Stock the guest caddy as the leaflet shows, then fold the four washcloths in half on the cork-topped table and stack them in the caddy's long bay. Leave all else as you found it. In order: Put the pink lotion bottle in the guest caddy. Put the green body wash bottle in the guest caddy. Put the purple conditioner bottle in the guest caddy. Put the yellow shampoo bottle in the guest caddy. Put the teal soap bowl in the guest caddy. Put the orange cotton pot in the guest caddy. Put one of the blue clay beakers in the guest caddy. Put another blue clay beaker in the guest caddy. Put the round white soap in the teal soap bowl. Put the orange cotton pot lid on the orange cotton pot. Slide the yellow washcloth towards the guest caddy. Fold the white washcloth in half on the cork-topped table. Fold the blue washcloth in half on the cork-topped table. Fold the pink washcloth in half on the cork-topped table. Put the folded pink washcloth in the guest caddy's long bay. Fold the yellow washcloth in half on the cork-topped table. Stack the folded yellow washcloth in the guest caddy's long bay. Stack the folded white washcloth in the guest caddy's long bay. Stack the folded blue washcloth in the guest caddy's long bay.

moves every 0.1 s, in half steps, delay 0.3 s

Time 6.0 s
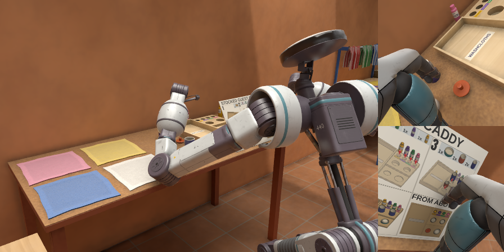C518 R635628689500600500470501595119t521486652i530630654m506630655e743624639 L486635664501600500529500404119t521513652i530370654m506370654e473646548

hold
R500496500 L500496500
R500488500e504478500 L500488500e498488499
R500478500e510460499 L500478500e499476497
R500466500e511448497 L500466500e499466497
R501458498e508446498 L500458500e499458497
R500448500502500501500e506440499 L500450500e498452499
R500442500e504438500 L500442500502500501500e499448502
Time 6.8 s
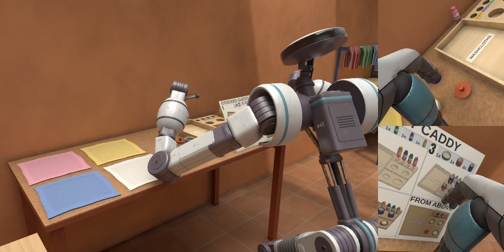C518 R635625689501600500470501596119t521486652i530630654m506630655e744620639 L486631664501600500529500404119t521513652i530370654m506370654e473644548

R500448500e503442499 L500446500e500452500
R500450500e503444499 L500450500e500452500
R500458500e502450497 L500458500e501456498
R499456502e502450497 L500456500e501456498
R500458500e503450495 L500456500e502456497
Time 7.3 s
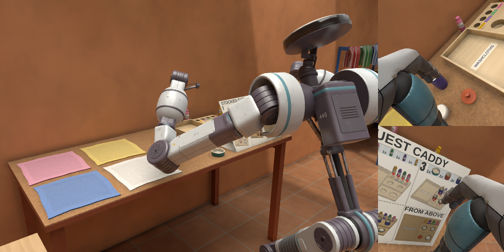C518 R635611689500600500470500596119t521486652i530630654m506630655e745605639 L485617664500600501529501404119t521513652i530370654m506370654e472632548

R500452500e503448495 L500452500e502452497
R498452499e503446495 L500452500e502450497
R498452499502500501500e504444493 L500452500e503450495
R500454500e505444491 L500454500e503450495
R500456500e504446490 L500454500502500501500e504452493
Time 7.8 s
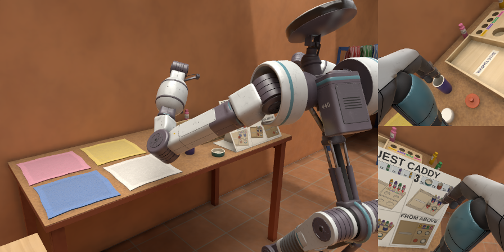C518 R635599689500600500471500596119t521486652i530630654m506630655e746592638 L486606664500600501529501404119t521513652i530370654m506370654e473620548

R500454500e502444492 L500454500e504452493
R500454500e502446489 L500456500e505452491
R500450500e503442488 L500450500e506446494
R501454498e504440486 L500452500e508446491
R501454498503500499500e504438486 L500452500e508446491
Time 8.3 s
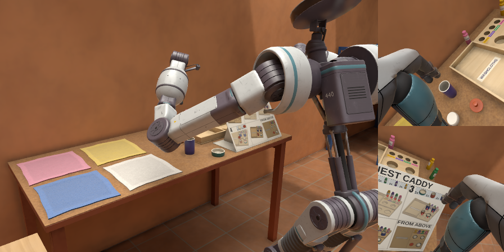C518 R634587689500600501471499596119t521486652i530630654m506630655e746577636 L486593664500600501529501404119t521513652i530370654m506370654e474607547

R500456500e503442483 L499458497e509448489
R498458499e502442482 L501458498e510448487
R500458500e501442479 L500460500e513448487
R500466500498500499500e502444478 L500464500e515450488
R500474500e500448477 L500476500e517454484
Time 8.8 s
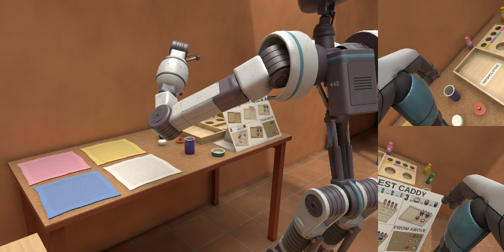C518 R635575689500600502471498596119t521486652i530630654m506630655e747562633 L486581664500600501529501404119t521513652i530370654m506370654e476593545

R500486500497500501500e500456477 L500488500498500499500e517464484
R500500500497500501500e501474484 L498502499e514480490
R500510500 L500512500498500499500
R499510502498500499500 L502512501498500499500
hold
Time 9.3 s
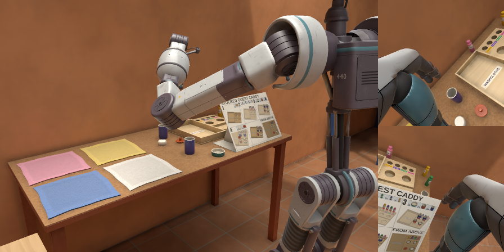C518 R635568689500600500471500596119t521486652i530630654m506630655e747548627 L486574664500600501529501404119t521513652i530370654m506370654e479580542

L499486502
hold
E499504
E497524
E493555
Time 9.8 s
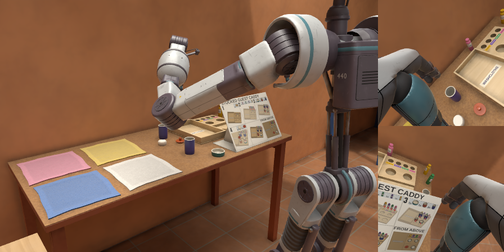C518 R635570689501600499471501596119t521486652i530630654m506630655e747547627 L486576664501600500529499404119t521513652i530370654m506370654e480580541

E490585
E488598
E489589
E493560
hold
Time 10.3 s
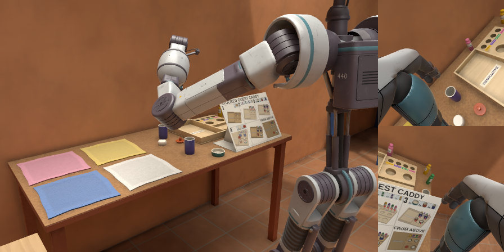C518 R635570689501600499471501596119t521486652i530630654m506630655e747547627 L486576664501600500529500404119t521513652i530370654m506370654e480580541

hold
hold
hold
hold
hold
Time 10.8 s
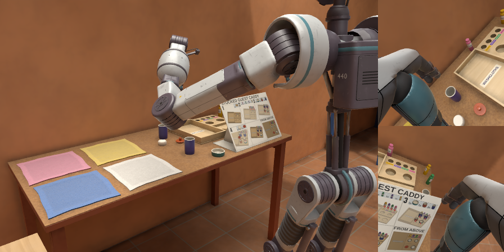C518 R635570689501600499471501596119t521486652i530630654m506630655e747547627 L486576664501600500529500404119t521513652i530370654m506370654e480580541

hold
B504497503
B512493508
B522487514
B531482519
B539478524
B546474529
B552471533
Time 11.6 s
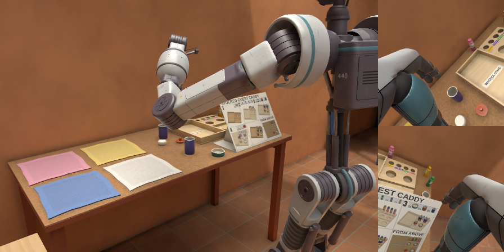C518 R632569692501600500469500595119t521486652i530630654m506630655e746547634 L484575664501600501531500405119t521513652i530370654m506370654e481580543

B556468536
B559467538
B562465539
B563465539
B562466539
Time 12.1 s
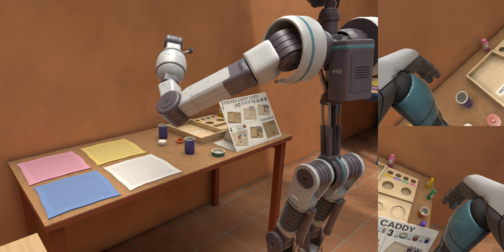C518 R619569720501600500459501591119t521486652i530630654m506630655e738547673 L474576676501600500541500409119t521513652i530370654m506370654e484580555

B559467538
B556469535
B551471532
B545475528
B537478524
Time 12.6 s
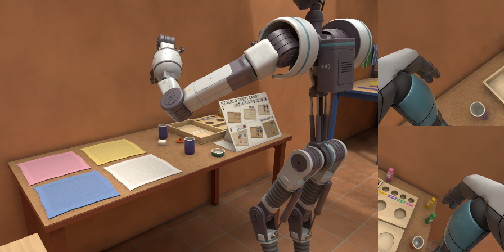C518 R597570754501600499447501585119t521486652i530630654m506630655e721547723 L460576690501600500553500415119t521513652i530370654m506370654e487580570

B529483519
B520488514
B512493508
hold
hold
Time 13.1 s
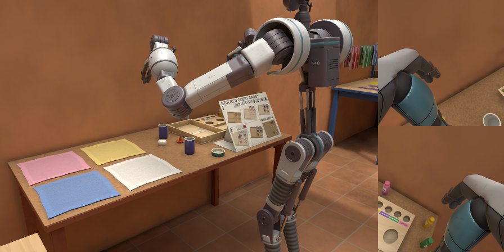C518 R579570775501600499439501579119t521486652i530630654m506630655e706547756 L448576698501600500561499421119t521513652i530370654m506370654e487580581

hold
hold
hold
hold
Re501490502
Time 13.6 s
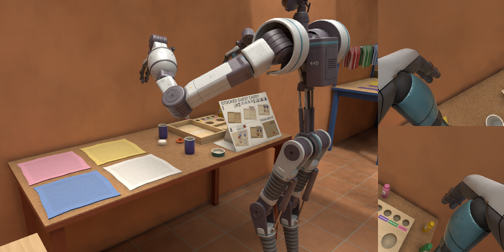C518 R576569776501600500438501578119t521486652i530630654m506630655e703547760 L447576698501600500562500422119t521513652i530370654m506370654e487580583

Re508470504
R500496497e512454505
Re512448505
Re510450505
R498500501e511450504
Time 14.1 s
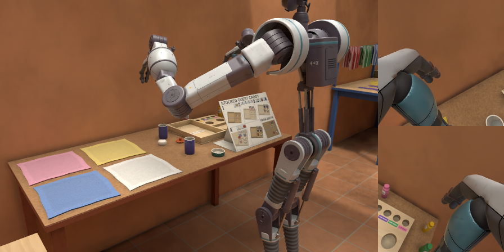C518 R576570777501600500438501578119t521486652i530630654m506630655e704545760 L447576699501600500562500422119t521513652i530370654m506370654e487580583

Re508452504
Re507452502
Re507454502
Re506452500
R500500500500498500500e504452499
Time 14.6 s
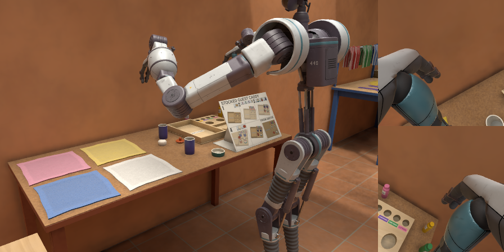C518 R576569777501600500438501578119t521486652i530630654m506630655e706532762 L447576698501600500562500422119t521513652i530370654m506370654e487580583

Re504452499
Re502454499
Re500456497
Re500452497
Re499450496
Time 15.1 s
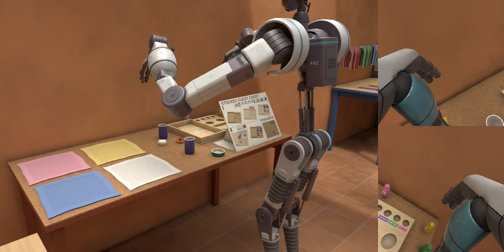C518 R576569777501600500437501578119t521486652i530630654m506630655e708519762 L447576698501600500562500422119t521513652i530370654m506370654e487580583

Re496454495
Re498452494
R500498500e495452494
Re495452494
Re494450492
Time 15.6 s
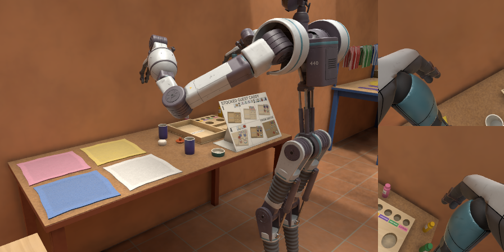C518 R576570776501600499437501578119t521486652i530630654m506630655e708508761 L447576698501600500562500422119t521513652i530370654m506370654e487580583

Re489448491
R499502498e488450492
Re488446489
Re485448489
R500496500502500499500e486446486
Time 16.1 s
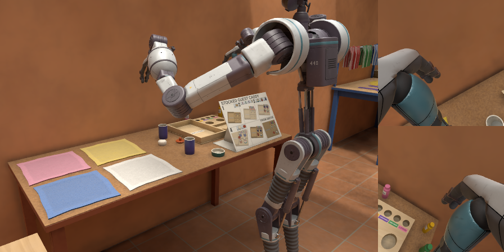C518 R576570776500600499437501578119t521486652i530630654m506630655e706495759 L447576698501600500562500422119t521513652i530370654m506370654e487580583

Re485454489
hold
hold
hold
hold
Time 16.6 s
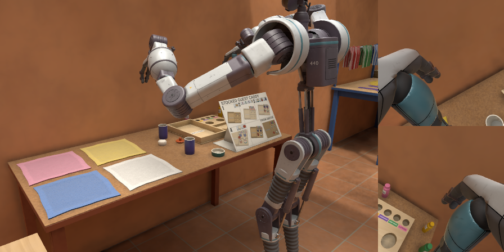C518 R576569776501600500438500578119t521486652i530630654m506630655e703481756 L447576698501600500562500422119t521513652i530370654m506370654e487580583

hold
hold
R499500498498500501500
R496502495496502501500
R494506490493504504500e497498500
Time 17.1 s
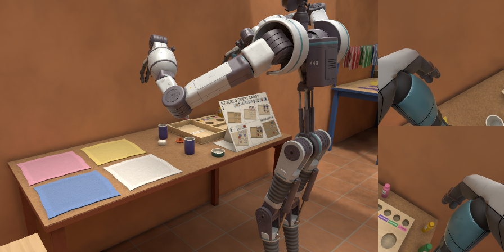C518 R576569776501600500438501578119t521486652i530630654m506630655e703481756 L447576698501600500562500422119t521513652i530370654m506370654e487580583

R491506484488506505500e494496500
R488506476482508507500e496500501
R486510470478510508500e494500502
R480510464475512511500e494500502
R476508460471516512500e494500502
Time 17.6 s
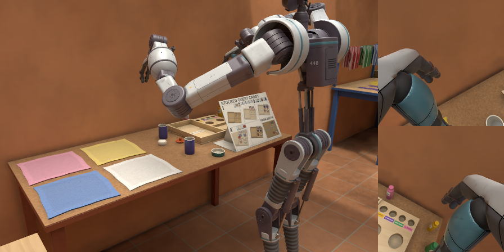C518 R575570774498600493440504580119t521486652i530630654m506630655e702480756 L447575698501600500562500422119t521513652i530370654m506370654e487580583

R475508455465520514500e491502502
R473506452460522515500e491502502
R469500448458524515500e490502503
R465498446455528515500e488504505
R461496447450532516500e485504504
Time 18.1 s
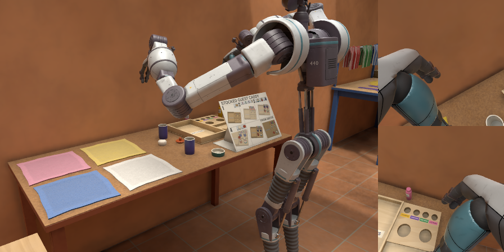C518 R568572762485594469451520585119t521486652i530630654m506630655e700481757 L447576698501600500562500422119t521513652i530370654m506370654e487580583

R457486450448534515500e487500503
R456482451443538514500e485504504
R454482455441542513500e484506506
R451474460438544513500e483502504
R449470467435546510500e483502504
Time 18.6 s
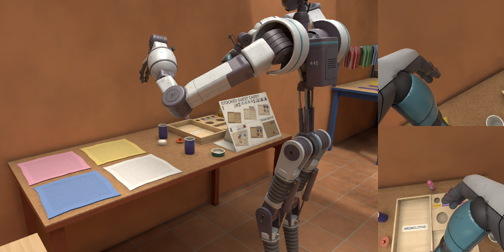C518 R557569748461570440469551580119t521486652i530630654m506630655e696481757 L447576698501600500562500422119t521513652i530370654m506370654e487580583

R447470474434550509500e481506505
R446466485433552507500e483506504
R448472494429554505500e481508505
R450472506427556504500e481506505
R453478513428558501500e481506505
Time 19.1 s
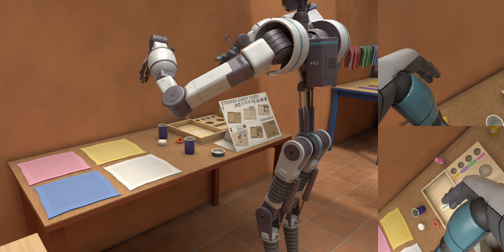C518 R543560739428528436491587548119t521486652i530630654m506630655e691482759 L447576698501600500562500422119t521513652i530370654m506370654e487580583

R456482522426558499500e481508505
R459486529426558499500e480506504
R464496535426560497500
R470504539425560495500
R475510542427560494500
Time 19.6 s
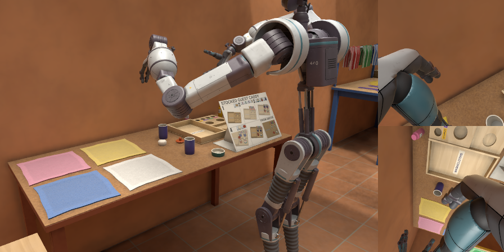C518 R529553744403495474499599486119t521486652i530630654m506630655e686483760 L447576698501600500562500422119t521513652i530370654m506370654e487580583

R482522544427558494500
R486528543428558492500
R494536539430558491500
R498540535431558490500
R505546530434556490500e479506502
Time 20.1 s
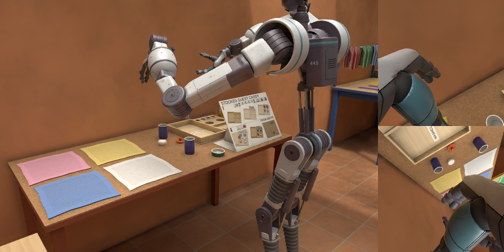C518 R522556757405502531479571432119t521486652i530630654m506630655e680485761 L447576698501600500562500422119t521513652i530370654m506370654e487580583

R508548525438554489500e481510503
R511550519440552488500e481508503
R514548514443552488500e483506501
R518554509446550488500e481508503
R518548503450546490500e483506501
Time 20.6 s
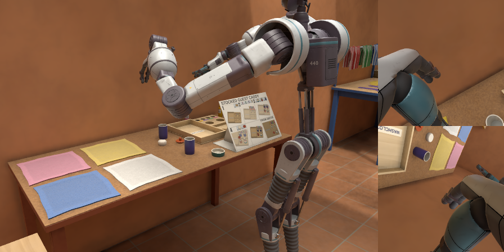C518 R524569767432538562444528422119t521486652i530630654m506630655e675487762 L447576698501600500562500422119t521513652i530370654m506370654e487580583

R520546499454544489500
R520542496457542489500
R519540492461538488500
R518536490465536490500
R517532489469532492500
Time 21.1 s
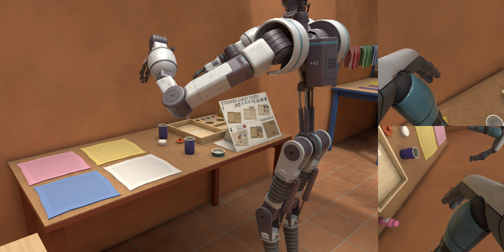C518 R531583768464572559416503445119t521486652i530630654m506630655e670488762 L447576698501600500562500422119t521513652i530370654m506370654e487580583

R517528489472528492500
R514522488477524491500
R512518490481520493500
R509516489485516494500
R508512494489512496500
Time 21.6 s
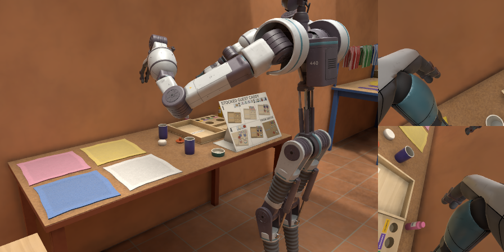C518 R536593764486589543404498472119t521486652i530630654m506630655e668490762 L447576698501600500562500422119t521513652i530370654m506370654e487580583

R505506496493508498500
R504504499496504498500
R502502499
hold
hold
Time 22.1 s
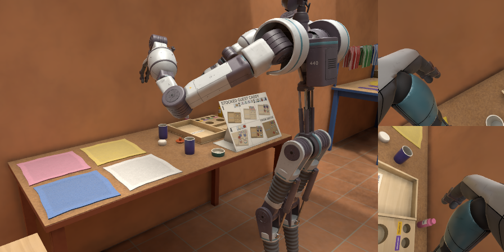C518 R539596762494594534401500484119t521486652i530630654m506630655e666491762 L447576698501600500562500422119t521513652i530370654m506370654e487580583

hold
R485510510500496500500t500502501i500498501m500497500e491516502
R466520518500490500500t500506501i500494501m500494500e480534507
R445536528500480500500t500509501i500491501m500491500e464556510
R432548534500474500500t500510501i500490500m500490500e444552505
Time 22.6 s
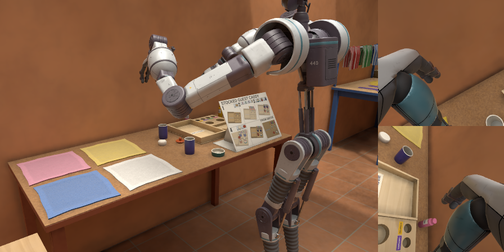C518 R539596762495594534401500484119t521486652i530630654m506630654e666491762 L447576698501600500562500422119t521513652i530370654m506370654e487580583

R424550540501474502500t500510500i500490500m500489500e433550499
R423544542501474502500t500511500i500490500m500489500e438566497
R426548539501474502500t500511500i500490500m500489500e448600500
R427552541501474502500t500511500i500490500m500489500e449620498
R430556541501474502500t500511500i500489500m500489500e444620490
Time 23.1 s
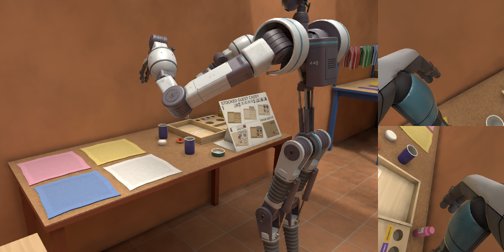C518 R523606770489594532406501465094t522500653i530615655m506616654e654502763 L447576699501600500562500422119t521513652i530370654m506370654e487580583

R434562540501476502500t500505500i500496500m500495500e438612479
R449566527501484502500t500506500i500495500m500498500e447588477
R468564514t500498500i500499500m500499500e461564478
R484556506t500501500i500496500m500496500e477542485
R491538502t500501500i500498500m500499500e485528489
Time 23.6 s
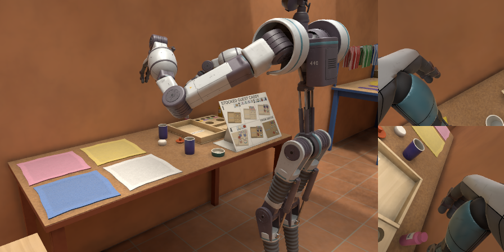C518 R504620780482594528416500445067t522514653i530601655m506602654e639530761 L447576699501600500562500422119t521513652i530370654m506370654e487580583

R497522503t501516498i500490499m500496499e495514494
Rt500501500i500499500m500499500
Rt499500500i500501500
Rm500500501
Rm500499500
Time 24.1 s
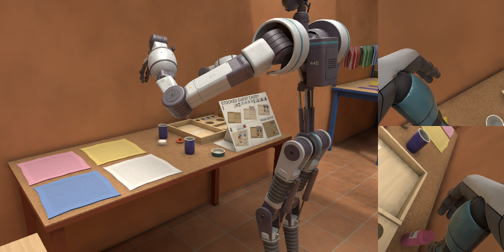C518 R501631781481594528417500444053t522523653i530594654m506598654e632541757 L447576698501600500562500422119t521513652i530370654m506370654e487580583

hold
hold
R500510503
R501520507
R501536510
R500546513
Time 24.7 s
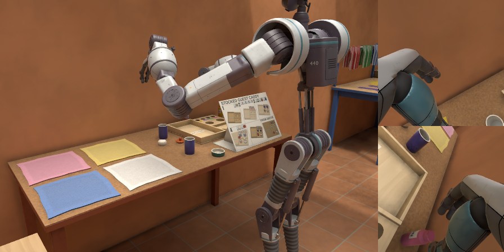C518 R501631781481594528417500444058t521519653i530597655m506597654e632541757 L447576698501600500562500422119t521513652i530370654m506370654e487580583

R501554510
R500554506501502502500e490532488
R500542500
R502526499
R500512500
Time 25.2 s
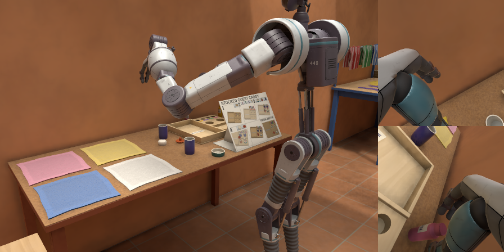C518 R501642784481594528417500444058t521519653i530597655m506597654e630549755 L447576698501600500562500422119t521513652i530370654m506370654e487580583

hold
hold
hold
Rt500503500i500497500m500497500
Rt500505500i500495500m500495500
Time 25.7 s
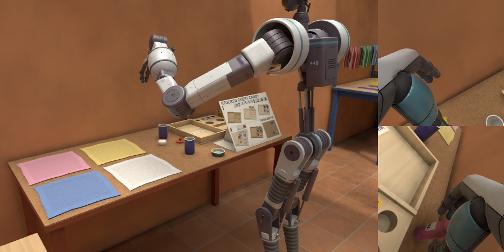C518 R501647784481594529417500444058t521519653i530597655m506597654e629553753 L447576698501600500562500422119t521513652i530370654m506370654e487580583

Rt500505500i500495500m500495500
Rt500504500i500495500m500495500
Rt500504500i500495500m500495500
Rt500504500i500495500m500495500
Rt500504500i500495500m500495500
Rt500504500i500495500m500495500
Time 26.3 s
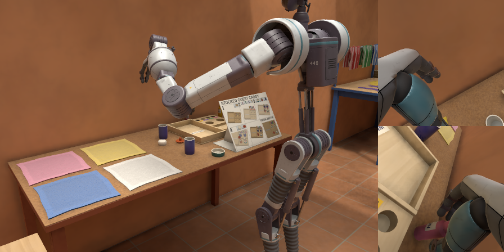C518 R501647784481594529417500444047t521524653i530592655m506592654e629553753 L447576698501600500562500422119t521513652i530370654m506370654e487580583

Rt500504500i500495500m500495500
Rt500504500i500495500m500495500
Rt500505500i500495500m500495500
Rt500505500i500495500m500495500
Rt500501500i500494500m500495500
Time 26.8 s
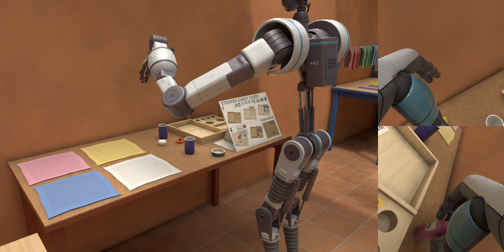C518 R501647784481594529417500444034t521529653i530584655m506584654e629553753 L447576698501600500562500422119t521513652i530370654m506370654e487580583

Rt500501500i500498500m499500500
Rt500506498i500497498m500500499
Rt501512497i500495498m500499499
Rt501514497i500493498m500497499
Ri500492498m500496499
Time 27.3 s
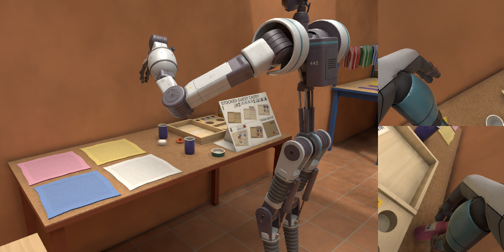C518 R501647784481594529417500444026t521531654i530578655m506578655e629553753 L447576698501600500562500422119t521513652i530370654m506370654e487580583

Ri500491498
hold
hold
R502484499
R502466499
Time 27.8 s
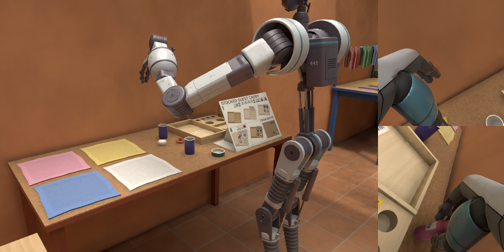C518 R501647784481594529417500444024t522535653i530579655m506579654e629553753 L447576698501600500562500422119t521513652i530370654m506370654e487580583

R502442499
R505432496e514450517
R518434500499504498500e526442522
R532442504499510498500e540440526
R552468506497518500500e553442526
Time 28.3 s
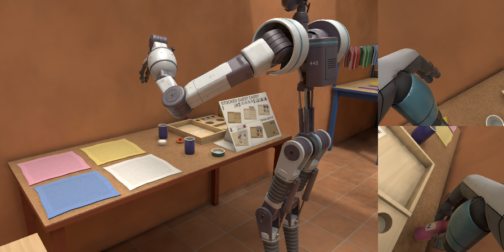C518 R501640783481594529417500445024t521534653i530578655m506579654e631549755 L447576698501600500562500422119t521513652i530370654m506370654e487580583

R564484511498524501500e557436525
R571492516500528500500e552426522
R574500513499530498500
R574504511497530500500e544436512
R571496513498528501500e556460510
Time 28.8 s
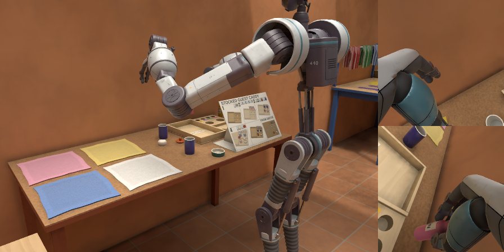C518 R511629785484594531411500455024t521534653i530578655m506579654e642533761 L447576698501600500562500422119t521513652i530370654m506370654e487580583

R573498515499528498500e567490511
R575504515499530498500
R574500516499530498500
R568498519500528500500
R555512516500522500500
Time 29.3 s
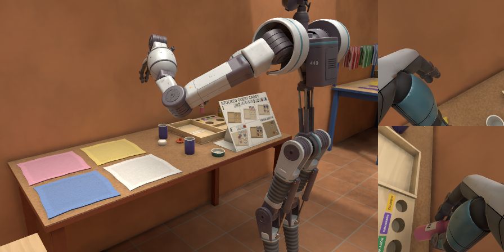C518 R530629789493594533402500480024t521534653i530578655m506579654e655520765 L447576698501600501562500422119t521513652i530370654m506370654e487580583

R539530512500514500500
R519530510e512518498
R511526509e502510499
R503514503e497504500
R503510497
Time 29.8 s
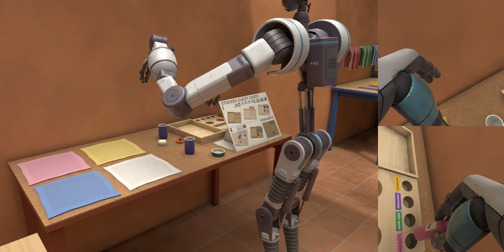C518 R547632792500594534400500501024t521534653i530578655m506579654e672526766 L447576698501600500562500422119t521513652i530370654m506370654e487580583

hold
hold
hold
hold
hold
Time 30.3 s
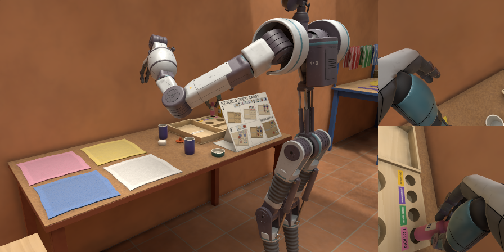C518 R548635794500594534400500502024t521534653i530578655m506579654e672528766 L447576698501600500562500422119t521513652i530370654m506370654e487580583

hold
R501502502
R501506502t502511497
R503510503
R500512503
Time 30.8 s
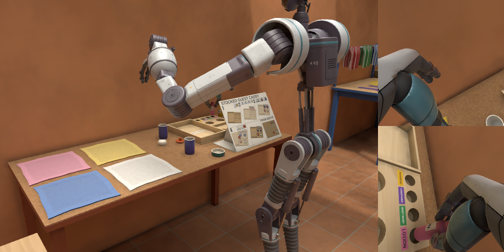C518 R548635794500594534400500502024t521534653i530578655m506579654e672528766 L447576698501600500562500422119t521513652i530370654m506370654e487580583

R500512503
R500512500
R500510500
R502512499
R500512500
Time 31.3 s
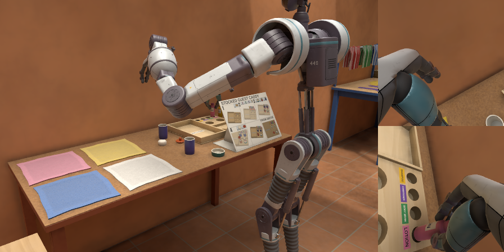C518 R548638794500594534400500501024t522534653i530578655m506578654e671529766 L447576698501600500562500422119t521513652i530370654m506370654e487580583

R500514500
R500510500
R500510500
R500510500
R500512500
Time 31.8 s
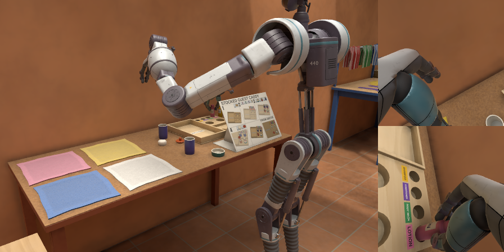C518 R548641794500594534400500502024t522534653i530578655m506578654e671532766 L447576698501600500562500422119t521513652i530370654m506370654e487580583

R500512500
R500512500
R500512500
R500510500
R500500500
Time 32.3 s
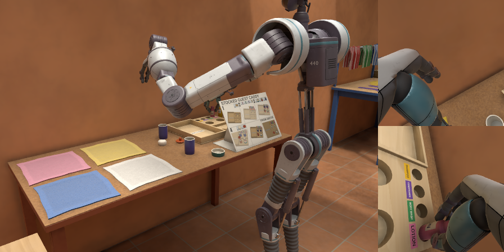C518 R548644794500594534400500502024t522534653i530578655m506578654e670534766 L447576698501600500562500422119t521513652i530370654m506370654e487580583

hold
R500500500
hold
hold
hold
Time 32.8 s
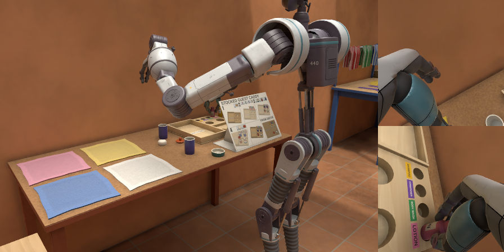C518 R548645794500594534400500502024t522534653i530578655m506578654e670535766 L447576698501600500562500422119t521513652i530370654m506370654e487580583

Rt501510498
Rt500504499i500497499m500498499
Rt500499500i500501500m500501500
hold
Ri500501500m500501500
Rt500499500i500501500m500501500
Rt500498500i500502500m500502500
Rt500494500i500507500m500507500
Rt500491500i500511500m500510500
Rt500490500i500512500m500512500
Rt500491500i500510500m500511500
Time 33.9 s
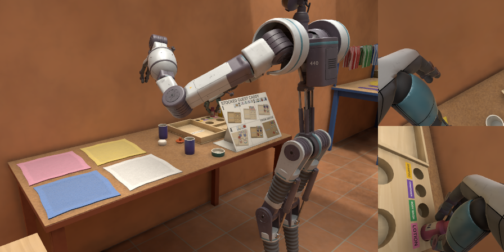C518 R548645794500594534400500502029t522531653i530580655m505580654e670535766 L447576698501600500562500422119t521513652i530370654m506370654e487580583

Rt500495500
Rt500498500
hold
Rt500501500
hold
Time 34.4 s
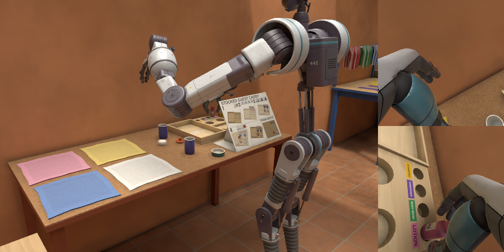C518 R548645794500594534400500502056t522519653i530595655m505596654e670535766 L447576698501600500562500422119t521513652i530370654m506370654e487580583

hold
R500480500
R500458500
R501428502
R507420499500502500500
R514428504496510501500e528458502
R525452508491520502500e534478500
R536476512490528503500e541498499
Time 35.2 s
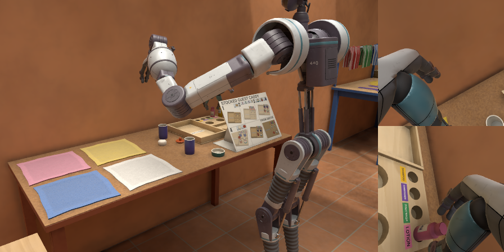C518 R548637794500594534400500502056t522520653i530596655m505597654e672530766 L447576698501600500562500422119t521513652i530370654m506370654e487580583

R541490515490532506500e544512497
R544498515490532506500
R543496516490532506500
R542498512488532505500
R543500514488532505500
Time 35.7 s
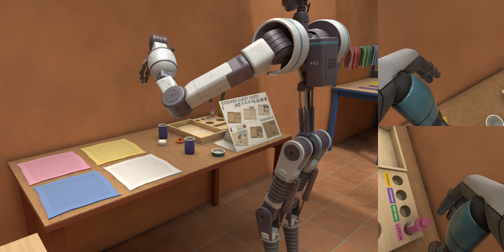C518 R555626796503596528402497520056t522520653i530596655m505597654e682526766 L447576698501600500562500422119t521513652i530370654m506370654e487580583

R543498514490532506500
R544500515490532506500e537506495
R543498514490532506500e533502496
R544498515490532503500
R544498512490532503500
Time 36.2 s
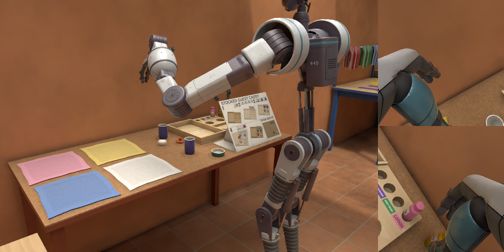C518 R567625799504598517412496547056t522520653i530596655m505597654e693530765 L447576698501600500562500422119t521513652i530370654m506370654e487580583

R543498514490532506500
R544500512490532506500
R543502514488530505500
R533512511493524504500
R522530508494516502500
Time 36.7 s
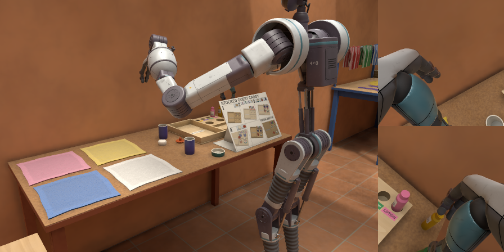C518 R578625802503600507430497571056t522520653i530596655m505597654e702531763 L447576698501600500562500422119t521513652i530370654m506370654e487580583

R510538502e496510498
R501532502e491506502
R497518500
hold
R500498500
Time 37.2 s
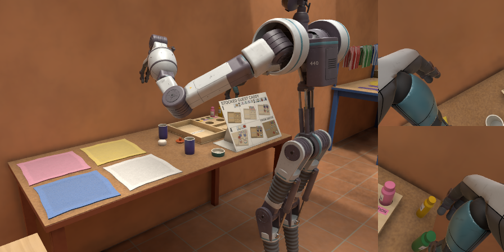C518 R585630804500600500444500583056t522520653i530596655m505597654e706534762 L447576698501600500562500422119t521513652i530370654m506370654e487580583

hold
hold
hold
R500510500500502500500
R500522497
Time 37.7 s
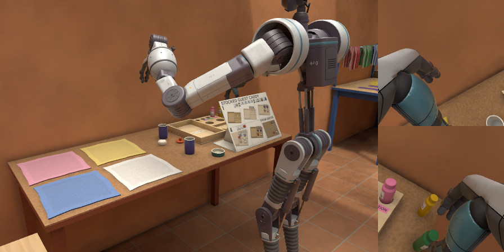C518 R585632804500600500444500583056t522520653i530596655m505597654e705534762 L447576698501600500562500422119t521513652i530370654m506370654e487580583

R500536494
R500542494
R500548497
R500548497
R500536500e489512499
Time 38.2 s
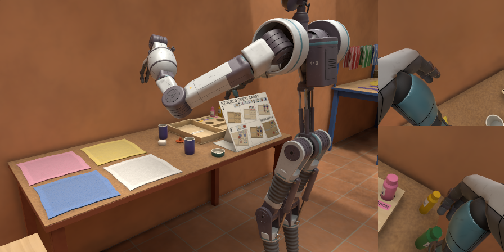C518 R585636803500600500445500583056t522520653i530596655m505597654e704537762 L447576698501600500562500422119t521513652i530370654m506370654e487580583

R500524500
R498510501
hold
R502502499
hold
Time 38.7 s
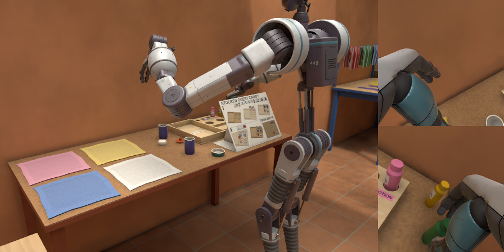C518 R585646803500600500445500583056t522520653i530596655m505597654e702541762 L447575698501600500562500422119t521513652i530370654m506370654e487580583

hold
hold
Rt500503500i499495499m500496500
Rt500505500i499494499m500495500
Rm500495500
Rt500504500i500496500m500495500
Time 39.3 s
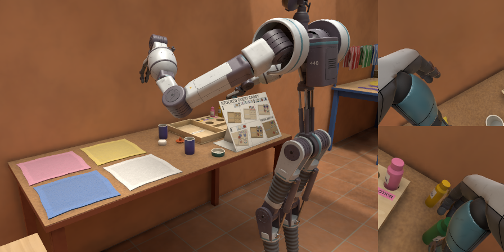C518 R586647803500600500445500583056t522520653i530596655m505597654e702541762 L447576698501600500562500422119t521513652i530370654m506370654e487580583

Rt500503500i500496500m500495500
Rt500503500m500495500
Rt500504500i500496500m500495500
Rm500495500
Rt500504500i500497500m500495500
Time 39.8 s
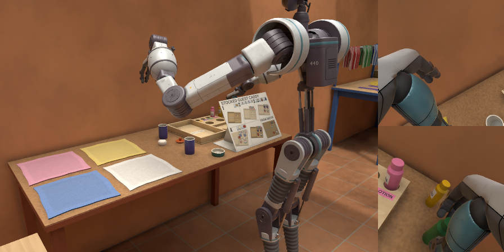C518 R586647803500600500445500583043t522525653i530589654m505589654e702541762 L447576698501600500562500422119t521513652i530370654m506370654e487580583

Rt499504500i500496500m500495500
Rt499504500m500495500
Rt500504500i500497500m500495500
Rt500504500i500496500m500495500
Rt500499500m501500500
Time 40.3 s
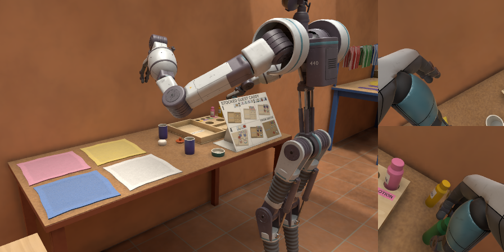C518 R586647803500600500445500583032t522531653i529584654m506581654e702541762 L447576698501600500562500422119t521513652i530370654m506370654e487580583

Rt500499500i500496501
Ri500496500m500501499
Rt500505499i500500499m500497499
Rt501510498i500498498m500496499
Rt501513497i500496498m500495499
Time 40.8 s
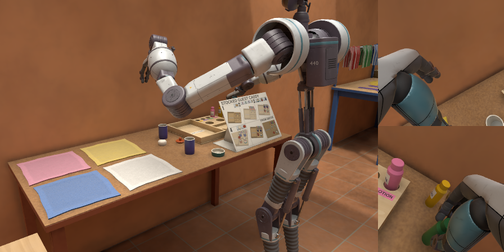C518 R586647803500600500445500583027t521532653i529579655m506579655e702541762 L447576698501600500562500422119t521513652i530370654m506370654e487580583

Rt501509498i500496499m500496499
hold
hold
R500482500
R500460500
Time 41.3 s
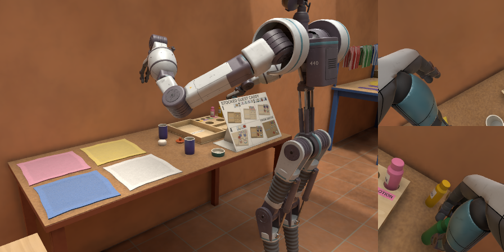C518 R586647803500600500445500583024t522534653i530578654m506578655e702541762 L447576698501600500562500422119t521513652i530370654m506370654e487580583

R497432500
R493418498e514462501
R482414494t500509498i500495499m500495498e504460505
R468418487t500510498e491464508
R453426482t500511498i500494499m500494498e476472509
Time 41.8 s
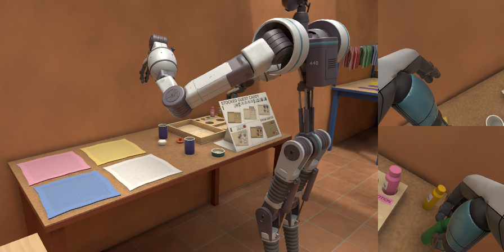C518 R585640803500600500445500583024t522534653i530578654m506578655e704538761 L447576698501600500562500422119t521513652i530370654m506370654e487580583

R442432478500498500500i500494498e465476511
R433444476e452480512
R427458472499498498500e441486513
R420472470500496500500e432494513
R416486469500494500500e428498511
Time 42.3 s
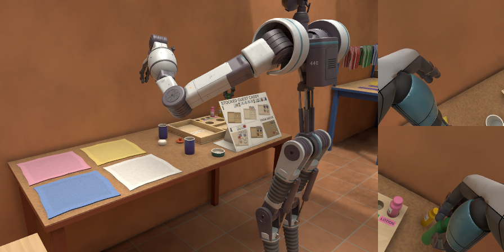C518 R576619799500600500444500583023t522534653i530578654m505578655e701530763 L447576698501600500562500422119t521513652i530370654m506370654e487580583

R415500467500492500500e424504506
R415502467500492500500e424506503
R419512469500492500500e425510501
R427530470500494500500e429520500
R448552481e445530497
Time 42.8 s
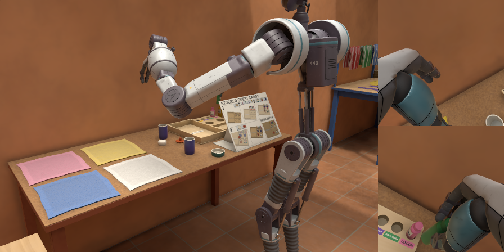C518 R556613791500600500441500581023t522534653i530578654m505577655e683529766 L447576698501600500562500422119t521513652i530370654m506370654e487580583

R469572492e462540495
R487578500e478542495
R494568500e485536494
R498548501e492526494
R496534498e493518495
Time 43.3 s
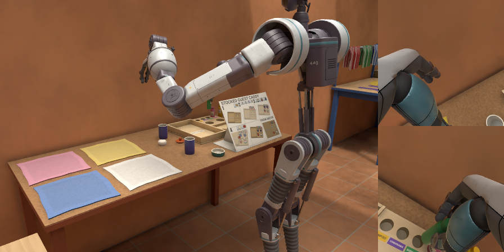C518 R540623786501600500438501578023t522534653i530578654m505577655e667534765 L447576698501600500562500422119t521513652i530370654m506370654e487580583

R500522500t499507498i500497499m501496498
hold
hold
Rt499508498
hold
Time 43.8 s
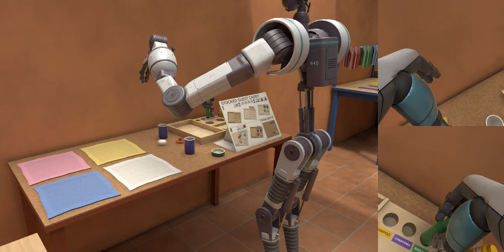C518 R539636786500600500437500578023t522534653i530578654m505577655e663541764 L447576698501600500562500422119t521513652i530370654m506370654e487580583

hold
hold
R500502503
R500508506
R500510506
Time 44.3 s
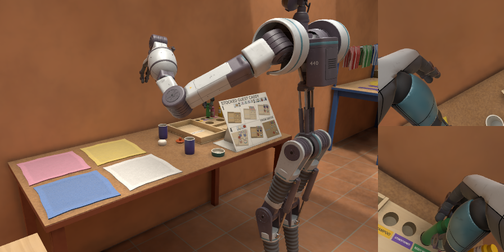C518 R539635786500600500438500578024t521534653i530578654m506578654e664541764 L447576698501600500562500422119t521513652i530370654m506370654e487580583

R498512504
R498510501
R500512500
R500510500
R500512500
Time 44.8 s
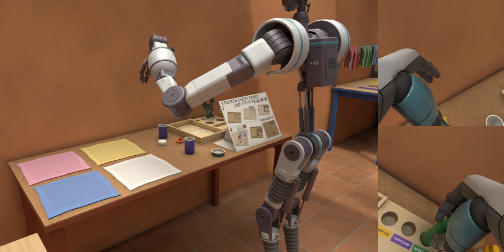C518 R539638787500600500437500578024t521534653i530578654m506578654e663542764 L447576698501600500562500422119t521513652i530370654m506370654e487580583

R500512500t501510498m500494498
R500512500t501511498i499496499
R500512500t501512498i499495499
R500512500
R502512499
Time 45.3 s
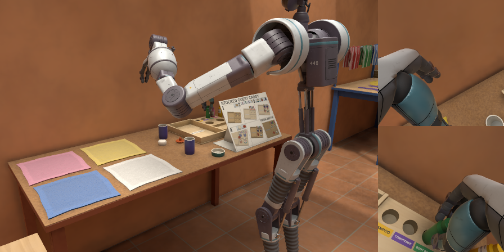C518 R539641787500600500438500578023t521534653i530578654m506578654e663544764 L447576698501600500562500422119t521513652i530370654m506370654e487580583

R500510500t500511497
R500510500
R500512500
R499512498
R499508498e497498500
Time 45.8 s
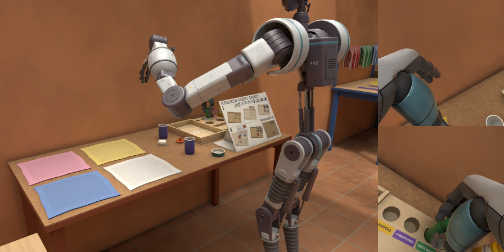C518 R539644787500600500438500578023t522535653i529578654m506578655e662546763 L447576698501600500562500422119t521513652i530370654m506370654e487580583

R501500502e501500502
R501498502
hold
hold
R500500500
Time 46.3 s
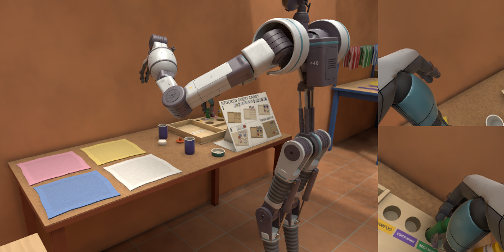C518 R539645787500600500438500578023t522535653i529578654m506578654e662547763 L447576698501600500562500422119t521513652i530370654m506370654e487580583

hold
Rt500506498i500497499m500496498
Rt500501500i500499500m500499500
Rt500499500i500501500m500501500
hold
Ri500502500m500501500
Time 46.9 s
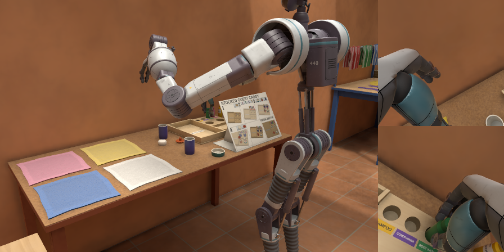C518 R539645787500600500437500578024t521534653i529578654m505578654e662547763 L447576698501600500562500422119t521513652i530370654m506370654e487580583

Rt500499500m500501500
Rt500496500i500505500m500505500
Rt500492500i500508500m500512500
Rt500490500i500511500m500513500
Rt500490500i500512500m500512500
Rt500494500
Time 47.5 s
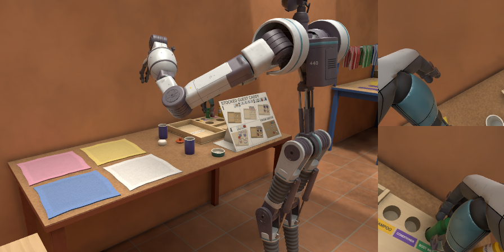C518 R539645787500600500437500578032t521530653i529582654m505582655e662547763 L447576698501600500562500422119t521513652i530370654m506370654e487580583

hold
hold
hold
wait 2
R500480500
R500458500
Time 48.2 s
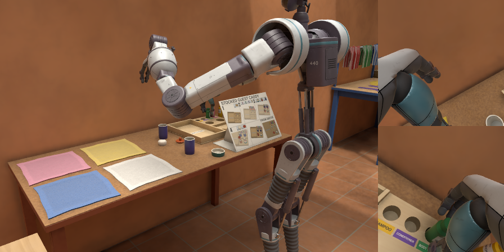C518 R539645787500600500437500578056t521519653i529596654m505596655e662547763 L447576698501600500562500422119t521513652i530370654m506370654e487580583

R501430502
R506418498500498500500e521454509
R519424495500490500500e533452509
R531442490500480500500e548458507
R548472486499472498500
R555490482499468498500
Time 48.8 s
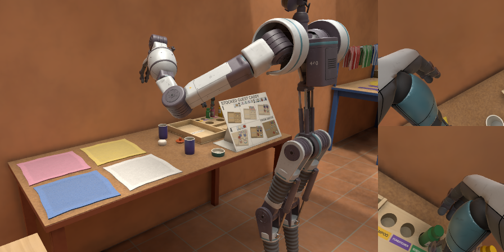C518 R539633787500600500437500578056t521519653i529596654m505596655e665541765 L447576698501600500562500422119t521513652i530370654m506370654e487580583

R558498482498466501500
R557498481498466501500
R559500479500466500500
R559500479499464498500
R558500482499464498500e556472495
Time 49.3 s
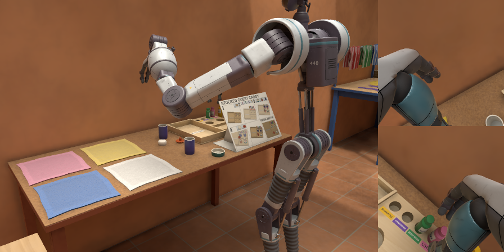C518 R550625783500600501420500561056t521519653i529596654m505596655e681534766 L447576698501600500562500422119t521513652i530370654m506370654e487580583

R557498484500466500500e553472495
R558500482499466498500
R560502481497466500500
R558498482497466500500
R560500481499466498500
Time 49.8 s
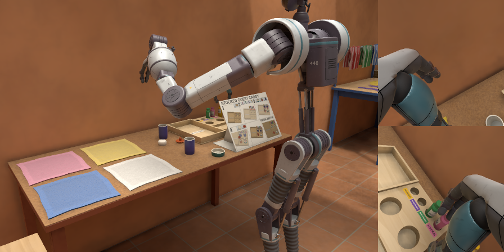C518 R565624778500600501406499533056t521519653i529596654m505596655e696529764 L447576698501600500562500422119t521513652i530370654m506370654e487580583

R560500481499466498500
R558500482499466498500
R558500482499466498500
R558502482499464498500
R560502481499464498500
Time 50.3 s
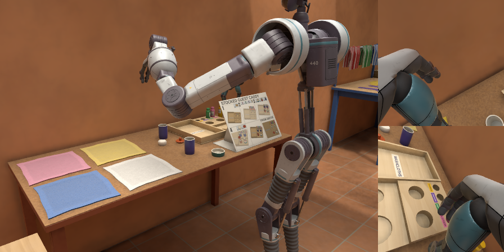C518 R581624772500600500400500503056t521519653i529596654m505596655e709525761 L447576698501600500562500422119t521513652i530370654m506370654e487580583

R560500481500466500500
R560500481499466498500e536502483
R559504479499466498500
R556512474499466498500
R558526464499468498500
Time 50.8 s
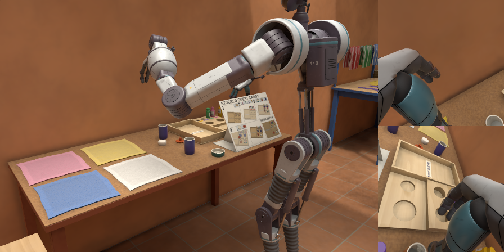C518 R595624767499600500404500472056t521519653i529596654m505596655e721528757 L447576698501600500562500422119t521513652i530370654m506370654e487580583

R550532460499472498500
R540534461500478497500
R529532466500486497500
R521524475499490498500e504500499
R510512487
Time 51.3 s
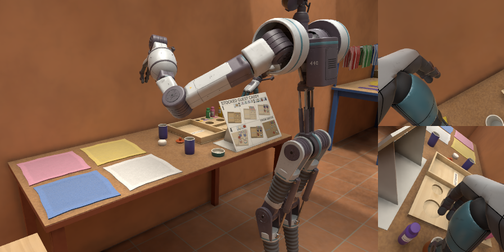C518 R610628759499600500416499446056t521519653i529596654m505596655e730530753 L447576698501600500562500422119t521513652i530370654m506370654e487580583

hold
hold
hold
hold
hold
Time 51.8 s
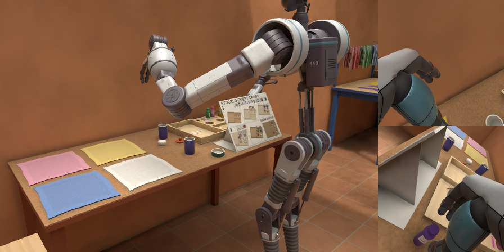C518 R615633754500600500420500439056t521519653i529596654m505596655e731531752 L447576698501600500562500422119t521513652i530370654m506370654e487580583

R499508496
R498518491501500502500
R497530490
R498540491
R499546496
R499544498
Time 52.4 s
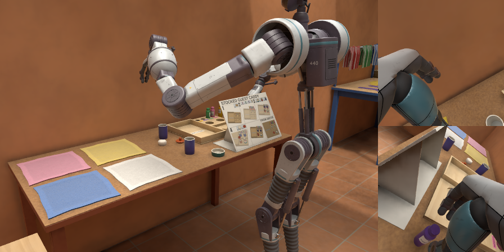C518 R614634753500600500420500440056t521519653i529596654m505596655e731531752 L447576698501600500562500422119t521513652i530370654m506370654e487580583

R498534501
R500522500
R502510499
hold
hold
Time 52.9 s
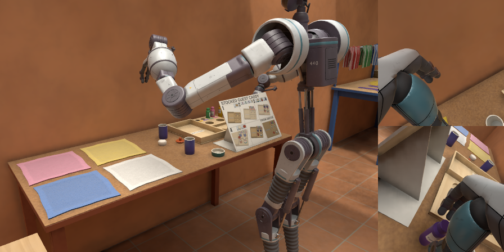C518 R614645752500600500420500440056t521519653i529596654m505596655e728536753 L447576698501600500562500422119t521513652i530370654m506370654e487580583

Rt500505500i500497500m500496500
Rt500506500i500496500m500495500
Rt500506500i500496500m500495500
Rt500504500i500496500m500495500
Rt500504500i501496500m500495500
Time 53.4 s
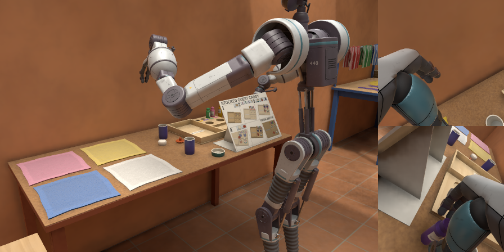C518 R614646752500600500420500440052t522522653i529595654m505594655e727536753 L447576698501600500562500422119t521513652i530370654m506370654e487580583

Ri501496500m500495500
Rt500504500i500496500m500495500
Rt500504500i500496500m500495500
Rt500504500i500496500m500495500
Rt500504500i500496500m500494500
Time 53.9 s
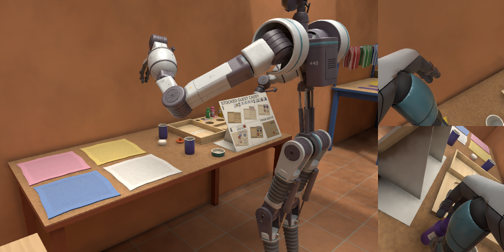C518 R614646752500600500420500440039t522528653i530588654m505586655e727536753 L447576698501600500562500422119t521513652i530370654m506370654e487580583

Rt500504500i500496500m500494500
Rt500505500i500496500m500494500
Rt499500500i500496501m500499500
Ri500496500
Ri500495500
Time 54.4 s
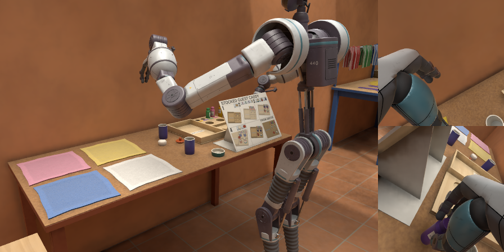C518 R614646752500600500420500440027t522533653i530582654m505579655e727536753 L447576698501600500562500422119t521513652i530370654m506370654e487580583

Rt500505499i500498499m501497499
Rt501510498i500497499m501496499
Rt501512498i500497499m500495499
Ri500496499
hold
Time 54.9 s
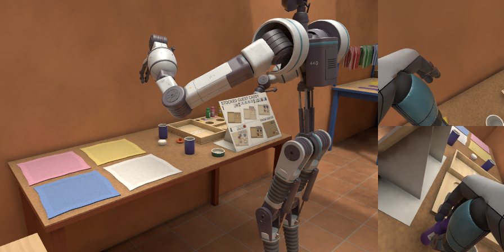C518 R614646752500600500420500440025t521532654i530578655m506578655e727536753 L447576698501600500562500422119t521513652i530370654m506370654e487580583

Rt501509498m500495498
hold
hold
R498482501
R498458501e510478497
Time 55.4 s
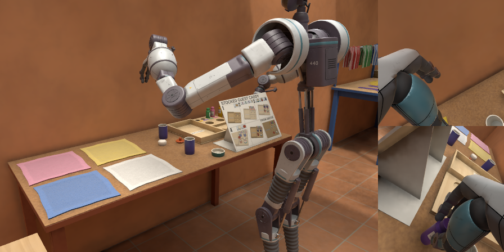C518 R614646752500600500420500440023t522534654i530579655m505578655e727536753 L447576698501600500562500422119t521513652i530370654m506370654e487580583

R497430503
R495414504502502499500
R485412510499506498500t500511497i499494498m501495498
R467418517499510498500t500512497i499493498
R445434528500516500500t501513497e472478516
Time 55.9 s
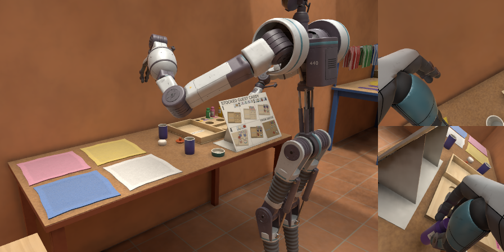C518 R613636753499600500420500440023t522534654i530579655m505577655e729533752 L447575698501600500562500422119t521513652i530370654m506370654e487580583

R427452535500520500500e455480525
R419464537500524500500e445486528
R417470535500528500500m500494498e445488525
R422478529498530501500e450488521
R428484524500534503500e455486517
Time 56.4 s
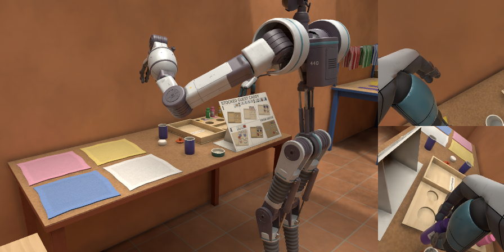C518 R601619759500600500413500450023t522535653i530578654m506577655e726527754 L447576698501600500562500422119t521513652i530370654m506370654e487580583

R436496514501536502500
R438498513501536502500
R439500512501536502500
R439500512501536502500
R438500510501536502500e449484514
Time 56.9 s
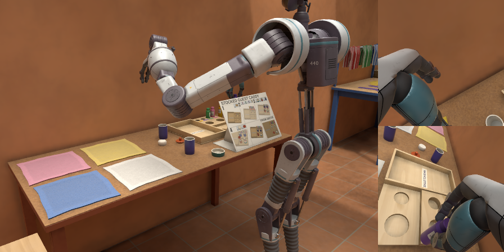C518 R583615765501600500403501478023t522535653i530578654m505577655e713524760 L447576698501600500562500422119t521513652i530370654m506370654e487580583

R437498512501536502500e446488514
R438500510501534502500e445496512
R438502510501534502500e447504511
R439500512501536502500e445510509
R439500512501536502500e443514506
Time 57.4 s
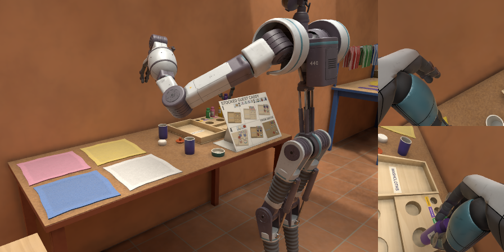C518 R567614769501600500400501510023t522535653i530578654m505577655e699520764 L447576698501600500562500422119t521513652i530370654m506370654e487580583

R439502512501536502500e440516506
R437500512501536502500
R438504510500536500500
R438502513500536500500
R441508513501536502500
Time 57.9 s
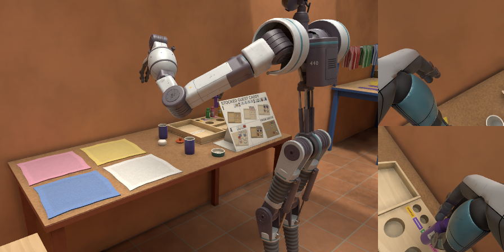C518 R551614772500600500408500540023t522535653i530578654m505577655e685522766 L447575698501600500562500422119t521513652i530370654m506370654e487580583

R445520512501536502500t500512497i500493498e429522497
R455546515502532499500e431530493
R460564518502526499500e437540490
R470576517500520500500e450548490
R480572514501514502500e461544491
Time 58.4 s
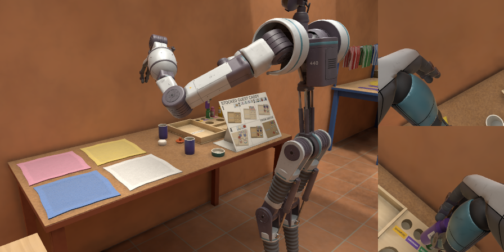C518 R535617775500600499426500567023t522535653i530578654m505577655e667528766 L447576698501600500562500422119t521513652i530370654m506370654e487580583

R489556512503510500500
R492536506503508500500
R498522501
Rt500509498i500496499m501495498
hold
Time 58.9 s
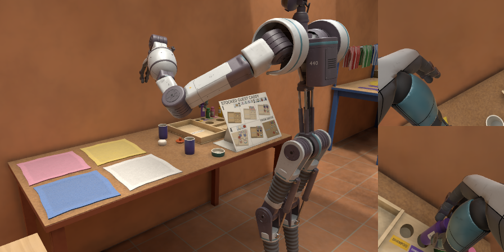C518 R529633779500600500436500577023t522535653i530578654m505577655e655537764 L447576699501600500562500422119t521513652i530370654m506370654e487580583

hold
hold
hold
R500500500
R501504502
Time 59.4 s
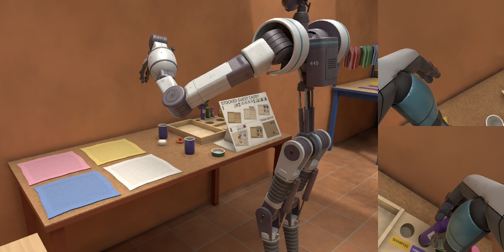C518 R529635779500600500437500578023t522534653i530579655m506577655e653539763 L447576698501600500562500422119t521513652i530370654m506370654e487580583

R501508502i500495499
R501512502t500510498
R501512502
R500512500
R500510500t500511497m500494497
R500510500i499494498
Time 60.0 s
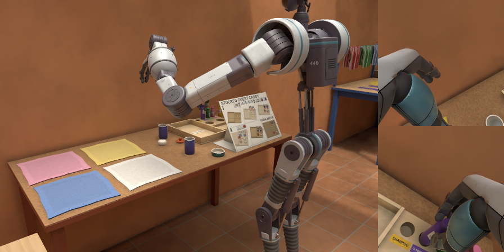C518 R529636780500600500437500578023t522534653i530578655m506577655e653540763 L447576698501600500562500422119t521513652i530370654m506370654e487580583

R500512500
R500512500t500512497
R500512500
R500512500
R500512500
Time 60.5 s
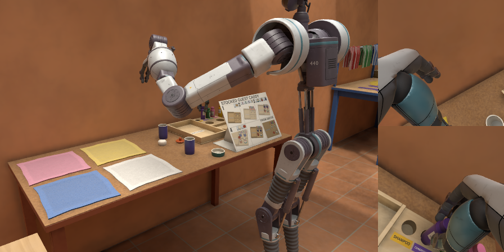C518 R529640780500600500437500578023t522534653i530578654m506577654e653542763 L447576698501600500562500422119t521513652i530370654m506370654e487580583

R500512500
R500510500
R502512499e496500498
R500512500e494500500
R500508500
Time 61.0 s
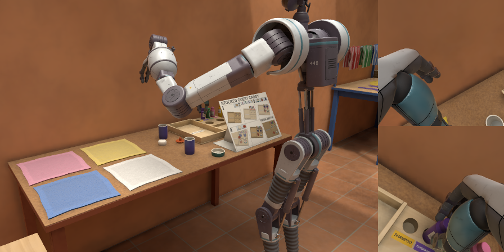C518 R529643780500600500437500578023t522534653i530578654m505577654e653544762 L447576698501600500562500422119t521513652i530370654m506370654e487580583

hold
R501500502 L500498500
hold
hold
hold
hold
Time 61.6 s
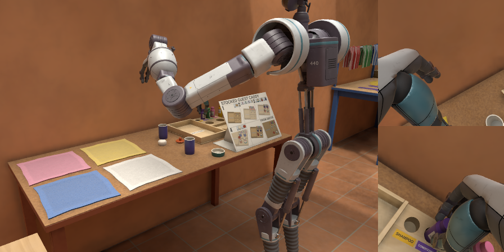C518 R529644780500600500437500578023t522534653i530578654m505577654e652544762 L447576698501600500562500422119t521513652i530370654m506370654e487580583

R500500500
Rt500508498i500496499m500496499
Rt500502500i500499500m500499500
Rt500499500i500501500m500501500
hold
Rt500499500i500501500m500501500
Ri500501500m500501500
Rt500497500i500504500m500504500
Rt500493500i500509500m500511500
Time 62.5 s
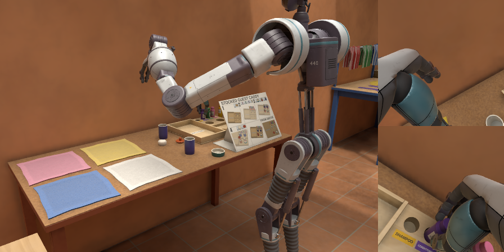C518 R529644780500600500437500578027t522532653i530580655m505579655e652544762 L447576698501600500562500422119t521513652i530370654m506370654e487580583

Rt500490500i500511500m500513500
Rt500490500i500511500m500512500
Rt500493500i500508500m501508500
Rt500497500
hold
hold
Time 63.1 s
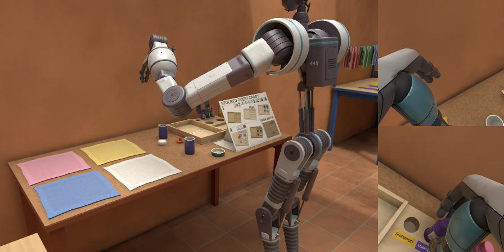C518 R529644780500600500437500578048t522523653i530591655m505592655e652544762 L447576698501600500562500422119t521513652i530370654m506370654e487580583

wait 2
R503482500
R503460500
R503432503
R506422508e518452509
R525430526500498500500
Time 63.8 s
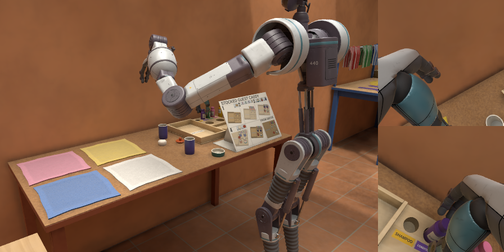C518 R529642780500600500437500578056t521520653i530596655m506596655e652544762 L447576698501600500562500422119t521513652i530370654m506370654e487580583

R543452548499496498500
R560482562499496498500
R564494569500496500500e562486508
R565498571498496501500e559486505
R564498569500496500500e555488503
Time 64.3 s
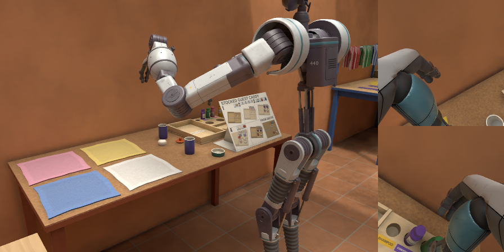C518 R536626786501600500436500577056t521520653i530596655m506596655e660534765 L447576698501600500562500422119t521513652i530370654m506370654e487580583

R564500569500496500500e554490502
R565502568500496500500e551492502
R565500571500496500500e550492500
R562500568500496500500e544494497
R553510557500496500500e531500497
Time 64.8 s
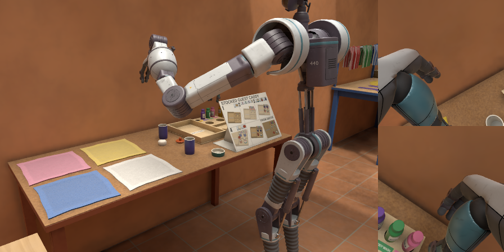C518 R552626804500600500433500574056t521520653i530596655m506596655e675531766 L447576698501600500562500422119t521513652i530370654m506370654e487580583

R539522540
R518534519
R505532506
R497518500
hold
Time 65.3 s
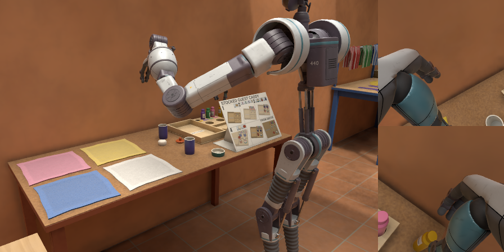C518 R566629818500600499431500572056t521520653i530596655m506596655e684531766 L447576698501600500562500422119t521513652i530370654m506370654e487580583

R500500500
hold
hold
hold
R500512500
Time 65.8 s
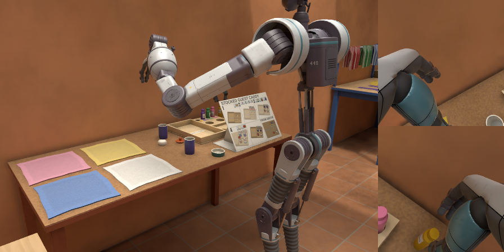C518 R566632818500600500431500572056t521520653i530596655m506596655e684533765 L447575698501600500562500422119t521513652i530370654m506370654e487580583

R500522500500498500500
R500538500
R498544501
R497550500e483522499
R500550500e485520497
R500538500
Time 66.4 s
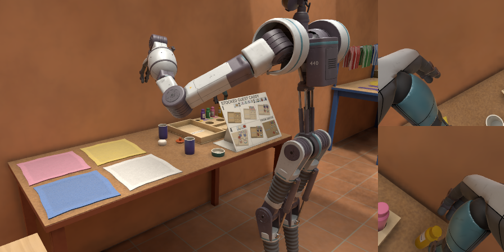C518 R566636818500600500430500572056t521520653i530596655m506596655e683536765 L447576698501600500562500422119t521513652i530370654m506370654e487580583

R499524498 L500500500
hold
hold
hold
R501500502
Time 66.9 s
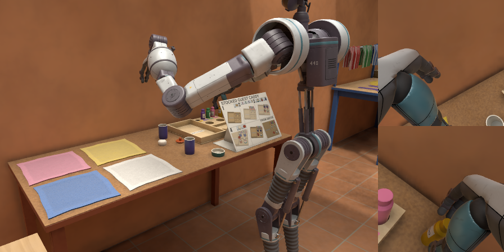C518 R565647818500600500430500572056t521520653i530596655m506596655e680541765 L447575698501600500562500422119t521513652i530370654m506370654e487580583

Rt500504500i500498500m500498500
Rt500507500i500495500m500494500
Ri500495500
Rt500505500i500495500m500494500
Rt500504500i500495500m500494500
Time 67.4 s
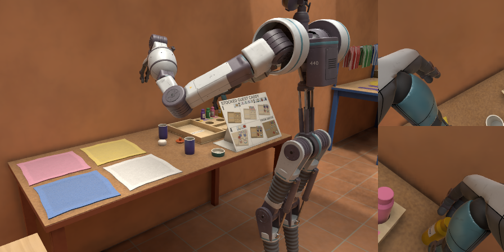C518 R565647818500600500430500572055t522520653i530596655m506596655e680541765 L447576698501600500562500422119t521513652i530370654m506370654e487580583

Rt500504500i500495500m500494500
Rt500504500i500495500m500494500
Rt500505500i500495500m500494500
Rt500505500i500495500m500494500
Rt500505500i500495500m500494500
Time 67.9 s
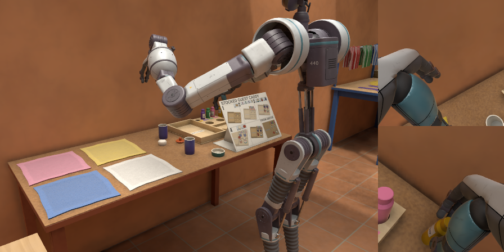C518 R565647818500600500430500572038t522529654i530587655m506586655e680541765 L447576698501600500562500422119t521513652i530370654m506370654e487580583

Rt499505500i500495500m500494500
Rt499500500i500498500m500500499
Rt500506498i500498499m500498498
Rt501511497i500496498m500497498
Rt501514497i500493498m500495499
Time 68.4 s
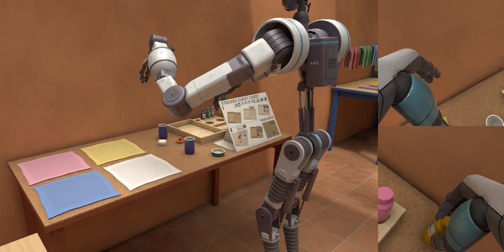C518 R565647818500600500430500572026t522533654i530580655m506578655e680541765 L447576698501600500562500422119t521513652i530370654m506370654e487580583

Rt501512497
Rt501510498i500494499m500496499
Rt500508498i500495499
hold
R500498500
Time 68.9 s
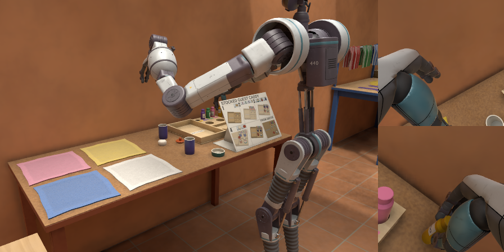C518 R565647818500600500430500572023t522535653i530580654m506578655e680541765 L447576698501600500562500422119t521513652i530370654m506370654e487580583

R500482500
R500460500
R500434500
R499420496e517456504
R492412491502500499500t501510497i499494498e514452504
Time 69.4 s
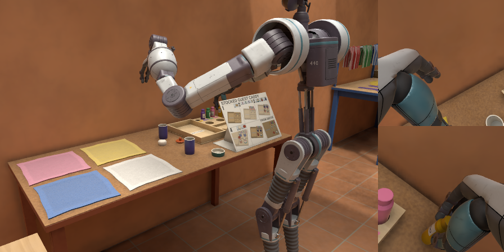C518 R565645818500600500430500572024t522535653i530580655m506578655e680540765 L447576698501600500562500422119t521513652i530370654m506370654e487580583

R483414480t501511497i499493498e508456504
R472424466m500495498e498466504
R461432457e490470503
R452444449500502500500e477476504
R445458441e469482503
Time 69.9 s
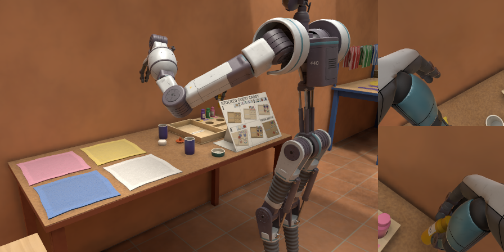C518 R563625815500600501430500572024t522535653i529580654m506578655e684530766 L447576698501600500562500422119t521513652i530370654m506370654e487580583

R440476435499502498500e457492502
R439488437499504498500e449498501
R435496435498504501500e445502500
R436500436498504501500e442504499
R436500436500504500500e438506497
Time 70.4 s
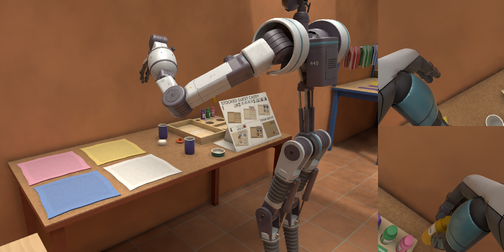C518 R550613801500600501431500573023t522535653i529580654m506578655e678525766 L447576698501600500562500422119t521513652i530370654m506370654e487580583

R435498435500504500500e436504496
R436498433500504500500e434504493
R437502435500504500500e433506491
R438512439500504500500e433512489
R445530444500504500500e436522486
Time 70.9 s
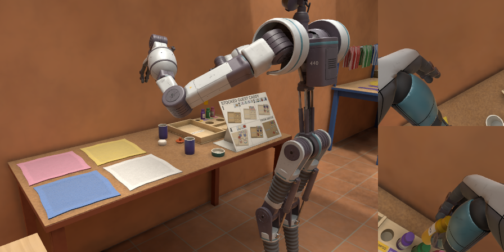C518 R533613785500600500435500576023t522535653i529580654m506578655e663526766 L447576698501600500562500422119t521513652i530370654m506370654e487580583

R462554461e453534487
R482574481e470542489
R496580495t499510498m501496498e484546493
R499566498t499511497e489538493
R500550500e493528495
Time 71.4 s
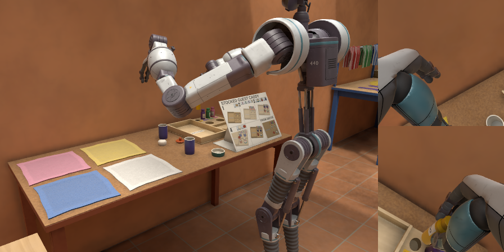C518 R520621772501600500437500578023t522535653i529580654m506578655e647530763 L447576698501600500562500422119t521513652i530370654m506370654e487580583

R502538499t500508498i500495499m500497499e496520495
R500520500
hold
hold
hold
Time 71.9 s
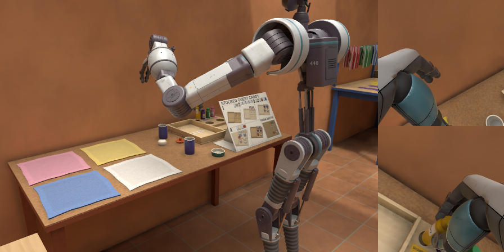C518 R520635771500600500437500577024t521535653i529580655m506578654e644539761 L447576698501600500562500422119t521513652i530370654m506370654e487580583

hold
hold
R498504501
R498508501
R497512500
R497512500
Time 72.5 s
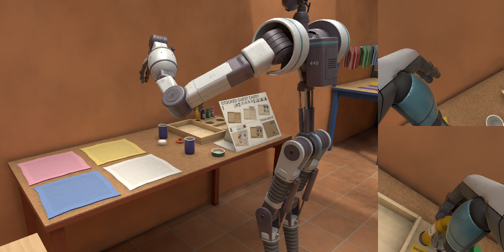C518 R520636771500600501437500577024t521535653i530580655m506579654e644540761 L447576698501600500562500422119t521513652i530370654m506370654e487580583

R498510501
R500510500t501509498i500494498m500496499
R500510500t501510498i500493498
R500512500t501511498
R500512500m500496498
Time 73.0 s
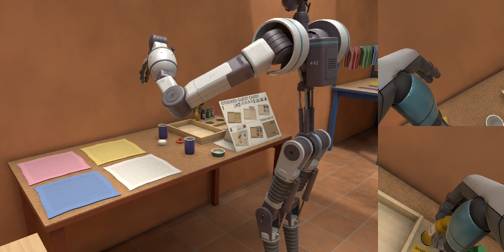C518 R519639772500600500437500577024t521535653i530580655m506579655e643542760 L447576698501600500562500422119t521513652i530370654m506370654e487580583

R500512500
R500512500
R500512500
R500512500
R500512500
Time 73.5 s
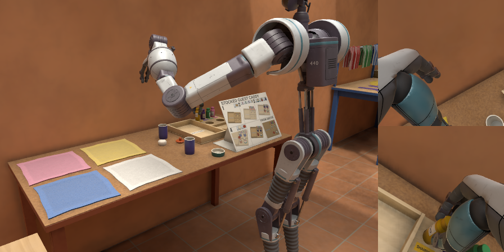C518 R519642772500600501437500577023t521535653i530580654m506578654e642544760 L447576698501600500562500422119t521513652i530370654m506370654e487580583

R500510500
R500512500e496500498
R500510500
hold
R500500500
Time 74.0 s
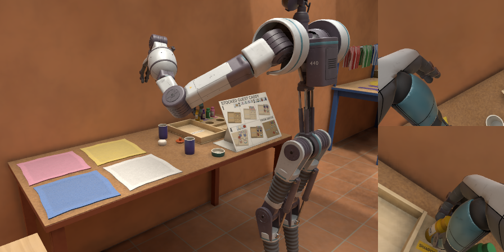C518 R519645771500600500437500577023t521535653i530580654m506578654e642546759 L447576698501600500562500422119t521513652i530370654m506370654e487580583

hold
hold
hold
hold
hold
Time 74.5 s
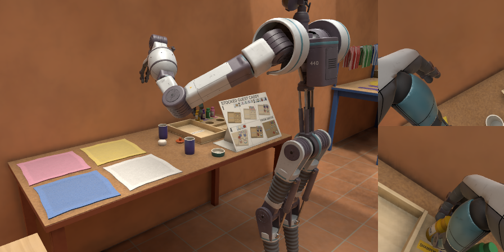C518 R519646771500600501437500577023t521535653i530580654m505578654e641545759 L447576698501600500562500422119t521513652i530370654m506370654e487580583

Rt501507498i500495498m500497499
Rt500502500i500499500m500499500
Rt500499500i500501500m500501500
hold
Rt500499500i500501500m500501500
Ri500501500m500501500
Rt500496500i500504500m500504500
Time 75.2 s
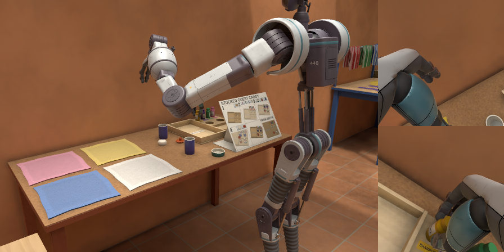C518 R519645772500600501437500577026t521533654i530581655m505579654e641545759 L447576698501600500562500422119t521513652i530370654m506370654e487580583

Rt500493500i500508500m500510500
Rt500491500i500510500m500512500
Rt500490500i500511500m500512500
hold
hold
hold
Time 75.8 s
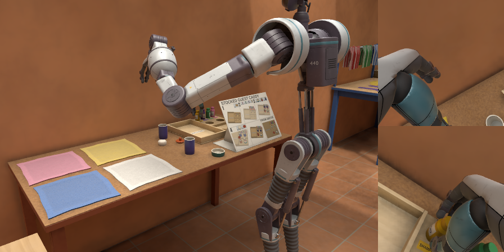C518 R519646772500600501437500577041t521527654i530589655m505588654e641545759 L447576698501600500562500422119t521513652i530370654m506370654e487580583

hold
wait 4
R500480500
R503456500
R504426502
R508416501e522450513
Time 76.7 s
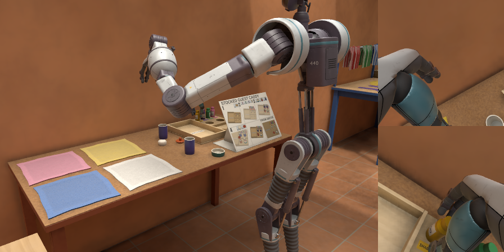C518 R519645771500600501437500577055t521520654i530596655m505596654e641545759 L447576698501600500562500422119t521513652i530370654m506370654e487580583

R525420505500490500500e538446517
R546436511499480498500e564450520
R568460516499470498500e588462520
R581472518500466500500e598468517
R588480520500464500500e602470513
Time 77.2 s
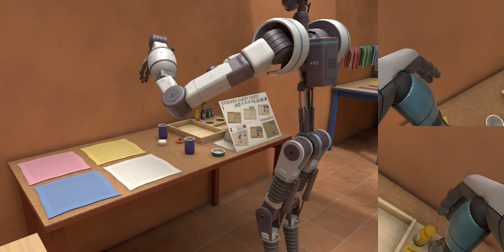C518 R523627772500600501433499575056t521520654i530596655m505596654e647536762 L447576698501600500562500422119t521513652i530370654m506370654e487580583

R588480520497464500500e600470507
R588482520497464500500e596468503
R585480520499464498500
R585480520500464500500
R586482519499464498500
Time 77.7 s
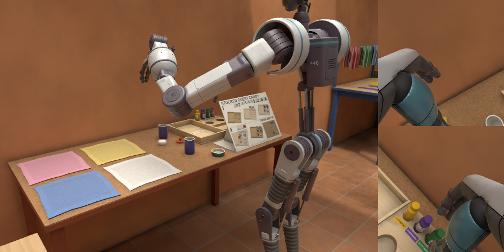C518 R543620776500600500414500551056t521520654i530596655m505596654e671527766 L447576698501600500562500422119t521513652i530370654m506370654e487580583

R588488520499464498500
R584490519499464498500
R584500516499464498500
R583504514499464498500
R581508513499464498500
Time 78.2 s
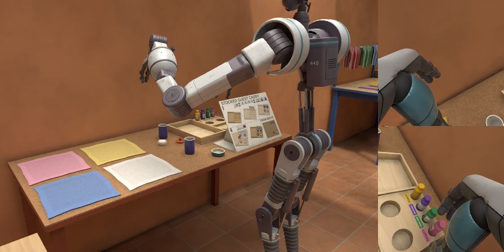C518 R565615781500600501402500522056t521520654i530596655m505596654e693520765 L447576698501600501562500422119t521513652i530370654m506370654e487580583

R581508513499464498500e558520482
R583510511499464498500e554518483
R580510511499464498500e548518483
R581512510499464498500e543520482
R578506512499464498500e538514483
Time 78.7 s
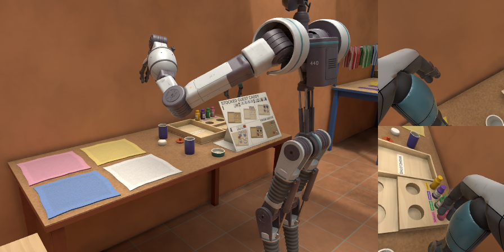C518 R586616784500600501401500489056t521520654i530596655m505596654e711523761 L447576698501600500562500422119t521513652i530370654m506370654e487580583

R571508510499468498500e531512487
R560512507499472498500e521510490
R545506507499480498500
R531502505499486498500
R518508500499492498500
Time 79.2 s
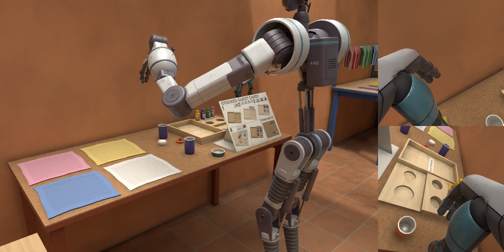C518 R605618786500600500408500460056t521520654i530596655m505596654e722527756 L447576698501600500562500422119t521513652i530370654m506370654e487580583

hold
R500498503
hold
hold
hold
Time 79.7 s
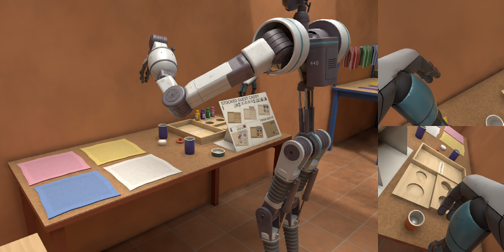C518 R611618787499600500412499452056t521520654i530596655m505596654e725528755 L447576698501600500562500422119t521513652i530370654m506370654e487580583

hold
L503498503
L505496506500504503500
L509492511500506506500e492488496
L513490515499508508500e488480492
L518488519499510511500e485474492
L524488522500512513500e487472490
L528488524500514513500e484468490
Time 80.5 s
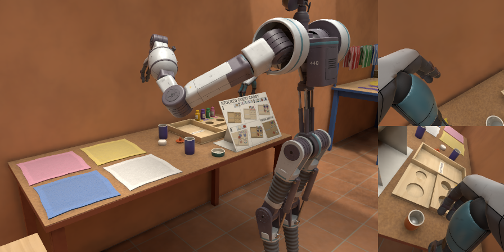C518 R611618787500600500412500452056t521520654i530596655m505596654e725528755 L448575700499600500560501420119t521513652i530370654m506370654e487579583

L532490523499518514500e483464486
L534494521497520515500e481460484
L538498520499520517500e482456481
L542502519499522517500e481452477
L546510514497524515500e481450474
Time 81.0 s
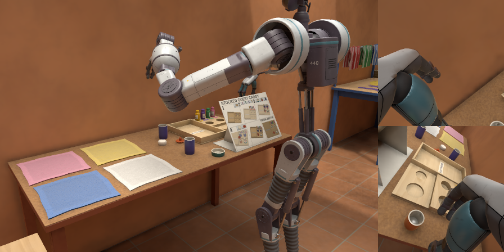C518 R611619787500600500412500452056t521520654i530596655m505596654e725528755 L454572705487599500550506414119t521513652i530370654m506370654e483571581

L546516508496524514500e481448471
L547524500496524511500e484446466
L546534493495524510500e486446462
L545540483494524508500e489444459
L548550473492524506500e491446458
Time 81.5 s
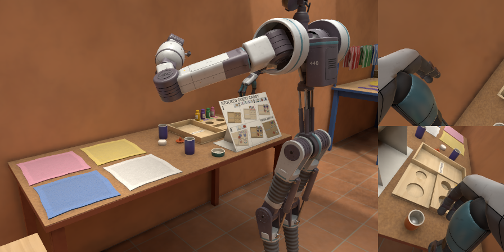C518 R611618787500600500412500452056t521520654i530596655m505596654e725528755 L464573709472596501531510405119t521513652i530370654m506370654e478558575

L546554464493524504500e494446453
L544560455491522502500e496448449
L543562445492520499500e500450448
L544566437491520495500e502454446
L544566431491518492500e505458444
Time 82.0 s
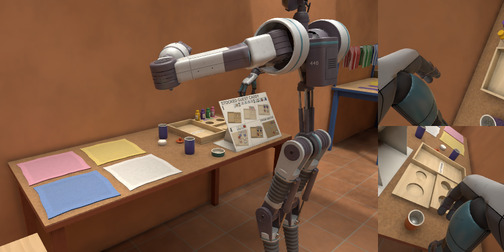C518 R611619787500600500412500452056t521520654i530596655m505596654e725528755 L476584704464593502509505401119t521513652i530370654m506370654e475545565

L544566429492516491500e508462444
L548560426493514488500e510464444
L548560423494512487500e513468444
L551556423494508484500e515474446
L551552423496506483500e517478449
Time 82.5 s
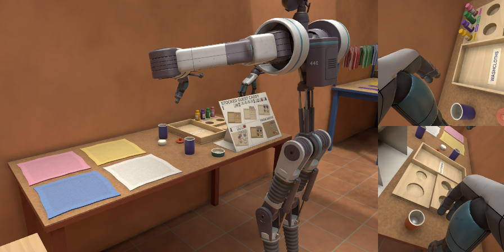C518 R611618787500600500412500452056t521520654i530596655m505596654e725528755 L487601688467594501493498400119t521514652i530370654m506370654e476533551

L552546428496506483500e517482449
L551540433497506484500e517486452
L551534439499504483500e518490456
L550532445499502483500e516492460
L548524452500502484500e516492466
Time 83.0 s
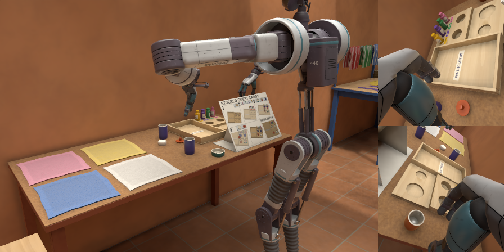C518 R611619787500600500412500452056t521520654i530596655m505596654e725528755 L501615669479598499484496401119t521514652i530370654m506370654e480527537

L545520457501502486500e515494469
L540516464500502487500e514498473
L534514469500500487500e512500477
L528510477499500490500
L521508482499500493500
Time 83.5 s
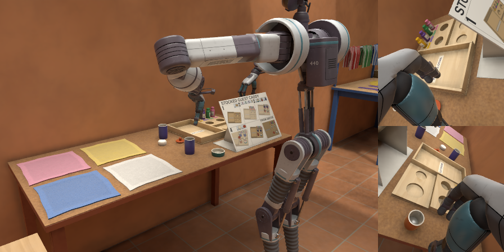C518 R611618787500600500412500452056t521520654i530596655m505596654e725528755 L514622655492600500481498402119t521514652i530370654m506370654e484525527

L515502490500500494500
L508502494
hold
hold
hold
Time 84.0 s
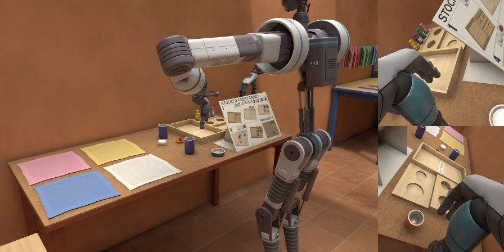C518 R611618787500600500412500452056t521520654i530596655m505596654e725528755 L521624649500600500481500402119t521514652i530370654m506370654e487525522

L510510494t500498501i500502501m500502500
L520520483t500495501i500506501m500506500
L534532472t500492501i500509501m500509500
L541540465t500493501i500505500m500511500
L549546462t500494500i500504500m500505500
L547548460t500499500i500501500m500500501
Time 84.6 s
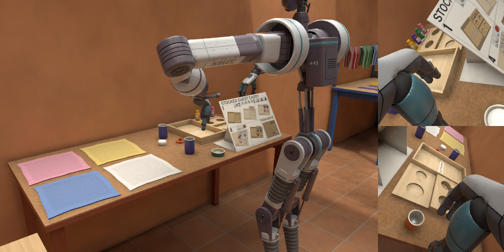C518 R611619787500600500412500452056t521520654i530596655m505596654e725528755 L523627647500600500481500402118t522511653i530373654m506372654e487526521

L546550461t500491501i500506501m500502500
L541550465t500499500i500501500m500502500
L532550476t500498500m500500499
L521550485t500489501i500506501m500503500e494524515
L511542491t500501500i500500499m500501500
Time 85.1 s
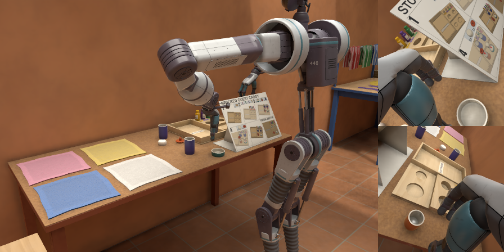C518 R611618787500600500412500452056t521520654i530596655m505596654e725528755 L535638637500600500481500402101t522503654i530381655m506380655e488529520

L506530495t500498500i500501500m500502500
L502516499t500507499i500497499m500499500
L502506499t500504499
hold
hold
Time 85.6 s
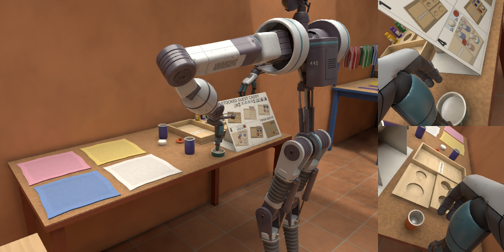C518 R611618787500600500412500452056t521520654i530596655m505596654e725528755 L540649633500600500481500402093t522498654i530384655m506383655e487533523

hold
L500518500
L500534500
L500544500500500503500
L500540500
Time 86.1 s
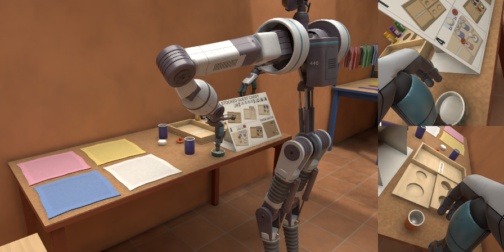C518 R611618787500600500412500452056t521520654i530596655m505596654e725528755 L540650633500600500481500402098t521501653i530383655m506383655e487534523

L502526499
hold
hold
hold
Lt500498500i500502500m500502500
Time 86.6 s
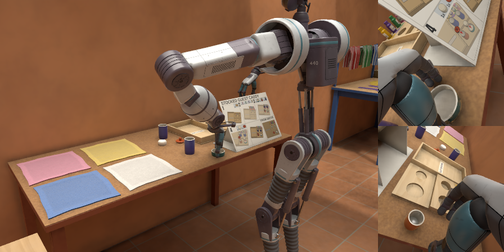C518 R611619787500600500412500452056t521520654i530596655m505596654e725528755 L541659633499600500481500402098t521501653i530383655m506383655e485538528

Lt500494500i500505500m500505500
Li500505500
Lt500495500i500505500m500505500
Lt500495500i500505500m500505500
Lt500495500i500505500m500505500
Lt500495500i500505500m500505500
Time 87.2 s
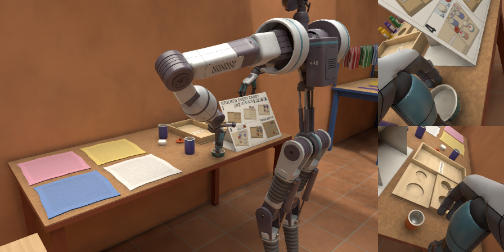C518 R611619787500600500412500452056t521520654i530596655m505596654e725528755 L541659633499600500481500402089t522497653i530387655m506387654e485538527

Lt500495500i500505500m500505500
Lt500495500i500505500m500505500
Lt500495500i500505500m500505500
Lt500496500i500505500m500505500
Lt500501500i500501500m500505500
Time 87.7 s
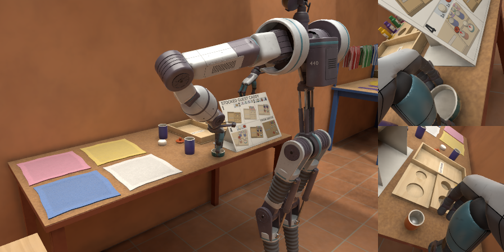C518 R611618787500600500412500452056t521520654i530596655m505596654e725528755 L541659633499600500481500402075t522490653i530395654m506394655e485538527

Lm500505500
Lt500496500i500502500m500500499
Lt500490500i500505500m500500499
Lt500485499i500508499m500501499
Lm500503500
Lt501488499i500509499m500505499
Lm500505500
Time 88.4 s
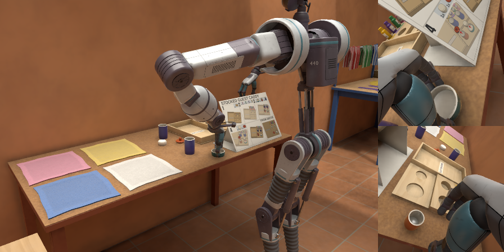C518 R611618787500600500412500452056t521520654i530596655m505596654e725528755 L541659633499600500481500402067t522487653i530399655m506399654e485538527

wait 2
L497478503
L494454505500500497500
L485428513500502497500
L474416522
L457424542500508500500
L444444558500514500500e487476522
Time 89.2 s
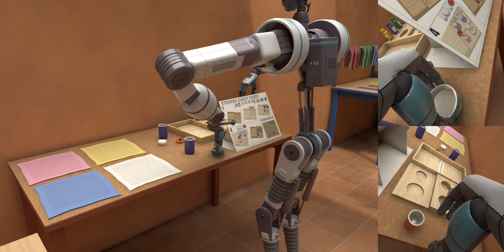C518 R611618787500600500412500452056t521520654i530596655m505596654e725528755 L540655634500600500481500402065t521485653i530399654m506400655e486536525

L431460571499516498500e476482543
L429466578499518498500e473488552
L435474581500520500500e469490565
L442482583500524500500
L444488589500526500500
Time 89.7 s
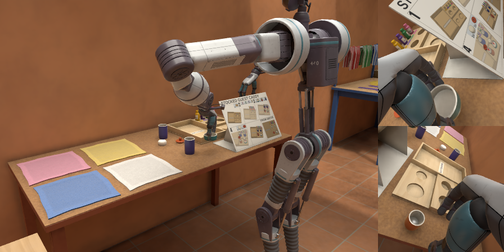C518 R611618786500600500412500452056t521520654i530596655m505596654e725528755 L528638645500600500473500404065t522485653i530399654m506400655e485529526

L447492592500528500500
L450498592500530500500
L455498595500530500500
L473500598501528502500e481510610
L500502599501526502500e486512614
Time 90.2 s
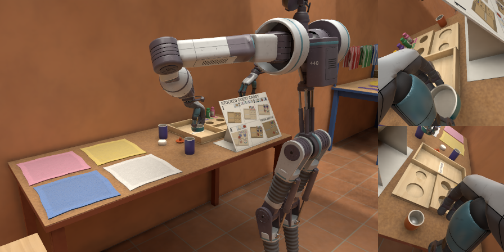C518 R611618787500600500412500452056t521520654i530596655m505596654e725528755 L513634667500600500452500412065t522485653i530399654m506400655e476527547

L530504592501522502500e492512611
L554506586501516502500e498510603
L570508577500512500500e503508600
L576508572500510500500e507508596
L579508569501510502500e509508594
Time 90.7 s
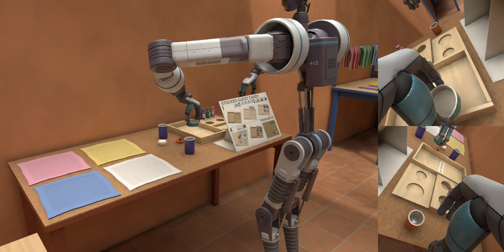C518 R611618787500600500412500452056t521520654i530596655m505596654e725528755 L509634692501600500433500426065t522485653i530399654m506400655e472530575

L579510569501510502500e513510593
L579510569500512500500e517512595
L579506569502512499500e523510593
L582508567502510499500e526510590
L586510561503508500500e531510589
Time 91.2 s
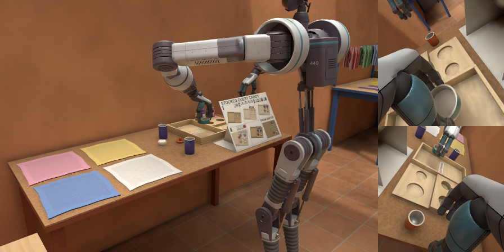C518 R611619786500600500412500452056t521520654i530596655m505596654e725528755 L528637711500600499425499433065t522485653i530399654m506400655e474532601

L586508558501504502500e532506588
L589508556e535500585
L592508553e538500586
L591508552e541498583
L592510550e545498582
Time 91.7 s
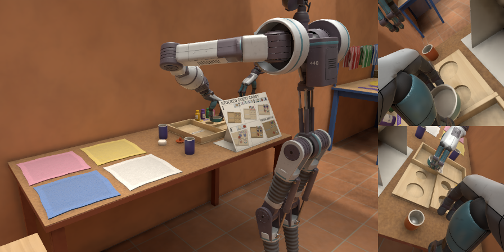C518 R611618787500600500412500452056t521520654i530596655m505596654e725528755 L549639728500600500420500440065t522485653i530399654m506400655e481534625

L588516546e550502578
L568532534e543516560
L544550518e532530538
L521554506e520536520
L507538502e511524509
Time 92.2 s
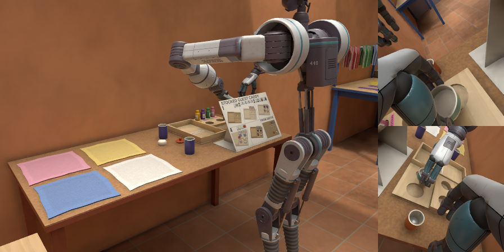C518 R611618787500600500412500452056t521520654i530596655m505596654e725528755 L573642741500600499420499440065t522485653i530399654m506400655e492534647

L500520500e504514502
L502508499e502506499
hold
hold
hold
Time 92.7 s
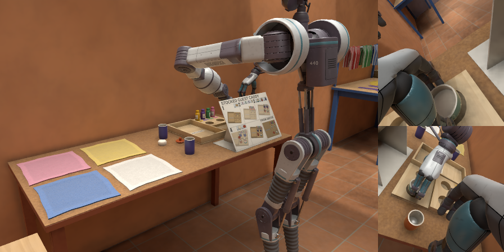C518 R611618787500600500412500452056t521520654i530596655m505596654e725528755 L579652744500600500420500440065t522485653i530399654m506400655e497541652

hold
hold
L500504497
L500508494e500504500
L500510494e500504500
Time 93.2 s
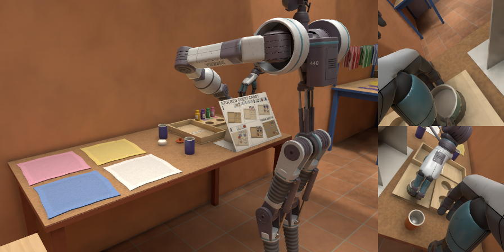C518 R611619787500600500412500452056t521520654i530596655m505596654e725528755 L579652744500600500420500440065t522485653i530399654m506400655e498541652

L500510497e500506500
L500510497e503506500
L500510497e503508500
L500508500e503506500
L500512500e501508502
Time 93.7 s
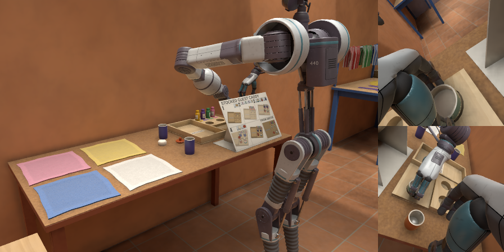C518 R611618787500600500412500452056t521520654i530596655m505596654e725528755 L579654743500600500420500440065t522485653i530399654m506400655e498542652

L500510500e501508502
R500500500 L500500500
hold
L498500501
hold
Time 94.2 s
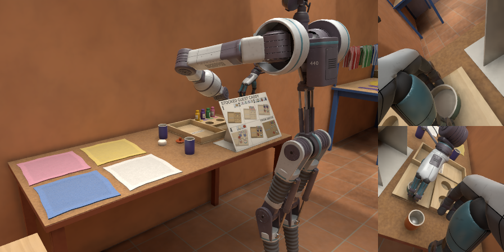C518 R611619787500600500412500452056t521520654i530596655m505596654e725528755 L580657743500600500420500440065t522486653i530399654m506400654e498543652

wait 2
Li499508500
Lt500494500i500504500m500502500
Lt500501500i501500500m500501500
Li500499500m500499500
hold
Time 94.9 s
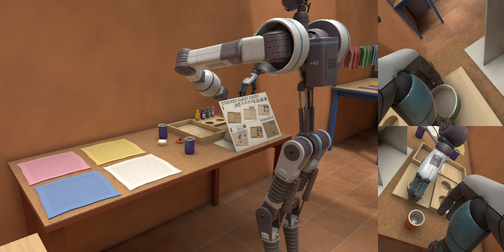C518 R611619787500600500412500452056t521520654i530596655m505596654e725528755 L580656743500600500420500440065t522486653i530399654m506400654e498543652

Lt500501500i500499500m500498500
Li500498500m500498500
Lt500505500i500494500m500493500
Lt500507500i500492500m500489500
Lt500505500m500488500
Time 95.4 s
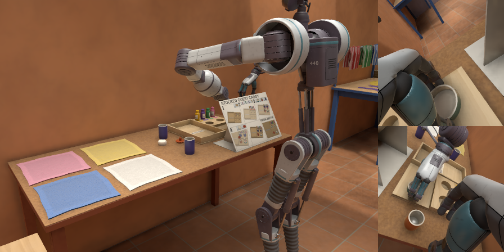C518 R611619787500600500412500452056t521520654i530596655m505596654e725528755 L580656743500600500420500440069t521488653i530398654m506399654e498543652

Li500497500m500491500
hold
hold
Lm500501500
hold
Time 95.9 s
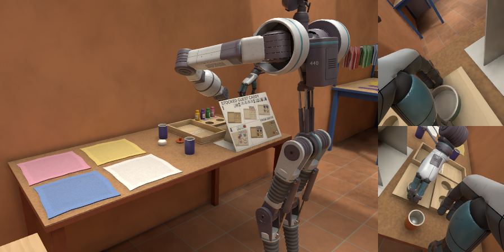C518 R611619787500600500412500452056t521520654i530596655m505596654e725528755 L580656743500600500420500440085t521494653i530390655m506386654e498543652

Lm500503500
Lm500503500
Lm500503500
L498488501m500503500
L498468501
L493440501e485462489
L487418498e479450481
L466418487e468452465
L442440468499502498500e457466442
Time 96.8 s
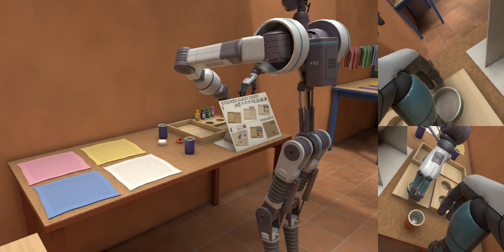C518 R611619787500600500412500452056t521520654i530596655m505596654e725528755 L579652743500600500420500440084t521494653i530390655m506390654e497542652

L421464456e451484426
L410474453499500498500e453494419
L408480452e456498417
L410482453e460500419
L415484452e465498417
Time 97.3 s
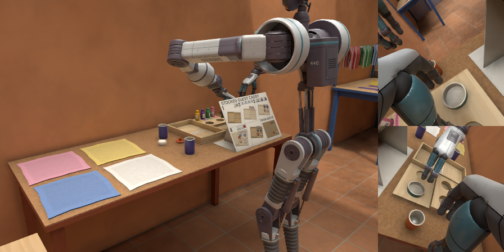C518 R611619787500600500412500452056t521520654i530596655m505596654e725528755 L566636737500600500420500440084t521494653i530390655m506390654e488532641

L414484447e469496416
L415484443498494501500e472492414
L419486438500486500500e472486411
L425490433499482498500e475482408
L425490430499480498500e480480405
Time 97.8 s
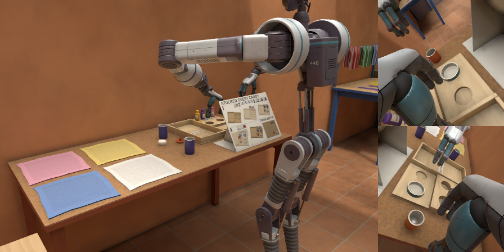C518 R611618787500600500412500452056t521520654i530596655m505596654e725528755 L543631724500600500420500440084t521494653i530390655m506390654e478531619

L429490429498478501500
L430492426498476501500
L430492426500476500500e493484399
L430490426499478498500e497484400
L430490426499478498500e501486402
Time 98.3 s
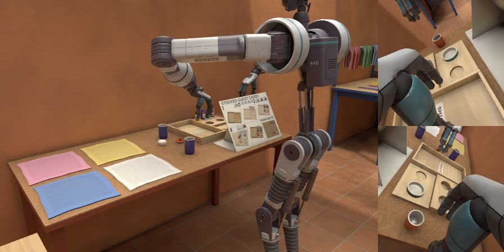C518 R611618787500600500412500452056t521520654i530596655m505596654e725528755 L524629706500600500432500427084t521494653i530390655m506390654e473527594

L430492426498478501500
L433494423498478501500
L436490423500476500500
L449492415500476500500e523494397
L465496406499474498500e528492393
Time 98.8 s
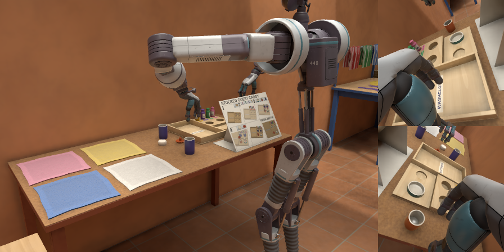C518 R611619787500600500412500452056t521520654i530596655m505596654e725528755 L505627687500600500448500414084t521494653i530390655m506390654e472523567

L486500402500472500500
L504508400498472501500
L518504401498474501500
L524504401499474498500
L523518413499478498500
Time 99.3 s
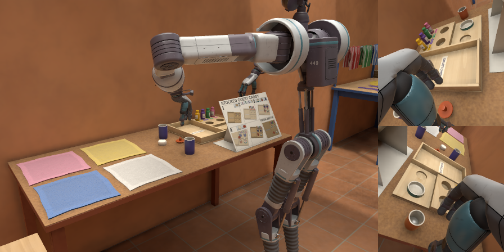C518 R611619786500600500412500452056t521520654i530596655m505596654e725528755 L496626663501600501470501405084t521494653i530390655m506390654e479523539

L518532435500484500500
L513540463498492501500
L507540484
L502528496
hold
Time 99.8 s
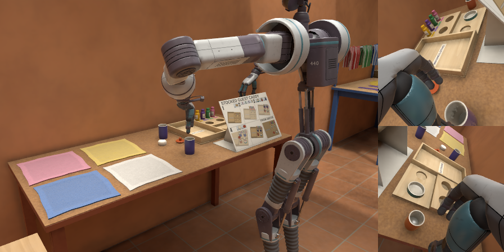C518 R611618786500600500412500452056t521520654i530596655m505596654e725528755 L501630642501600501489501401084t521494653i530390655m506390654e491526515

L500502500
hold
hold
hold
hold
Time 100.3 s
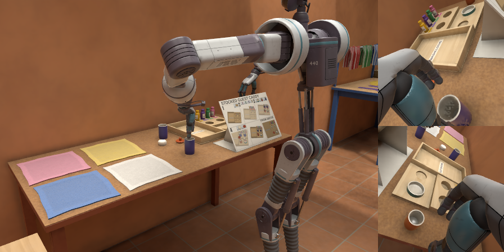C518 R611618787500600500412500452056t521520654i530596655m505596654e725528755 L502635641500600500489500401084t521494653i530390655m506390654e491526515

hold
R495508491500496500500m501501500
R489518481500494500500t500496500i500504500m501504500
R481530469500490500500t500493500i500507500m500508500
R476538462500486500500t500490500i500510500m500510500
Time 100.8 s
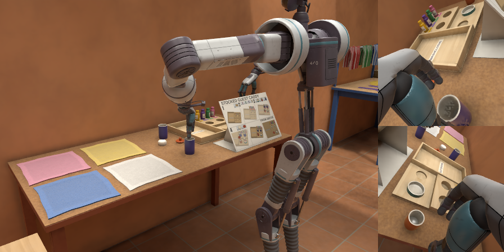C518 R611619787500600500412500452056t521520654i530596655m505596654e725528755 L502635641500600500489500401084t521494653i530390655m506390654e491526515

R474542457500482500500
R474544457500484500500e468514511
R475546461500486500500e469514510
R480550467500490500500i500501500e471518509
R488554476e478522505
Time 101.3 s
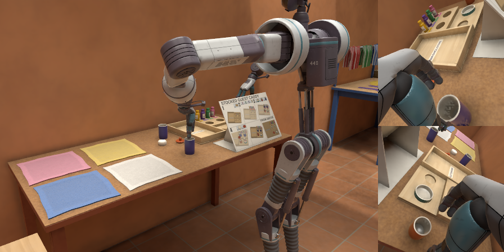C518 R606627778500600500419500442076t521510654i530606655m506606654e720532757 L502635641500600500489500401084t521494653i530390655m506390654e491526515

R491546486500498500500
R496534493
R499526496
R499514498
hold
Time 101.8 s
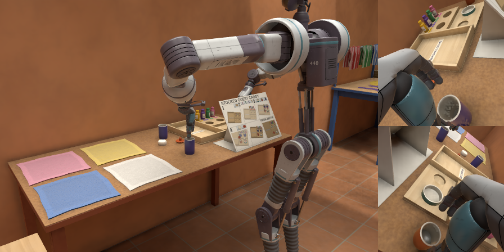C518 R602640771500600500422500437077t521509654i530607655m506607654e714536759 L502635641500600500489500401084t521494653i530390655m506390654e491526515

hold
hold
hold
R500518500
R500536500
R500548497
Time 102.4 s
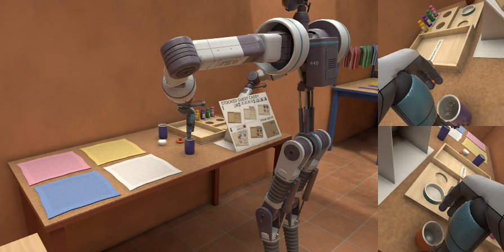C518 R601642771500600500422500437077t521509654i530607655m506607654e712538759 L502635641500600500489500401084t521494653i530390655m506390654e491526515

R499544498e488514502
R499526498
R499510498
hold
hold
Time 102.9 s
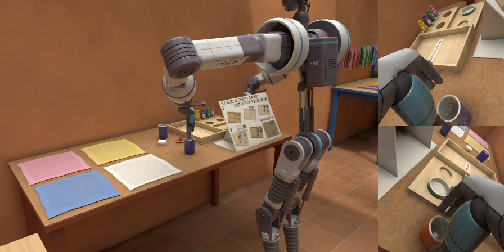C518 R601651771500600500422500437077t521509654i530607655m506607654e710542759 L502635641500600500489500401084t521494653i530390655m506390654e491526515

Rt500501500i500498500m500498500
Rt500504500i500495500m500495500
Ri500495500
Rt500504500i500495500m500495500
Rt500503500i500495500m500495500
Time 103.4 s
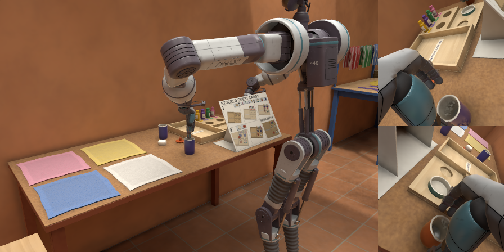C518 R601652771500600500422500437076t521509654i530606655m506606654e709542759 L502635641500600500489500401084t521494653i530390655m506390654e491526515

Rt500503500i500495500m500495500
Rt500504500i500495500m500495500
Ri500495500m500495500
Rt500504500i500495500m500495500
Rt500504500i500495500m500495500
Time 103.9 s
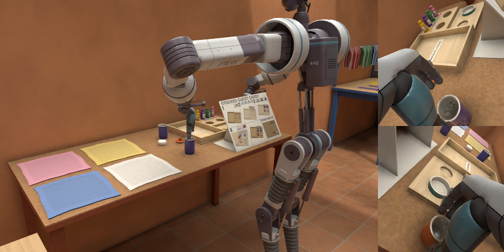C518 R601652771500600500422500437063t521515654i530598655m506598655e709542759 L502635641500600500489500401084t521494653i530390655m506390654e491526515

Rt500504500i500495500m500495500
Rt500505500i500495500m500495500
Rt500505500i500495500m500495500
Rt500500499i500501500m500499500
Rt500505499i500498499
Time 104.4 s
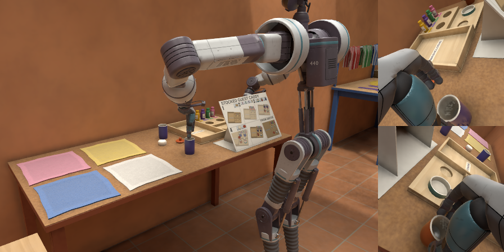C518 R601652771500600500422500437050t521520654i530591655m506590654e709542759 L502635641500600500489500401084t521494653i530390655m506390654e491526515

Rt501510499i500495499m500498499
Rt501514499i500492499m500496499
hold
Ri500491498m500495498
hold
Rm500495499
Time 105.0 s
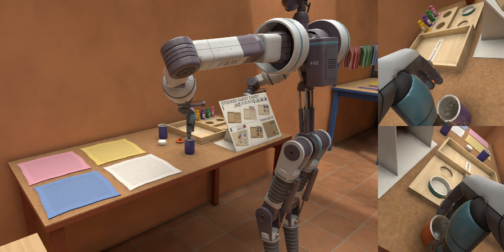C518 R601652771500600500422500437046t522522653i530589655m506589655e710542759 L502635641500600500489500401084t521494653i530390655m506390654e491526515

R500498500t501513498
R500482500
R499464498501502502500
R492440494
R484430484e508466501
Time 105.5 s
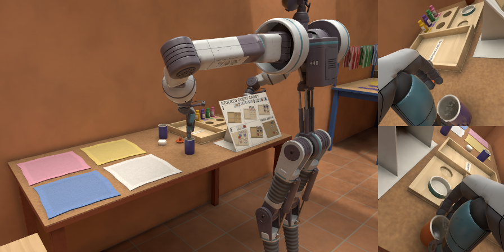C518 R601651771500600500422500437046t522522654i530589654m506588655e709542759 L502635641500600500489500401084t521494653i530390655m506390654e491526515

R467444467500498500500e492472506
R450468450e474486509
R441492440499498498500e459500514
R435492442e456498513
R438500439e451502513
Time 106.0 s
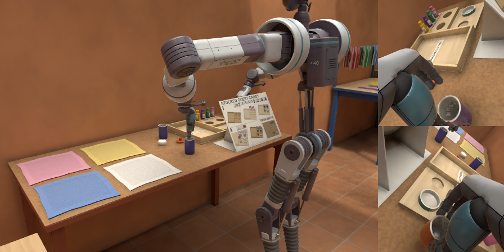C518 R596638766499600501422500437046t522522654i530589654m506588655e712535759 L502635641500600500489500401084t521494653i530390655m506390654e491526515

R440500438498498501500e451502513
R438496439e447498511
R440500438500498500500e444500511
R438498439e442500509
R439500437498498501500e440502509
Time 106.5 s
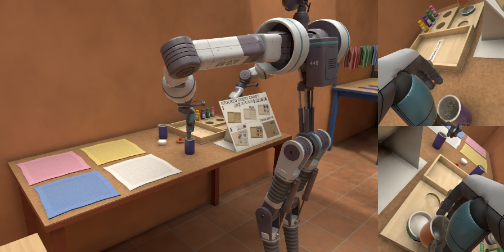C518 R581637751500600500423500436046t522522654i530589654m506588655e700535763 L502635641500600500489500401084t521494653i530390655m506390654e491526515

R440500438e438500507
R443500441500498503500e439500505
R457516452
R473532462
R491538476500500500500
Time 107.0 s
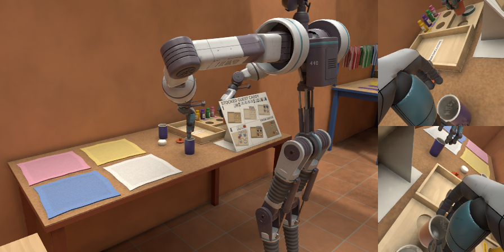C518 R565637735500600500424500435045t521522653i531589654m506587654e684535765 L502635641500600500489500401084t521494653i530390655m506390654e491526515

R497528487
R500516494
hold
hold
hold
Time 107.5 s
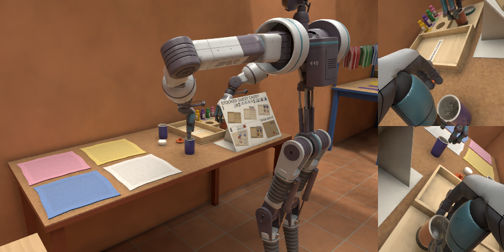C518 R560644728500600501424500435045t521522653i531589654m506587654e675539765 L502635641500600500489500401084t521494653i530390655m506390654e491526515

R500502500
R498506501
R497510503
R497510503
R497510500
R499512498
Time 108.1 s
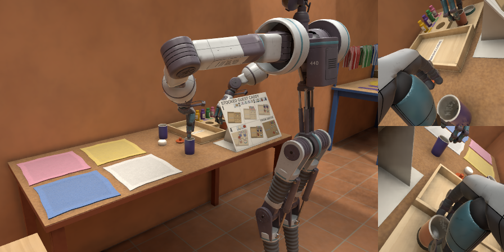C518 R560646728500600501424500435045t521522653i531589654m506587654e675540765 L502635641500600500489500401084t521494653i530390655m506390654e491526515

R500512500
R501512502e494502500
R500510500
R500510500
R500508500
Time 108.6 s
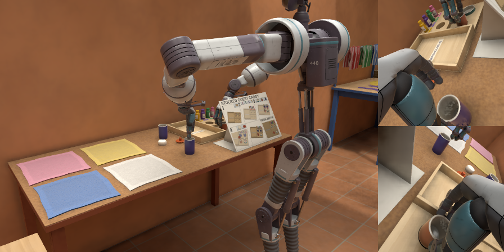C518 R559649728500600501424500435045t521522653i531589654m506587654e674542765 L502635641500600500489500401084t521494653i530390655m506390654e491526515

R500500500
R500498500
hold
hold
hold
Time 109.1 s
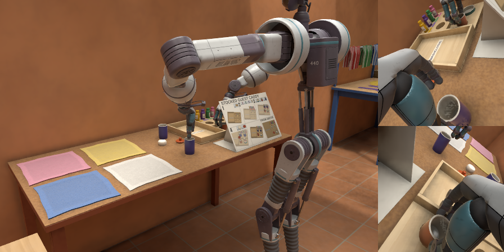C518 R559650728500600501424500435045t521522653i531589654m506587654e673542764 L502635641500600500489500401084t521494653i530390655m506390654e491526515

hold
Rt500511498i499493499m500497499
Rt500504500i500497500m500499500
Rt500499500i500501500m500501500
hold
Ri500501500m500501500
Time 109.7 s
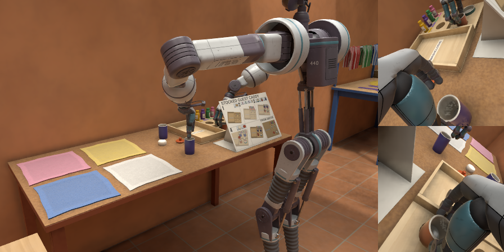C518 R559650728500600501424500435045t521522653i530589654m506587654e674542764 L502635641500600500489500401084t521494653i530390655m506390654e491526515

Rt500499500i500501500m500501500
Rt500498500i500502500m500502500
Rt500494500i500506500m500507500
Rt500493500i500509500m500512500
Rt500495500
Rt500499500i499505500
hold
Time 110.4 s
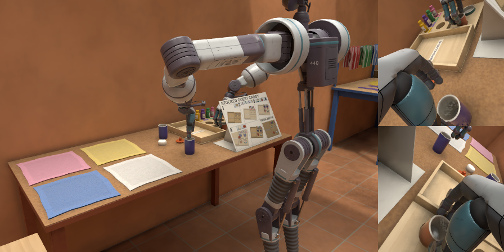C518 R559650728500600501424500435053t521518654i531593655m506591655e674542764 L502635641500600500489500401084t521494653i530390655m506390654e491526515

hold
hold
R498482501
R498460504
R498434510
R504422515e521456506
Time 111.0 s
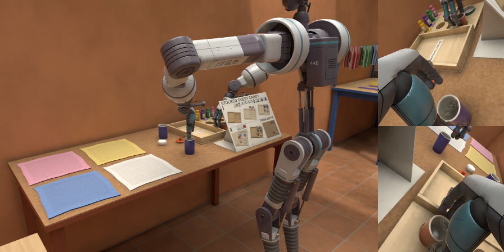C518 R559650728500600501424500435066t521514654i530601655m506601655e674542764 L502635641500600500489500401084t521494653i530390655m506390654e491526515

R516420531500508500500e538450505
R530430548500516500500e555454500
R542444559499520498500e568464497
R547450565499522498500e570470496
R548454567499522498500e570472493
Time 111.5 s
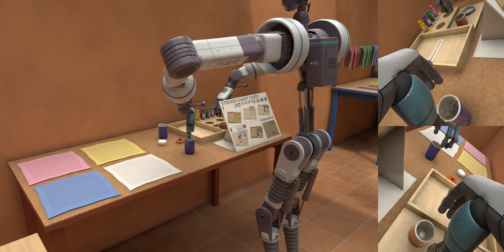C518 R561632733499600501422500438066t521515654i530601655m506601655e679533766 L502635641500600500489500401084t521494653i530390655m506390654e491526515

R548454567500522500500e570474490
R545450566500520500500e568474487
R548454564499520498500e564478486
R548452564499522498500e564476483
R552452561500524500500e564478480
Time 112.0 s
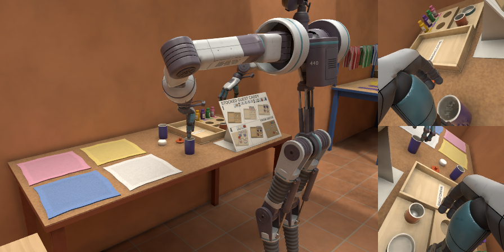C518 R573619749500600501411500454066t521515654i530601655m506601655e697525764 L502635641500600500489500401084t521494653i530390655m506390654e491526515

R553452557500526500500e566478479
R555450553500530500500e566478476
R557448552500532500500e568480472
R558446550502532499500e568482469
R558450548500532497500e565484469
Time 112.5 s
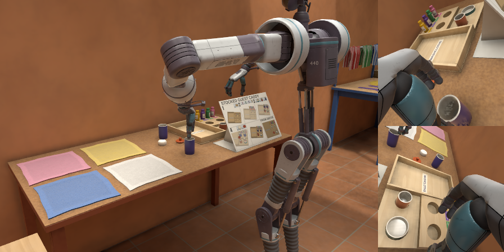C518 R586607765500600500403499474066t521515654i530601655m506601655e714519760 L502635641500600500489500401084t521494653i530390655m506390654e491526515

R558452548499534498500e562488468
R557446549500534500500
R558448548500532500500
R552452543500528500500
R545462535502524499500
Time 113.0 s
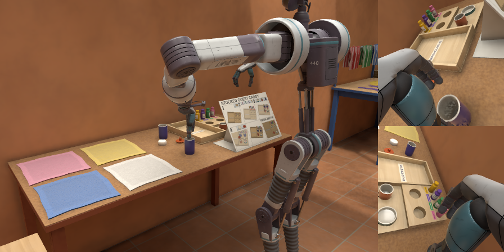C518 R601593777500600499400500504066t521515654i530601655m506601655e731515752 L502635641500600500489500401084t521494653i530390655m506390654e491526515

R533470527502518499500
R522478520500514500500
R511490509500508500500
R503498503
hold
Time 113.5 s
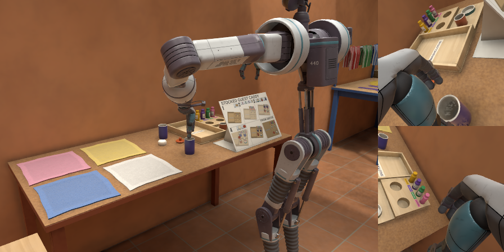C518 R613583786500600500403500525066t521515654i530601655m506601655e743515745 L502635641500600500489500401084t521494653i530390655m506390654e491526515

R500500500
hold
hold
hold
R500502500
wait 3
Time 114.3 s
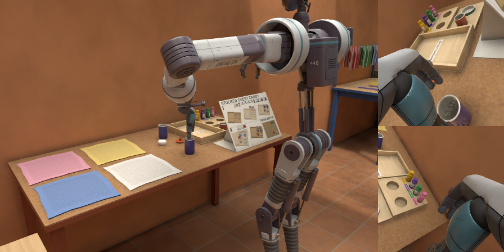C518 R613582787500600500404500528066t521515654i530601655m506601655e744515744 L502635641500600500489500401084t521494653i530390655m506390654e491526515

L500506500
L500514500
L500526500
L500532500
L500536497
L500534497501498502500
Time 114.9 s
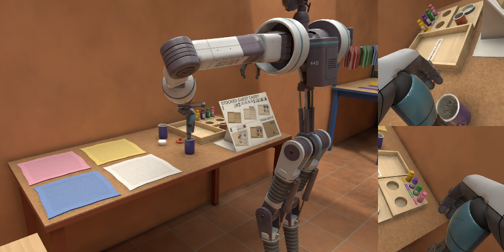C518 R613582787500600500404500528066t521515654i530601655m506601655e744515744 L502637641500600500489500401084t521494653i530390655m506390654e491526516

L500526500
L500516500
hold
hold
L500500500
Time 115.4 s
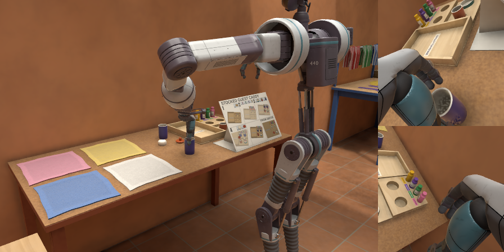C518 R613582787500600500404500528066t521515654i530601655m506601655e744515744 L502645641500600500490500401084t521494653i530390655m506390654e489528519

hold
Lt500498500i500502500m500502500
Lt500495500i500505500m500505500
Lt500495500i500505500m500505500
Lt500495500i500505500m500505500
Lt500496500i500505500m500505500
Lt500496500i500505500m500505500
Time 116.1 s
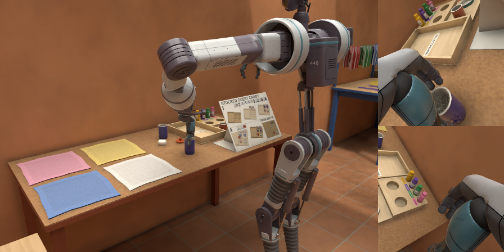C518 R613582787500600500404500528066t521515654i530601655m506601655e744515744 L502645640500600500490500401078t522491653i530393655m506393654e488528520

Lt500496500i500505500m500505500
Lt500496500i500505500m500505500
Lt500496500i500505500m500505500
Lt500496500i500505500m500505500
Lt500496500i500505500m500505500
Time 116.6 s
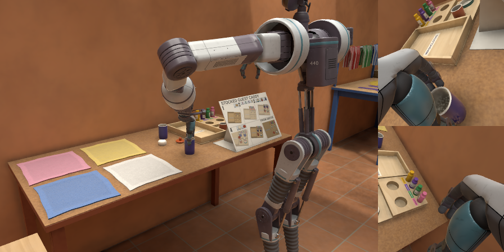C518 R613582787500600500404500528066t521515654i530601655m506601655e744515744 L502645640500600500490500401064t522485653i530400655m506400654e488528520

Lt500496500i500505500m500505500
Lt500496500i499500500m500505500
Lt500496500i500499500m500505500
Lt500498500i500502500m500500499
Lt500495499i500505499m500501499
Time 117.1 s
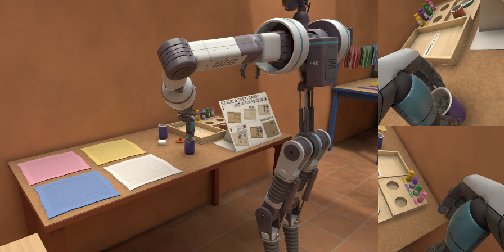C518 R613582787500600500404500528066t521515654i530601655m506601655e744515744 L502645640500600500490500401052t522480653i530407655m506408655e488528520

Lt500491499i500507499m500502499
Lm500503499
Lt500491499i500506499m500504499
hold
hold
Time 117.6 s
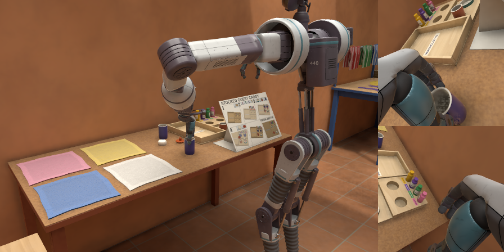C518 R613582787500600500404500528066t521515654i530601655m506601655e744515744 L502645640500600500490500401050t522479653i530408654m506408654e488528520

L498480501t501491499
L498456504
L496428511
L497418521499500498500
L499428548499502498500
L502452574499506498500
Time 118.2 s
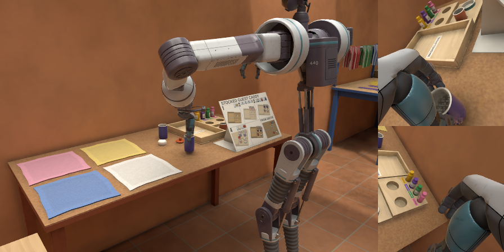C518 R613582787500600500404500528066t521515654i530601655m506601655e744515744 L502640641500600500490500401049t521479653i530408654m506409654e489527518

L503476594500508500500
L506492600500506500500
L508498600500506500500
L509498597500506500500
L509496597500506500500
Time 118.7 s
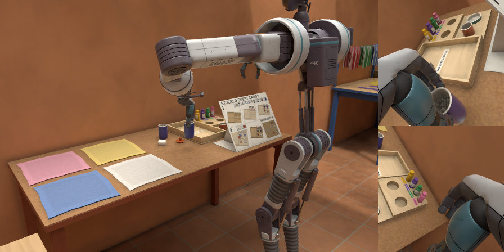C518 R613582787500600500404500528066t521515654i530601655m506601655e744515744 L502626657500600500486500401049t522479653i530408654m506409654e485525525

L509496597501506502500
L507498599501508502500e477498603
L506498600501508502500e481496605
L507498601500506500500e487498602
L510498599502506499500e493502600
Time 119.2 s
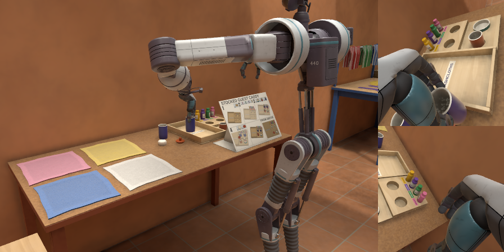C518 R613582787500600500404500528066t521515654i530601655m506601655e744515744 L504626683500600499480499402049t522479653i530408654m506409654e475527553

L514496598503506500500e496502598
L522498594501506502500e500504597
L532500591501506502500e505508595
L541494589e509504592
L554500580e512508589
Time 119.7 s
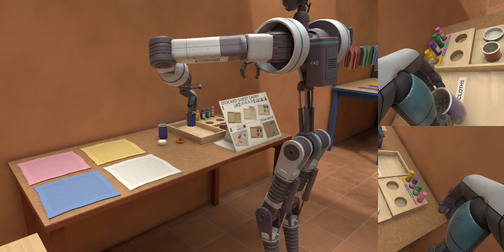C518 R613582787500600500404500528066t521515654i530601655m506601655e744515744 L507626708501600499474499403049t522479653i530408654m506409654e472526580

L563502575e514510585
L566500572e517510582
L569500570e521512581
L571500571e524512582
L571500571e529512581
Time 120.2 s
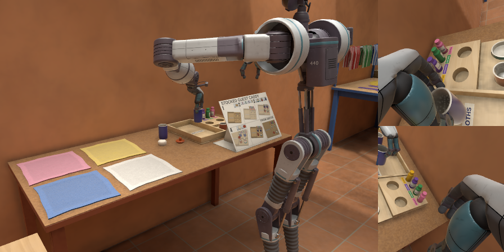C518 R613582787500600500404500528066t521515654i530601655m506601655e744515744 L519626730500600499472499404049t522479653i530408654m506409654e474528604

L571502569e531514581
L569498570e534512578
L569498570e537512578
L569500570e540512579
L569502570e544514578
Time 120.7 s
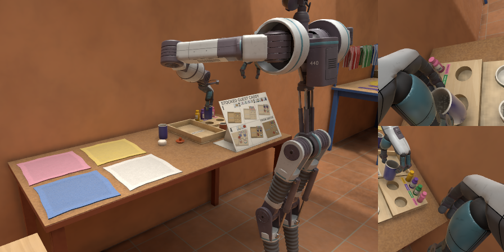C518 R613582787500600500404500528066t521515654i530601655m506601655e744515744 L538626748500600499472499404049t522479653i530408654m506409654e481531625

L568504568e546516574
L555514556e543518560
L539532540
L521538522
L509534511
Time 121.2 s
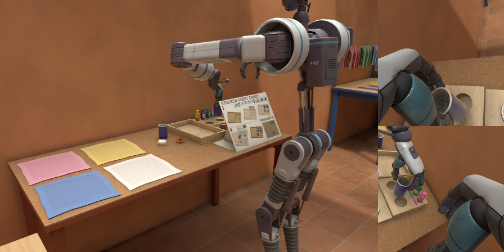C518 R613582787500600500404500528066t521515654i530601655m506601655e744515744 L555627766500600499472499404049t522479653i530408654m506409654e492534646

L500518503
hold
hold
hold
hold
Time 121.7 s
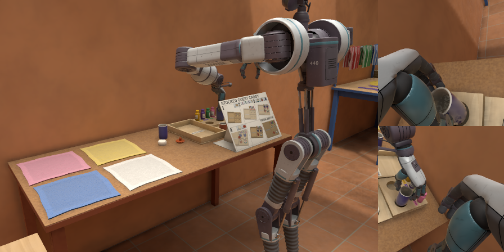C518 R613582787500600500404500528066t521515654i530601655m506601655e744515744 L559634771500600500472500404049t522479653i530408654m506409654e497540652

hold
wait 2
L500502500
L501506502
L501510502
L500512500
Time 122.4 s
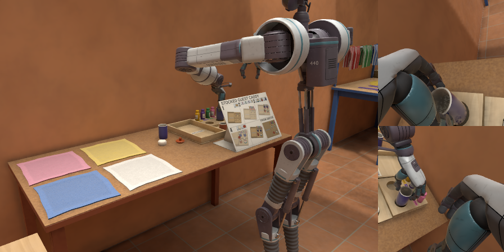C518 R613582787500600500404500528066t521515654i530601655m506601655e744515744 L559634771500600500472500404049t522479653i530408654m506409654e497540652

L498512501
L500510500
L500510500
L499510498
L500512500
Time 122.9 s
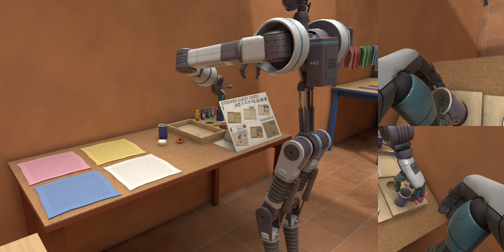C518 R613582787500600500404500528066t521515654i530601655m506601655e744515744 L559637771500600500472500404049t522479653i530408654m506409654e498542652

L500512500
L502512499
L500512500
L500510500e504500505
L500510500
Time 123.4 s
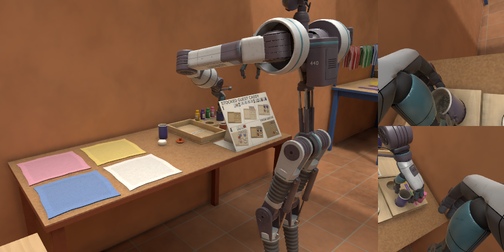C518 R613582787500600500404500528066t521515654i530601655m506601655e744515744 L559641771500600500472500404049t522479653i530408654m506409654e499544653

L498510501
L499514498
L499512498
L499496498
hold
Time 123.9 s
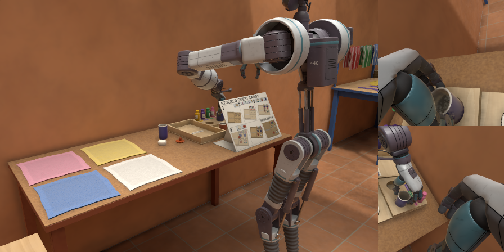C518 R613582787500600500404500528066t521515654i530601655m506601655e744515744 L560644771500600500472500404049t522478653i530408654m506409654e499545653

L498496501
hold
hold
hold
L500498500t500494499i500504500m500502500
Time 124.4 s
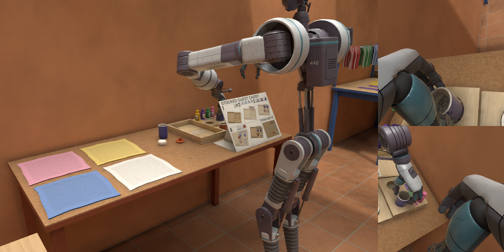C518 R613582787500600500404500528066t521515654i530601655m506601655e744515744 L559643771500600500472500404049t522478653i530408654m506409654e499545653

Lt500499500i500501500m500501500
Lt500501500i500499500m500499500
hold
L500498500t500501500i500499500m500499500
Lt500501500i500499500m500498500
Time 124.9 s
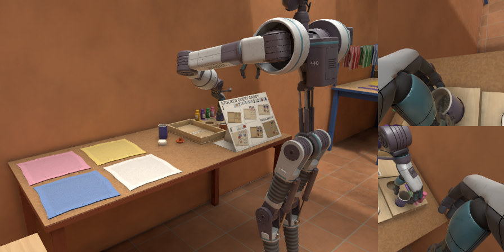C518 R613582787500600500404500528066t521515654i530601655m506601655e744515744 L559643771500600500472500404050t522479653i530408655m506409654e499545653

Lt500504500i500496500m500496500
Lt500508500i500492500m500491500
Lt500509500i500489500m500488500
Lt500508500i500490500m500489500
Lt500504500
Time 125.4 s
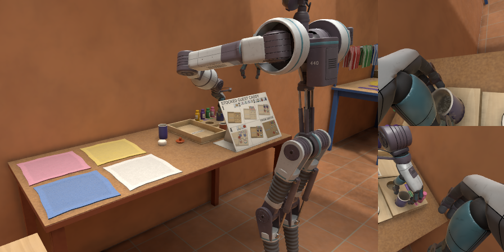C518 R613582787500600500404500528066t521515654i530601655m506601655e744515744 L559643771500600500472500404057t521482653i530404654m506405654e499545653

hold
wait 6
L500502500
L502506499
hold
hold
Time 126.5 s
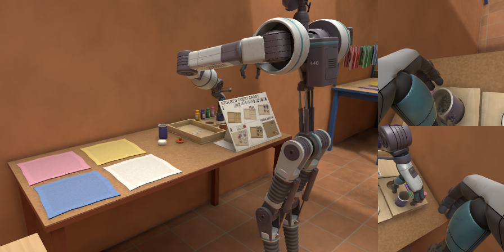C518 R613582787500600500404500528066t521515654i530601655m506601655e744515744 L559643771500600500472500404078t521491653i530393654m506393654e499545653

hold
L499480498
L499458498
L496428498e484454493
L491416492e480444488
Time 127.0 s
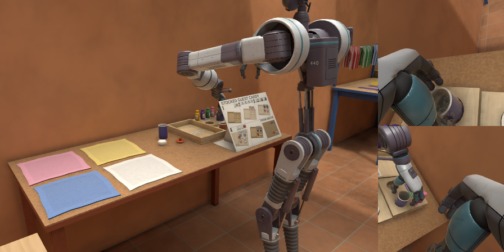C518 R613582787500600500404500528066t521515654i530601655m506601655e744515744 L560643771500600500472500404078t521491653i530393654m506393654e499545653

L467428476500498500500e467450467
L442454460500496500500e459466448
L425484445499496498500e456482435
L418494443499496498500e458488431
L417500445499496498500e461490428
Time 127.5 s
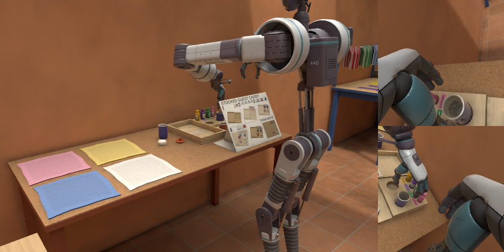C518 R614582787500600500404500528066t521515654i530601655m506601655e744515744 L557627769500600501473500404078t521491653i530393654m506393654e494535649

L420502445500496500500e462492430
L421502444498496501500e465492430
L420502442498496501500e469492429
L418502443500496500500e472490429
L418502443499496498500e475490430
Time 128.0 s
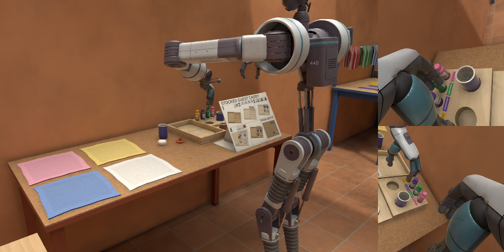C518 R613582787500600500404500528066t521515654i530601655m506601655e744515744 L536625755500600501476501403078t521491653i530393654m506393654e484532631

L417506442499496498500e479494431
L417500445500494500500e480492430
L418500446e483492433
L421504444497496500500e486496436
L418502443498496501500e487496435
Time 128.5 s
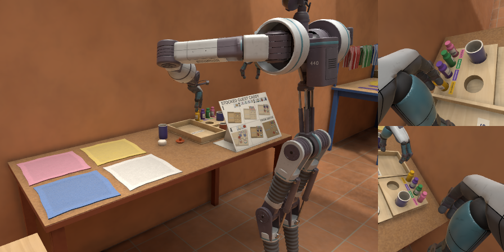C518 R613582787500600500404500528066t521515654i530601655m506601655e744515744 L515626740500600500480500402078t521491653i530393654m506393654e476530612

L417500445500494500500e490496435
L417504442e494500437
L418502443500496500500e495500439
L418500443498496501500e497500440
L421506444497494500500e498504444
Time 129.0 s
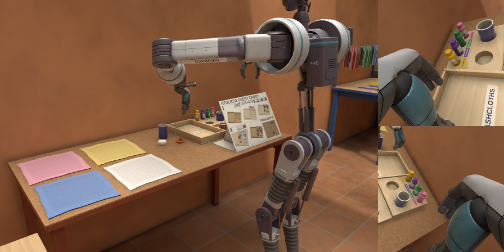C518 R613582787500600500404500528066t521515654i530601655m506601655e744515744 L494626725500600500484500401078t521491653i530393654m506393654e473528595

L420502445e499504446
L421502446500496500500e500504450
L436520455e502512465
L453536469500498500500e501518483
L472538485
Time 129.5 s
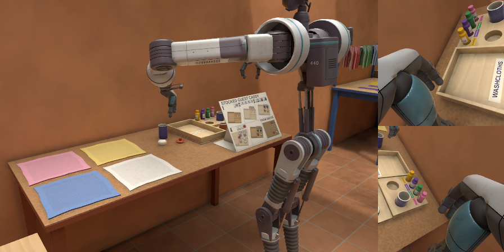C518 R613582787500600500404500528066t521515654i530601655m506601655e744515744 L473626711500600500488500401078t521491653i530393654m506393654e472529580

L485534492
L493518498
L498506501
hold
hold
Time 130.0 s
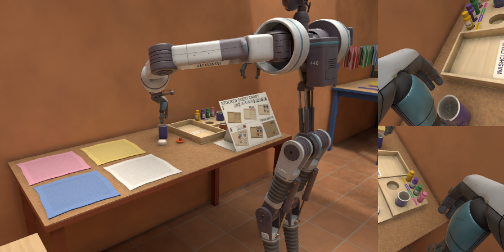C518 R613582787500600500404500528066t521515654i530601655m506601655e744515744 L462634703500600500489500401078t521491653i530393654m506393654e472533575

hold
hold
L500508500
L500516500
L500526500
L498532501
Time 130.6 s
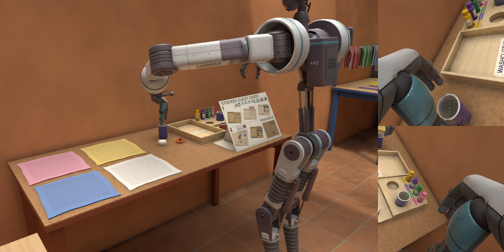C518 R613582787500600500404500528066t521515654i530601655m506601655e744515744 L462635703500600500489500401078t521491653i530393654m506393654e473534575

L498538501
L500538503
L500526503
L501516502
L500508500
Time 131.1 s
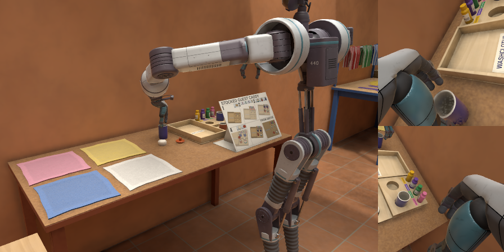C518 R613582787500600500404500528066t521515654i530601655m506601655e744515744 L462642703500600500489500401078t521491653i530393654m506393654e473537577

hold
L500500500
L500500500500498500500
L500500500
hold
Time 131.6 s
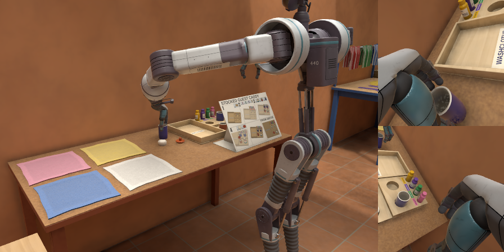C518 R613582787500600500404500528066t521515654i530601655m506601655e744515744 L462646704500600500489500401078t521491653i530393654m506393654e473540578

Lt500497500i500502500m500502500
Lt500494500i500506500m500505500
hold
Lt500495500i500505500m500505500
Lt500496500i500505500m500505500
Lt500496500i500505500m500505500
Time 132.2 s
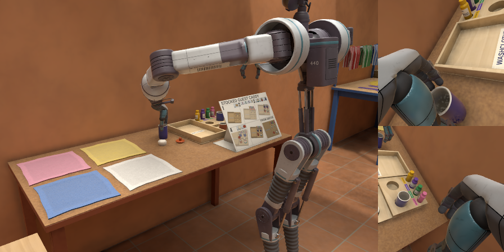C518 R613582787500600500404500528066t521515654i530601655m506601655e744515744 L462646704500600500490500400073t521489653i530395654m506395654e473539578

Lt500496500i500505500m500505500
Lt500496500i500505500m500505500
Lt500496500i500505500m500505500
Lt500496500i500505500m500505500
Lt500496500i500499500m500505500
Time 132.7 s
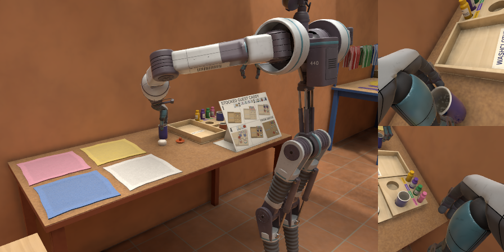C518 R613582787500600500404500528066t521515654i530601655m506601655e744515744 L462646704500600500490500400059t522482653i530403654m506402654e473539578

Lt500501500i500499500m500505500
Lt500498500i500502500m501500500
Lt500494499i500505499m500501499
Lt500490499i500507499m500501499
Lm500503499
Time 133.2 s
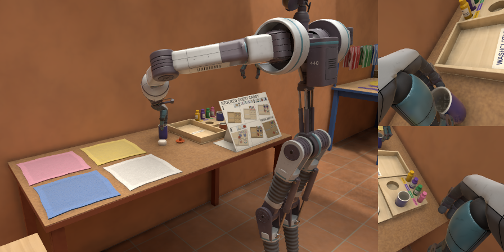C518 R613582787500600500404500528066t521515654i530601655m506601655e744515744 L462646704500600500490500400051t522479653i530406655m506409655e473539578

Lt500490499i500506500
Lm500504500
Li499507499
Lt501490499m500504499
hold
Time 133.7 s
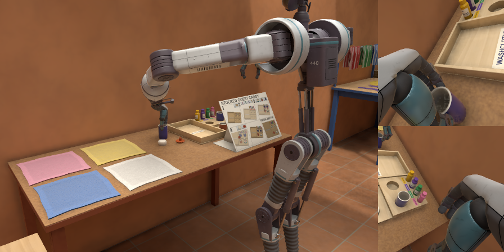C518 R613582787500600500404500528066t521515654i530601655m506601655e744515744 L462646704500600500490500400049t521478653i530408654m506408654e473539578

L500498500
L503480500e497482500
L503460500
L505430503
L514418504498502501500
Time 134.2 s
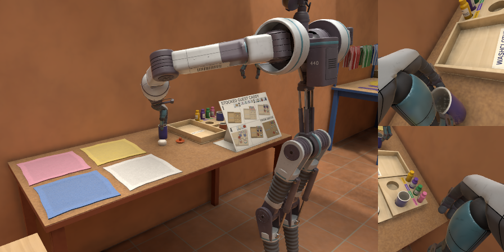C518 R613582787500600500404500528066t521515654i530601655m506601655e744515744 L462646704500600500490500400049t521478653i530409655m506409654e473539578

L533424517
L553444531e497468515
L571474544499502498500e497478537
L575488552e497486547
L579500554e500494552
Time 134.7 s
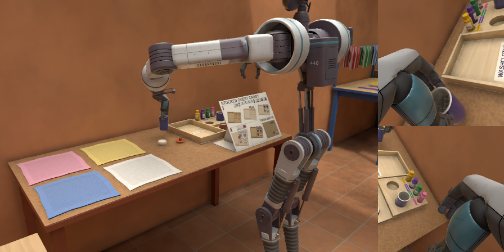C518 R613582787500600500404500528066t521515654i530601655m506601655e744515744 L465630705499600500490500401049t521478653i530409655m506409654e472531575

L579498554e503496553
L579498551e505498556
L581502550500502500500e506502557
L579502551e506504557
L579500554e508504559
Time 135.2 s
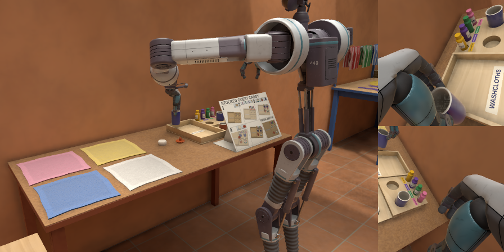C518 R613582788500600500404500528066t521515654i530601655m506601655e744515744 L484626718500600499489499401049t521478653i530409655m506409654e472528587

L578500552502502499500e511506559
L578498552e512508561
L579498551e516510562
L581500550e517514564
L578498552501502502500e520512564
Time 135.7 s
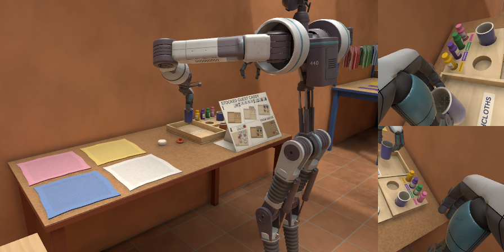C518 R613582787500600500404500528066t521515654i530601655m506601655e744515744 L504627731500600499488499401049t521478653i530409655m506409654e474529603

L578500552e523514567
L578502552e525514567
L575502549
L562516539
L543532529
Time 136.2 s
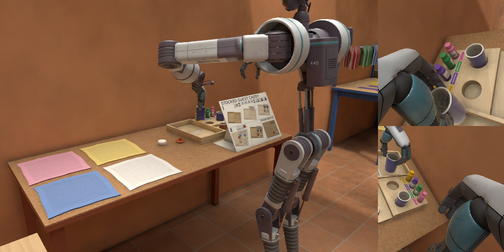C518 R613582787500600500404500528066t521515654i530601655m506601655e744515744 L525627744500600500486500401049t521478653i530409655m506409654e479532619

L524540516
L509532508
L501518502
hold
hold
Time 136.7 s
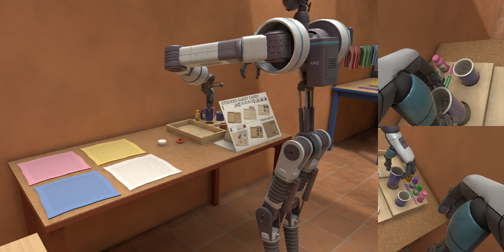C518 R614582787500600500404500528066t521515654i530601655m506601655e744515744 L539632754500600499486499401049t521478653i530409655m506409654e485538632

hold
hold
L500500500
L500500500
L500504500
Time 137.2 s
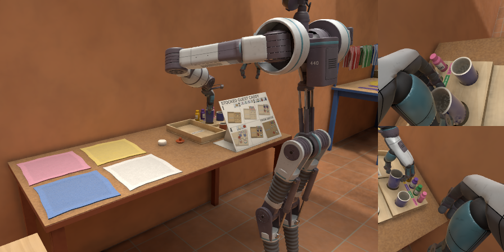C518 R613582787500600500404500528066t521515654i530601655m506601655e744515744 L539635754500600500486500401049t521478653i530409655m506409654e485540632

L502508499
L503510500
L503510500e502498506
L500512500e502498506
L500512500e503504503
L500512500
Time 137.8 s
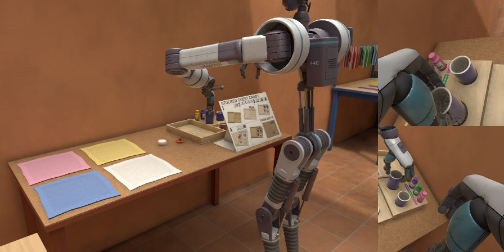C518 R613582787500600500404500528066t521515654i530601655m506601655e744515744 L539636754500600500486500401049t521478653i530409655m506409654e485541632

L500510500
L500510500
L502512499
L502512499
L500510500
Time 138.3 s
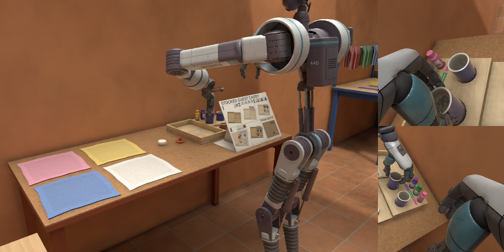C518 R613582787500600500404500528066t521515654i530601655m506601655e744515744 L539639754499600500486500401049t521478653i530409655m506409654e486542633

L498510501
L498510501
L500512500
L500510500
L500508500
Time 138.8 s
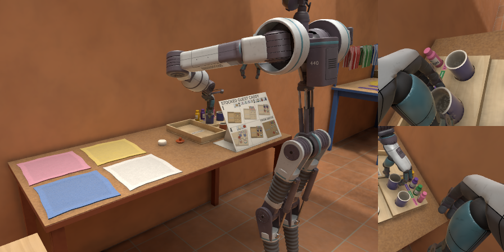C518 R613582787500600500404500528066t521515654i530601655m506601655e744515744 L540642754500600500486500401049t521478653i530409655m506409654e487544633

L502496499
L502494499
L500496500
hold
hold
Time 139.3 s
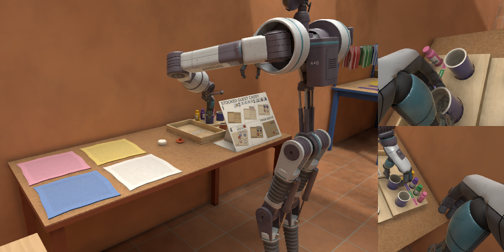C518 R613582787500600500404500528066t521515654i530601655m506601655e744515744 L539644754500600500486500401049t521478653i530409654m506409654e487545633

hold
L500498500t501494500i500503500m500501500
L500498500t500499500i500501500m500501500
Lt500501500i500499500m500499500
hold
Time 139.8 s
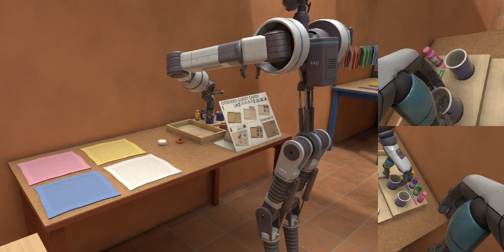C518 R613582787500600500404500528066t521515654i530601655m506601655e744515744 L539643754500600500486500401049t521478653i530409654m506409654e487545633

Lt500501500i500499500m500499500
Li500499500m500499500
Lt500505500i500496500m500496500
Lt500507500i500492500m500491500
Lt500509500i500489500m500489500
Li500490500m500490500
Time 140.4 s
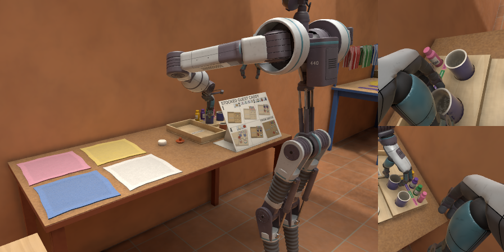C518 R613582787500600500404500528066t521515654i530601655m506601655e744515744 L539643754500600500486500401053t521481654i530407655m506407655e487544633

Li500494500
hold
hold
hold
hold
hold
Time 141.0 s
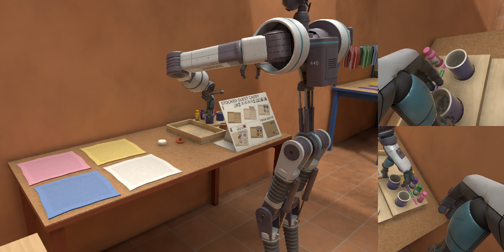C518 R613582787500600500404500528066t521515654i530601655m506601655e744515744 L539643754500600500486500401076t521490654i530394655m505394655e487545633

L500478500
L499454498
L492426494500502500500
L485420482e479442476
L464440460500506500500e471446454
L443470438499510498500
L430496426499514498500
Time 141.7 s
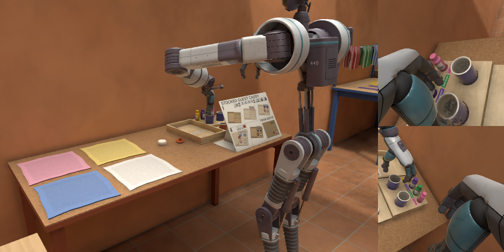C518 R613582787500600500404500528066t521515654i530601655m506601655e744515744 L539632753499600500485500401076t521490654i530394655m505394655e485540631

L424502425499514498500
L427508426499512498500e476480421
L428510424497512500500e480482423
L430508426498512501500e482486423
L428506427500512500500e484494422
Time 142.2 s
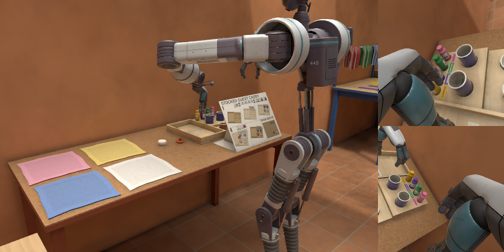C518 R613582787500600500404500528066t521515654i530601655m506601655e744515744 L523627737500600500476500403076t521490654i530394655m505394655e477531614

L427508426499512498500e488500421
L426508424499512498500e491506421
L427506426497512500500
L430510426497512500500
L428510427500512500500
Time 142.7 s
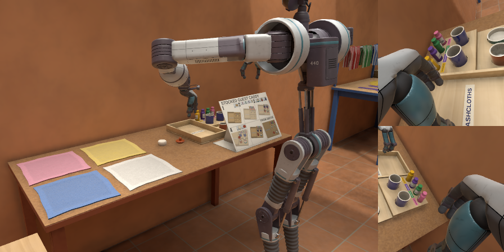C518 R613582787500600500404500528066t521515654i530601655m506601655e744515744 L504629718500600500466500406076t521490654i530394655m505394655e473528594

L428512427500512500500e503514432
L430518426497512500500e505512441
L429522429498510501500e506512448
L431528427500510500500e507516450
L433530426500510500500e508516454
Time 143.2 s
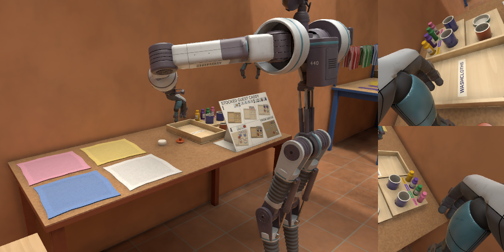C518 R613582787500600500404500528066t521515654i530601655m506601655e744515744 L486631699500600500456500410076t521490654i530394655m505394655e472532574

L433530426498510501500e508514460
L435532432498510501500e507514468
L449544446497508500500e504518483
L466550466e503520497
L481546484500502500500
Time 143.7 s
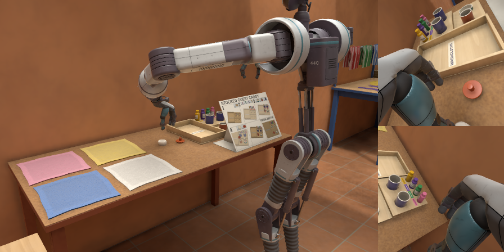C518 R613582787500600500404500528066t521515654i530601655m506601655e744515744 L468638680499600500448500415076t521490654i530394655m505394655e474536561

L492538494
L499522498
L500508500
hold
hold
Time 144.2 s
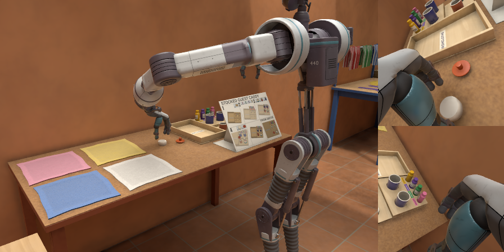C518 R613582787500600500404500528066t521515654i530601655m506601655e744515744 L462649673500600500445500417076t521490654i530394655m505394655e475541559

hold
hold
L500516500
L501534502
L501546502
L497540503500498500500
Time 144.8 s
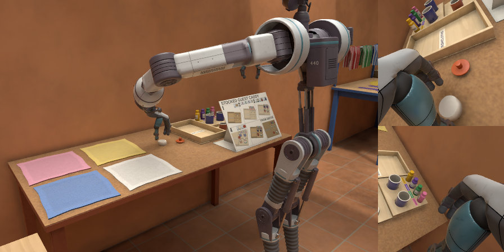C518 R613582787500600500404500528066t521515654i530601655m506601655e744515744 L462650673500600500445500416076t521490654i530394655m505394655e475541560

L498526501
L500510500
hold
hold
hold
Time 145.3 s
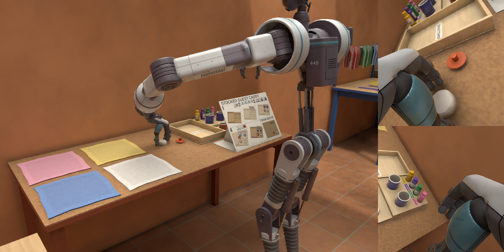C518 R613582787500600500404500528066t521515654i530601655m506601655e744515744 L462659673500600500446500416076t521490654i530394655m505394655e476546563

hold
Lt500497500i500503500m500504500
Lt500496500i500504500m500505500
Li500504500m500505500
Lt500497500i500505500m500505500
Lt500497500i500505500m500505500
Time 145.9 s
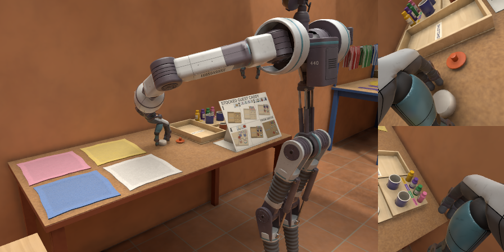C518 R613582787500600500404500528066t521515654i530601655m506601655e744515744 L462659673500600500446500416075t521490654i530394655m505394655e476546562

Li500505500m500505500
Lt500497500i500505500m500505500
Lt500497500i500505500m500505500
Lt500496500i500505500m500505500
Lt500496500i500506500m500505500
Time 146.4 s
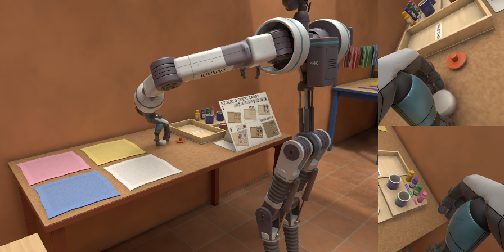C518 R613582787500600500404500528066t521515654i530601655m506601655e744515744 L462659673500600500446500416062t521485654i530402655m506403655e476546562

Lt500496500i500506500m500505500
Lt500495500i500506500m500505500
Lt500495500i500506500m500505500
Lt500500499i500501500m500505500
Lt500496499i500503499m500501499
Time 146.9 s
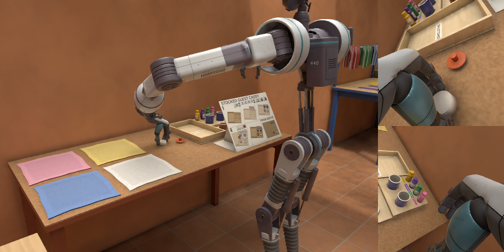C518 R613582787500600500404500528066t521515654i530601655m506601655e744515744 L462659673500600500446500416049t521480654i530410655m506410655e476546562

Lt500491499i500504499
Lt501488499i500506499m500501499
hold
Lm500503500
Lm500504499
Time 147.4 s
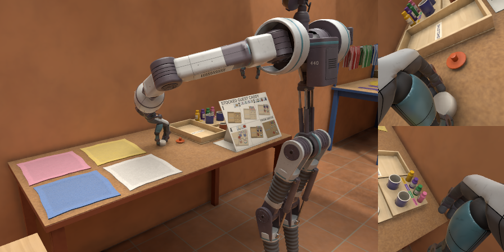C518 R613582787500600500404500528066t521515654i530601655m506601655e744515744 L462659673500600500446500416046t521479653i530413655m506413654e476546562

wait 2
L503480500e496482498
L504456502
L510428505
L521418509500502500500
L544426521500508500500
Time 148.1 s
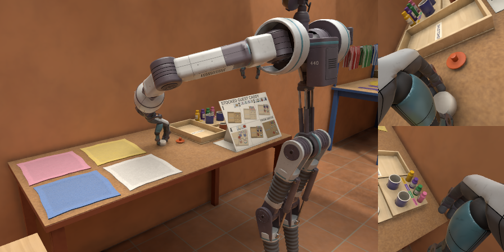C518 R613582787500600500404500528066t521515654i530601655m506601655e744515744 L462658673500600500446500416044t522478653i530412655m505413654e476545562

L567448536499514498500e493478516
L583476545499518498500e491488536
L585488551499518498500e493498545
L588494552500518500500e495504546
L588494549500518500500e496504551
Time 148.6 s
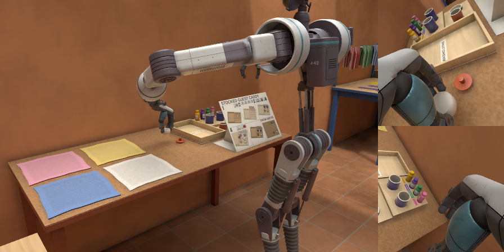C518 R614582787500600500404500528066t521515654i530601655m506601655e744515744 L470640677500600500442500419044t522478653i530413655m505413654e475537559

L588496546499518498500e495504554
L587492550502518499500e498504557
L589494550502518499500e499504561
L588496549500518500500e500506562
L588496549500518500500e501506567
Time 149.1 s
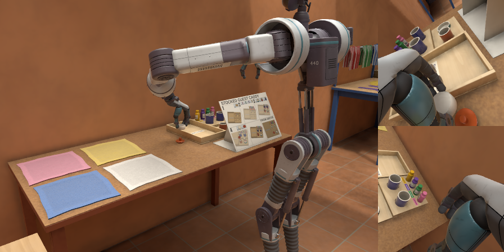C518 R613582787500600500404500528066t521515654i530601655m506601655e744515744 L493638690499600499429499429044t522478653i530412655m505413654e473537572

L588496549500518500500e504506570
L588494549500518500500e507506573
L588494549500518500500e511506575
L587496550500516497500e512506576
L585494551502516499500
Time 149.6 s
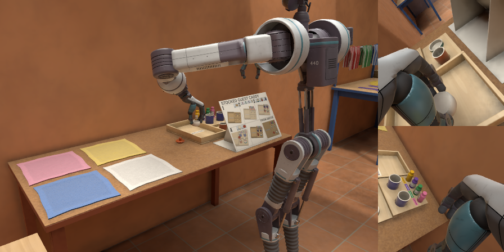C518 R613582787500600500404500528066t521515654i530601655m506601655e744515744 L516637703499600500419499442044t522478653i530412655m505413654e473539589

L583498553500514500500
L585496554500512500500e523506583
L585496557502510499500e527504585
L585498557502510499500e531506584
L585500554500510500500e535510583
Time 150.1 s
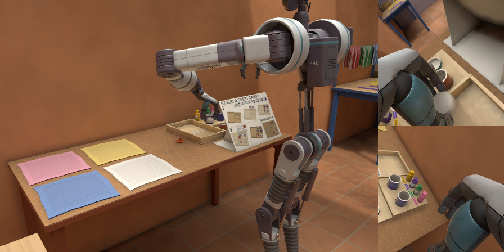C518 R613582787500600500404500528066t521515654i530601655m506601655e744515744 L538636716499600499411499454044t522478653i530412655m505413654e477541609

L585498554500510500500e537510581
L583498555502510499500e541510580
L583502555502512499500e544512580
L579510554501512502500
L573528546501510502500
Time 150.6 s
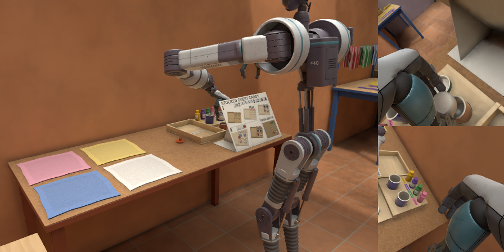C518 R613582787500600500404500528066t521515654i530601655m506601655e744515744 L560635730500600499407499463044t522478653i530412655m505413654e485542631

L549548530
L522560513t500491498i500507498m501503499e525536521
L504556502e516530507
L500540500e510522502
L500520500
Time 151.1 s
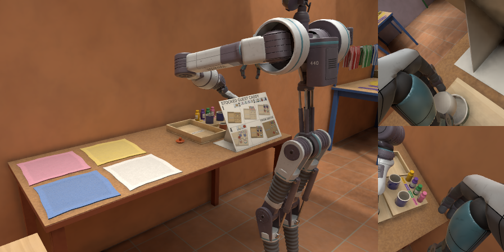C518 R614582788500600500404500528066t521515654i530601655m506601655e744515744 L579641743499600499404499471044t522478653i530412655m505413654e497548649

hold
hold
hold
hold
hold
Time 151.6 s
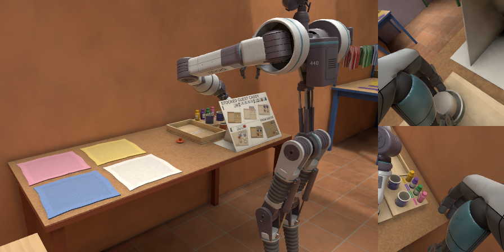C518 R613582787500600500404500528066t521515654i530601655m506601655e744515744 L579650743499600500404499471045t521479653i530413654m506413654e499553650

L500500500
L501504502
L503508500
L503512500
L501510502
L500508500
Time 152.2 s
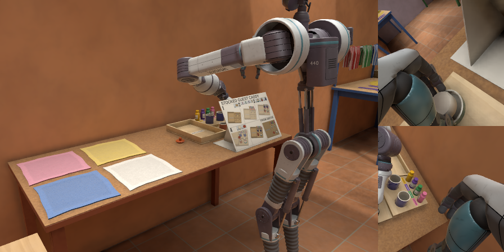C518 R613582787500600500404500528066t521515654i530601655m506601655e744515744 L579650743499600500404499471045t521479653i530413654m506413654e499553650

L500506500
L500508500
L500508500
L500500500
L500496500
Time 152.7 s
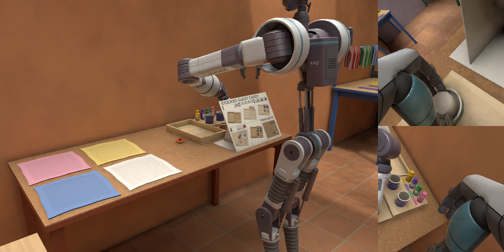C518 R613582787500600500404500528066t521515654i530601655m506601655e744515744 L580653743499600500404499471045t521479653i530413654m506413654e500555650

Lt501490499
hold
hold
hold
L499496498
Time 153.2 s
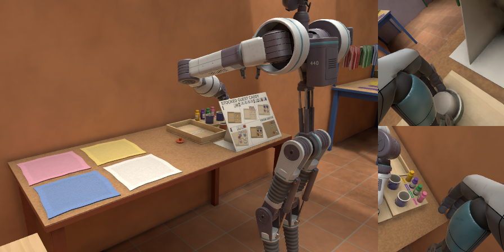C518 R613582787500600500404500528066t521515654i530601655m506601655e744515744 L580653743500600500404500471045t521479653i530413654m506413654e500555650

hold
hold
hold
L501504502
L501506502
L501506502t502490499
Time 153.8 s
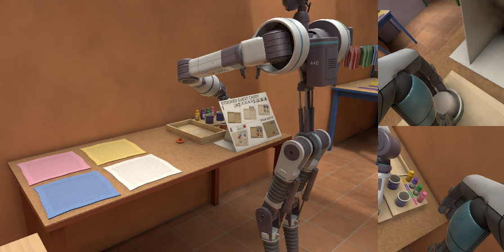C518 R613582787500600500404500528066t521515654i530601655m506601655e744515744 L580652743499600500404499471045t521479653i530413654m506413654e500555650

hold
hold
hold
Lt501495500i500503500m500501500
Lt499500500i500501500m500499500
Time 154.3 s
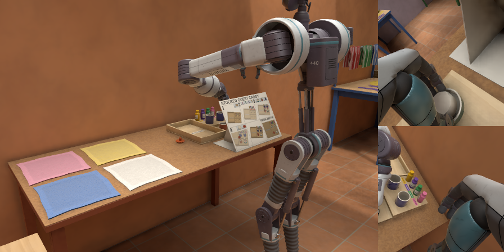C518 R613582787500600500404500528066t521515654i530601655m506601655e744515744 L580653743500600500404500471045t522479653i530413654m506414654e500556650

Lt500501500i500499500
Lm500499500
L500502500t500501500i500498500m500499500
Li500498500m500498500
Lt500504500i500493500m500495500
Lt500504500i500488500m500490500
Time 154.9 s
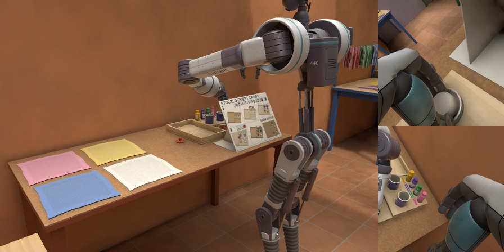C518 R613582787500600500404500528066t521515654i530601655m506601655e744515744 L580653743500600500404500471048t522481653i530413654m506413654e500556650

Lt500502500i500487500
Li500494500m500492500
Lt500498500i499500500
Lm500499500
Lm500501500
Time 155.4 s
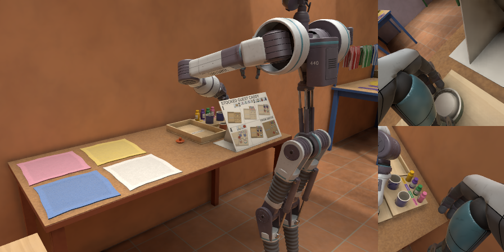C518 R613582787500600500404500528066t521515654i530601655m506601655e744515744 L580653743500600500404500471062t522484653i530400654m506403654e500556650

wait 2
L500480500
L499456498
L493426498e481452495
L487416490e474444488
L461428475499494498500e462450464
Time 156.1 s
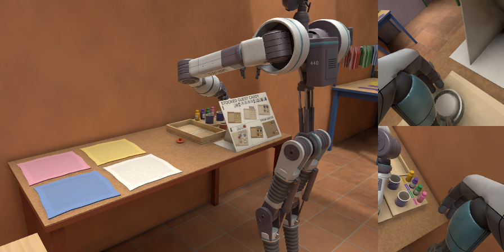C518 R613582787500600500404500528066t521515654i530601655m506601655e744515744 L580651743499600500404499471060t522482653i529402654m506402654e500555650

L437456459499488498500e450466438
L418482446499486498500e447480422
L413494443499486498500e450488416
L411496444499486498500e455490415
L414498444500486500500e459490414
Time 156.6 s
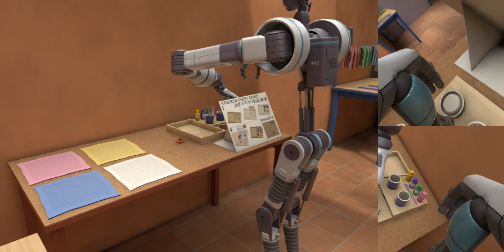C518 R614583787500600500404500528066t521515654i530601655m506601655e744515744 L571634737499600500406500466060t522482653i529402654m506402654e492543642

L415500446500486500500e465490415
L415498446500486500500e469490414
L414498444499486498500e473492415
L414504442497486500500e476494416
L413506443498484501500e480494417
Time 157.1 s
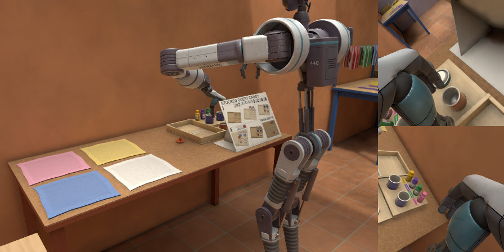C518 R613582787500600500404500528066t521515654i530601655m506601655e744515744 L548634723500600501411500454060t522482653i529402654m506402654e480540620

L414506444500484500500e484494416
L415510443500484500500e489496418
L415510443500484500500e491496421
L417510442498484501500e492496423
L415510443498484501500e497496424
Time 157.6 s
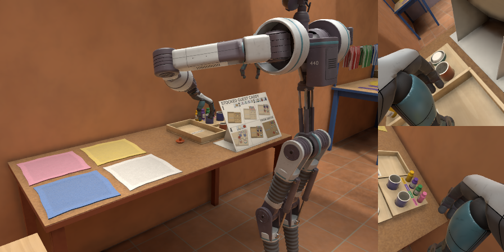C518 R613582787500600500404500528066t521515654i530601655m506601655e744515744 L526635708501600500418501442060t522482653i529402654m506402654e474538597

L415510443500484500500e499496428
L414510444500484500500e502496431
L417518442499484498500e504500436
L421522446500484500500
L441536461500488500500
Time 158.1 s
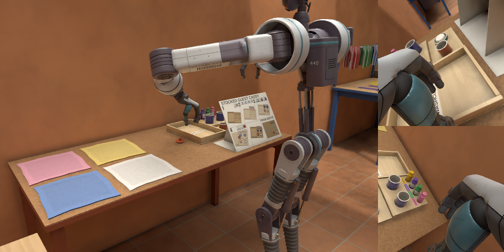C518 R613582787499600500404500528066t521515654i530601655m506601655e744515744 L504637693500600500427501431060t522482653i529402654m506402654e473537577

L467554476
L487552490
L493540498500500503500
L499522498
hold
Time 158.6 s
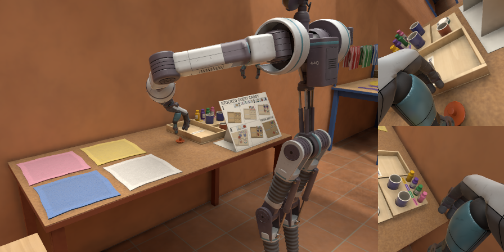C518 R613582787500600500404500528066t521515654i530601655m506601655e744515744 L489646683501600500434501425060t522482653i529402654m506402654e474540565

hold
hold
hold
L500500503
hold
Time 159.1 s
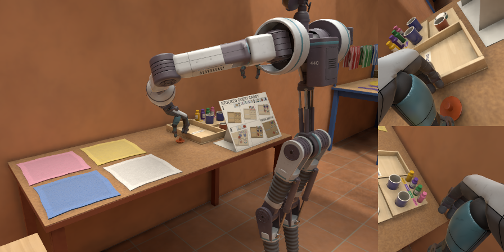C518 R613582787500600500404500528066t521515654i530601655m506601655e744515744 L489650682500600500434500425060t522482653i529402654m506402654e475543566

hold
hold
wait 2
L500504500t500497500i500503500m500503500
L500508500t500493500i500507500m500507500
L500512500t500490500i500510500m500509500e499500508
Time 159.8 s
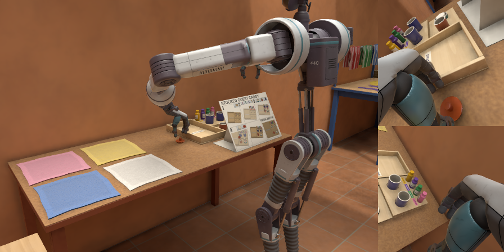C518 R613582787500600500404500528066t521515654i530601655m506601655e744515744 L489650683500600500434500425060t522482653i529402654m506402654e475543566

L502516499t500490500i501510500m500510500
L502518499t500498500i500501500m499500500
L502520499t500502500i500499500m499500500
L500518500t499500500i500502500m500502500
L500518497t500501500i500499500m501500500
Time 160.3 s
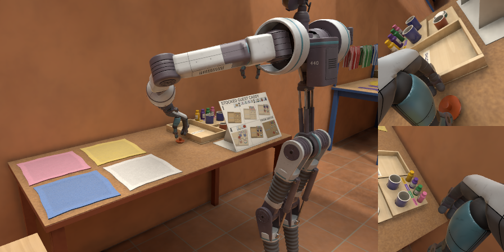C518 R613582787500600500404500528066t521515654i530601655m506601655e744515744 L488652683500600500434500425041t522473653i530411654m506411654e475543567

L500514497t500496499i500502500m500501500
L500508500t500499500m500501500
Li500499500m500499500
Lt500497500i500501500m500501500
Lt500493499i500503500m500502500
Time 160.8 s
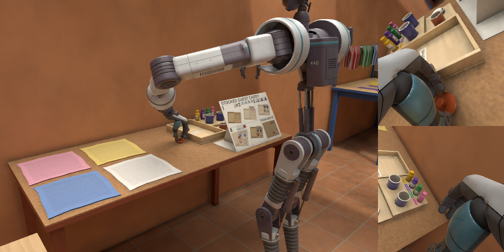C518 R613582787500600500404500528066t521515654i530601655m506601655e744515744 L489657682500600500434500425041t521473653i530411654m506411654e475545568

Lt500492499i500505500
Lt500501500i500500501m500501500
Lt500500501i500502500m500503500
Lt500499501i500505500m500504500
Lm500504501
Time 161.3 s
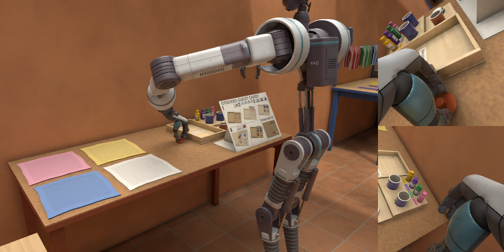C518 R613582787500600500404500528066t521515654i530601655m506601655e744515744 L489657682500600500434500425032t522467652i530415654m506414654e475546568

Lt500496500i500505500m500504500
Lt500496500i500505500m500505500
Lt500496500i500505500m500506500
Lt500496500i500505500m500505500
Lt500496500i500505500m500505500
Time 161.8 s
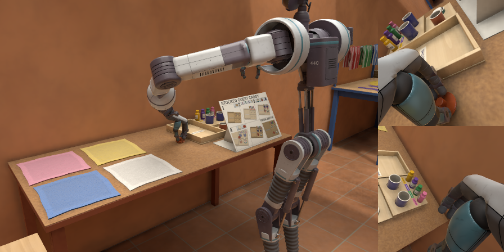C518 R613582787500600500404500528066t521515654i530601655m506601655e744515744 L489657682500600500434500425025t522465653i530420655m506418655e475546568

Lt500496500i500505500m500505500
Lt499496500i500505500m500505500
Lt499500500i500501500m500505500
Lt500498499i500502499m500501499
L500502500t501494499i500503499m500501499
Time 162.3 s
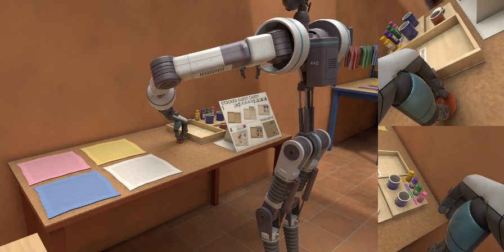C518 R613582787500600500404500528066t521515654i530601655m506601655e744515744 L489657682500600500434500425011t522459653i530427655m506426655e475546568

Lt501493498i500504499
hold
Lm500502499
hold
L500500500
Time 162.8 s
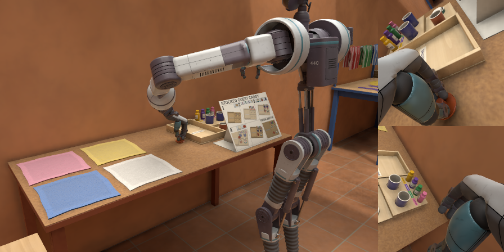C518 R613582787500600500404500528066t521515654i530601655m506601655e744515744 L489657682500600500434500424008t522458653i530430655m506428655e475546568

L500498500
L500482500
L501462502
L501438502e494466487
L507422502e494458484
L515418508e495460488
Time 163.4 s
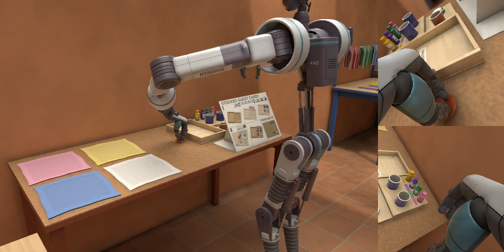C518 R613582787500600500404500528066t521515654i530601655m506601655e744515744 L489657682500600500434500425008t522458653i530430655m506428654e475545568

L528424518498502501500t500494498i500504498
L547454528497504500500t500493498
L563480541499506498500
L572496549500506500500m500503499e494500549
L575498549500506500500e495498556
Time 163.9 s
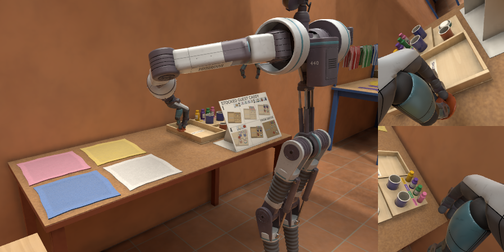C518 R613582787500600500404500528066t521515654i530601655m506601655e744515744 L492638684499600500434500425008t522458653i530430655m506428654e474536565

L576498546500506500500e498498557
L576496546e499502558
L576498546502504499500e501502560
L576500546502506499500e502504564
L574496548502506499500e504502564
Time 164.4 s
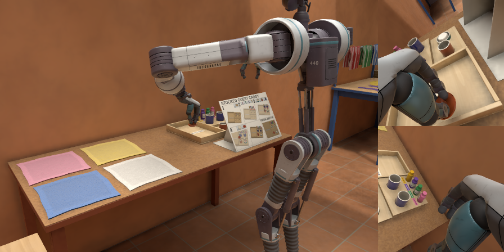C518 R613582787500600500404500528066t521515654i530601655m506601655e744515744 L510635695499600499430499428007t522457653i530430654m505429654e473536577

L574498548500506500500e507502567
L576500546500506500500e510502570
L576498546500506500500e512502571
L576498546500506500500e514502569
L574498548e515502571
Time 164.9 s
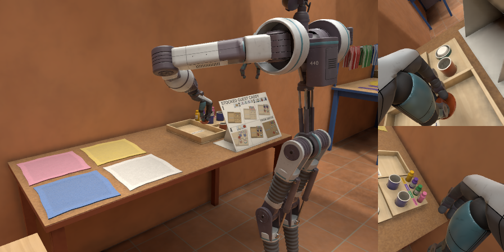C518 R613582787500600500404500528066t521515654i530601655m506601655e744515744 L529635707500600499427499431007t522457653i530430654m505429654e473536594

L574500548502504499500e518504571
L571500544502506499500e521504569
L561506538
L550518528500504500500
L531528515
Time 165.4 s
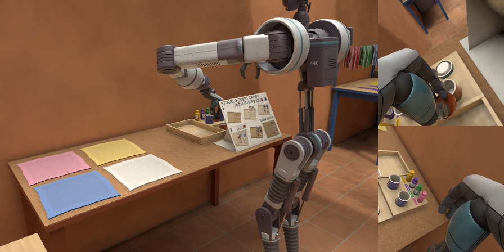C518 R613583787500600500404500528066t521515654i530601655m506601655e744515744 L549635720500600499424499435007t522457653i530430654m505429654e477537613

L515526508
L504516502
hold
L499500498
hold
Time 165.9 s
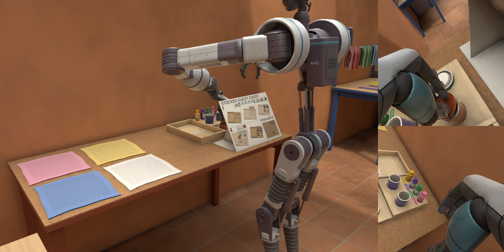C518 R614582787500600500404500528066t521515654i530601655m506601655e744515744 L560639726500600499422499437007t522457653i530430654m505429654e482540624

hold
hold
hold
L498504501
L498506501
L498508501
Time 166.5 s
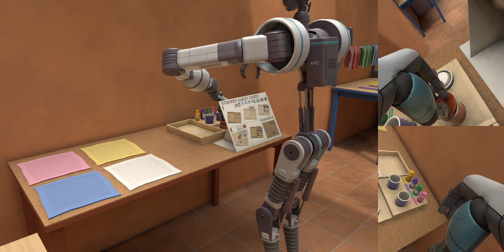C518 R613582787500600500404500528066t521515654i530601655m506601655e744515744 L560640726500600499422499437007t522457653i530430654m505429654e482541624

L500506500
L500506500
L500506500
L500506500
L500506500
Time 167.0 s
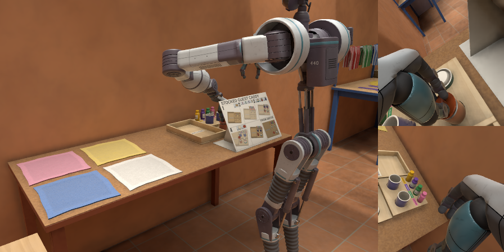C518 R613582787500600500404500528066t521515654i530601655m506601655e744515744 L559642726500600499422500437007t522457653i530430654m505429654e482542624

L500504500
L500504500
L500504500
L500506500
Le501496504
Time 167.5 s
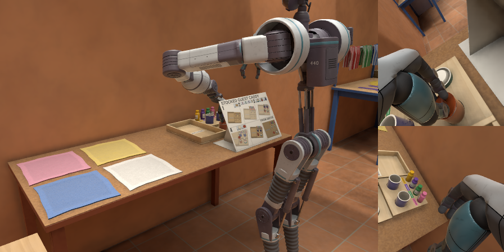C518 R613582787500600500404500528066t521515654i530601655m506601655e744515744 L559643726500600499422500437007t522457653i530430654m505429654e482543624

L500500500
L500496500
hold
hold
hold
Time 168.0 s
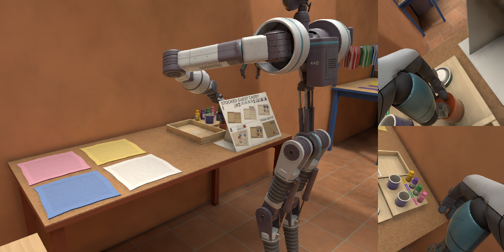C518 R613582787500600500404500528066t521515654i530601655m506601655e744515744 L559644726500600499422499437007t522457653i530430654m505429654e483542625

hold
L500498500t501494499
L500496503501500502500t500498500i500501500m500501500
Lt500501500i500499500m500499500
L500498500
Li500499500
Lt500501500i500499500m500499500
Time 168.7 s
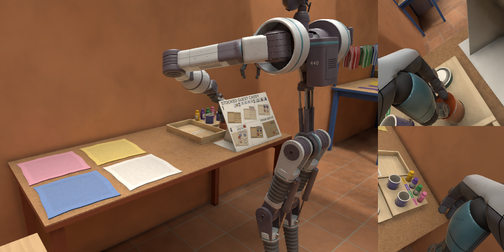C518 R613582787500600500404500528066t521515654i530601655m506601655e744515744 L559643727500600500422499437008t522458653i530430654m505428655e482542625

Lt500502500i500497500m500497500
Lt500506500i500492500m500492500
Lt500509500i500489500m500489500
Lt500511500i500488500m500489500
Lt500509500i500490500m501492500
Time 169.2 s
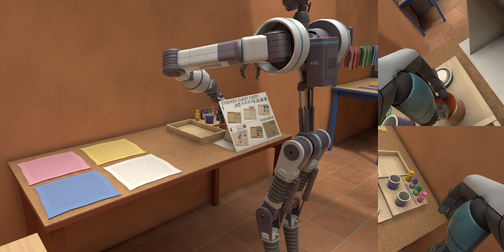C518 R613582787500600500404500528066t521515654i530601655m506601655e744515744 L559643727499600500422499437012t521460653i530428654m505426655e482542625

Lt500505500
hold
hold
hold
hold
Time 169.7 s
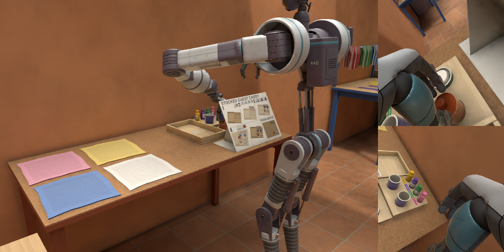C518 R613582787500600500404500528066t521515654i530601655m506601655e744515744 L559643727499600500422499437039t521472653i530413654m506412655e482542625

hold
hold
L502502499
L502504499
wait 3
L498482501
L497462503
L493440504
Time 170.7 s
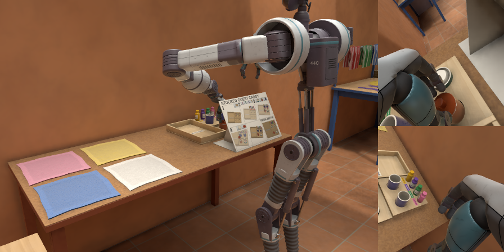C518 R613582787500600500404500528066t521515654i530601655m506601655e744515744 L559643726499600500422499437040t521473653i530412654m506412655e482542625

L486430502
L471424506
L458428506
L448434507e487470475
L447440505e489470475
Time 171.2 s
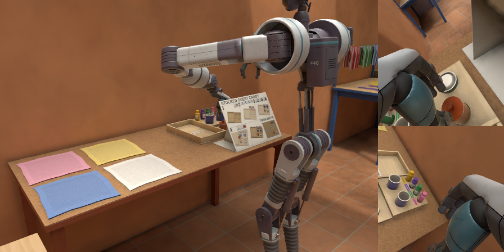C518 R613582787500600500404500528066t521515654i530601655m506601655e744515744 L558632727499600500422499437040t521473653i530412654m506412655e481537622

L458452506e492478481
L473468505e495488488
L490490501e497496497
hold
L500498500500500500500
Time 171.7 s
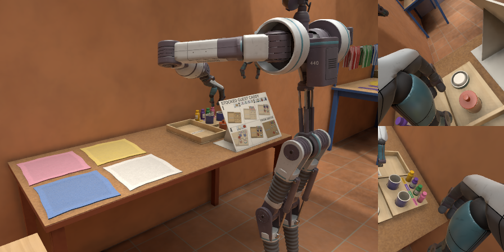C518 R613582787500600500404500528066t521515654i530601655m506601655e744515744 L546616729499600500422500437040t521473653i530412654m506412655e478530616

L500500500
E502499
E517496
E546491
E581486
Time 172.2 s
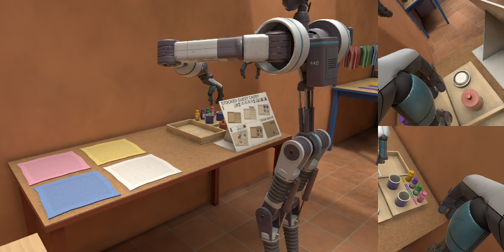C518 R613582787500600500404500528066t521515654i530601655m506601655e744515744 L545614729500600500422500437040t521473653i530412654m506412655e477529616

E611481
E629477
E631477
E617479
E587485
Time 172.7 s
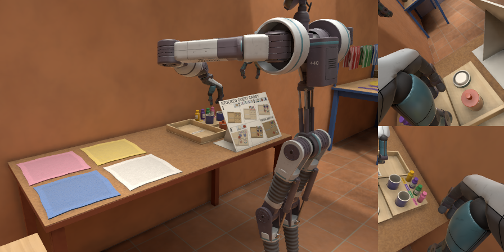C518 R613582787500600500404500528066t521515654i530601655m506601655e744515744 L545614729500600500422500437040t521473653i530412654m506412655e477529616

hold
hold
hold
hold
hold
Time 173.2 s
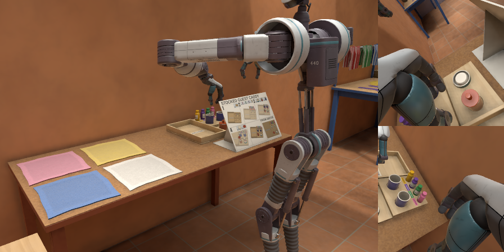C518 R613582787500600500404500528066t521515654i530601655m506601655e744515744 L545614729499600500422500437040t521473653i530412654m506412655e477529616

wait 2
E496500
E477503
E447507
E411513
E381517
E360520
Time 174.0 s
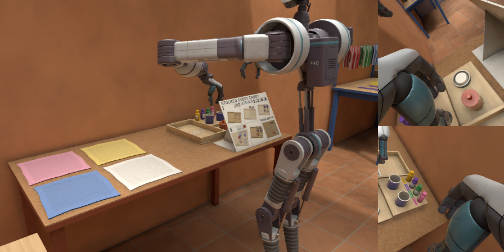C518 R613582787500600500404500528066t521515654i530601655m506601655e744515744 L545614729500600500422500437040t521473653i530412654m506412655e477529616

E354521
E361520
E382517
E415512
hold
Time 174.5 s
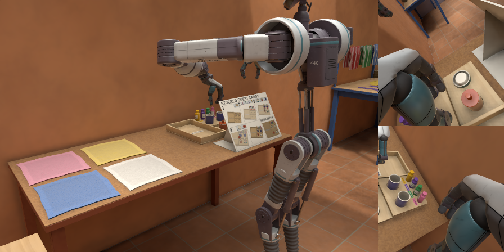C518 R613582787500600500404500528066t521515654i530601655m506601655e744515744 L545614729500600500422500437040t521473653i530412654m506412655e477529616

hold
hold
hold
hold
hold
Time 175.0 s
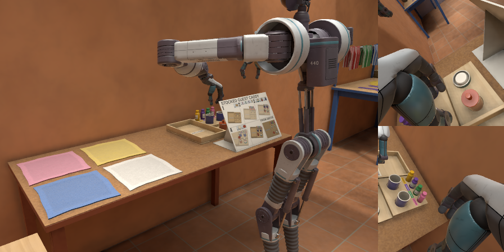C518 R613582787500600500404500528066t521515654i530601655m506601655e744515744 L545614729499600500422500437040t521473653i530412654m506412655e477529616

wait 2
B500501500
B500503500
B500505500
B500507500
B500509500
B500511500
B500513500
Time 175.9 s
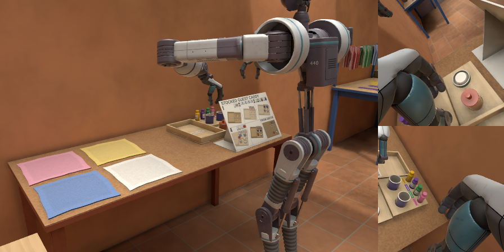C518 R613582787500600500404500528066t521515654i530601655m506601655e743515743 L544614728499600500422499437040t521473653i530412654m506412655e477529615

B500514500
B500516500
B501518500
B501519500
B500521500
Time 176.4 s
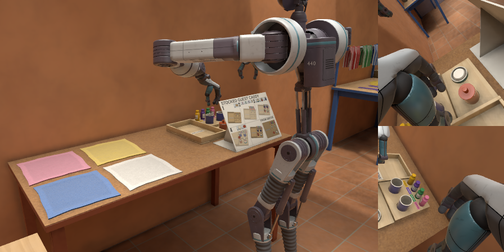C518 R608582783500600500404500528066t521515654i530601655m506601655e739515739 L539614724499600500422499437040t521473653i530412654m506412655e472529611

B500523501
B500525501
B500526500
B500527500
B501528500
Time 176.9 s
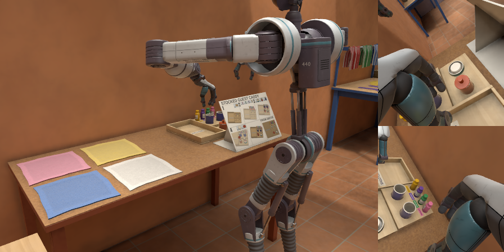C518 R600583777500600500404500527066t521515654i530601655m506601655e731515733 L531614718499600500422499437040t521473653i530412654m506412655e464529605

B501530500
B500532500
B500533500
B500534501
B501535501
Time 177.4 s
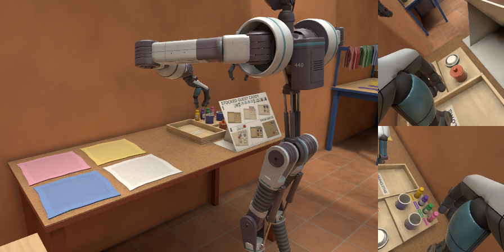C518 R589582768500600500404500527066t521515654i530601655m506601655e719515725 L520614709499600500422499437040t521473653i530412654m506412655e453529596

B501536500
B501537500
B500538500
B500539501
B500540500
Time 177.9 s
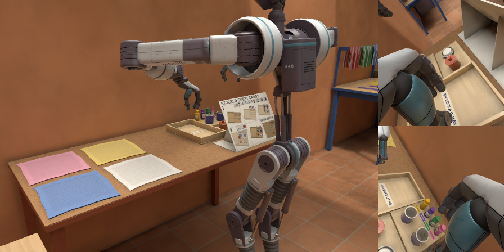C518 R574582757500600500404500527066t521515654i530601655m506601655e705515714 L506614698499600500422500437040t521473653i530412654m506412655e439529585

B500541500
B501541500
B501542501
B501542501
B500542500
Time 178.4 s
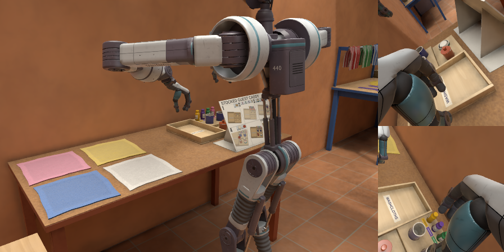C518 R558582744500600500404500527066t521515654i530601655m506601655e689515701 L490614685499600500422500437040t521473653i530412654m506412655e423529572

B500543500
B500543500
B501543500
B501543500
B501544501
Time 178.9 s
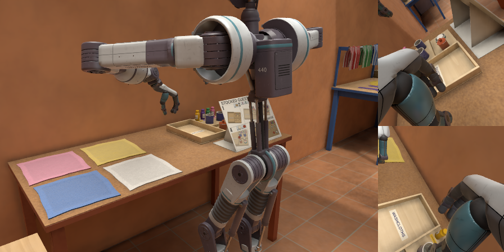C518 R541582731500600500404500527066t521515654i530601655m506601655e672515688 L472614672500600500422500437040t521473653i530412654m506412655e405529559

B500543501
B500543500
B500543500
B501542500
B501542501
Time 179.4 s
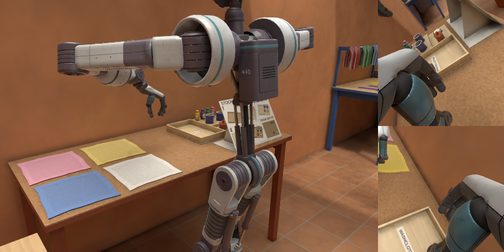C518 R522583717500600500404500527066t521515654i530601655m506601655e654515674 L454614658500600500423500437040t521473653i530412654m506412655e388529545

B501541501
B500541500
B500540500
B500539500
B500538501
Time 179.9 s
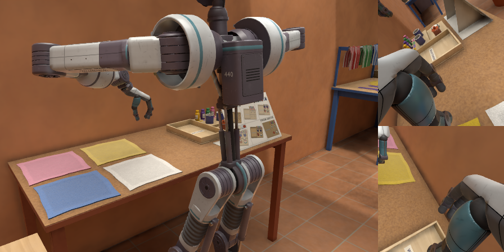C518 R505582704500600500404500527066t521515654i530601655m506601655e636515661 L437614644500600500423500437040t521473653i530412654m506412655e371529531

B501538500
B501537500
B501536500
B500534501
B500533500
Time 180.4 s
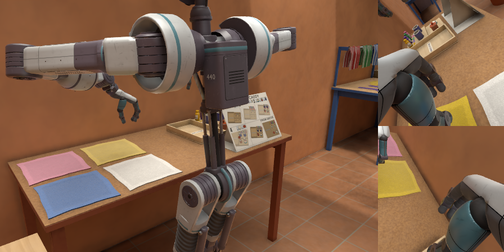C518 R489582691500600500404500527066t521515654i530601655m506601655e620515649 L421614632499600500423500436040t521473653i530412654m506412655e355529518

B500532500
B500531500
B500530501
B501528500
B501526500
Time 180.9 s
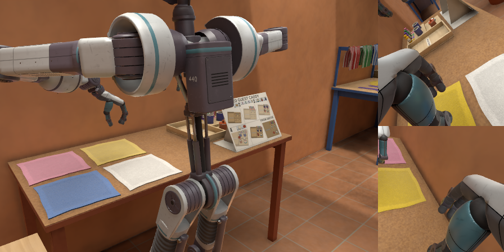C518 R475582680500600500404500527066t521515654i530601655m506601655e607515638 L407614621500600500423500436040t521473653i530412654m506412655e341529507

B500525500
B500524501
B500522500
B500520500
B500518500
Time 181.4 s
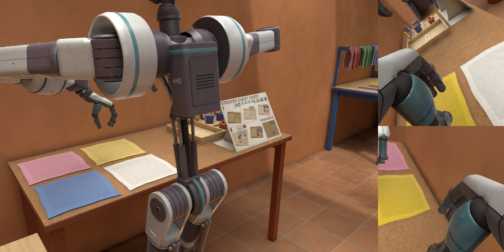C518 R464582671500600500404500527066t521515654i530601655m506601655e595515629 L396614612500600500423500436040t521473653i530412654m506412655e330529498

B501517500
B501515500
B500513500
B500511500
B500509500
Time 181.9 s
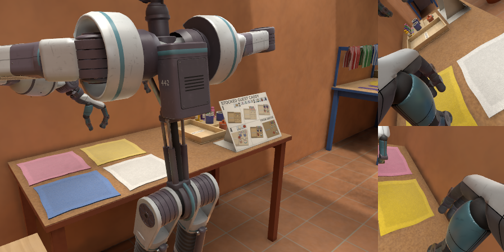C518 R456582665500600500404500526066t521515654i530601655m506601655e587515623 L388614605500600500423500436040t521473653i530412654m506412655e322529492

B500508500
B500506500
B500504500
hold
hold
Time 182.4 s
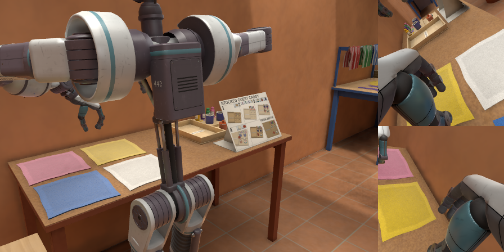C518 R451582661500600500404500526066t521515654i530601655m506601655e583515619 L383614602500600500423500436040t521473653i530412654m506412655e317529488

hold
R486506504502494501500t500501500i500499500m500499500 L507502508t500502500i500498500m500497499
R468518505502488501500 L511506514t500506500i500494500m500494499
R444536509503480500500 L519514521500502500500t500509500i500491500m500491500
R430548513503476500500 L524522527t500510500i500490500m500490500
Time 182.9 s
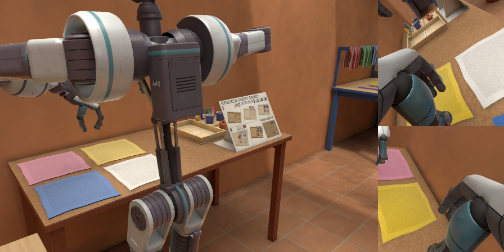C518 R451582661500600500404500526066t521515654i530601655m506601655e582515618 L383614601500600500423500436040t521473653i530412654m506412655e317529487

R422554514503474500500 L528526533500504500500
R425554514502472501500 L530526532m500497500e517514542
R426552512502472501500 L529524531e517510539
R426552512503472503500 L530524530502502501500e518512538
R424552511504474501500 L530526530503504500500e518518538
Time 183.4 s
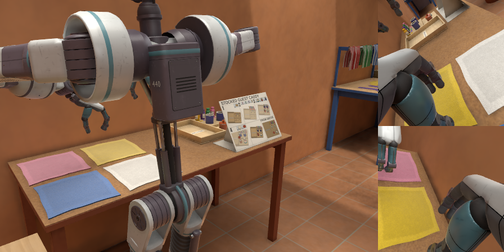C518 R437591663500600502400499509065t521515653i530600655m506600655e568515627 L388618607500600500422499438062t521483653i530401654m506400654e319532495

R426554512503474500500 L529526528
R425554514503472500500e409532524 L527528530500502500500
R425554514504472501500e407536520 L529524531500502500500
R425552514504474501500e406540514 L530524530500504500500
R427558510503474500500e404546510 L531528528
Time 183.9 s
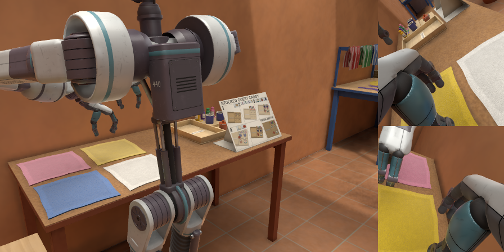C518 R418605666499600503401499484065t521515653i530600655m506600655e545521636 L396625615500600500420500440064t521484653i530400654m506400654e324536505

R426554512502474501500e403548506 L527526530
R426554512503472503500e399548501 L526526529501502498500
R427556513504472501500 L524532525
R432558511504474501500 L522536520502502501500
R441568509503482500500 L517538517502502501500
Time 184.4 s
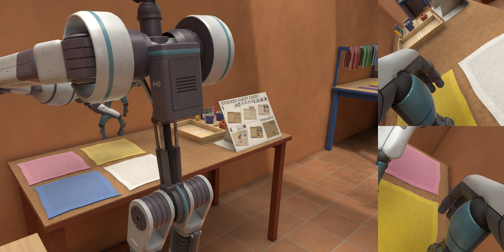C518 R398619670497600504408499460065t521515653i530600655m506600655e520532639 L403631623500600500419499441064t521484653i530400654m506400654e330541515

R455578508503490500500 L511544512
R471576507503496500500e441544481 L509542508
R483566505e459534484 L506534505
R491548505 L505526504
R496538502 L504522501
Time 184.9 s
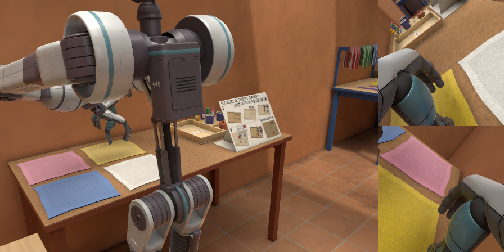C518 R382635673496600505418499443064t521515653i530600655m506600655e494547636 L408641627500600500418500443064t521484653i530400654m506400654e336548521

R497520500
L500502500
hold
hold
hold
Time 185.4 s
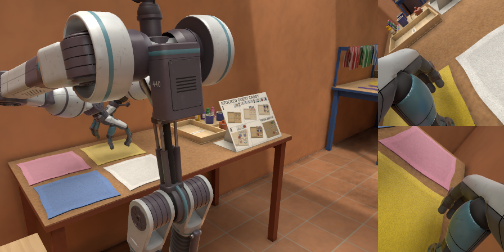C518 R379647674496600506418500443064t521515653i530600655m506600655e487553633 L409648629500600500418500443064t521484653i530400654m506400654e338553522

hold
hold
R500502500
R500506500 L500504500
R498512499 L500510500e502498504
R498520499 L500520500
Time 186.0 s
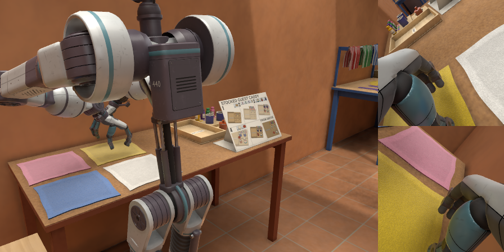C518 R379647674496600506418500443064t521515653i530600655m506600655e487553633 L409648628500600500418500443064t521484653i530400654m506400654e338553522

R496530499498500499500 L498526499
R493536499 L497532497
R493538497 L497534497
R496530499 L498528499
R498522499 L501520498
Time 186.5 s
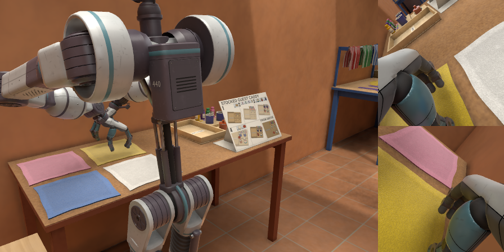C518 R379651674496600506418500443064t521515653i530600655m506600655e485556631 L409651628500600500418500443064t521484653i530400654m506400654e339554522

R500512500 L500512500
hold
L500502500498500499500
hold
hold
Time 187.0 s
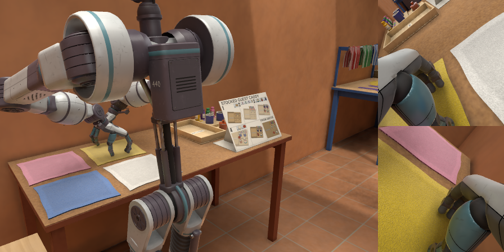C518 R378658674496600505418500443064t521515653i530600655m506600655e481561629 L409657628500600500418500443064t521484653i530400654m506400654e340558522

hold
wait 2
R500504500
R501506498
hold
hold
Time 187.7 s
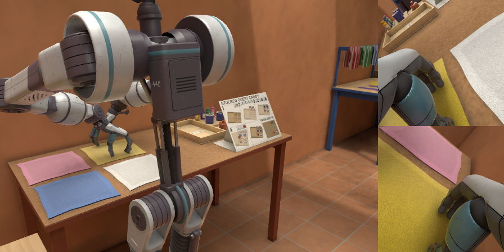C518 R378658673496600506418500443064t521515653i530600655m506600655e481561629 L409658628500600500418500443064t521484653i530400654m506400654e341559522

hold
hold
R500502500
R499504502 L500504500
R499506502 L500506500
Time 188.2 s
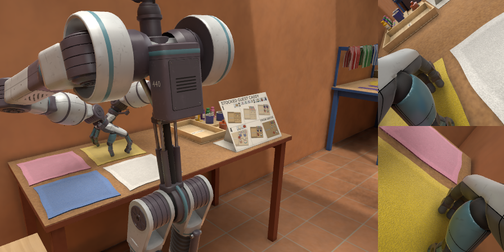C518 R378659673496600506418500443064t521515653i530600655m506600655e481561628 L409658628500600500418500443064t521484653i530400654m506400654e341559522

R500508500 L500508500
R500506500 L500506500
R500508500 L500506500
L500508500
R500506500t501501500 L499508502
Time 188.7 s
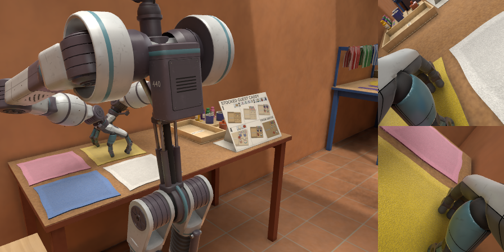C518 R378660673496600506418500443064t521515653i530600655m506600655e480562628 L409659628500600500418500443064t521484653i530400654m506400654e341560522

L499508502
L499506502
Rt501501499m500501499 L499506502
hold
Ri501500500 Li499500501m500499501
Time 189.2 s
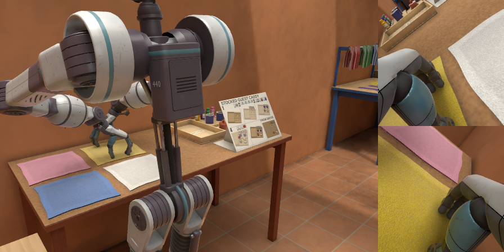C518 R378660673496600506418500443064t521515653i530600655m506600655e480562628 L409660628501600500418500443064t521484653i530400654m506400654e342561522

hold
Rm501501501 Lm499499501
Rt501504501i500497500m500499501 Lt500497500i500502500m500502500
Rt501506501i500495500m500496501 Lt500495500i500505500m500505500
Rm500495500
Rt501501500i500495500m500495500 L497504500t500495500i500505500m500505500
Ri500495500m500495500 Lt500495500i500506500m500505500
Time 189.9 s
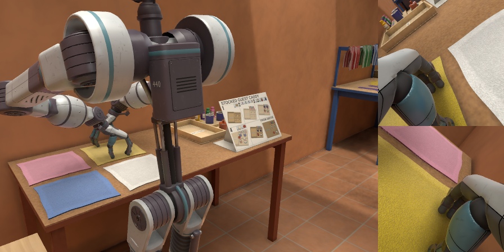C518 R378660673496600506418500443065t521515653i530600654m506600654e480562628 L409660628501600500418501443063t521485653i530401655m506401655e342562522

Rm500495500 Lm500505500
Rt501501500i500495500m500495500 L494506501t500496500i500501500m500506500
Ri500495500m500495500 Lt500496500m500506499
Rt501501500m500494500 Lt500496500i500500499m500506499
Ri500495500m500494500 L497506500t500495500m500501499
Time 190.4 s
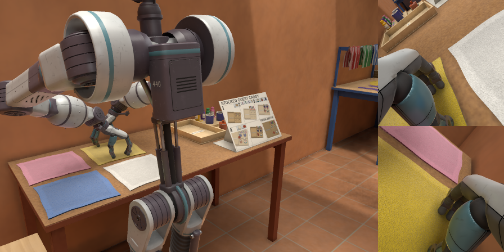C518 R378660673496600506418500443062t521514653i530598655m506595655e480562628 L410660628501600500418501443055t521480653i530403655m506405655e342562522

Ri500495500m500494500
Ri500494500m500494499 Lt500495500
Ri500494500m500493499 Lt500495500i499500500
R502508504i500494499m500493499 L499506502t500494499m500500501
Ri500498500m500494500 Lt500498499i500501500
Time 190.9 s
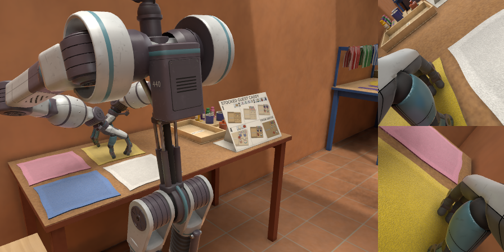C518 R377660673496600505418500443058t521513653i530595655m506589655e480562628 L409660628501600500418501443053t521478654i530402654m506407654e342562522

Rm500494500 Lt501494499i500504500m500502500
Ri500499500m500494500 Lt501492499i500506500m500503499
Rt501505500i500497499m500498499
Rt501509500i500494499m500497498 L497508500t501493499
Rt501512499i500493499m500496498 Lt501495499i500506499m500503499
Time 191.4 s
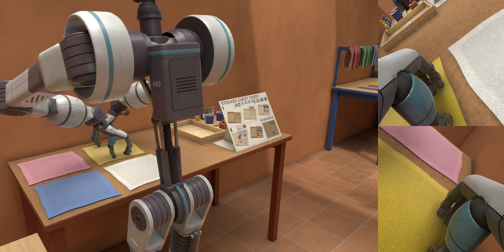C518 R377660673496600505418499443054t521513653i530592655m506583655e480562628 L409660628501600500418501443050t521476653i530402654m506407655e342561522

Lm500503500
Rt501510499i500493499m500496499
Rt500508499i500493499m500495499 Lt500497500i500505500m500503500
Lt500497500i500505500
Rt500506500i500494500m500496500
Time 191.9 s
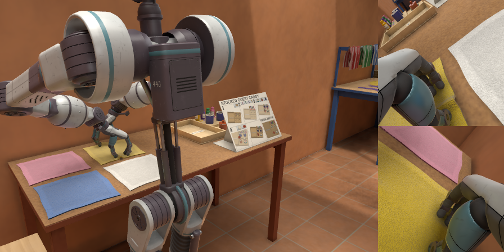C518 R378660673496600505418500443044t521520653i530589654m506580654e480562628 L410661628501600500418501443041t521469652i530404654m506409654e342562522

Rt500506500i500494499m500497500 Lt501496500i500505500m500504500
Ri500493499m500497500 Li500506500
Rt500506500i500492499m500496500
R502508501t500506499 Lt501496499i500507499m500504499
Rt500507499i500493499m500497500 Lt500496499m500505499
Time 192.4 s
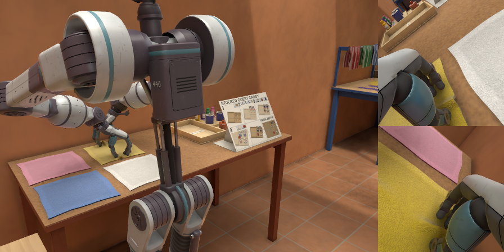C518 R378660673496600505418500443034t522526653i530586655m506575654e480562628 L410661628501600500418501443039t521467652i530405654m506410654e342562522

Rt500507499i500493499m500497500
Ri500493499 L496508499
Rt500505500i500493499m500497500
Rt500505499i500492498m500497499 Li500505500
Rt500505499m500497499 Lt501498500
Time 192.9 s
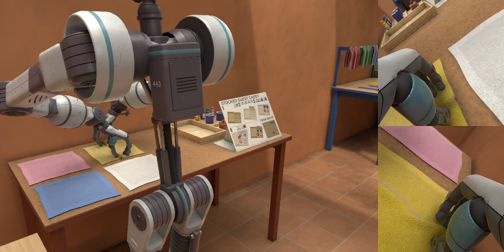C518 R377660673496600505418500443025t521531652i530581654m506571654e480562628 L410661628501600500418501443033t521464652i530408654m506413654e342562522

Rt501506499i500492498m500497499
Ri500494499m500498500 Lt501497500i500506499m500503500
hold
Rt500505499i500495499m500498500
R500508503i500494499 Lt500497499i500506499m500504499
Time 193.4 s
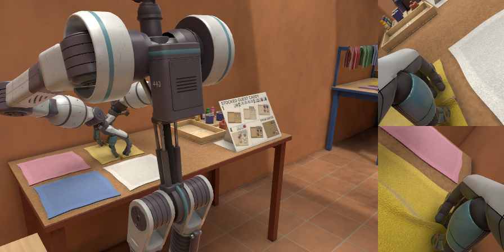C518 R378660673496600505418500443017t521534652i530577654m506567653e480562628 L410660628501600500418501443031t522463652i530409655m506414654e342562522

Rt500505499m500498500
Rm500498500
Rt500506500i500494499m500497500
Rt500506499
Ri500494499
Rt500507499i500493499m501496499
hold
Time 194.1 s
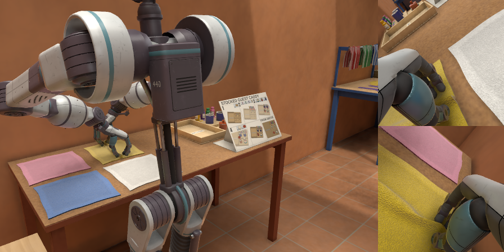C518 R377660673496600505418499443013t522536653i530574654m506565654e480562628 L410661628501600500418501443026t521460651i530411654m506416654e342562522

Rt500507499i499493498
Rt500508498i499492497m500495498
Rt500513497i499489497m500493498 Lt501494499i500508499m500504499
R503508503t501521494i500486495m500490496 Lt502486496i499513497m500507498
Rt502525492i500485494m501488494 Lt502482495i499515497m500508498
R502506504t502521493i500486494m501490495 Lt502485495i500514497m500508498
Rt502521493 Li500510498m500506499
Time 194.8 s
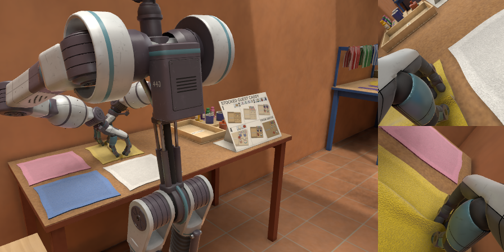C518 R377660673496600505418500443005t522540652i529568654m506563655e480562628 L410661628501600500418501443022t522458651i530414654m506417654e342562522

R502506501 Lt501491497i500510498m500506499
Ri498486494 Lt501490497m500506499
R502506501t502521492i498485494 Lt501489496i500510497m500507498
Lt501488496i500511497m501507498
Lm501507498
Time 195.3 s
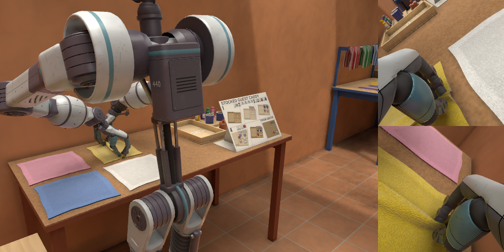C518 R378660673496600506418500443000t522543652i531566653m506561655e480562628 L409661628501600500418501443005t523448649i530422653m506423653e342562522

R500508503
Rt502522492i500485494 Lt501487495i500512496m500508497
hold
L498508499499500502500
Ri499485494
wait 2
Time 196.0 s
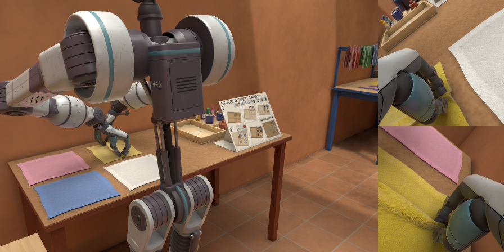C518 R378660673496600505418500443000t523543652i530566654m506561654e480562628 L409661628501600500418501443004t523448649i530423653m506424653e342562522

R502500501 L497500497
R502492501 L497492497
R500480503 L497480500
R500470503 L500470500i499512496m501507498
R500464500 L501464498
R504470498 L503468497
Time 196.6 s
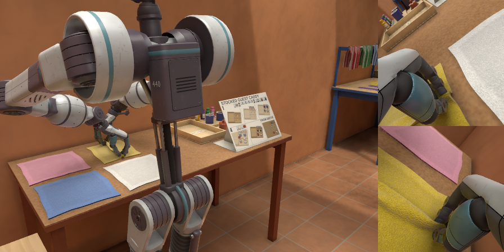C518 R378659673496600505418500443000t523543652i530565654m506561654e481562628 L409660628500600500418500443003t523448649i530423653m506425653e341561522

R501470498 L503468500t501486495i500512496m500508497e492476501
R499468502 L502468501e492474501
R499468502 L500468500
R500470500 L501468498i500513496
R500470497e508478509 L503468497
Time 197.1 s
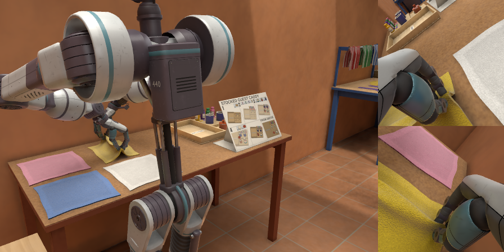C518 R378650673496600506418500443000t523543652i530565654m506560654e485557631 L409651628500600500418500443003t523448650i530423653m506425654e339556521

R500466500 L501466498
R502466501 L500466500t501485494
R502470501 L501468498i499513496
R500470500 L501470498e493478499
R498468499 L500468500m501508497e493476499
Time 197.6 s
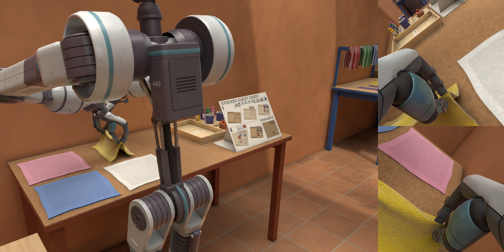C518 R378641673496600506418500443000t523543652i530565654m506560654e488552633 L409641628500600500418500443003t523448650i530423654m506426654e337550521

R500472500 L500470500e496480499
R501476498 L501476498e496486499
R500484500 L501482498i500514496m500508497
R502490501 L501488498
R500494500 L500494500i500514495m500509496
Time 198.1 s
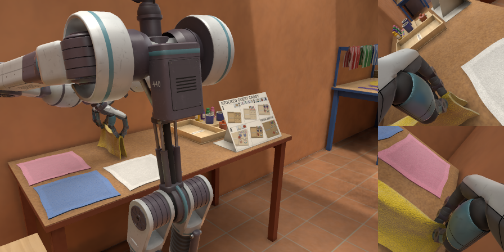C518 R378633673496600506418500443000t523543652i530565654m506560654e490547635 L409633628500600500418500443003t523448650i529424654m506426654e335545521

Lt501483494
hold
hold
hold
Li500515495m501509496
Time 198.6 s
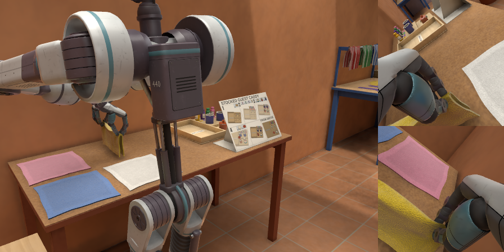C518 R378631673496600506418500443000t523543652i530565654m506560654e491546636 L409631628500600500418500443002t523448650i529424654m505426654e334543521

hold
R500504500
R499504502 Lt501483493
hold
hold
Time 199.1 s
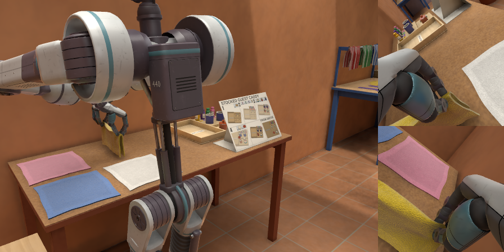C518 R378631673496600505418500443000t523543652i530565654m506560654e491546635 L409631628500600500418500443002t523448651i530424654m506426654e334543521

R502500501
hold
hold
hold
hold
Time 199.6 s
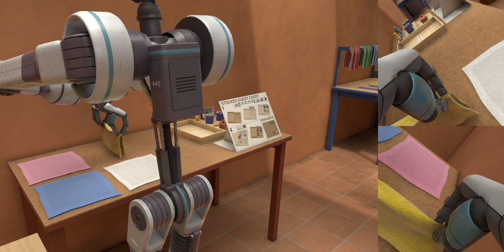C518 R378631673496600505418500443000t523543652i530565654m506560654e491546635 L409631628500600500418500443002t523448651i530424654m506426654e334543521

hold
hold
hold
hold
hold
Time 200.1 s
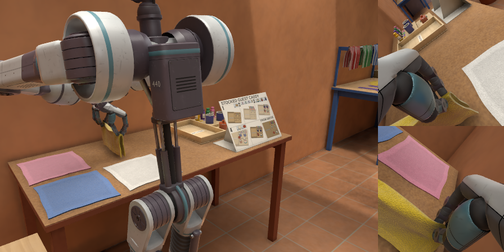C518 R378631673496600505418500443000t523543652i530565654m506560654e491546635 L409631628500600500418500443002t523448651i530424654m506426654e334543521

hold
hold
hold
hold
hold
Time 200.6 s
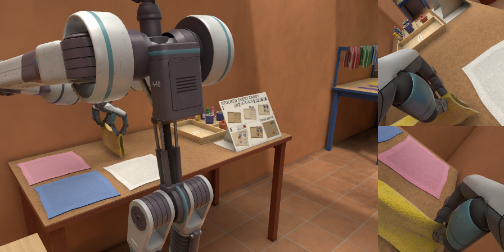C518 R378631673496600505418500443000t523543652i530565654m506560654e491546635 L409631628500600500418500443002t523448651i530424654m506426654e334543521

hold
hold
hold
hold
hold
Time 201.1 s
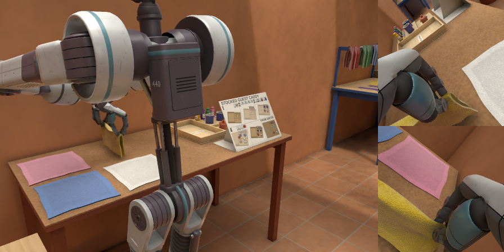C518 R378631673496600505418500443000t523543652i530565654m506560654e491546635 L409631628500600500418500443002t523448651i530424654m506426654e334543521

hold
hold
R505502504 L506502505
R512506510 L512506510
R520512516 L520512516
R528514520e509502502 L525514520
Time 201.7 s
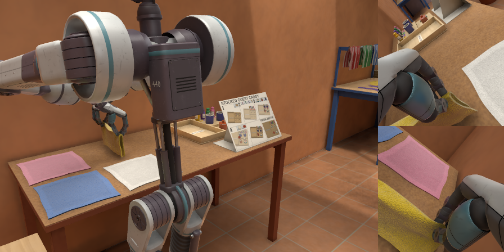C518 R378631673496600505418500443000t523543652i530565654m506560654e491546635 L409631628500600500418500443002t523448651i530424654m506426654e334543521

R528516523 L528516523
R525514523 L526516521
R526520519 L526518519
R526520521 L526520519e521508525
R525518523 L525518523
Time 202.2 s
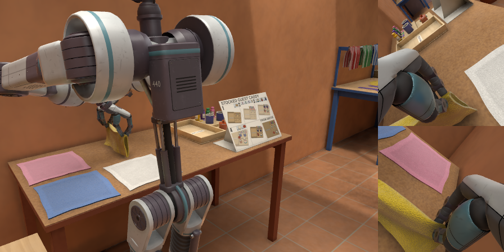C518 R384634678496600505418500443000t523543652i530565654m506560654e493547636 L415634633500600500418500443002t523448651i530424654m506426654e339545525

R525520520 L526520521
R525522520 L526522519
R525522520 L523522519
R523522519 L523522519
R523526519 L525526517
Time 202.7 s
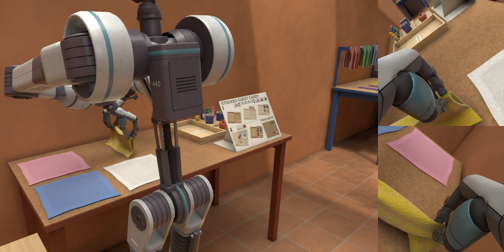C518 R390639683496600505418500443000t523543652i530565654m506560654e495550635 L421639638500600499418500443002t523448651i530424654m506426654e345549532

R522526518e493508497 L523526519
R520524519e493506497 L520526519
R520524519 L522526518
R523530516 L521528515
R521530515 L521528515e525514517
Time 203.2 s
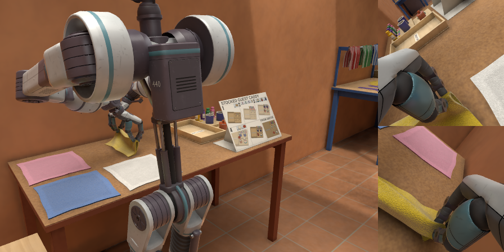C518 R396645688496600505418500443000t523543652i530565654m506560654e495554634 L427646643500600499418500443002t523448651i530424654m506426654e352554537

R519526518 L519526518
R517528517 L520528516
R519530515 L520528514
R520526514 L517524514
R516520513 L516520513
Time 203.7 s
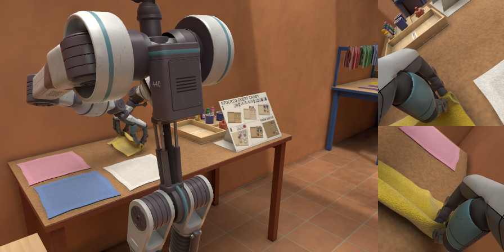C518 R402652693496600505418499443000t523543652i530565654m506560654e493558633 L433653647500600499418500443002t523448651i530424654m506426654e359558541

R512514510 L512516510
R508512506 L511512506
R506508505
L502502501
hold
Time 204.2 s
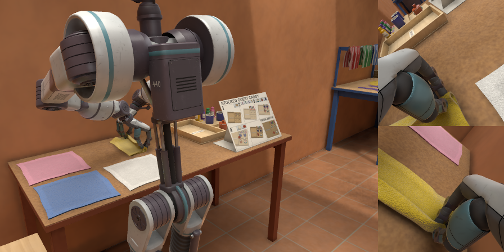C518 R406657696495600505418499443000t523543652i530565654m506561654e489562631 L437658650500600499418500443002t523448651i530424654m506426654e365563544

hold
hold
R502502501t501520494i500488495m500494497 L502500501t501486495i500513496m500508497
R503502503t500507498i500501499m500507499 L503500503t500500499i500504498m500500499
R505502504t499493501i500515501m500522502 L505500504t499516502i500495500m500492500
R505500504t499487501i500519500m501517500 L505500504t498521502i500491500m500489500
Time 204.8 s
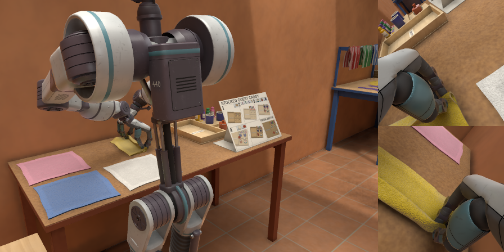C518 R406658696496600506418500443000t523543652i530565654m506560654e489562630 L437658651500600500418500443002t523448651i530424654m506426654e366563545

R505500504t499485501i500519500m500517499 L505500504t499521502i500490501m500489500
R503500503t499491501i500514500m500512499 L505500504t499511501i500495500m500495500
R503500503t500497500i499509500m500508500 L505500504t500503500i500499500
R505500504m500502500 L505500504
R506500505t500501500i500501500m500499500 L505500504t500499500
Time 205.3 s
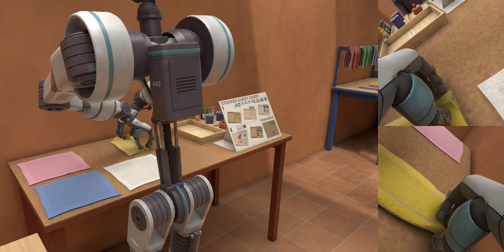C518 R407658697496600506418500443032t522531653i530585654m506582654e489562630 L438658652500600500418500443033t521469653i530415655m506415654e367564545

R505502504t500507499 L505500504
R505502504t501514497i500493499m500498499 L505500504
R505500504t502522495i500487498m500495499 L506500505
R509498508t502521494i500486497m500494498 L509500508
R514498511t501511497i500492499 L514498511
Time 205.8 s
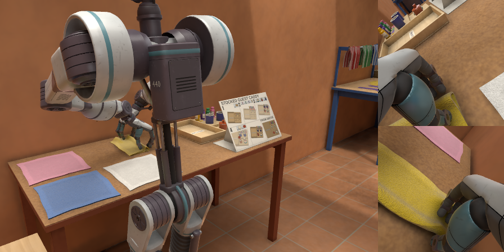C518 R408658698496600506418500443035t522534653i530591654m506586654e488562630 L440658653500600500418500443035t521470653i530415654m506414654e368564546

R517498514t499500501i500499501m500498500 L517496514e519510505
R517496514t499495502i500502501 L519496515e520516504
R516492513t499494503i500502501m500500501 L518492512e517514504
R516486513t499494502i500502501 L514484511e510508503
R512470510t499495502i500502501m500500501 L510472510e503504500
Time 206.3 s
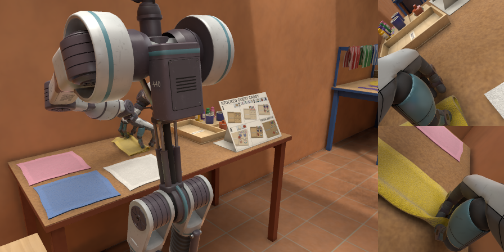C518 R412658700495600506418499443009t523551649i530580653m506581653e488562630 L443658655500600500418500443034t521470653i530415654m506414654e372565548

R508460506 L508462506e499508494
R505450504t499487502i500501501m500503501 L504452501e492504491
R500442500t500487501i500503500m500504500 L501444498
R500448500t500489501m500504500e529464515 L498450499
R498462499i500502500m500502500 L500460500
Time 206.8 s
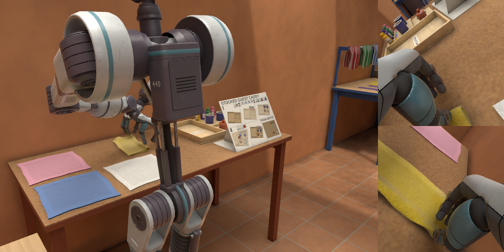C518 R415651703496600506418500443018t522544652i530582654m506581654e492559632 L446651658500600500418500443034t521470653i530415654m506414654e374568548

R500480500 L502480501
hold
R500498503
hold
hold
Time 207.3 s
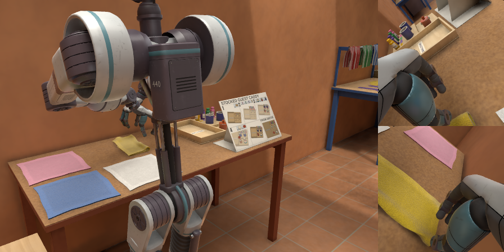C518 R415641703496600506418500443034t521531653i530585655m506585654e499552635 L446642657500600500418500443034t521470653i530415654m506414654e371564547

hold
hold
R500500500
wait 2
Rt500499500i500502500m500499500
Rt500489502i499513503m500491495
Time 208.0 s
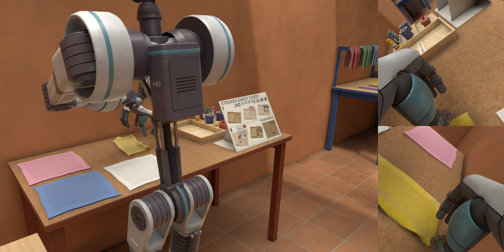C518 R415641703496600505418500443034t521531653i530585655m506585654e499552635 L446642658500600500418500443034t521470653i530415654m506414654e371564548

Rt500474502i496524502m501474473
Rt500466500i493536498m502472454
Rt500468497i493531495m503484452
Rt501478496m502495467
Rt500489497
Ri500502500m500499494
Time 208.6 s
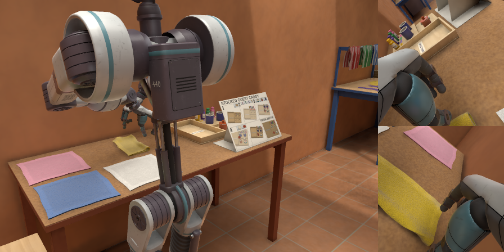C518 R415641703496600505418500443064t521502655i524617656m508557617e499552635 L446642658500600500418500443034t521470653i530415654m506414654e371564548

Rm500499498
Rt500499500
hold
hold
hold
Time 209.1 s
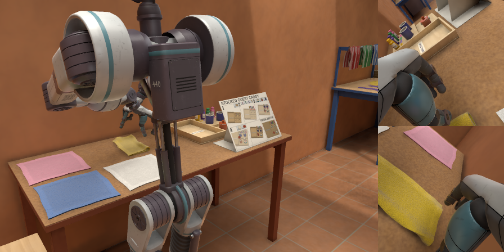C518 R415641703496600505418500443085t521486651i522630653m509554593e499552635 L446642658500600500418500443034t521470653i530415654m506414654e371564548

R502498481t500509502i500497501 L502500481t500504500i500496500m500496500
R504498460498498499500t500513502i499494502 L504498460500498500500t500507500i500492500m500493500
R509496435t500515501i500491502 L509498435t500507500m500493500
R509494419t500512500i500489501 L511496419e442494461
R511494411t500510500i500489500 L513498408e440492456
R509496409497498500500t500510500i500490500 L513498408e444494455
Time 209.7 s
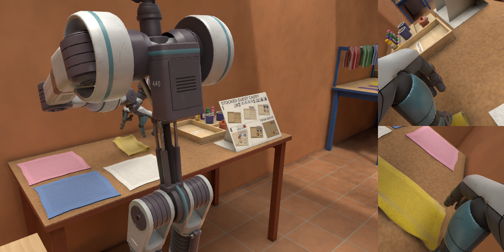C518 R415641698497600505418500442074t521496654i521626654m509554593e504551636 L446641652500600500419500442044t521474653i530409654m506410654e368564545

R509496409t500510500i500490500 L513498408498498499500e451498455
R509498409496498499500t500511500i500490500 L512500409e454500455
R510498408t500510500i500490500e551484498 L512500409e458502456
R510498408496498499500t500509500i500490500e544484497 L513500410498500499500e461504456
R511496411t500501500i500490500e542488496 L515498409e464506455
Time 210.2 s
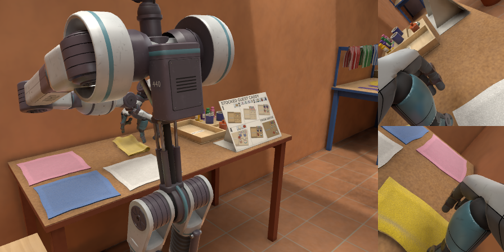C518 R418640675497600505419501442048t521512653i522608655m509554593e524547637 L450641629500600501419500441049t521477653i530407654m506407654e353563534

R509496409497498500500t500501500i500496500e538490495 L515498409e467510455
R509498409497498500500t500499500e534490496 L512500409498498499500e470512455
R509498409496498499500t500507499i500493499m500500498e529490496 L512498409
R511498411t500500499i500498500m500500499e527492496 L512498409
R511498411496498499500t500502500i500497500e524494496 L513498410500500500500
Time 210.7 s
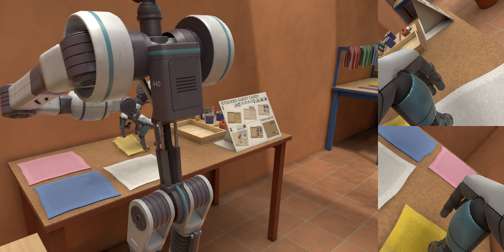C518 R420640651498600503420500441034t521520653i522595655m509554593e536544636 L453640605500600501419501441049t521477653i530407654m506407654e344564523

R511498411t500499500i500502500m500500501e521494496 L515500409
R508500411497498500500e515494497 L513500410
R510510415497498500500e511500496 L514510413498498499500
R510526421e505508497 L511526419
R508542439e497518497 L509542441
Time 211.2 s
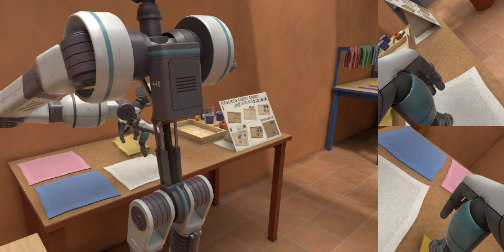C518 R423640628499600501420500440030t521523653i522592655m509554592e543541635 L457640582501600501420501440049t521477653i530407654m506407654e337569510

R503550464497500500500e491522498 L505550465
R503548484 L502548481
R502536491 L502538488
R499518494 L501518496
R501506496
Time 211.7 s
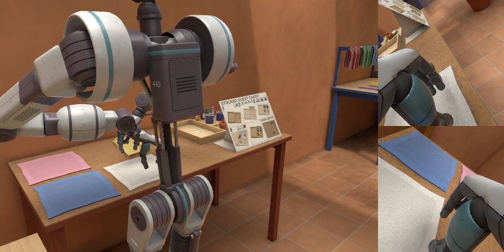C518 R425649612500600499421499439030t522523653i522593655m509554593e543543634 L459648566501600501421501439049t521477653i530407654m506407654e336577499

hold
hold
hold
hold
hold
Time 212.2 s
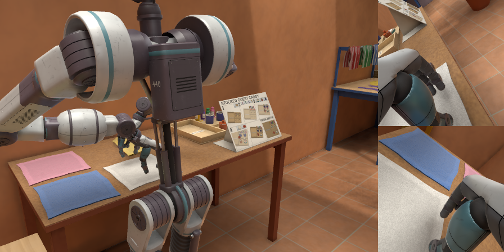C518 R425652611499600499421499439030t522523653i522593655m509554593e542546634 L459652565501600501421501439049t521477653i530407654m506407654e337580497

hold
R500498500 L500498500
R500496500
L499498502
hold
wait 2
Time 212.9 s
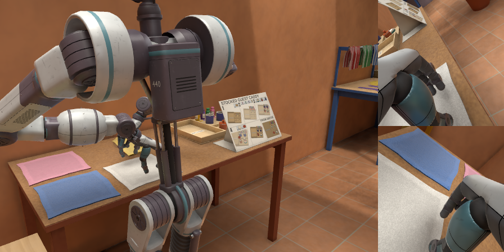C518 R425652611499600499421499439030t522523653i522593655m509554593e543546634 L459652565501600501421501439049t521477653i530407654m506407654e337580497

R500514500 L501512498
R500526500499500502500 L501526498
R501534498 L501534498500502500500
R502528501500500503500 L499530502502502501500
R502518501500500503500 L499518502
hold
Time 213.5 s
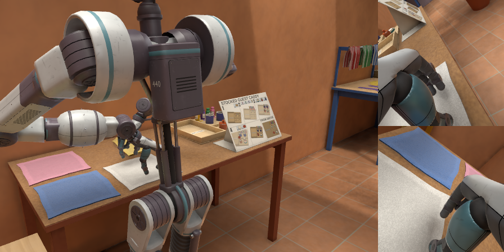C518 R425654611499600499421499439030t522523653i522593655m509554593e542547634 L459654565501600500421501439049t521477653i530407654m506407654e337581497

hold
hold
hold
R500502500 L500502500
R500504500 L500504500
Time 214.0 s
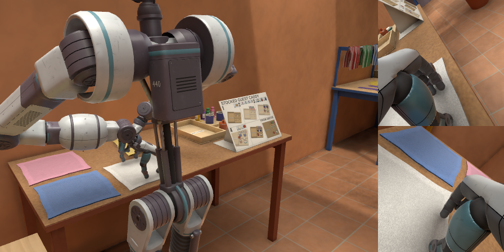C518 R425658611498600499421497439030t522523653i522593655m509554593e542550633 L459658566501600501420501440049t521477653i530407654m506407654e338583496

R500506500 L500506500
R500508500 L501506498
R500506500 L500506500
R500506500 L500506500
R499506502 L500506500
R500508500 L500506500
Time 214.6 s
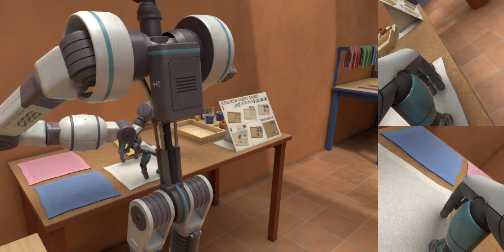C518 R425659611498600499421497439030t522523653i522593655m509554593e542550633 L459659565501600501420501440049t521477653i530407654m506407654e338583496

R500506500 L500506500
R500506500 L500506500
hold
Rt500500501
hold
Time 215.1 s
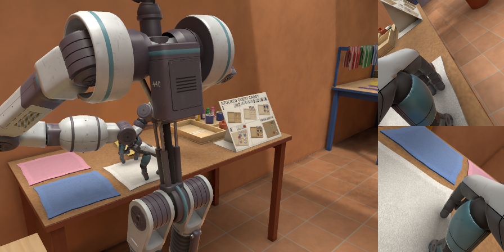C518 R425660611498600499421497439031t522523653i522593655m509554593e541551633 L459660565501600501420501440050t521477653i530407654m506407654e339584496

Rt499500501
Rt500502500i500499500 Lt501497500i500501500m500501500
Rt499505500i500496500 Lt501494500i500504500m500505500
R500504500 L500504500
Rt500506500i501496500 Li500504500m500505500
R500502500t500501499i501495500 Lt500495500i500505500m500505500
Lm500505500
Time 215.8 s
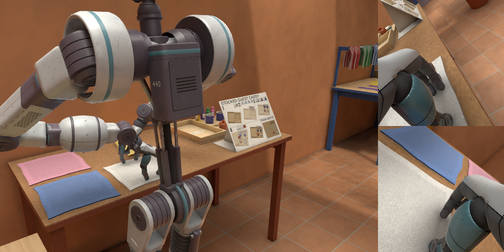C518 R425661611498600499421498439029t522524654i522592655m509554593e541551633 L459660565501600501420501440047t521476653i530408654m506409655e339584496

Ri500496500 L497502500t500495500i500505500m500506500
R498502499i500495500 L497504500t500494500i501500500m500506500
Rt500501500 Lt500494500m500506500
R500504500i500495500 Lt500494500i500499500m500506500
Rt500501500i501495500 Lt500493500m500506500
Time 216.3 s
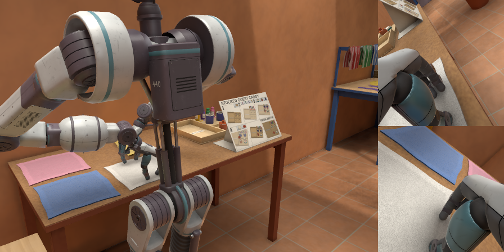C518 R425660611498600499421498439027t521523653i523587655m509554593e541551633 L459660565501600501420501440039t521473654i530410655m506416655e339584495

R500504500i501494500 L500504500t500493499m500506499
Ri501494500 Lt500498499m500507499
Ri501493500 Lm500506499
Ri501493499 Lm500506500
Ri501491499 Lm500505500
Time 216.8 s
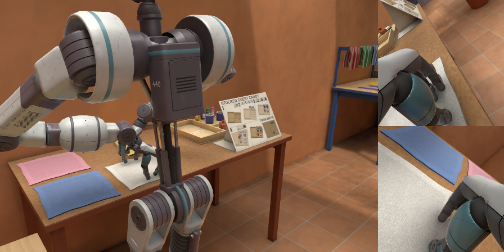C518 R425660611498600499421498439025t522522653i523581655m509554593e541551633 L459660565501600501420501440031t521468654i530409655m506424655e338584495

R502506501i501492499 Lm500505500
Lm500506500
Ri501493499 Lm500506500
Rt500511499i501489497m500500499 Lm500506500
Rt501521497i503480493m500500496 Lt501495499i500503499m500503498
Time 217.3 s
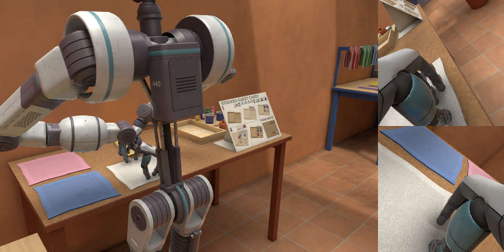C518 R425660611498600499421498439022t522522653i524575656m509554593e541551633 L459660565501600501420501440028t521469653i530410655m506432655e339584495

Rt502530493i505475489 L499506502t501484497i500510498m501506496
Rt502527494m500500496 Lt502475494i500516497m501508495
Ri502487495m500500496 Lt502474492i500517496m501508496
Rt501520495m500500496 L498502499t502482494i500514497m500507498
Rt501521494i502484494m500500496 L498502499t502487495m500508497
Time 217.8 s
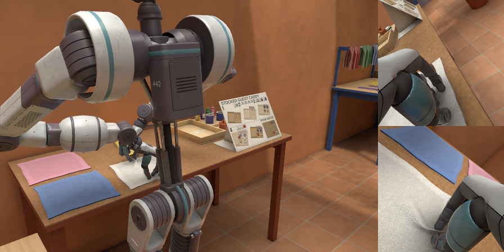C518 R426661612498600499421498439000t522535652i527558650m509554589e541551633 L460660566501600501420501440016t521463652i530413654m506438653e339584496

Rt501523493i498483493m500500496 L500504500t501490497i500506499m501508497
R500504497t502524493i499483492m500500496 Lt501489496i500507498
Ri502482491m500500496 L497504500t501488496i500508498
Rt503526492i503481491m500501497 Lt501487496
Rm500501498
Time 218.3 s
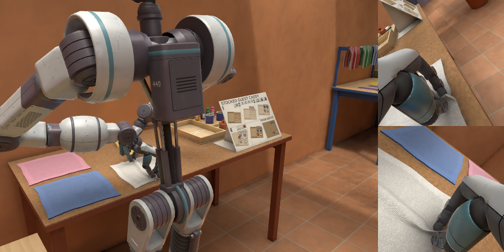C518 R425661611498600499421498439000t521535653i527556652m509554583e541551633 L460660565501600501420501440000t523448649i530426652m506442652e339584495

R499506502t503529491i503481490 L499504502i500510497
Lt501488495
R500504503
L500504500t500487495
L500506500
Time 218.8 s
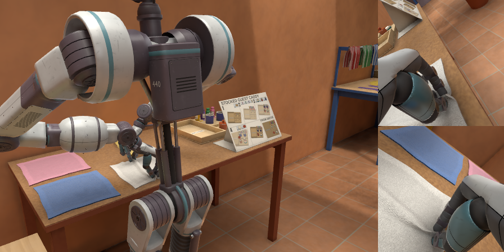C518 R425661611498600499421498439000t521535653i527555652m509555579e541551633 L459661565501600501420501440000t524446650i530426653m507445651e339584495

hold
L500504500
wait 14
R499496502 L500496500
R499488502 L500488500
R499478502t503529491i503480490 L500478500
R500470500 L500470500i499511496
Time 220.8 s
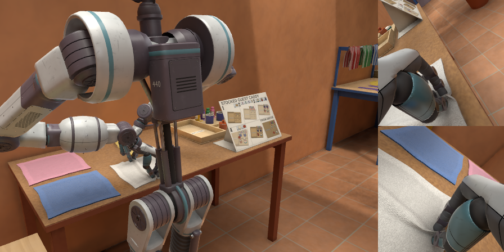C518 R425661611498600499420498439000t521536653i527556652m509555579e541551633 L459661565501600501420501440000t524446650i530426653m507445651e339584495

R500466500 L500466500
R500466500 L501466498
R500466500 L503466500
R500466500 L502466501
R500466500e506478502 L500466500
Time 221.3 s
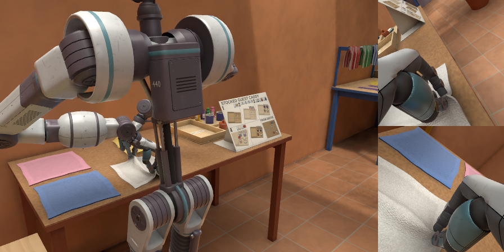C518 R425654611498600499421497439000t521536653i527555652m509555579e543549633 L459654565501600501420501440000t524446650i530425653m507446651e337582496

R500468500e505478504 L501466498
R500468500 L500466500
R501468498 L500468500
R500464500 L500466500
R502466501 L500466500e494478511
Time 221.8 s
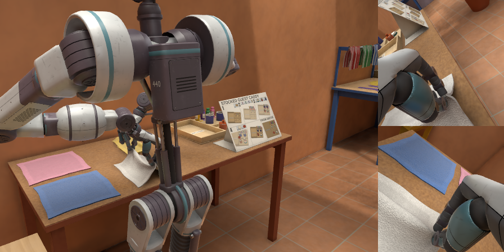C518 R425645612497600499421497439000t521536653i527555652m509555579e546544633 L459645565501600501420501440000t524446650i530425653m507446651e336578498

R500468500 L501468498e494478513
R500466500 L502466501
R501472498 L501472498
R500476500 L500474500
R500480500 L500480500
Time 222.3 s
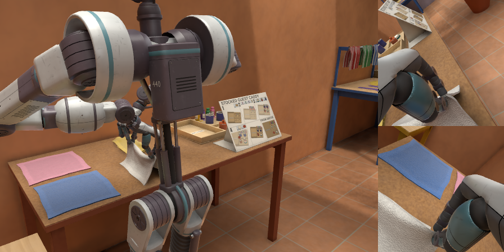C518 R425636611497600499421497439000t521536653i527555652m509555579e548540633 L459636565501600501420501440000t524446650i530425653m507446651e334573500

R500486500 L500486500
R500494500 L500494500
hold
hold
hold
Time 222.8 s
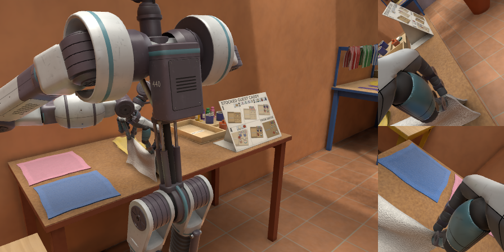C518 R425631611498600499421497439000t521536653i527555652m509555579e549538633 L459631565501600501420501440000t524446650i530425653m507446651e333570502

hold
hold
hold
hold
hold
hold
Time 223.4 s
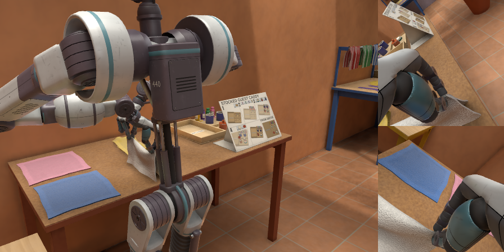C518 R425631611498600498421497439000t521536653i527555652m509555579e549538633 L459631565501600501420501440000t524446650i530425653m507446651e333570502

R506504505 L506504505
R512506510 L512508510
R520512516 L520512516
R525512520e517496495 L525512520
R528512523 L530512524
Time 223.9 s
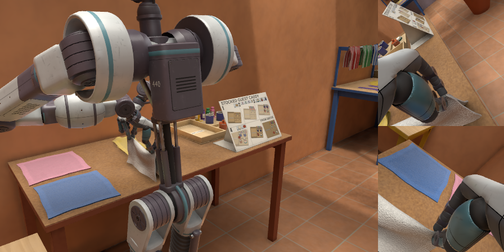C518 R426631612498600498421497439000t521536653i527555652m509555579e550538633 L460631566501600501420501440000t524446650i530425653m507446651e333570502

R528510523 L530510524
R528510523 L531508522
R528510523 L530510524
R528510523 L530510524
R528514523 L528512523e527508527
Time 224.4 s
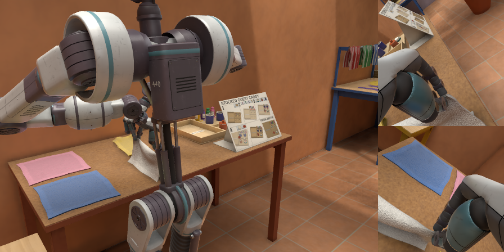C518 R433634617498600498421497439000t521536653i527555652m509555579e555538632 L467634571501600501420501440000t524446650i530425653m507446651e339574509

R528514523 L528514523e525508526
R527514524501500498500 L528516523e527510524
R526518521 L529516521
R525516520 L528514523
R526518521 L525516523
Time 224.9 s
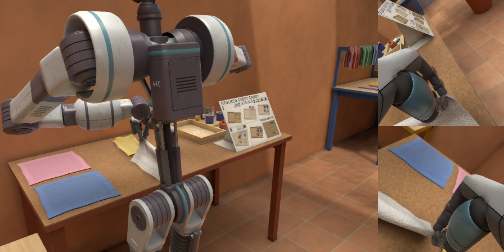C518 R440637623497600498421497439000t521536653i527555652m509555579e560539629 L474637578501600501420501440000t524446650i530425653m507446651e346577516

R525520520 L526520521
R523522519 L525522520
R523524519 L525524520
R523524519e505500497 L522524520
R522524518e504500498 L523524519
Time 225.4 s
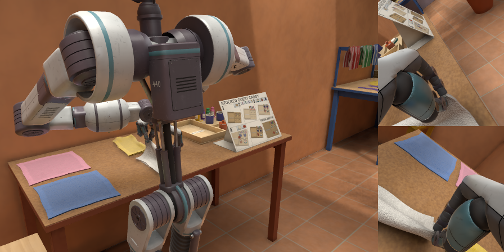C518 R446642628498600498421497439000t521536653i527555652m509555579e563540627 L481642583501600501420501440000t524446650i530425653m507446651e353581522

R522524518 L522526518
R522528518 L523528516
R520526516 L522526518
R520528516 L522526518
R520528516 L521530515
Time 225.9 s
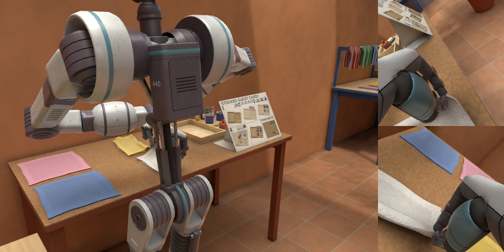C518 R452648633498600498421497439000t521536653i527555652m509555579e565541627 L487648588501600501420501440000t524446650i530425653m507446651e360585526

R520528516 L520528516
R517524514 L519524515e520508511
R516520513 L516520513
R511516509 L512516510
R508510506 L508512506
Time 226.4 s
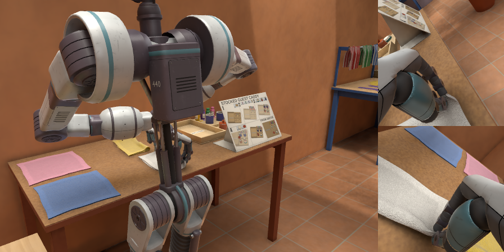C518 R457655637498600498421497439000t521536653i527555652m509555579e566544626 L493655593501600501420501440000t524446650i530425653m507446651e367589528

R505506504 L505504504
hold
hold
R500500500
Ri503481490
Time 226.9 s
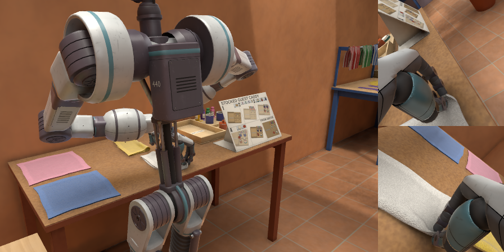C518 R460658639498600499421497439000t521536653i527555652m509555579e566545625 L495658594501600501420501440000t524446650i530425653m507446651e370590530

R502500501t502521494i501492496m500500503 L502500501t500496498i500506498m499494501
R505500504t502506498i498513502m500499508 L505500504t498511502i500497501m499482504
R505500504t501496500i496524503m500500510 L506500505t498522503i500490501m499476504
R505500504t501493501i496528502 L505502504t498524504i500489502m499471505
R505500504t500491501i497522500m500500507 L505502504t499520502i500491501m500478501
R505500504t500496500i499509499m500500503 L505500504t500509501m500484500
R505500504i500501500m500500502 L505498504t500502500i500499500m500497499
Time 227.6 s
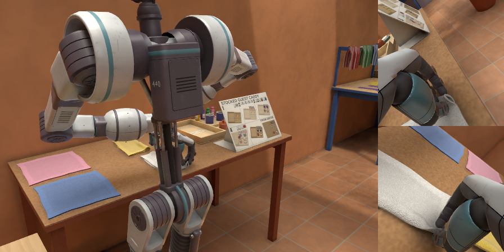C518 R460658640498600499421497439006t521537653i524572655m509555588e567545625 L496658595501600501420501440016t522460652i530419654m506428654e371590530

R505500504m500500501 L503500503i500502500m500503500
R505500504 L505500504t500498500m500505500
R503500503 L505500504t500498500
R505500504 L505500504t500498500
R506500505 L505500504
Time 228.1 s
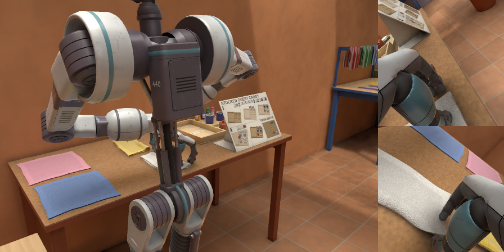C518 R462658641498600499421497439019t521531653i523586655m509555592e567545625 L497658596501600501420501440038t521472653i530414655m506413654e372590531

R509500508e502492501 L509500508
R514498511 L516498513t500499500
R517496514 L519496515t500498500
R517496514 L517494514
R517492514 L516492513t500499500
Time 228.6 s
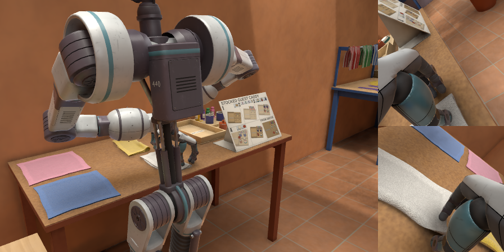C518 R463658642498600499421497439019t521531653i523585655m509555593e568544625 L499658597501600501420501440035t521470653i530415655m506414654e373590532

R516484513 L514484511
R511470509 L511472509
R506460505 L508460506
R503450503 L503450503e495474516
R502446501 L502446501e492470516
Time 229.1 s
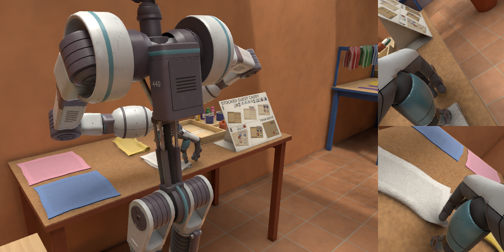C518 R468655645498600499421497439019t521531653i523585655m509555593e570543624 L503656601501600501420501440033t522469653i530415655m506414654e378590536

R500450500 L501450498e493474515
R500462500 L501462498
R500480500 L500478500
hold
hold
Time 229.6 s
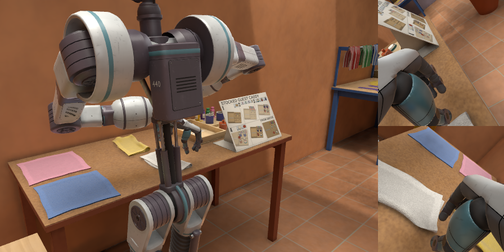C518 R468643646498600499421497439019t521531653i523585655m509555593e575538622 L504643601501600501420501440033t522469653i530415655m506414654e377584539

R500500500
R498498499t500498500i499502500 L497500497t500502500i500499500m500499500
R484500487t500494500i499506500 L483500486t500505500i500495500m500496500
R464500471t500492500i499508500 L466500472t500508500i500492500m500492500
R441500452e472504516 L440500454
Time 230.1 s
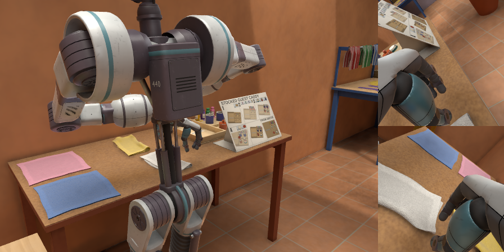C518 R468641646498600499421497439019t521531653i523585655m509555593e575537622 L504641601501600501420501440033t522469653i530415655m506414654e376583540

R424500441e462504521 L423500440m500496500
R415500434e455508523 L412502434
R416500432e451512522 L413502432
R419500432e448512522 L415500434
R419500432e445512523 L418500433
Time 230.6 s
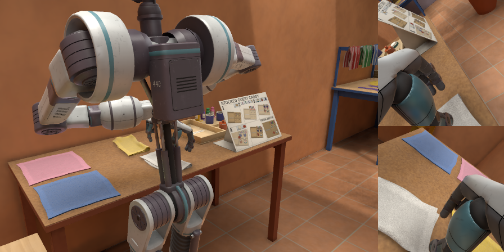C518 R455641636498600499421498439031t521523653i522593655m509555593e570538624 L491641591501600501420502440049t521477653i530407655m506407654e365583532

R419502432499500502500e440514523 L418504433
R416498435e436512522 L414500435
R416500435e431510521 L414500435
R417502430e427512520 L415502434
R419500432e422512519 L415502434
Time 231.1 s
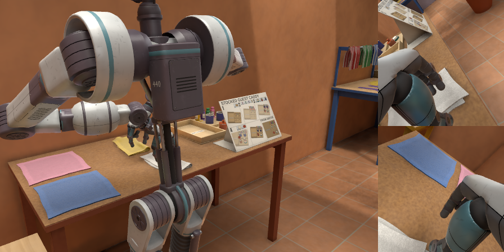C518 R434642619498600499421498439031t521523653i522594655m509555593e556541631 L469642574501600502420502440049t521477653i530407655m506407654e345580512

R418500433e419510517 L416502435
R418500433499500502500e416510514 L416502435
R416498432e413510512 L416502435
R419502432e411510508 L416502432
R419500432e409510504 L415502434
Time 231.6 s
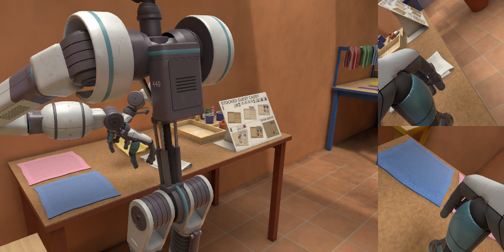C518 R413642601499600499421498439031t521523653i522594655m509555593e536544636 L447642557501600502420502440049t521477653i530407655m506407654e328572487

R418498433e409510498 L415498436
R419502432e407514494 L416504435
R419508434e407518491 L416508435
R419514434499502502500e408522487 L418514433
R421524436e410528481 L418524436497502500500
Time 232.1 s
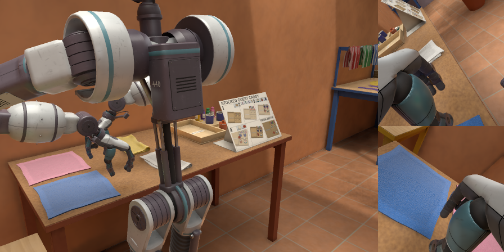C518 R391642584499600499421498439031t521523653i522594655m509555593e512547637 L425642539501600502420502440049t521477653i530407655m506407654e318558458

R424528438500504503500e415530475 L421530439497504500500
R433532446502506501500e425532472 L430534446497504500500
R445530453e439532474 L443530456499504502500
R458522466499504502500e455526479 L457524468497504503500
R472518477 L470518476
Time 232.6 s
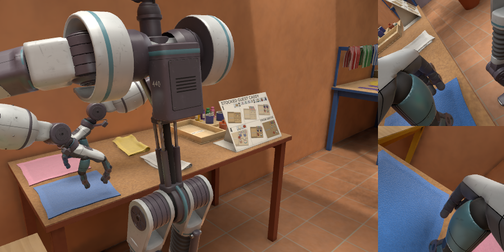C518 R371648568499600498419498441031t521523653i522594655m509555593e487553633 L404648523501600501419502441049t521477653i530407655m506407654e316544432

R485510490 L484510487
hold
L500500500
hold
R501500498
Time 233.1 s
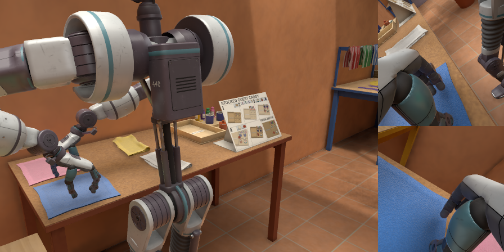C518 R362653561498600498418498443031t521523653i522594655m509555593e476558628 L395653516500600500418500443049t521477653i530407655m506407654e317540423

hold
R500506500 L500506500
R500518503 L500516500501500498500
R500528503 L498526499
R499530504 L498528499
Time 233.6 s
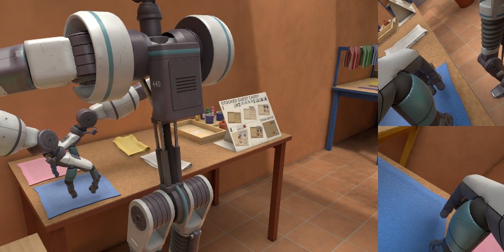C518 R363652561498600498418497443031t521523653i522594655m509555593e476558628 L395653516500600500418500443049t521477653i530407655m506407654e317540423

R497524503503500500500 L497522500501502498500
hold
R500502500 L500502500500500500500
hold
hold
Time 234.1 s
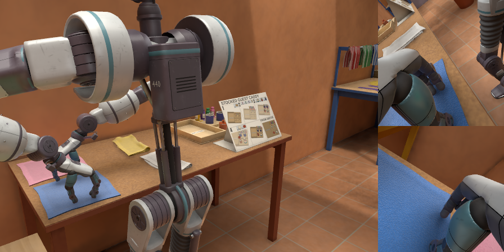C518 R362659562498600499418498443031t521523653i522594655m509555593e476562627 L395658516501600501418502443049t521477653i530407655m506407654e317543425

hold
R500502500 L500502500
R500504500 L500504500
R500506500 L500506500
R500506500 L500506500
R500506500 L500504500
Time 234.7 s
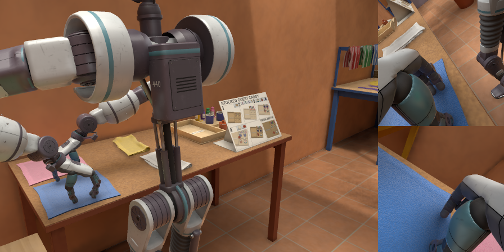C518 R362659562498600499418498443031t521523653i522594655m509555593e476562626 L395658516501600501418501443049t521477653i530407655m506407654e317543425

R500508500 L500504500
R500508500 L500504500
R500508500 L500506500
R500506500 L500506500
R500508500 L500506500
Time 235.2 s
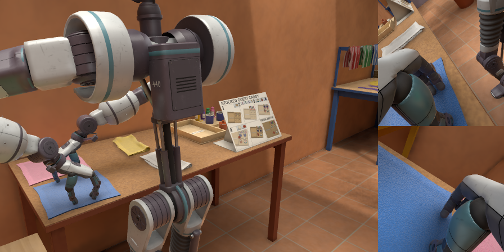C518 R362660562498600499418498443031t521523653i522594655m509555593e476563626 L395660516501600501418501443049t521477653i530407655m506407654e317543426

hold
hold
Rt500502501i500498500 Lt500497500i500502500m500501500
Rt500505500i500495500 Lt500493500i500505500m500505500
L497504500
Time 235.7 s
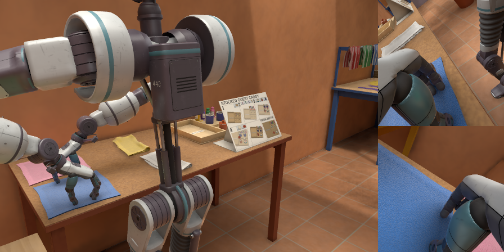C518 R362661562499600500418499443031t521523653i522593655m509555593e475563626 L396660516501600501418501443050t521477653i530407655m506407654e317544426

R500504500t501506500i501494500 Lt500498500i500506500m500505500
R500504500499500502500t501501500i501494500 L497502500i500502499m500505500
Ri501494500 Lm500505500
Ri501494500 L497504500m500505500
Ri500494500 Li500499500m500505500
R500502500i500494500 Lm500505500
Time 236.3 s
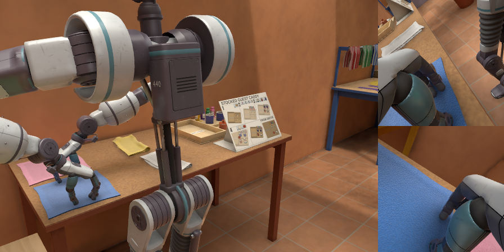C518 R363661562499600500418499443027t521524653i523587655m509555593e475563626 L396660516501600501418501443044t521476654i530409655m506413654e317544426

R500504500i500493500 Lm500506500
Ri501493500 Lm500506499
Ri501493500 Lm500507499
Rt500501500i501492499 Lm500507499
Ri501491499
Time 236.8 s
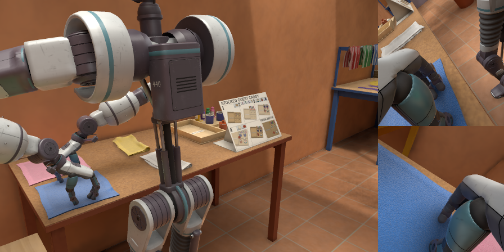C518 R362661562498600499418498443024t521523653i523579656m509555593e476563626 L396660516501600501418501443041t521476654i530409654m506418655e317544426

Ri501492499 Lm500506500
R500506500i501493500 Lm500506500
Ri501493500 Lm500506500
Ri501492499 Lm500506499
Rt500508499i501492498 Lm500507499
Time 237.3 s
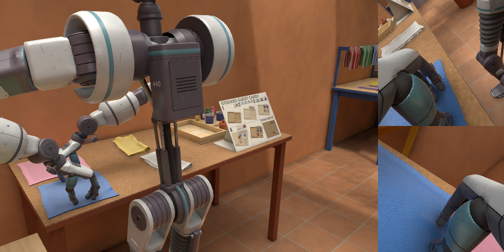C518 R362661562498600499418498443020t521523653i524571656m509555593e476563626 L395660516501600501418501443037t521475654i530409654m506426655e317544426

R502504501t502518497i503483494m500500497 Lm500507499
Rt502529494i504476490m500499496 Lt500496499m500502499
Rt503529493i505477489 Lt501486498i500506500m501504498
R498504499i503483491m500500496 Lt502476495i500512498m501507496
Rt502522494i503482491m500500496 Lt502472493i500516496m501510495
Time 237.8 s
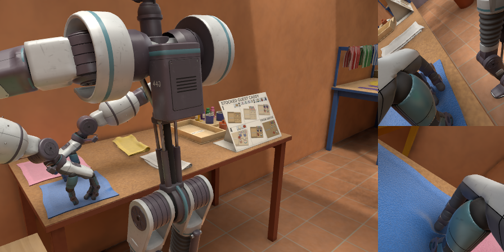C518 R363661562498600499418498443004t522531652i526556652m509555591e476563626 L396660516501600501418501443035t521476654i530409654m505431656e317544426

R498504499t502523494m500500496 L498504499t502478494i500515496m501510496
R498504499i504481490m500500496 Lm500508498
Rt502526493i504480490m500500496 Lt501489497i500505500
Rm500500496 L498504499t501487496i500504500m500510497
Rm500500496 Lt501485495i500505499m501511496
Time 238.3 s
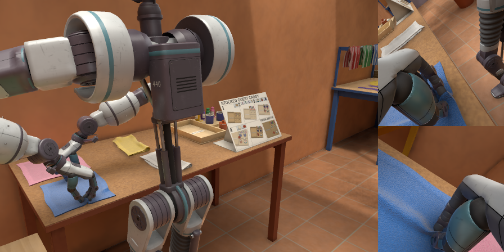C518 R363661562498600499418498443000t522534652i526556652m509554585e476564626 L395661516501600501418501443002t523453650i530426651m506436653e317544426

Rm500501497 Lt501484495i500506499
Rt502526492 Li499506499
Rm500501499 Lt502483494i499506498
Lt502482494i500507498
hold
L497504500i500507498
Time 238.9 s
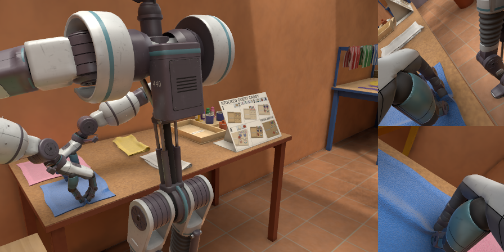C518 R363661562498600499418498443000t522535653i526556652m509555579e476564626 L396660516501600501418501443000t522453651i530429652m505437654e317544426

Lt502482493
Lt502481493
hold
hold
L497504500
hold
R498502499
Li500508497
R498504499
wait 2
R498498499 L497496500
R498490499 L497488500
R497478500 L500478500
R499468502 L500470500
R500464500 L501468498m502511495
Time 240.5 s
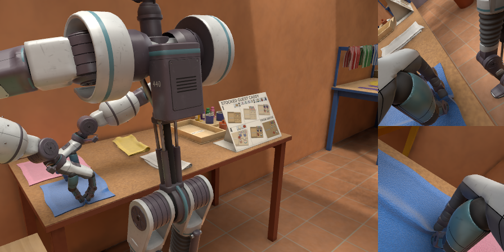C518 R363661562498600499418498443000t522535653i526556653m509555579e476563626 L395660516501600501418501443000t522453651i530430652m505437655e317544426

R501466498 L501468498
R500466500 L501466498
R500466500 L500466500
R500466500e499476507 L503466500498500499500
R502468501e499476507 L500468500
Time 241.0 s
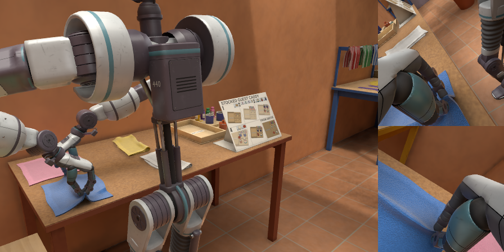C518 R363653562498600499418498443000t522535653i526556653m509555579e477560627 L395652516501600501418501443000t523453651i530430652m507437656e317541422

R500466503 L500466500
R501468498 L501468498
R500466500 L501466498
R500464500 L500466500
R500466500 L500466500
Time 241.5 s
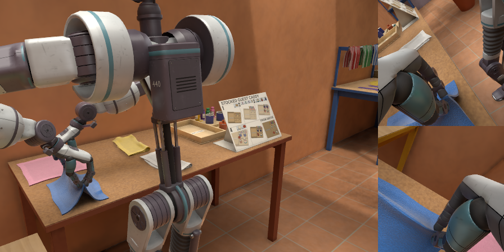C518 R363644562498600499418498443000t522536653i526556653m509555579e477555629 L395643516501600501418501443000t523453651i530430652m507437656e318537419

R500468500 L500468500
R500470500 L501472498e501484493
R500474500 L501476498
R500480500 L500482500
R500488500 L500486500
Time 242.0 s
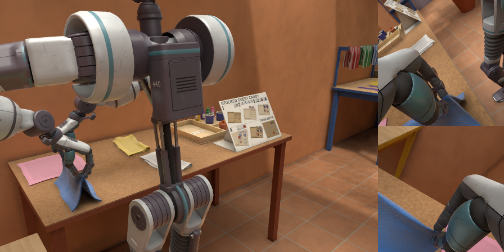C518 R363635562498600499418498443000t522536653i526556653m509555579e478550631 L395634516501600501418501443000t523453651i530430652m507437656e318534415

R500494500
hold
R500500500
hold
hold
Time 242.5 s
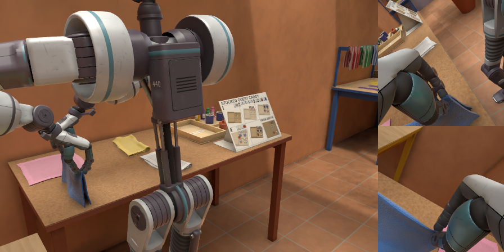C518 R363631562498600499418498443000t522536653i526556653m509555579e479548632 L395630516501600500418501443000t523453651i530430652m507437656e319531414

hold
hold
hold
hold
hold
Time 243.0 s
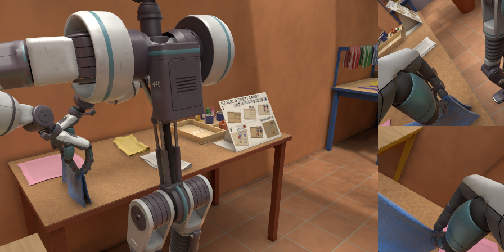C518 R363631562498600499418498443000t522536653i526556653m509555579e479548632 L395630516501600500418501443000t523453651i530430652m507437656e319531414

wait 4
R505504504 L506504505
R510508510e509496505 L512508510
R519512518 L520512516
R524512522 L526512521
R528514523 L530512524
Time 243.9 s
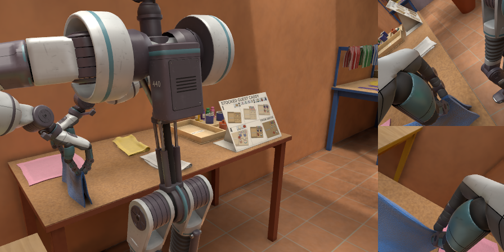C518 R363631562498600499418498443000t522536653i526556653m509555579e479548632 L396631516501600500418501443000t523453651i530430652m507437656e318532415

R528512523 L530510524
R530510524 L531510522
R528510523 L530508524
R528512523 L531510525e492518548
R527512524 L530512524e494518549
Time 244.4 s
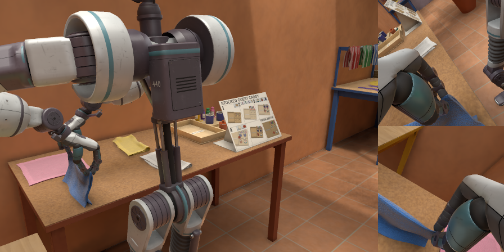C518 R369635567498600499418498443000t522536653i526556653m509555579e486548634 L402634521501600500418501443000t523453651i530430652m507437656e316536425

R527512524e526494506 L530514524e496520546
R527514524 L528514523
R525514523 L528514523
R528520520 L529516521
R525518520 L528518523
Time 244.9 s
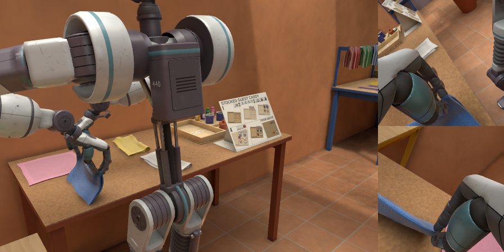C518 R376638573498600499418498443000t522536653i526556653m509555579e494549635 L410637527501600500418501443000t523453651i530430652m507437656e314541438

R524518522 L526520521
R523522519 L525522520
R522524518 L526522519
R523524519 L525522520
R522524520 L525524520
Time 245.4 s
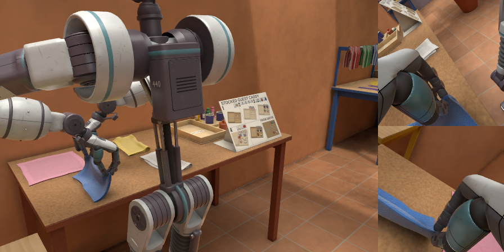C518 R383642578498600499418498443000t522536653i526556653m509555579e501549636 L417641534501600500418501443000t523453651i530430652m507437656e315548448

R520526519 L523526519
R519528518e513504500 L522528518
R520528516 L522528518
R519526515 L522528518e512526530
R520528516 L523528516e512526530
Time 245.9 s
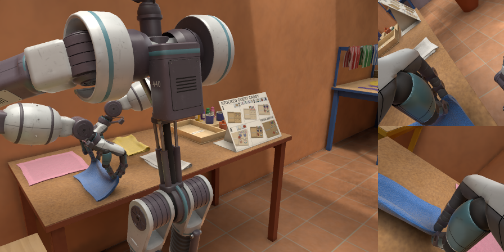C518 R388648583498600499418498443000t522536653i526556653m509555579e507552636 L424647539501600500418501443000t523453651i530430652m507437656e317556457

R520526516 L522528518
R519526515501500498500 L520526514
R514520514 L516520513
R511514509 L512514510
R508510506 L509510508
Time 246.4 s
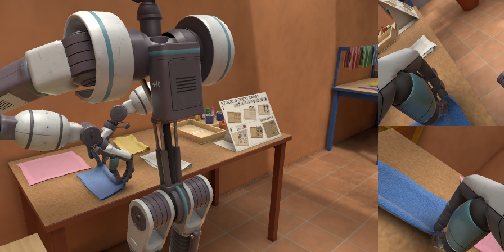C518 R394655587498600498418498443000t522536653i526556653m509555579e511554636 L429655543501600500418501443000t523453651i530430652m507437656e320563465

R503506503
R502502501 L502502501
R500500500
hold
Ri504480490
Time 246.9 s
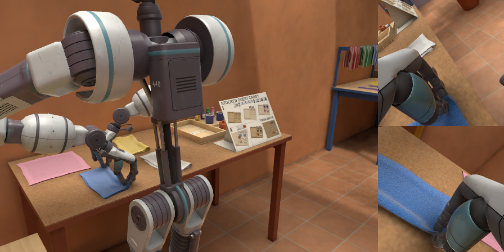C518 R396659589498600499418498443000t522536653i526556653m509555579e513555635 L432658546501600500418501443000t523453651i530430652m507437656e322567468

R503500503t501519495i502491495m500500503 L502500501t500489496i499502499m499504496
R505500504t500505499i498513502m500500507 L503500503t499505500i500492501m499488499
R506500505t499496501i496526502m500497511 L505500504t498515502i500486503m500484500
R506500505t500492501i496526501m500499510 L505500504t498518502i500486502m500479500
R508500506i497520500m500500507 L505500504
R506500505t500496500i499507500m500500503 L505500504t500505500i500497500m500493499
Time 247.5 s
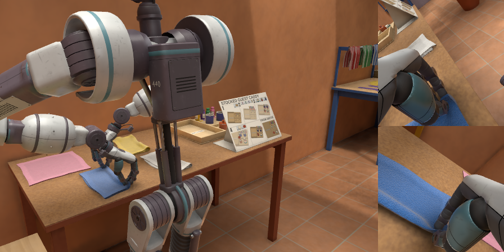C518 R397659590498600499418498443000t521539652i526563654m509555583e514555635 L433658546501600500418501443005t523454651i530425653m506431654e322567469

R506500505t500499500m500500502 L505500504t500501500m500499500
R506500505 L505500504i500501500
R508500506i500499500 L505500504
R506500505 L505500504
R506500505 L505500504
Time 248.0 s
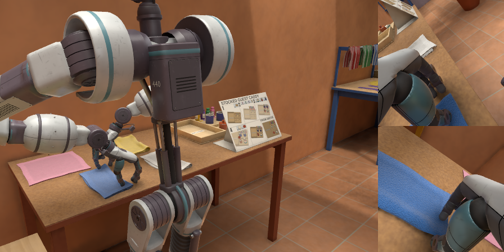C518 R399659591498600499418498443019t521531653i522586655m509554593e516555635 L434658547501600500418501443034t521469653i530414654m506414654e322568470

R506500505 L505500504
R511500509 L508498506
R516498513 L511496509
R517496514 L512496510
R517496514e517490501 L511494509
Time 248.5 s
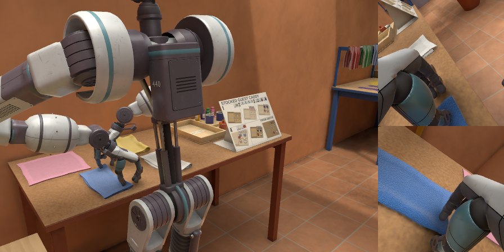C518 R400659593498600499418498443019t521530653i522586655m509554593e518555635 L435658548501600500418501443034t521469653i530415654m506415655e323569471

R516492513e516486503 L511490509
R514484514 L512484510
R512474510 L512474507
R508462506 L509462505
R503450503 L503450503
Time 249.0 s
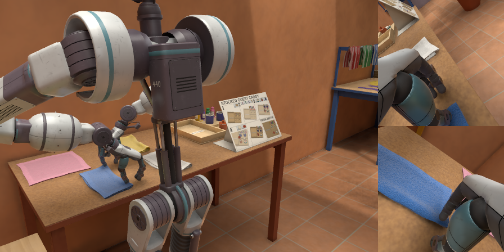C518 R405657596498600499418498443019t521530653i522586655m509554593e522553635 L438656550501600500418501443034t521469653i530415654m506415655e324570474

R502444501 L500444500
R500448500 L500450500e489470507
R500462497 L500460500e491476508
R500480500 L500478500e495486506
hold
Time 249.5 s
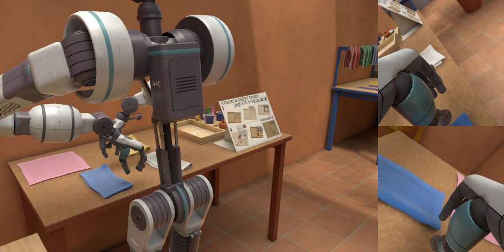C518 R406645597498600499418498443019t521530653i522586655m509554593e527548636 L439645551501600501418501443034t521469653i530415654m506415655e323567477

hold
hold
R481500505t500498500i500502500e480496502 L482502506t500502500i500497500m500498500
R458500510t500494500i499505500e461500504 L459502513t500506500i500494500m500494500
R431500519t500492500i499507500e438506504 L431500521t500508500i500492500m500492500
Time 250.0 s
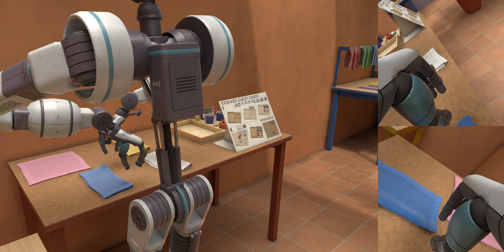C518 R406642597498600499418498443019t521530653i522586655m509554593e528545637 L439641551501600500418501443034t521469653i530415654m506415655e322563478

R414504523t500494500e423514502 L413504525
R402500526e414514498 L402502529
R402500526e414514495 L402502529
R405502526e414514492 L405500528
R407504525e415516488 L405502528
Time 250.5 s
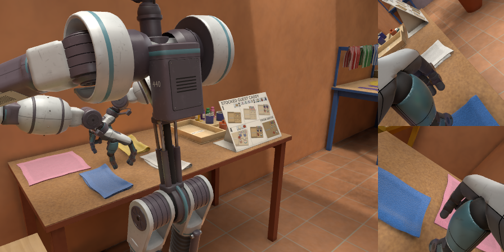C518 R391642601499600499418498443030t521523653i522592655m509554593e516547637 L425641556501600500418501443049t521477653i530407654m506407655e318555473

R405502526e415516485 L404502530
R403500527e415516480 L404502530
R405504526e414518476 L406504527
R403502527e412516472 L405502528
R403498527e410514468 L404500530
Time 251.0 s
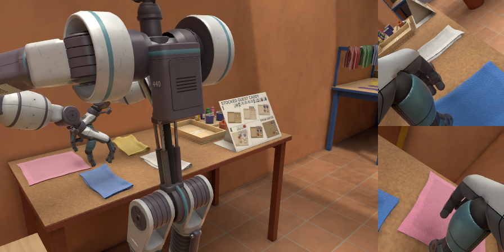C518 R366642608499600498418498443030t521523653i522593655m509554593e494551635 L400642563502600501418502443050t521477653i530407654m506407655e314544467

R406504524e408516461 L405504528
R406508527e406518454 L405506528
R406512527e402518446 L405510528
R409522527507500503500 L406522527500498503500
R414532523514498509500 L410530528500496503500
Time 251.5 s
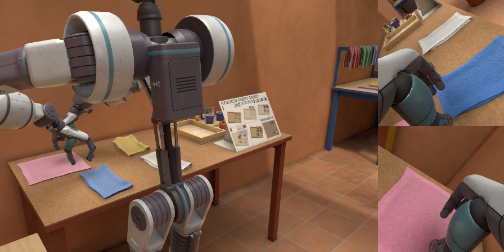C518 R342643615499600498418498442030t521523653i522593655m509554593e470555627 L375643571502600500418502443050t521477653i530407654m506407655e314543462

R424534521515496510500 L421532524502494501500
R439534518514496511500 L435530520
R455526515511498509500 L455526515502496501500
R468520510511498506500 L468518510
R483512505 L485510506500498503500
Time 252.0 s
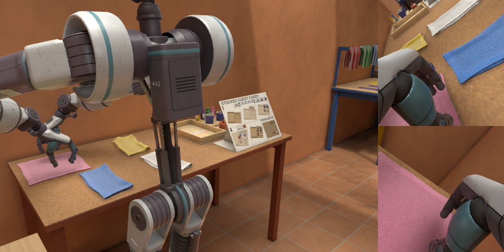C518 R319649621494600504420498440030t521523653i522593655m509554593e446562611 L352649577502600501419502441050t521477653i530407654m506407655e315548463

hold
L500500500
hold
R500500503
hold
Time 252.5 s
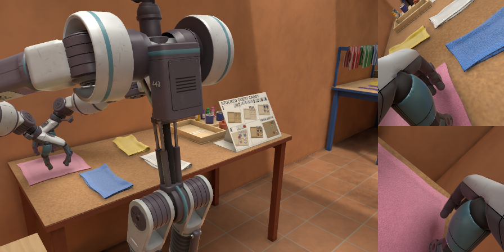C518 R313652623490599510421498439030t521523653i522593655m509554593e437564602 L347652579501600501420501440050t521477653i530407654m506407655e316551464

L498502499
L500504500
hold
hold
R500500500
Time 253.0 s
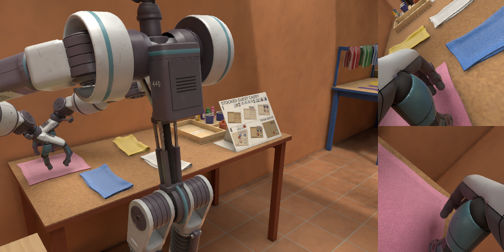C518 R313652623490599510421498439030t521523653i522593655m509554593e437564602 L347652579501600501420501440050t521477653i530407654m506407655e316551464

hold
R498508499 L500506500
R496518499 L500516500
R494528498 L502524501498500499500e504508511
R493530499 L502528501e503508513
R496522499 L502520504
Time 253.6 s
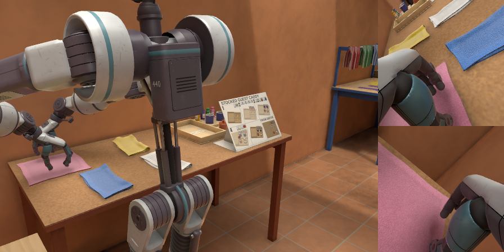C518 R313653624490599510421498439030t521523653i522593655m509554593e437564602 L347653579501600501420501440050t521477653i530407654m506407655e316551465

R498514499 L503512500
R499500502500502500500
hold
hold
R501504498
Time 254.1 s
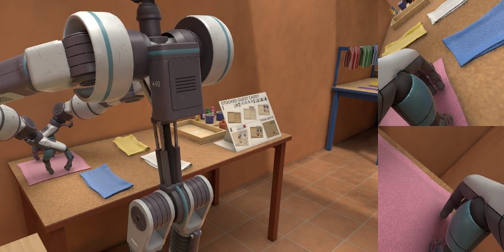C518 R312658623490599510421498439030t521523653i522593655m509554593e433567596 L347658580501600500420501440050t521477653i530407654m506407655e316553467

hold
R499502502 L499502502
R500506500 L500506500
R500508500 L500508500
R499506502 L500508500
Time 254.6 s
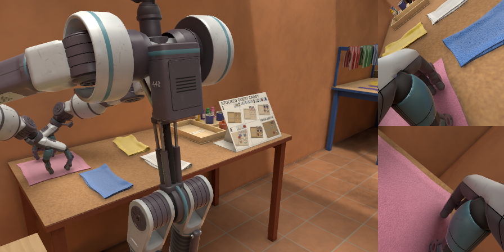C518 R312658623490599510420498440030t521523653i522593655m509554593e433567596 L347658580501600500420501440050t521477653i530407654m506407655e316553467

R499504502 L500506500
R498506499 L500506500
R500508500 L500506500
R500508500 L500506500
L500506500
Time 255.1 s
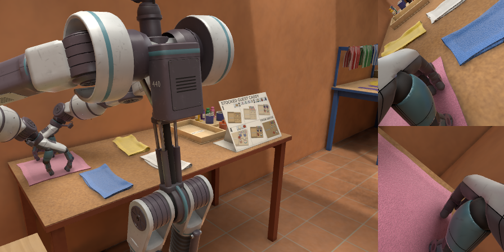C518 R312660624490599510420498440030t521523653i522593655m509554593e431568594 L347660580501600500420501440050t521477653i530406654m506407655e317554467

L500506500
Rt501501500 Lt501500501i500500501
hold
Ri500501500
Lt501499500
Rt501502500i500498500 Lt501497500i500503500m500502500
R499504502t501505500i501495500 Lt501494500i500507500m500505500
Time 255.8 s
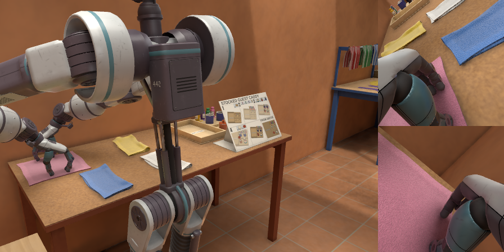C518 R312660623490599510420498440031t521522653i522593655m509554593e430568593 L347660580501600501420501439050t521478654i530407655m506407654e317555467

L498504499
Ri501495500 L498502499t501498499i500503499m500505500
R500502500t501500500i501495500 Lm500505500
Ri500495500 Lm500505500
Ri500494500 Li501501500m500505500
Ri501494500 L497502500i501500500m500506499
Ri501493500 L497504500m500506499
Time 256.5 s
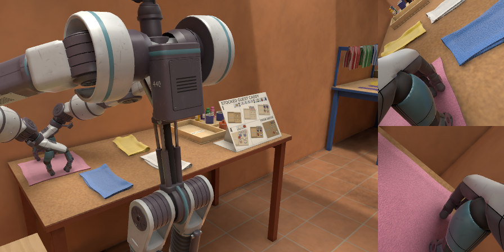C518 R312660623490599510420498440029t521523653i522590655m509554593e430568593 L348660580501600501420501440044t521476653i529410655m506413655e317555467

Ri501493500 Lm500506500
R502506501i501493500 Lm500505500
Ri501492499 L498504499m500505500
Ri501492499 Lm500506499
Ri501492499 L498506499m500506500
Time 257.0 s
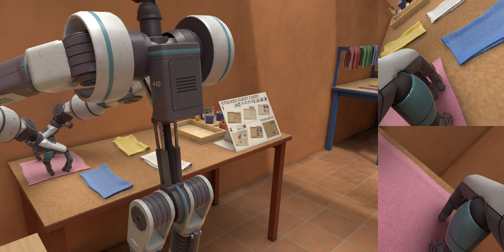C518 R312660623490599510420498440027t521521653i523583655m509554593e431568594 L347660580501600501420502440040t522476653i530409655m506420654e317555467

Ri501493500 Lm500505500
R500508503i501493500 Lm500505500
Ri501492499 Lm500507499
Rt501508499i501491497m500500499 Lt500496500i500502500m500503499
R503506503t501519497i502482494m500500497 Lt501485498i499509499m500506497
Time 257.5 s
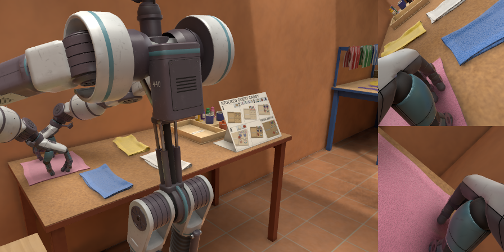C518 R312660623490599510420498440023t521521653i524576656m509554593e431568593 L347660580501600501420502440038t522476653i530409654m506425655e317555467

R503506503t502528495i504475490m500499496 Lt502475495i499515497m501509495
R502506501t502527494i504478490m500500496 Lt502474494i500517496m501510496
Rt502520495i503486494m500500496 Lt502481495i500515496m501509497
Rm500500496 Lt501489497i500509498m500507499
Rt502519495i503485494m500500496 Lt501490497i500507499m500508498
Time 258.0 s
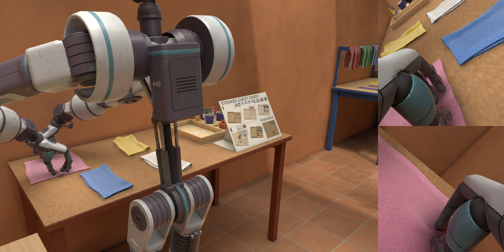C518 R312660624490599510420498440002t522534652i526559651m509554590e431568593 L348661580501600501420502440021t522465651i529415654m506431653e317555467

R498506499t502521494i503484493m500500496 L498504499t501489497i500506499m500509498
Rt502523494i503482493m500500496 Lt501487496i500507499m501510497
Rt502524493m500500496 L498506499t501486495i500507498m501511496
Rt502525493i503481492 Lt502484495i500508498m501512496
Rt502527492i503481491m500501498
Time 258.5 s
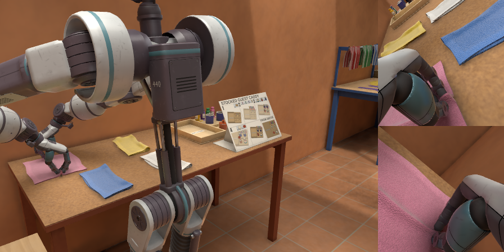C518 R312660624490599510420498440000t522535652i526557651m509554584e430568593 L347661580501600501420501440001t522454650i530429651m506436653e317555467

Rt502530491i503481490m500502498 Lt501483495i500508498
L497508497t501482494i500508497
Lt502481494i499509497
R500506500 L497506497
hold
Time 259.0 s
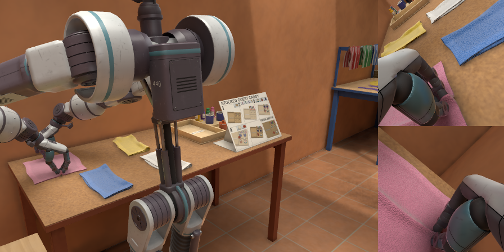C518 R312660623490599510420498440001t522533653i527555652m509555580e430568593 L348661580501600501420501440000t523454651i530431652m506437655e317555467

Lt502481493i500510497
hold
Li500510496
Lt502480493
hold
R497504500
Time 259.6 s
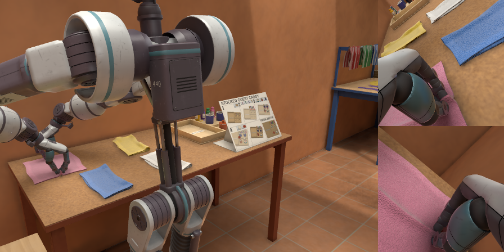C518 R312660624490599510420498440001t521535653i527556652m509556579e430568593 L347660580501600501420501440000t522454652i529431653m506437655e317555467

R497498500 L498500499
R498490499 L498492499
R500480500 L498480499
R500470500 L498470499i500510496
R503464500 L501466498
R504468498t503529491 L505468497
R503470497 L504468498e494480495
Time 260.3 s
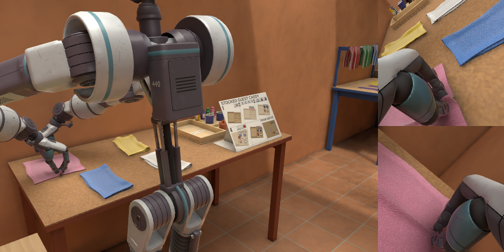C518 R312658623490599510420498440001t521535653i527556652m509556579e432567596 L347659580501600501420501440000t522454652i529431653m506436656e316554466

R500468500 L500468500e494478495
R500468500t503529491 L500468500e497480495
R503470500 L500468497e496484492
R501468498 L501468498e496484492
R501470498t503529491 L503470497e495486493
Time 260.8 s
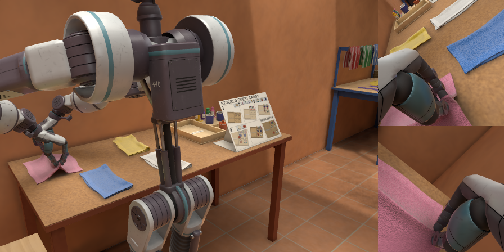C518 R312649623490599510420498440000t521535653i527557653m509556579e437563603 L347649580501600501420501440000t523454652i529431653m506437656e315549464

R500468500 L503468500e495484493
R500466500i504479489 L500466500e496482492
R501468498 L501468498e498484493
R501466498 L501468498e498484493
R501472498 L501472498e497486495
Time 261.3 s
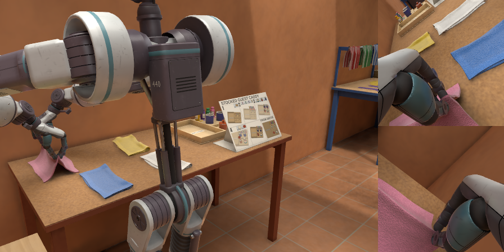C518 R312640623490599510420498440000t521536654i527557653m509556579e440559608 L347640579501600501420501440000t523454652i529431653m506437656e314544462

R501478498 L501478498
R500486500 L501484498
R499486502 L500486500
R500492500500498500500 L500492500
hold
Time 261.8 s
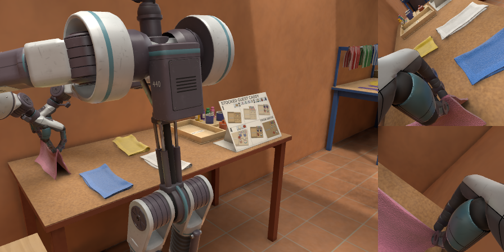C518 R313632623490599510420498440000t521536654i526557653m509556579e442555611 L348633579501600501420501440000t523454652i529431653m506437656e313541461

hold
hold
hold
hold
R499502502
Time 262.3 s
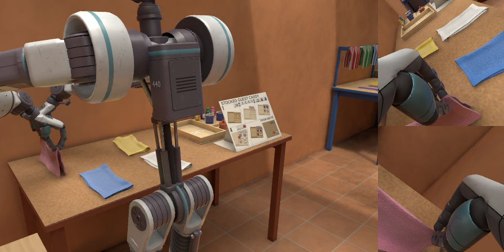C518 R313630623490599510420498439000t521536654i526557653m509556579e442554611 L348631579501600500420501440000t523454652i529431653m506437656e313540460

R499504502
hold
R500504500
hold
hold
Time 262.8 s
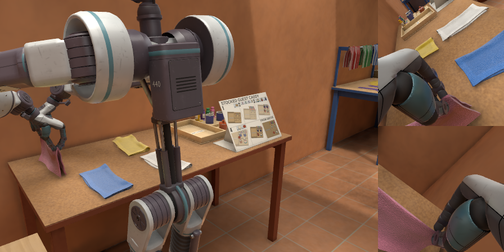C518 R312630623490599510420498439000t521536654i526557653m509556579e442554611 L348631579501600501420501440000t523454652i529431653m506437656e313540460

hold
hold
hold
hold
hold
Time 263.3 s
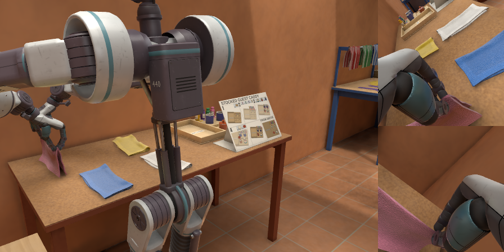C518 R312631623490599509420498439000t521536654i526557653m509556579e442554611 L348631579501600500420501440000t523454652i529431653m506437656e313540460

R505502504 L506504505
R511506509e509498508 L512506510
R520510516e518500512 L520510516
R526512521e523504513 L526512521
R530512524e526506516 L530512524
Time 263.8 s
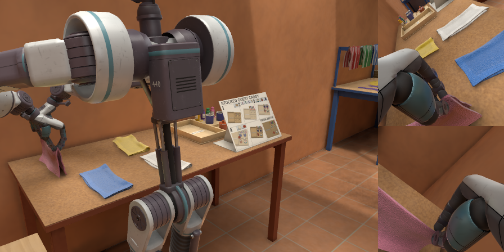C518 R313631623490599510420498439000t521536654i526557653m509556579e442554611 L348631579501600501420501440000t523454652i529431653m506437656e313540461

R530512524e526506516 L531510525
R528510523e526506516 L531510525
R528510525e526504513 L530508524
R528510523 L531510522
R528512523 L531512522
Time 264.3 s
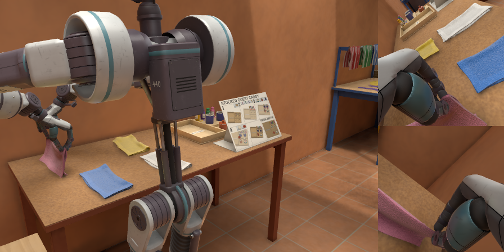C518 R319634628490599509420498439000t521536654i526557653m509556579e448555615 L354634585501600500420501440000t523454652i529431653m506437656e314542467

R529514521 L531516522
R526516521 L530516524e506506531
R527516524 L527514524e507504529
R526516521 L528514523e509506530
R526518521 L526518521e509510528
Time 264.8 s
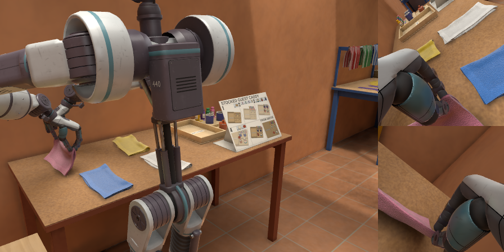C518 R326637634490599509421498439000t521536654i526557653m509556579e454557618 L362637591501600500420501440000t523454652i529431653m506437656e315544475

R525522520 L528522520e510512529
R523524519 L526524521e509514528
R520520519 L525520523e510512526
R522524518 L525522520e511514524
R523526519 L523524519e511514524
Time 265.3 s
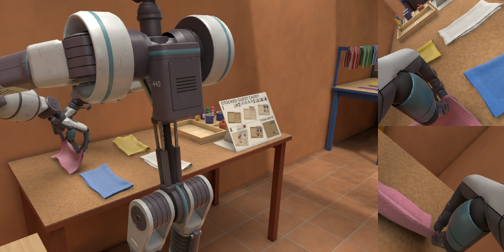C518 R333641639490599509421498439000t521536654i526557653m509556579e459559620 L369641597501600500420501440000t523454652i529431653m506437656e318546483

R523524519 L523526519e513514526
R523528516 L523528516e513516526
R519526515 L523528519e514516524
R517526517 L522528518
R520528516 L522528518
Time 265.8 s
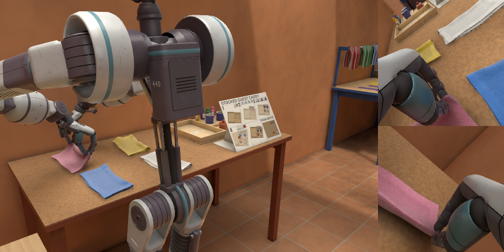C518 R339647644490599509420498439000t521536654i526557653m509556579e462563621 L376647602501600500420501440000t523453652i529431653m506437656e321550490

R521530515 L520528516
R519526515 L520524516
R513518513 L517520514
R511514509 L511514512
R509512505 L511512506
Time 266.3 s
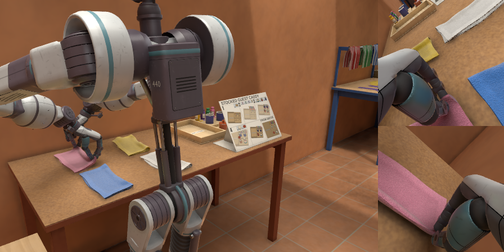C518 R344655648490599509421498439000t521536654i526557653m509556579e465566620 L381655607501600500420501440000t523453652i529431653m506437656e324554496

hold
L502502501
hold
hold
hold
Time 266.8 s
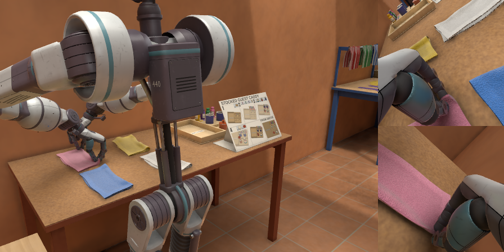C518 R347658650490599509421498439000t521536654i526557653m509556579e465568619 L384658609501600500420501440000t523453652i529431653m506437656e327557499

hold
hold
R502500501
hold
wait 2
R503500503t503526492i504483492m500500501 L502500501t501483494i500508497m500508495
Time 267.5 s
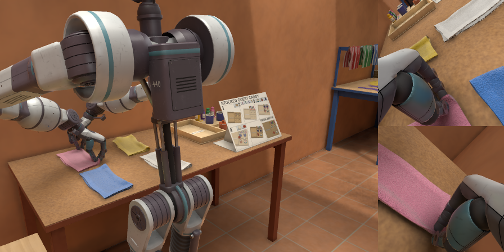C518 R347658650490599509421498439000t521536654i526557653m509556579e465568619 L384658609501600500420501440000t523453652i529431653m506437656e327557499

R505500504t501514496i500500499m500499506 L503500503t500496498i500498500m499496498
R506500505t500500499i497520502m500499511 L505500504t499510501i500488501m499483499
R506500505t500494500i496527502m500501509 L506500505t499516502i500485502m500477501
R508500506t501490501i496527501m499500508 L506500505t498518502i500486501m501483500
R508500506t500493501i498513500 L505500504t499510501i500493501
R506500505i500503500m500499503 L503500503t500503500i500498500m500498499
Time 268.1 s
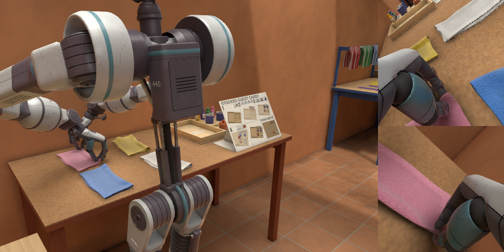C518 R348658651490599509421498439001t521539652i525567654m509554587e466568620 L385658610501600500420501440010t522457652i530424653m505427654e327557500

R506500505 L505500504e501494506
R506500505i500499500 L505500504
R506500505 L505500504
R506500505 L505500504
R506500505e505492507 L506500505
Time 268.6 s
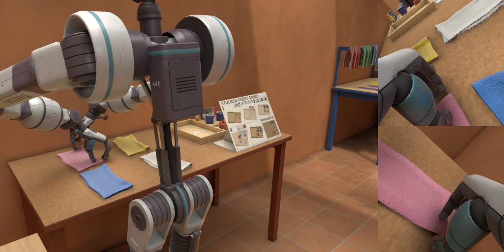C518 R350658653490599509421498439020t521530654i523586655m509554593e468568620 L386658611501600500420501440035t521470653i530414655m506414654e327557501

R509498508e509492508 L508498506
R514496511e512494507 L509496508
R519496515 L511494509
R517496517 L512494510
R517492514 L512490510
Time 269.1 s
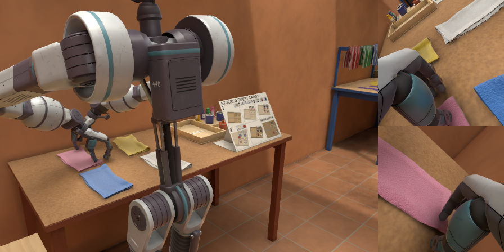C518 R352658654490599509421498439019t521530654i523586655m509554593e469568622 L388658612501600500420501440035t521470653i530414655m506414654e328557503

R514486511 L512484510
R510470510 L509472508
R506462505 L509464505e495474503
R505456504 L504458501e492470501
R502458501 L503458500e491472498
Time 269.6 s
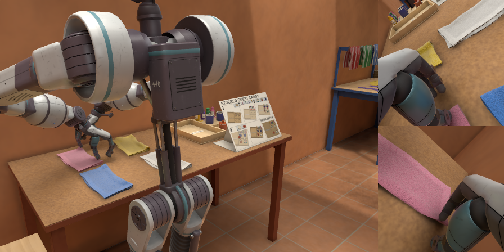C518 R356655658490599509421498439019t521530654i523586655m509554593e473567624 L391655615501600500420501440035t521470653i530414655m506414654e329556505

R502474501 L500474500
R500492497500500500500
hold
R499500502
hold
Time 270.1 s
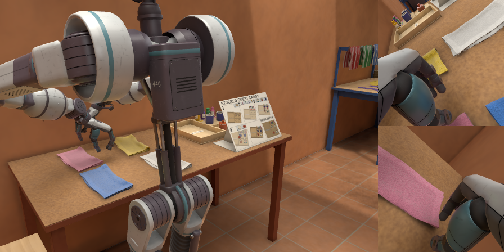C518 R357646658490599509421498439019t521530654i523586655m509554593e477562627 L392647615501600501420501440035t521470653i530414655m506414654e327549505

hold
R497504495499500502500t500505500i500497500 L495504496500498500500t500496500i500503500m500503500
R489506491499498502500t500503500i500498500 L491508495499498502500t500495500i500505500m500504500
R483512486497498503500t501511498i501490498m500500498 L486512491497496503500m500504500
R478514482496496505500t500502500i500498500m499500500 L483514489496496505500t500494499i500503499m500501500
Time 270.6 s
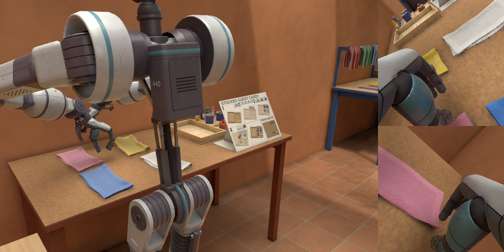C518 R357646658490599509420498439019t521530654i523586655m509554593e477562627 L392647615501600500420501440034t521470653i530414655m506414654e327550505

R481518482496496505500t501505499i501496499 L480518489496494505500t499500500i500501500
R480518481496496505500t501510497i501491498m500500497 L485520490496494505500t500497499i500503500m500501500
R483520486t500501500i500501500m500500501 L488524493t501491498i500507499m500504499
R488526490499498502500t499495501i499504501 L492526494t501500500i501500500m500500501e502506501
R492528494t499492502 L495528496t500504501i500497500m500500501
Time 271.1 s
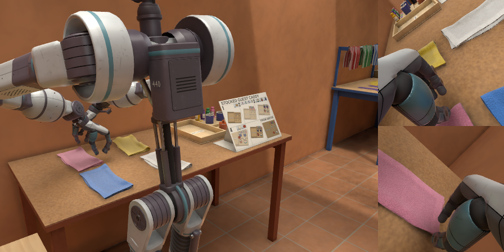C518 R352650654486599506422493437008t522538653i524579654m508554592e473565624 L388650613498600498423497436024t521464653i530420654m506418654e326549504

R497526497 L496522499i500495501
R497518500e494502495 L497516500
R498514499e495500496 L500510500
Re497500497 L501506498
hold
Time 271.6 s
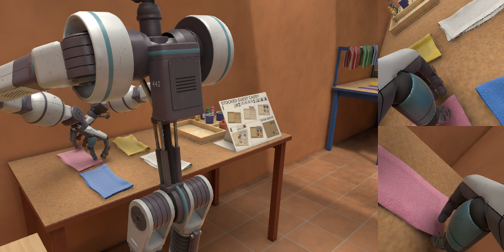C518 R349656652485599505423492436011t521536653i523581654m508554593e469569620 L386657611497600497424496436024t522464653i530420654m506419655e327551504

hold
hold
hold
hold
R500502500 L500502500
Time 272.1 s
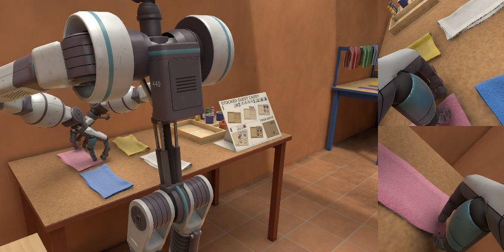C518 R349657652485599505423492436011t521536653i523581654m508554593e468569620 L386658611497600497423496436025t522465653i530419655m506419655e327552504

R497504497 L500504500
R495506496 L500506500
R496506499 L500506500
R499508502 L500506500
R500508500 L500508500
R500506500 L499506502
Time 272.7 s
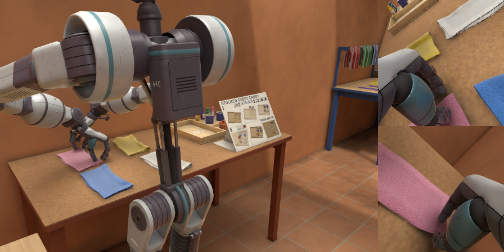C518 R349658652485599505423492436011t521536653i523581654m508554593e467570619 L386658611497600497423496436025t522465653i530419655m506419655e327553504

R498506499 L500506500
R498508499 L500506500
R497508500i500500501
R499506502
Ri500501501
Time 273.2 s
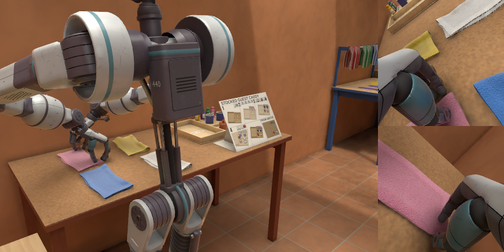C518 R349659652485599505423492437012t521536653i523581654m508554593e466571618 L386660611497600497423496436025t522465653i530419655m506419655e328554505

hold
L499504502
Ri499502500 L499504502500500500500
R497506500t500504500i500496500 L497504500499500502500t500497500i500504500m500504499
R496504499t500505500i500495500 L498504499497500503500t500495500i500505500m500506499
R496504499 Li500505500m500506500
R496504499t500506500i501494500 L497504500t500496500i500505500m500505500
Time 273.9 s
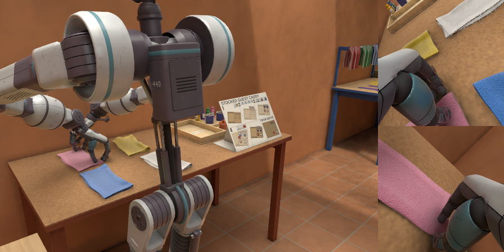C518 R348660652485599505423491436011t521535653i523580655m508554593e465571618 L386660611497600497424496436025t522465653i530419655m506419655e328554505

R497504497t500505500i501494500 L496504499t500495500i500506500m500505500
R497504497t500505500i501494500 Lt500495500i500506500m500505500
R497506497t500506500i501493500 L498504499t500495500i500506500m500505500
R497506497t500506500i501493500 L498504499t500494500i500506500m500505500
R497506497t500506500i501492499 Lt500498500i500506500m500505500
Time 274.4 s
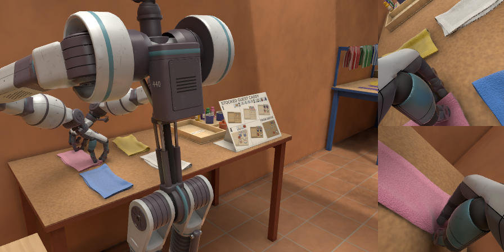C518 R347659651485599505423491436002t521541654i524574655m508554593e465571618 L385660611495600496424494436013t521461653i530426655m506427654e328553505

R497506497t500502499i502491498 L497506500500500500500t500499499i500507499m500505500
R497504497t500514496i502486496m500500498 L497506500i500507499m500505500
Rt502525492i504477492m501499496 Lt500492498i500505498m500501499
R497504500t502533488i505472488 L497504497t501482495i499510496m500503498
Rm500500496 Lt502472491i499515493m501505496
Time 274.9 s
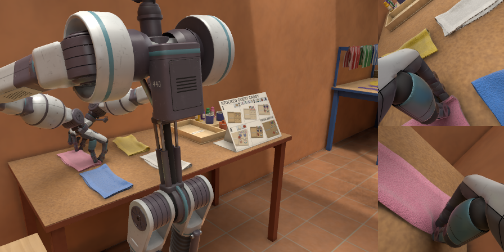C518 R347659650485599505423491437000t522543655i524568656m508554593e464571617 L385660610495600496424493436004t521459654i530434655m506435655e328553505

Rt502532488i505471487m500500496 Lt503470490i499518492m501508496
Rm500500496
Rm500500496
Rm500500496 Lt502472489
Rm500500496 Li497519492
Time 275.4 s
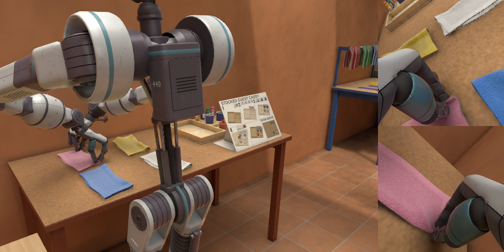C518 R347659650485599505423492436000t522544655i525566655m509554587e464571617 L385660610495600496424493436001t522456653i531435655m506435654e328553505

Rm500500496
R498498499m500501497 L500498500
R498488499 L500488500i495518492
R499476502m500502498 L498476499
R499466502m500501499 L501468498
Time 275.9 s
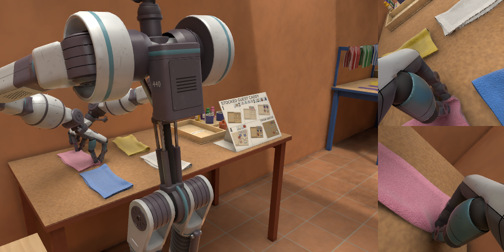C518 R347659650485599505423492436000t523544655i525566655m509554581e464571617 L385660610495600496424493436000t523456654i534436655m506435655e328553505

R500462500 L501464498
R501462498 L501464498m500509496
R502464501 L501464498e494472498
R500464500 L503464500
R500464500 L502462501
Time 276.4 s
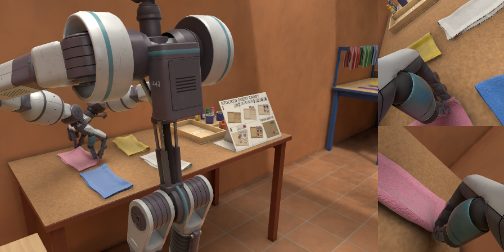C518 R346653650485599505423492436000t523544655i525566656m509556579e467568620 L384654610495600496424494436000t522456654i532436655m506435654e326549504

R502466501e513480516 L501466498
R500466500e513478516 L501466498t502472489
R500462500e511478514 L500462500
R498460499e510480510 L500460500
R502462501e508482509 L501464498
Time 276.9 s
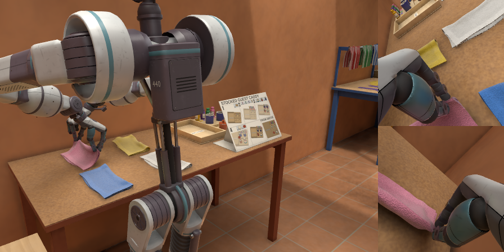C518 R347643650485599505423492437000t523544655i525566656m509556579e470564624 L385644610495600496424494436000t522456654i532436655m505436654e324543503

R501466498e509482508 L501464498
R503464500 L503464500
R504462498 L505464497501500498500
R509468495500500497500 L509468492501502498500
R515470491498500493500 L512468489503502497500
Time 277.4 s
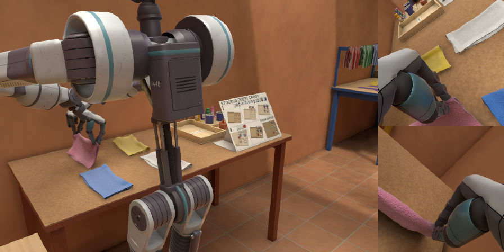C518 R347634650485599505423492437000t523544655i525566656m509556579e473558627 L385634610495600496424494436000t522456654i532436655m505436654e323538501

R518470491499500492500 L517468488504502495500e491486485
R518474491499500492500 L517474488504502495500e493490484
R516480493498500493500 L517480488504502495500e494494488
R512484494497500495500 L510486490
R508490496498500496500 L508490493501500496500
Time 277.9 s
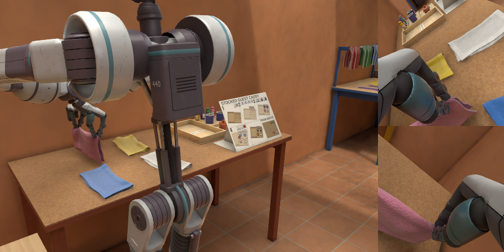C518 R350625649489599505423494437000t523544655i525566656m509556579e477553630 L387625609497600498423496436000t522456654i532436655m505436654e321534498

hold
R500498500
hold
hold
hold
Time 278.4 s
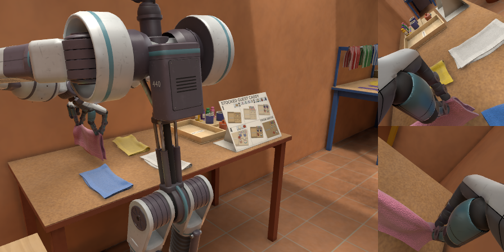C518 R353621647493600504422497437000t523544655i525566656m509556579e478550631 L390621607500600500422500437000t522456654i532436655m505436654e320533496

hold
hold
hold
hold
hold
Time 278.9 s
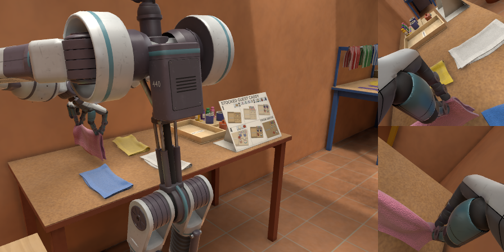C518 R353621647493600504422497437000t523544655i525566656m509556579e478550631 L390621607500600500422500437000t522456654i532436655m505436654e320533496

hold
hold
hold
hold
hold
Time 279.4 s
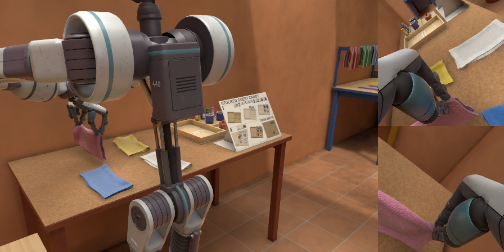C518 R353621647493600504422497437000t523544655i525566656m509556579e478550631 L390622607500600500422500437000t522456654i532436655m505436654e320533496

hold
hold
hold
hold
hold
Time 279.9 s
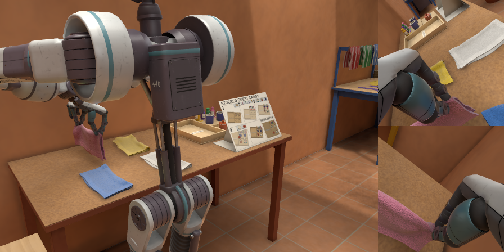C518 R353621647493600504422497437000t523544655i525566656m509556579e478550631 L390622607500600500422500437000t522456654i532436655m505436654e320533496

hold
hold
hold
hold
hold
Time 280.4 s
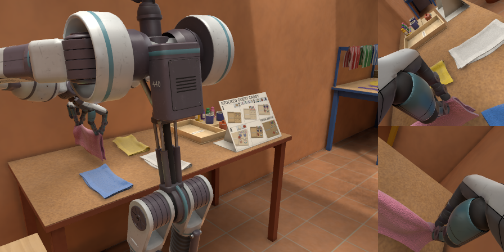C518 R353621647493600504422497437000t523544655i525566656m509556579e478550631 L390622607500600500422500437000t522456654i532436655m505436654e320533496

hold
hold
hold
hold
hold
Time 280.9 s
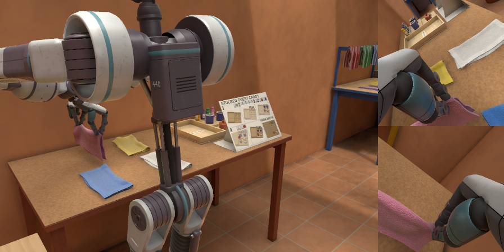C518 R353621647493600504422497437000t523544655i525566656m509556579e478550631 L390622607500600500422500437000t522456654i532436655m505436654e320533496

hold
hold
hold
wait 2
B500498500
B500495500
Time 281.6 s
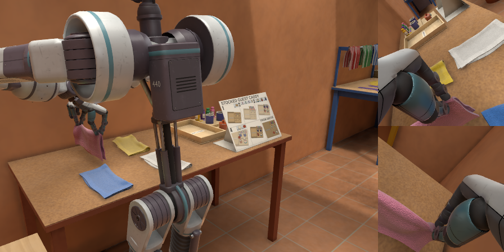C518 R353621647493600504422497437000t523544655i525566656m509556579e478550631 L390622607500600500422500437000t522456654i532436655m505436654e320533496

B500490500
B500486500
B500482500
B500478500
B500475500
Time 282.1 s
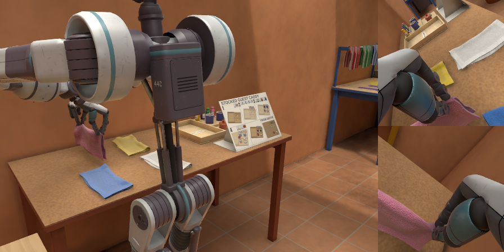C518 R354621648493600504422497437000t523544655i525566656m509556579e480550632 L392622608500600500422500437000t522456654i532436655m505436654e321533497

B500472500
B500469500
B500466500
B500464500
B499462500
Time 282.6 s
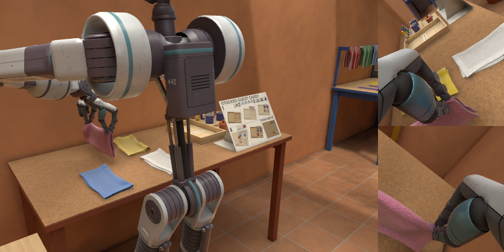C518 R364621656493600504422497437000t523544655i525566656m509556579e489550640 L402622616500600500422500437000t522456654i532436655m505436654e330533504

B499461500
B500460500
B500460499
B500460499
B500460500
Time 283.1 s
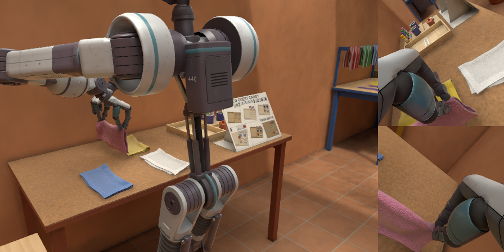C518 R379621669493600504422497437000t523544655i525566656m509556579e504550651 L417622628500600500422500437000t522456654i532436655m505436654e345533516

B500460500
B500462500
B500464500
B500466500
B499468500
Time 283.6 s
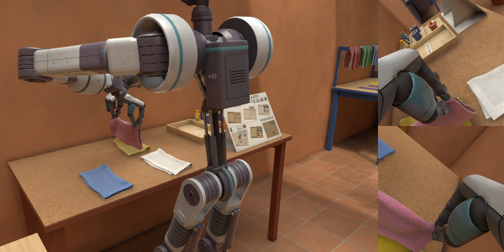C518 R396621682493600504422497437000t523544655i525566656m509556579e520550665 L433622641500600500422500437000t522456654i532436655m505436654e361533529

B499471500
B500474500
B500477500
B500481500
B500485500
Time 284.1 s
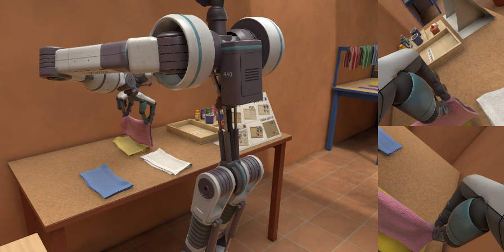C518 R409621692493600504422497437000t523544655i525566656m509556579e533550675 L446622652500600500422500437000t522456654i532436655m505436654e375533540

B500489500
B500493500
hold
hold
hold
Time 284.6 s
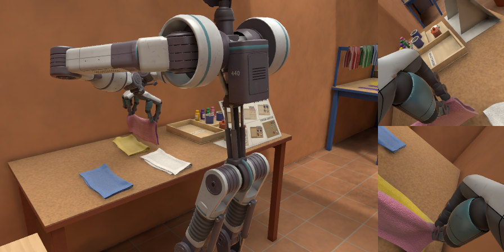C518 R415621698493600504422497437000t523544655i525566656m509556579e541550681 L453622657500600500422500437000t522456654i532436655m505436654e382533546

hold
hold
hold
hold
hold
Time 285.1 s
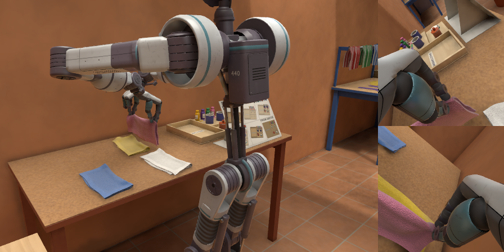C518 R415621697493600504422497437000t523544655i525566656m509556579e541550682 L453622657500600500422500437000t522456654i532436655m505436654e382533546

hold
hold
hold
hold
hold
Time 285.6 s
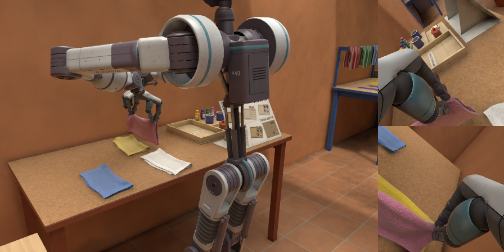C518 R415621698493600504422497437000t523544655i525566656m509556579e541550682 L453622657500600500422500437000t522456654i532436655m505436654e382533546

hold
hold
hold
hold
hold
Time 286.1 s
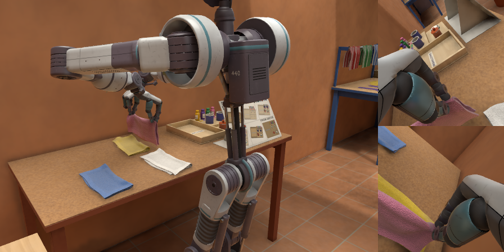C518 R415621698493600504422497437000t523544655i525566656m509556579e541550682 L453622657500600500422500437000t522456654i532436655m505436654e382533546

hold
hold
hold
hold
hold
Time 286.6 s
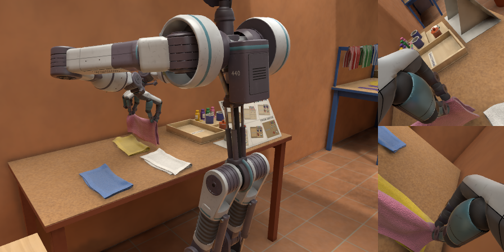C518 R415621698493600504422497437000t523544655i525566656m509556579e541550682 L453622657500600500422500437000t522456654i532436655m505436654e382533546

hold
hold
hold
hold
hold
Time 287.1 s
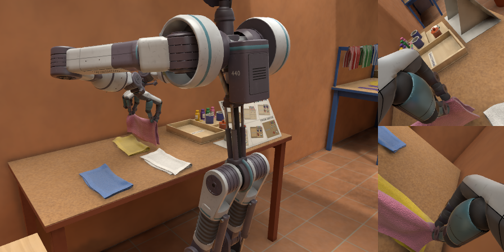C518 R415621698493600504422497437000t523544655i525566656m509556579e541550682 L453622657500600500422500437000t522456654i532436655m505436654e382533546

hold
hold
hold
hold
hold
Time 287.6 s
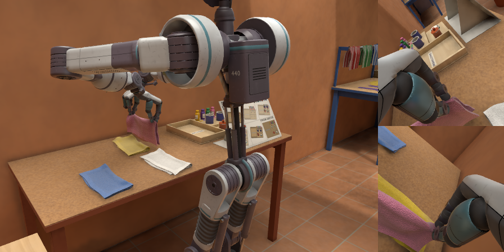C518 R415621698493600504422497437000t523544655i525566656m509556579e541550682 L453622657500600500422500437000t522456654i532436655m505436654e382533546

hold
hold
hold
hold
hold
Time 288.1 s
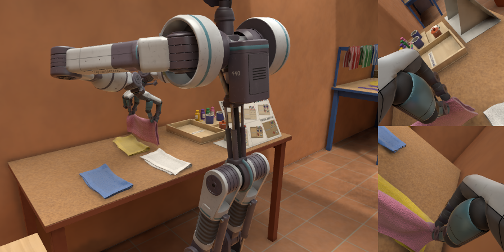C518 R415621698493600504422497437000t523544655i525566656m509556579e541550682 L453622657500600500422500437000t522456654i532436655m505436654e382533546

hold
hold
hold
hold
R511496506 L510496503
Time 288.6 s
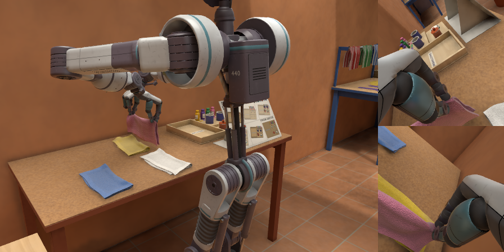C518 R415621698493600504422497437000t523544655i525566656m509556579e541550682 L453622657500600500422500437000t522456654i532436655m505436654e382533546

R522492510 L521494509
R537494517 L539496516
R548498521 L549500519
R554502523498500499500 L555502518e517492539
R554500523 L552500519
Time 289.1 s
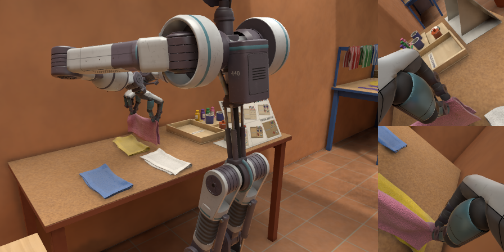C518 R418620699493600504422497437000t523544655i525566656m509556579e543550682 L455621658500600500422500437000t522456654i532436655m505436654e383533548

R552498522e544492510 L552498519
R552502522e544494510 L552502519
R552500522498500499500e542496508 L552502519
R552500522e541498507 L552500519
R552500522498500499500 L552500519
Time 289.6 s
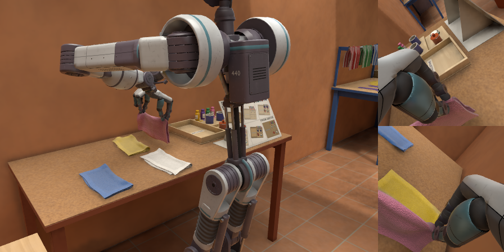C518 R432620704493600503422497437000t523544655i525566656m509556579e555550685 L469621663500600500422500437000t522456654i532436655m505436654e387531558

R552500522 L553500520
R552502522500498497500 L552502519
R554502523500498497500 L552500519e524494540
R551500523498500499500 L553500520
R552500524e537494502 L552502522
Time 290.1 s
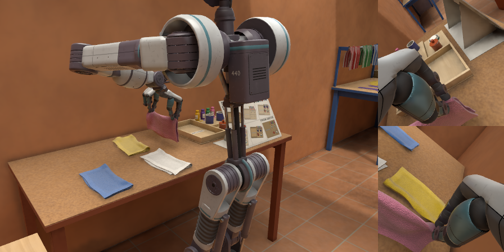C518 R445620710494600502422497437000t523544655i525566656m509556579e566549687 L482621668500600500422500437000t522456654i532436655m505436654e393531568

R551502526498500499500e533492501 L550504525
R549502529e528494500 L546504529
R545512531e523502500 L543512530
R541512536 L542512534
R541508538 L541510536
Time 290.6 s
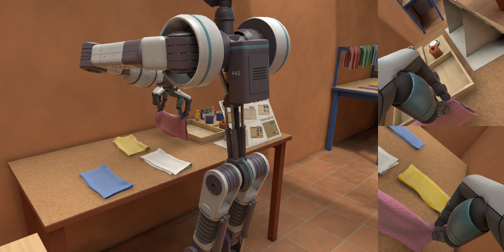C518 R459620716495600502422497437000t523544655i525566656m509556579e576548687 L495622674500600500422500437000t522456654i532436655m505436654e401531578

R544510535 L542510534
R544512535 L542510534e538506536
R543514532 L543512532
R542512534 L542514534
R542516537e511500499 L540518533
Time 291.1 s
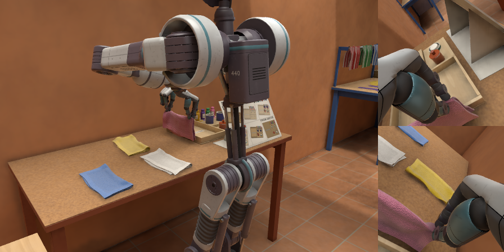C518 R470623724495600501422497437000t523544655i525566656m509556579e582549687 L506625683500600500422500437000t522456654i532436655m505436654e410534588

R541518536e508498499 L540518533
R541518536 L540518533
R540520533 L540520533
R540524533 L539524531
R539528531 L537526530e542534521
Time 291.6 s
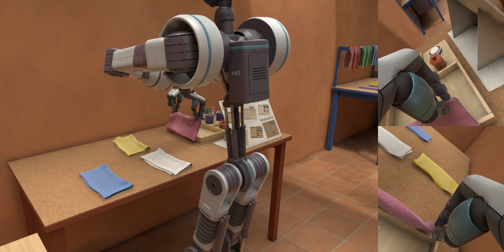C518 R481627733495600501422497437000t523544655i525566656m509556579e586550686 L517629692500600500422500437000t522456654i532436655m505436654e420538597

R537528530501500498500 L537528530e541550516
R537530530 L536532529e541564510
R536532529 L534532528e543568507
R535532530 L534532528e547564505
R533534529 L534534528e552562503
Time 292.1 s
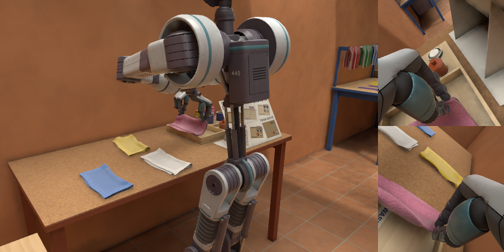C518 R491634742495600501422497437000t523544655i525566656m509556579e587553686 L527635700500600500422500437000t522456654i532436655m505436654e432546603

R534536528 L533538526502500501500e553564502
R535540526 L531540525e554562500
R533540526 L530540524e558558498
R527540524 L528540523e557552497
R517540514 L517540514e542540496
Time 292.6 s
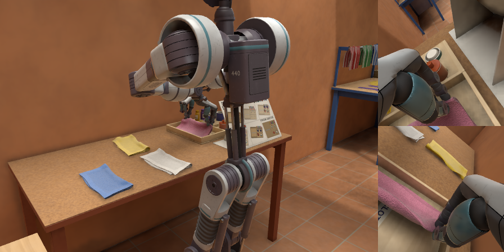C518 R500642749495600501422497437000t523544655i525566656m509556579e584556685 L536644707500600500422500437000t522456654i532436655m505436654e445563605

R507542503 L506540505
R499530502 L497530500
R497520500 L497522497
R497514497 L498514496
hold
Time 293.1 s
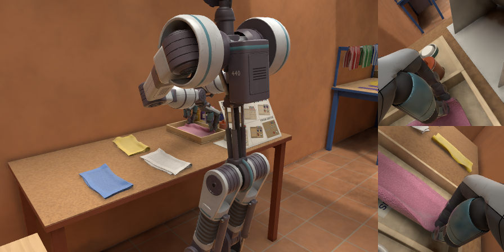C518 R505653753495600501422497437000t523544655i525566656m509556579e578561683 L540653711500600500422500437000t522456654i532436655m505437654e457575604

hold
hold
hold
hold
hold
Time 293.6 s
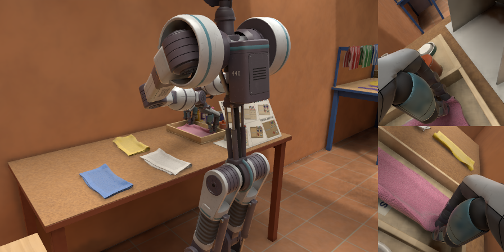C518 R505655753495600502422497437000t523544655i525566656m509556579e576563683 L541655710500600501422500437000t522456654i532436655m505437654e457576604

Rt501525491i503478491m500499502 L497504500t502477492i497514494m501504497
Rt500510496i501495497m500499507 Lt500491496i498500498m501495499
Rt498497498i497511500m500497510 Lt500503499i499487500m501488500
Rt498493499i492514500m500499510 Lt500506500i499485501m500487501
Rt501492500i495512499m500501508 Lt500508501i499489500m500488502
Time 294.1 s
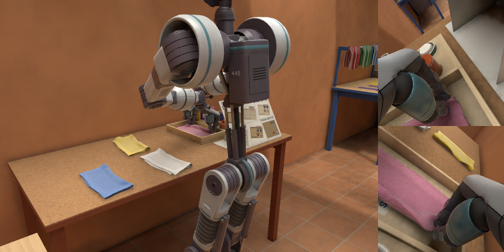C518 R505655753495600502422498437000t524545654i532564655m509555580e576563683 L540655710500600501422500437000t522455653i532436655m505437654e457576604

Ri497505499 Lt500505501i499497499m500488503
Rt500499500i498501500m500501502 Lt500501500m500488503
Rt500501500i499502500 Li500502500m499488503
Rt501507499i501496499m500500499 Lm499487503
Rt501512497i501490497m500499496 Lm499486504
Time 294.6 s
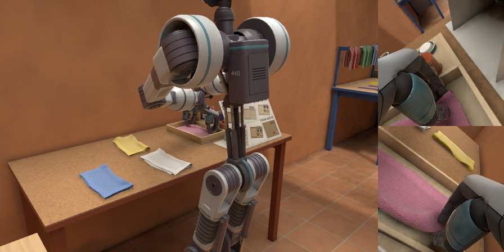C518 R505655753495600502422498437008t521539653i523578654m509555593e576563683 L539656710500600501422500437015t521461653i530422654m506428652e457577603

Rt500499500i500499500m500499500 Lm499485504
Rt500499500i500501500m500500501 Lm499484505
R502500501t499493502i499505502 L509498505
R503496503 L511494506m499483505
R503490505m500500501 L511488509
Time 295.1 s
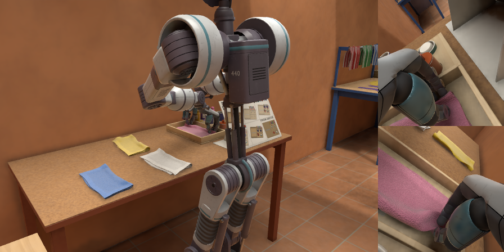C518 R505655753495600502422498437000t522545652i524574653m509554591e576563683 L539656710500600501422501437015t521461653i530423655m506427652e456577603

R503484505 L512484507m499483504
R505476504t500499500 L512474507
R505468504 L512466507m499484504
R503454503 L507454503m499493502
R500444500e527468509 L501444498m500500501
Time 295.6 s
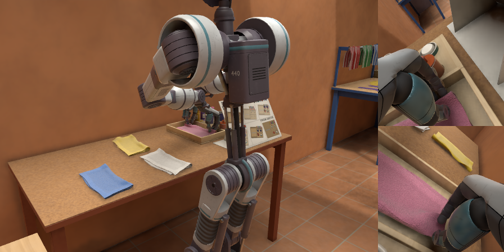C518 R505652753495600502422498437006t521540653i523577655m509554593e577562683 L540653710500600501423501437017t521461653i530423655m506423654e456576604

R491434492e530462511 L489432491m501510498e465464505
R481428485 L479428485m501512497e454462499
R473438476 L470438476e447470493
R467446474 L467446474e447476486
R475468480 L477468481m500502499e463484488
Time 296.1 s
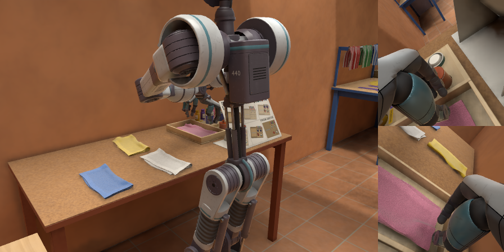C518 R505638753495600502422498437006t521539653i523577655m509554593e584555685 L540639710499600501422500437020t521461653i530423655m505416657e453569605

R489484491 L489486491
hold
L500502503
hold
hold
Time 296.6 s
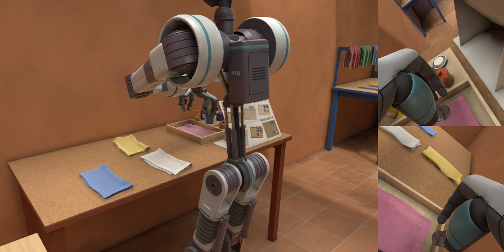C518 R499629748496600502422498437006t521539653i523577655m509554593e589550686 L535630705500600501422500437017t521461653i530423655m506423654e442564603

hold
L500498500
hold
hold
hold
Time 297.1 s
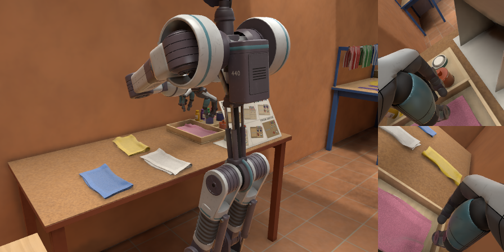C518 R499629748495600502422497437006t521539653i523577655m509554593e589550686 L535630706500600500422500437017t521461653i530423655m506423654e442564603

hold
R482502493t500497500i500502500 L481502492t500503500i500497500m500497500
R463504483t500496500i499504500 L459504480t500504500i500496500m500496500
R437506470502502501500 L431506467
R421506461503504503500i500502500 L416506458
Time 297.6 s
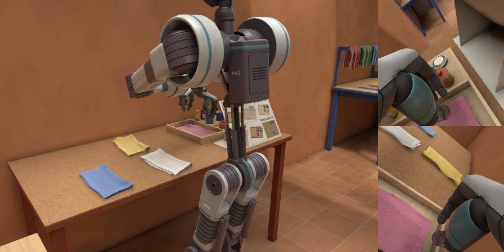C518 R499629748495600502422497437006t521539653i523577655m509554593e589550686 L535630706500600500422500437017t521461653i530423655m506423654e442564603

R412506457502504504500e473506501 L407506456e422502447
R413506458502504504500e468504502 L408508454e424498444
R415506459502504504500e464506499 L408508454e428498442
R415508459502504504500e463510498 L408508454e434500439
R415510459502504504500e461512497 L408508454e437502438
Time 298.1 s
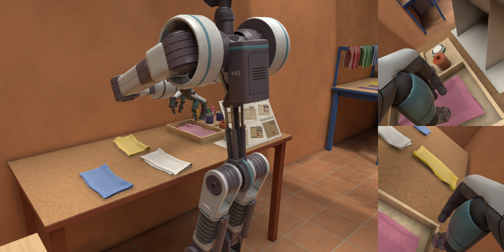C518 R481631740494600503421497439012t521536653i523581655m509554593e583552686 L515631697500600501422501437024t521465653i530420655m506419654e427565593

R413508458502502504500e458512497 L408508454e442500438
R413508458502502504500e455510495 L407508456e445498438
R416508458502504504500e454508494 L408508454e449498436
R416510458502504504500e452510492 L408510454e450498434
R417512456502504504500e451512491 L411512454e455498435
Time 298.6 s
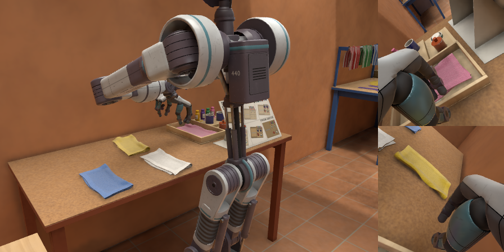C518 R459633729492600505419496441012t521536653i523581655m509554593e573554686 L492633685500600501422501437025t521465653i530420655m506419654e410565577

R417516456502502504500e449514490 L411516454499500502500e459498436
R418520455502502504500e448516488 L412518452497500503500e463498437
R421526454502504504500e446518484 L412524452e468498441
R424530451e445520482 L417530451495502503500
R425530452501502506500e444522480 L418534452493502505500
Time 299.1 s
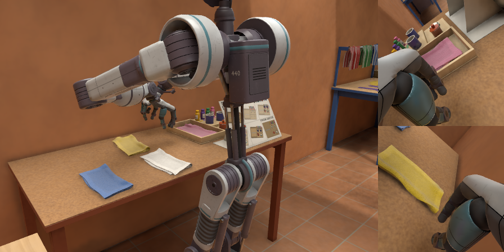C518 R437636718489599506418495443012t521536653i523581655m509554593e559557684 L468636673499600501422500437025t521465653i530420655m506419654e397565560

R427534454499502504500e444522478 L421536451
R437536460500502503500 L432536457497500503500
R450534467500502503500 L445536466497500503500
R468534479 L465534477
R484530487 L480532486
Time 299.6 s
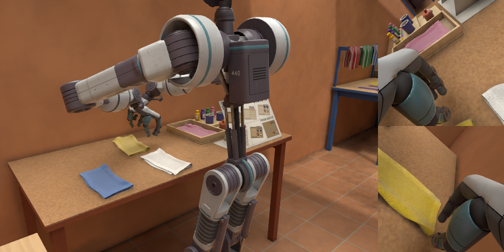C518 R418644706487599506416492446012t521536653i523581655m509554593e544562679 L447645660497600498422496438025t521465653i530420655m506419654e390565545

R495518496 L495520493
hold
R500500500
L500500500
hold
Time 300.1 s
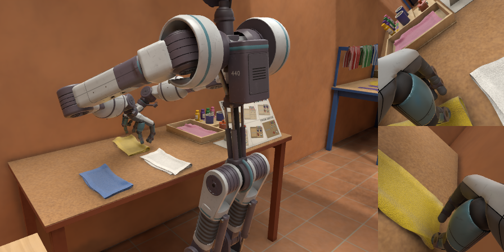C518 R411651702486599507416492446012t521536653i523581655m509554593e537567674 L440652655496600497422494438025t521465653i530420655m506419654e389568539

hold
R504510498500502500500 L500512500500502500500
R509524495500504500500 L501526498
R513534493500506500500 L503534497
R512528494 L501528498
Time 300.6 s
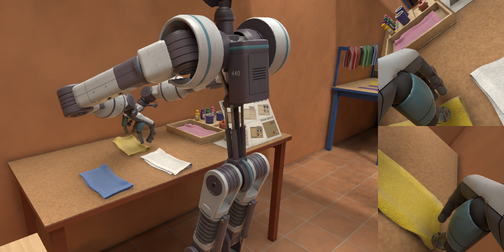C518 R411651702486599507416492446012t521536653i523581655m509554593e537567674 L440652656495600497422494438025t521465653i530420655m506419654e389568539

R507514498502502501500 L500516500
hold
L500500500499500502500
L500500500
hold
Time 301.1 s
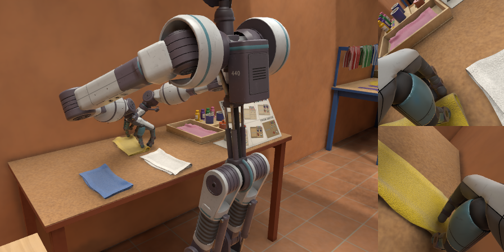C518 R414657701486599508414492449012t521536653i523581655m509554593e540570674 L441658655495600497421494439025t521465653i530420655m506419654e391571539

hold
hold
hold
hold
L503500500
hold
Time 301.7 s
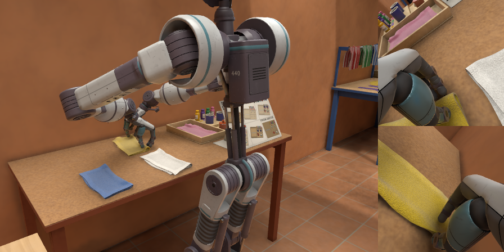C518 R414657701486599508414492449012t521536653i523581655m509554593e540570674 L441658655495600496421493439025t521465653i530420655m506419654e391571540

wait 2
L500502500
R498504499 L500504500
R498506499 L500506500
R500508500 L497506500
R499506502 L497506500
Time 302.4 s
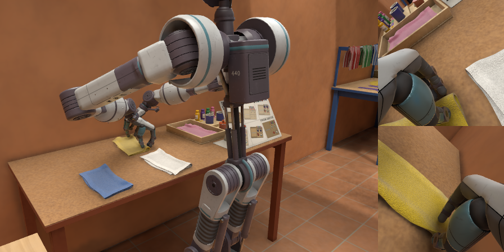C518 R414657701486599508414492449012t521536653i523581655m509554593e540570674 L441658655495600496421493439025t521465653i530420655m506419654e391571540

R499506502 L500506500
R497506500 L501508498
R499506502 L500508500
R498506499 L500508500
R500506500
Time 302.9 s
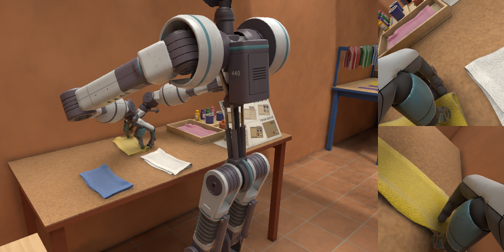C518 R414659701486599508414492449012t521536653i523581655m509554593e539571673 L441660655495600496421493439025t521465653i530420655m506419654e391572540

R499506502 L501506498
R499506502
Ri499501500
hold
Lt501500501
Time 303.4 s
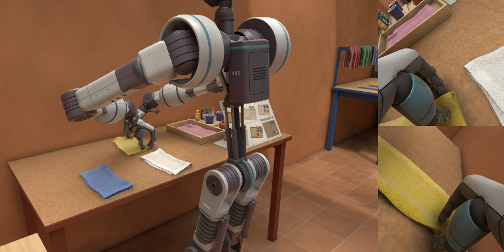C518 R413660701485599508415491449011t521536653i523580655m509554593e538572672 L441660655494600496421493439025t521465653i530420655m506419654e392572540

Rt501499500
L498506499i500499500
R499506502t500503500i500497500 Lt501496500i500504500m500503500
R497504500t501504500i501496500 Lt501493500i500505500m500505500
R496504499i501496500 L497504497i500506500
R494504498t501506500i501495500 Lt501498499i500506500m500505500
R494504498i500495500 L497504500i500506500m500505500
R495504496t500505500i500495500 L498504499i500506499m500505500
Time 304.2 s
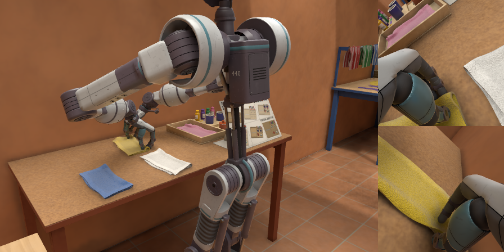C518 R413660701486599508414492449010t521536653i523579655m509554593e538572672 L441660655494600496421493439019t521463654i530423655m506423654e392572540

R497504497t500506500i501494500 L497504497i500507499m500505500
R497504497t500506500i501494500 Lt501500500m500505500
R495504496t500507499i501493499 L497504497i500504500m500505500
R495506496t500502499i501492499 L495504496i500500499m500505500
R495506496t501505499i501494499 Lm500505500
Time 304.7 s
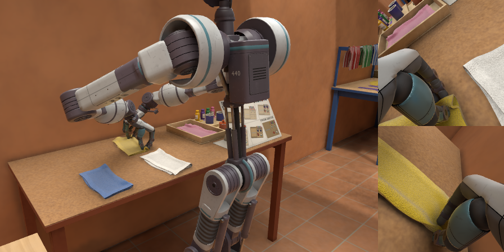C518 R412660700485599508414491449003t521540654i524573656m509554593e538572672 L440660654494600496421493439012t521462653i530430655m506430655e391572539

Rt502514496i502488496m500500498 L495506496m500506499
Rt503525492i504480492m500499496 Lt501496500i500504499m500502499
Rt503532489i505473488 L497506497t502486497i499510497m501504497
R500504500i504476489m500500496 Lt503477493i499516494m501507496
Rm500500496 Lt503474491i499516494m501509496
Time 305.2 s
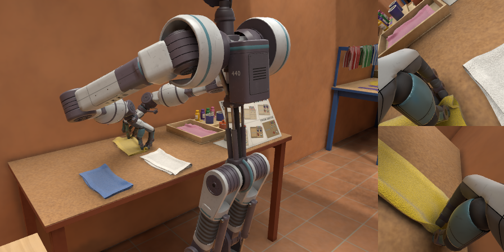C518 R411660700485599508414492449000t522542654i525567655m509554592e537572672 L440660654495600496421493439009t521462653i530429654m506436655e391572539

Rm500500496
Ri503475489m500500496 Li500513495
Rm500500496 Lt502476492i500514495m500510496
R498502499m500500496
R497496500m500500496 L498498496t502475491i499514494m501510495
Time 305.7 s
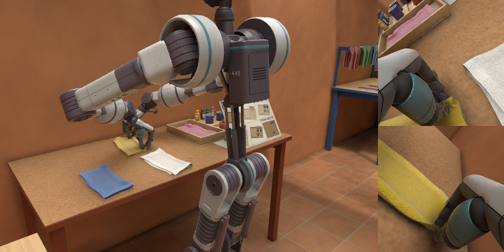C518 R411660700485599508414491449000t523545654i527567655m509554586e537572672 L440660654495600496421493439001t522458652i529436653m506436654e391572539

R496488499500500497500m500501497 L497490495500500497500t502474491i498515494m501511495
R494474495t502528489 L494478495500502497500
R492464494500498497500m500502498 L492468494501502498500
R495462493m500501499 L494462495501502498500t503473490i500516493
R495464493500498497500 L498462493503502497500
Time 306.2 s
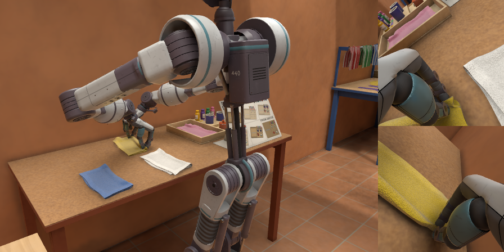C518 R411658699486599508414492449000t523545654i525566655m509555580e537571672 L440659654496600496421494439000t522458653i530437654m505439654e391572538

R492466494500498497500 L498464496t502473490i499516493
R492466494500496497500e494474508 L495464496
R492464494500496497500 L494464495500502497500t501473490
R494464495 L494464495e491480492
R495470493500498497500 L497470495500502497500e492482494
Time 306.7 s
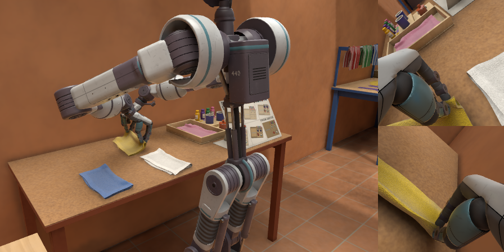C518 R409648698488599508415494447000t523545654i525566655m509556579e537566675 L438649653497600498420496440000t523457653i532437654m505442653e388569535

R495474496 L500474497
R495480496 L498482499500500497500
R497490497 L498488499
R498496499 L498494499
R500498500
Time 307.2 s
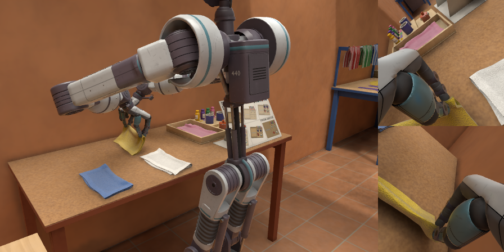C518 R408639696490599508416496446000t523545654i525566655m509556579e536560676 L437640652498600499419498441000t522457653i531437654m505442653e386564534

L500500500
hold
hold
hold
L500502500
hold
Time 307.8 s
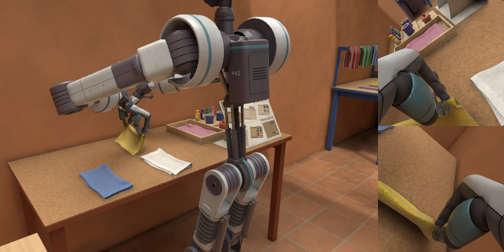C518 R408638696490599508416496446000t523545654i525566655m509556579e536559677 L437639652499600499419499441000t522457653i531437654m505442653e386564533

L500502500
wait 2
R500494500 L500494500
R500486500 L501486498
R501474498 L503474500
R500468497 L504468498
R500464497 L506464499
R501464498 L504464501
R503466497e507474511 L506466499
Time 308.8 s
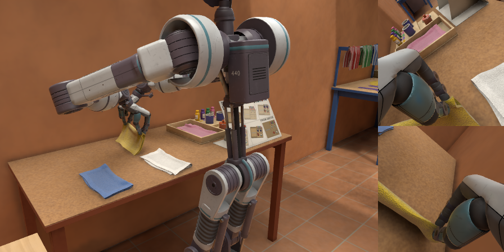C518 R408636696490599508416496446000t523545654i525566655m509556579e537558677 L437637652499600499419499441000t522457653i531437654m505442653e385563533

R502466494500498497500e504474511 L508466499
R503466493500494497500e499478507 L516468500500498500500e493480499
R506472489498490496500 L518472499501496498500
R506474489498488496500 L520474501501494498500
R505480491498490496500 L518482499501494498500
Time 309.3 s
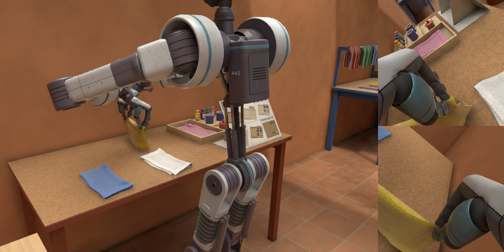C518 R408626695490599508416496446000t523545654i525566655m509556579e538552680 L439627652499600499419499441000t522457653i531437654m505442653e384559533

R506490492498492496500 L517488498
R504490495 L511490499
R501494498498498499500
hold
hold
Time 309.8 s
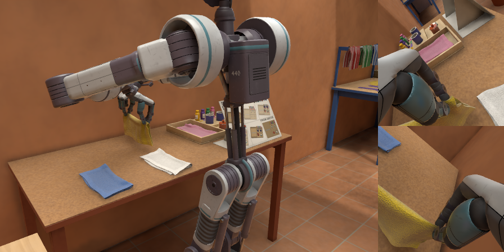C518 R410621693493600506421498439000t523545654i525566655m509556579e538550680 L443622651500600500422500438000t522457653i531437654m505442653e383557532

hold
hold
R501500498
L500500500500498500500
hold
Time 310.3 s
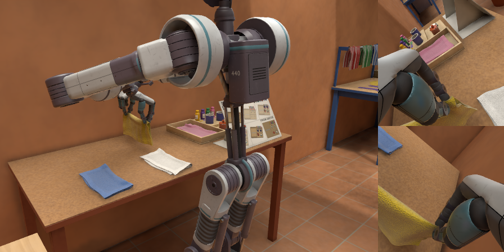C518 R410620692493600505421498438000t523545654i525566655m509556579e537550680 L444621652500600500422500438000t522457653i531437654m505442653e383556533

hold
hold
hold
hold
hold
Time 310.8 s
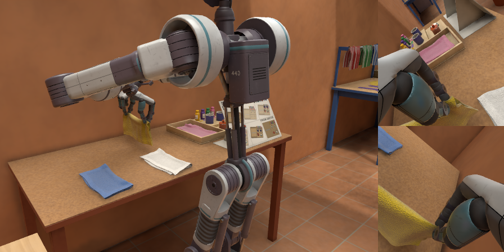C518 R410620692493600505421498438000t523545654i525566655m509556579e537550680 L444621652500600500422500437000t522457653i531437654m505442653e383556532

hold
hold
hold
hold
hold
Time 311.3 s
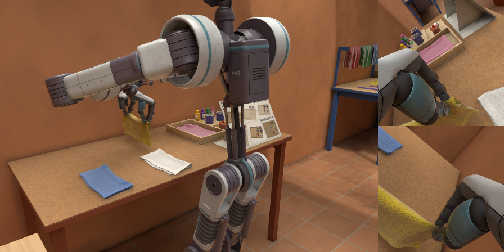C518 R410620692493600505421498438000t523545654i525566655m509556579e537550680 L444621652500600500422500437000t522457653i531437654m505442653e383556532

hold
hold
hold
hold
hold
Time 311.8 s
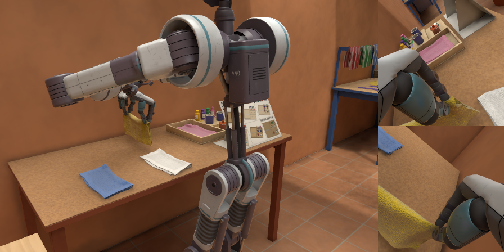C518 R410620692493600505421498438000t523545654i525566655m509556579e537550680 L444621652500600500422500437000t522457653i531437654m505442653e383556532

hold
hold
hold
hold
hold
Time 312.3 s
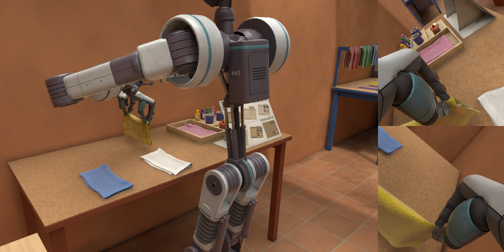C518 R410620692493600505421498438000t523545654i525566655m509556579e537550680 L444621652500600500422500437000t522457653i531437654m505442653e383556532

hold
hold
hold
hold
L502502501
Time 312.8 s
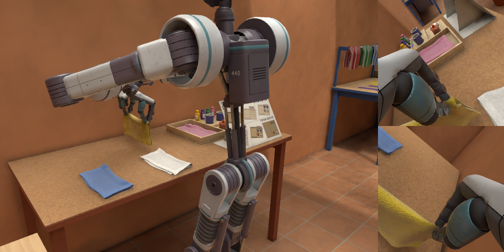C518 R410620692493600505421498438000t523545654i525566655m509556579e537550680 L444621652500600500422500437000t522457653i531437654m505442653e383556532

R502506504502500501500 L503506505
R505514509505500504500 L505514509
R510524516506500505500 L510522516
R515526520505500507500 L514526521
R518524525503500505500 L518524525
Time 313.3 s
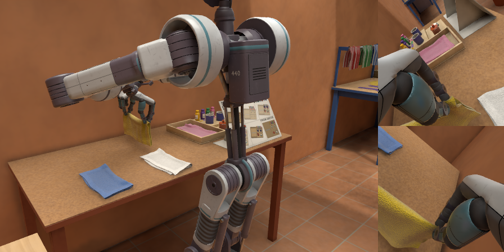C518 R410620693493600506421498438000t523545654i525566655m509556579e538550680 L444621652500600500422500437000t522457653i531437654m505442653e383556533

R520522529 L520522526502500501500
R520520529 L521520528
R523520526e509502502 L523518526e513506531
R525518526e512500504 L525516526e513504531
R527514527 L527514527
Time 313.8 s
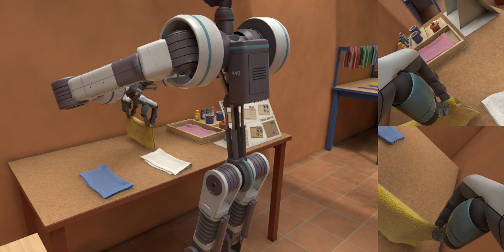C518 R413626698489599509422497438000t523545654i525566655m509556579e542554681 L448627657500600500422500437000t522457653i531437654m505442653e386560539

R530516527501500498500 L530516524
R530514524 L530514524
R528514523 L530512524
R528516523 L531516522
R528522523 L526520521
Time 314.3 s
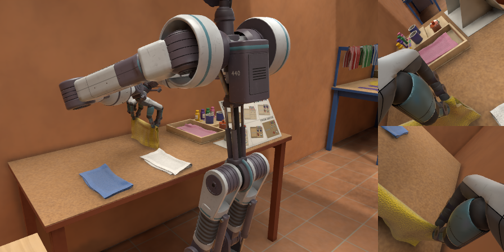C518 R420631705489599509422497438000t523545654i525566655m509556579e546555681 L455632664500600500422500437000t522457653i531437654m505442653e390563547

R527522524 L525522520
R525524520 L525522520
R523524519 L526524521e517510527
R523526519 L525524520e517508527
R525526520 L523526519
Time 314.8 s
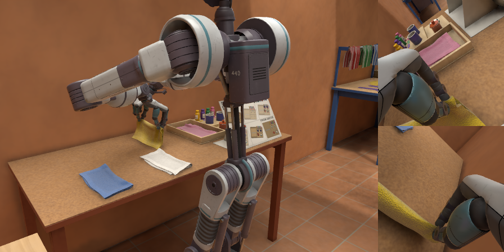C518 R427635711489599510422498438000t523545654i525566655m509556579e550558682 L462636670500600500422500437000t522457653i531437654m505442653e394566554

R525526520 L522528518
R523530519e506508499 L522530518
R520530516e503508497 L522530518
R519530518e503510497 L520530516
R520530516e502514494 L520528516
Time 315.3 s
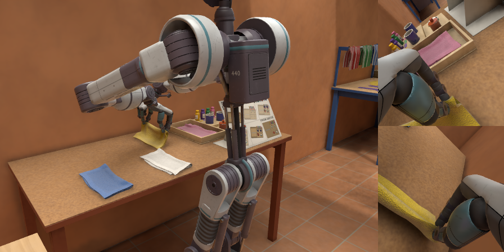C518 R434642716489599510422498438000t523545654i525566655m509556579e553561681 L468643675500600500422500437000t522457653i531437654m505442653e399569560

R520534516e499516494 L519532515
R519532515e499514494 L519532515
R517532514 L517532514
R516532513 L514530511
R512526510 L512524510
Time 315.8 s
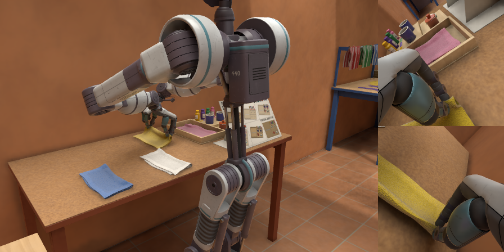C518 R439650720489599510422498438000t523545654i525566655m509556579e553564680 L473651679500600500422500437000t522457653i531437654m505442653e405573565

R509518508 L509518508
R506514505 L508514506
R503508503
hold
R500500500
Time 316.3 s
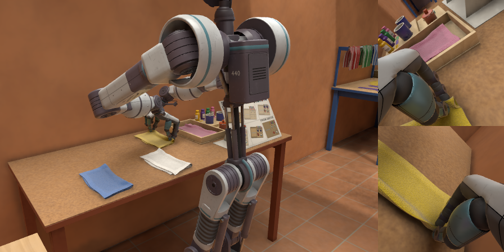C518 R443657723489599510422497438000t523545654i525566655m509556579e553568678 L477657682500600500422500437000t522457653i531437654m505442653e410577568

hold
Rt501527490 L501502498i498516493
R502500501t501519493i503484493m500499503 L502502501t501481494i499508496m501499499
R503500503t500503498i500501498m500500507 L503502503t500496498i500494500m500487501
R505500504t499492500i498513500m500498510 L505500504t500507500i500482501m500483501
R505500504t498489500i497514500m500499510 L505500504t500509500i500483500m501484500
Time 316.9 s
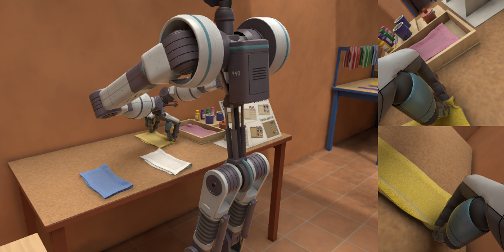C518 R443658724489599510422498438000t523545654i525567655m509556579e552568678 L477658683500600500422500437000t522457653i530437654m505442653e410578568

R505500504t498488501i497513501m500500507 L503500503t500511501i500487500m501487501
R503500503t499495500i499505500m500500503 L503500503t500504501i500496500m500493501
R503500503t500499500m500500502 L503500503
R503498503i500499500 L503498503t500499500i500501500
R503496505 L505496504i500501500
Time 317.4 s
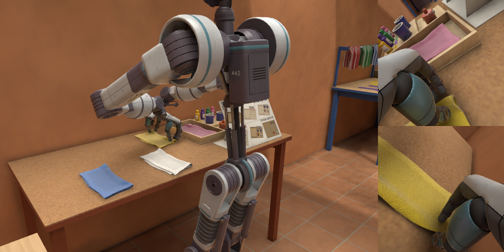C518 R444658724489599510422498438013t521535653i523582655m509554592e553568678 L478658684500600500422500437025t522465653i530418654m506421654e411578569

R505490507 L506490505
R506482505 L506482505
R505474504 L505474504
R502472501 L502472501e491480505
R500474500 L500474500
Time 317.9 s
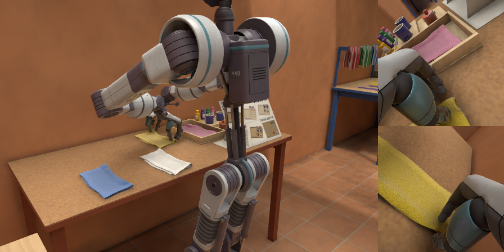C518 R445657725489599510422498438013t521535653i523581655m509554593e554568679 L480657684500600500422500437025t522464653i530419655m506419654e411578570

R501484498 L500482500
hold
R500500500
hold
hold
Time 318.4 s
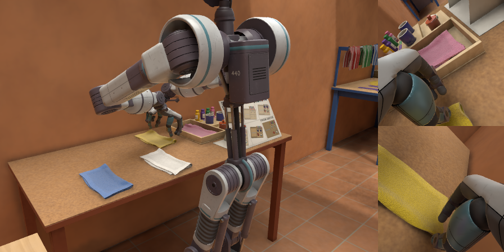C518 R446651726489599510422498438013t521535653i523581655m509554593e557565680 L480651685500600500422500437025t522464653i530419655m506419654e410574571

hold
R498504499499498502500 L498504499499500502500
R497508500496498505500 L494510498497498503500
R494516501493496505500 L493516497493498505500
R493522499493494505500 L493520497492498507500
R491524498 L494520498
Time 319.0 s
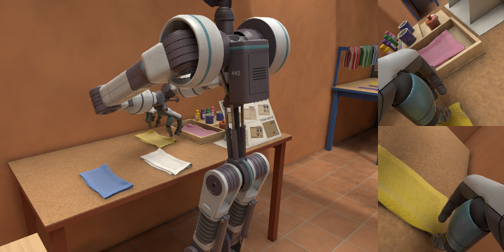C518 R445651726489599510422497437013t521535653i523581655m509554593e556565680 L480652685499600500422499437025t522464653i530419655m506419654e410574571

R496522499499498502500e482506493 L496520499
R498516499 L498516499
R500510500 L501510498
hold
hold
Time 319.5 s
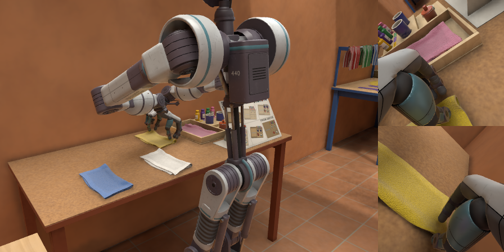C518 R444656725485599505424492435012t521535653i523581655m509554593e551569677 L478657684496600496423494436025t522465653i530419655m506419654e411574572

hold
L500502500
R500504500 L500504500
R499506502 L500506500
R497508500 L500506500
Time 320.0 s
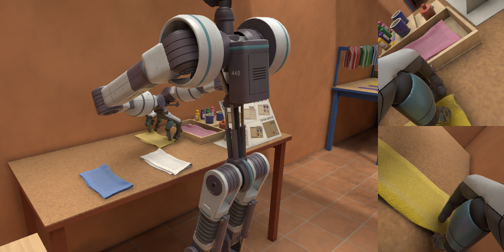C518 R444657725485599505424492435012t521535653i523581655m509554593e550569677 L478658684496600496423494436025t522465653i530419655m506419654e411575572

R497506500 L500506500
R500506500 L498506499
R500506500 L498508499
R500508500 L500508500
R500508500 L500508500
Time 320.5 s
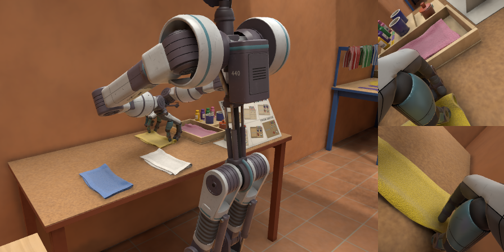C518 R443659725485599505424492435012t521535653i523581655m509554593e549570676 L478659684496600496423494436025t522465653i530419655m506419654e412576572

R499508502 Lt500501500
hold
hold
L497506500
Rt500501500 L497506500
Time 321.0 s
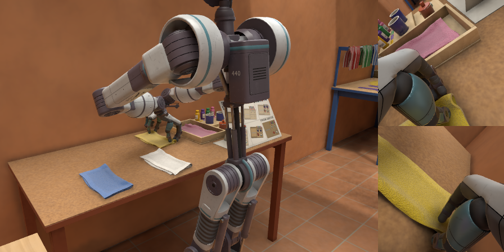C518 R443659725485599505424491435012t521535653i523581655m509554593e547571676 L478660683496600496423494436025t521465653i530419655m506419654e412576572

hold
Lt501501501
hold
Rt500502500i500498500 Lt501500501i500502500m500502500
R497506500t500505500i500495500 Lt501496500i500505500m500505500
R497506497 L496506499t501495500i500505500
R497506497t500507500i501494500 L496504499t501494500i500505500m500505500
R496504499t501507500i501494500 L496504499t501494500i500505500m500505500
R496504499t500506500i501494500 Lt500494500i500505500m500505500
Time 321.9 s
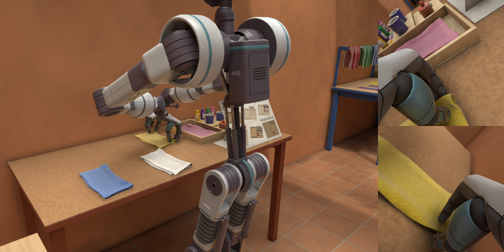C518 R443659725485599505424492435011t521536654i523579655m509554593e547571676 L478660683495600496423494436021t521464653i530422655m506422655e412576572

R497504497t500506500i501493500 L497504500t500499500i500506500m500505500
R498506499t500506500i501493500 L498504499i500506500m500505500
R498506499t500506499i501492499 L498504499t500500499i500506500m500505500
R497506497t500508499i501494499 L498504499i500506500m500506500
R497506497t501508498i502492498 L496504499i500507500m500506500
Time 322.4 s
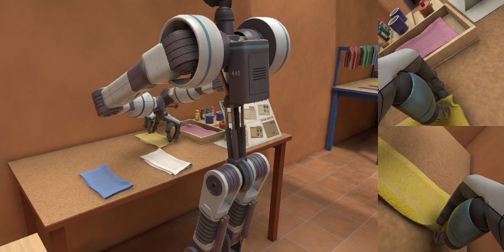C518 R442659724485599505424491435000t521544654i524572656m509554593e547571676 L477660683495600496423494436009t521459654i530430655m506430655e412576572

Rt502518494i503482494m500500497 Li500506499m500506500
Rt504527490i505472490m500499496 L497506500t501493499i500506498m500502499
Rt504530488i505470487 Lt502482495i499512495m501505496
Rm500500496 Lt503473491i498518492m501508495
Ri506471487m500500496 Lt503472490i498519491
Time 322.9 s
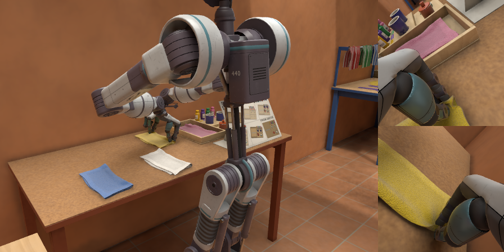C518 R441659724484599505424491435000t520546654i525568656m509554591e547571676 L477660683496600496423494436003t521460653i530436655m505437655e411576571

Rm500500496 L498506499
Rm500500496
Rm500500496
Rm500500496 L498504499i500520492
R501498498 L498496499m501508496
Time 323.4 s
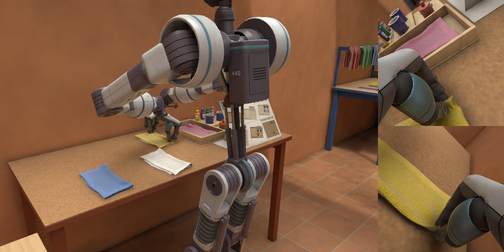C518 R441659724485599505424491435000t520546654i525567656m509553585e547571676 L477660683496600496423494436000t521457653i529436655m506438654e411577571

R501486498m500501498 L498484499
R500470500m500501498 L497468500t505473490
R500458500m500502498 L500458500i503520492m501508496
R500452500 L501452498
R503454497 L503454497
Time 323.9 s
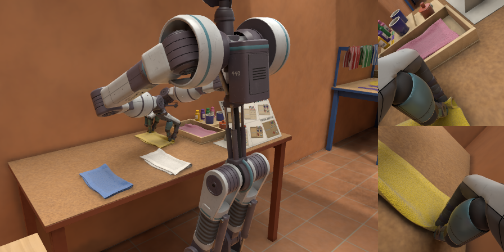C518 R441657724485599505424492435000t520547654i525567656m509554580e548570676 L477658682496600496423494436000t519457653i525437655m506439654e411576571

R501454498 L501454498t503472490
R500454500e517474514 L501454498e487472503
R500454500e517472514 L500454500
R501454498e517476511 L500452500
R503456497e515480510 L503456497
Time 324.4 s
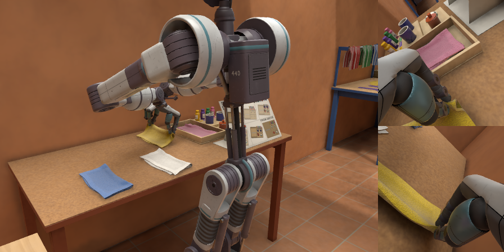C518 R441645723485599505424492435000t520547654i525567656m509556579e554565680 L477646682496600496423494436000t521457653i533440654m506439653e407571570

R503454500e515478510 L503454497
R505452497 L505454494
R510458490500500497500 L510456490501500498500
R516460487501502493500 L516460487503500497500
R518462484499502492500 L519462482504502495500
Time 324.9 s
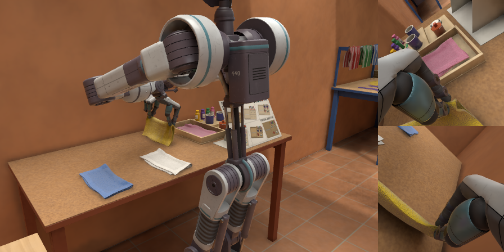C518 R442632723485599505424492435000t520547654i525567656m509556579e558559683 L477633682496600496423494436000t522457653i533439654m506439654e404564571

R525468479498502490500 L526468477502502494500
R530474478498502490500 L530476475502502494500
R535482479e538480507 L537484476
R541492481497500497500e542486506 L539490477501500498500
R538498482495500496500 L539496480
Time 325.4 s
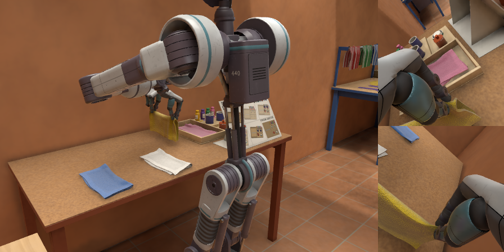C518 R447623719491599505423497436000t520547654i525567656m509556579e565553686 L482623678499600499422498437000t522457653i533439654m506439654e401561568

R533500485 L532500482e500498503
R522500489 L524500486
R515498494497500500500 L515498491
R509502495
hold
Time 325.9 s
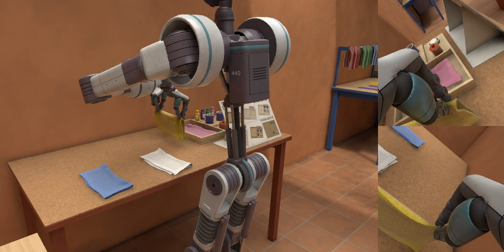C518 R456621714495600504422498437000t520547654i525567656m509556579e575550687 L491621672500600500422500437000t522457653i533439654m506439654e401561568

R500500500
hold
hold
hold
hold
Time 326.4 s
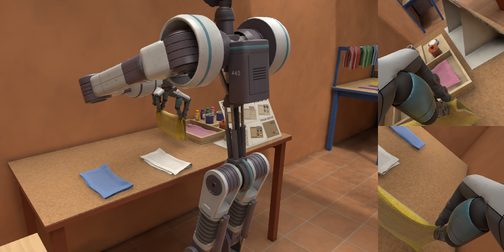C518 R458621714494600502422497437000t520547654i525567656m509556579e578550687 L493621672500600500422500437000t522457653i533439654m506439654e401561568

hold
hold
hold
hold
hold
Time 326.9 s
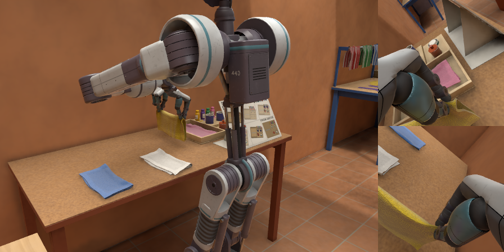C518 R458621713494600502422497437000t520547654i525567656m509556579e578550687 L493621672500600500422500437000t522457653i533439654m506439654e401561568

hold
hold
R508502506 L509502505
R517504514 L520504514
R528508525500500497500 L530508524
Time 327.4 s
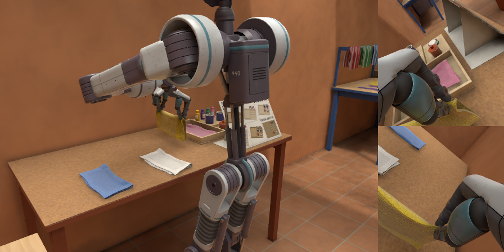C518 R458621713495600502422497437000t520547654i525567656m509556579e578550687 L493621672500600500422500437000t522457653i533439654m506439654e401561568

R538510533 L536510532
R541510536 L542512534
R542510534498500499500e517498501 L542510534
R540510533e514496501 L540510533
R540510533e514498499 L540508533503500500500
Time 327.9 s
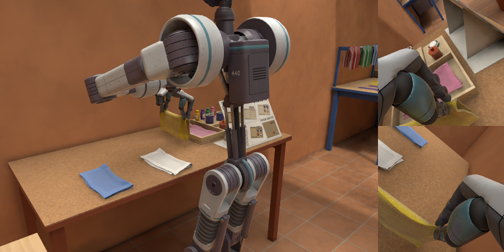C518 R464622719496600502422498437000t520547654i525567656m509556579e580550687 L499623677500600499422500437000t522457653i533439654m506439654e405563573

R540510533e513502497 L540510533
R540512533e511502499 L540512533
R540518533e510504500 L542518531
R539520531 L542518531
R538518533 L539516534
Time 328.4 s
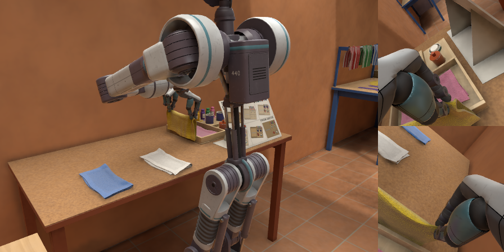C518 R474624727496600502423498437000t520547654i525567656m509556579e584550686 L510625685500600500422500437000t522457653i533439654m506439654e415564582

R539516531 L538516533e540502533
R537520530 L540520530
R537522530500500497500 L539522529
R536526529 L536526529
R536528529 L535526530
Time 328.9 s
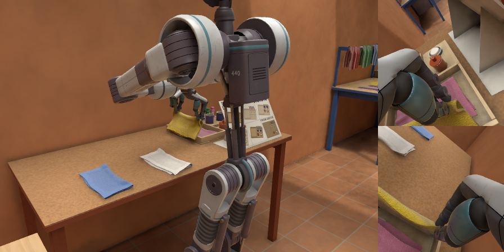C518 R485629736496600501423497437000t520547654i525567656m509556579e587552686 L520630694500600500422500437000t522457653i533439654m506439654e425567591

R534530528 L536528529
R533528529e494506498 L537528527
R534530528e493506499 L534530528
R533532526e491508498 L533532526
R534536525e487514497 L531536525
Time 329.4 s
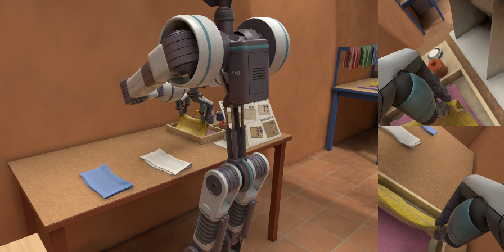C518 R494636743496600501422498437000t520547654i525567656m509556579e586555685 L530637701500600500422500437000t522457653i533439654m506439654e437570598

R531536525e483514496 L531534525
R531534525 L533532526
R528536523 L531536522
R520536516 L519536515
R507534508 L508534506
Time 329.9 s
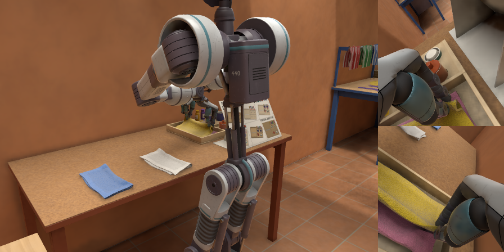C518 R502645750496600501422498437000t520547654i525567656m509556579e583558684 L538645708500600500422500437000t522457653i533439654m506439654e449573602

R500528500 L499528502
R497520497 L497522497e503504500
R497510497 L497512497
hold
R500502500
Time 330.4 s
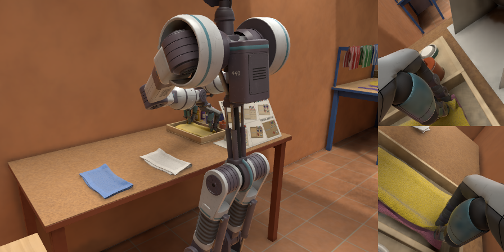C518 R506653753496600501422498437000t520547654i525567656m509556579e578562683 L541653711500600500422500437000t522457653i533439654m506439654e458577604

hold
hold
Rt504527490i505474489m500500501 Lt502475491i495514494m501505497
Rt503513495i502488495m500499506 Lt501486495i496504497m500497499
Rt502498499i500505499m500499511 Lt501499499i499489500m500487501
Rt502493499i499509499m500501509 Lt502505500i500487500m500485501
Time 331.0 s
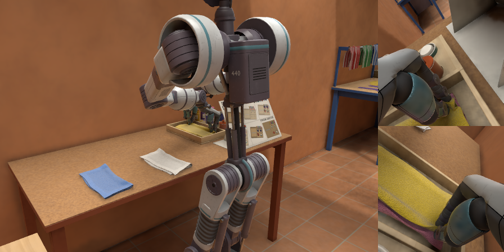C518 R505654752497600501422498437000t520547654i525567656m509556579e577563683 L541654711500600500422500437000t522457653i533439654m506439654e458577604

Rt502492500i499510499m500500508 Lt502507501i500487499m500486501
Rt501492500i499508500 Lt501508501m500487502
Rt500497500i499506500m500500502 Li500497500m500487503
Rm500500501 Lt500504501m500487504
Rt500505500i500499500 Lt500502501m499486504
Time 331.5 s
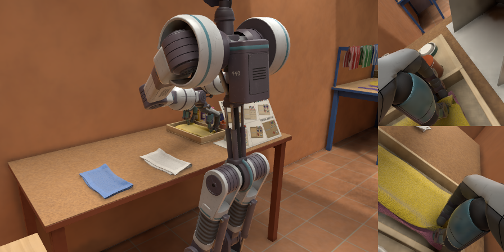C518 R505654752497600501422498437003t522541653i524574654m509555590e577563683 L540655711500600500423500437010t521459653i530426654m506431652e458577603

Rt501512498i502490498m500499498 Lt500497500m499493503
Rt502520494i503481494m500499496 Lt500492498i500502499m499496502
Rt502520493i503480493 Lt500498500i500501500m499493503
Rt501511496i502490497m500500496 L507500503m500492503
R503498503t500507498i501494499m500500496 L507496503m500490504
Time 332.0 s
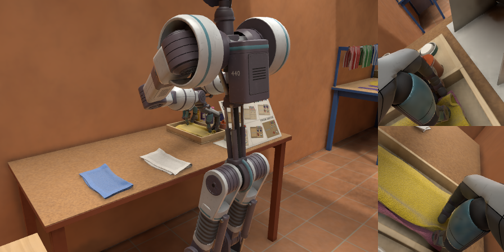C518 R505653752497600501422498437003t522543653i524577654m509555592e577563683 L540654710500600501423501436016t522462654i530423654m506428652e457577603

R503492503t500504499i501496499m500500496 L508492506t500502500m500488504
R503484505t500502500i500498500m500500496 L511484506m499487504
R503476505t500501500i499500500m500500496 L511476506m499487504
R505470504t499500500i499501500 L511468506m499488504
R504460501t500499500i500501500m500501499 L505458504m500497501
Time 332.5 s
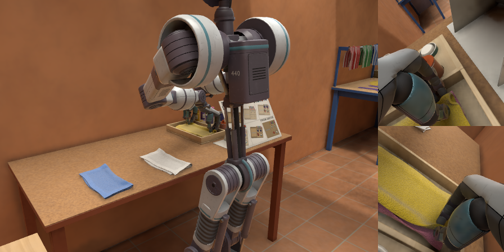C518 R506653753497600501422498437000t522548651i525571653m509554585e578562683 L540654711500600501423500437013t522460653i530424654m506429653e457576604

R500446500t500498501i500502501m500501502e529470508 L500446497m500505499
R492436494m500500503e531464510 L491438492m501507498
R484430487m500500504e529466508 L484430487
R475434480t499495501i499502501m500500504e526472506 L475432480m500503499
R469442475t499494500i499503500e520476504 L469442475
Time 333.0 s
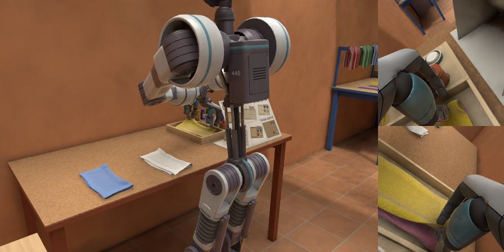C518 R506644753497600502422498437000t522546652i524573654m509555582e583558685 L542645712500600501422500437020t521461653i530424654m505417656e455572605

R473462476m500500503 L472462477
R486480489m499500503 L484480487
R496496499499500502500 Lt500499500
Rm500500503
hold
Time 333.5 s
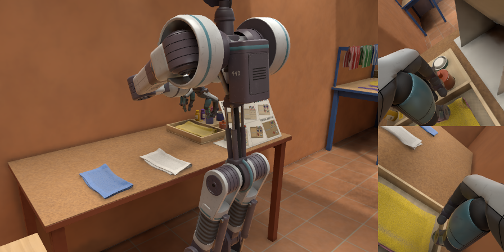C518 R500628748497600502422499437005t521540653i524576655m509555588e589551686 L536629707500600501422501437017t521461653i530424654m506423655e444566603

R502498501m500500502
Rm500500502
R501498498 L498498499
hold
hold
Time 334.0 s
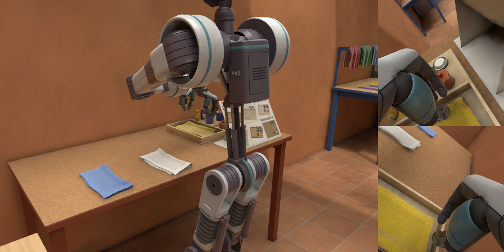C518 R500628748496600501422498437006t521539653i524577655m509555592e589551686 L536629706500600500422500437016t522460653i530424654m506423655e443565603

hold
hold
R484498485t500497500i499503500 L484498485t500502500i500498500m500498500
R468496466t500496500i499504500 L468496466t500504500i500496500m500496500
R447494444 L444496445t500504500i500496500e429496461
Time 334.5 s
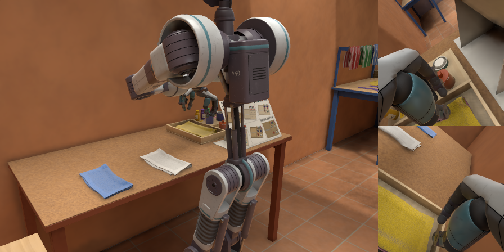C518 R500628748496600501422498437006t521539653i524577655m509554593e589550686 L535628706500600500422500437016t522460653i530424654m506423655e443565603

R433492430i500502500 L434492429
R426492420e502496501 L426492420
R430494418e502496501 L430494415
R438494414e503498500 L437496413
R448494409e505502497 L445496409497500500500
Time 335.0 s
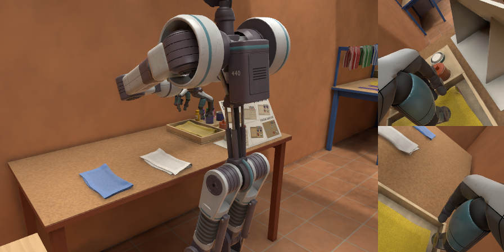C518 R491627738497600501422498437012t521536653i523581655m509555593e590551686 L526627696500600501422500437024t521464653i530420654m506419655e430565595

R458498402496500502500e508502496 L456498402496498502500
R468502400494498501500e510504498 L465502397
R475504397493498499500e511506499 L475504395496498502500
R479502398493498499500e513506497 L477504394496496502500
R482500398492498501500e510506498 L482504395
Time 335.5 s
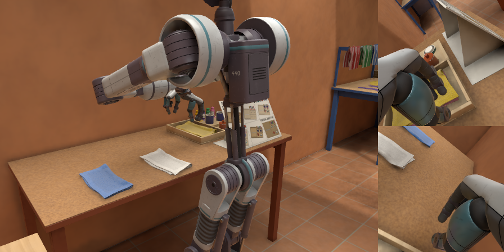C518 R475626715497600501422498437012t521536653i523581655m509555593e591550686 L510626673499600501423500436025t521465653i530420654m506419655e410565577

R482500398493498499500e507504498 L483504394496498502500
R482506395493500499500e501508498 L484506392496498502500
R482504395493500499500e498508499 L482502395496496502500
R482502395493498499500e494508498 L480502394
R482502395493498499500e488510498 L482504392496498502500
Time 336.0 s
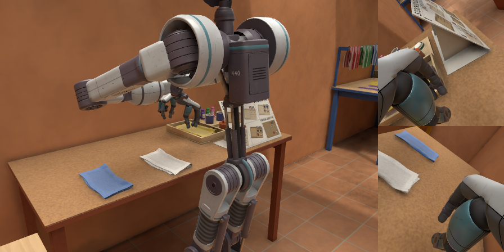C518 R470626688498600496423496436012t521536653i523581655m509555593e594551685 L505627646498600499425498434025t521465653i530419654m506419655e397567558

R482504395493498499500e486510499 L481506392496498502500
R485504398493498499500e483510499 L483506397496496502500
R485502408 L483504409
R486502422496500499500 L486502422
R490504443496500499500 L491504441497498500500
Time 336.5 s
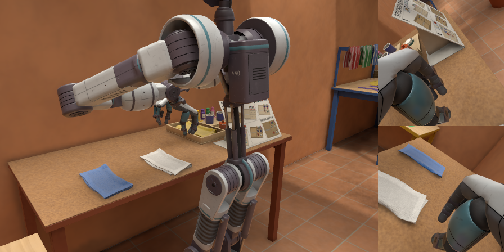C518 R465627661500600491424494436012t521536653i523581655m509555593e592553685 L500628618497600497426496432025t521465653i530419654m506419655e388567537

R493502461 L494502459
R495500481 L496500479
L498500493499500502500
hold
R500500500
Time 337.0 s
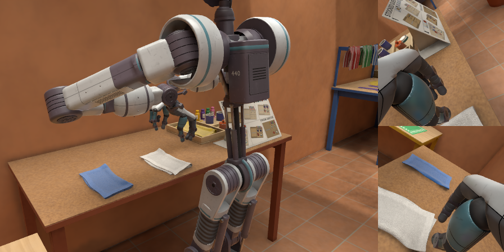C518 R462628643501599488424493435012t521536653i523581655m509555593e587555685 L497629600496600496428495431025t521465653i530419654m506419655e385567520

hold
hold
R500498500
R500498500
hold
hold
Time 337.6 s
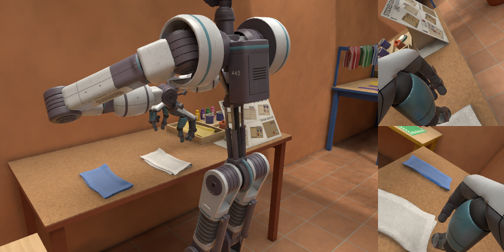C518 R462628642501599487424492435012t521536653i523581655m509555593e587556685 L496629599496600496428494431025t521465653i530419654m506419655e384567520

Re497494503
R498500499e492474509
Re486454514
R498500499500498500500e483444515 L500498500
R501500498e482442513
Re480442512
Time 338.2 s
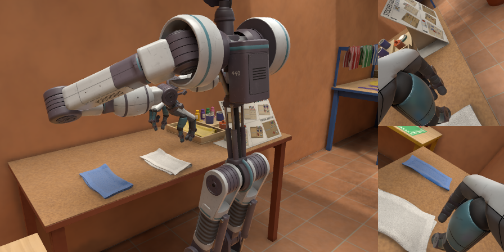C518 R462628642501599487424492436012t521536653i523581655m509555593e586553686 L496629599496600496428494431025t521465653i530419654m506419655e384567520

Re480442512
R500500500e477444510
Re475444508
Re474444507
Re473446504
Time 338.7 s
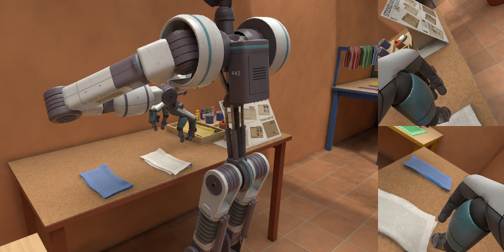C518 R462628642500599487424492435012t521536653i523581655m509555593e582539689 L496628599496600496428494431025t521465653i530419654m506419655e384567520

R501502498e472448503
Re472448500
Re470452499
Re476462498
hold
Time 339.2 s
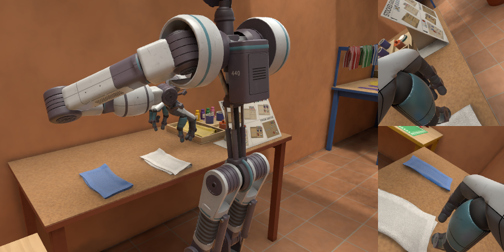C518 R461628642500599487424492435012t521536653i523581655m509555593e575524690 L496628599496600496428494431025t521465653i530419654m506419655e384567520

hold
hold
hold
hold
R500514500 L500514500
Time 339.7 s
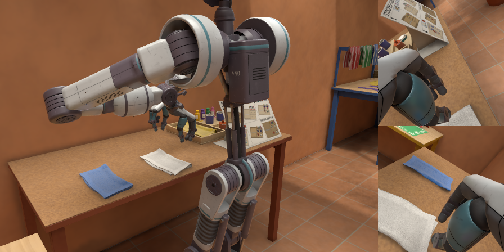C518 R462628641500599487424492435012t521536653i523581655m509555593e571517690 L496629599496600496428494431025t521465653i530419654m506419655e384567520

R503530500500502500500e494514501 L502532501
R506552499502506501500e492522501 L504552501
R504562501e492528501 L503562503
R506568499502506501500e491536498 L503568500
R506566499502508501500e491536498 L502566501
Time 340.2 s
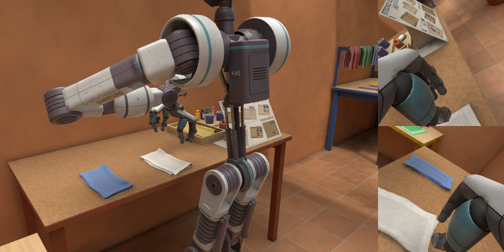C518 R462631641500599487424492436012t521536653i523581655m509555593e570519690 L497631599496600495428494431025t521465653i530419654m506419655e385569519

R504550498502506504500e496526499 L503552500
R504534498e497518500 L503534500
R502514501502502501500e498506499 L500514500
L500504500
hold
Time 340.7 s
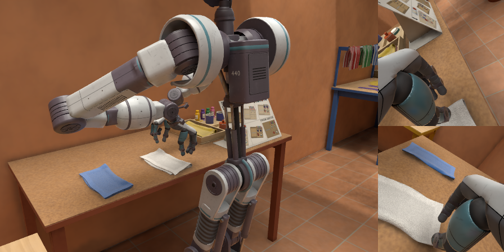C518 R463647641498599488421492440012t521536653i523581655m509555593e568527690 L498647599496600495428494431025t521465653i530419654m506419655e388577517

hold
hold
hold
R500506500 L499506502
R500514500 L499512502
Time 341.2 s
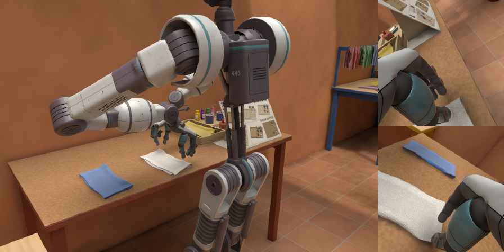C518 R463649641498599489420492440012t521536653i523581655m509555593e568528690 L498649599496600496428494431025t521465653i530419654m506419655e389577517

R500522500499500502500 L500520500
R499526502 L500526500
R500530500499500502500 L500530500
R498528499500500503500 L500528500
R500522500 L500520500
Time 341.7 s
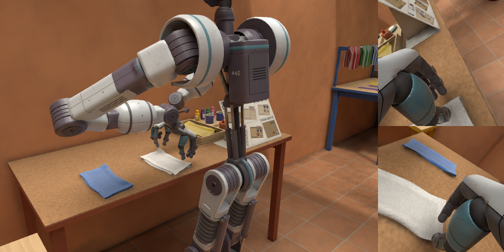C518 R463652642497599489420491440012t521536653i523581655m509555593e568531690 L498652599496600496428494431025t521465653i530419654m506419655e389578517

R500514500499500502500 L500512500501500498500
L500506500
R500504500
hold
hold
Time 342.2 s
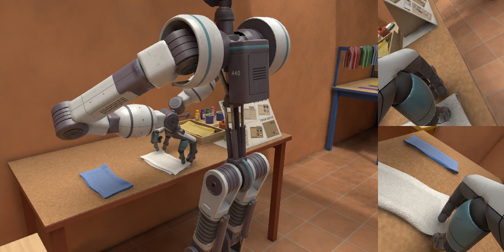C518 R463657641496599488420490440012t521536653i523581655m509555593e569538689 L498657599496600496428495431025t521465653i530419654m506419655e391581516

hold
R501502498 L500502500
R501504498 L500504500
R500506500 L498506499
R498506499 L498506499
R498506499 L500506500
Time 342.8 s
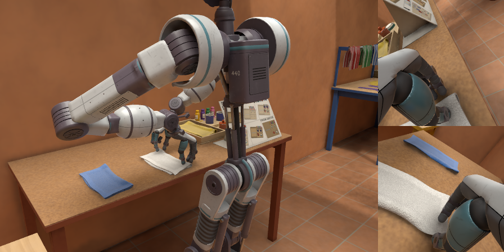C518 R463658641496599488420490440012t521536653i523581655m509555593e569538689 L498658599496600496428495431025t521465653i530419654m506419655e391581515

R501506498 L500506500
R500506500 L500506500
R500506500 L500506500
R498506499t501504499i500497499m500500498 L500506500
R498506499t501507499i501493499m500499496
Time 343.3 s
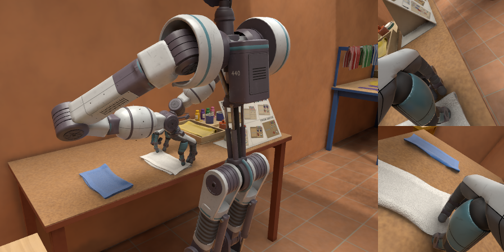C518 R463659641496599488420490440012t521536653i523581655m509555593e569540689 L497660599496600496428495431025t521465653i530419654m506419655e391582515

R500506500t501509498i501491498
R500506500t501508498i501492498m500500496 L500504500
Rt500505499i500495499m500500496
Rt500500501i500499500m500500496
Rt500497501i500501500m500500496 Lt500501501
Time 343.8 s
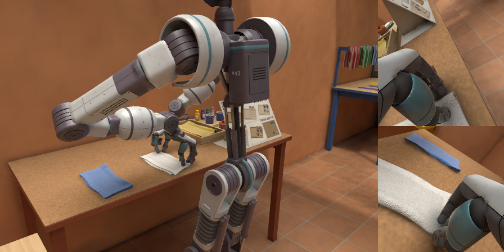C518 R463661641496599488420489440002t522542651i524576654m509554589e569541688 L498660599496600496428494431024t521464653i530419654m506419655e391582515

Rt500497501i500501500m500500496
Ri500501501m500501498 Lt501501501
Rt500498501i500501501m500500501
Rt500503499i500496499m500500503 L497504500t501496500i500503500m500504500
R500504500t501513496i502487496m500500502 Lt501493499i500504500m500506499
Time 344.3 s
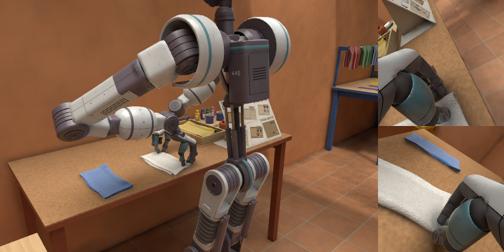C518 R463661641496599488420489440002t522542652i524575653m509554583e569541688 L498660599496600496428494431025t521465654i530419654m506419655e391582515

Rt502521493i504479493m500501498 L496504499i500504500
R502504501t502519494i504480493m500500496 Lt500498500i500505500m500505500
L498504499i500505500m500504500
R502506501t501518494i502482493m500500497 L498504499i500505500m500504500
Rt501518493i502481492m500501497 Li500505500m500505500
Rt501518493i502480492 L496502499i500505500m500505500
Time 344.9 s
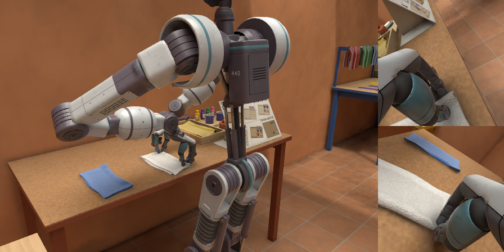C518 R463661641496599488420489441000t523548651i526570653m509555583e569541688 L497660599496600496428494431016t521462653i530424655m506425654e391582515

L496504499i500506500m500505500
L494504498i500507500m500505500
R500504503t502519493 Li500507499m500506500
Li500509498m500506499
Lt501493499m501503499
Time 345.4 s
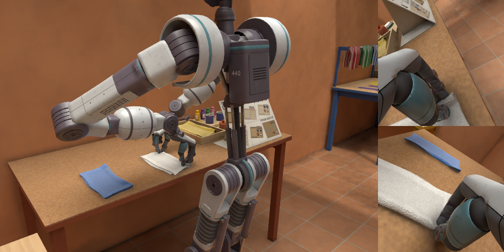C518 R463661641496599488420489440000t522548651i524571653m509556579e569542688 L497660598496600496428494431009t521461654i530430655m505432655e391581514

R499506502i504479492 L496506499t502483495i499513495m501505497
Lt503473491i498519492m501508495
Lt504472490i498520491m501509495
Rt501520492
hold
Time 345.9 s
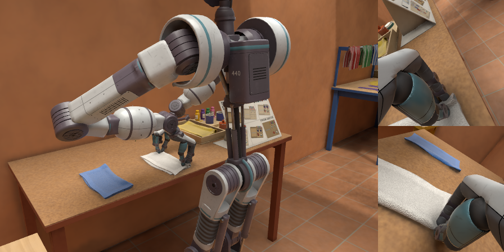C518 R463661641496599488420489440000t522548651i524571653m509556579e569542688 L497660598496600496428495431003t521459653i530435655m506436655e391581514

hold
R500498500 L497496500t506475491
R500488500 L497488500
R502476501 L497476500
R500466500 L497466500
R500460500 L500462500
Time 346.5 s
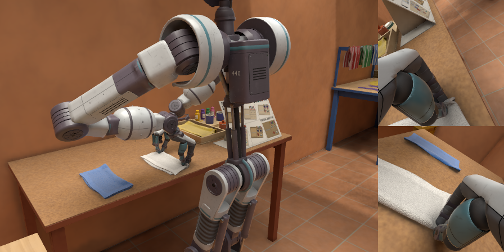C518 R463661641496599488420489441000t523548652i526570654m509556579e569541688 L497660598496600496428495431000t518457653i526437654m507437654e391581514

R501462498500500500500e502464504 L501462498
R500462500 L502462501
R500462500 L500460500
R500462500 L501462498
R500460500 L501462498
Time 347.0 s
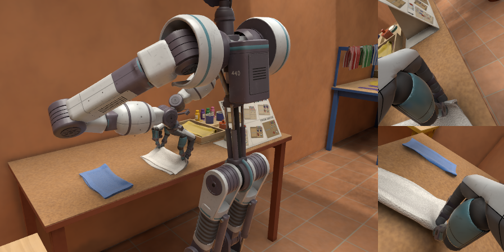C518 R463652641496599488420489441000t523548652i526570654m509556579e570534690 L496652598496600496428495431000t519457653i526437654m507437654e389578514

R500460500 L502462501
R500460500e503466503 L500462500
R502462501 L500462500
R500462500 L500462500
R500462500 L500462503e491478514
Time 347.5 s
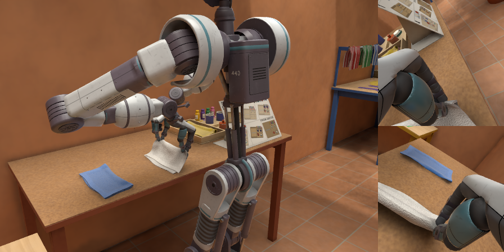C518 R463642641496599488420489441000t523548652i526570654m509556579e572527690 L496641598496600496428495431000t519457653i526437654m507437654e387574515

R500462503 L502462504e493478515
R499462507503498500500 L501462508500502500500e491478514
R497464510506498499500 L498466512501504498500e493478512
R493466515510498498500 L496468517503506497500
R491468518510498498500 L496470520504508495500
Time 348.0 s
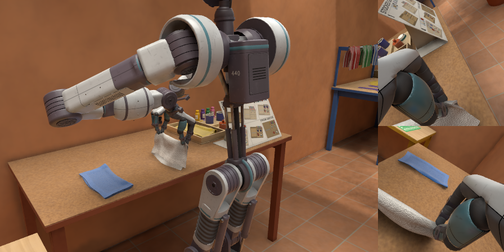C518 R463632641496599488420489441000t523548652i526570654m509556579e574519690 L496631598496600496428495431000t519457653i526437654m507437654e385569518

R491472518510496498500e496476499 L498474522504508495500
R495478516508496496500e501488498 L498478519503506497500
R497484513507498498500e498488499 L499484514501504498500
R497484510 L498486512501504498500
L501496506501502498500
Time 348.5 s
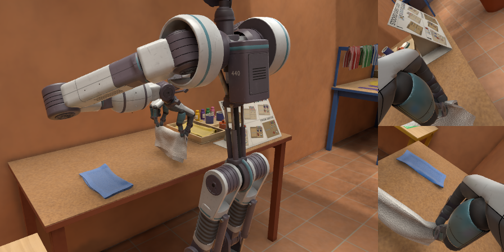C518 R461623645497600495421495438000t523548652i526570654m509556579e573510690 L496623603499600499424498435000t519457653i526437654m507437654e383564521

R499498502501500498500
Ri503479491 L500500500
Rt501521492
Ri502479491
hold
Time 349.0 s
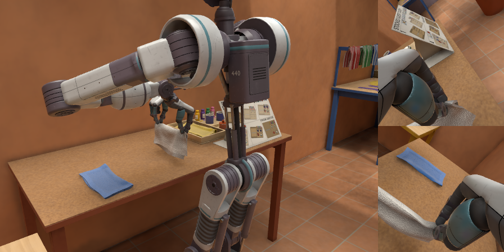C518 R461620647498600498422497438000t523548652i526570654m509556579e572508690 L496620606500600500423500437000t519457653i526437654m507437654e383562522

R502502501
hold
hold
hold
hold
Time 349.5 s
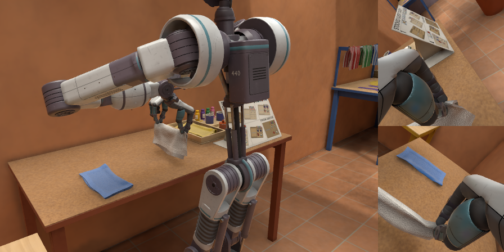C518 R461620648498600499422498438000t523548652i525570654m509556579e572507690 L496621605500600500423500437000t519457653i526437654m507437654e383562522

hold
hold
hold
hold
hold
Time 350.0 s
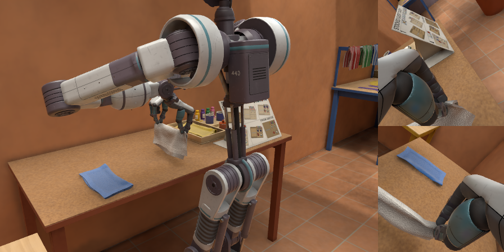C518 R461621648498600499422498438000t523548652i525570654m509556579e572507690 L496621605500600500423500437000t519457653i526437654m507437654e383562522

hold
hold
hold
hold
R498500512 L498500512
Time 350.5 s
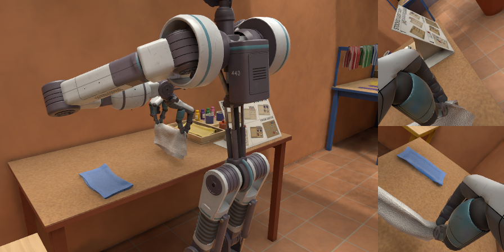C518 R461621648498600499422498438000t523548652i525570654m509556579e572507690 L496621605500600500423500437000t519457653i526437654m507437654e383562522

R497500526 L497500526
R496500546 L496500546
R495500557500500503500e519524502 L493500559
R494502565e516522503 L494500565
R493500566502500501500 L492500563
R494500562 L494498562
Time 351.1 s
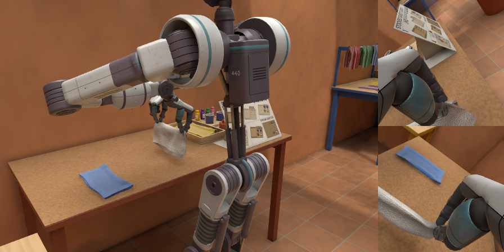C518 R460620652498600499422498437000t523548652i525570654m509556579e574510690 L495621610500600500423500437000t519457653i526437654m507437654e383562526

R492498561 L494498562
R492498561502500501500 L494498562
R492500563e497514500 L494500562e512490543
R492500563502500501500e496510499 L492500563
R492500563e494512501 L494500562
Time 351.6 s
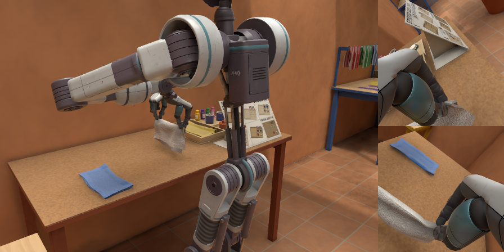C518 R459620669497600499422497437000t523548652i525570654m509556579e578516690 L493620627500600500423500437000t519457653i526437654m507437654e386561537

R494502562503500500500e494514501 L494500562
R494502562e492514501 L494500562
R491496562e490512500 L494496565
R494500562502500501500e487514500 L494500562
R494502562e484514500 L495502560
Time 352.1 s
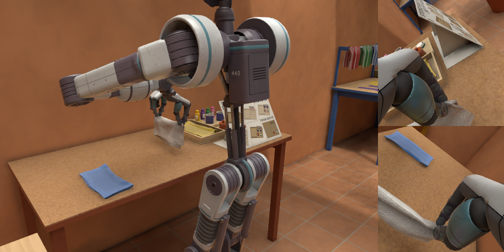C518 R457621685497600500422497437000t523548652i525570654m509556579e577520691 L492621643500600500423500437000t519457653i526437654m507437654e389559548

R495498563e484512500 L494498562
R497500562e483512499 L498498563
R502502561502500501500e486514499 L502502561500502500500
R513504557e496512499 L515504558
R528508554503500500500e508510499 L528506554
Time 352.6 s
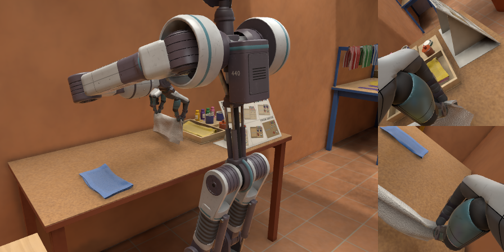C518 R455620701496600500422497437000t523548652i525570654m509556579e573524691 L490620659500600500423500437000t519457653i526437654m507437654e394558559

R542512547e517512501 L540510546
R544508544e523508500 L546510542
R547508541e523508500 L547508541
R547512541e521510499 L548510539
R547512541e518510499 L547510541
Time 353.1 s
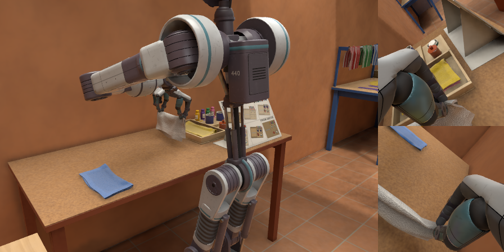C518 R460621715495600501423497437000t523548652i525570654m509556579e573527690 L495622673500600499422500438000t519457653i526437654m507437654e402559571

R544510541e517508498 L547512541
R546514542e516510500 L545514539
R548518539e516514500 L547516538
R547520538e513514500 L547518538
R545516539e511512499 L547518538
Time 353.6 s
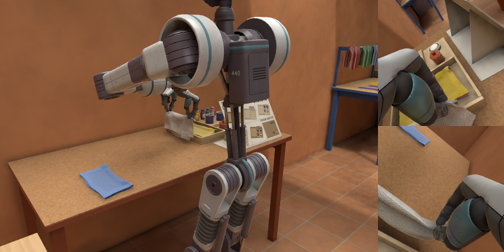C518 R472624726495600501423497437000t523548652i525570654m509556579e579530690 L507624684500600499422500437000t519457653i526437654m507437654e413561583

R545522536e507514498 L546522535
R545526536e504518498 L546526535
R544528535e501520498 L544526535
R544530535e500522500 L544530535
R542532534e497522500 L542532534
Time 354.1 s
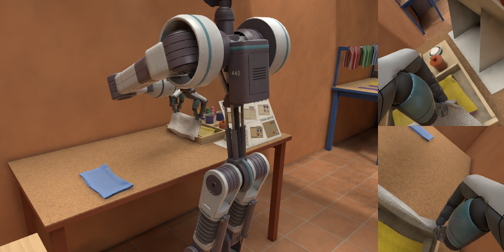C518 R484629736495600501423497437000t523548652i525570654m509556579e582533690 L519629694500600499422499437000t519457653i526437654m507437654e425564593

R542534534 L542534534
R539532534e494536495 L539532534
R540536533e492542494 L540534533
R539540531e487538494 L539538531
R536542529e480532496 L537540527
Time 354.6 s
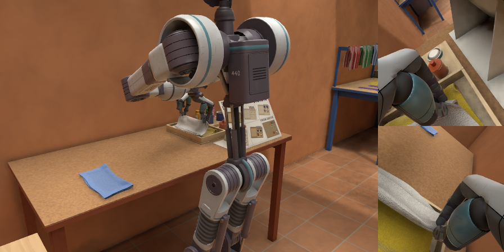C518 R495636745495600501423497437000t523548652i525570654m509556579e583539689 L530637703500600499422499437000t519457653i526437654m507437654e439567600

R525538523e477528497 L526538521
R517536514e478526495 L517536514
R506532502e483526496 L506534505
R498524499e488520496 L500522500
R498512499e494512501 L497512497
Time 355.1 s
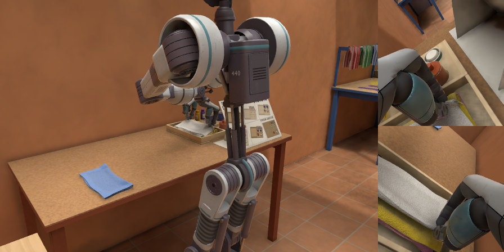C518 R505646753495600501423497437000t523548652i525570654m509556579e579548687 L540646711500600499422499437000t519457653i526437654m507437654e454571605

Re499504502
hold
hold
R500502500498500499500
hold
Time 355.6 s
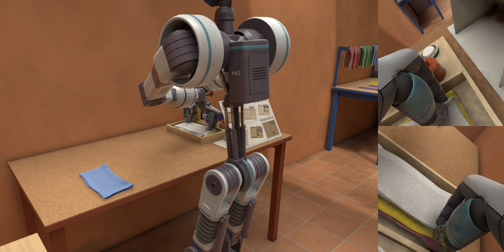C518 R505651753495600501423497437000t523548652i525570654m509556579e576552686 L540652711500600500422500437000t519457653i526437654m507437654e457574605

L500502500
L500502500
hold
hold
hold
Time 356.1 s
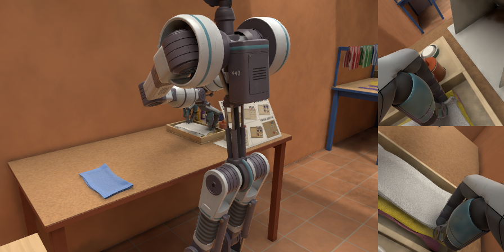C518 R505651753496600501423497437000t523548652i525570654m509556579e575553686 L540652711500600500422500437000t519457653i526437654m507437654e457574605

Rt501518493i503481492m500500501 Lt505477492i503516493m500506497
Rt500507497i501492497m500498504 Lt504488496i503506497m499498499
Rt499495501i499504501m500500507 Lt503500500i503490501m499489501
Rt499490501i499508501m500499508 Lt502504501i502484502m500487501
Rt499489502i499510502 Lt502506501i501487500m500487501
Rt500493501i499509501m500500503 Lt501506501i501493499m500494500
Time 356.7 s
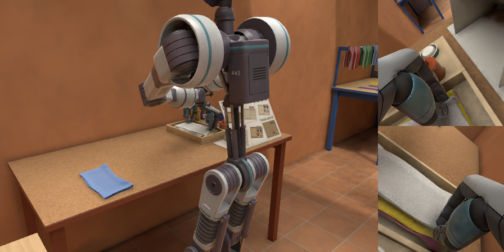C518 R505651753496600501423497437000t522547652i525570654m509554581e575553686 L540652711500600500422500437000t520456652i528436655m506436654e457574605

Rt500498501m500500503 Lt500505501i500500499m500499500
Ri499503500 Lm500501500
Rm499500503
Rm499500503
Ri500499500
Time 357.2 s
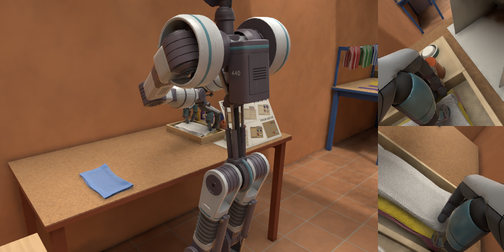C518 R505651753495600501423497437010t521537653i523581655m509554589e575553686 L540652711500600500422500437018t522462653i530422655m506423655e457574605

Lt500500499
R500498500 L500500500
R502496501i500499500 L502496501t500499500
R503490503i500498500 L502490501
R503486503 L503484503
R503476503 L503478503t500499500
R505468504 L506470502
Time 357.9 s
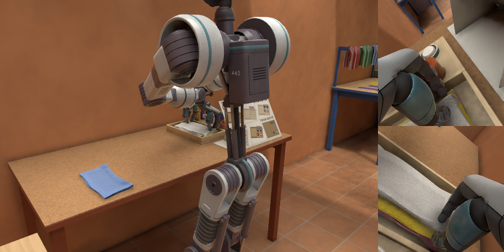C518 R505650753496600501423497437009t521537654i523580655m508554593e576552686 L541651711500600500422500437018t522462653i530423655m506423655e457574605

R503458503 L498466499
R497452497 L488466490
R486448489 L472474477
R474446481e527460509 L452486464e434494477
R458450469e522462508 L441496455e426498468
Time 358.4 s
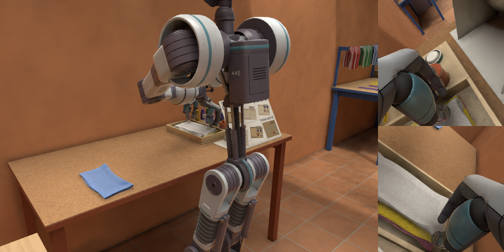C518 R506643754495600501423497437009t521537654i523579655m508554593e580549687 L541645711500600500422500437018t522461653i530423655m506423655e455571606

R450460460e515470504 L438502453e428502462
R456472465e507482501 L455502464
R478488482 L478502482
hold
R503502503 L503502503
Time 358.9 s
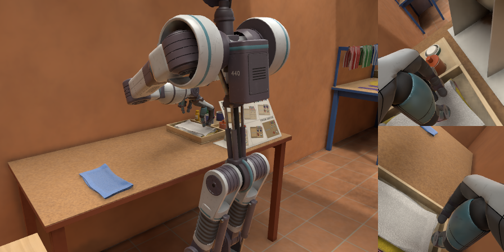C518 R497631746496600501423498437008t521537654i523579655m508554593e585540689 L528642701500600501422500437017t522461653i530423655m506423655e439570599

hold
hold
hold
R497500497 L497498497
hold
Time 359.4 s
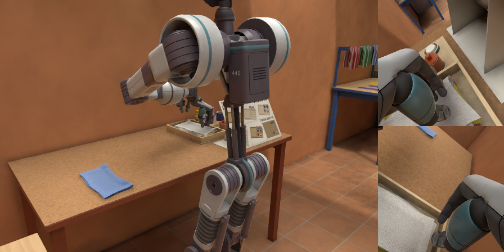C518 R496630745496600501423497437008t521537654i523579655m508554593e585539689 L527642700500600500422500437017t522461653i530423655m506423655e437570597

hold
hold
L500518500503500497500
L500534497506498492500
L498546496508498491500
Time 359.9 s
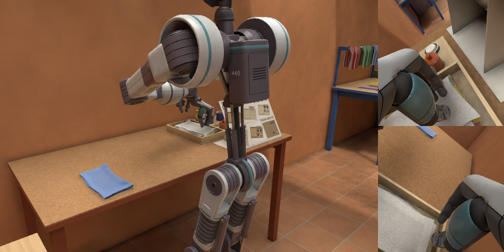C518 R496630745496600501423497437008t521537654i523579655m508554593e585539689 L527642700500600500422500437017t522461653i530423655m506423655e436570597

L497538497508500491500
L498524499
hold
hold
hold
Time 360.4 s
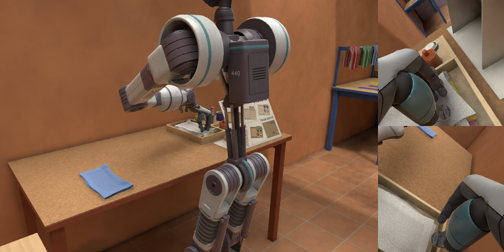C518 R495630745496600501423497437008t521537654i523579655m508554593e585539689 L527650700506600505423508437017t522461653i530423655m506423655e436577593

hold
hold
L502500501
hold
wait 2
L500502500
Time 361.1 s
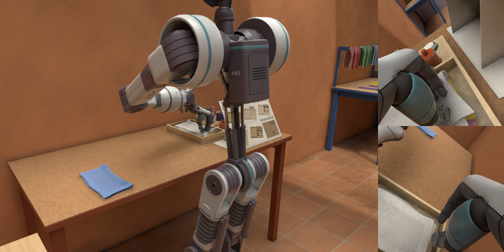C518 R495630745496600501423497437008t521537654i523579655m508554593e585539689 L527651700506600505423508437017t522461653i530423655m506423655e436578592

L500504500t500499500
L500506500
L500508500
L500508500
L502494501
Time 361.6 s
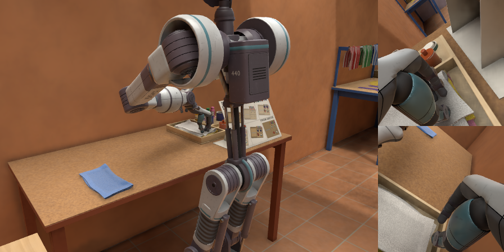C518 R496630745496600501423497437008t521537654i523579655m508554593e585539689 L527651700506600505423508437017t522461653i530423655m506423655e437578592

hold
hold
hold
hold
hold
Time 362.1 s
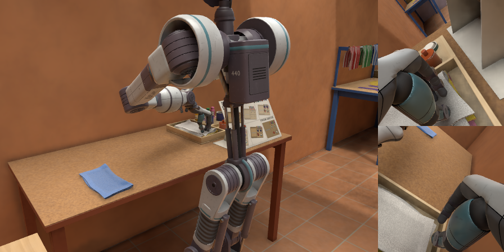C518 R496630745496600501423497437008t521537654i523579655m508554593e585539689 L527651700506600505423508437017t522461653i530423655m506423655e437578592

hold
L500504500
L500506500
L500508500
L497506500
L494504498
L490502497
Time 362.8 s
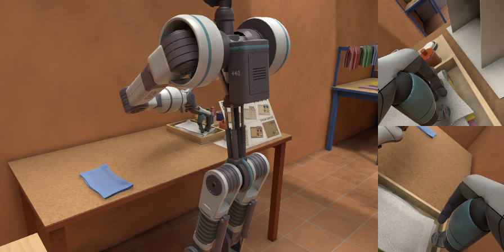C518 R496630745496600501423497437008t521537654i523579655m508554593e585539689 L527652700506600505423508437017t522461653i530423655m506423655e437579592

L488502496
L488502496t499501500
L488502496t499502500
L488502496
L490502497
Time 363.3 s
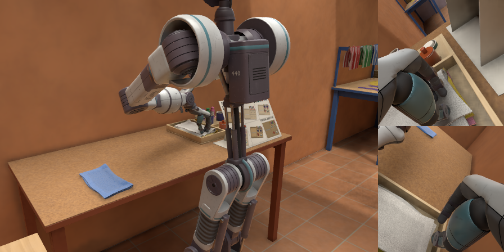C518 R496630745496600501423497437008t521537654i523579655m508554593e585539689 L526652699506600505423508437016t522460653i530423655m506423655e436579591

L490502497
L490502497t499502500
L491502498
hold
Lt500502501
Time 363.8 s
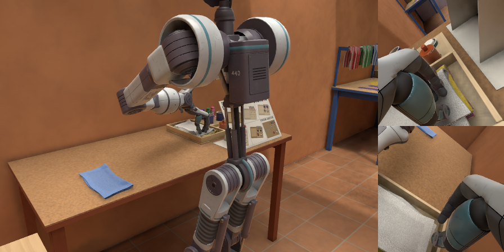C518 R496630745496600501423497437008t521537654i523579655m508554593e585539689 L523652698506600505423508437016t521460653i530423655m506423655e434579590

hold
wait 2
R483486489t500498500i500502500 L500480500t500505500i500498500m500497500
R467478474 L500456497t500507500i500496500m500495500
R448476450502500501500 L492432488t500507500e467464499
R440486428 L483424473t500501500m500498500e455458492
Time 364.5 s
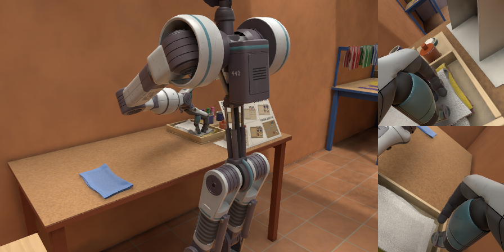C518 R496630745496600501423497437008t521537654i523579655m508554593e585539689 L522653698506600505423508437017t521461653i530423655m506423655e433579589

R434490416 L469436452497500503500
R436490417e496484502 L456454431495500506500t501497500
R439496417e490486502 L449470417492500507500
R439496417e489490504 L445472415492500507500t500499500
R441502414e487496503 L447482413
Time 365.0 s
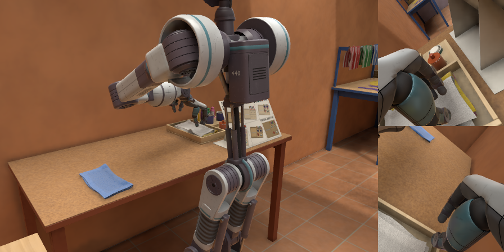C518 R483626732496600502423498437011t521536654i523580655m508554593e586536689 L518637693505600505423507437027t521466653i530419655m506419655e424571587

R444506411497500503500e485498503 L446492410495500503500
R446504410497500503500e482498501 L445498409
R448506412e477498500 L445504409
R449510410496500502500e473500501 L447510406497498500500
R448510409e470500502 L446510408
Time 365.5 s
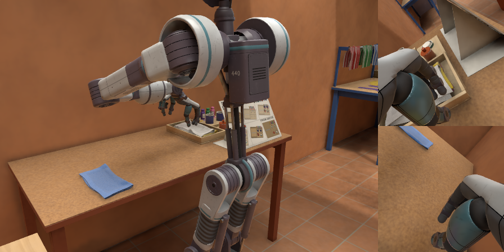C518 R467626710496600501422497437011t521536654i523580655m508554593e583533690 L505632671500600501423501437025t521465653i530419655m506419655e406567572

R448508412e466500501 L445508409
R447504413499500502500e462496500 L446506410497500500500
R449508410e457496499 L448508409496500502500
R450512409497500503500e453498498 L448512409
R448506412e451496497 L446508410
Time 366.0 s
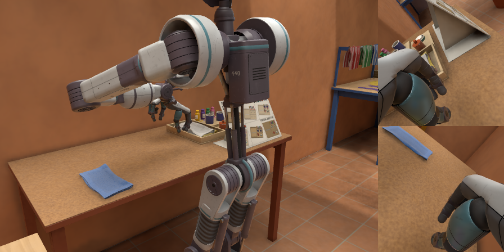C518 R454628687495600499422496437011t521536654i523580655m508554593e576532690 L491633647499600501423500436025t521465653i530419655m506419655e392565549

R448508409e444496496 L446508410497498500500
R448510409497500500500e438494494 L445508409
R449510410e435492491 L445508409
R448504412497502503500e435488488 L446506410499498502500
R450508409e429488486 L448510409
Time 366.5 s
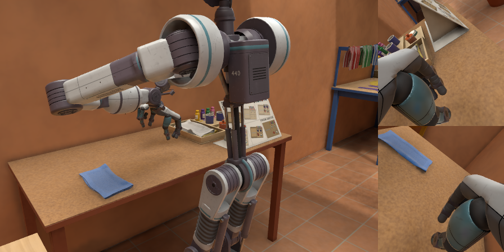C518 R440630664494600499422494437011t521536654i523580655m508554593e563531689 L477635624498600499424498435025t521465653i530419655m506419655e383562524

R449510410e424488482 L448508409
R449508410497500500500e420486479 L446506410496500502500
R448508409e418482475 L446508410
R449510410496500502500e414480469 L446510410
R449510410e412478465 L446508410499498502500
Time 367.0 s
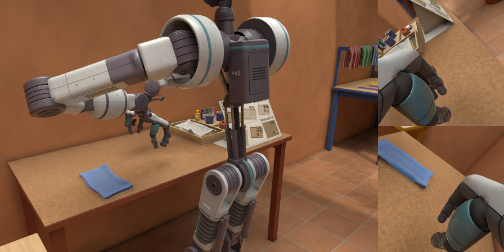C518 R427633640494600497422493438011t521536654i523580655m508554593e544528686 L463637600498600499425498434025t521465653i530419655m506419655e379555496

R449506410e410474458 L448506409
R450512409499500502500e414488456 L449510407497498500500
R452514413e429512461 L445512409
R453528418499500502500e444546465 L448522412
R456542424e457574468 L453534418
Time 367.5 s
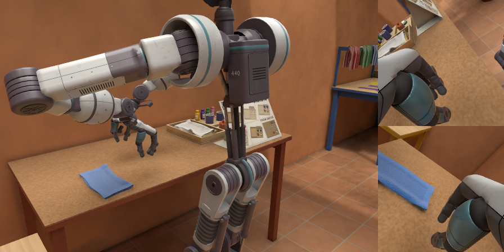C518 R414635617493600495422492439011t521536654i523580655m508554593e521523677 L449639577496600498425496434025t521465653i530419655m506419655e382544468

R463550437499500502500e473590473 L459542433499500502500
R471548453e488592477 L467544445
R480540468e491566480 L477538461
R485528477 L484526472
R492516488 L491514485
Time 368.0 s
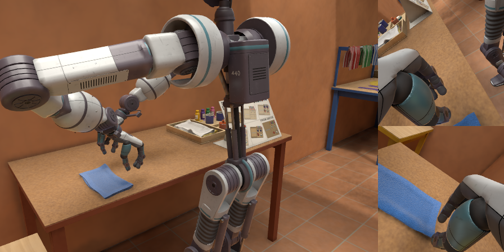C518 R402644597493600495422491438011t521536654i523580655m508554593e508536668 L437646555496600497426495433025t521465653i530419655m506419655e389535447

hold
hold
hold
R500500500
hold
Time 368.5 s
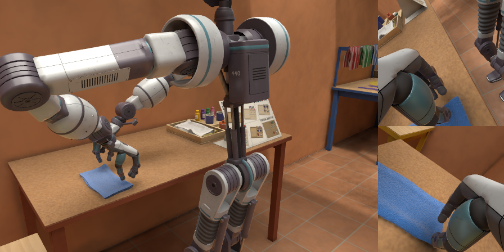C518 R399651591493600495422491438011t521536654i523580655m508554593e505545664 L433652548496600497426495433025t521465653i530419655m506419655e391534443

R501500498 L500498500
hold
hold
hold
R502504501 L501504498
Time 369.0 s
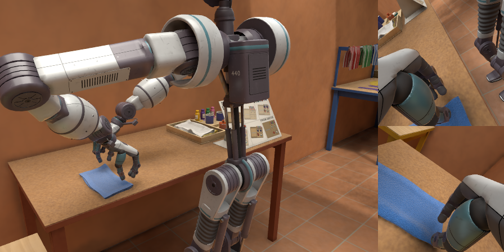C518 R399651591492600495422491438011t521536654i523580655m508554593e506545664 L433652548496600497426495433025t521465653i530419655m506419655e391534444

R502512501 L501510498500498500500
R502520504 L501516498
R501524506 L502520501
R501526508501502498500 L502520501497498500500
R502526507 L502520501
R502520504 L500516500500498500500
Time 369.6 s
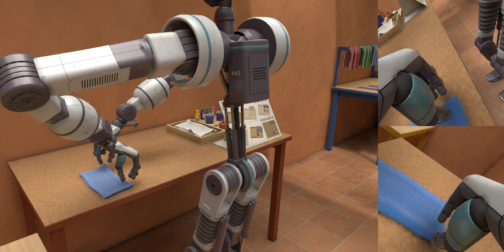C518 R399653592492600494422491438011t521536654i523580655m508554593e506547664 L433654548496600497426495433025t521465653i530419655m506419655e391535444

R502512501 L501510498
R499504502500500500500 L501504498
hold
hold
hold
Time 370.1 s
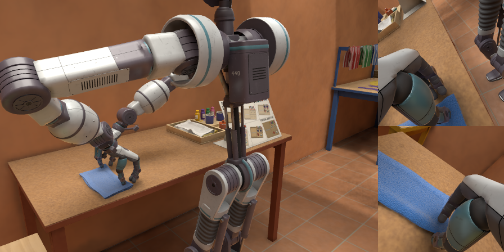C518 R400658593493600495421492439011t521536654i523580655m508554593e506550663 L433658548496600496427494432025t521465653i530419655m506419655e390537446

R500502500
R500504500 L498504499
R501506498 L498506499
R500506500 L500506500
R500506500 L500504500
R500506500 L500504500
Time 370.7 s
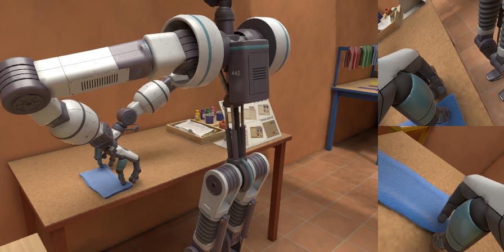C518 R399659593493600495421492439011t521535654i523580655m508554593e506551663 L433659548496600496427494432025t521465653i530419655m506419655e390537446

R500506497 L500506500
R498506499 L500506500
R500506500 L500506500
R500506500 L500506500
R500506500i499501500
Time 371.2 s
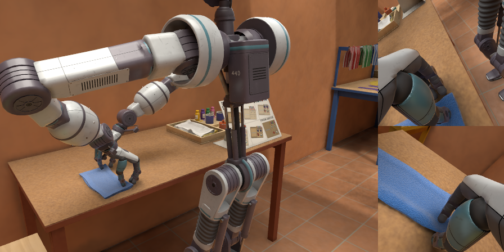C518 R399660593493600495421492439011t521536654i523580655m508554593e506552663 L433660548496600496427494432025t521465653i530419655m506419655e390538447

R500506500
hold
Lt501500500
Rt500499499i499501499
hold
Ri500502500
R498506499t500504500i500498500 L497504500t501496500i500504500m500504500
R497504497t500503501i500498501 L496504499t500495500i500506500m500505500
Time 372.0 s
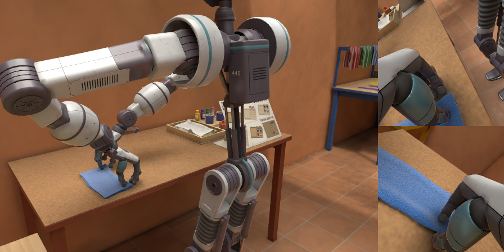C518 R400661593493600495421492439012t521535653i523581654m508554593e506553663 L433660548496600496427494432025t521465653i530419655m506419655e390538447

R495504496i500497501 L494502498t500495500m500505500
R493504497t500506500i500496500 L495504496t500494500i500506500m500505500
R493506497t501508499i501494500 L494504498t500494500i500506500m500505500
R494504495i501494500 Lt500494500i500506500m500505500
R494504495t500507499 L496504499t500493500i500506500m500505500
R494504495i501494500 L497504497t500498499i500506500m500505500
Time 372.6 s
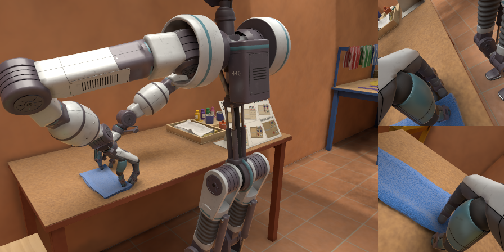C518 R399661593494600495421492439010t521536654i523578655m508554593e506553662 L433660548496600496427494432016t521461654i530425655m506424655e390538447

R495504496t500503500i501495500 L495504496i500507500m500506500
R497502495t500503500i501495500 L495504496i500507499m500506500
R498504496t500504500i501494500 Lm500506500
Rt500505500i501494499 Lt500498500m500501500
Rt500502500i501494499 Lt501487497i499510497m500503498
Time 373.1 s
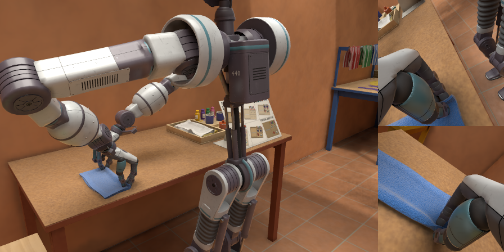C518 R397661592493600495421491439000t521544653i524570655m508554593e505554661 L432660547496600496427494432004t522458654i530433656m506432655e390537446

Rt501512497i502489497m500500499 Lt502477493i499516494m501506496
Rt502522492i504479492m501500496 Lt503471489i499521491m501510495
Rt503531488i505471487
Rm500500496
Rm500500496 L496504499
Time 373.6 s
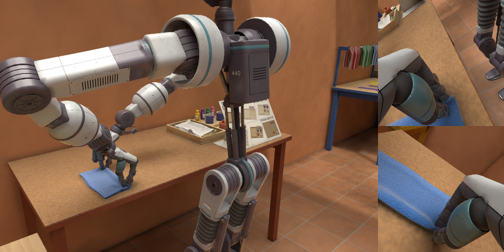C518 R397661591493600495421491439000t522543654i525566656m508554593e504554661 L432660547496600496427494432001t522457654i530436655m506436655e390537446

Rm500500496
R497500503m500500496 L496500499
R499490502m500500496 L496490499
R499476502m500500496 L496476499
R499460502m500500496 L498460499
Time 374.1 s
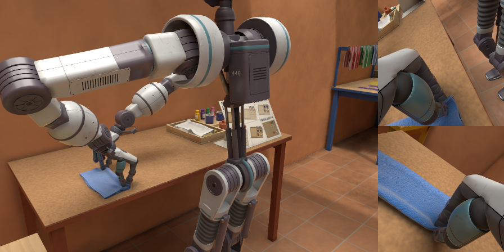C518 R397661591493600495421491439000t522544654i526565655m509554586e504554661 L432660547496600496427494432000t520457653i525436655m506437654e390537446

R500452500m500501497e501466511 L501452498
R501450498m500501498e500462510 L503450500
R501452498e500464510 L501450498
R501452498m500501499e502468510 L500450500
R500452500e504468511 L500450500
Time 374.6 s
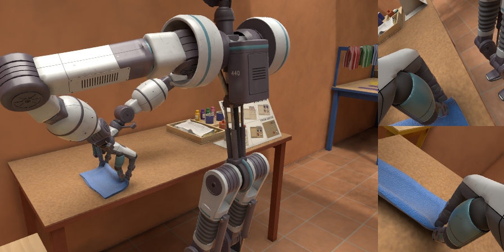C518 R397653591493600495421491439000t522544654i526565655m509555580e505549663 L431653547496600496427494432000t520457653i525436655m506437654e392534442

R500450500e504468511 L502450501
R502450501e505468509 L503452500
R502450501e505468509 L502452504
R501450508e508468509 L502452510
R506456512500498497500e510472510 L504456514501502498500
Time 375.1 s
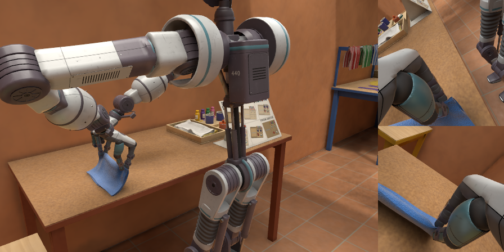C518 R397641591493600495421492439000t522544654i526565655m509556579e505539666 L432639547496600496427494432000t520457653i525436655m506437654e395528437

R505456519503498497500e511472512 L508458522503504497500
R506460528504498495500e513474513 L510462529503506497500
R509466533504498495500e516480513 L512470533503508497500
R511470537504498495500e517480514 L513472538504508495500
R513476538502498494500e520486514 L516478541504506495500
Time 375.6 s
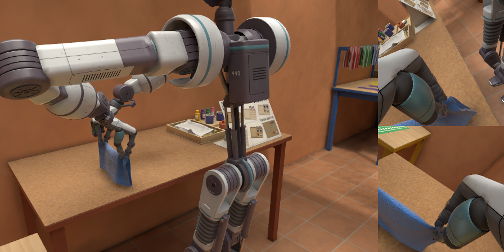C518 R398628593494600496421493438000t522544654i526565655m509556579e508531668 L433627550497600497426496433000t520457653i525436655m506437654e396526435

R514484543 L519484544
R516486544501500498500 L519488546t504472490
R520492545 L521494548
R522498546 L522498546
R522500546 L522498543
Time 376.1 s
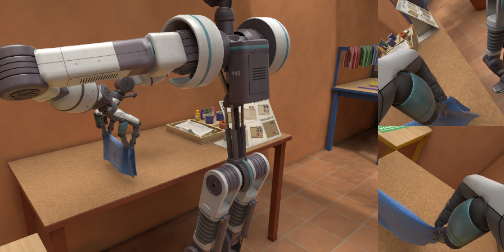C518 R401621603498600498422497437000t522544654i526565655m509556579e513527672 L436620559500600500423500437000t520457653i525436655m506437654e391529442

R520500545e533502516 L522498543
R520498545e531500515 L520500545
R520500545e533504516 L523500544
R522502546e534508515 L523500544
R522500546e534506515 L525498546
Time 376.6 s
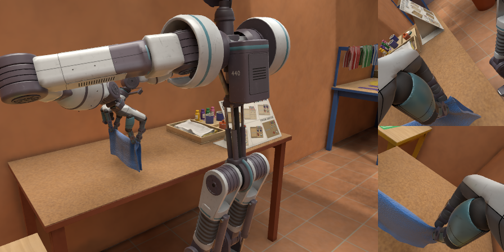C518 R407619615498600498422497437000t522544654i526565655m509556579e522528678 L442619571499600500423499437000t520456653i525436655m506437654e385534454

R521498548 L522498546
R523502544 L523500544e485512557
R523500544501500498500 L520500545
R519496544 L519498544
R517500537 L519500536
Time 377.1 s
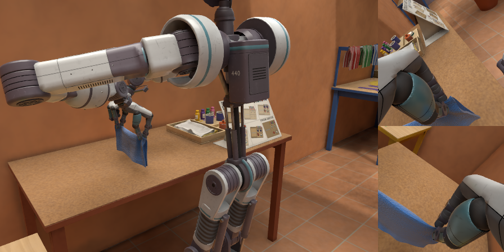C518 R412619626498600498422497437000t522544654i526565655m509556579e531529681 L448619583499600500423499437000t520456653i525436655m506437654e381540469

R514502527 L516500528
R511498522 L511498522
R507500513 L506500512
L501500506
L500500500
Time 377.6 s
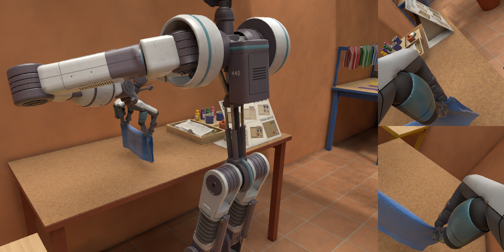C518 R417619636498600498422498437000t522544654i526565655m509556579e539531684 L453619593499600500423499437000t520456653i525436655m506437654e378543481

hold
hold
hold
hold
R499500502
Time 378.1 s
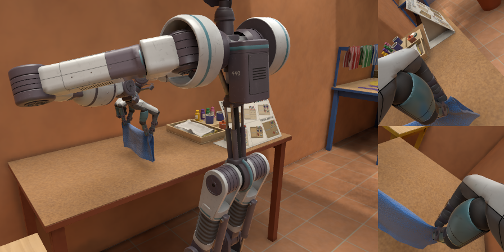C518 R418619638499600499422498437000t522544654i526565655m509556579e540532684 L453619595499600500423499437000t520456653i525436655m506437654e378543483

hold
hold
hold
hold
hold
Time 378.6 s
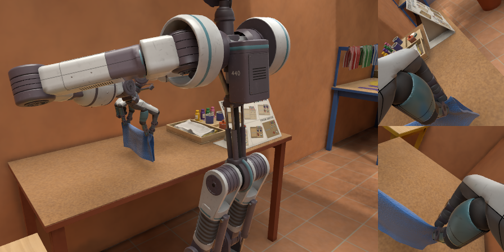C518 R418619638499600499422498437000t522544654i526565655m509556579e540532684 L453619595499600500423500437000t520456653i525436655m506437654e378543483

hold
R507500513e507496503 L506500512
R513500528e519498505 L514500527
R522500546e531504510 L522500546
R526500557502500501500e538508510 L526500557
R531502564e541508510 L529500562
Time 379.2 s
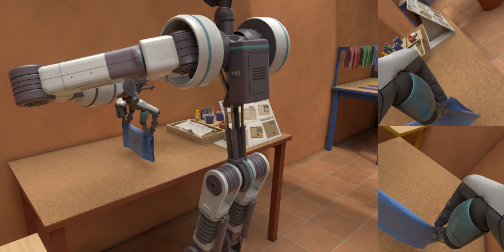C518 R419619639499600499422498437000t522544654i526565655m509556579e540531685 L454619596499600500423500437000t520456653i525436655m506437654e378544484

R529500562e542506508 L529498562
R529498559e539506506 L531498561
R530502558500500500500e536508506 L532502559501502498500
R529500562e536506506 L531500561
R529500562e533506506 L531500561
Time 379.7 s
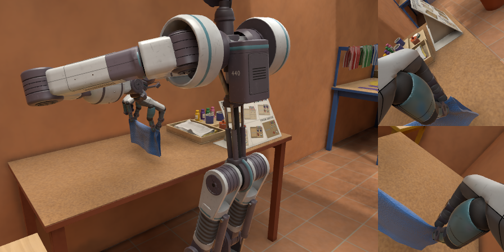C518 R426619654498600499422498437000t522544654i526565655m509556579e550533687 L461619611499600499423499437000t520456653i525436655m506437654e377548502

R531500561e532506505 L529500562
R529500562502500501500e530504504 L528500561
R529500562 L529498559
R529500559 L529500559
R529500559501500498500 L531500561e518504566
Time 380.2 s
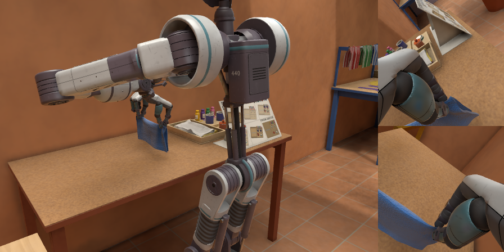C518 R433619669497600499422497437000t522544654i526565655m509556579e559535689 L469619627500600500422500438000t520456653i525436655m506437654e379552521

R531500561 L531500561e520502565
R529500562 L531498561e521504563
R531502561502500501500 L529502559e523508560
R531500561 L528500561e525506561
R529496562 L529498562e526504560
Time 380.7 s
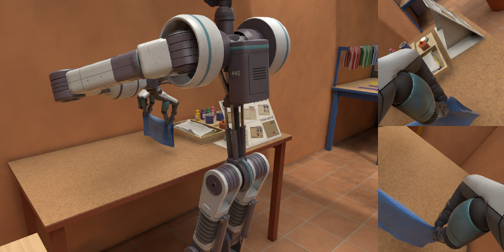C518 R441618685497600500423497437000t522544654i526565655m509556579e566536689 L477619643500600500422500438000t520456653i525436655m506437654e384553538

R529500559 L531500561e529506559
R529502559501500498500 L531500561e532506556
R531500561503500500500 L532498559e533504555
R536502557 L536500557e533504555
R543508552 L541506551e534508553
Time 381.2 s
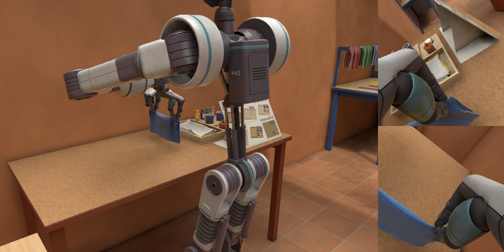C518 R449619701496600500423497437000t522544654i526565655m509556579e571538689 L484619658500600499422500438000t520456653i525436655m506437654e391555555

R545508549 L546508548e537508553
R546504548 L549506547e539506550
R549508545 L550508546e541506548
R550510543 L550510543e541508548
R552510544 L550510543e542508547
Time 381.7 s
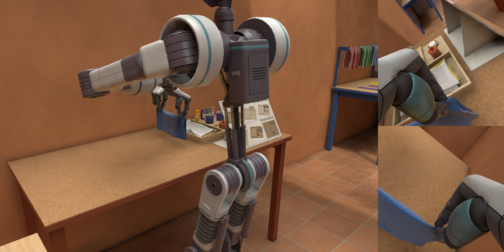C518 R459620715495600501423497437000t522544654i526565655m509556579e575539689 L495620673500600500422500438000t520456653i525436655m506437654e400556569

R552512544 L550510543e543508545
R549512545 L552512544e547508543
R549516542 L551516541e549512542
R549518542 L551518541e550512540
R550522540 L550522540e549512537
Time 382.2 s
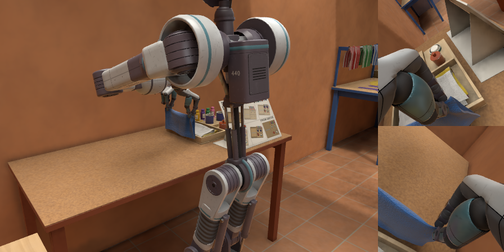C518 R472622726495600501423497437000t522544654i526565655m509556579e582540689 L508622684500600500422500438000t520456653i525436655m506437654e411558582

R550524540 L550524540e551512536
R548528539 L548526539e553514533
R547532538 L548528536e554516531
R545532536 L547530538e556516530
R545534536 L545534536e557518528
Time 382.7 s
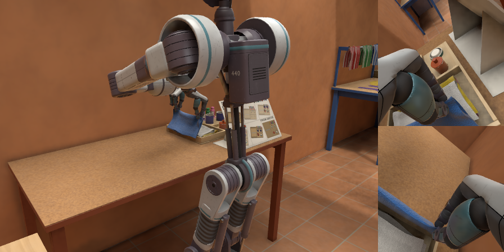C518 R485627737495600501423497437000t522544654i526565655m509556579e585542688 L521628695500600500422500438000t520456653i525436655m506437654e424561593

R544536535 L545538536e558520527
R542536537 L544538535e560518525
R542540534 L544538535e562518522
R540540533 L540540533e562518519
R533538526 L533540526e551518513
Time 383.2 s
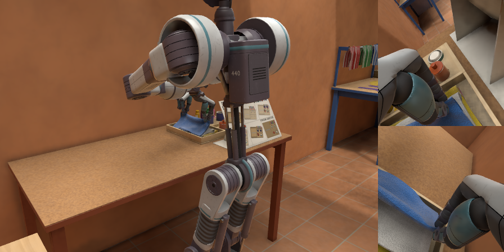C518 R497636746495600501423497437000t522544654i526565655m509556579e585547687 L533636704500600500422500438000t520456653i525436655m506437654e439565601

R522538518 L522538518e538518507
R509532508 L508534506e520516501
R502524501501500498500 L497524500
R497512497 L497512497
hold
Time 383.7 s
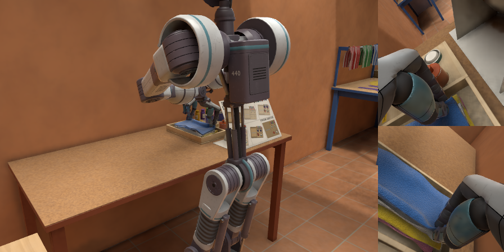C518 R505646753495600501423497437000t522544654i526565655m509556579e580553686 L541647711500600500422500438000t520456653i525436655m506437654e454570606

hold
hold
R500502500
hold
hold
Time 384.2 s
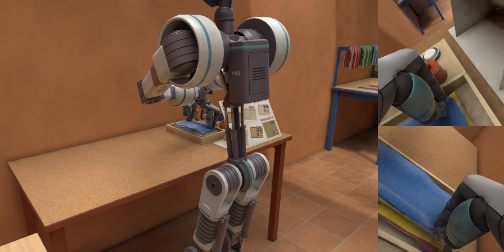C518 R505648753495600501423497437000t522544654i526565655m509556579e578554686 L541649711500600500422500438000t520456653i525436655m506437654e455571605

R500502500
hold
hold
hold
hold
hold
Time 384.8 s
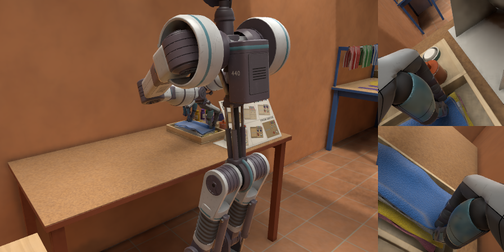C518 R505648753496600501423497437000t522544654i526565655m509556579e578555686 L541649711500600500422500438000t520456653i525436655m506437654e455571605

Rt503528490i504475489m500500501 Lt504474491i503520492m500507496
Rt501516494i501488495m500499506 Lt503485495i504509496m500499498
Rt500502498i498507500m500498510 Lt501498499i502492501m500490500
Rt500495500i498514501m500499513 Lt499505500i498486501m500487501
Rt501494500i499512499 Li498484501m500488501
Rt501493500i499509499 Lt500507500i499492498
Rt500498500i499505499 Lt500505500i499499498m500498500
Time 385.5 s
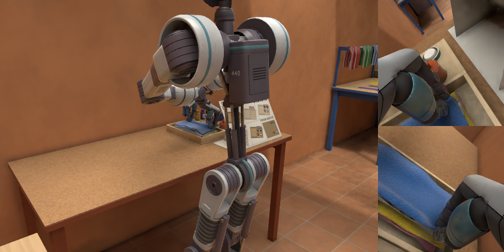C518 R505648753496600501423497437000t521545653i525567655m509555584e578555686 L541649711500600500422500437001t522455653i531434655m506433654e455571605

Lm500501500
Ri500502500
Ri500501500
Ri500499500
Lt500500501
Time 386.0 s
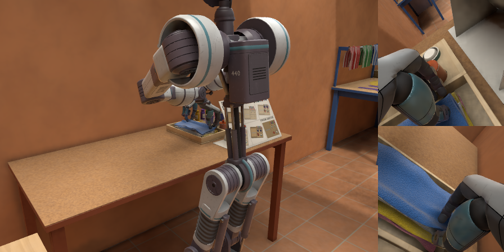C518 R505648753496600501423497437008t521539653i523580654m509555593e578555686 L541649711500600500422500437019t521462653i529423654m506423655e455571605

Ri500498501 L500500500
R500496500i500498501 L502496501
R502492501i500498500 L503492503t499500500
R502484504 L503486503t499499500
R505478504 L503478503
R503470503 L505470504t500499500
R503460503 L503458503
R500448500 L500448500
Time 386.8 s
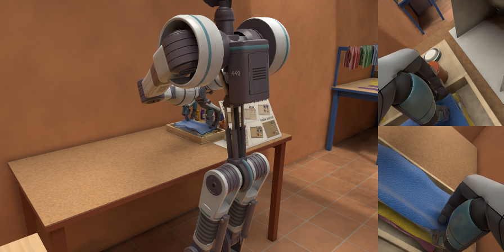C518 R505647753496600501423497437007t521539653i523577655m509555593e579554686 L541647711500600500422500437018t521462654i529423654m506423655e455571606

R495436496e525462507 L492438494e472466503
R484430487e525458507 L487432487e462462500
R477432481e523462506 L475432480e454464494
R467442474e517470504 L469442475e449474487
R470458476 L469458478e454482486
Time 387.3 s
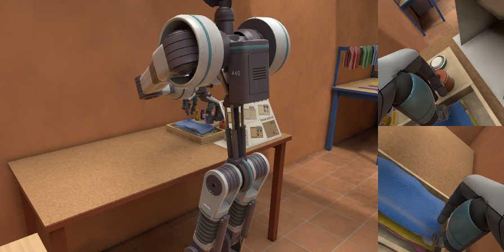C518 R505635753496600501423497437006t521539653i523577655m509555593e585548687 L541636711500600501422500438018t521461654i529423654m506423655e451565607

R483478486 L483480486498500499500e475490493
hold
hold
hold
hold
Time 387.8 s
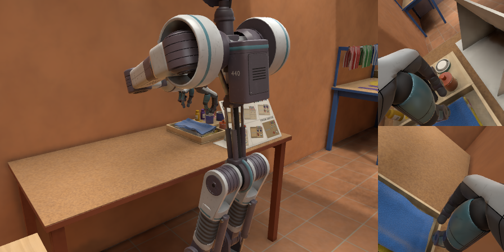C518 R499623748496600502423498437006t521539653i523577655m509555593e589541688 L535623706500600501422500437018t521461654i529423654m506423655e441559605

hold
R498498499 L497500500
hold
hold
hold
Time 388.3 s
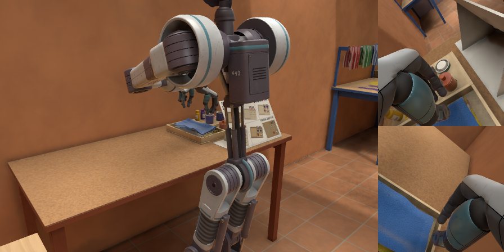C518 R499623748496600501423497437006t521539653i523577655m509555593e589541688 L535623706500600500422500437018t521461654i529423654m506423655e441559605

R487494487t500496500i499504500 L490496490t501503500i501497501m500497500
R470486470t500493500i499507500 L479490478t501506500i501494501m500493500
R451476453t500490500i499510500 L464484465t500509500i500491500m500490500
R438472443t500489500i498511500e502484501 L456478456t500511500i500490500m500489500
R432472435t500489500i498511500e497482503 L449478451t500511500i500489500m500489500
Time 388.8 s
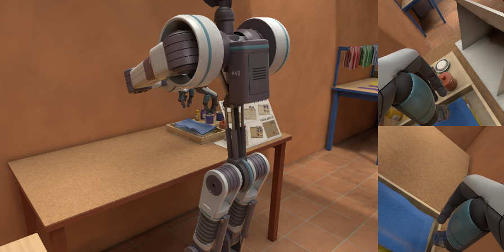C518 R498622747496600501423497437007t521538653i523578655m509555593e589540688 L535623706500600500422500438018t521462654i529422654m506423655e440559604

R433472433t500489500i499511500e495484503 L451478450t500511500i500489500m500489500
R437480431t500488500i499511500e490490502 L453482449t500511500i500489500m500489500
R434480432t500488500i500511500e487490503 L453482449t500512500i500489500m500489500
R434484429t500488500i500511500e480492502 L455484448t500512500i500489500m500489500
R435492427t500489500i500511500e475496503 L456490444t500512500i500489500m500489500
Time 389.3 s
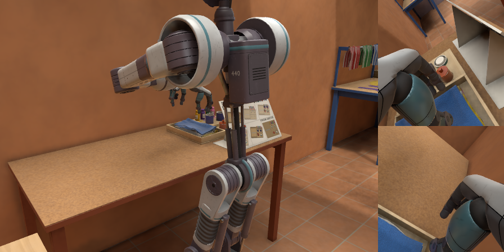C518 R483616733496600501423498437031t521523653i521594655m509555593e589537689 L523618695500600501422501437049t521477654i530407655m506406655e425557596

R434492429498500499500t500489500i500511500e472494503 L456490444t500511500i500489500m500489500
R435494427t500489500i500511500e469494503 L456494444t500511500i500489500m500489500
R435498424t500488500i500511500e466498504 L458500443t500511500i500489500m500489500
R435492427t501489499i501509499e465494502 L458494443t500511500i500489500m500489500
R437492428t501489498i501509498e459494500 L458494443t500511499i500490499m500489500
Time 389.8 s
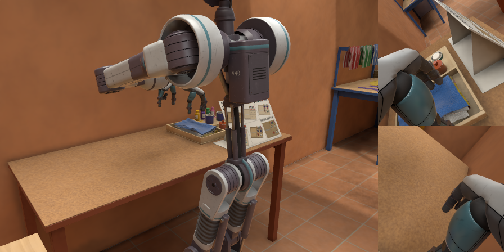C518 R466612715497600501423498437058t521505654i521612655m509555593e584534689 L512614681500600501422501437085t521494654i530389655m505389655e411555584

R437496426498500499500e454496499 L458498440t501509498i500493498m500491499
R435494424i500507498e452496499 L458498440
R435496427e450494498 L458498440
R435494427498500499500e447494498 L458496443
R437494428e446494497 L460496445
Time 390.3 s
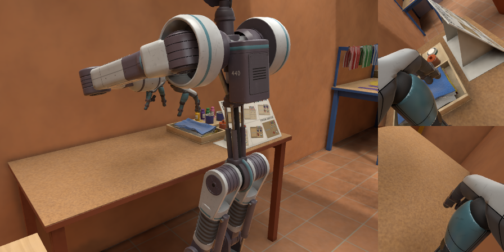C518 R450611696498600501422499437081t522488652i522625654m509555593e574533690 L501613666500600501422501437119t521512652i530373654m505372655e399554570

R445498435e450496495 L465498448
R452494445e458494494 L468498456
R463492460e467494494 L477496468
R477502471e475500495 L485502477
R489502486 L493500489
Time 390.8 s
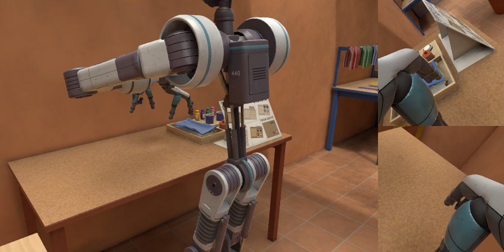C518 R434611677500600500422500437085t522487652i522629653m509555593e560531689 L490613651500600501422501437119t522514652i530376655m505369654e390553554

L497500497
hold
hold
hold
hold
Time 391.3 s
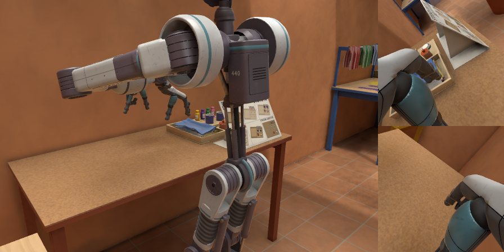C518 R428610671500600500422500437085t522487652i522629653m509555593e554530688 L487612646500600500422500437119t522514652i530376655m505369654e387552548

hold
hold
hold
hold
hold
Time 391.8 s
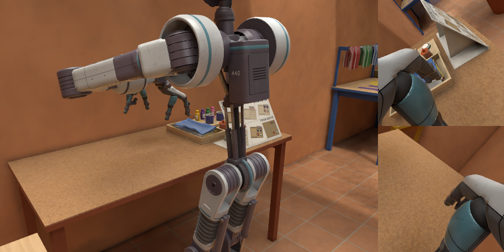C518 R428610671499600500422500437085t522487652i522629653m509555593e554531688 L487612646500600500422500437119t522514652i530376655m505369654e387552548

hold
hold
hold
hold
hold
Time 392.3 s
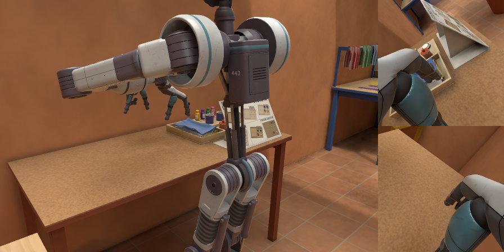C518 R428610671499600500422500437085t522487652i522629653m509555593e554531688 L487612646500600500422500437119t522514652i530376655m505369654e387552548

hold
hold
hold
hold
hold
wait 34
done
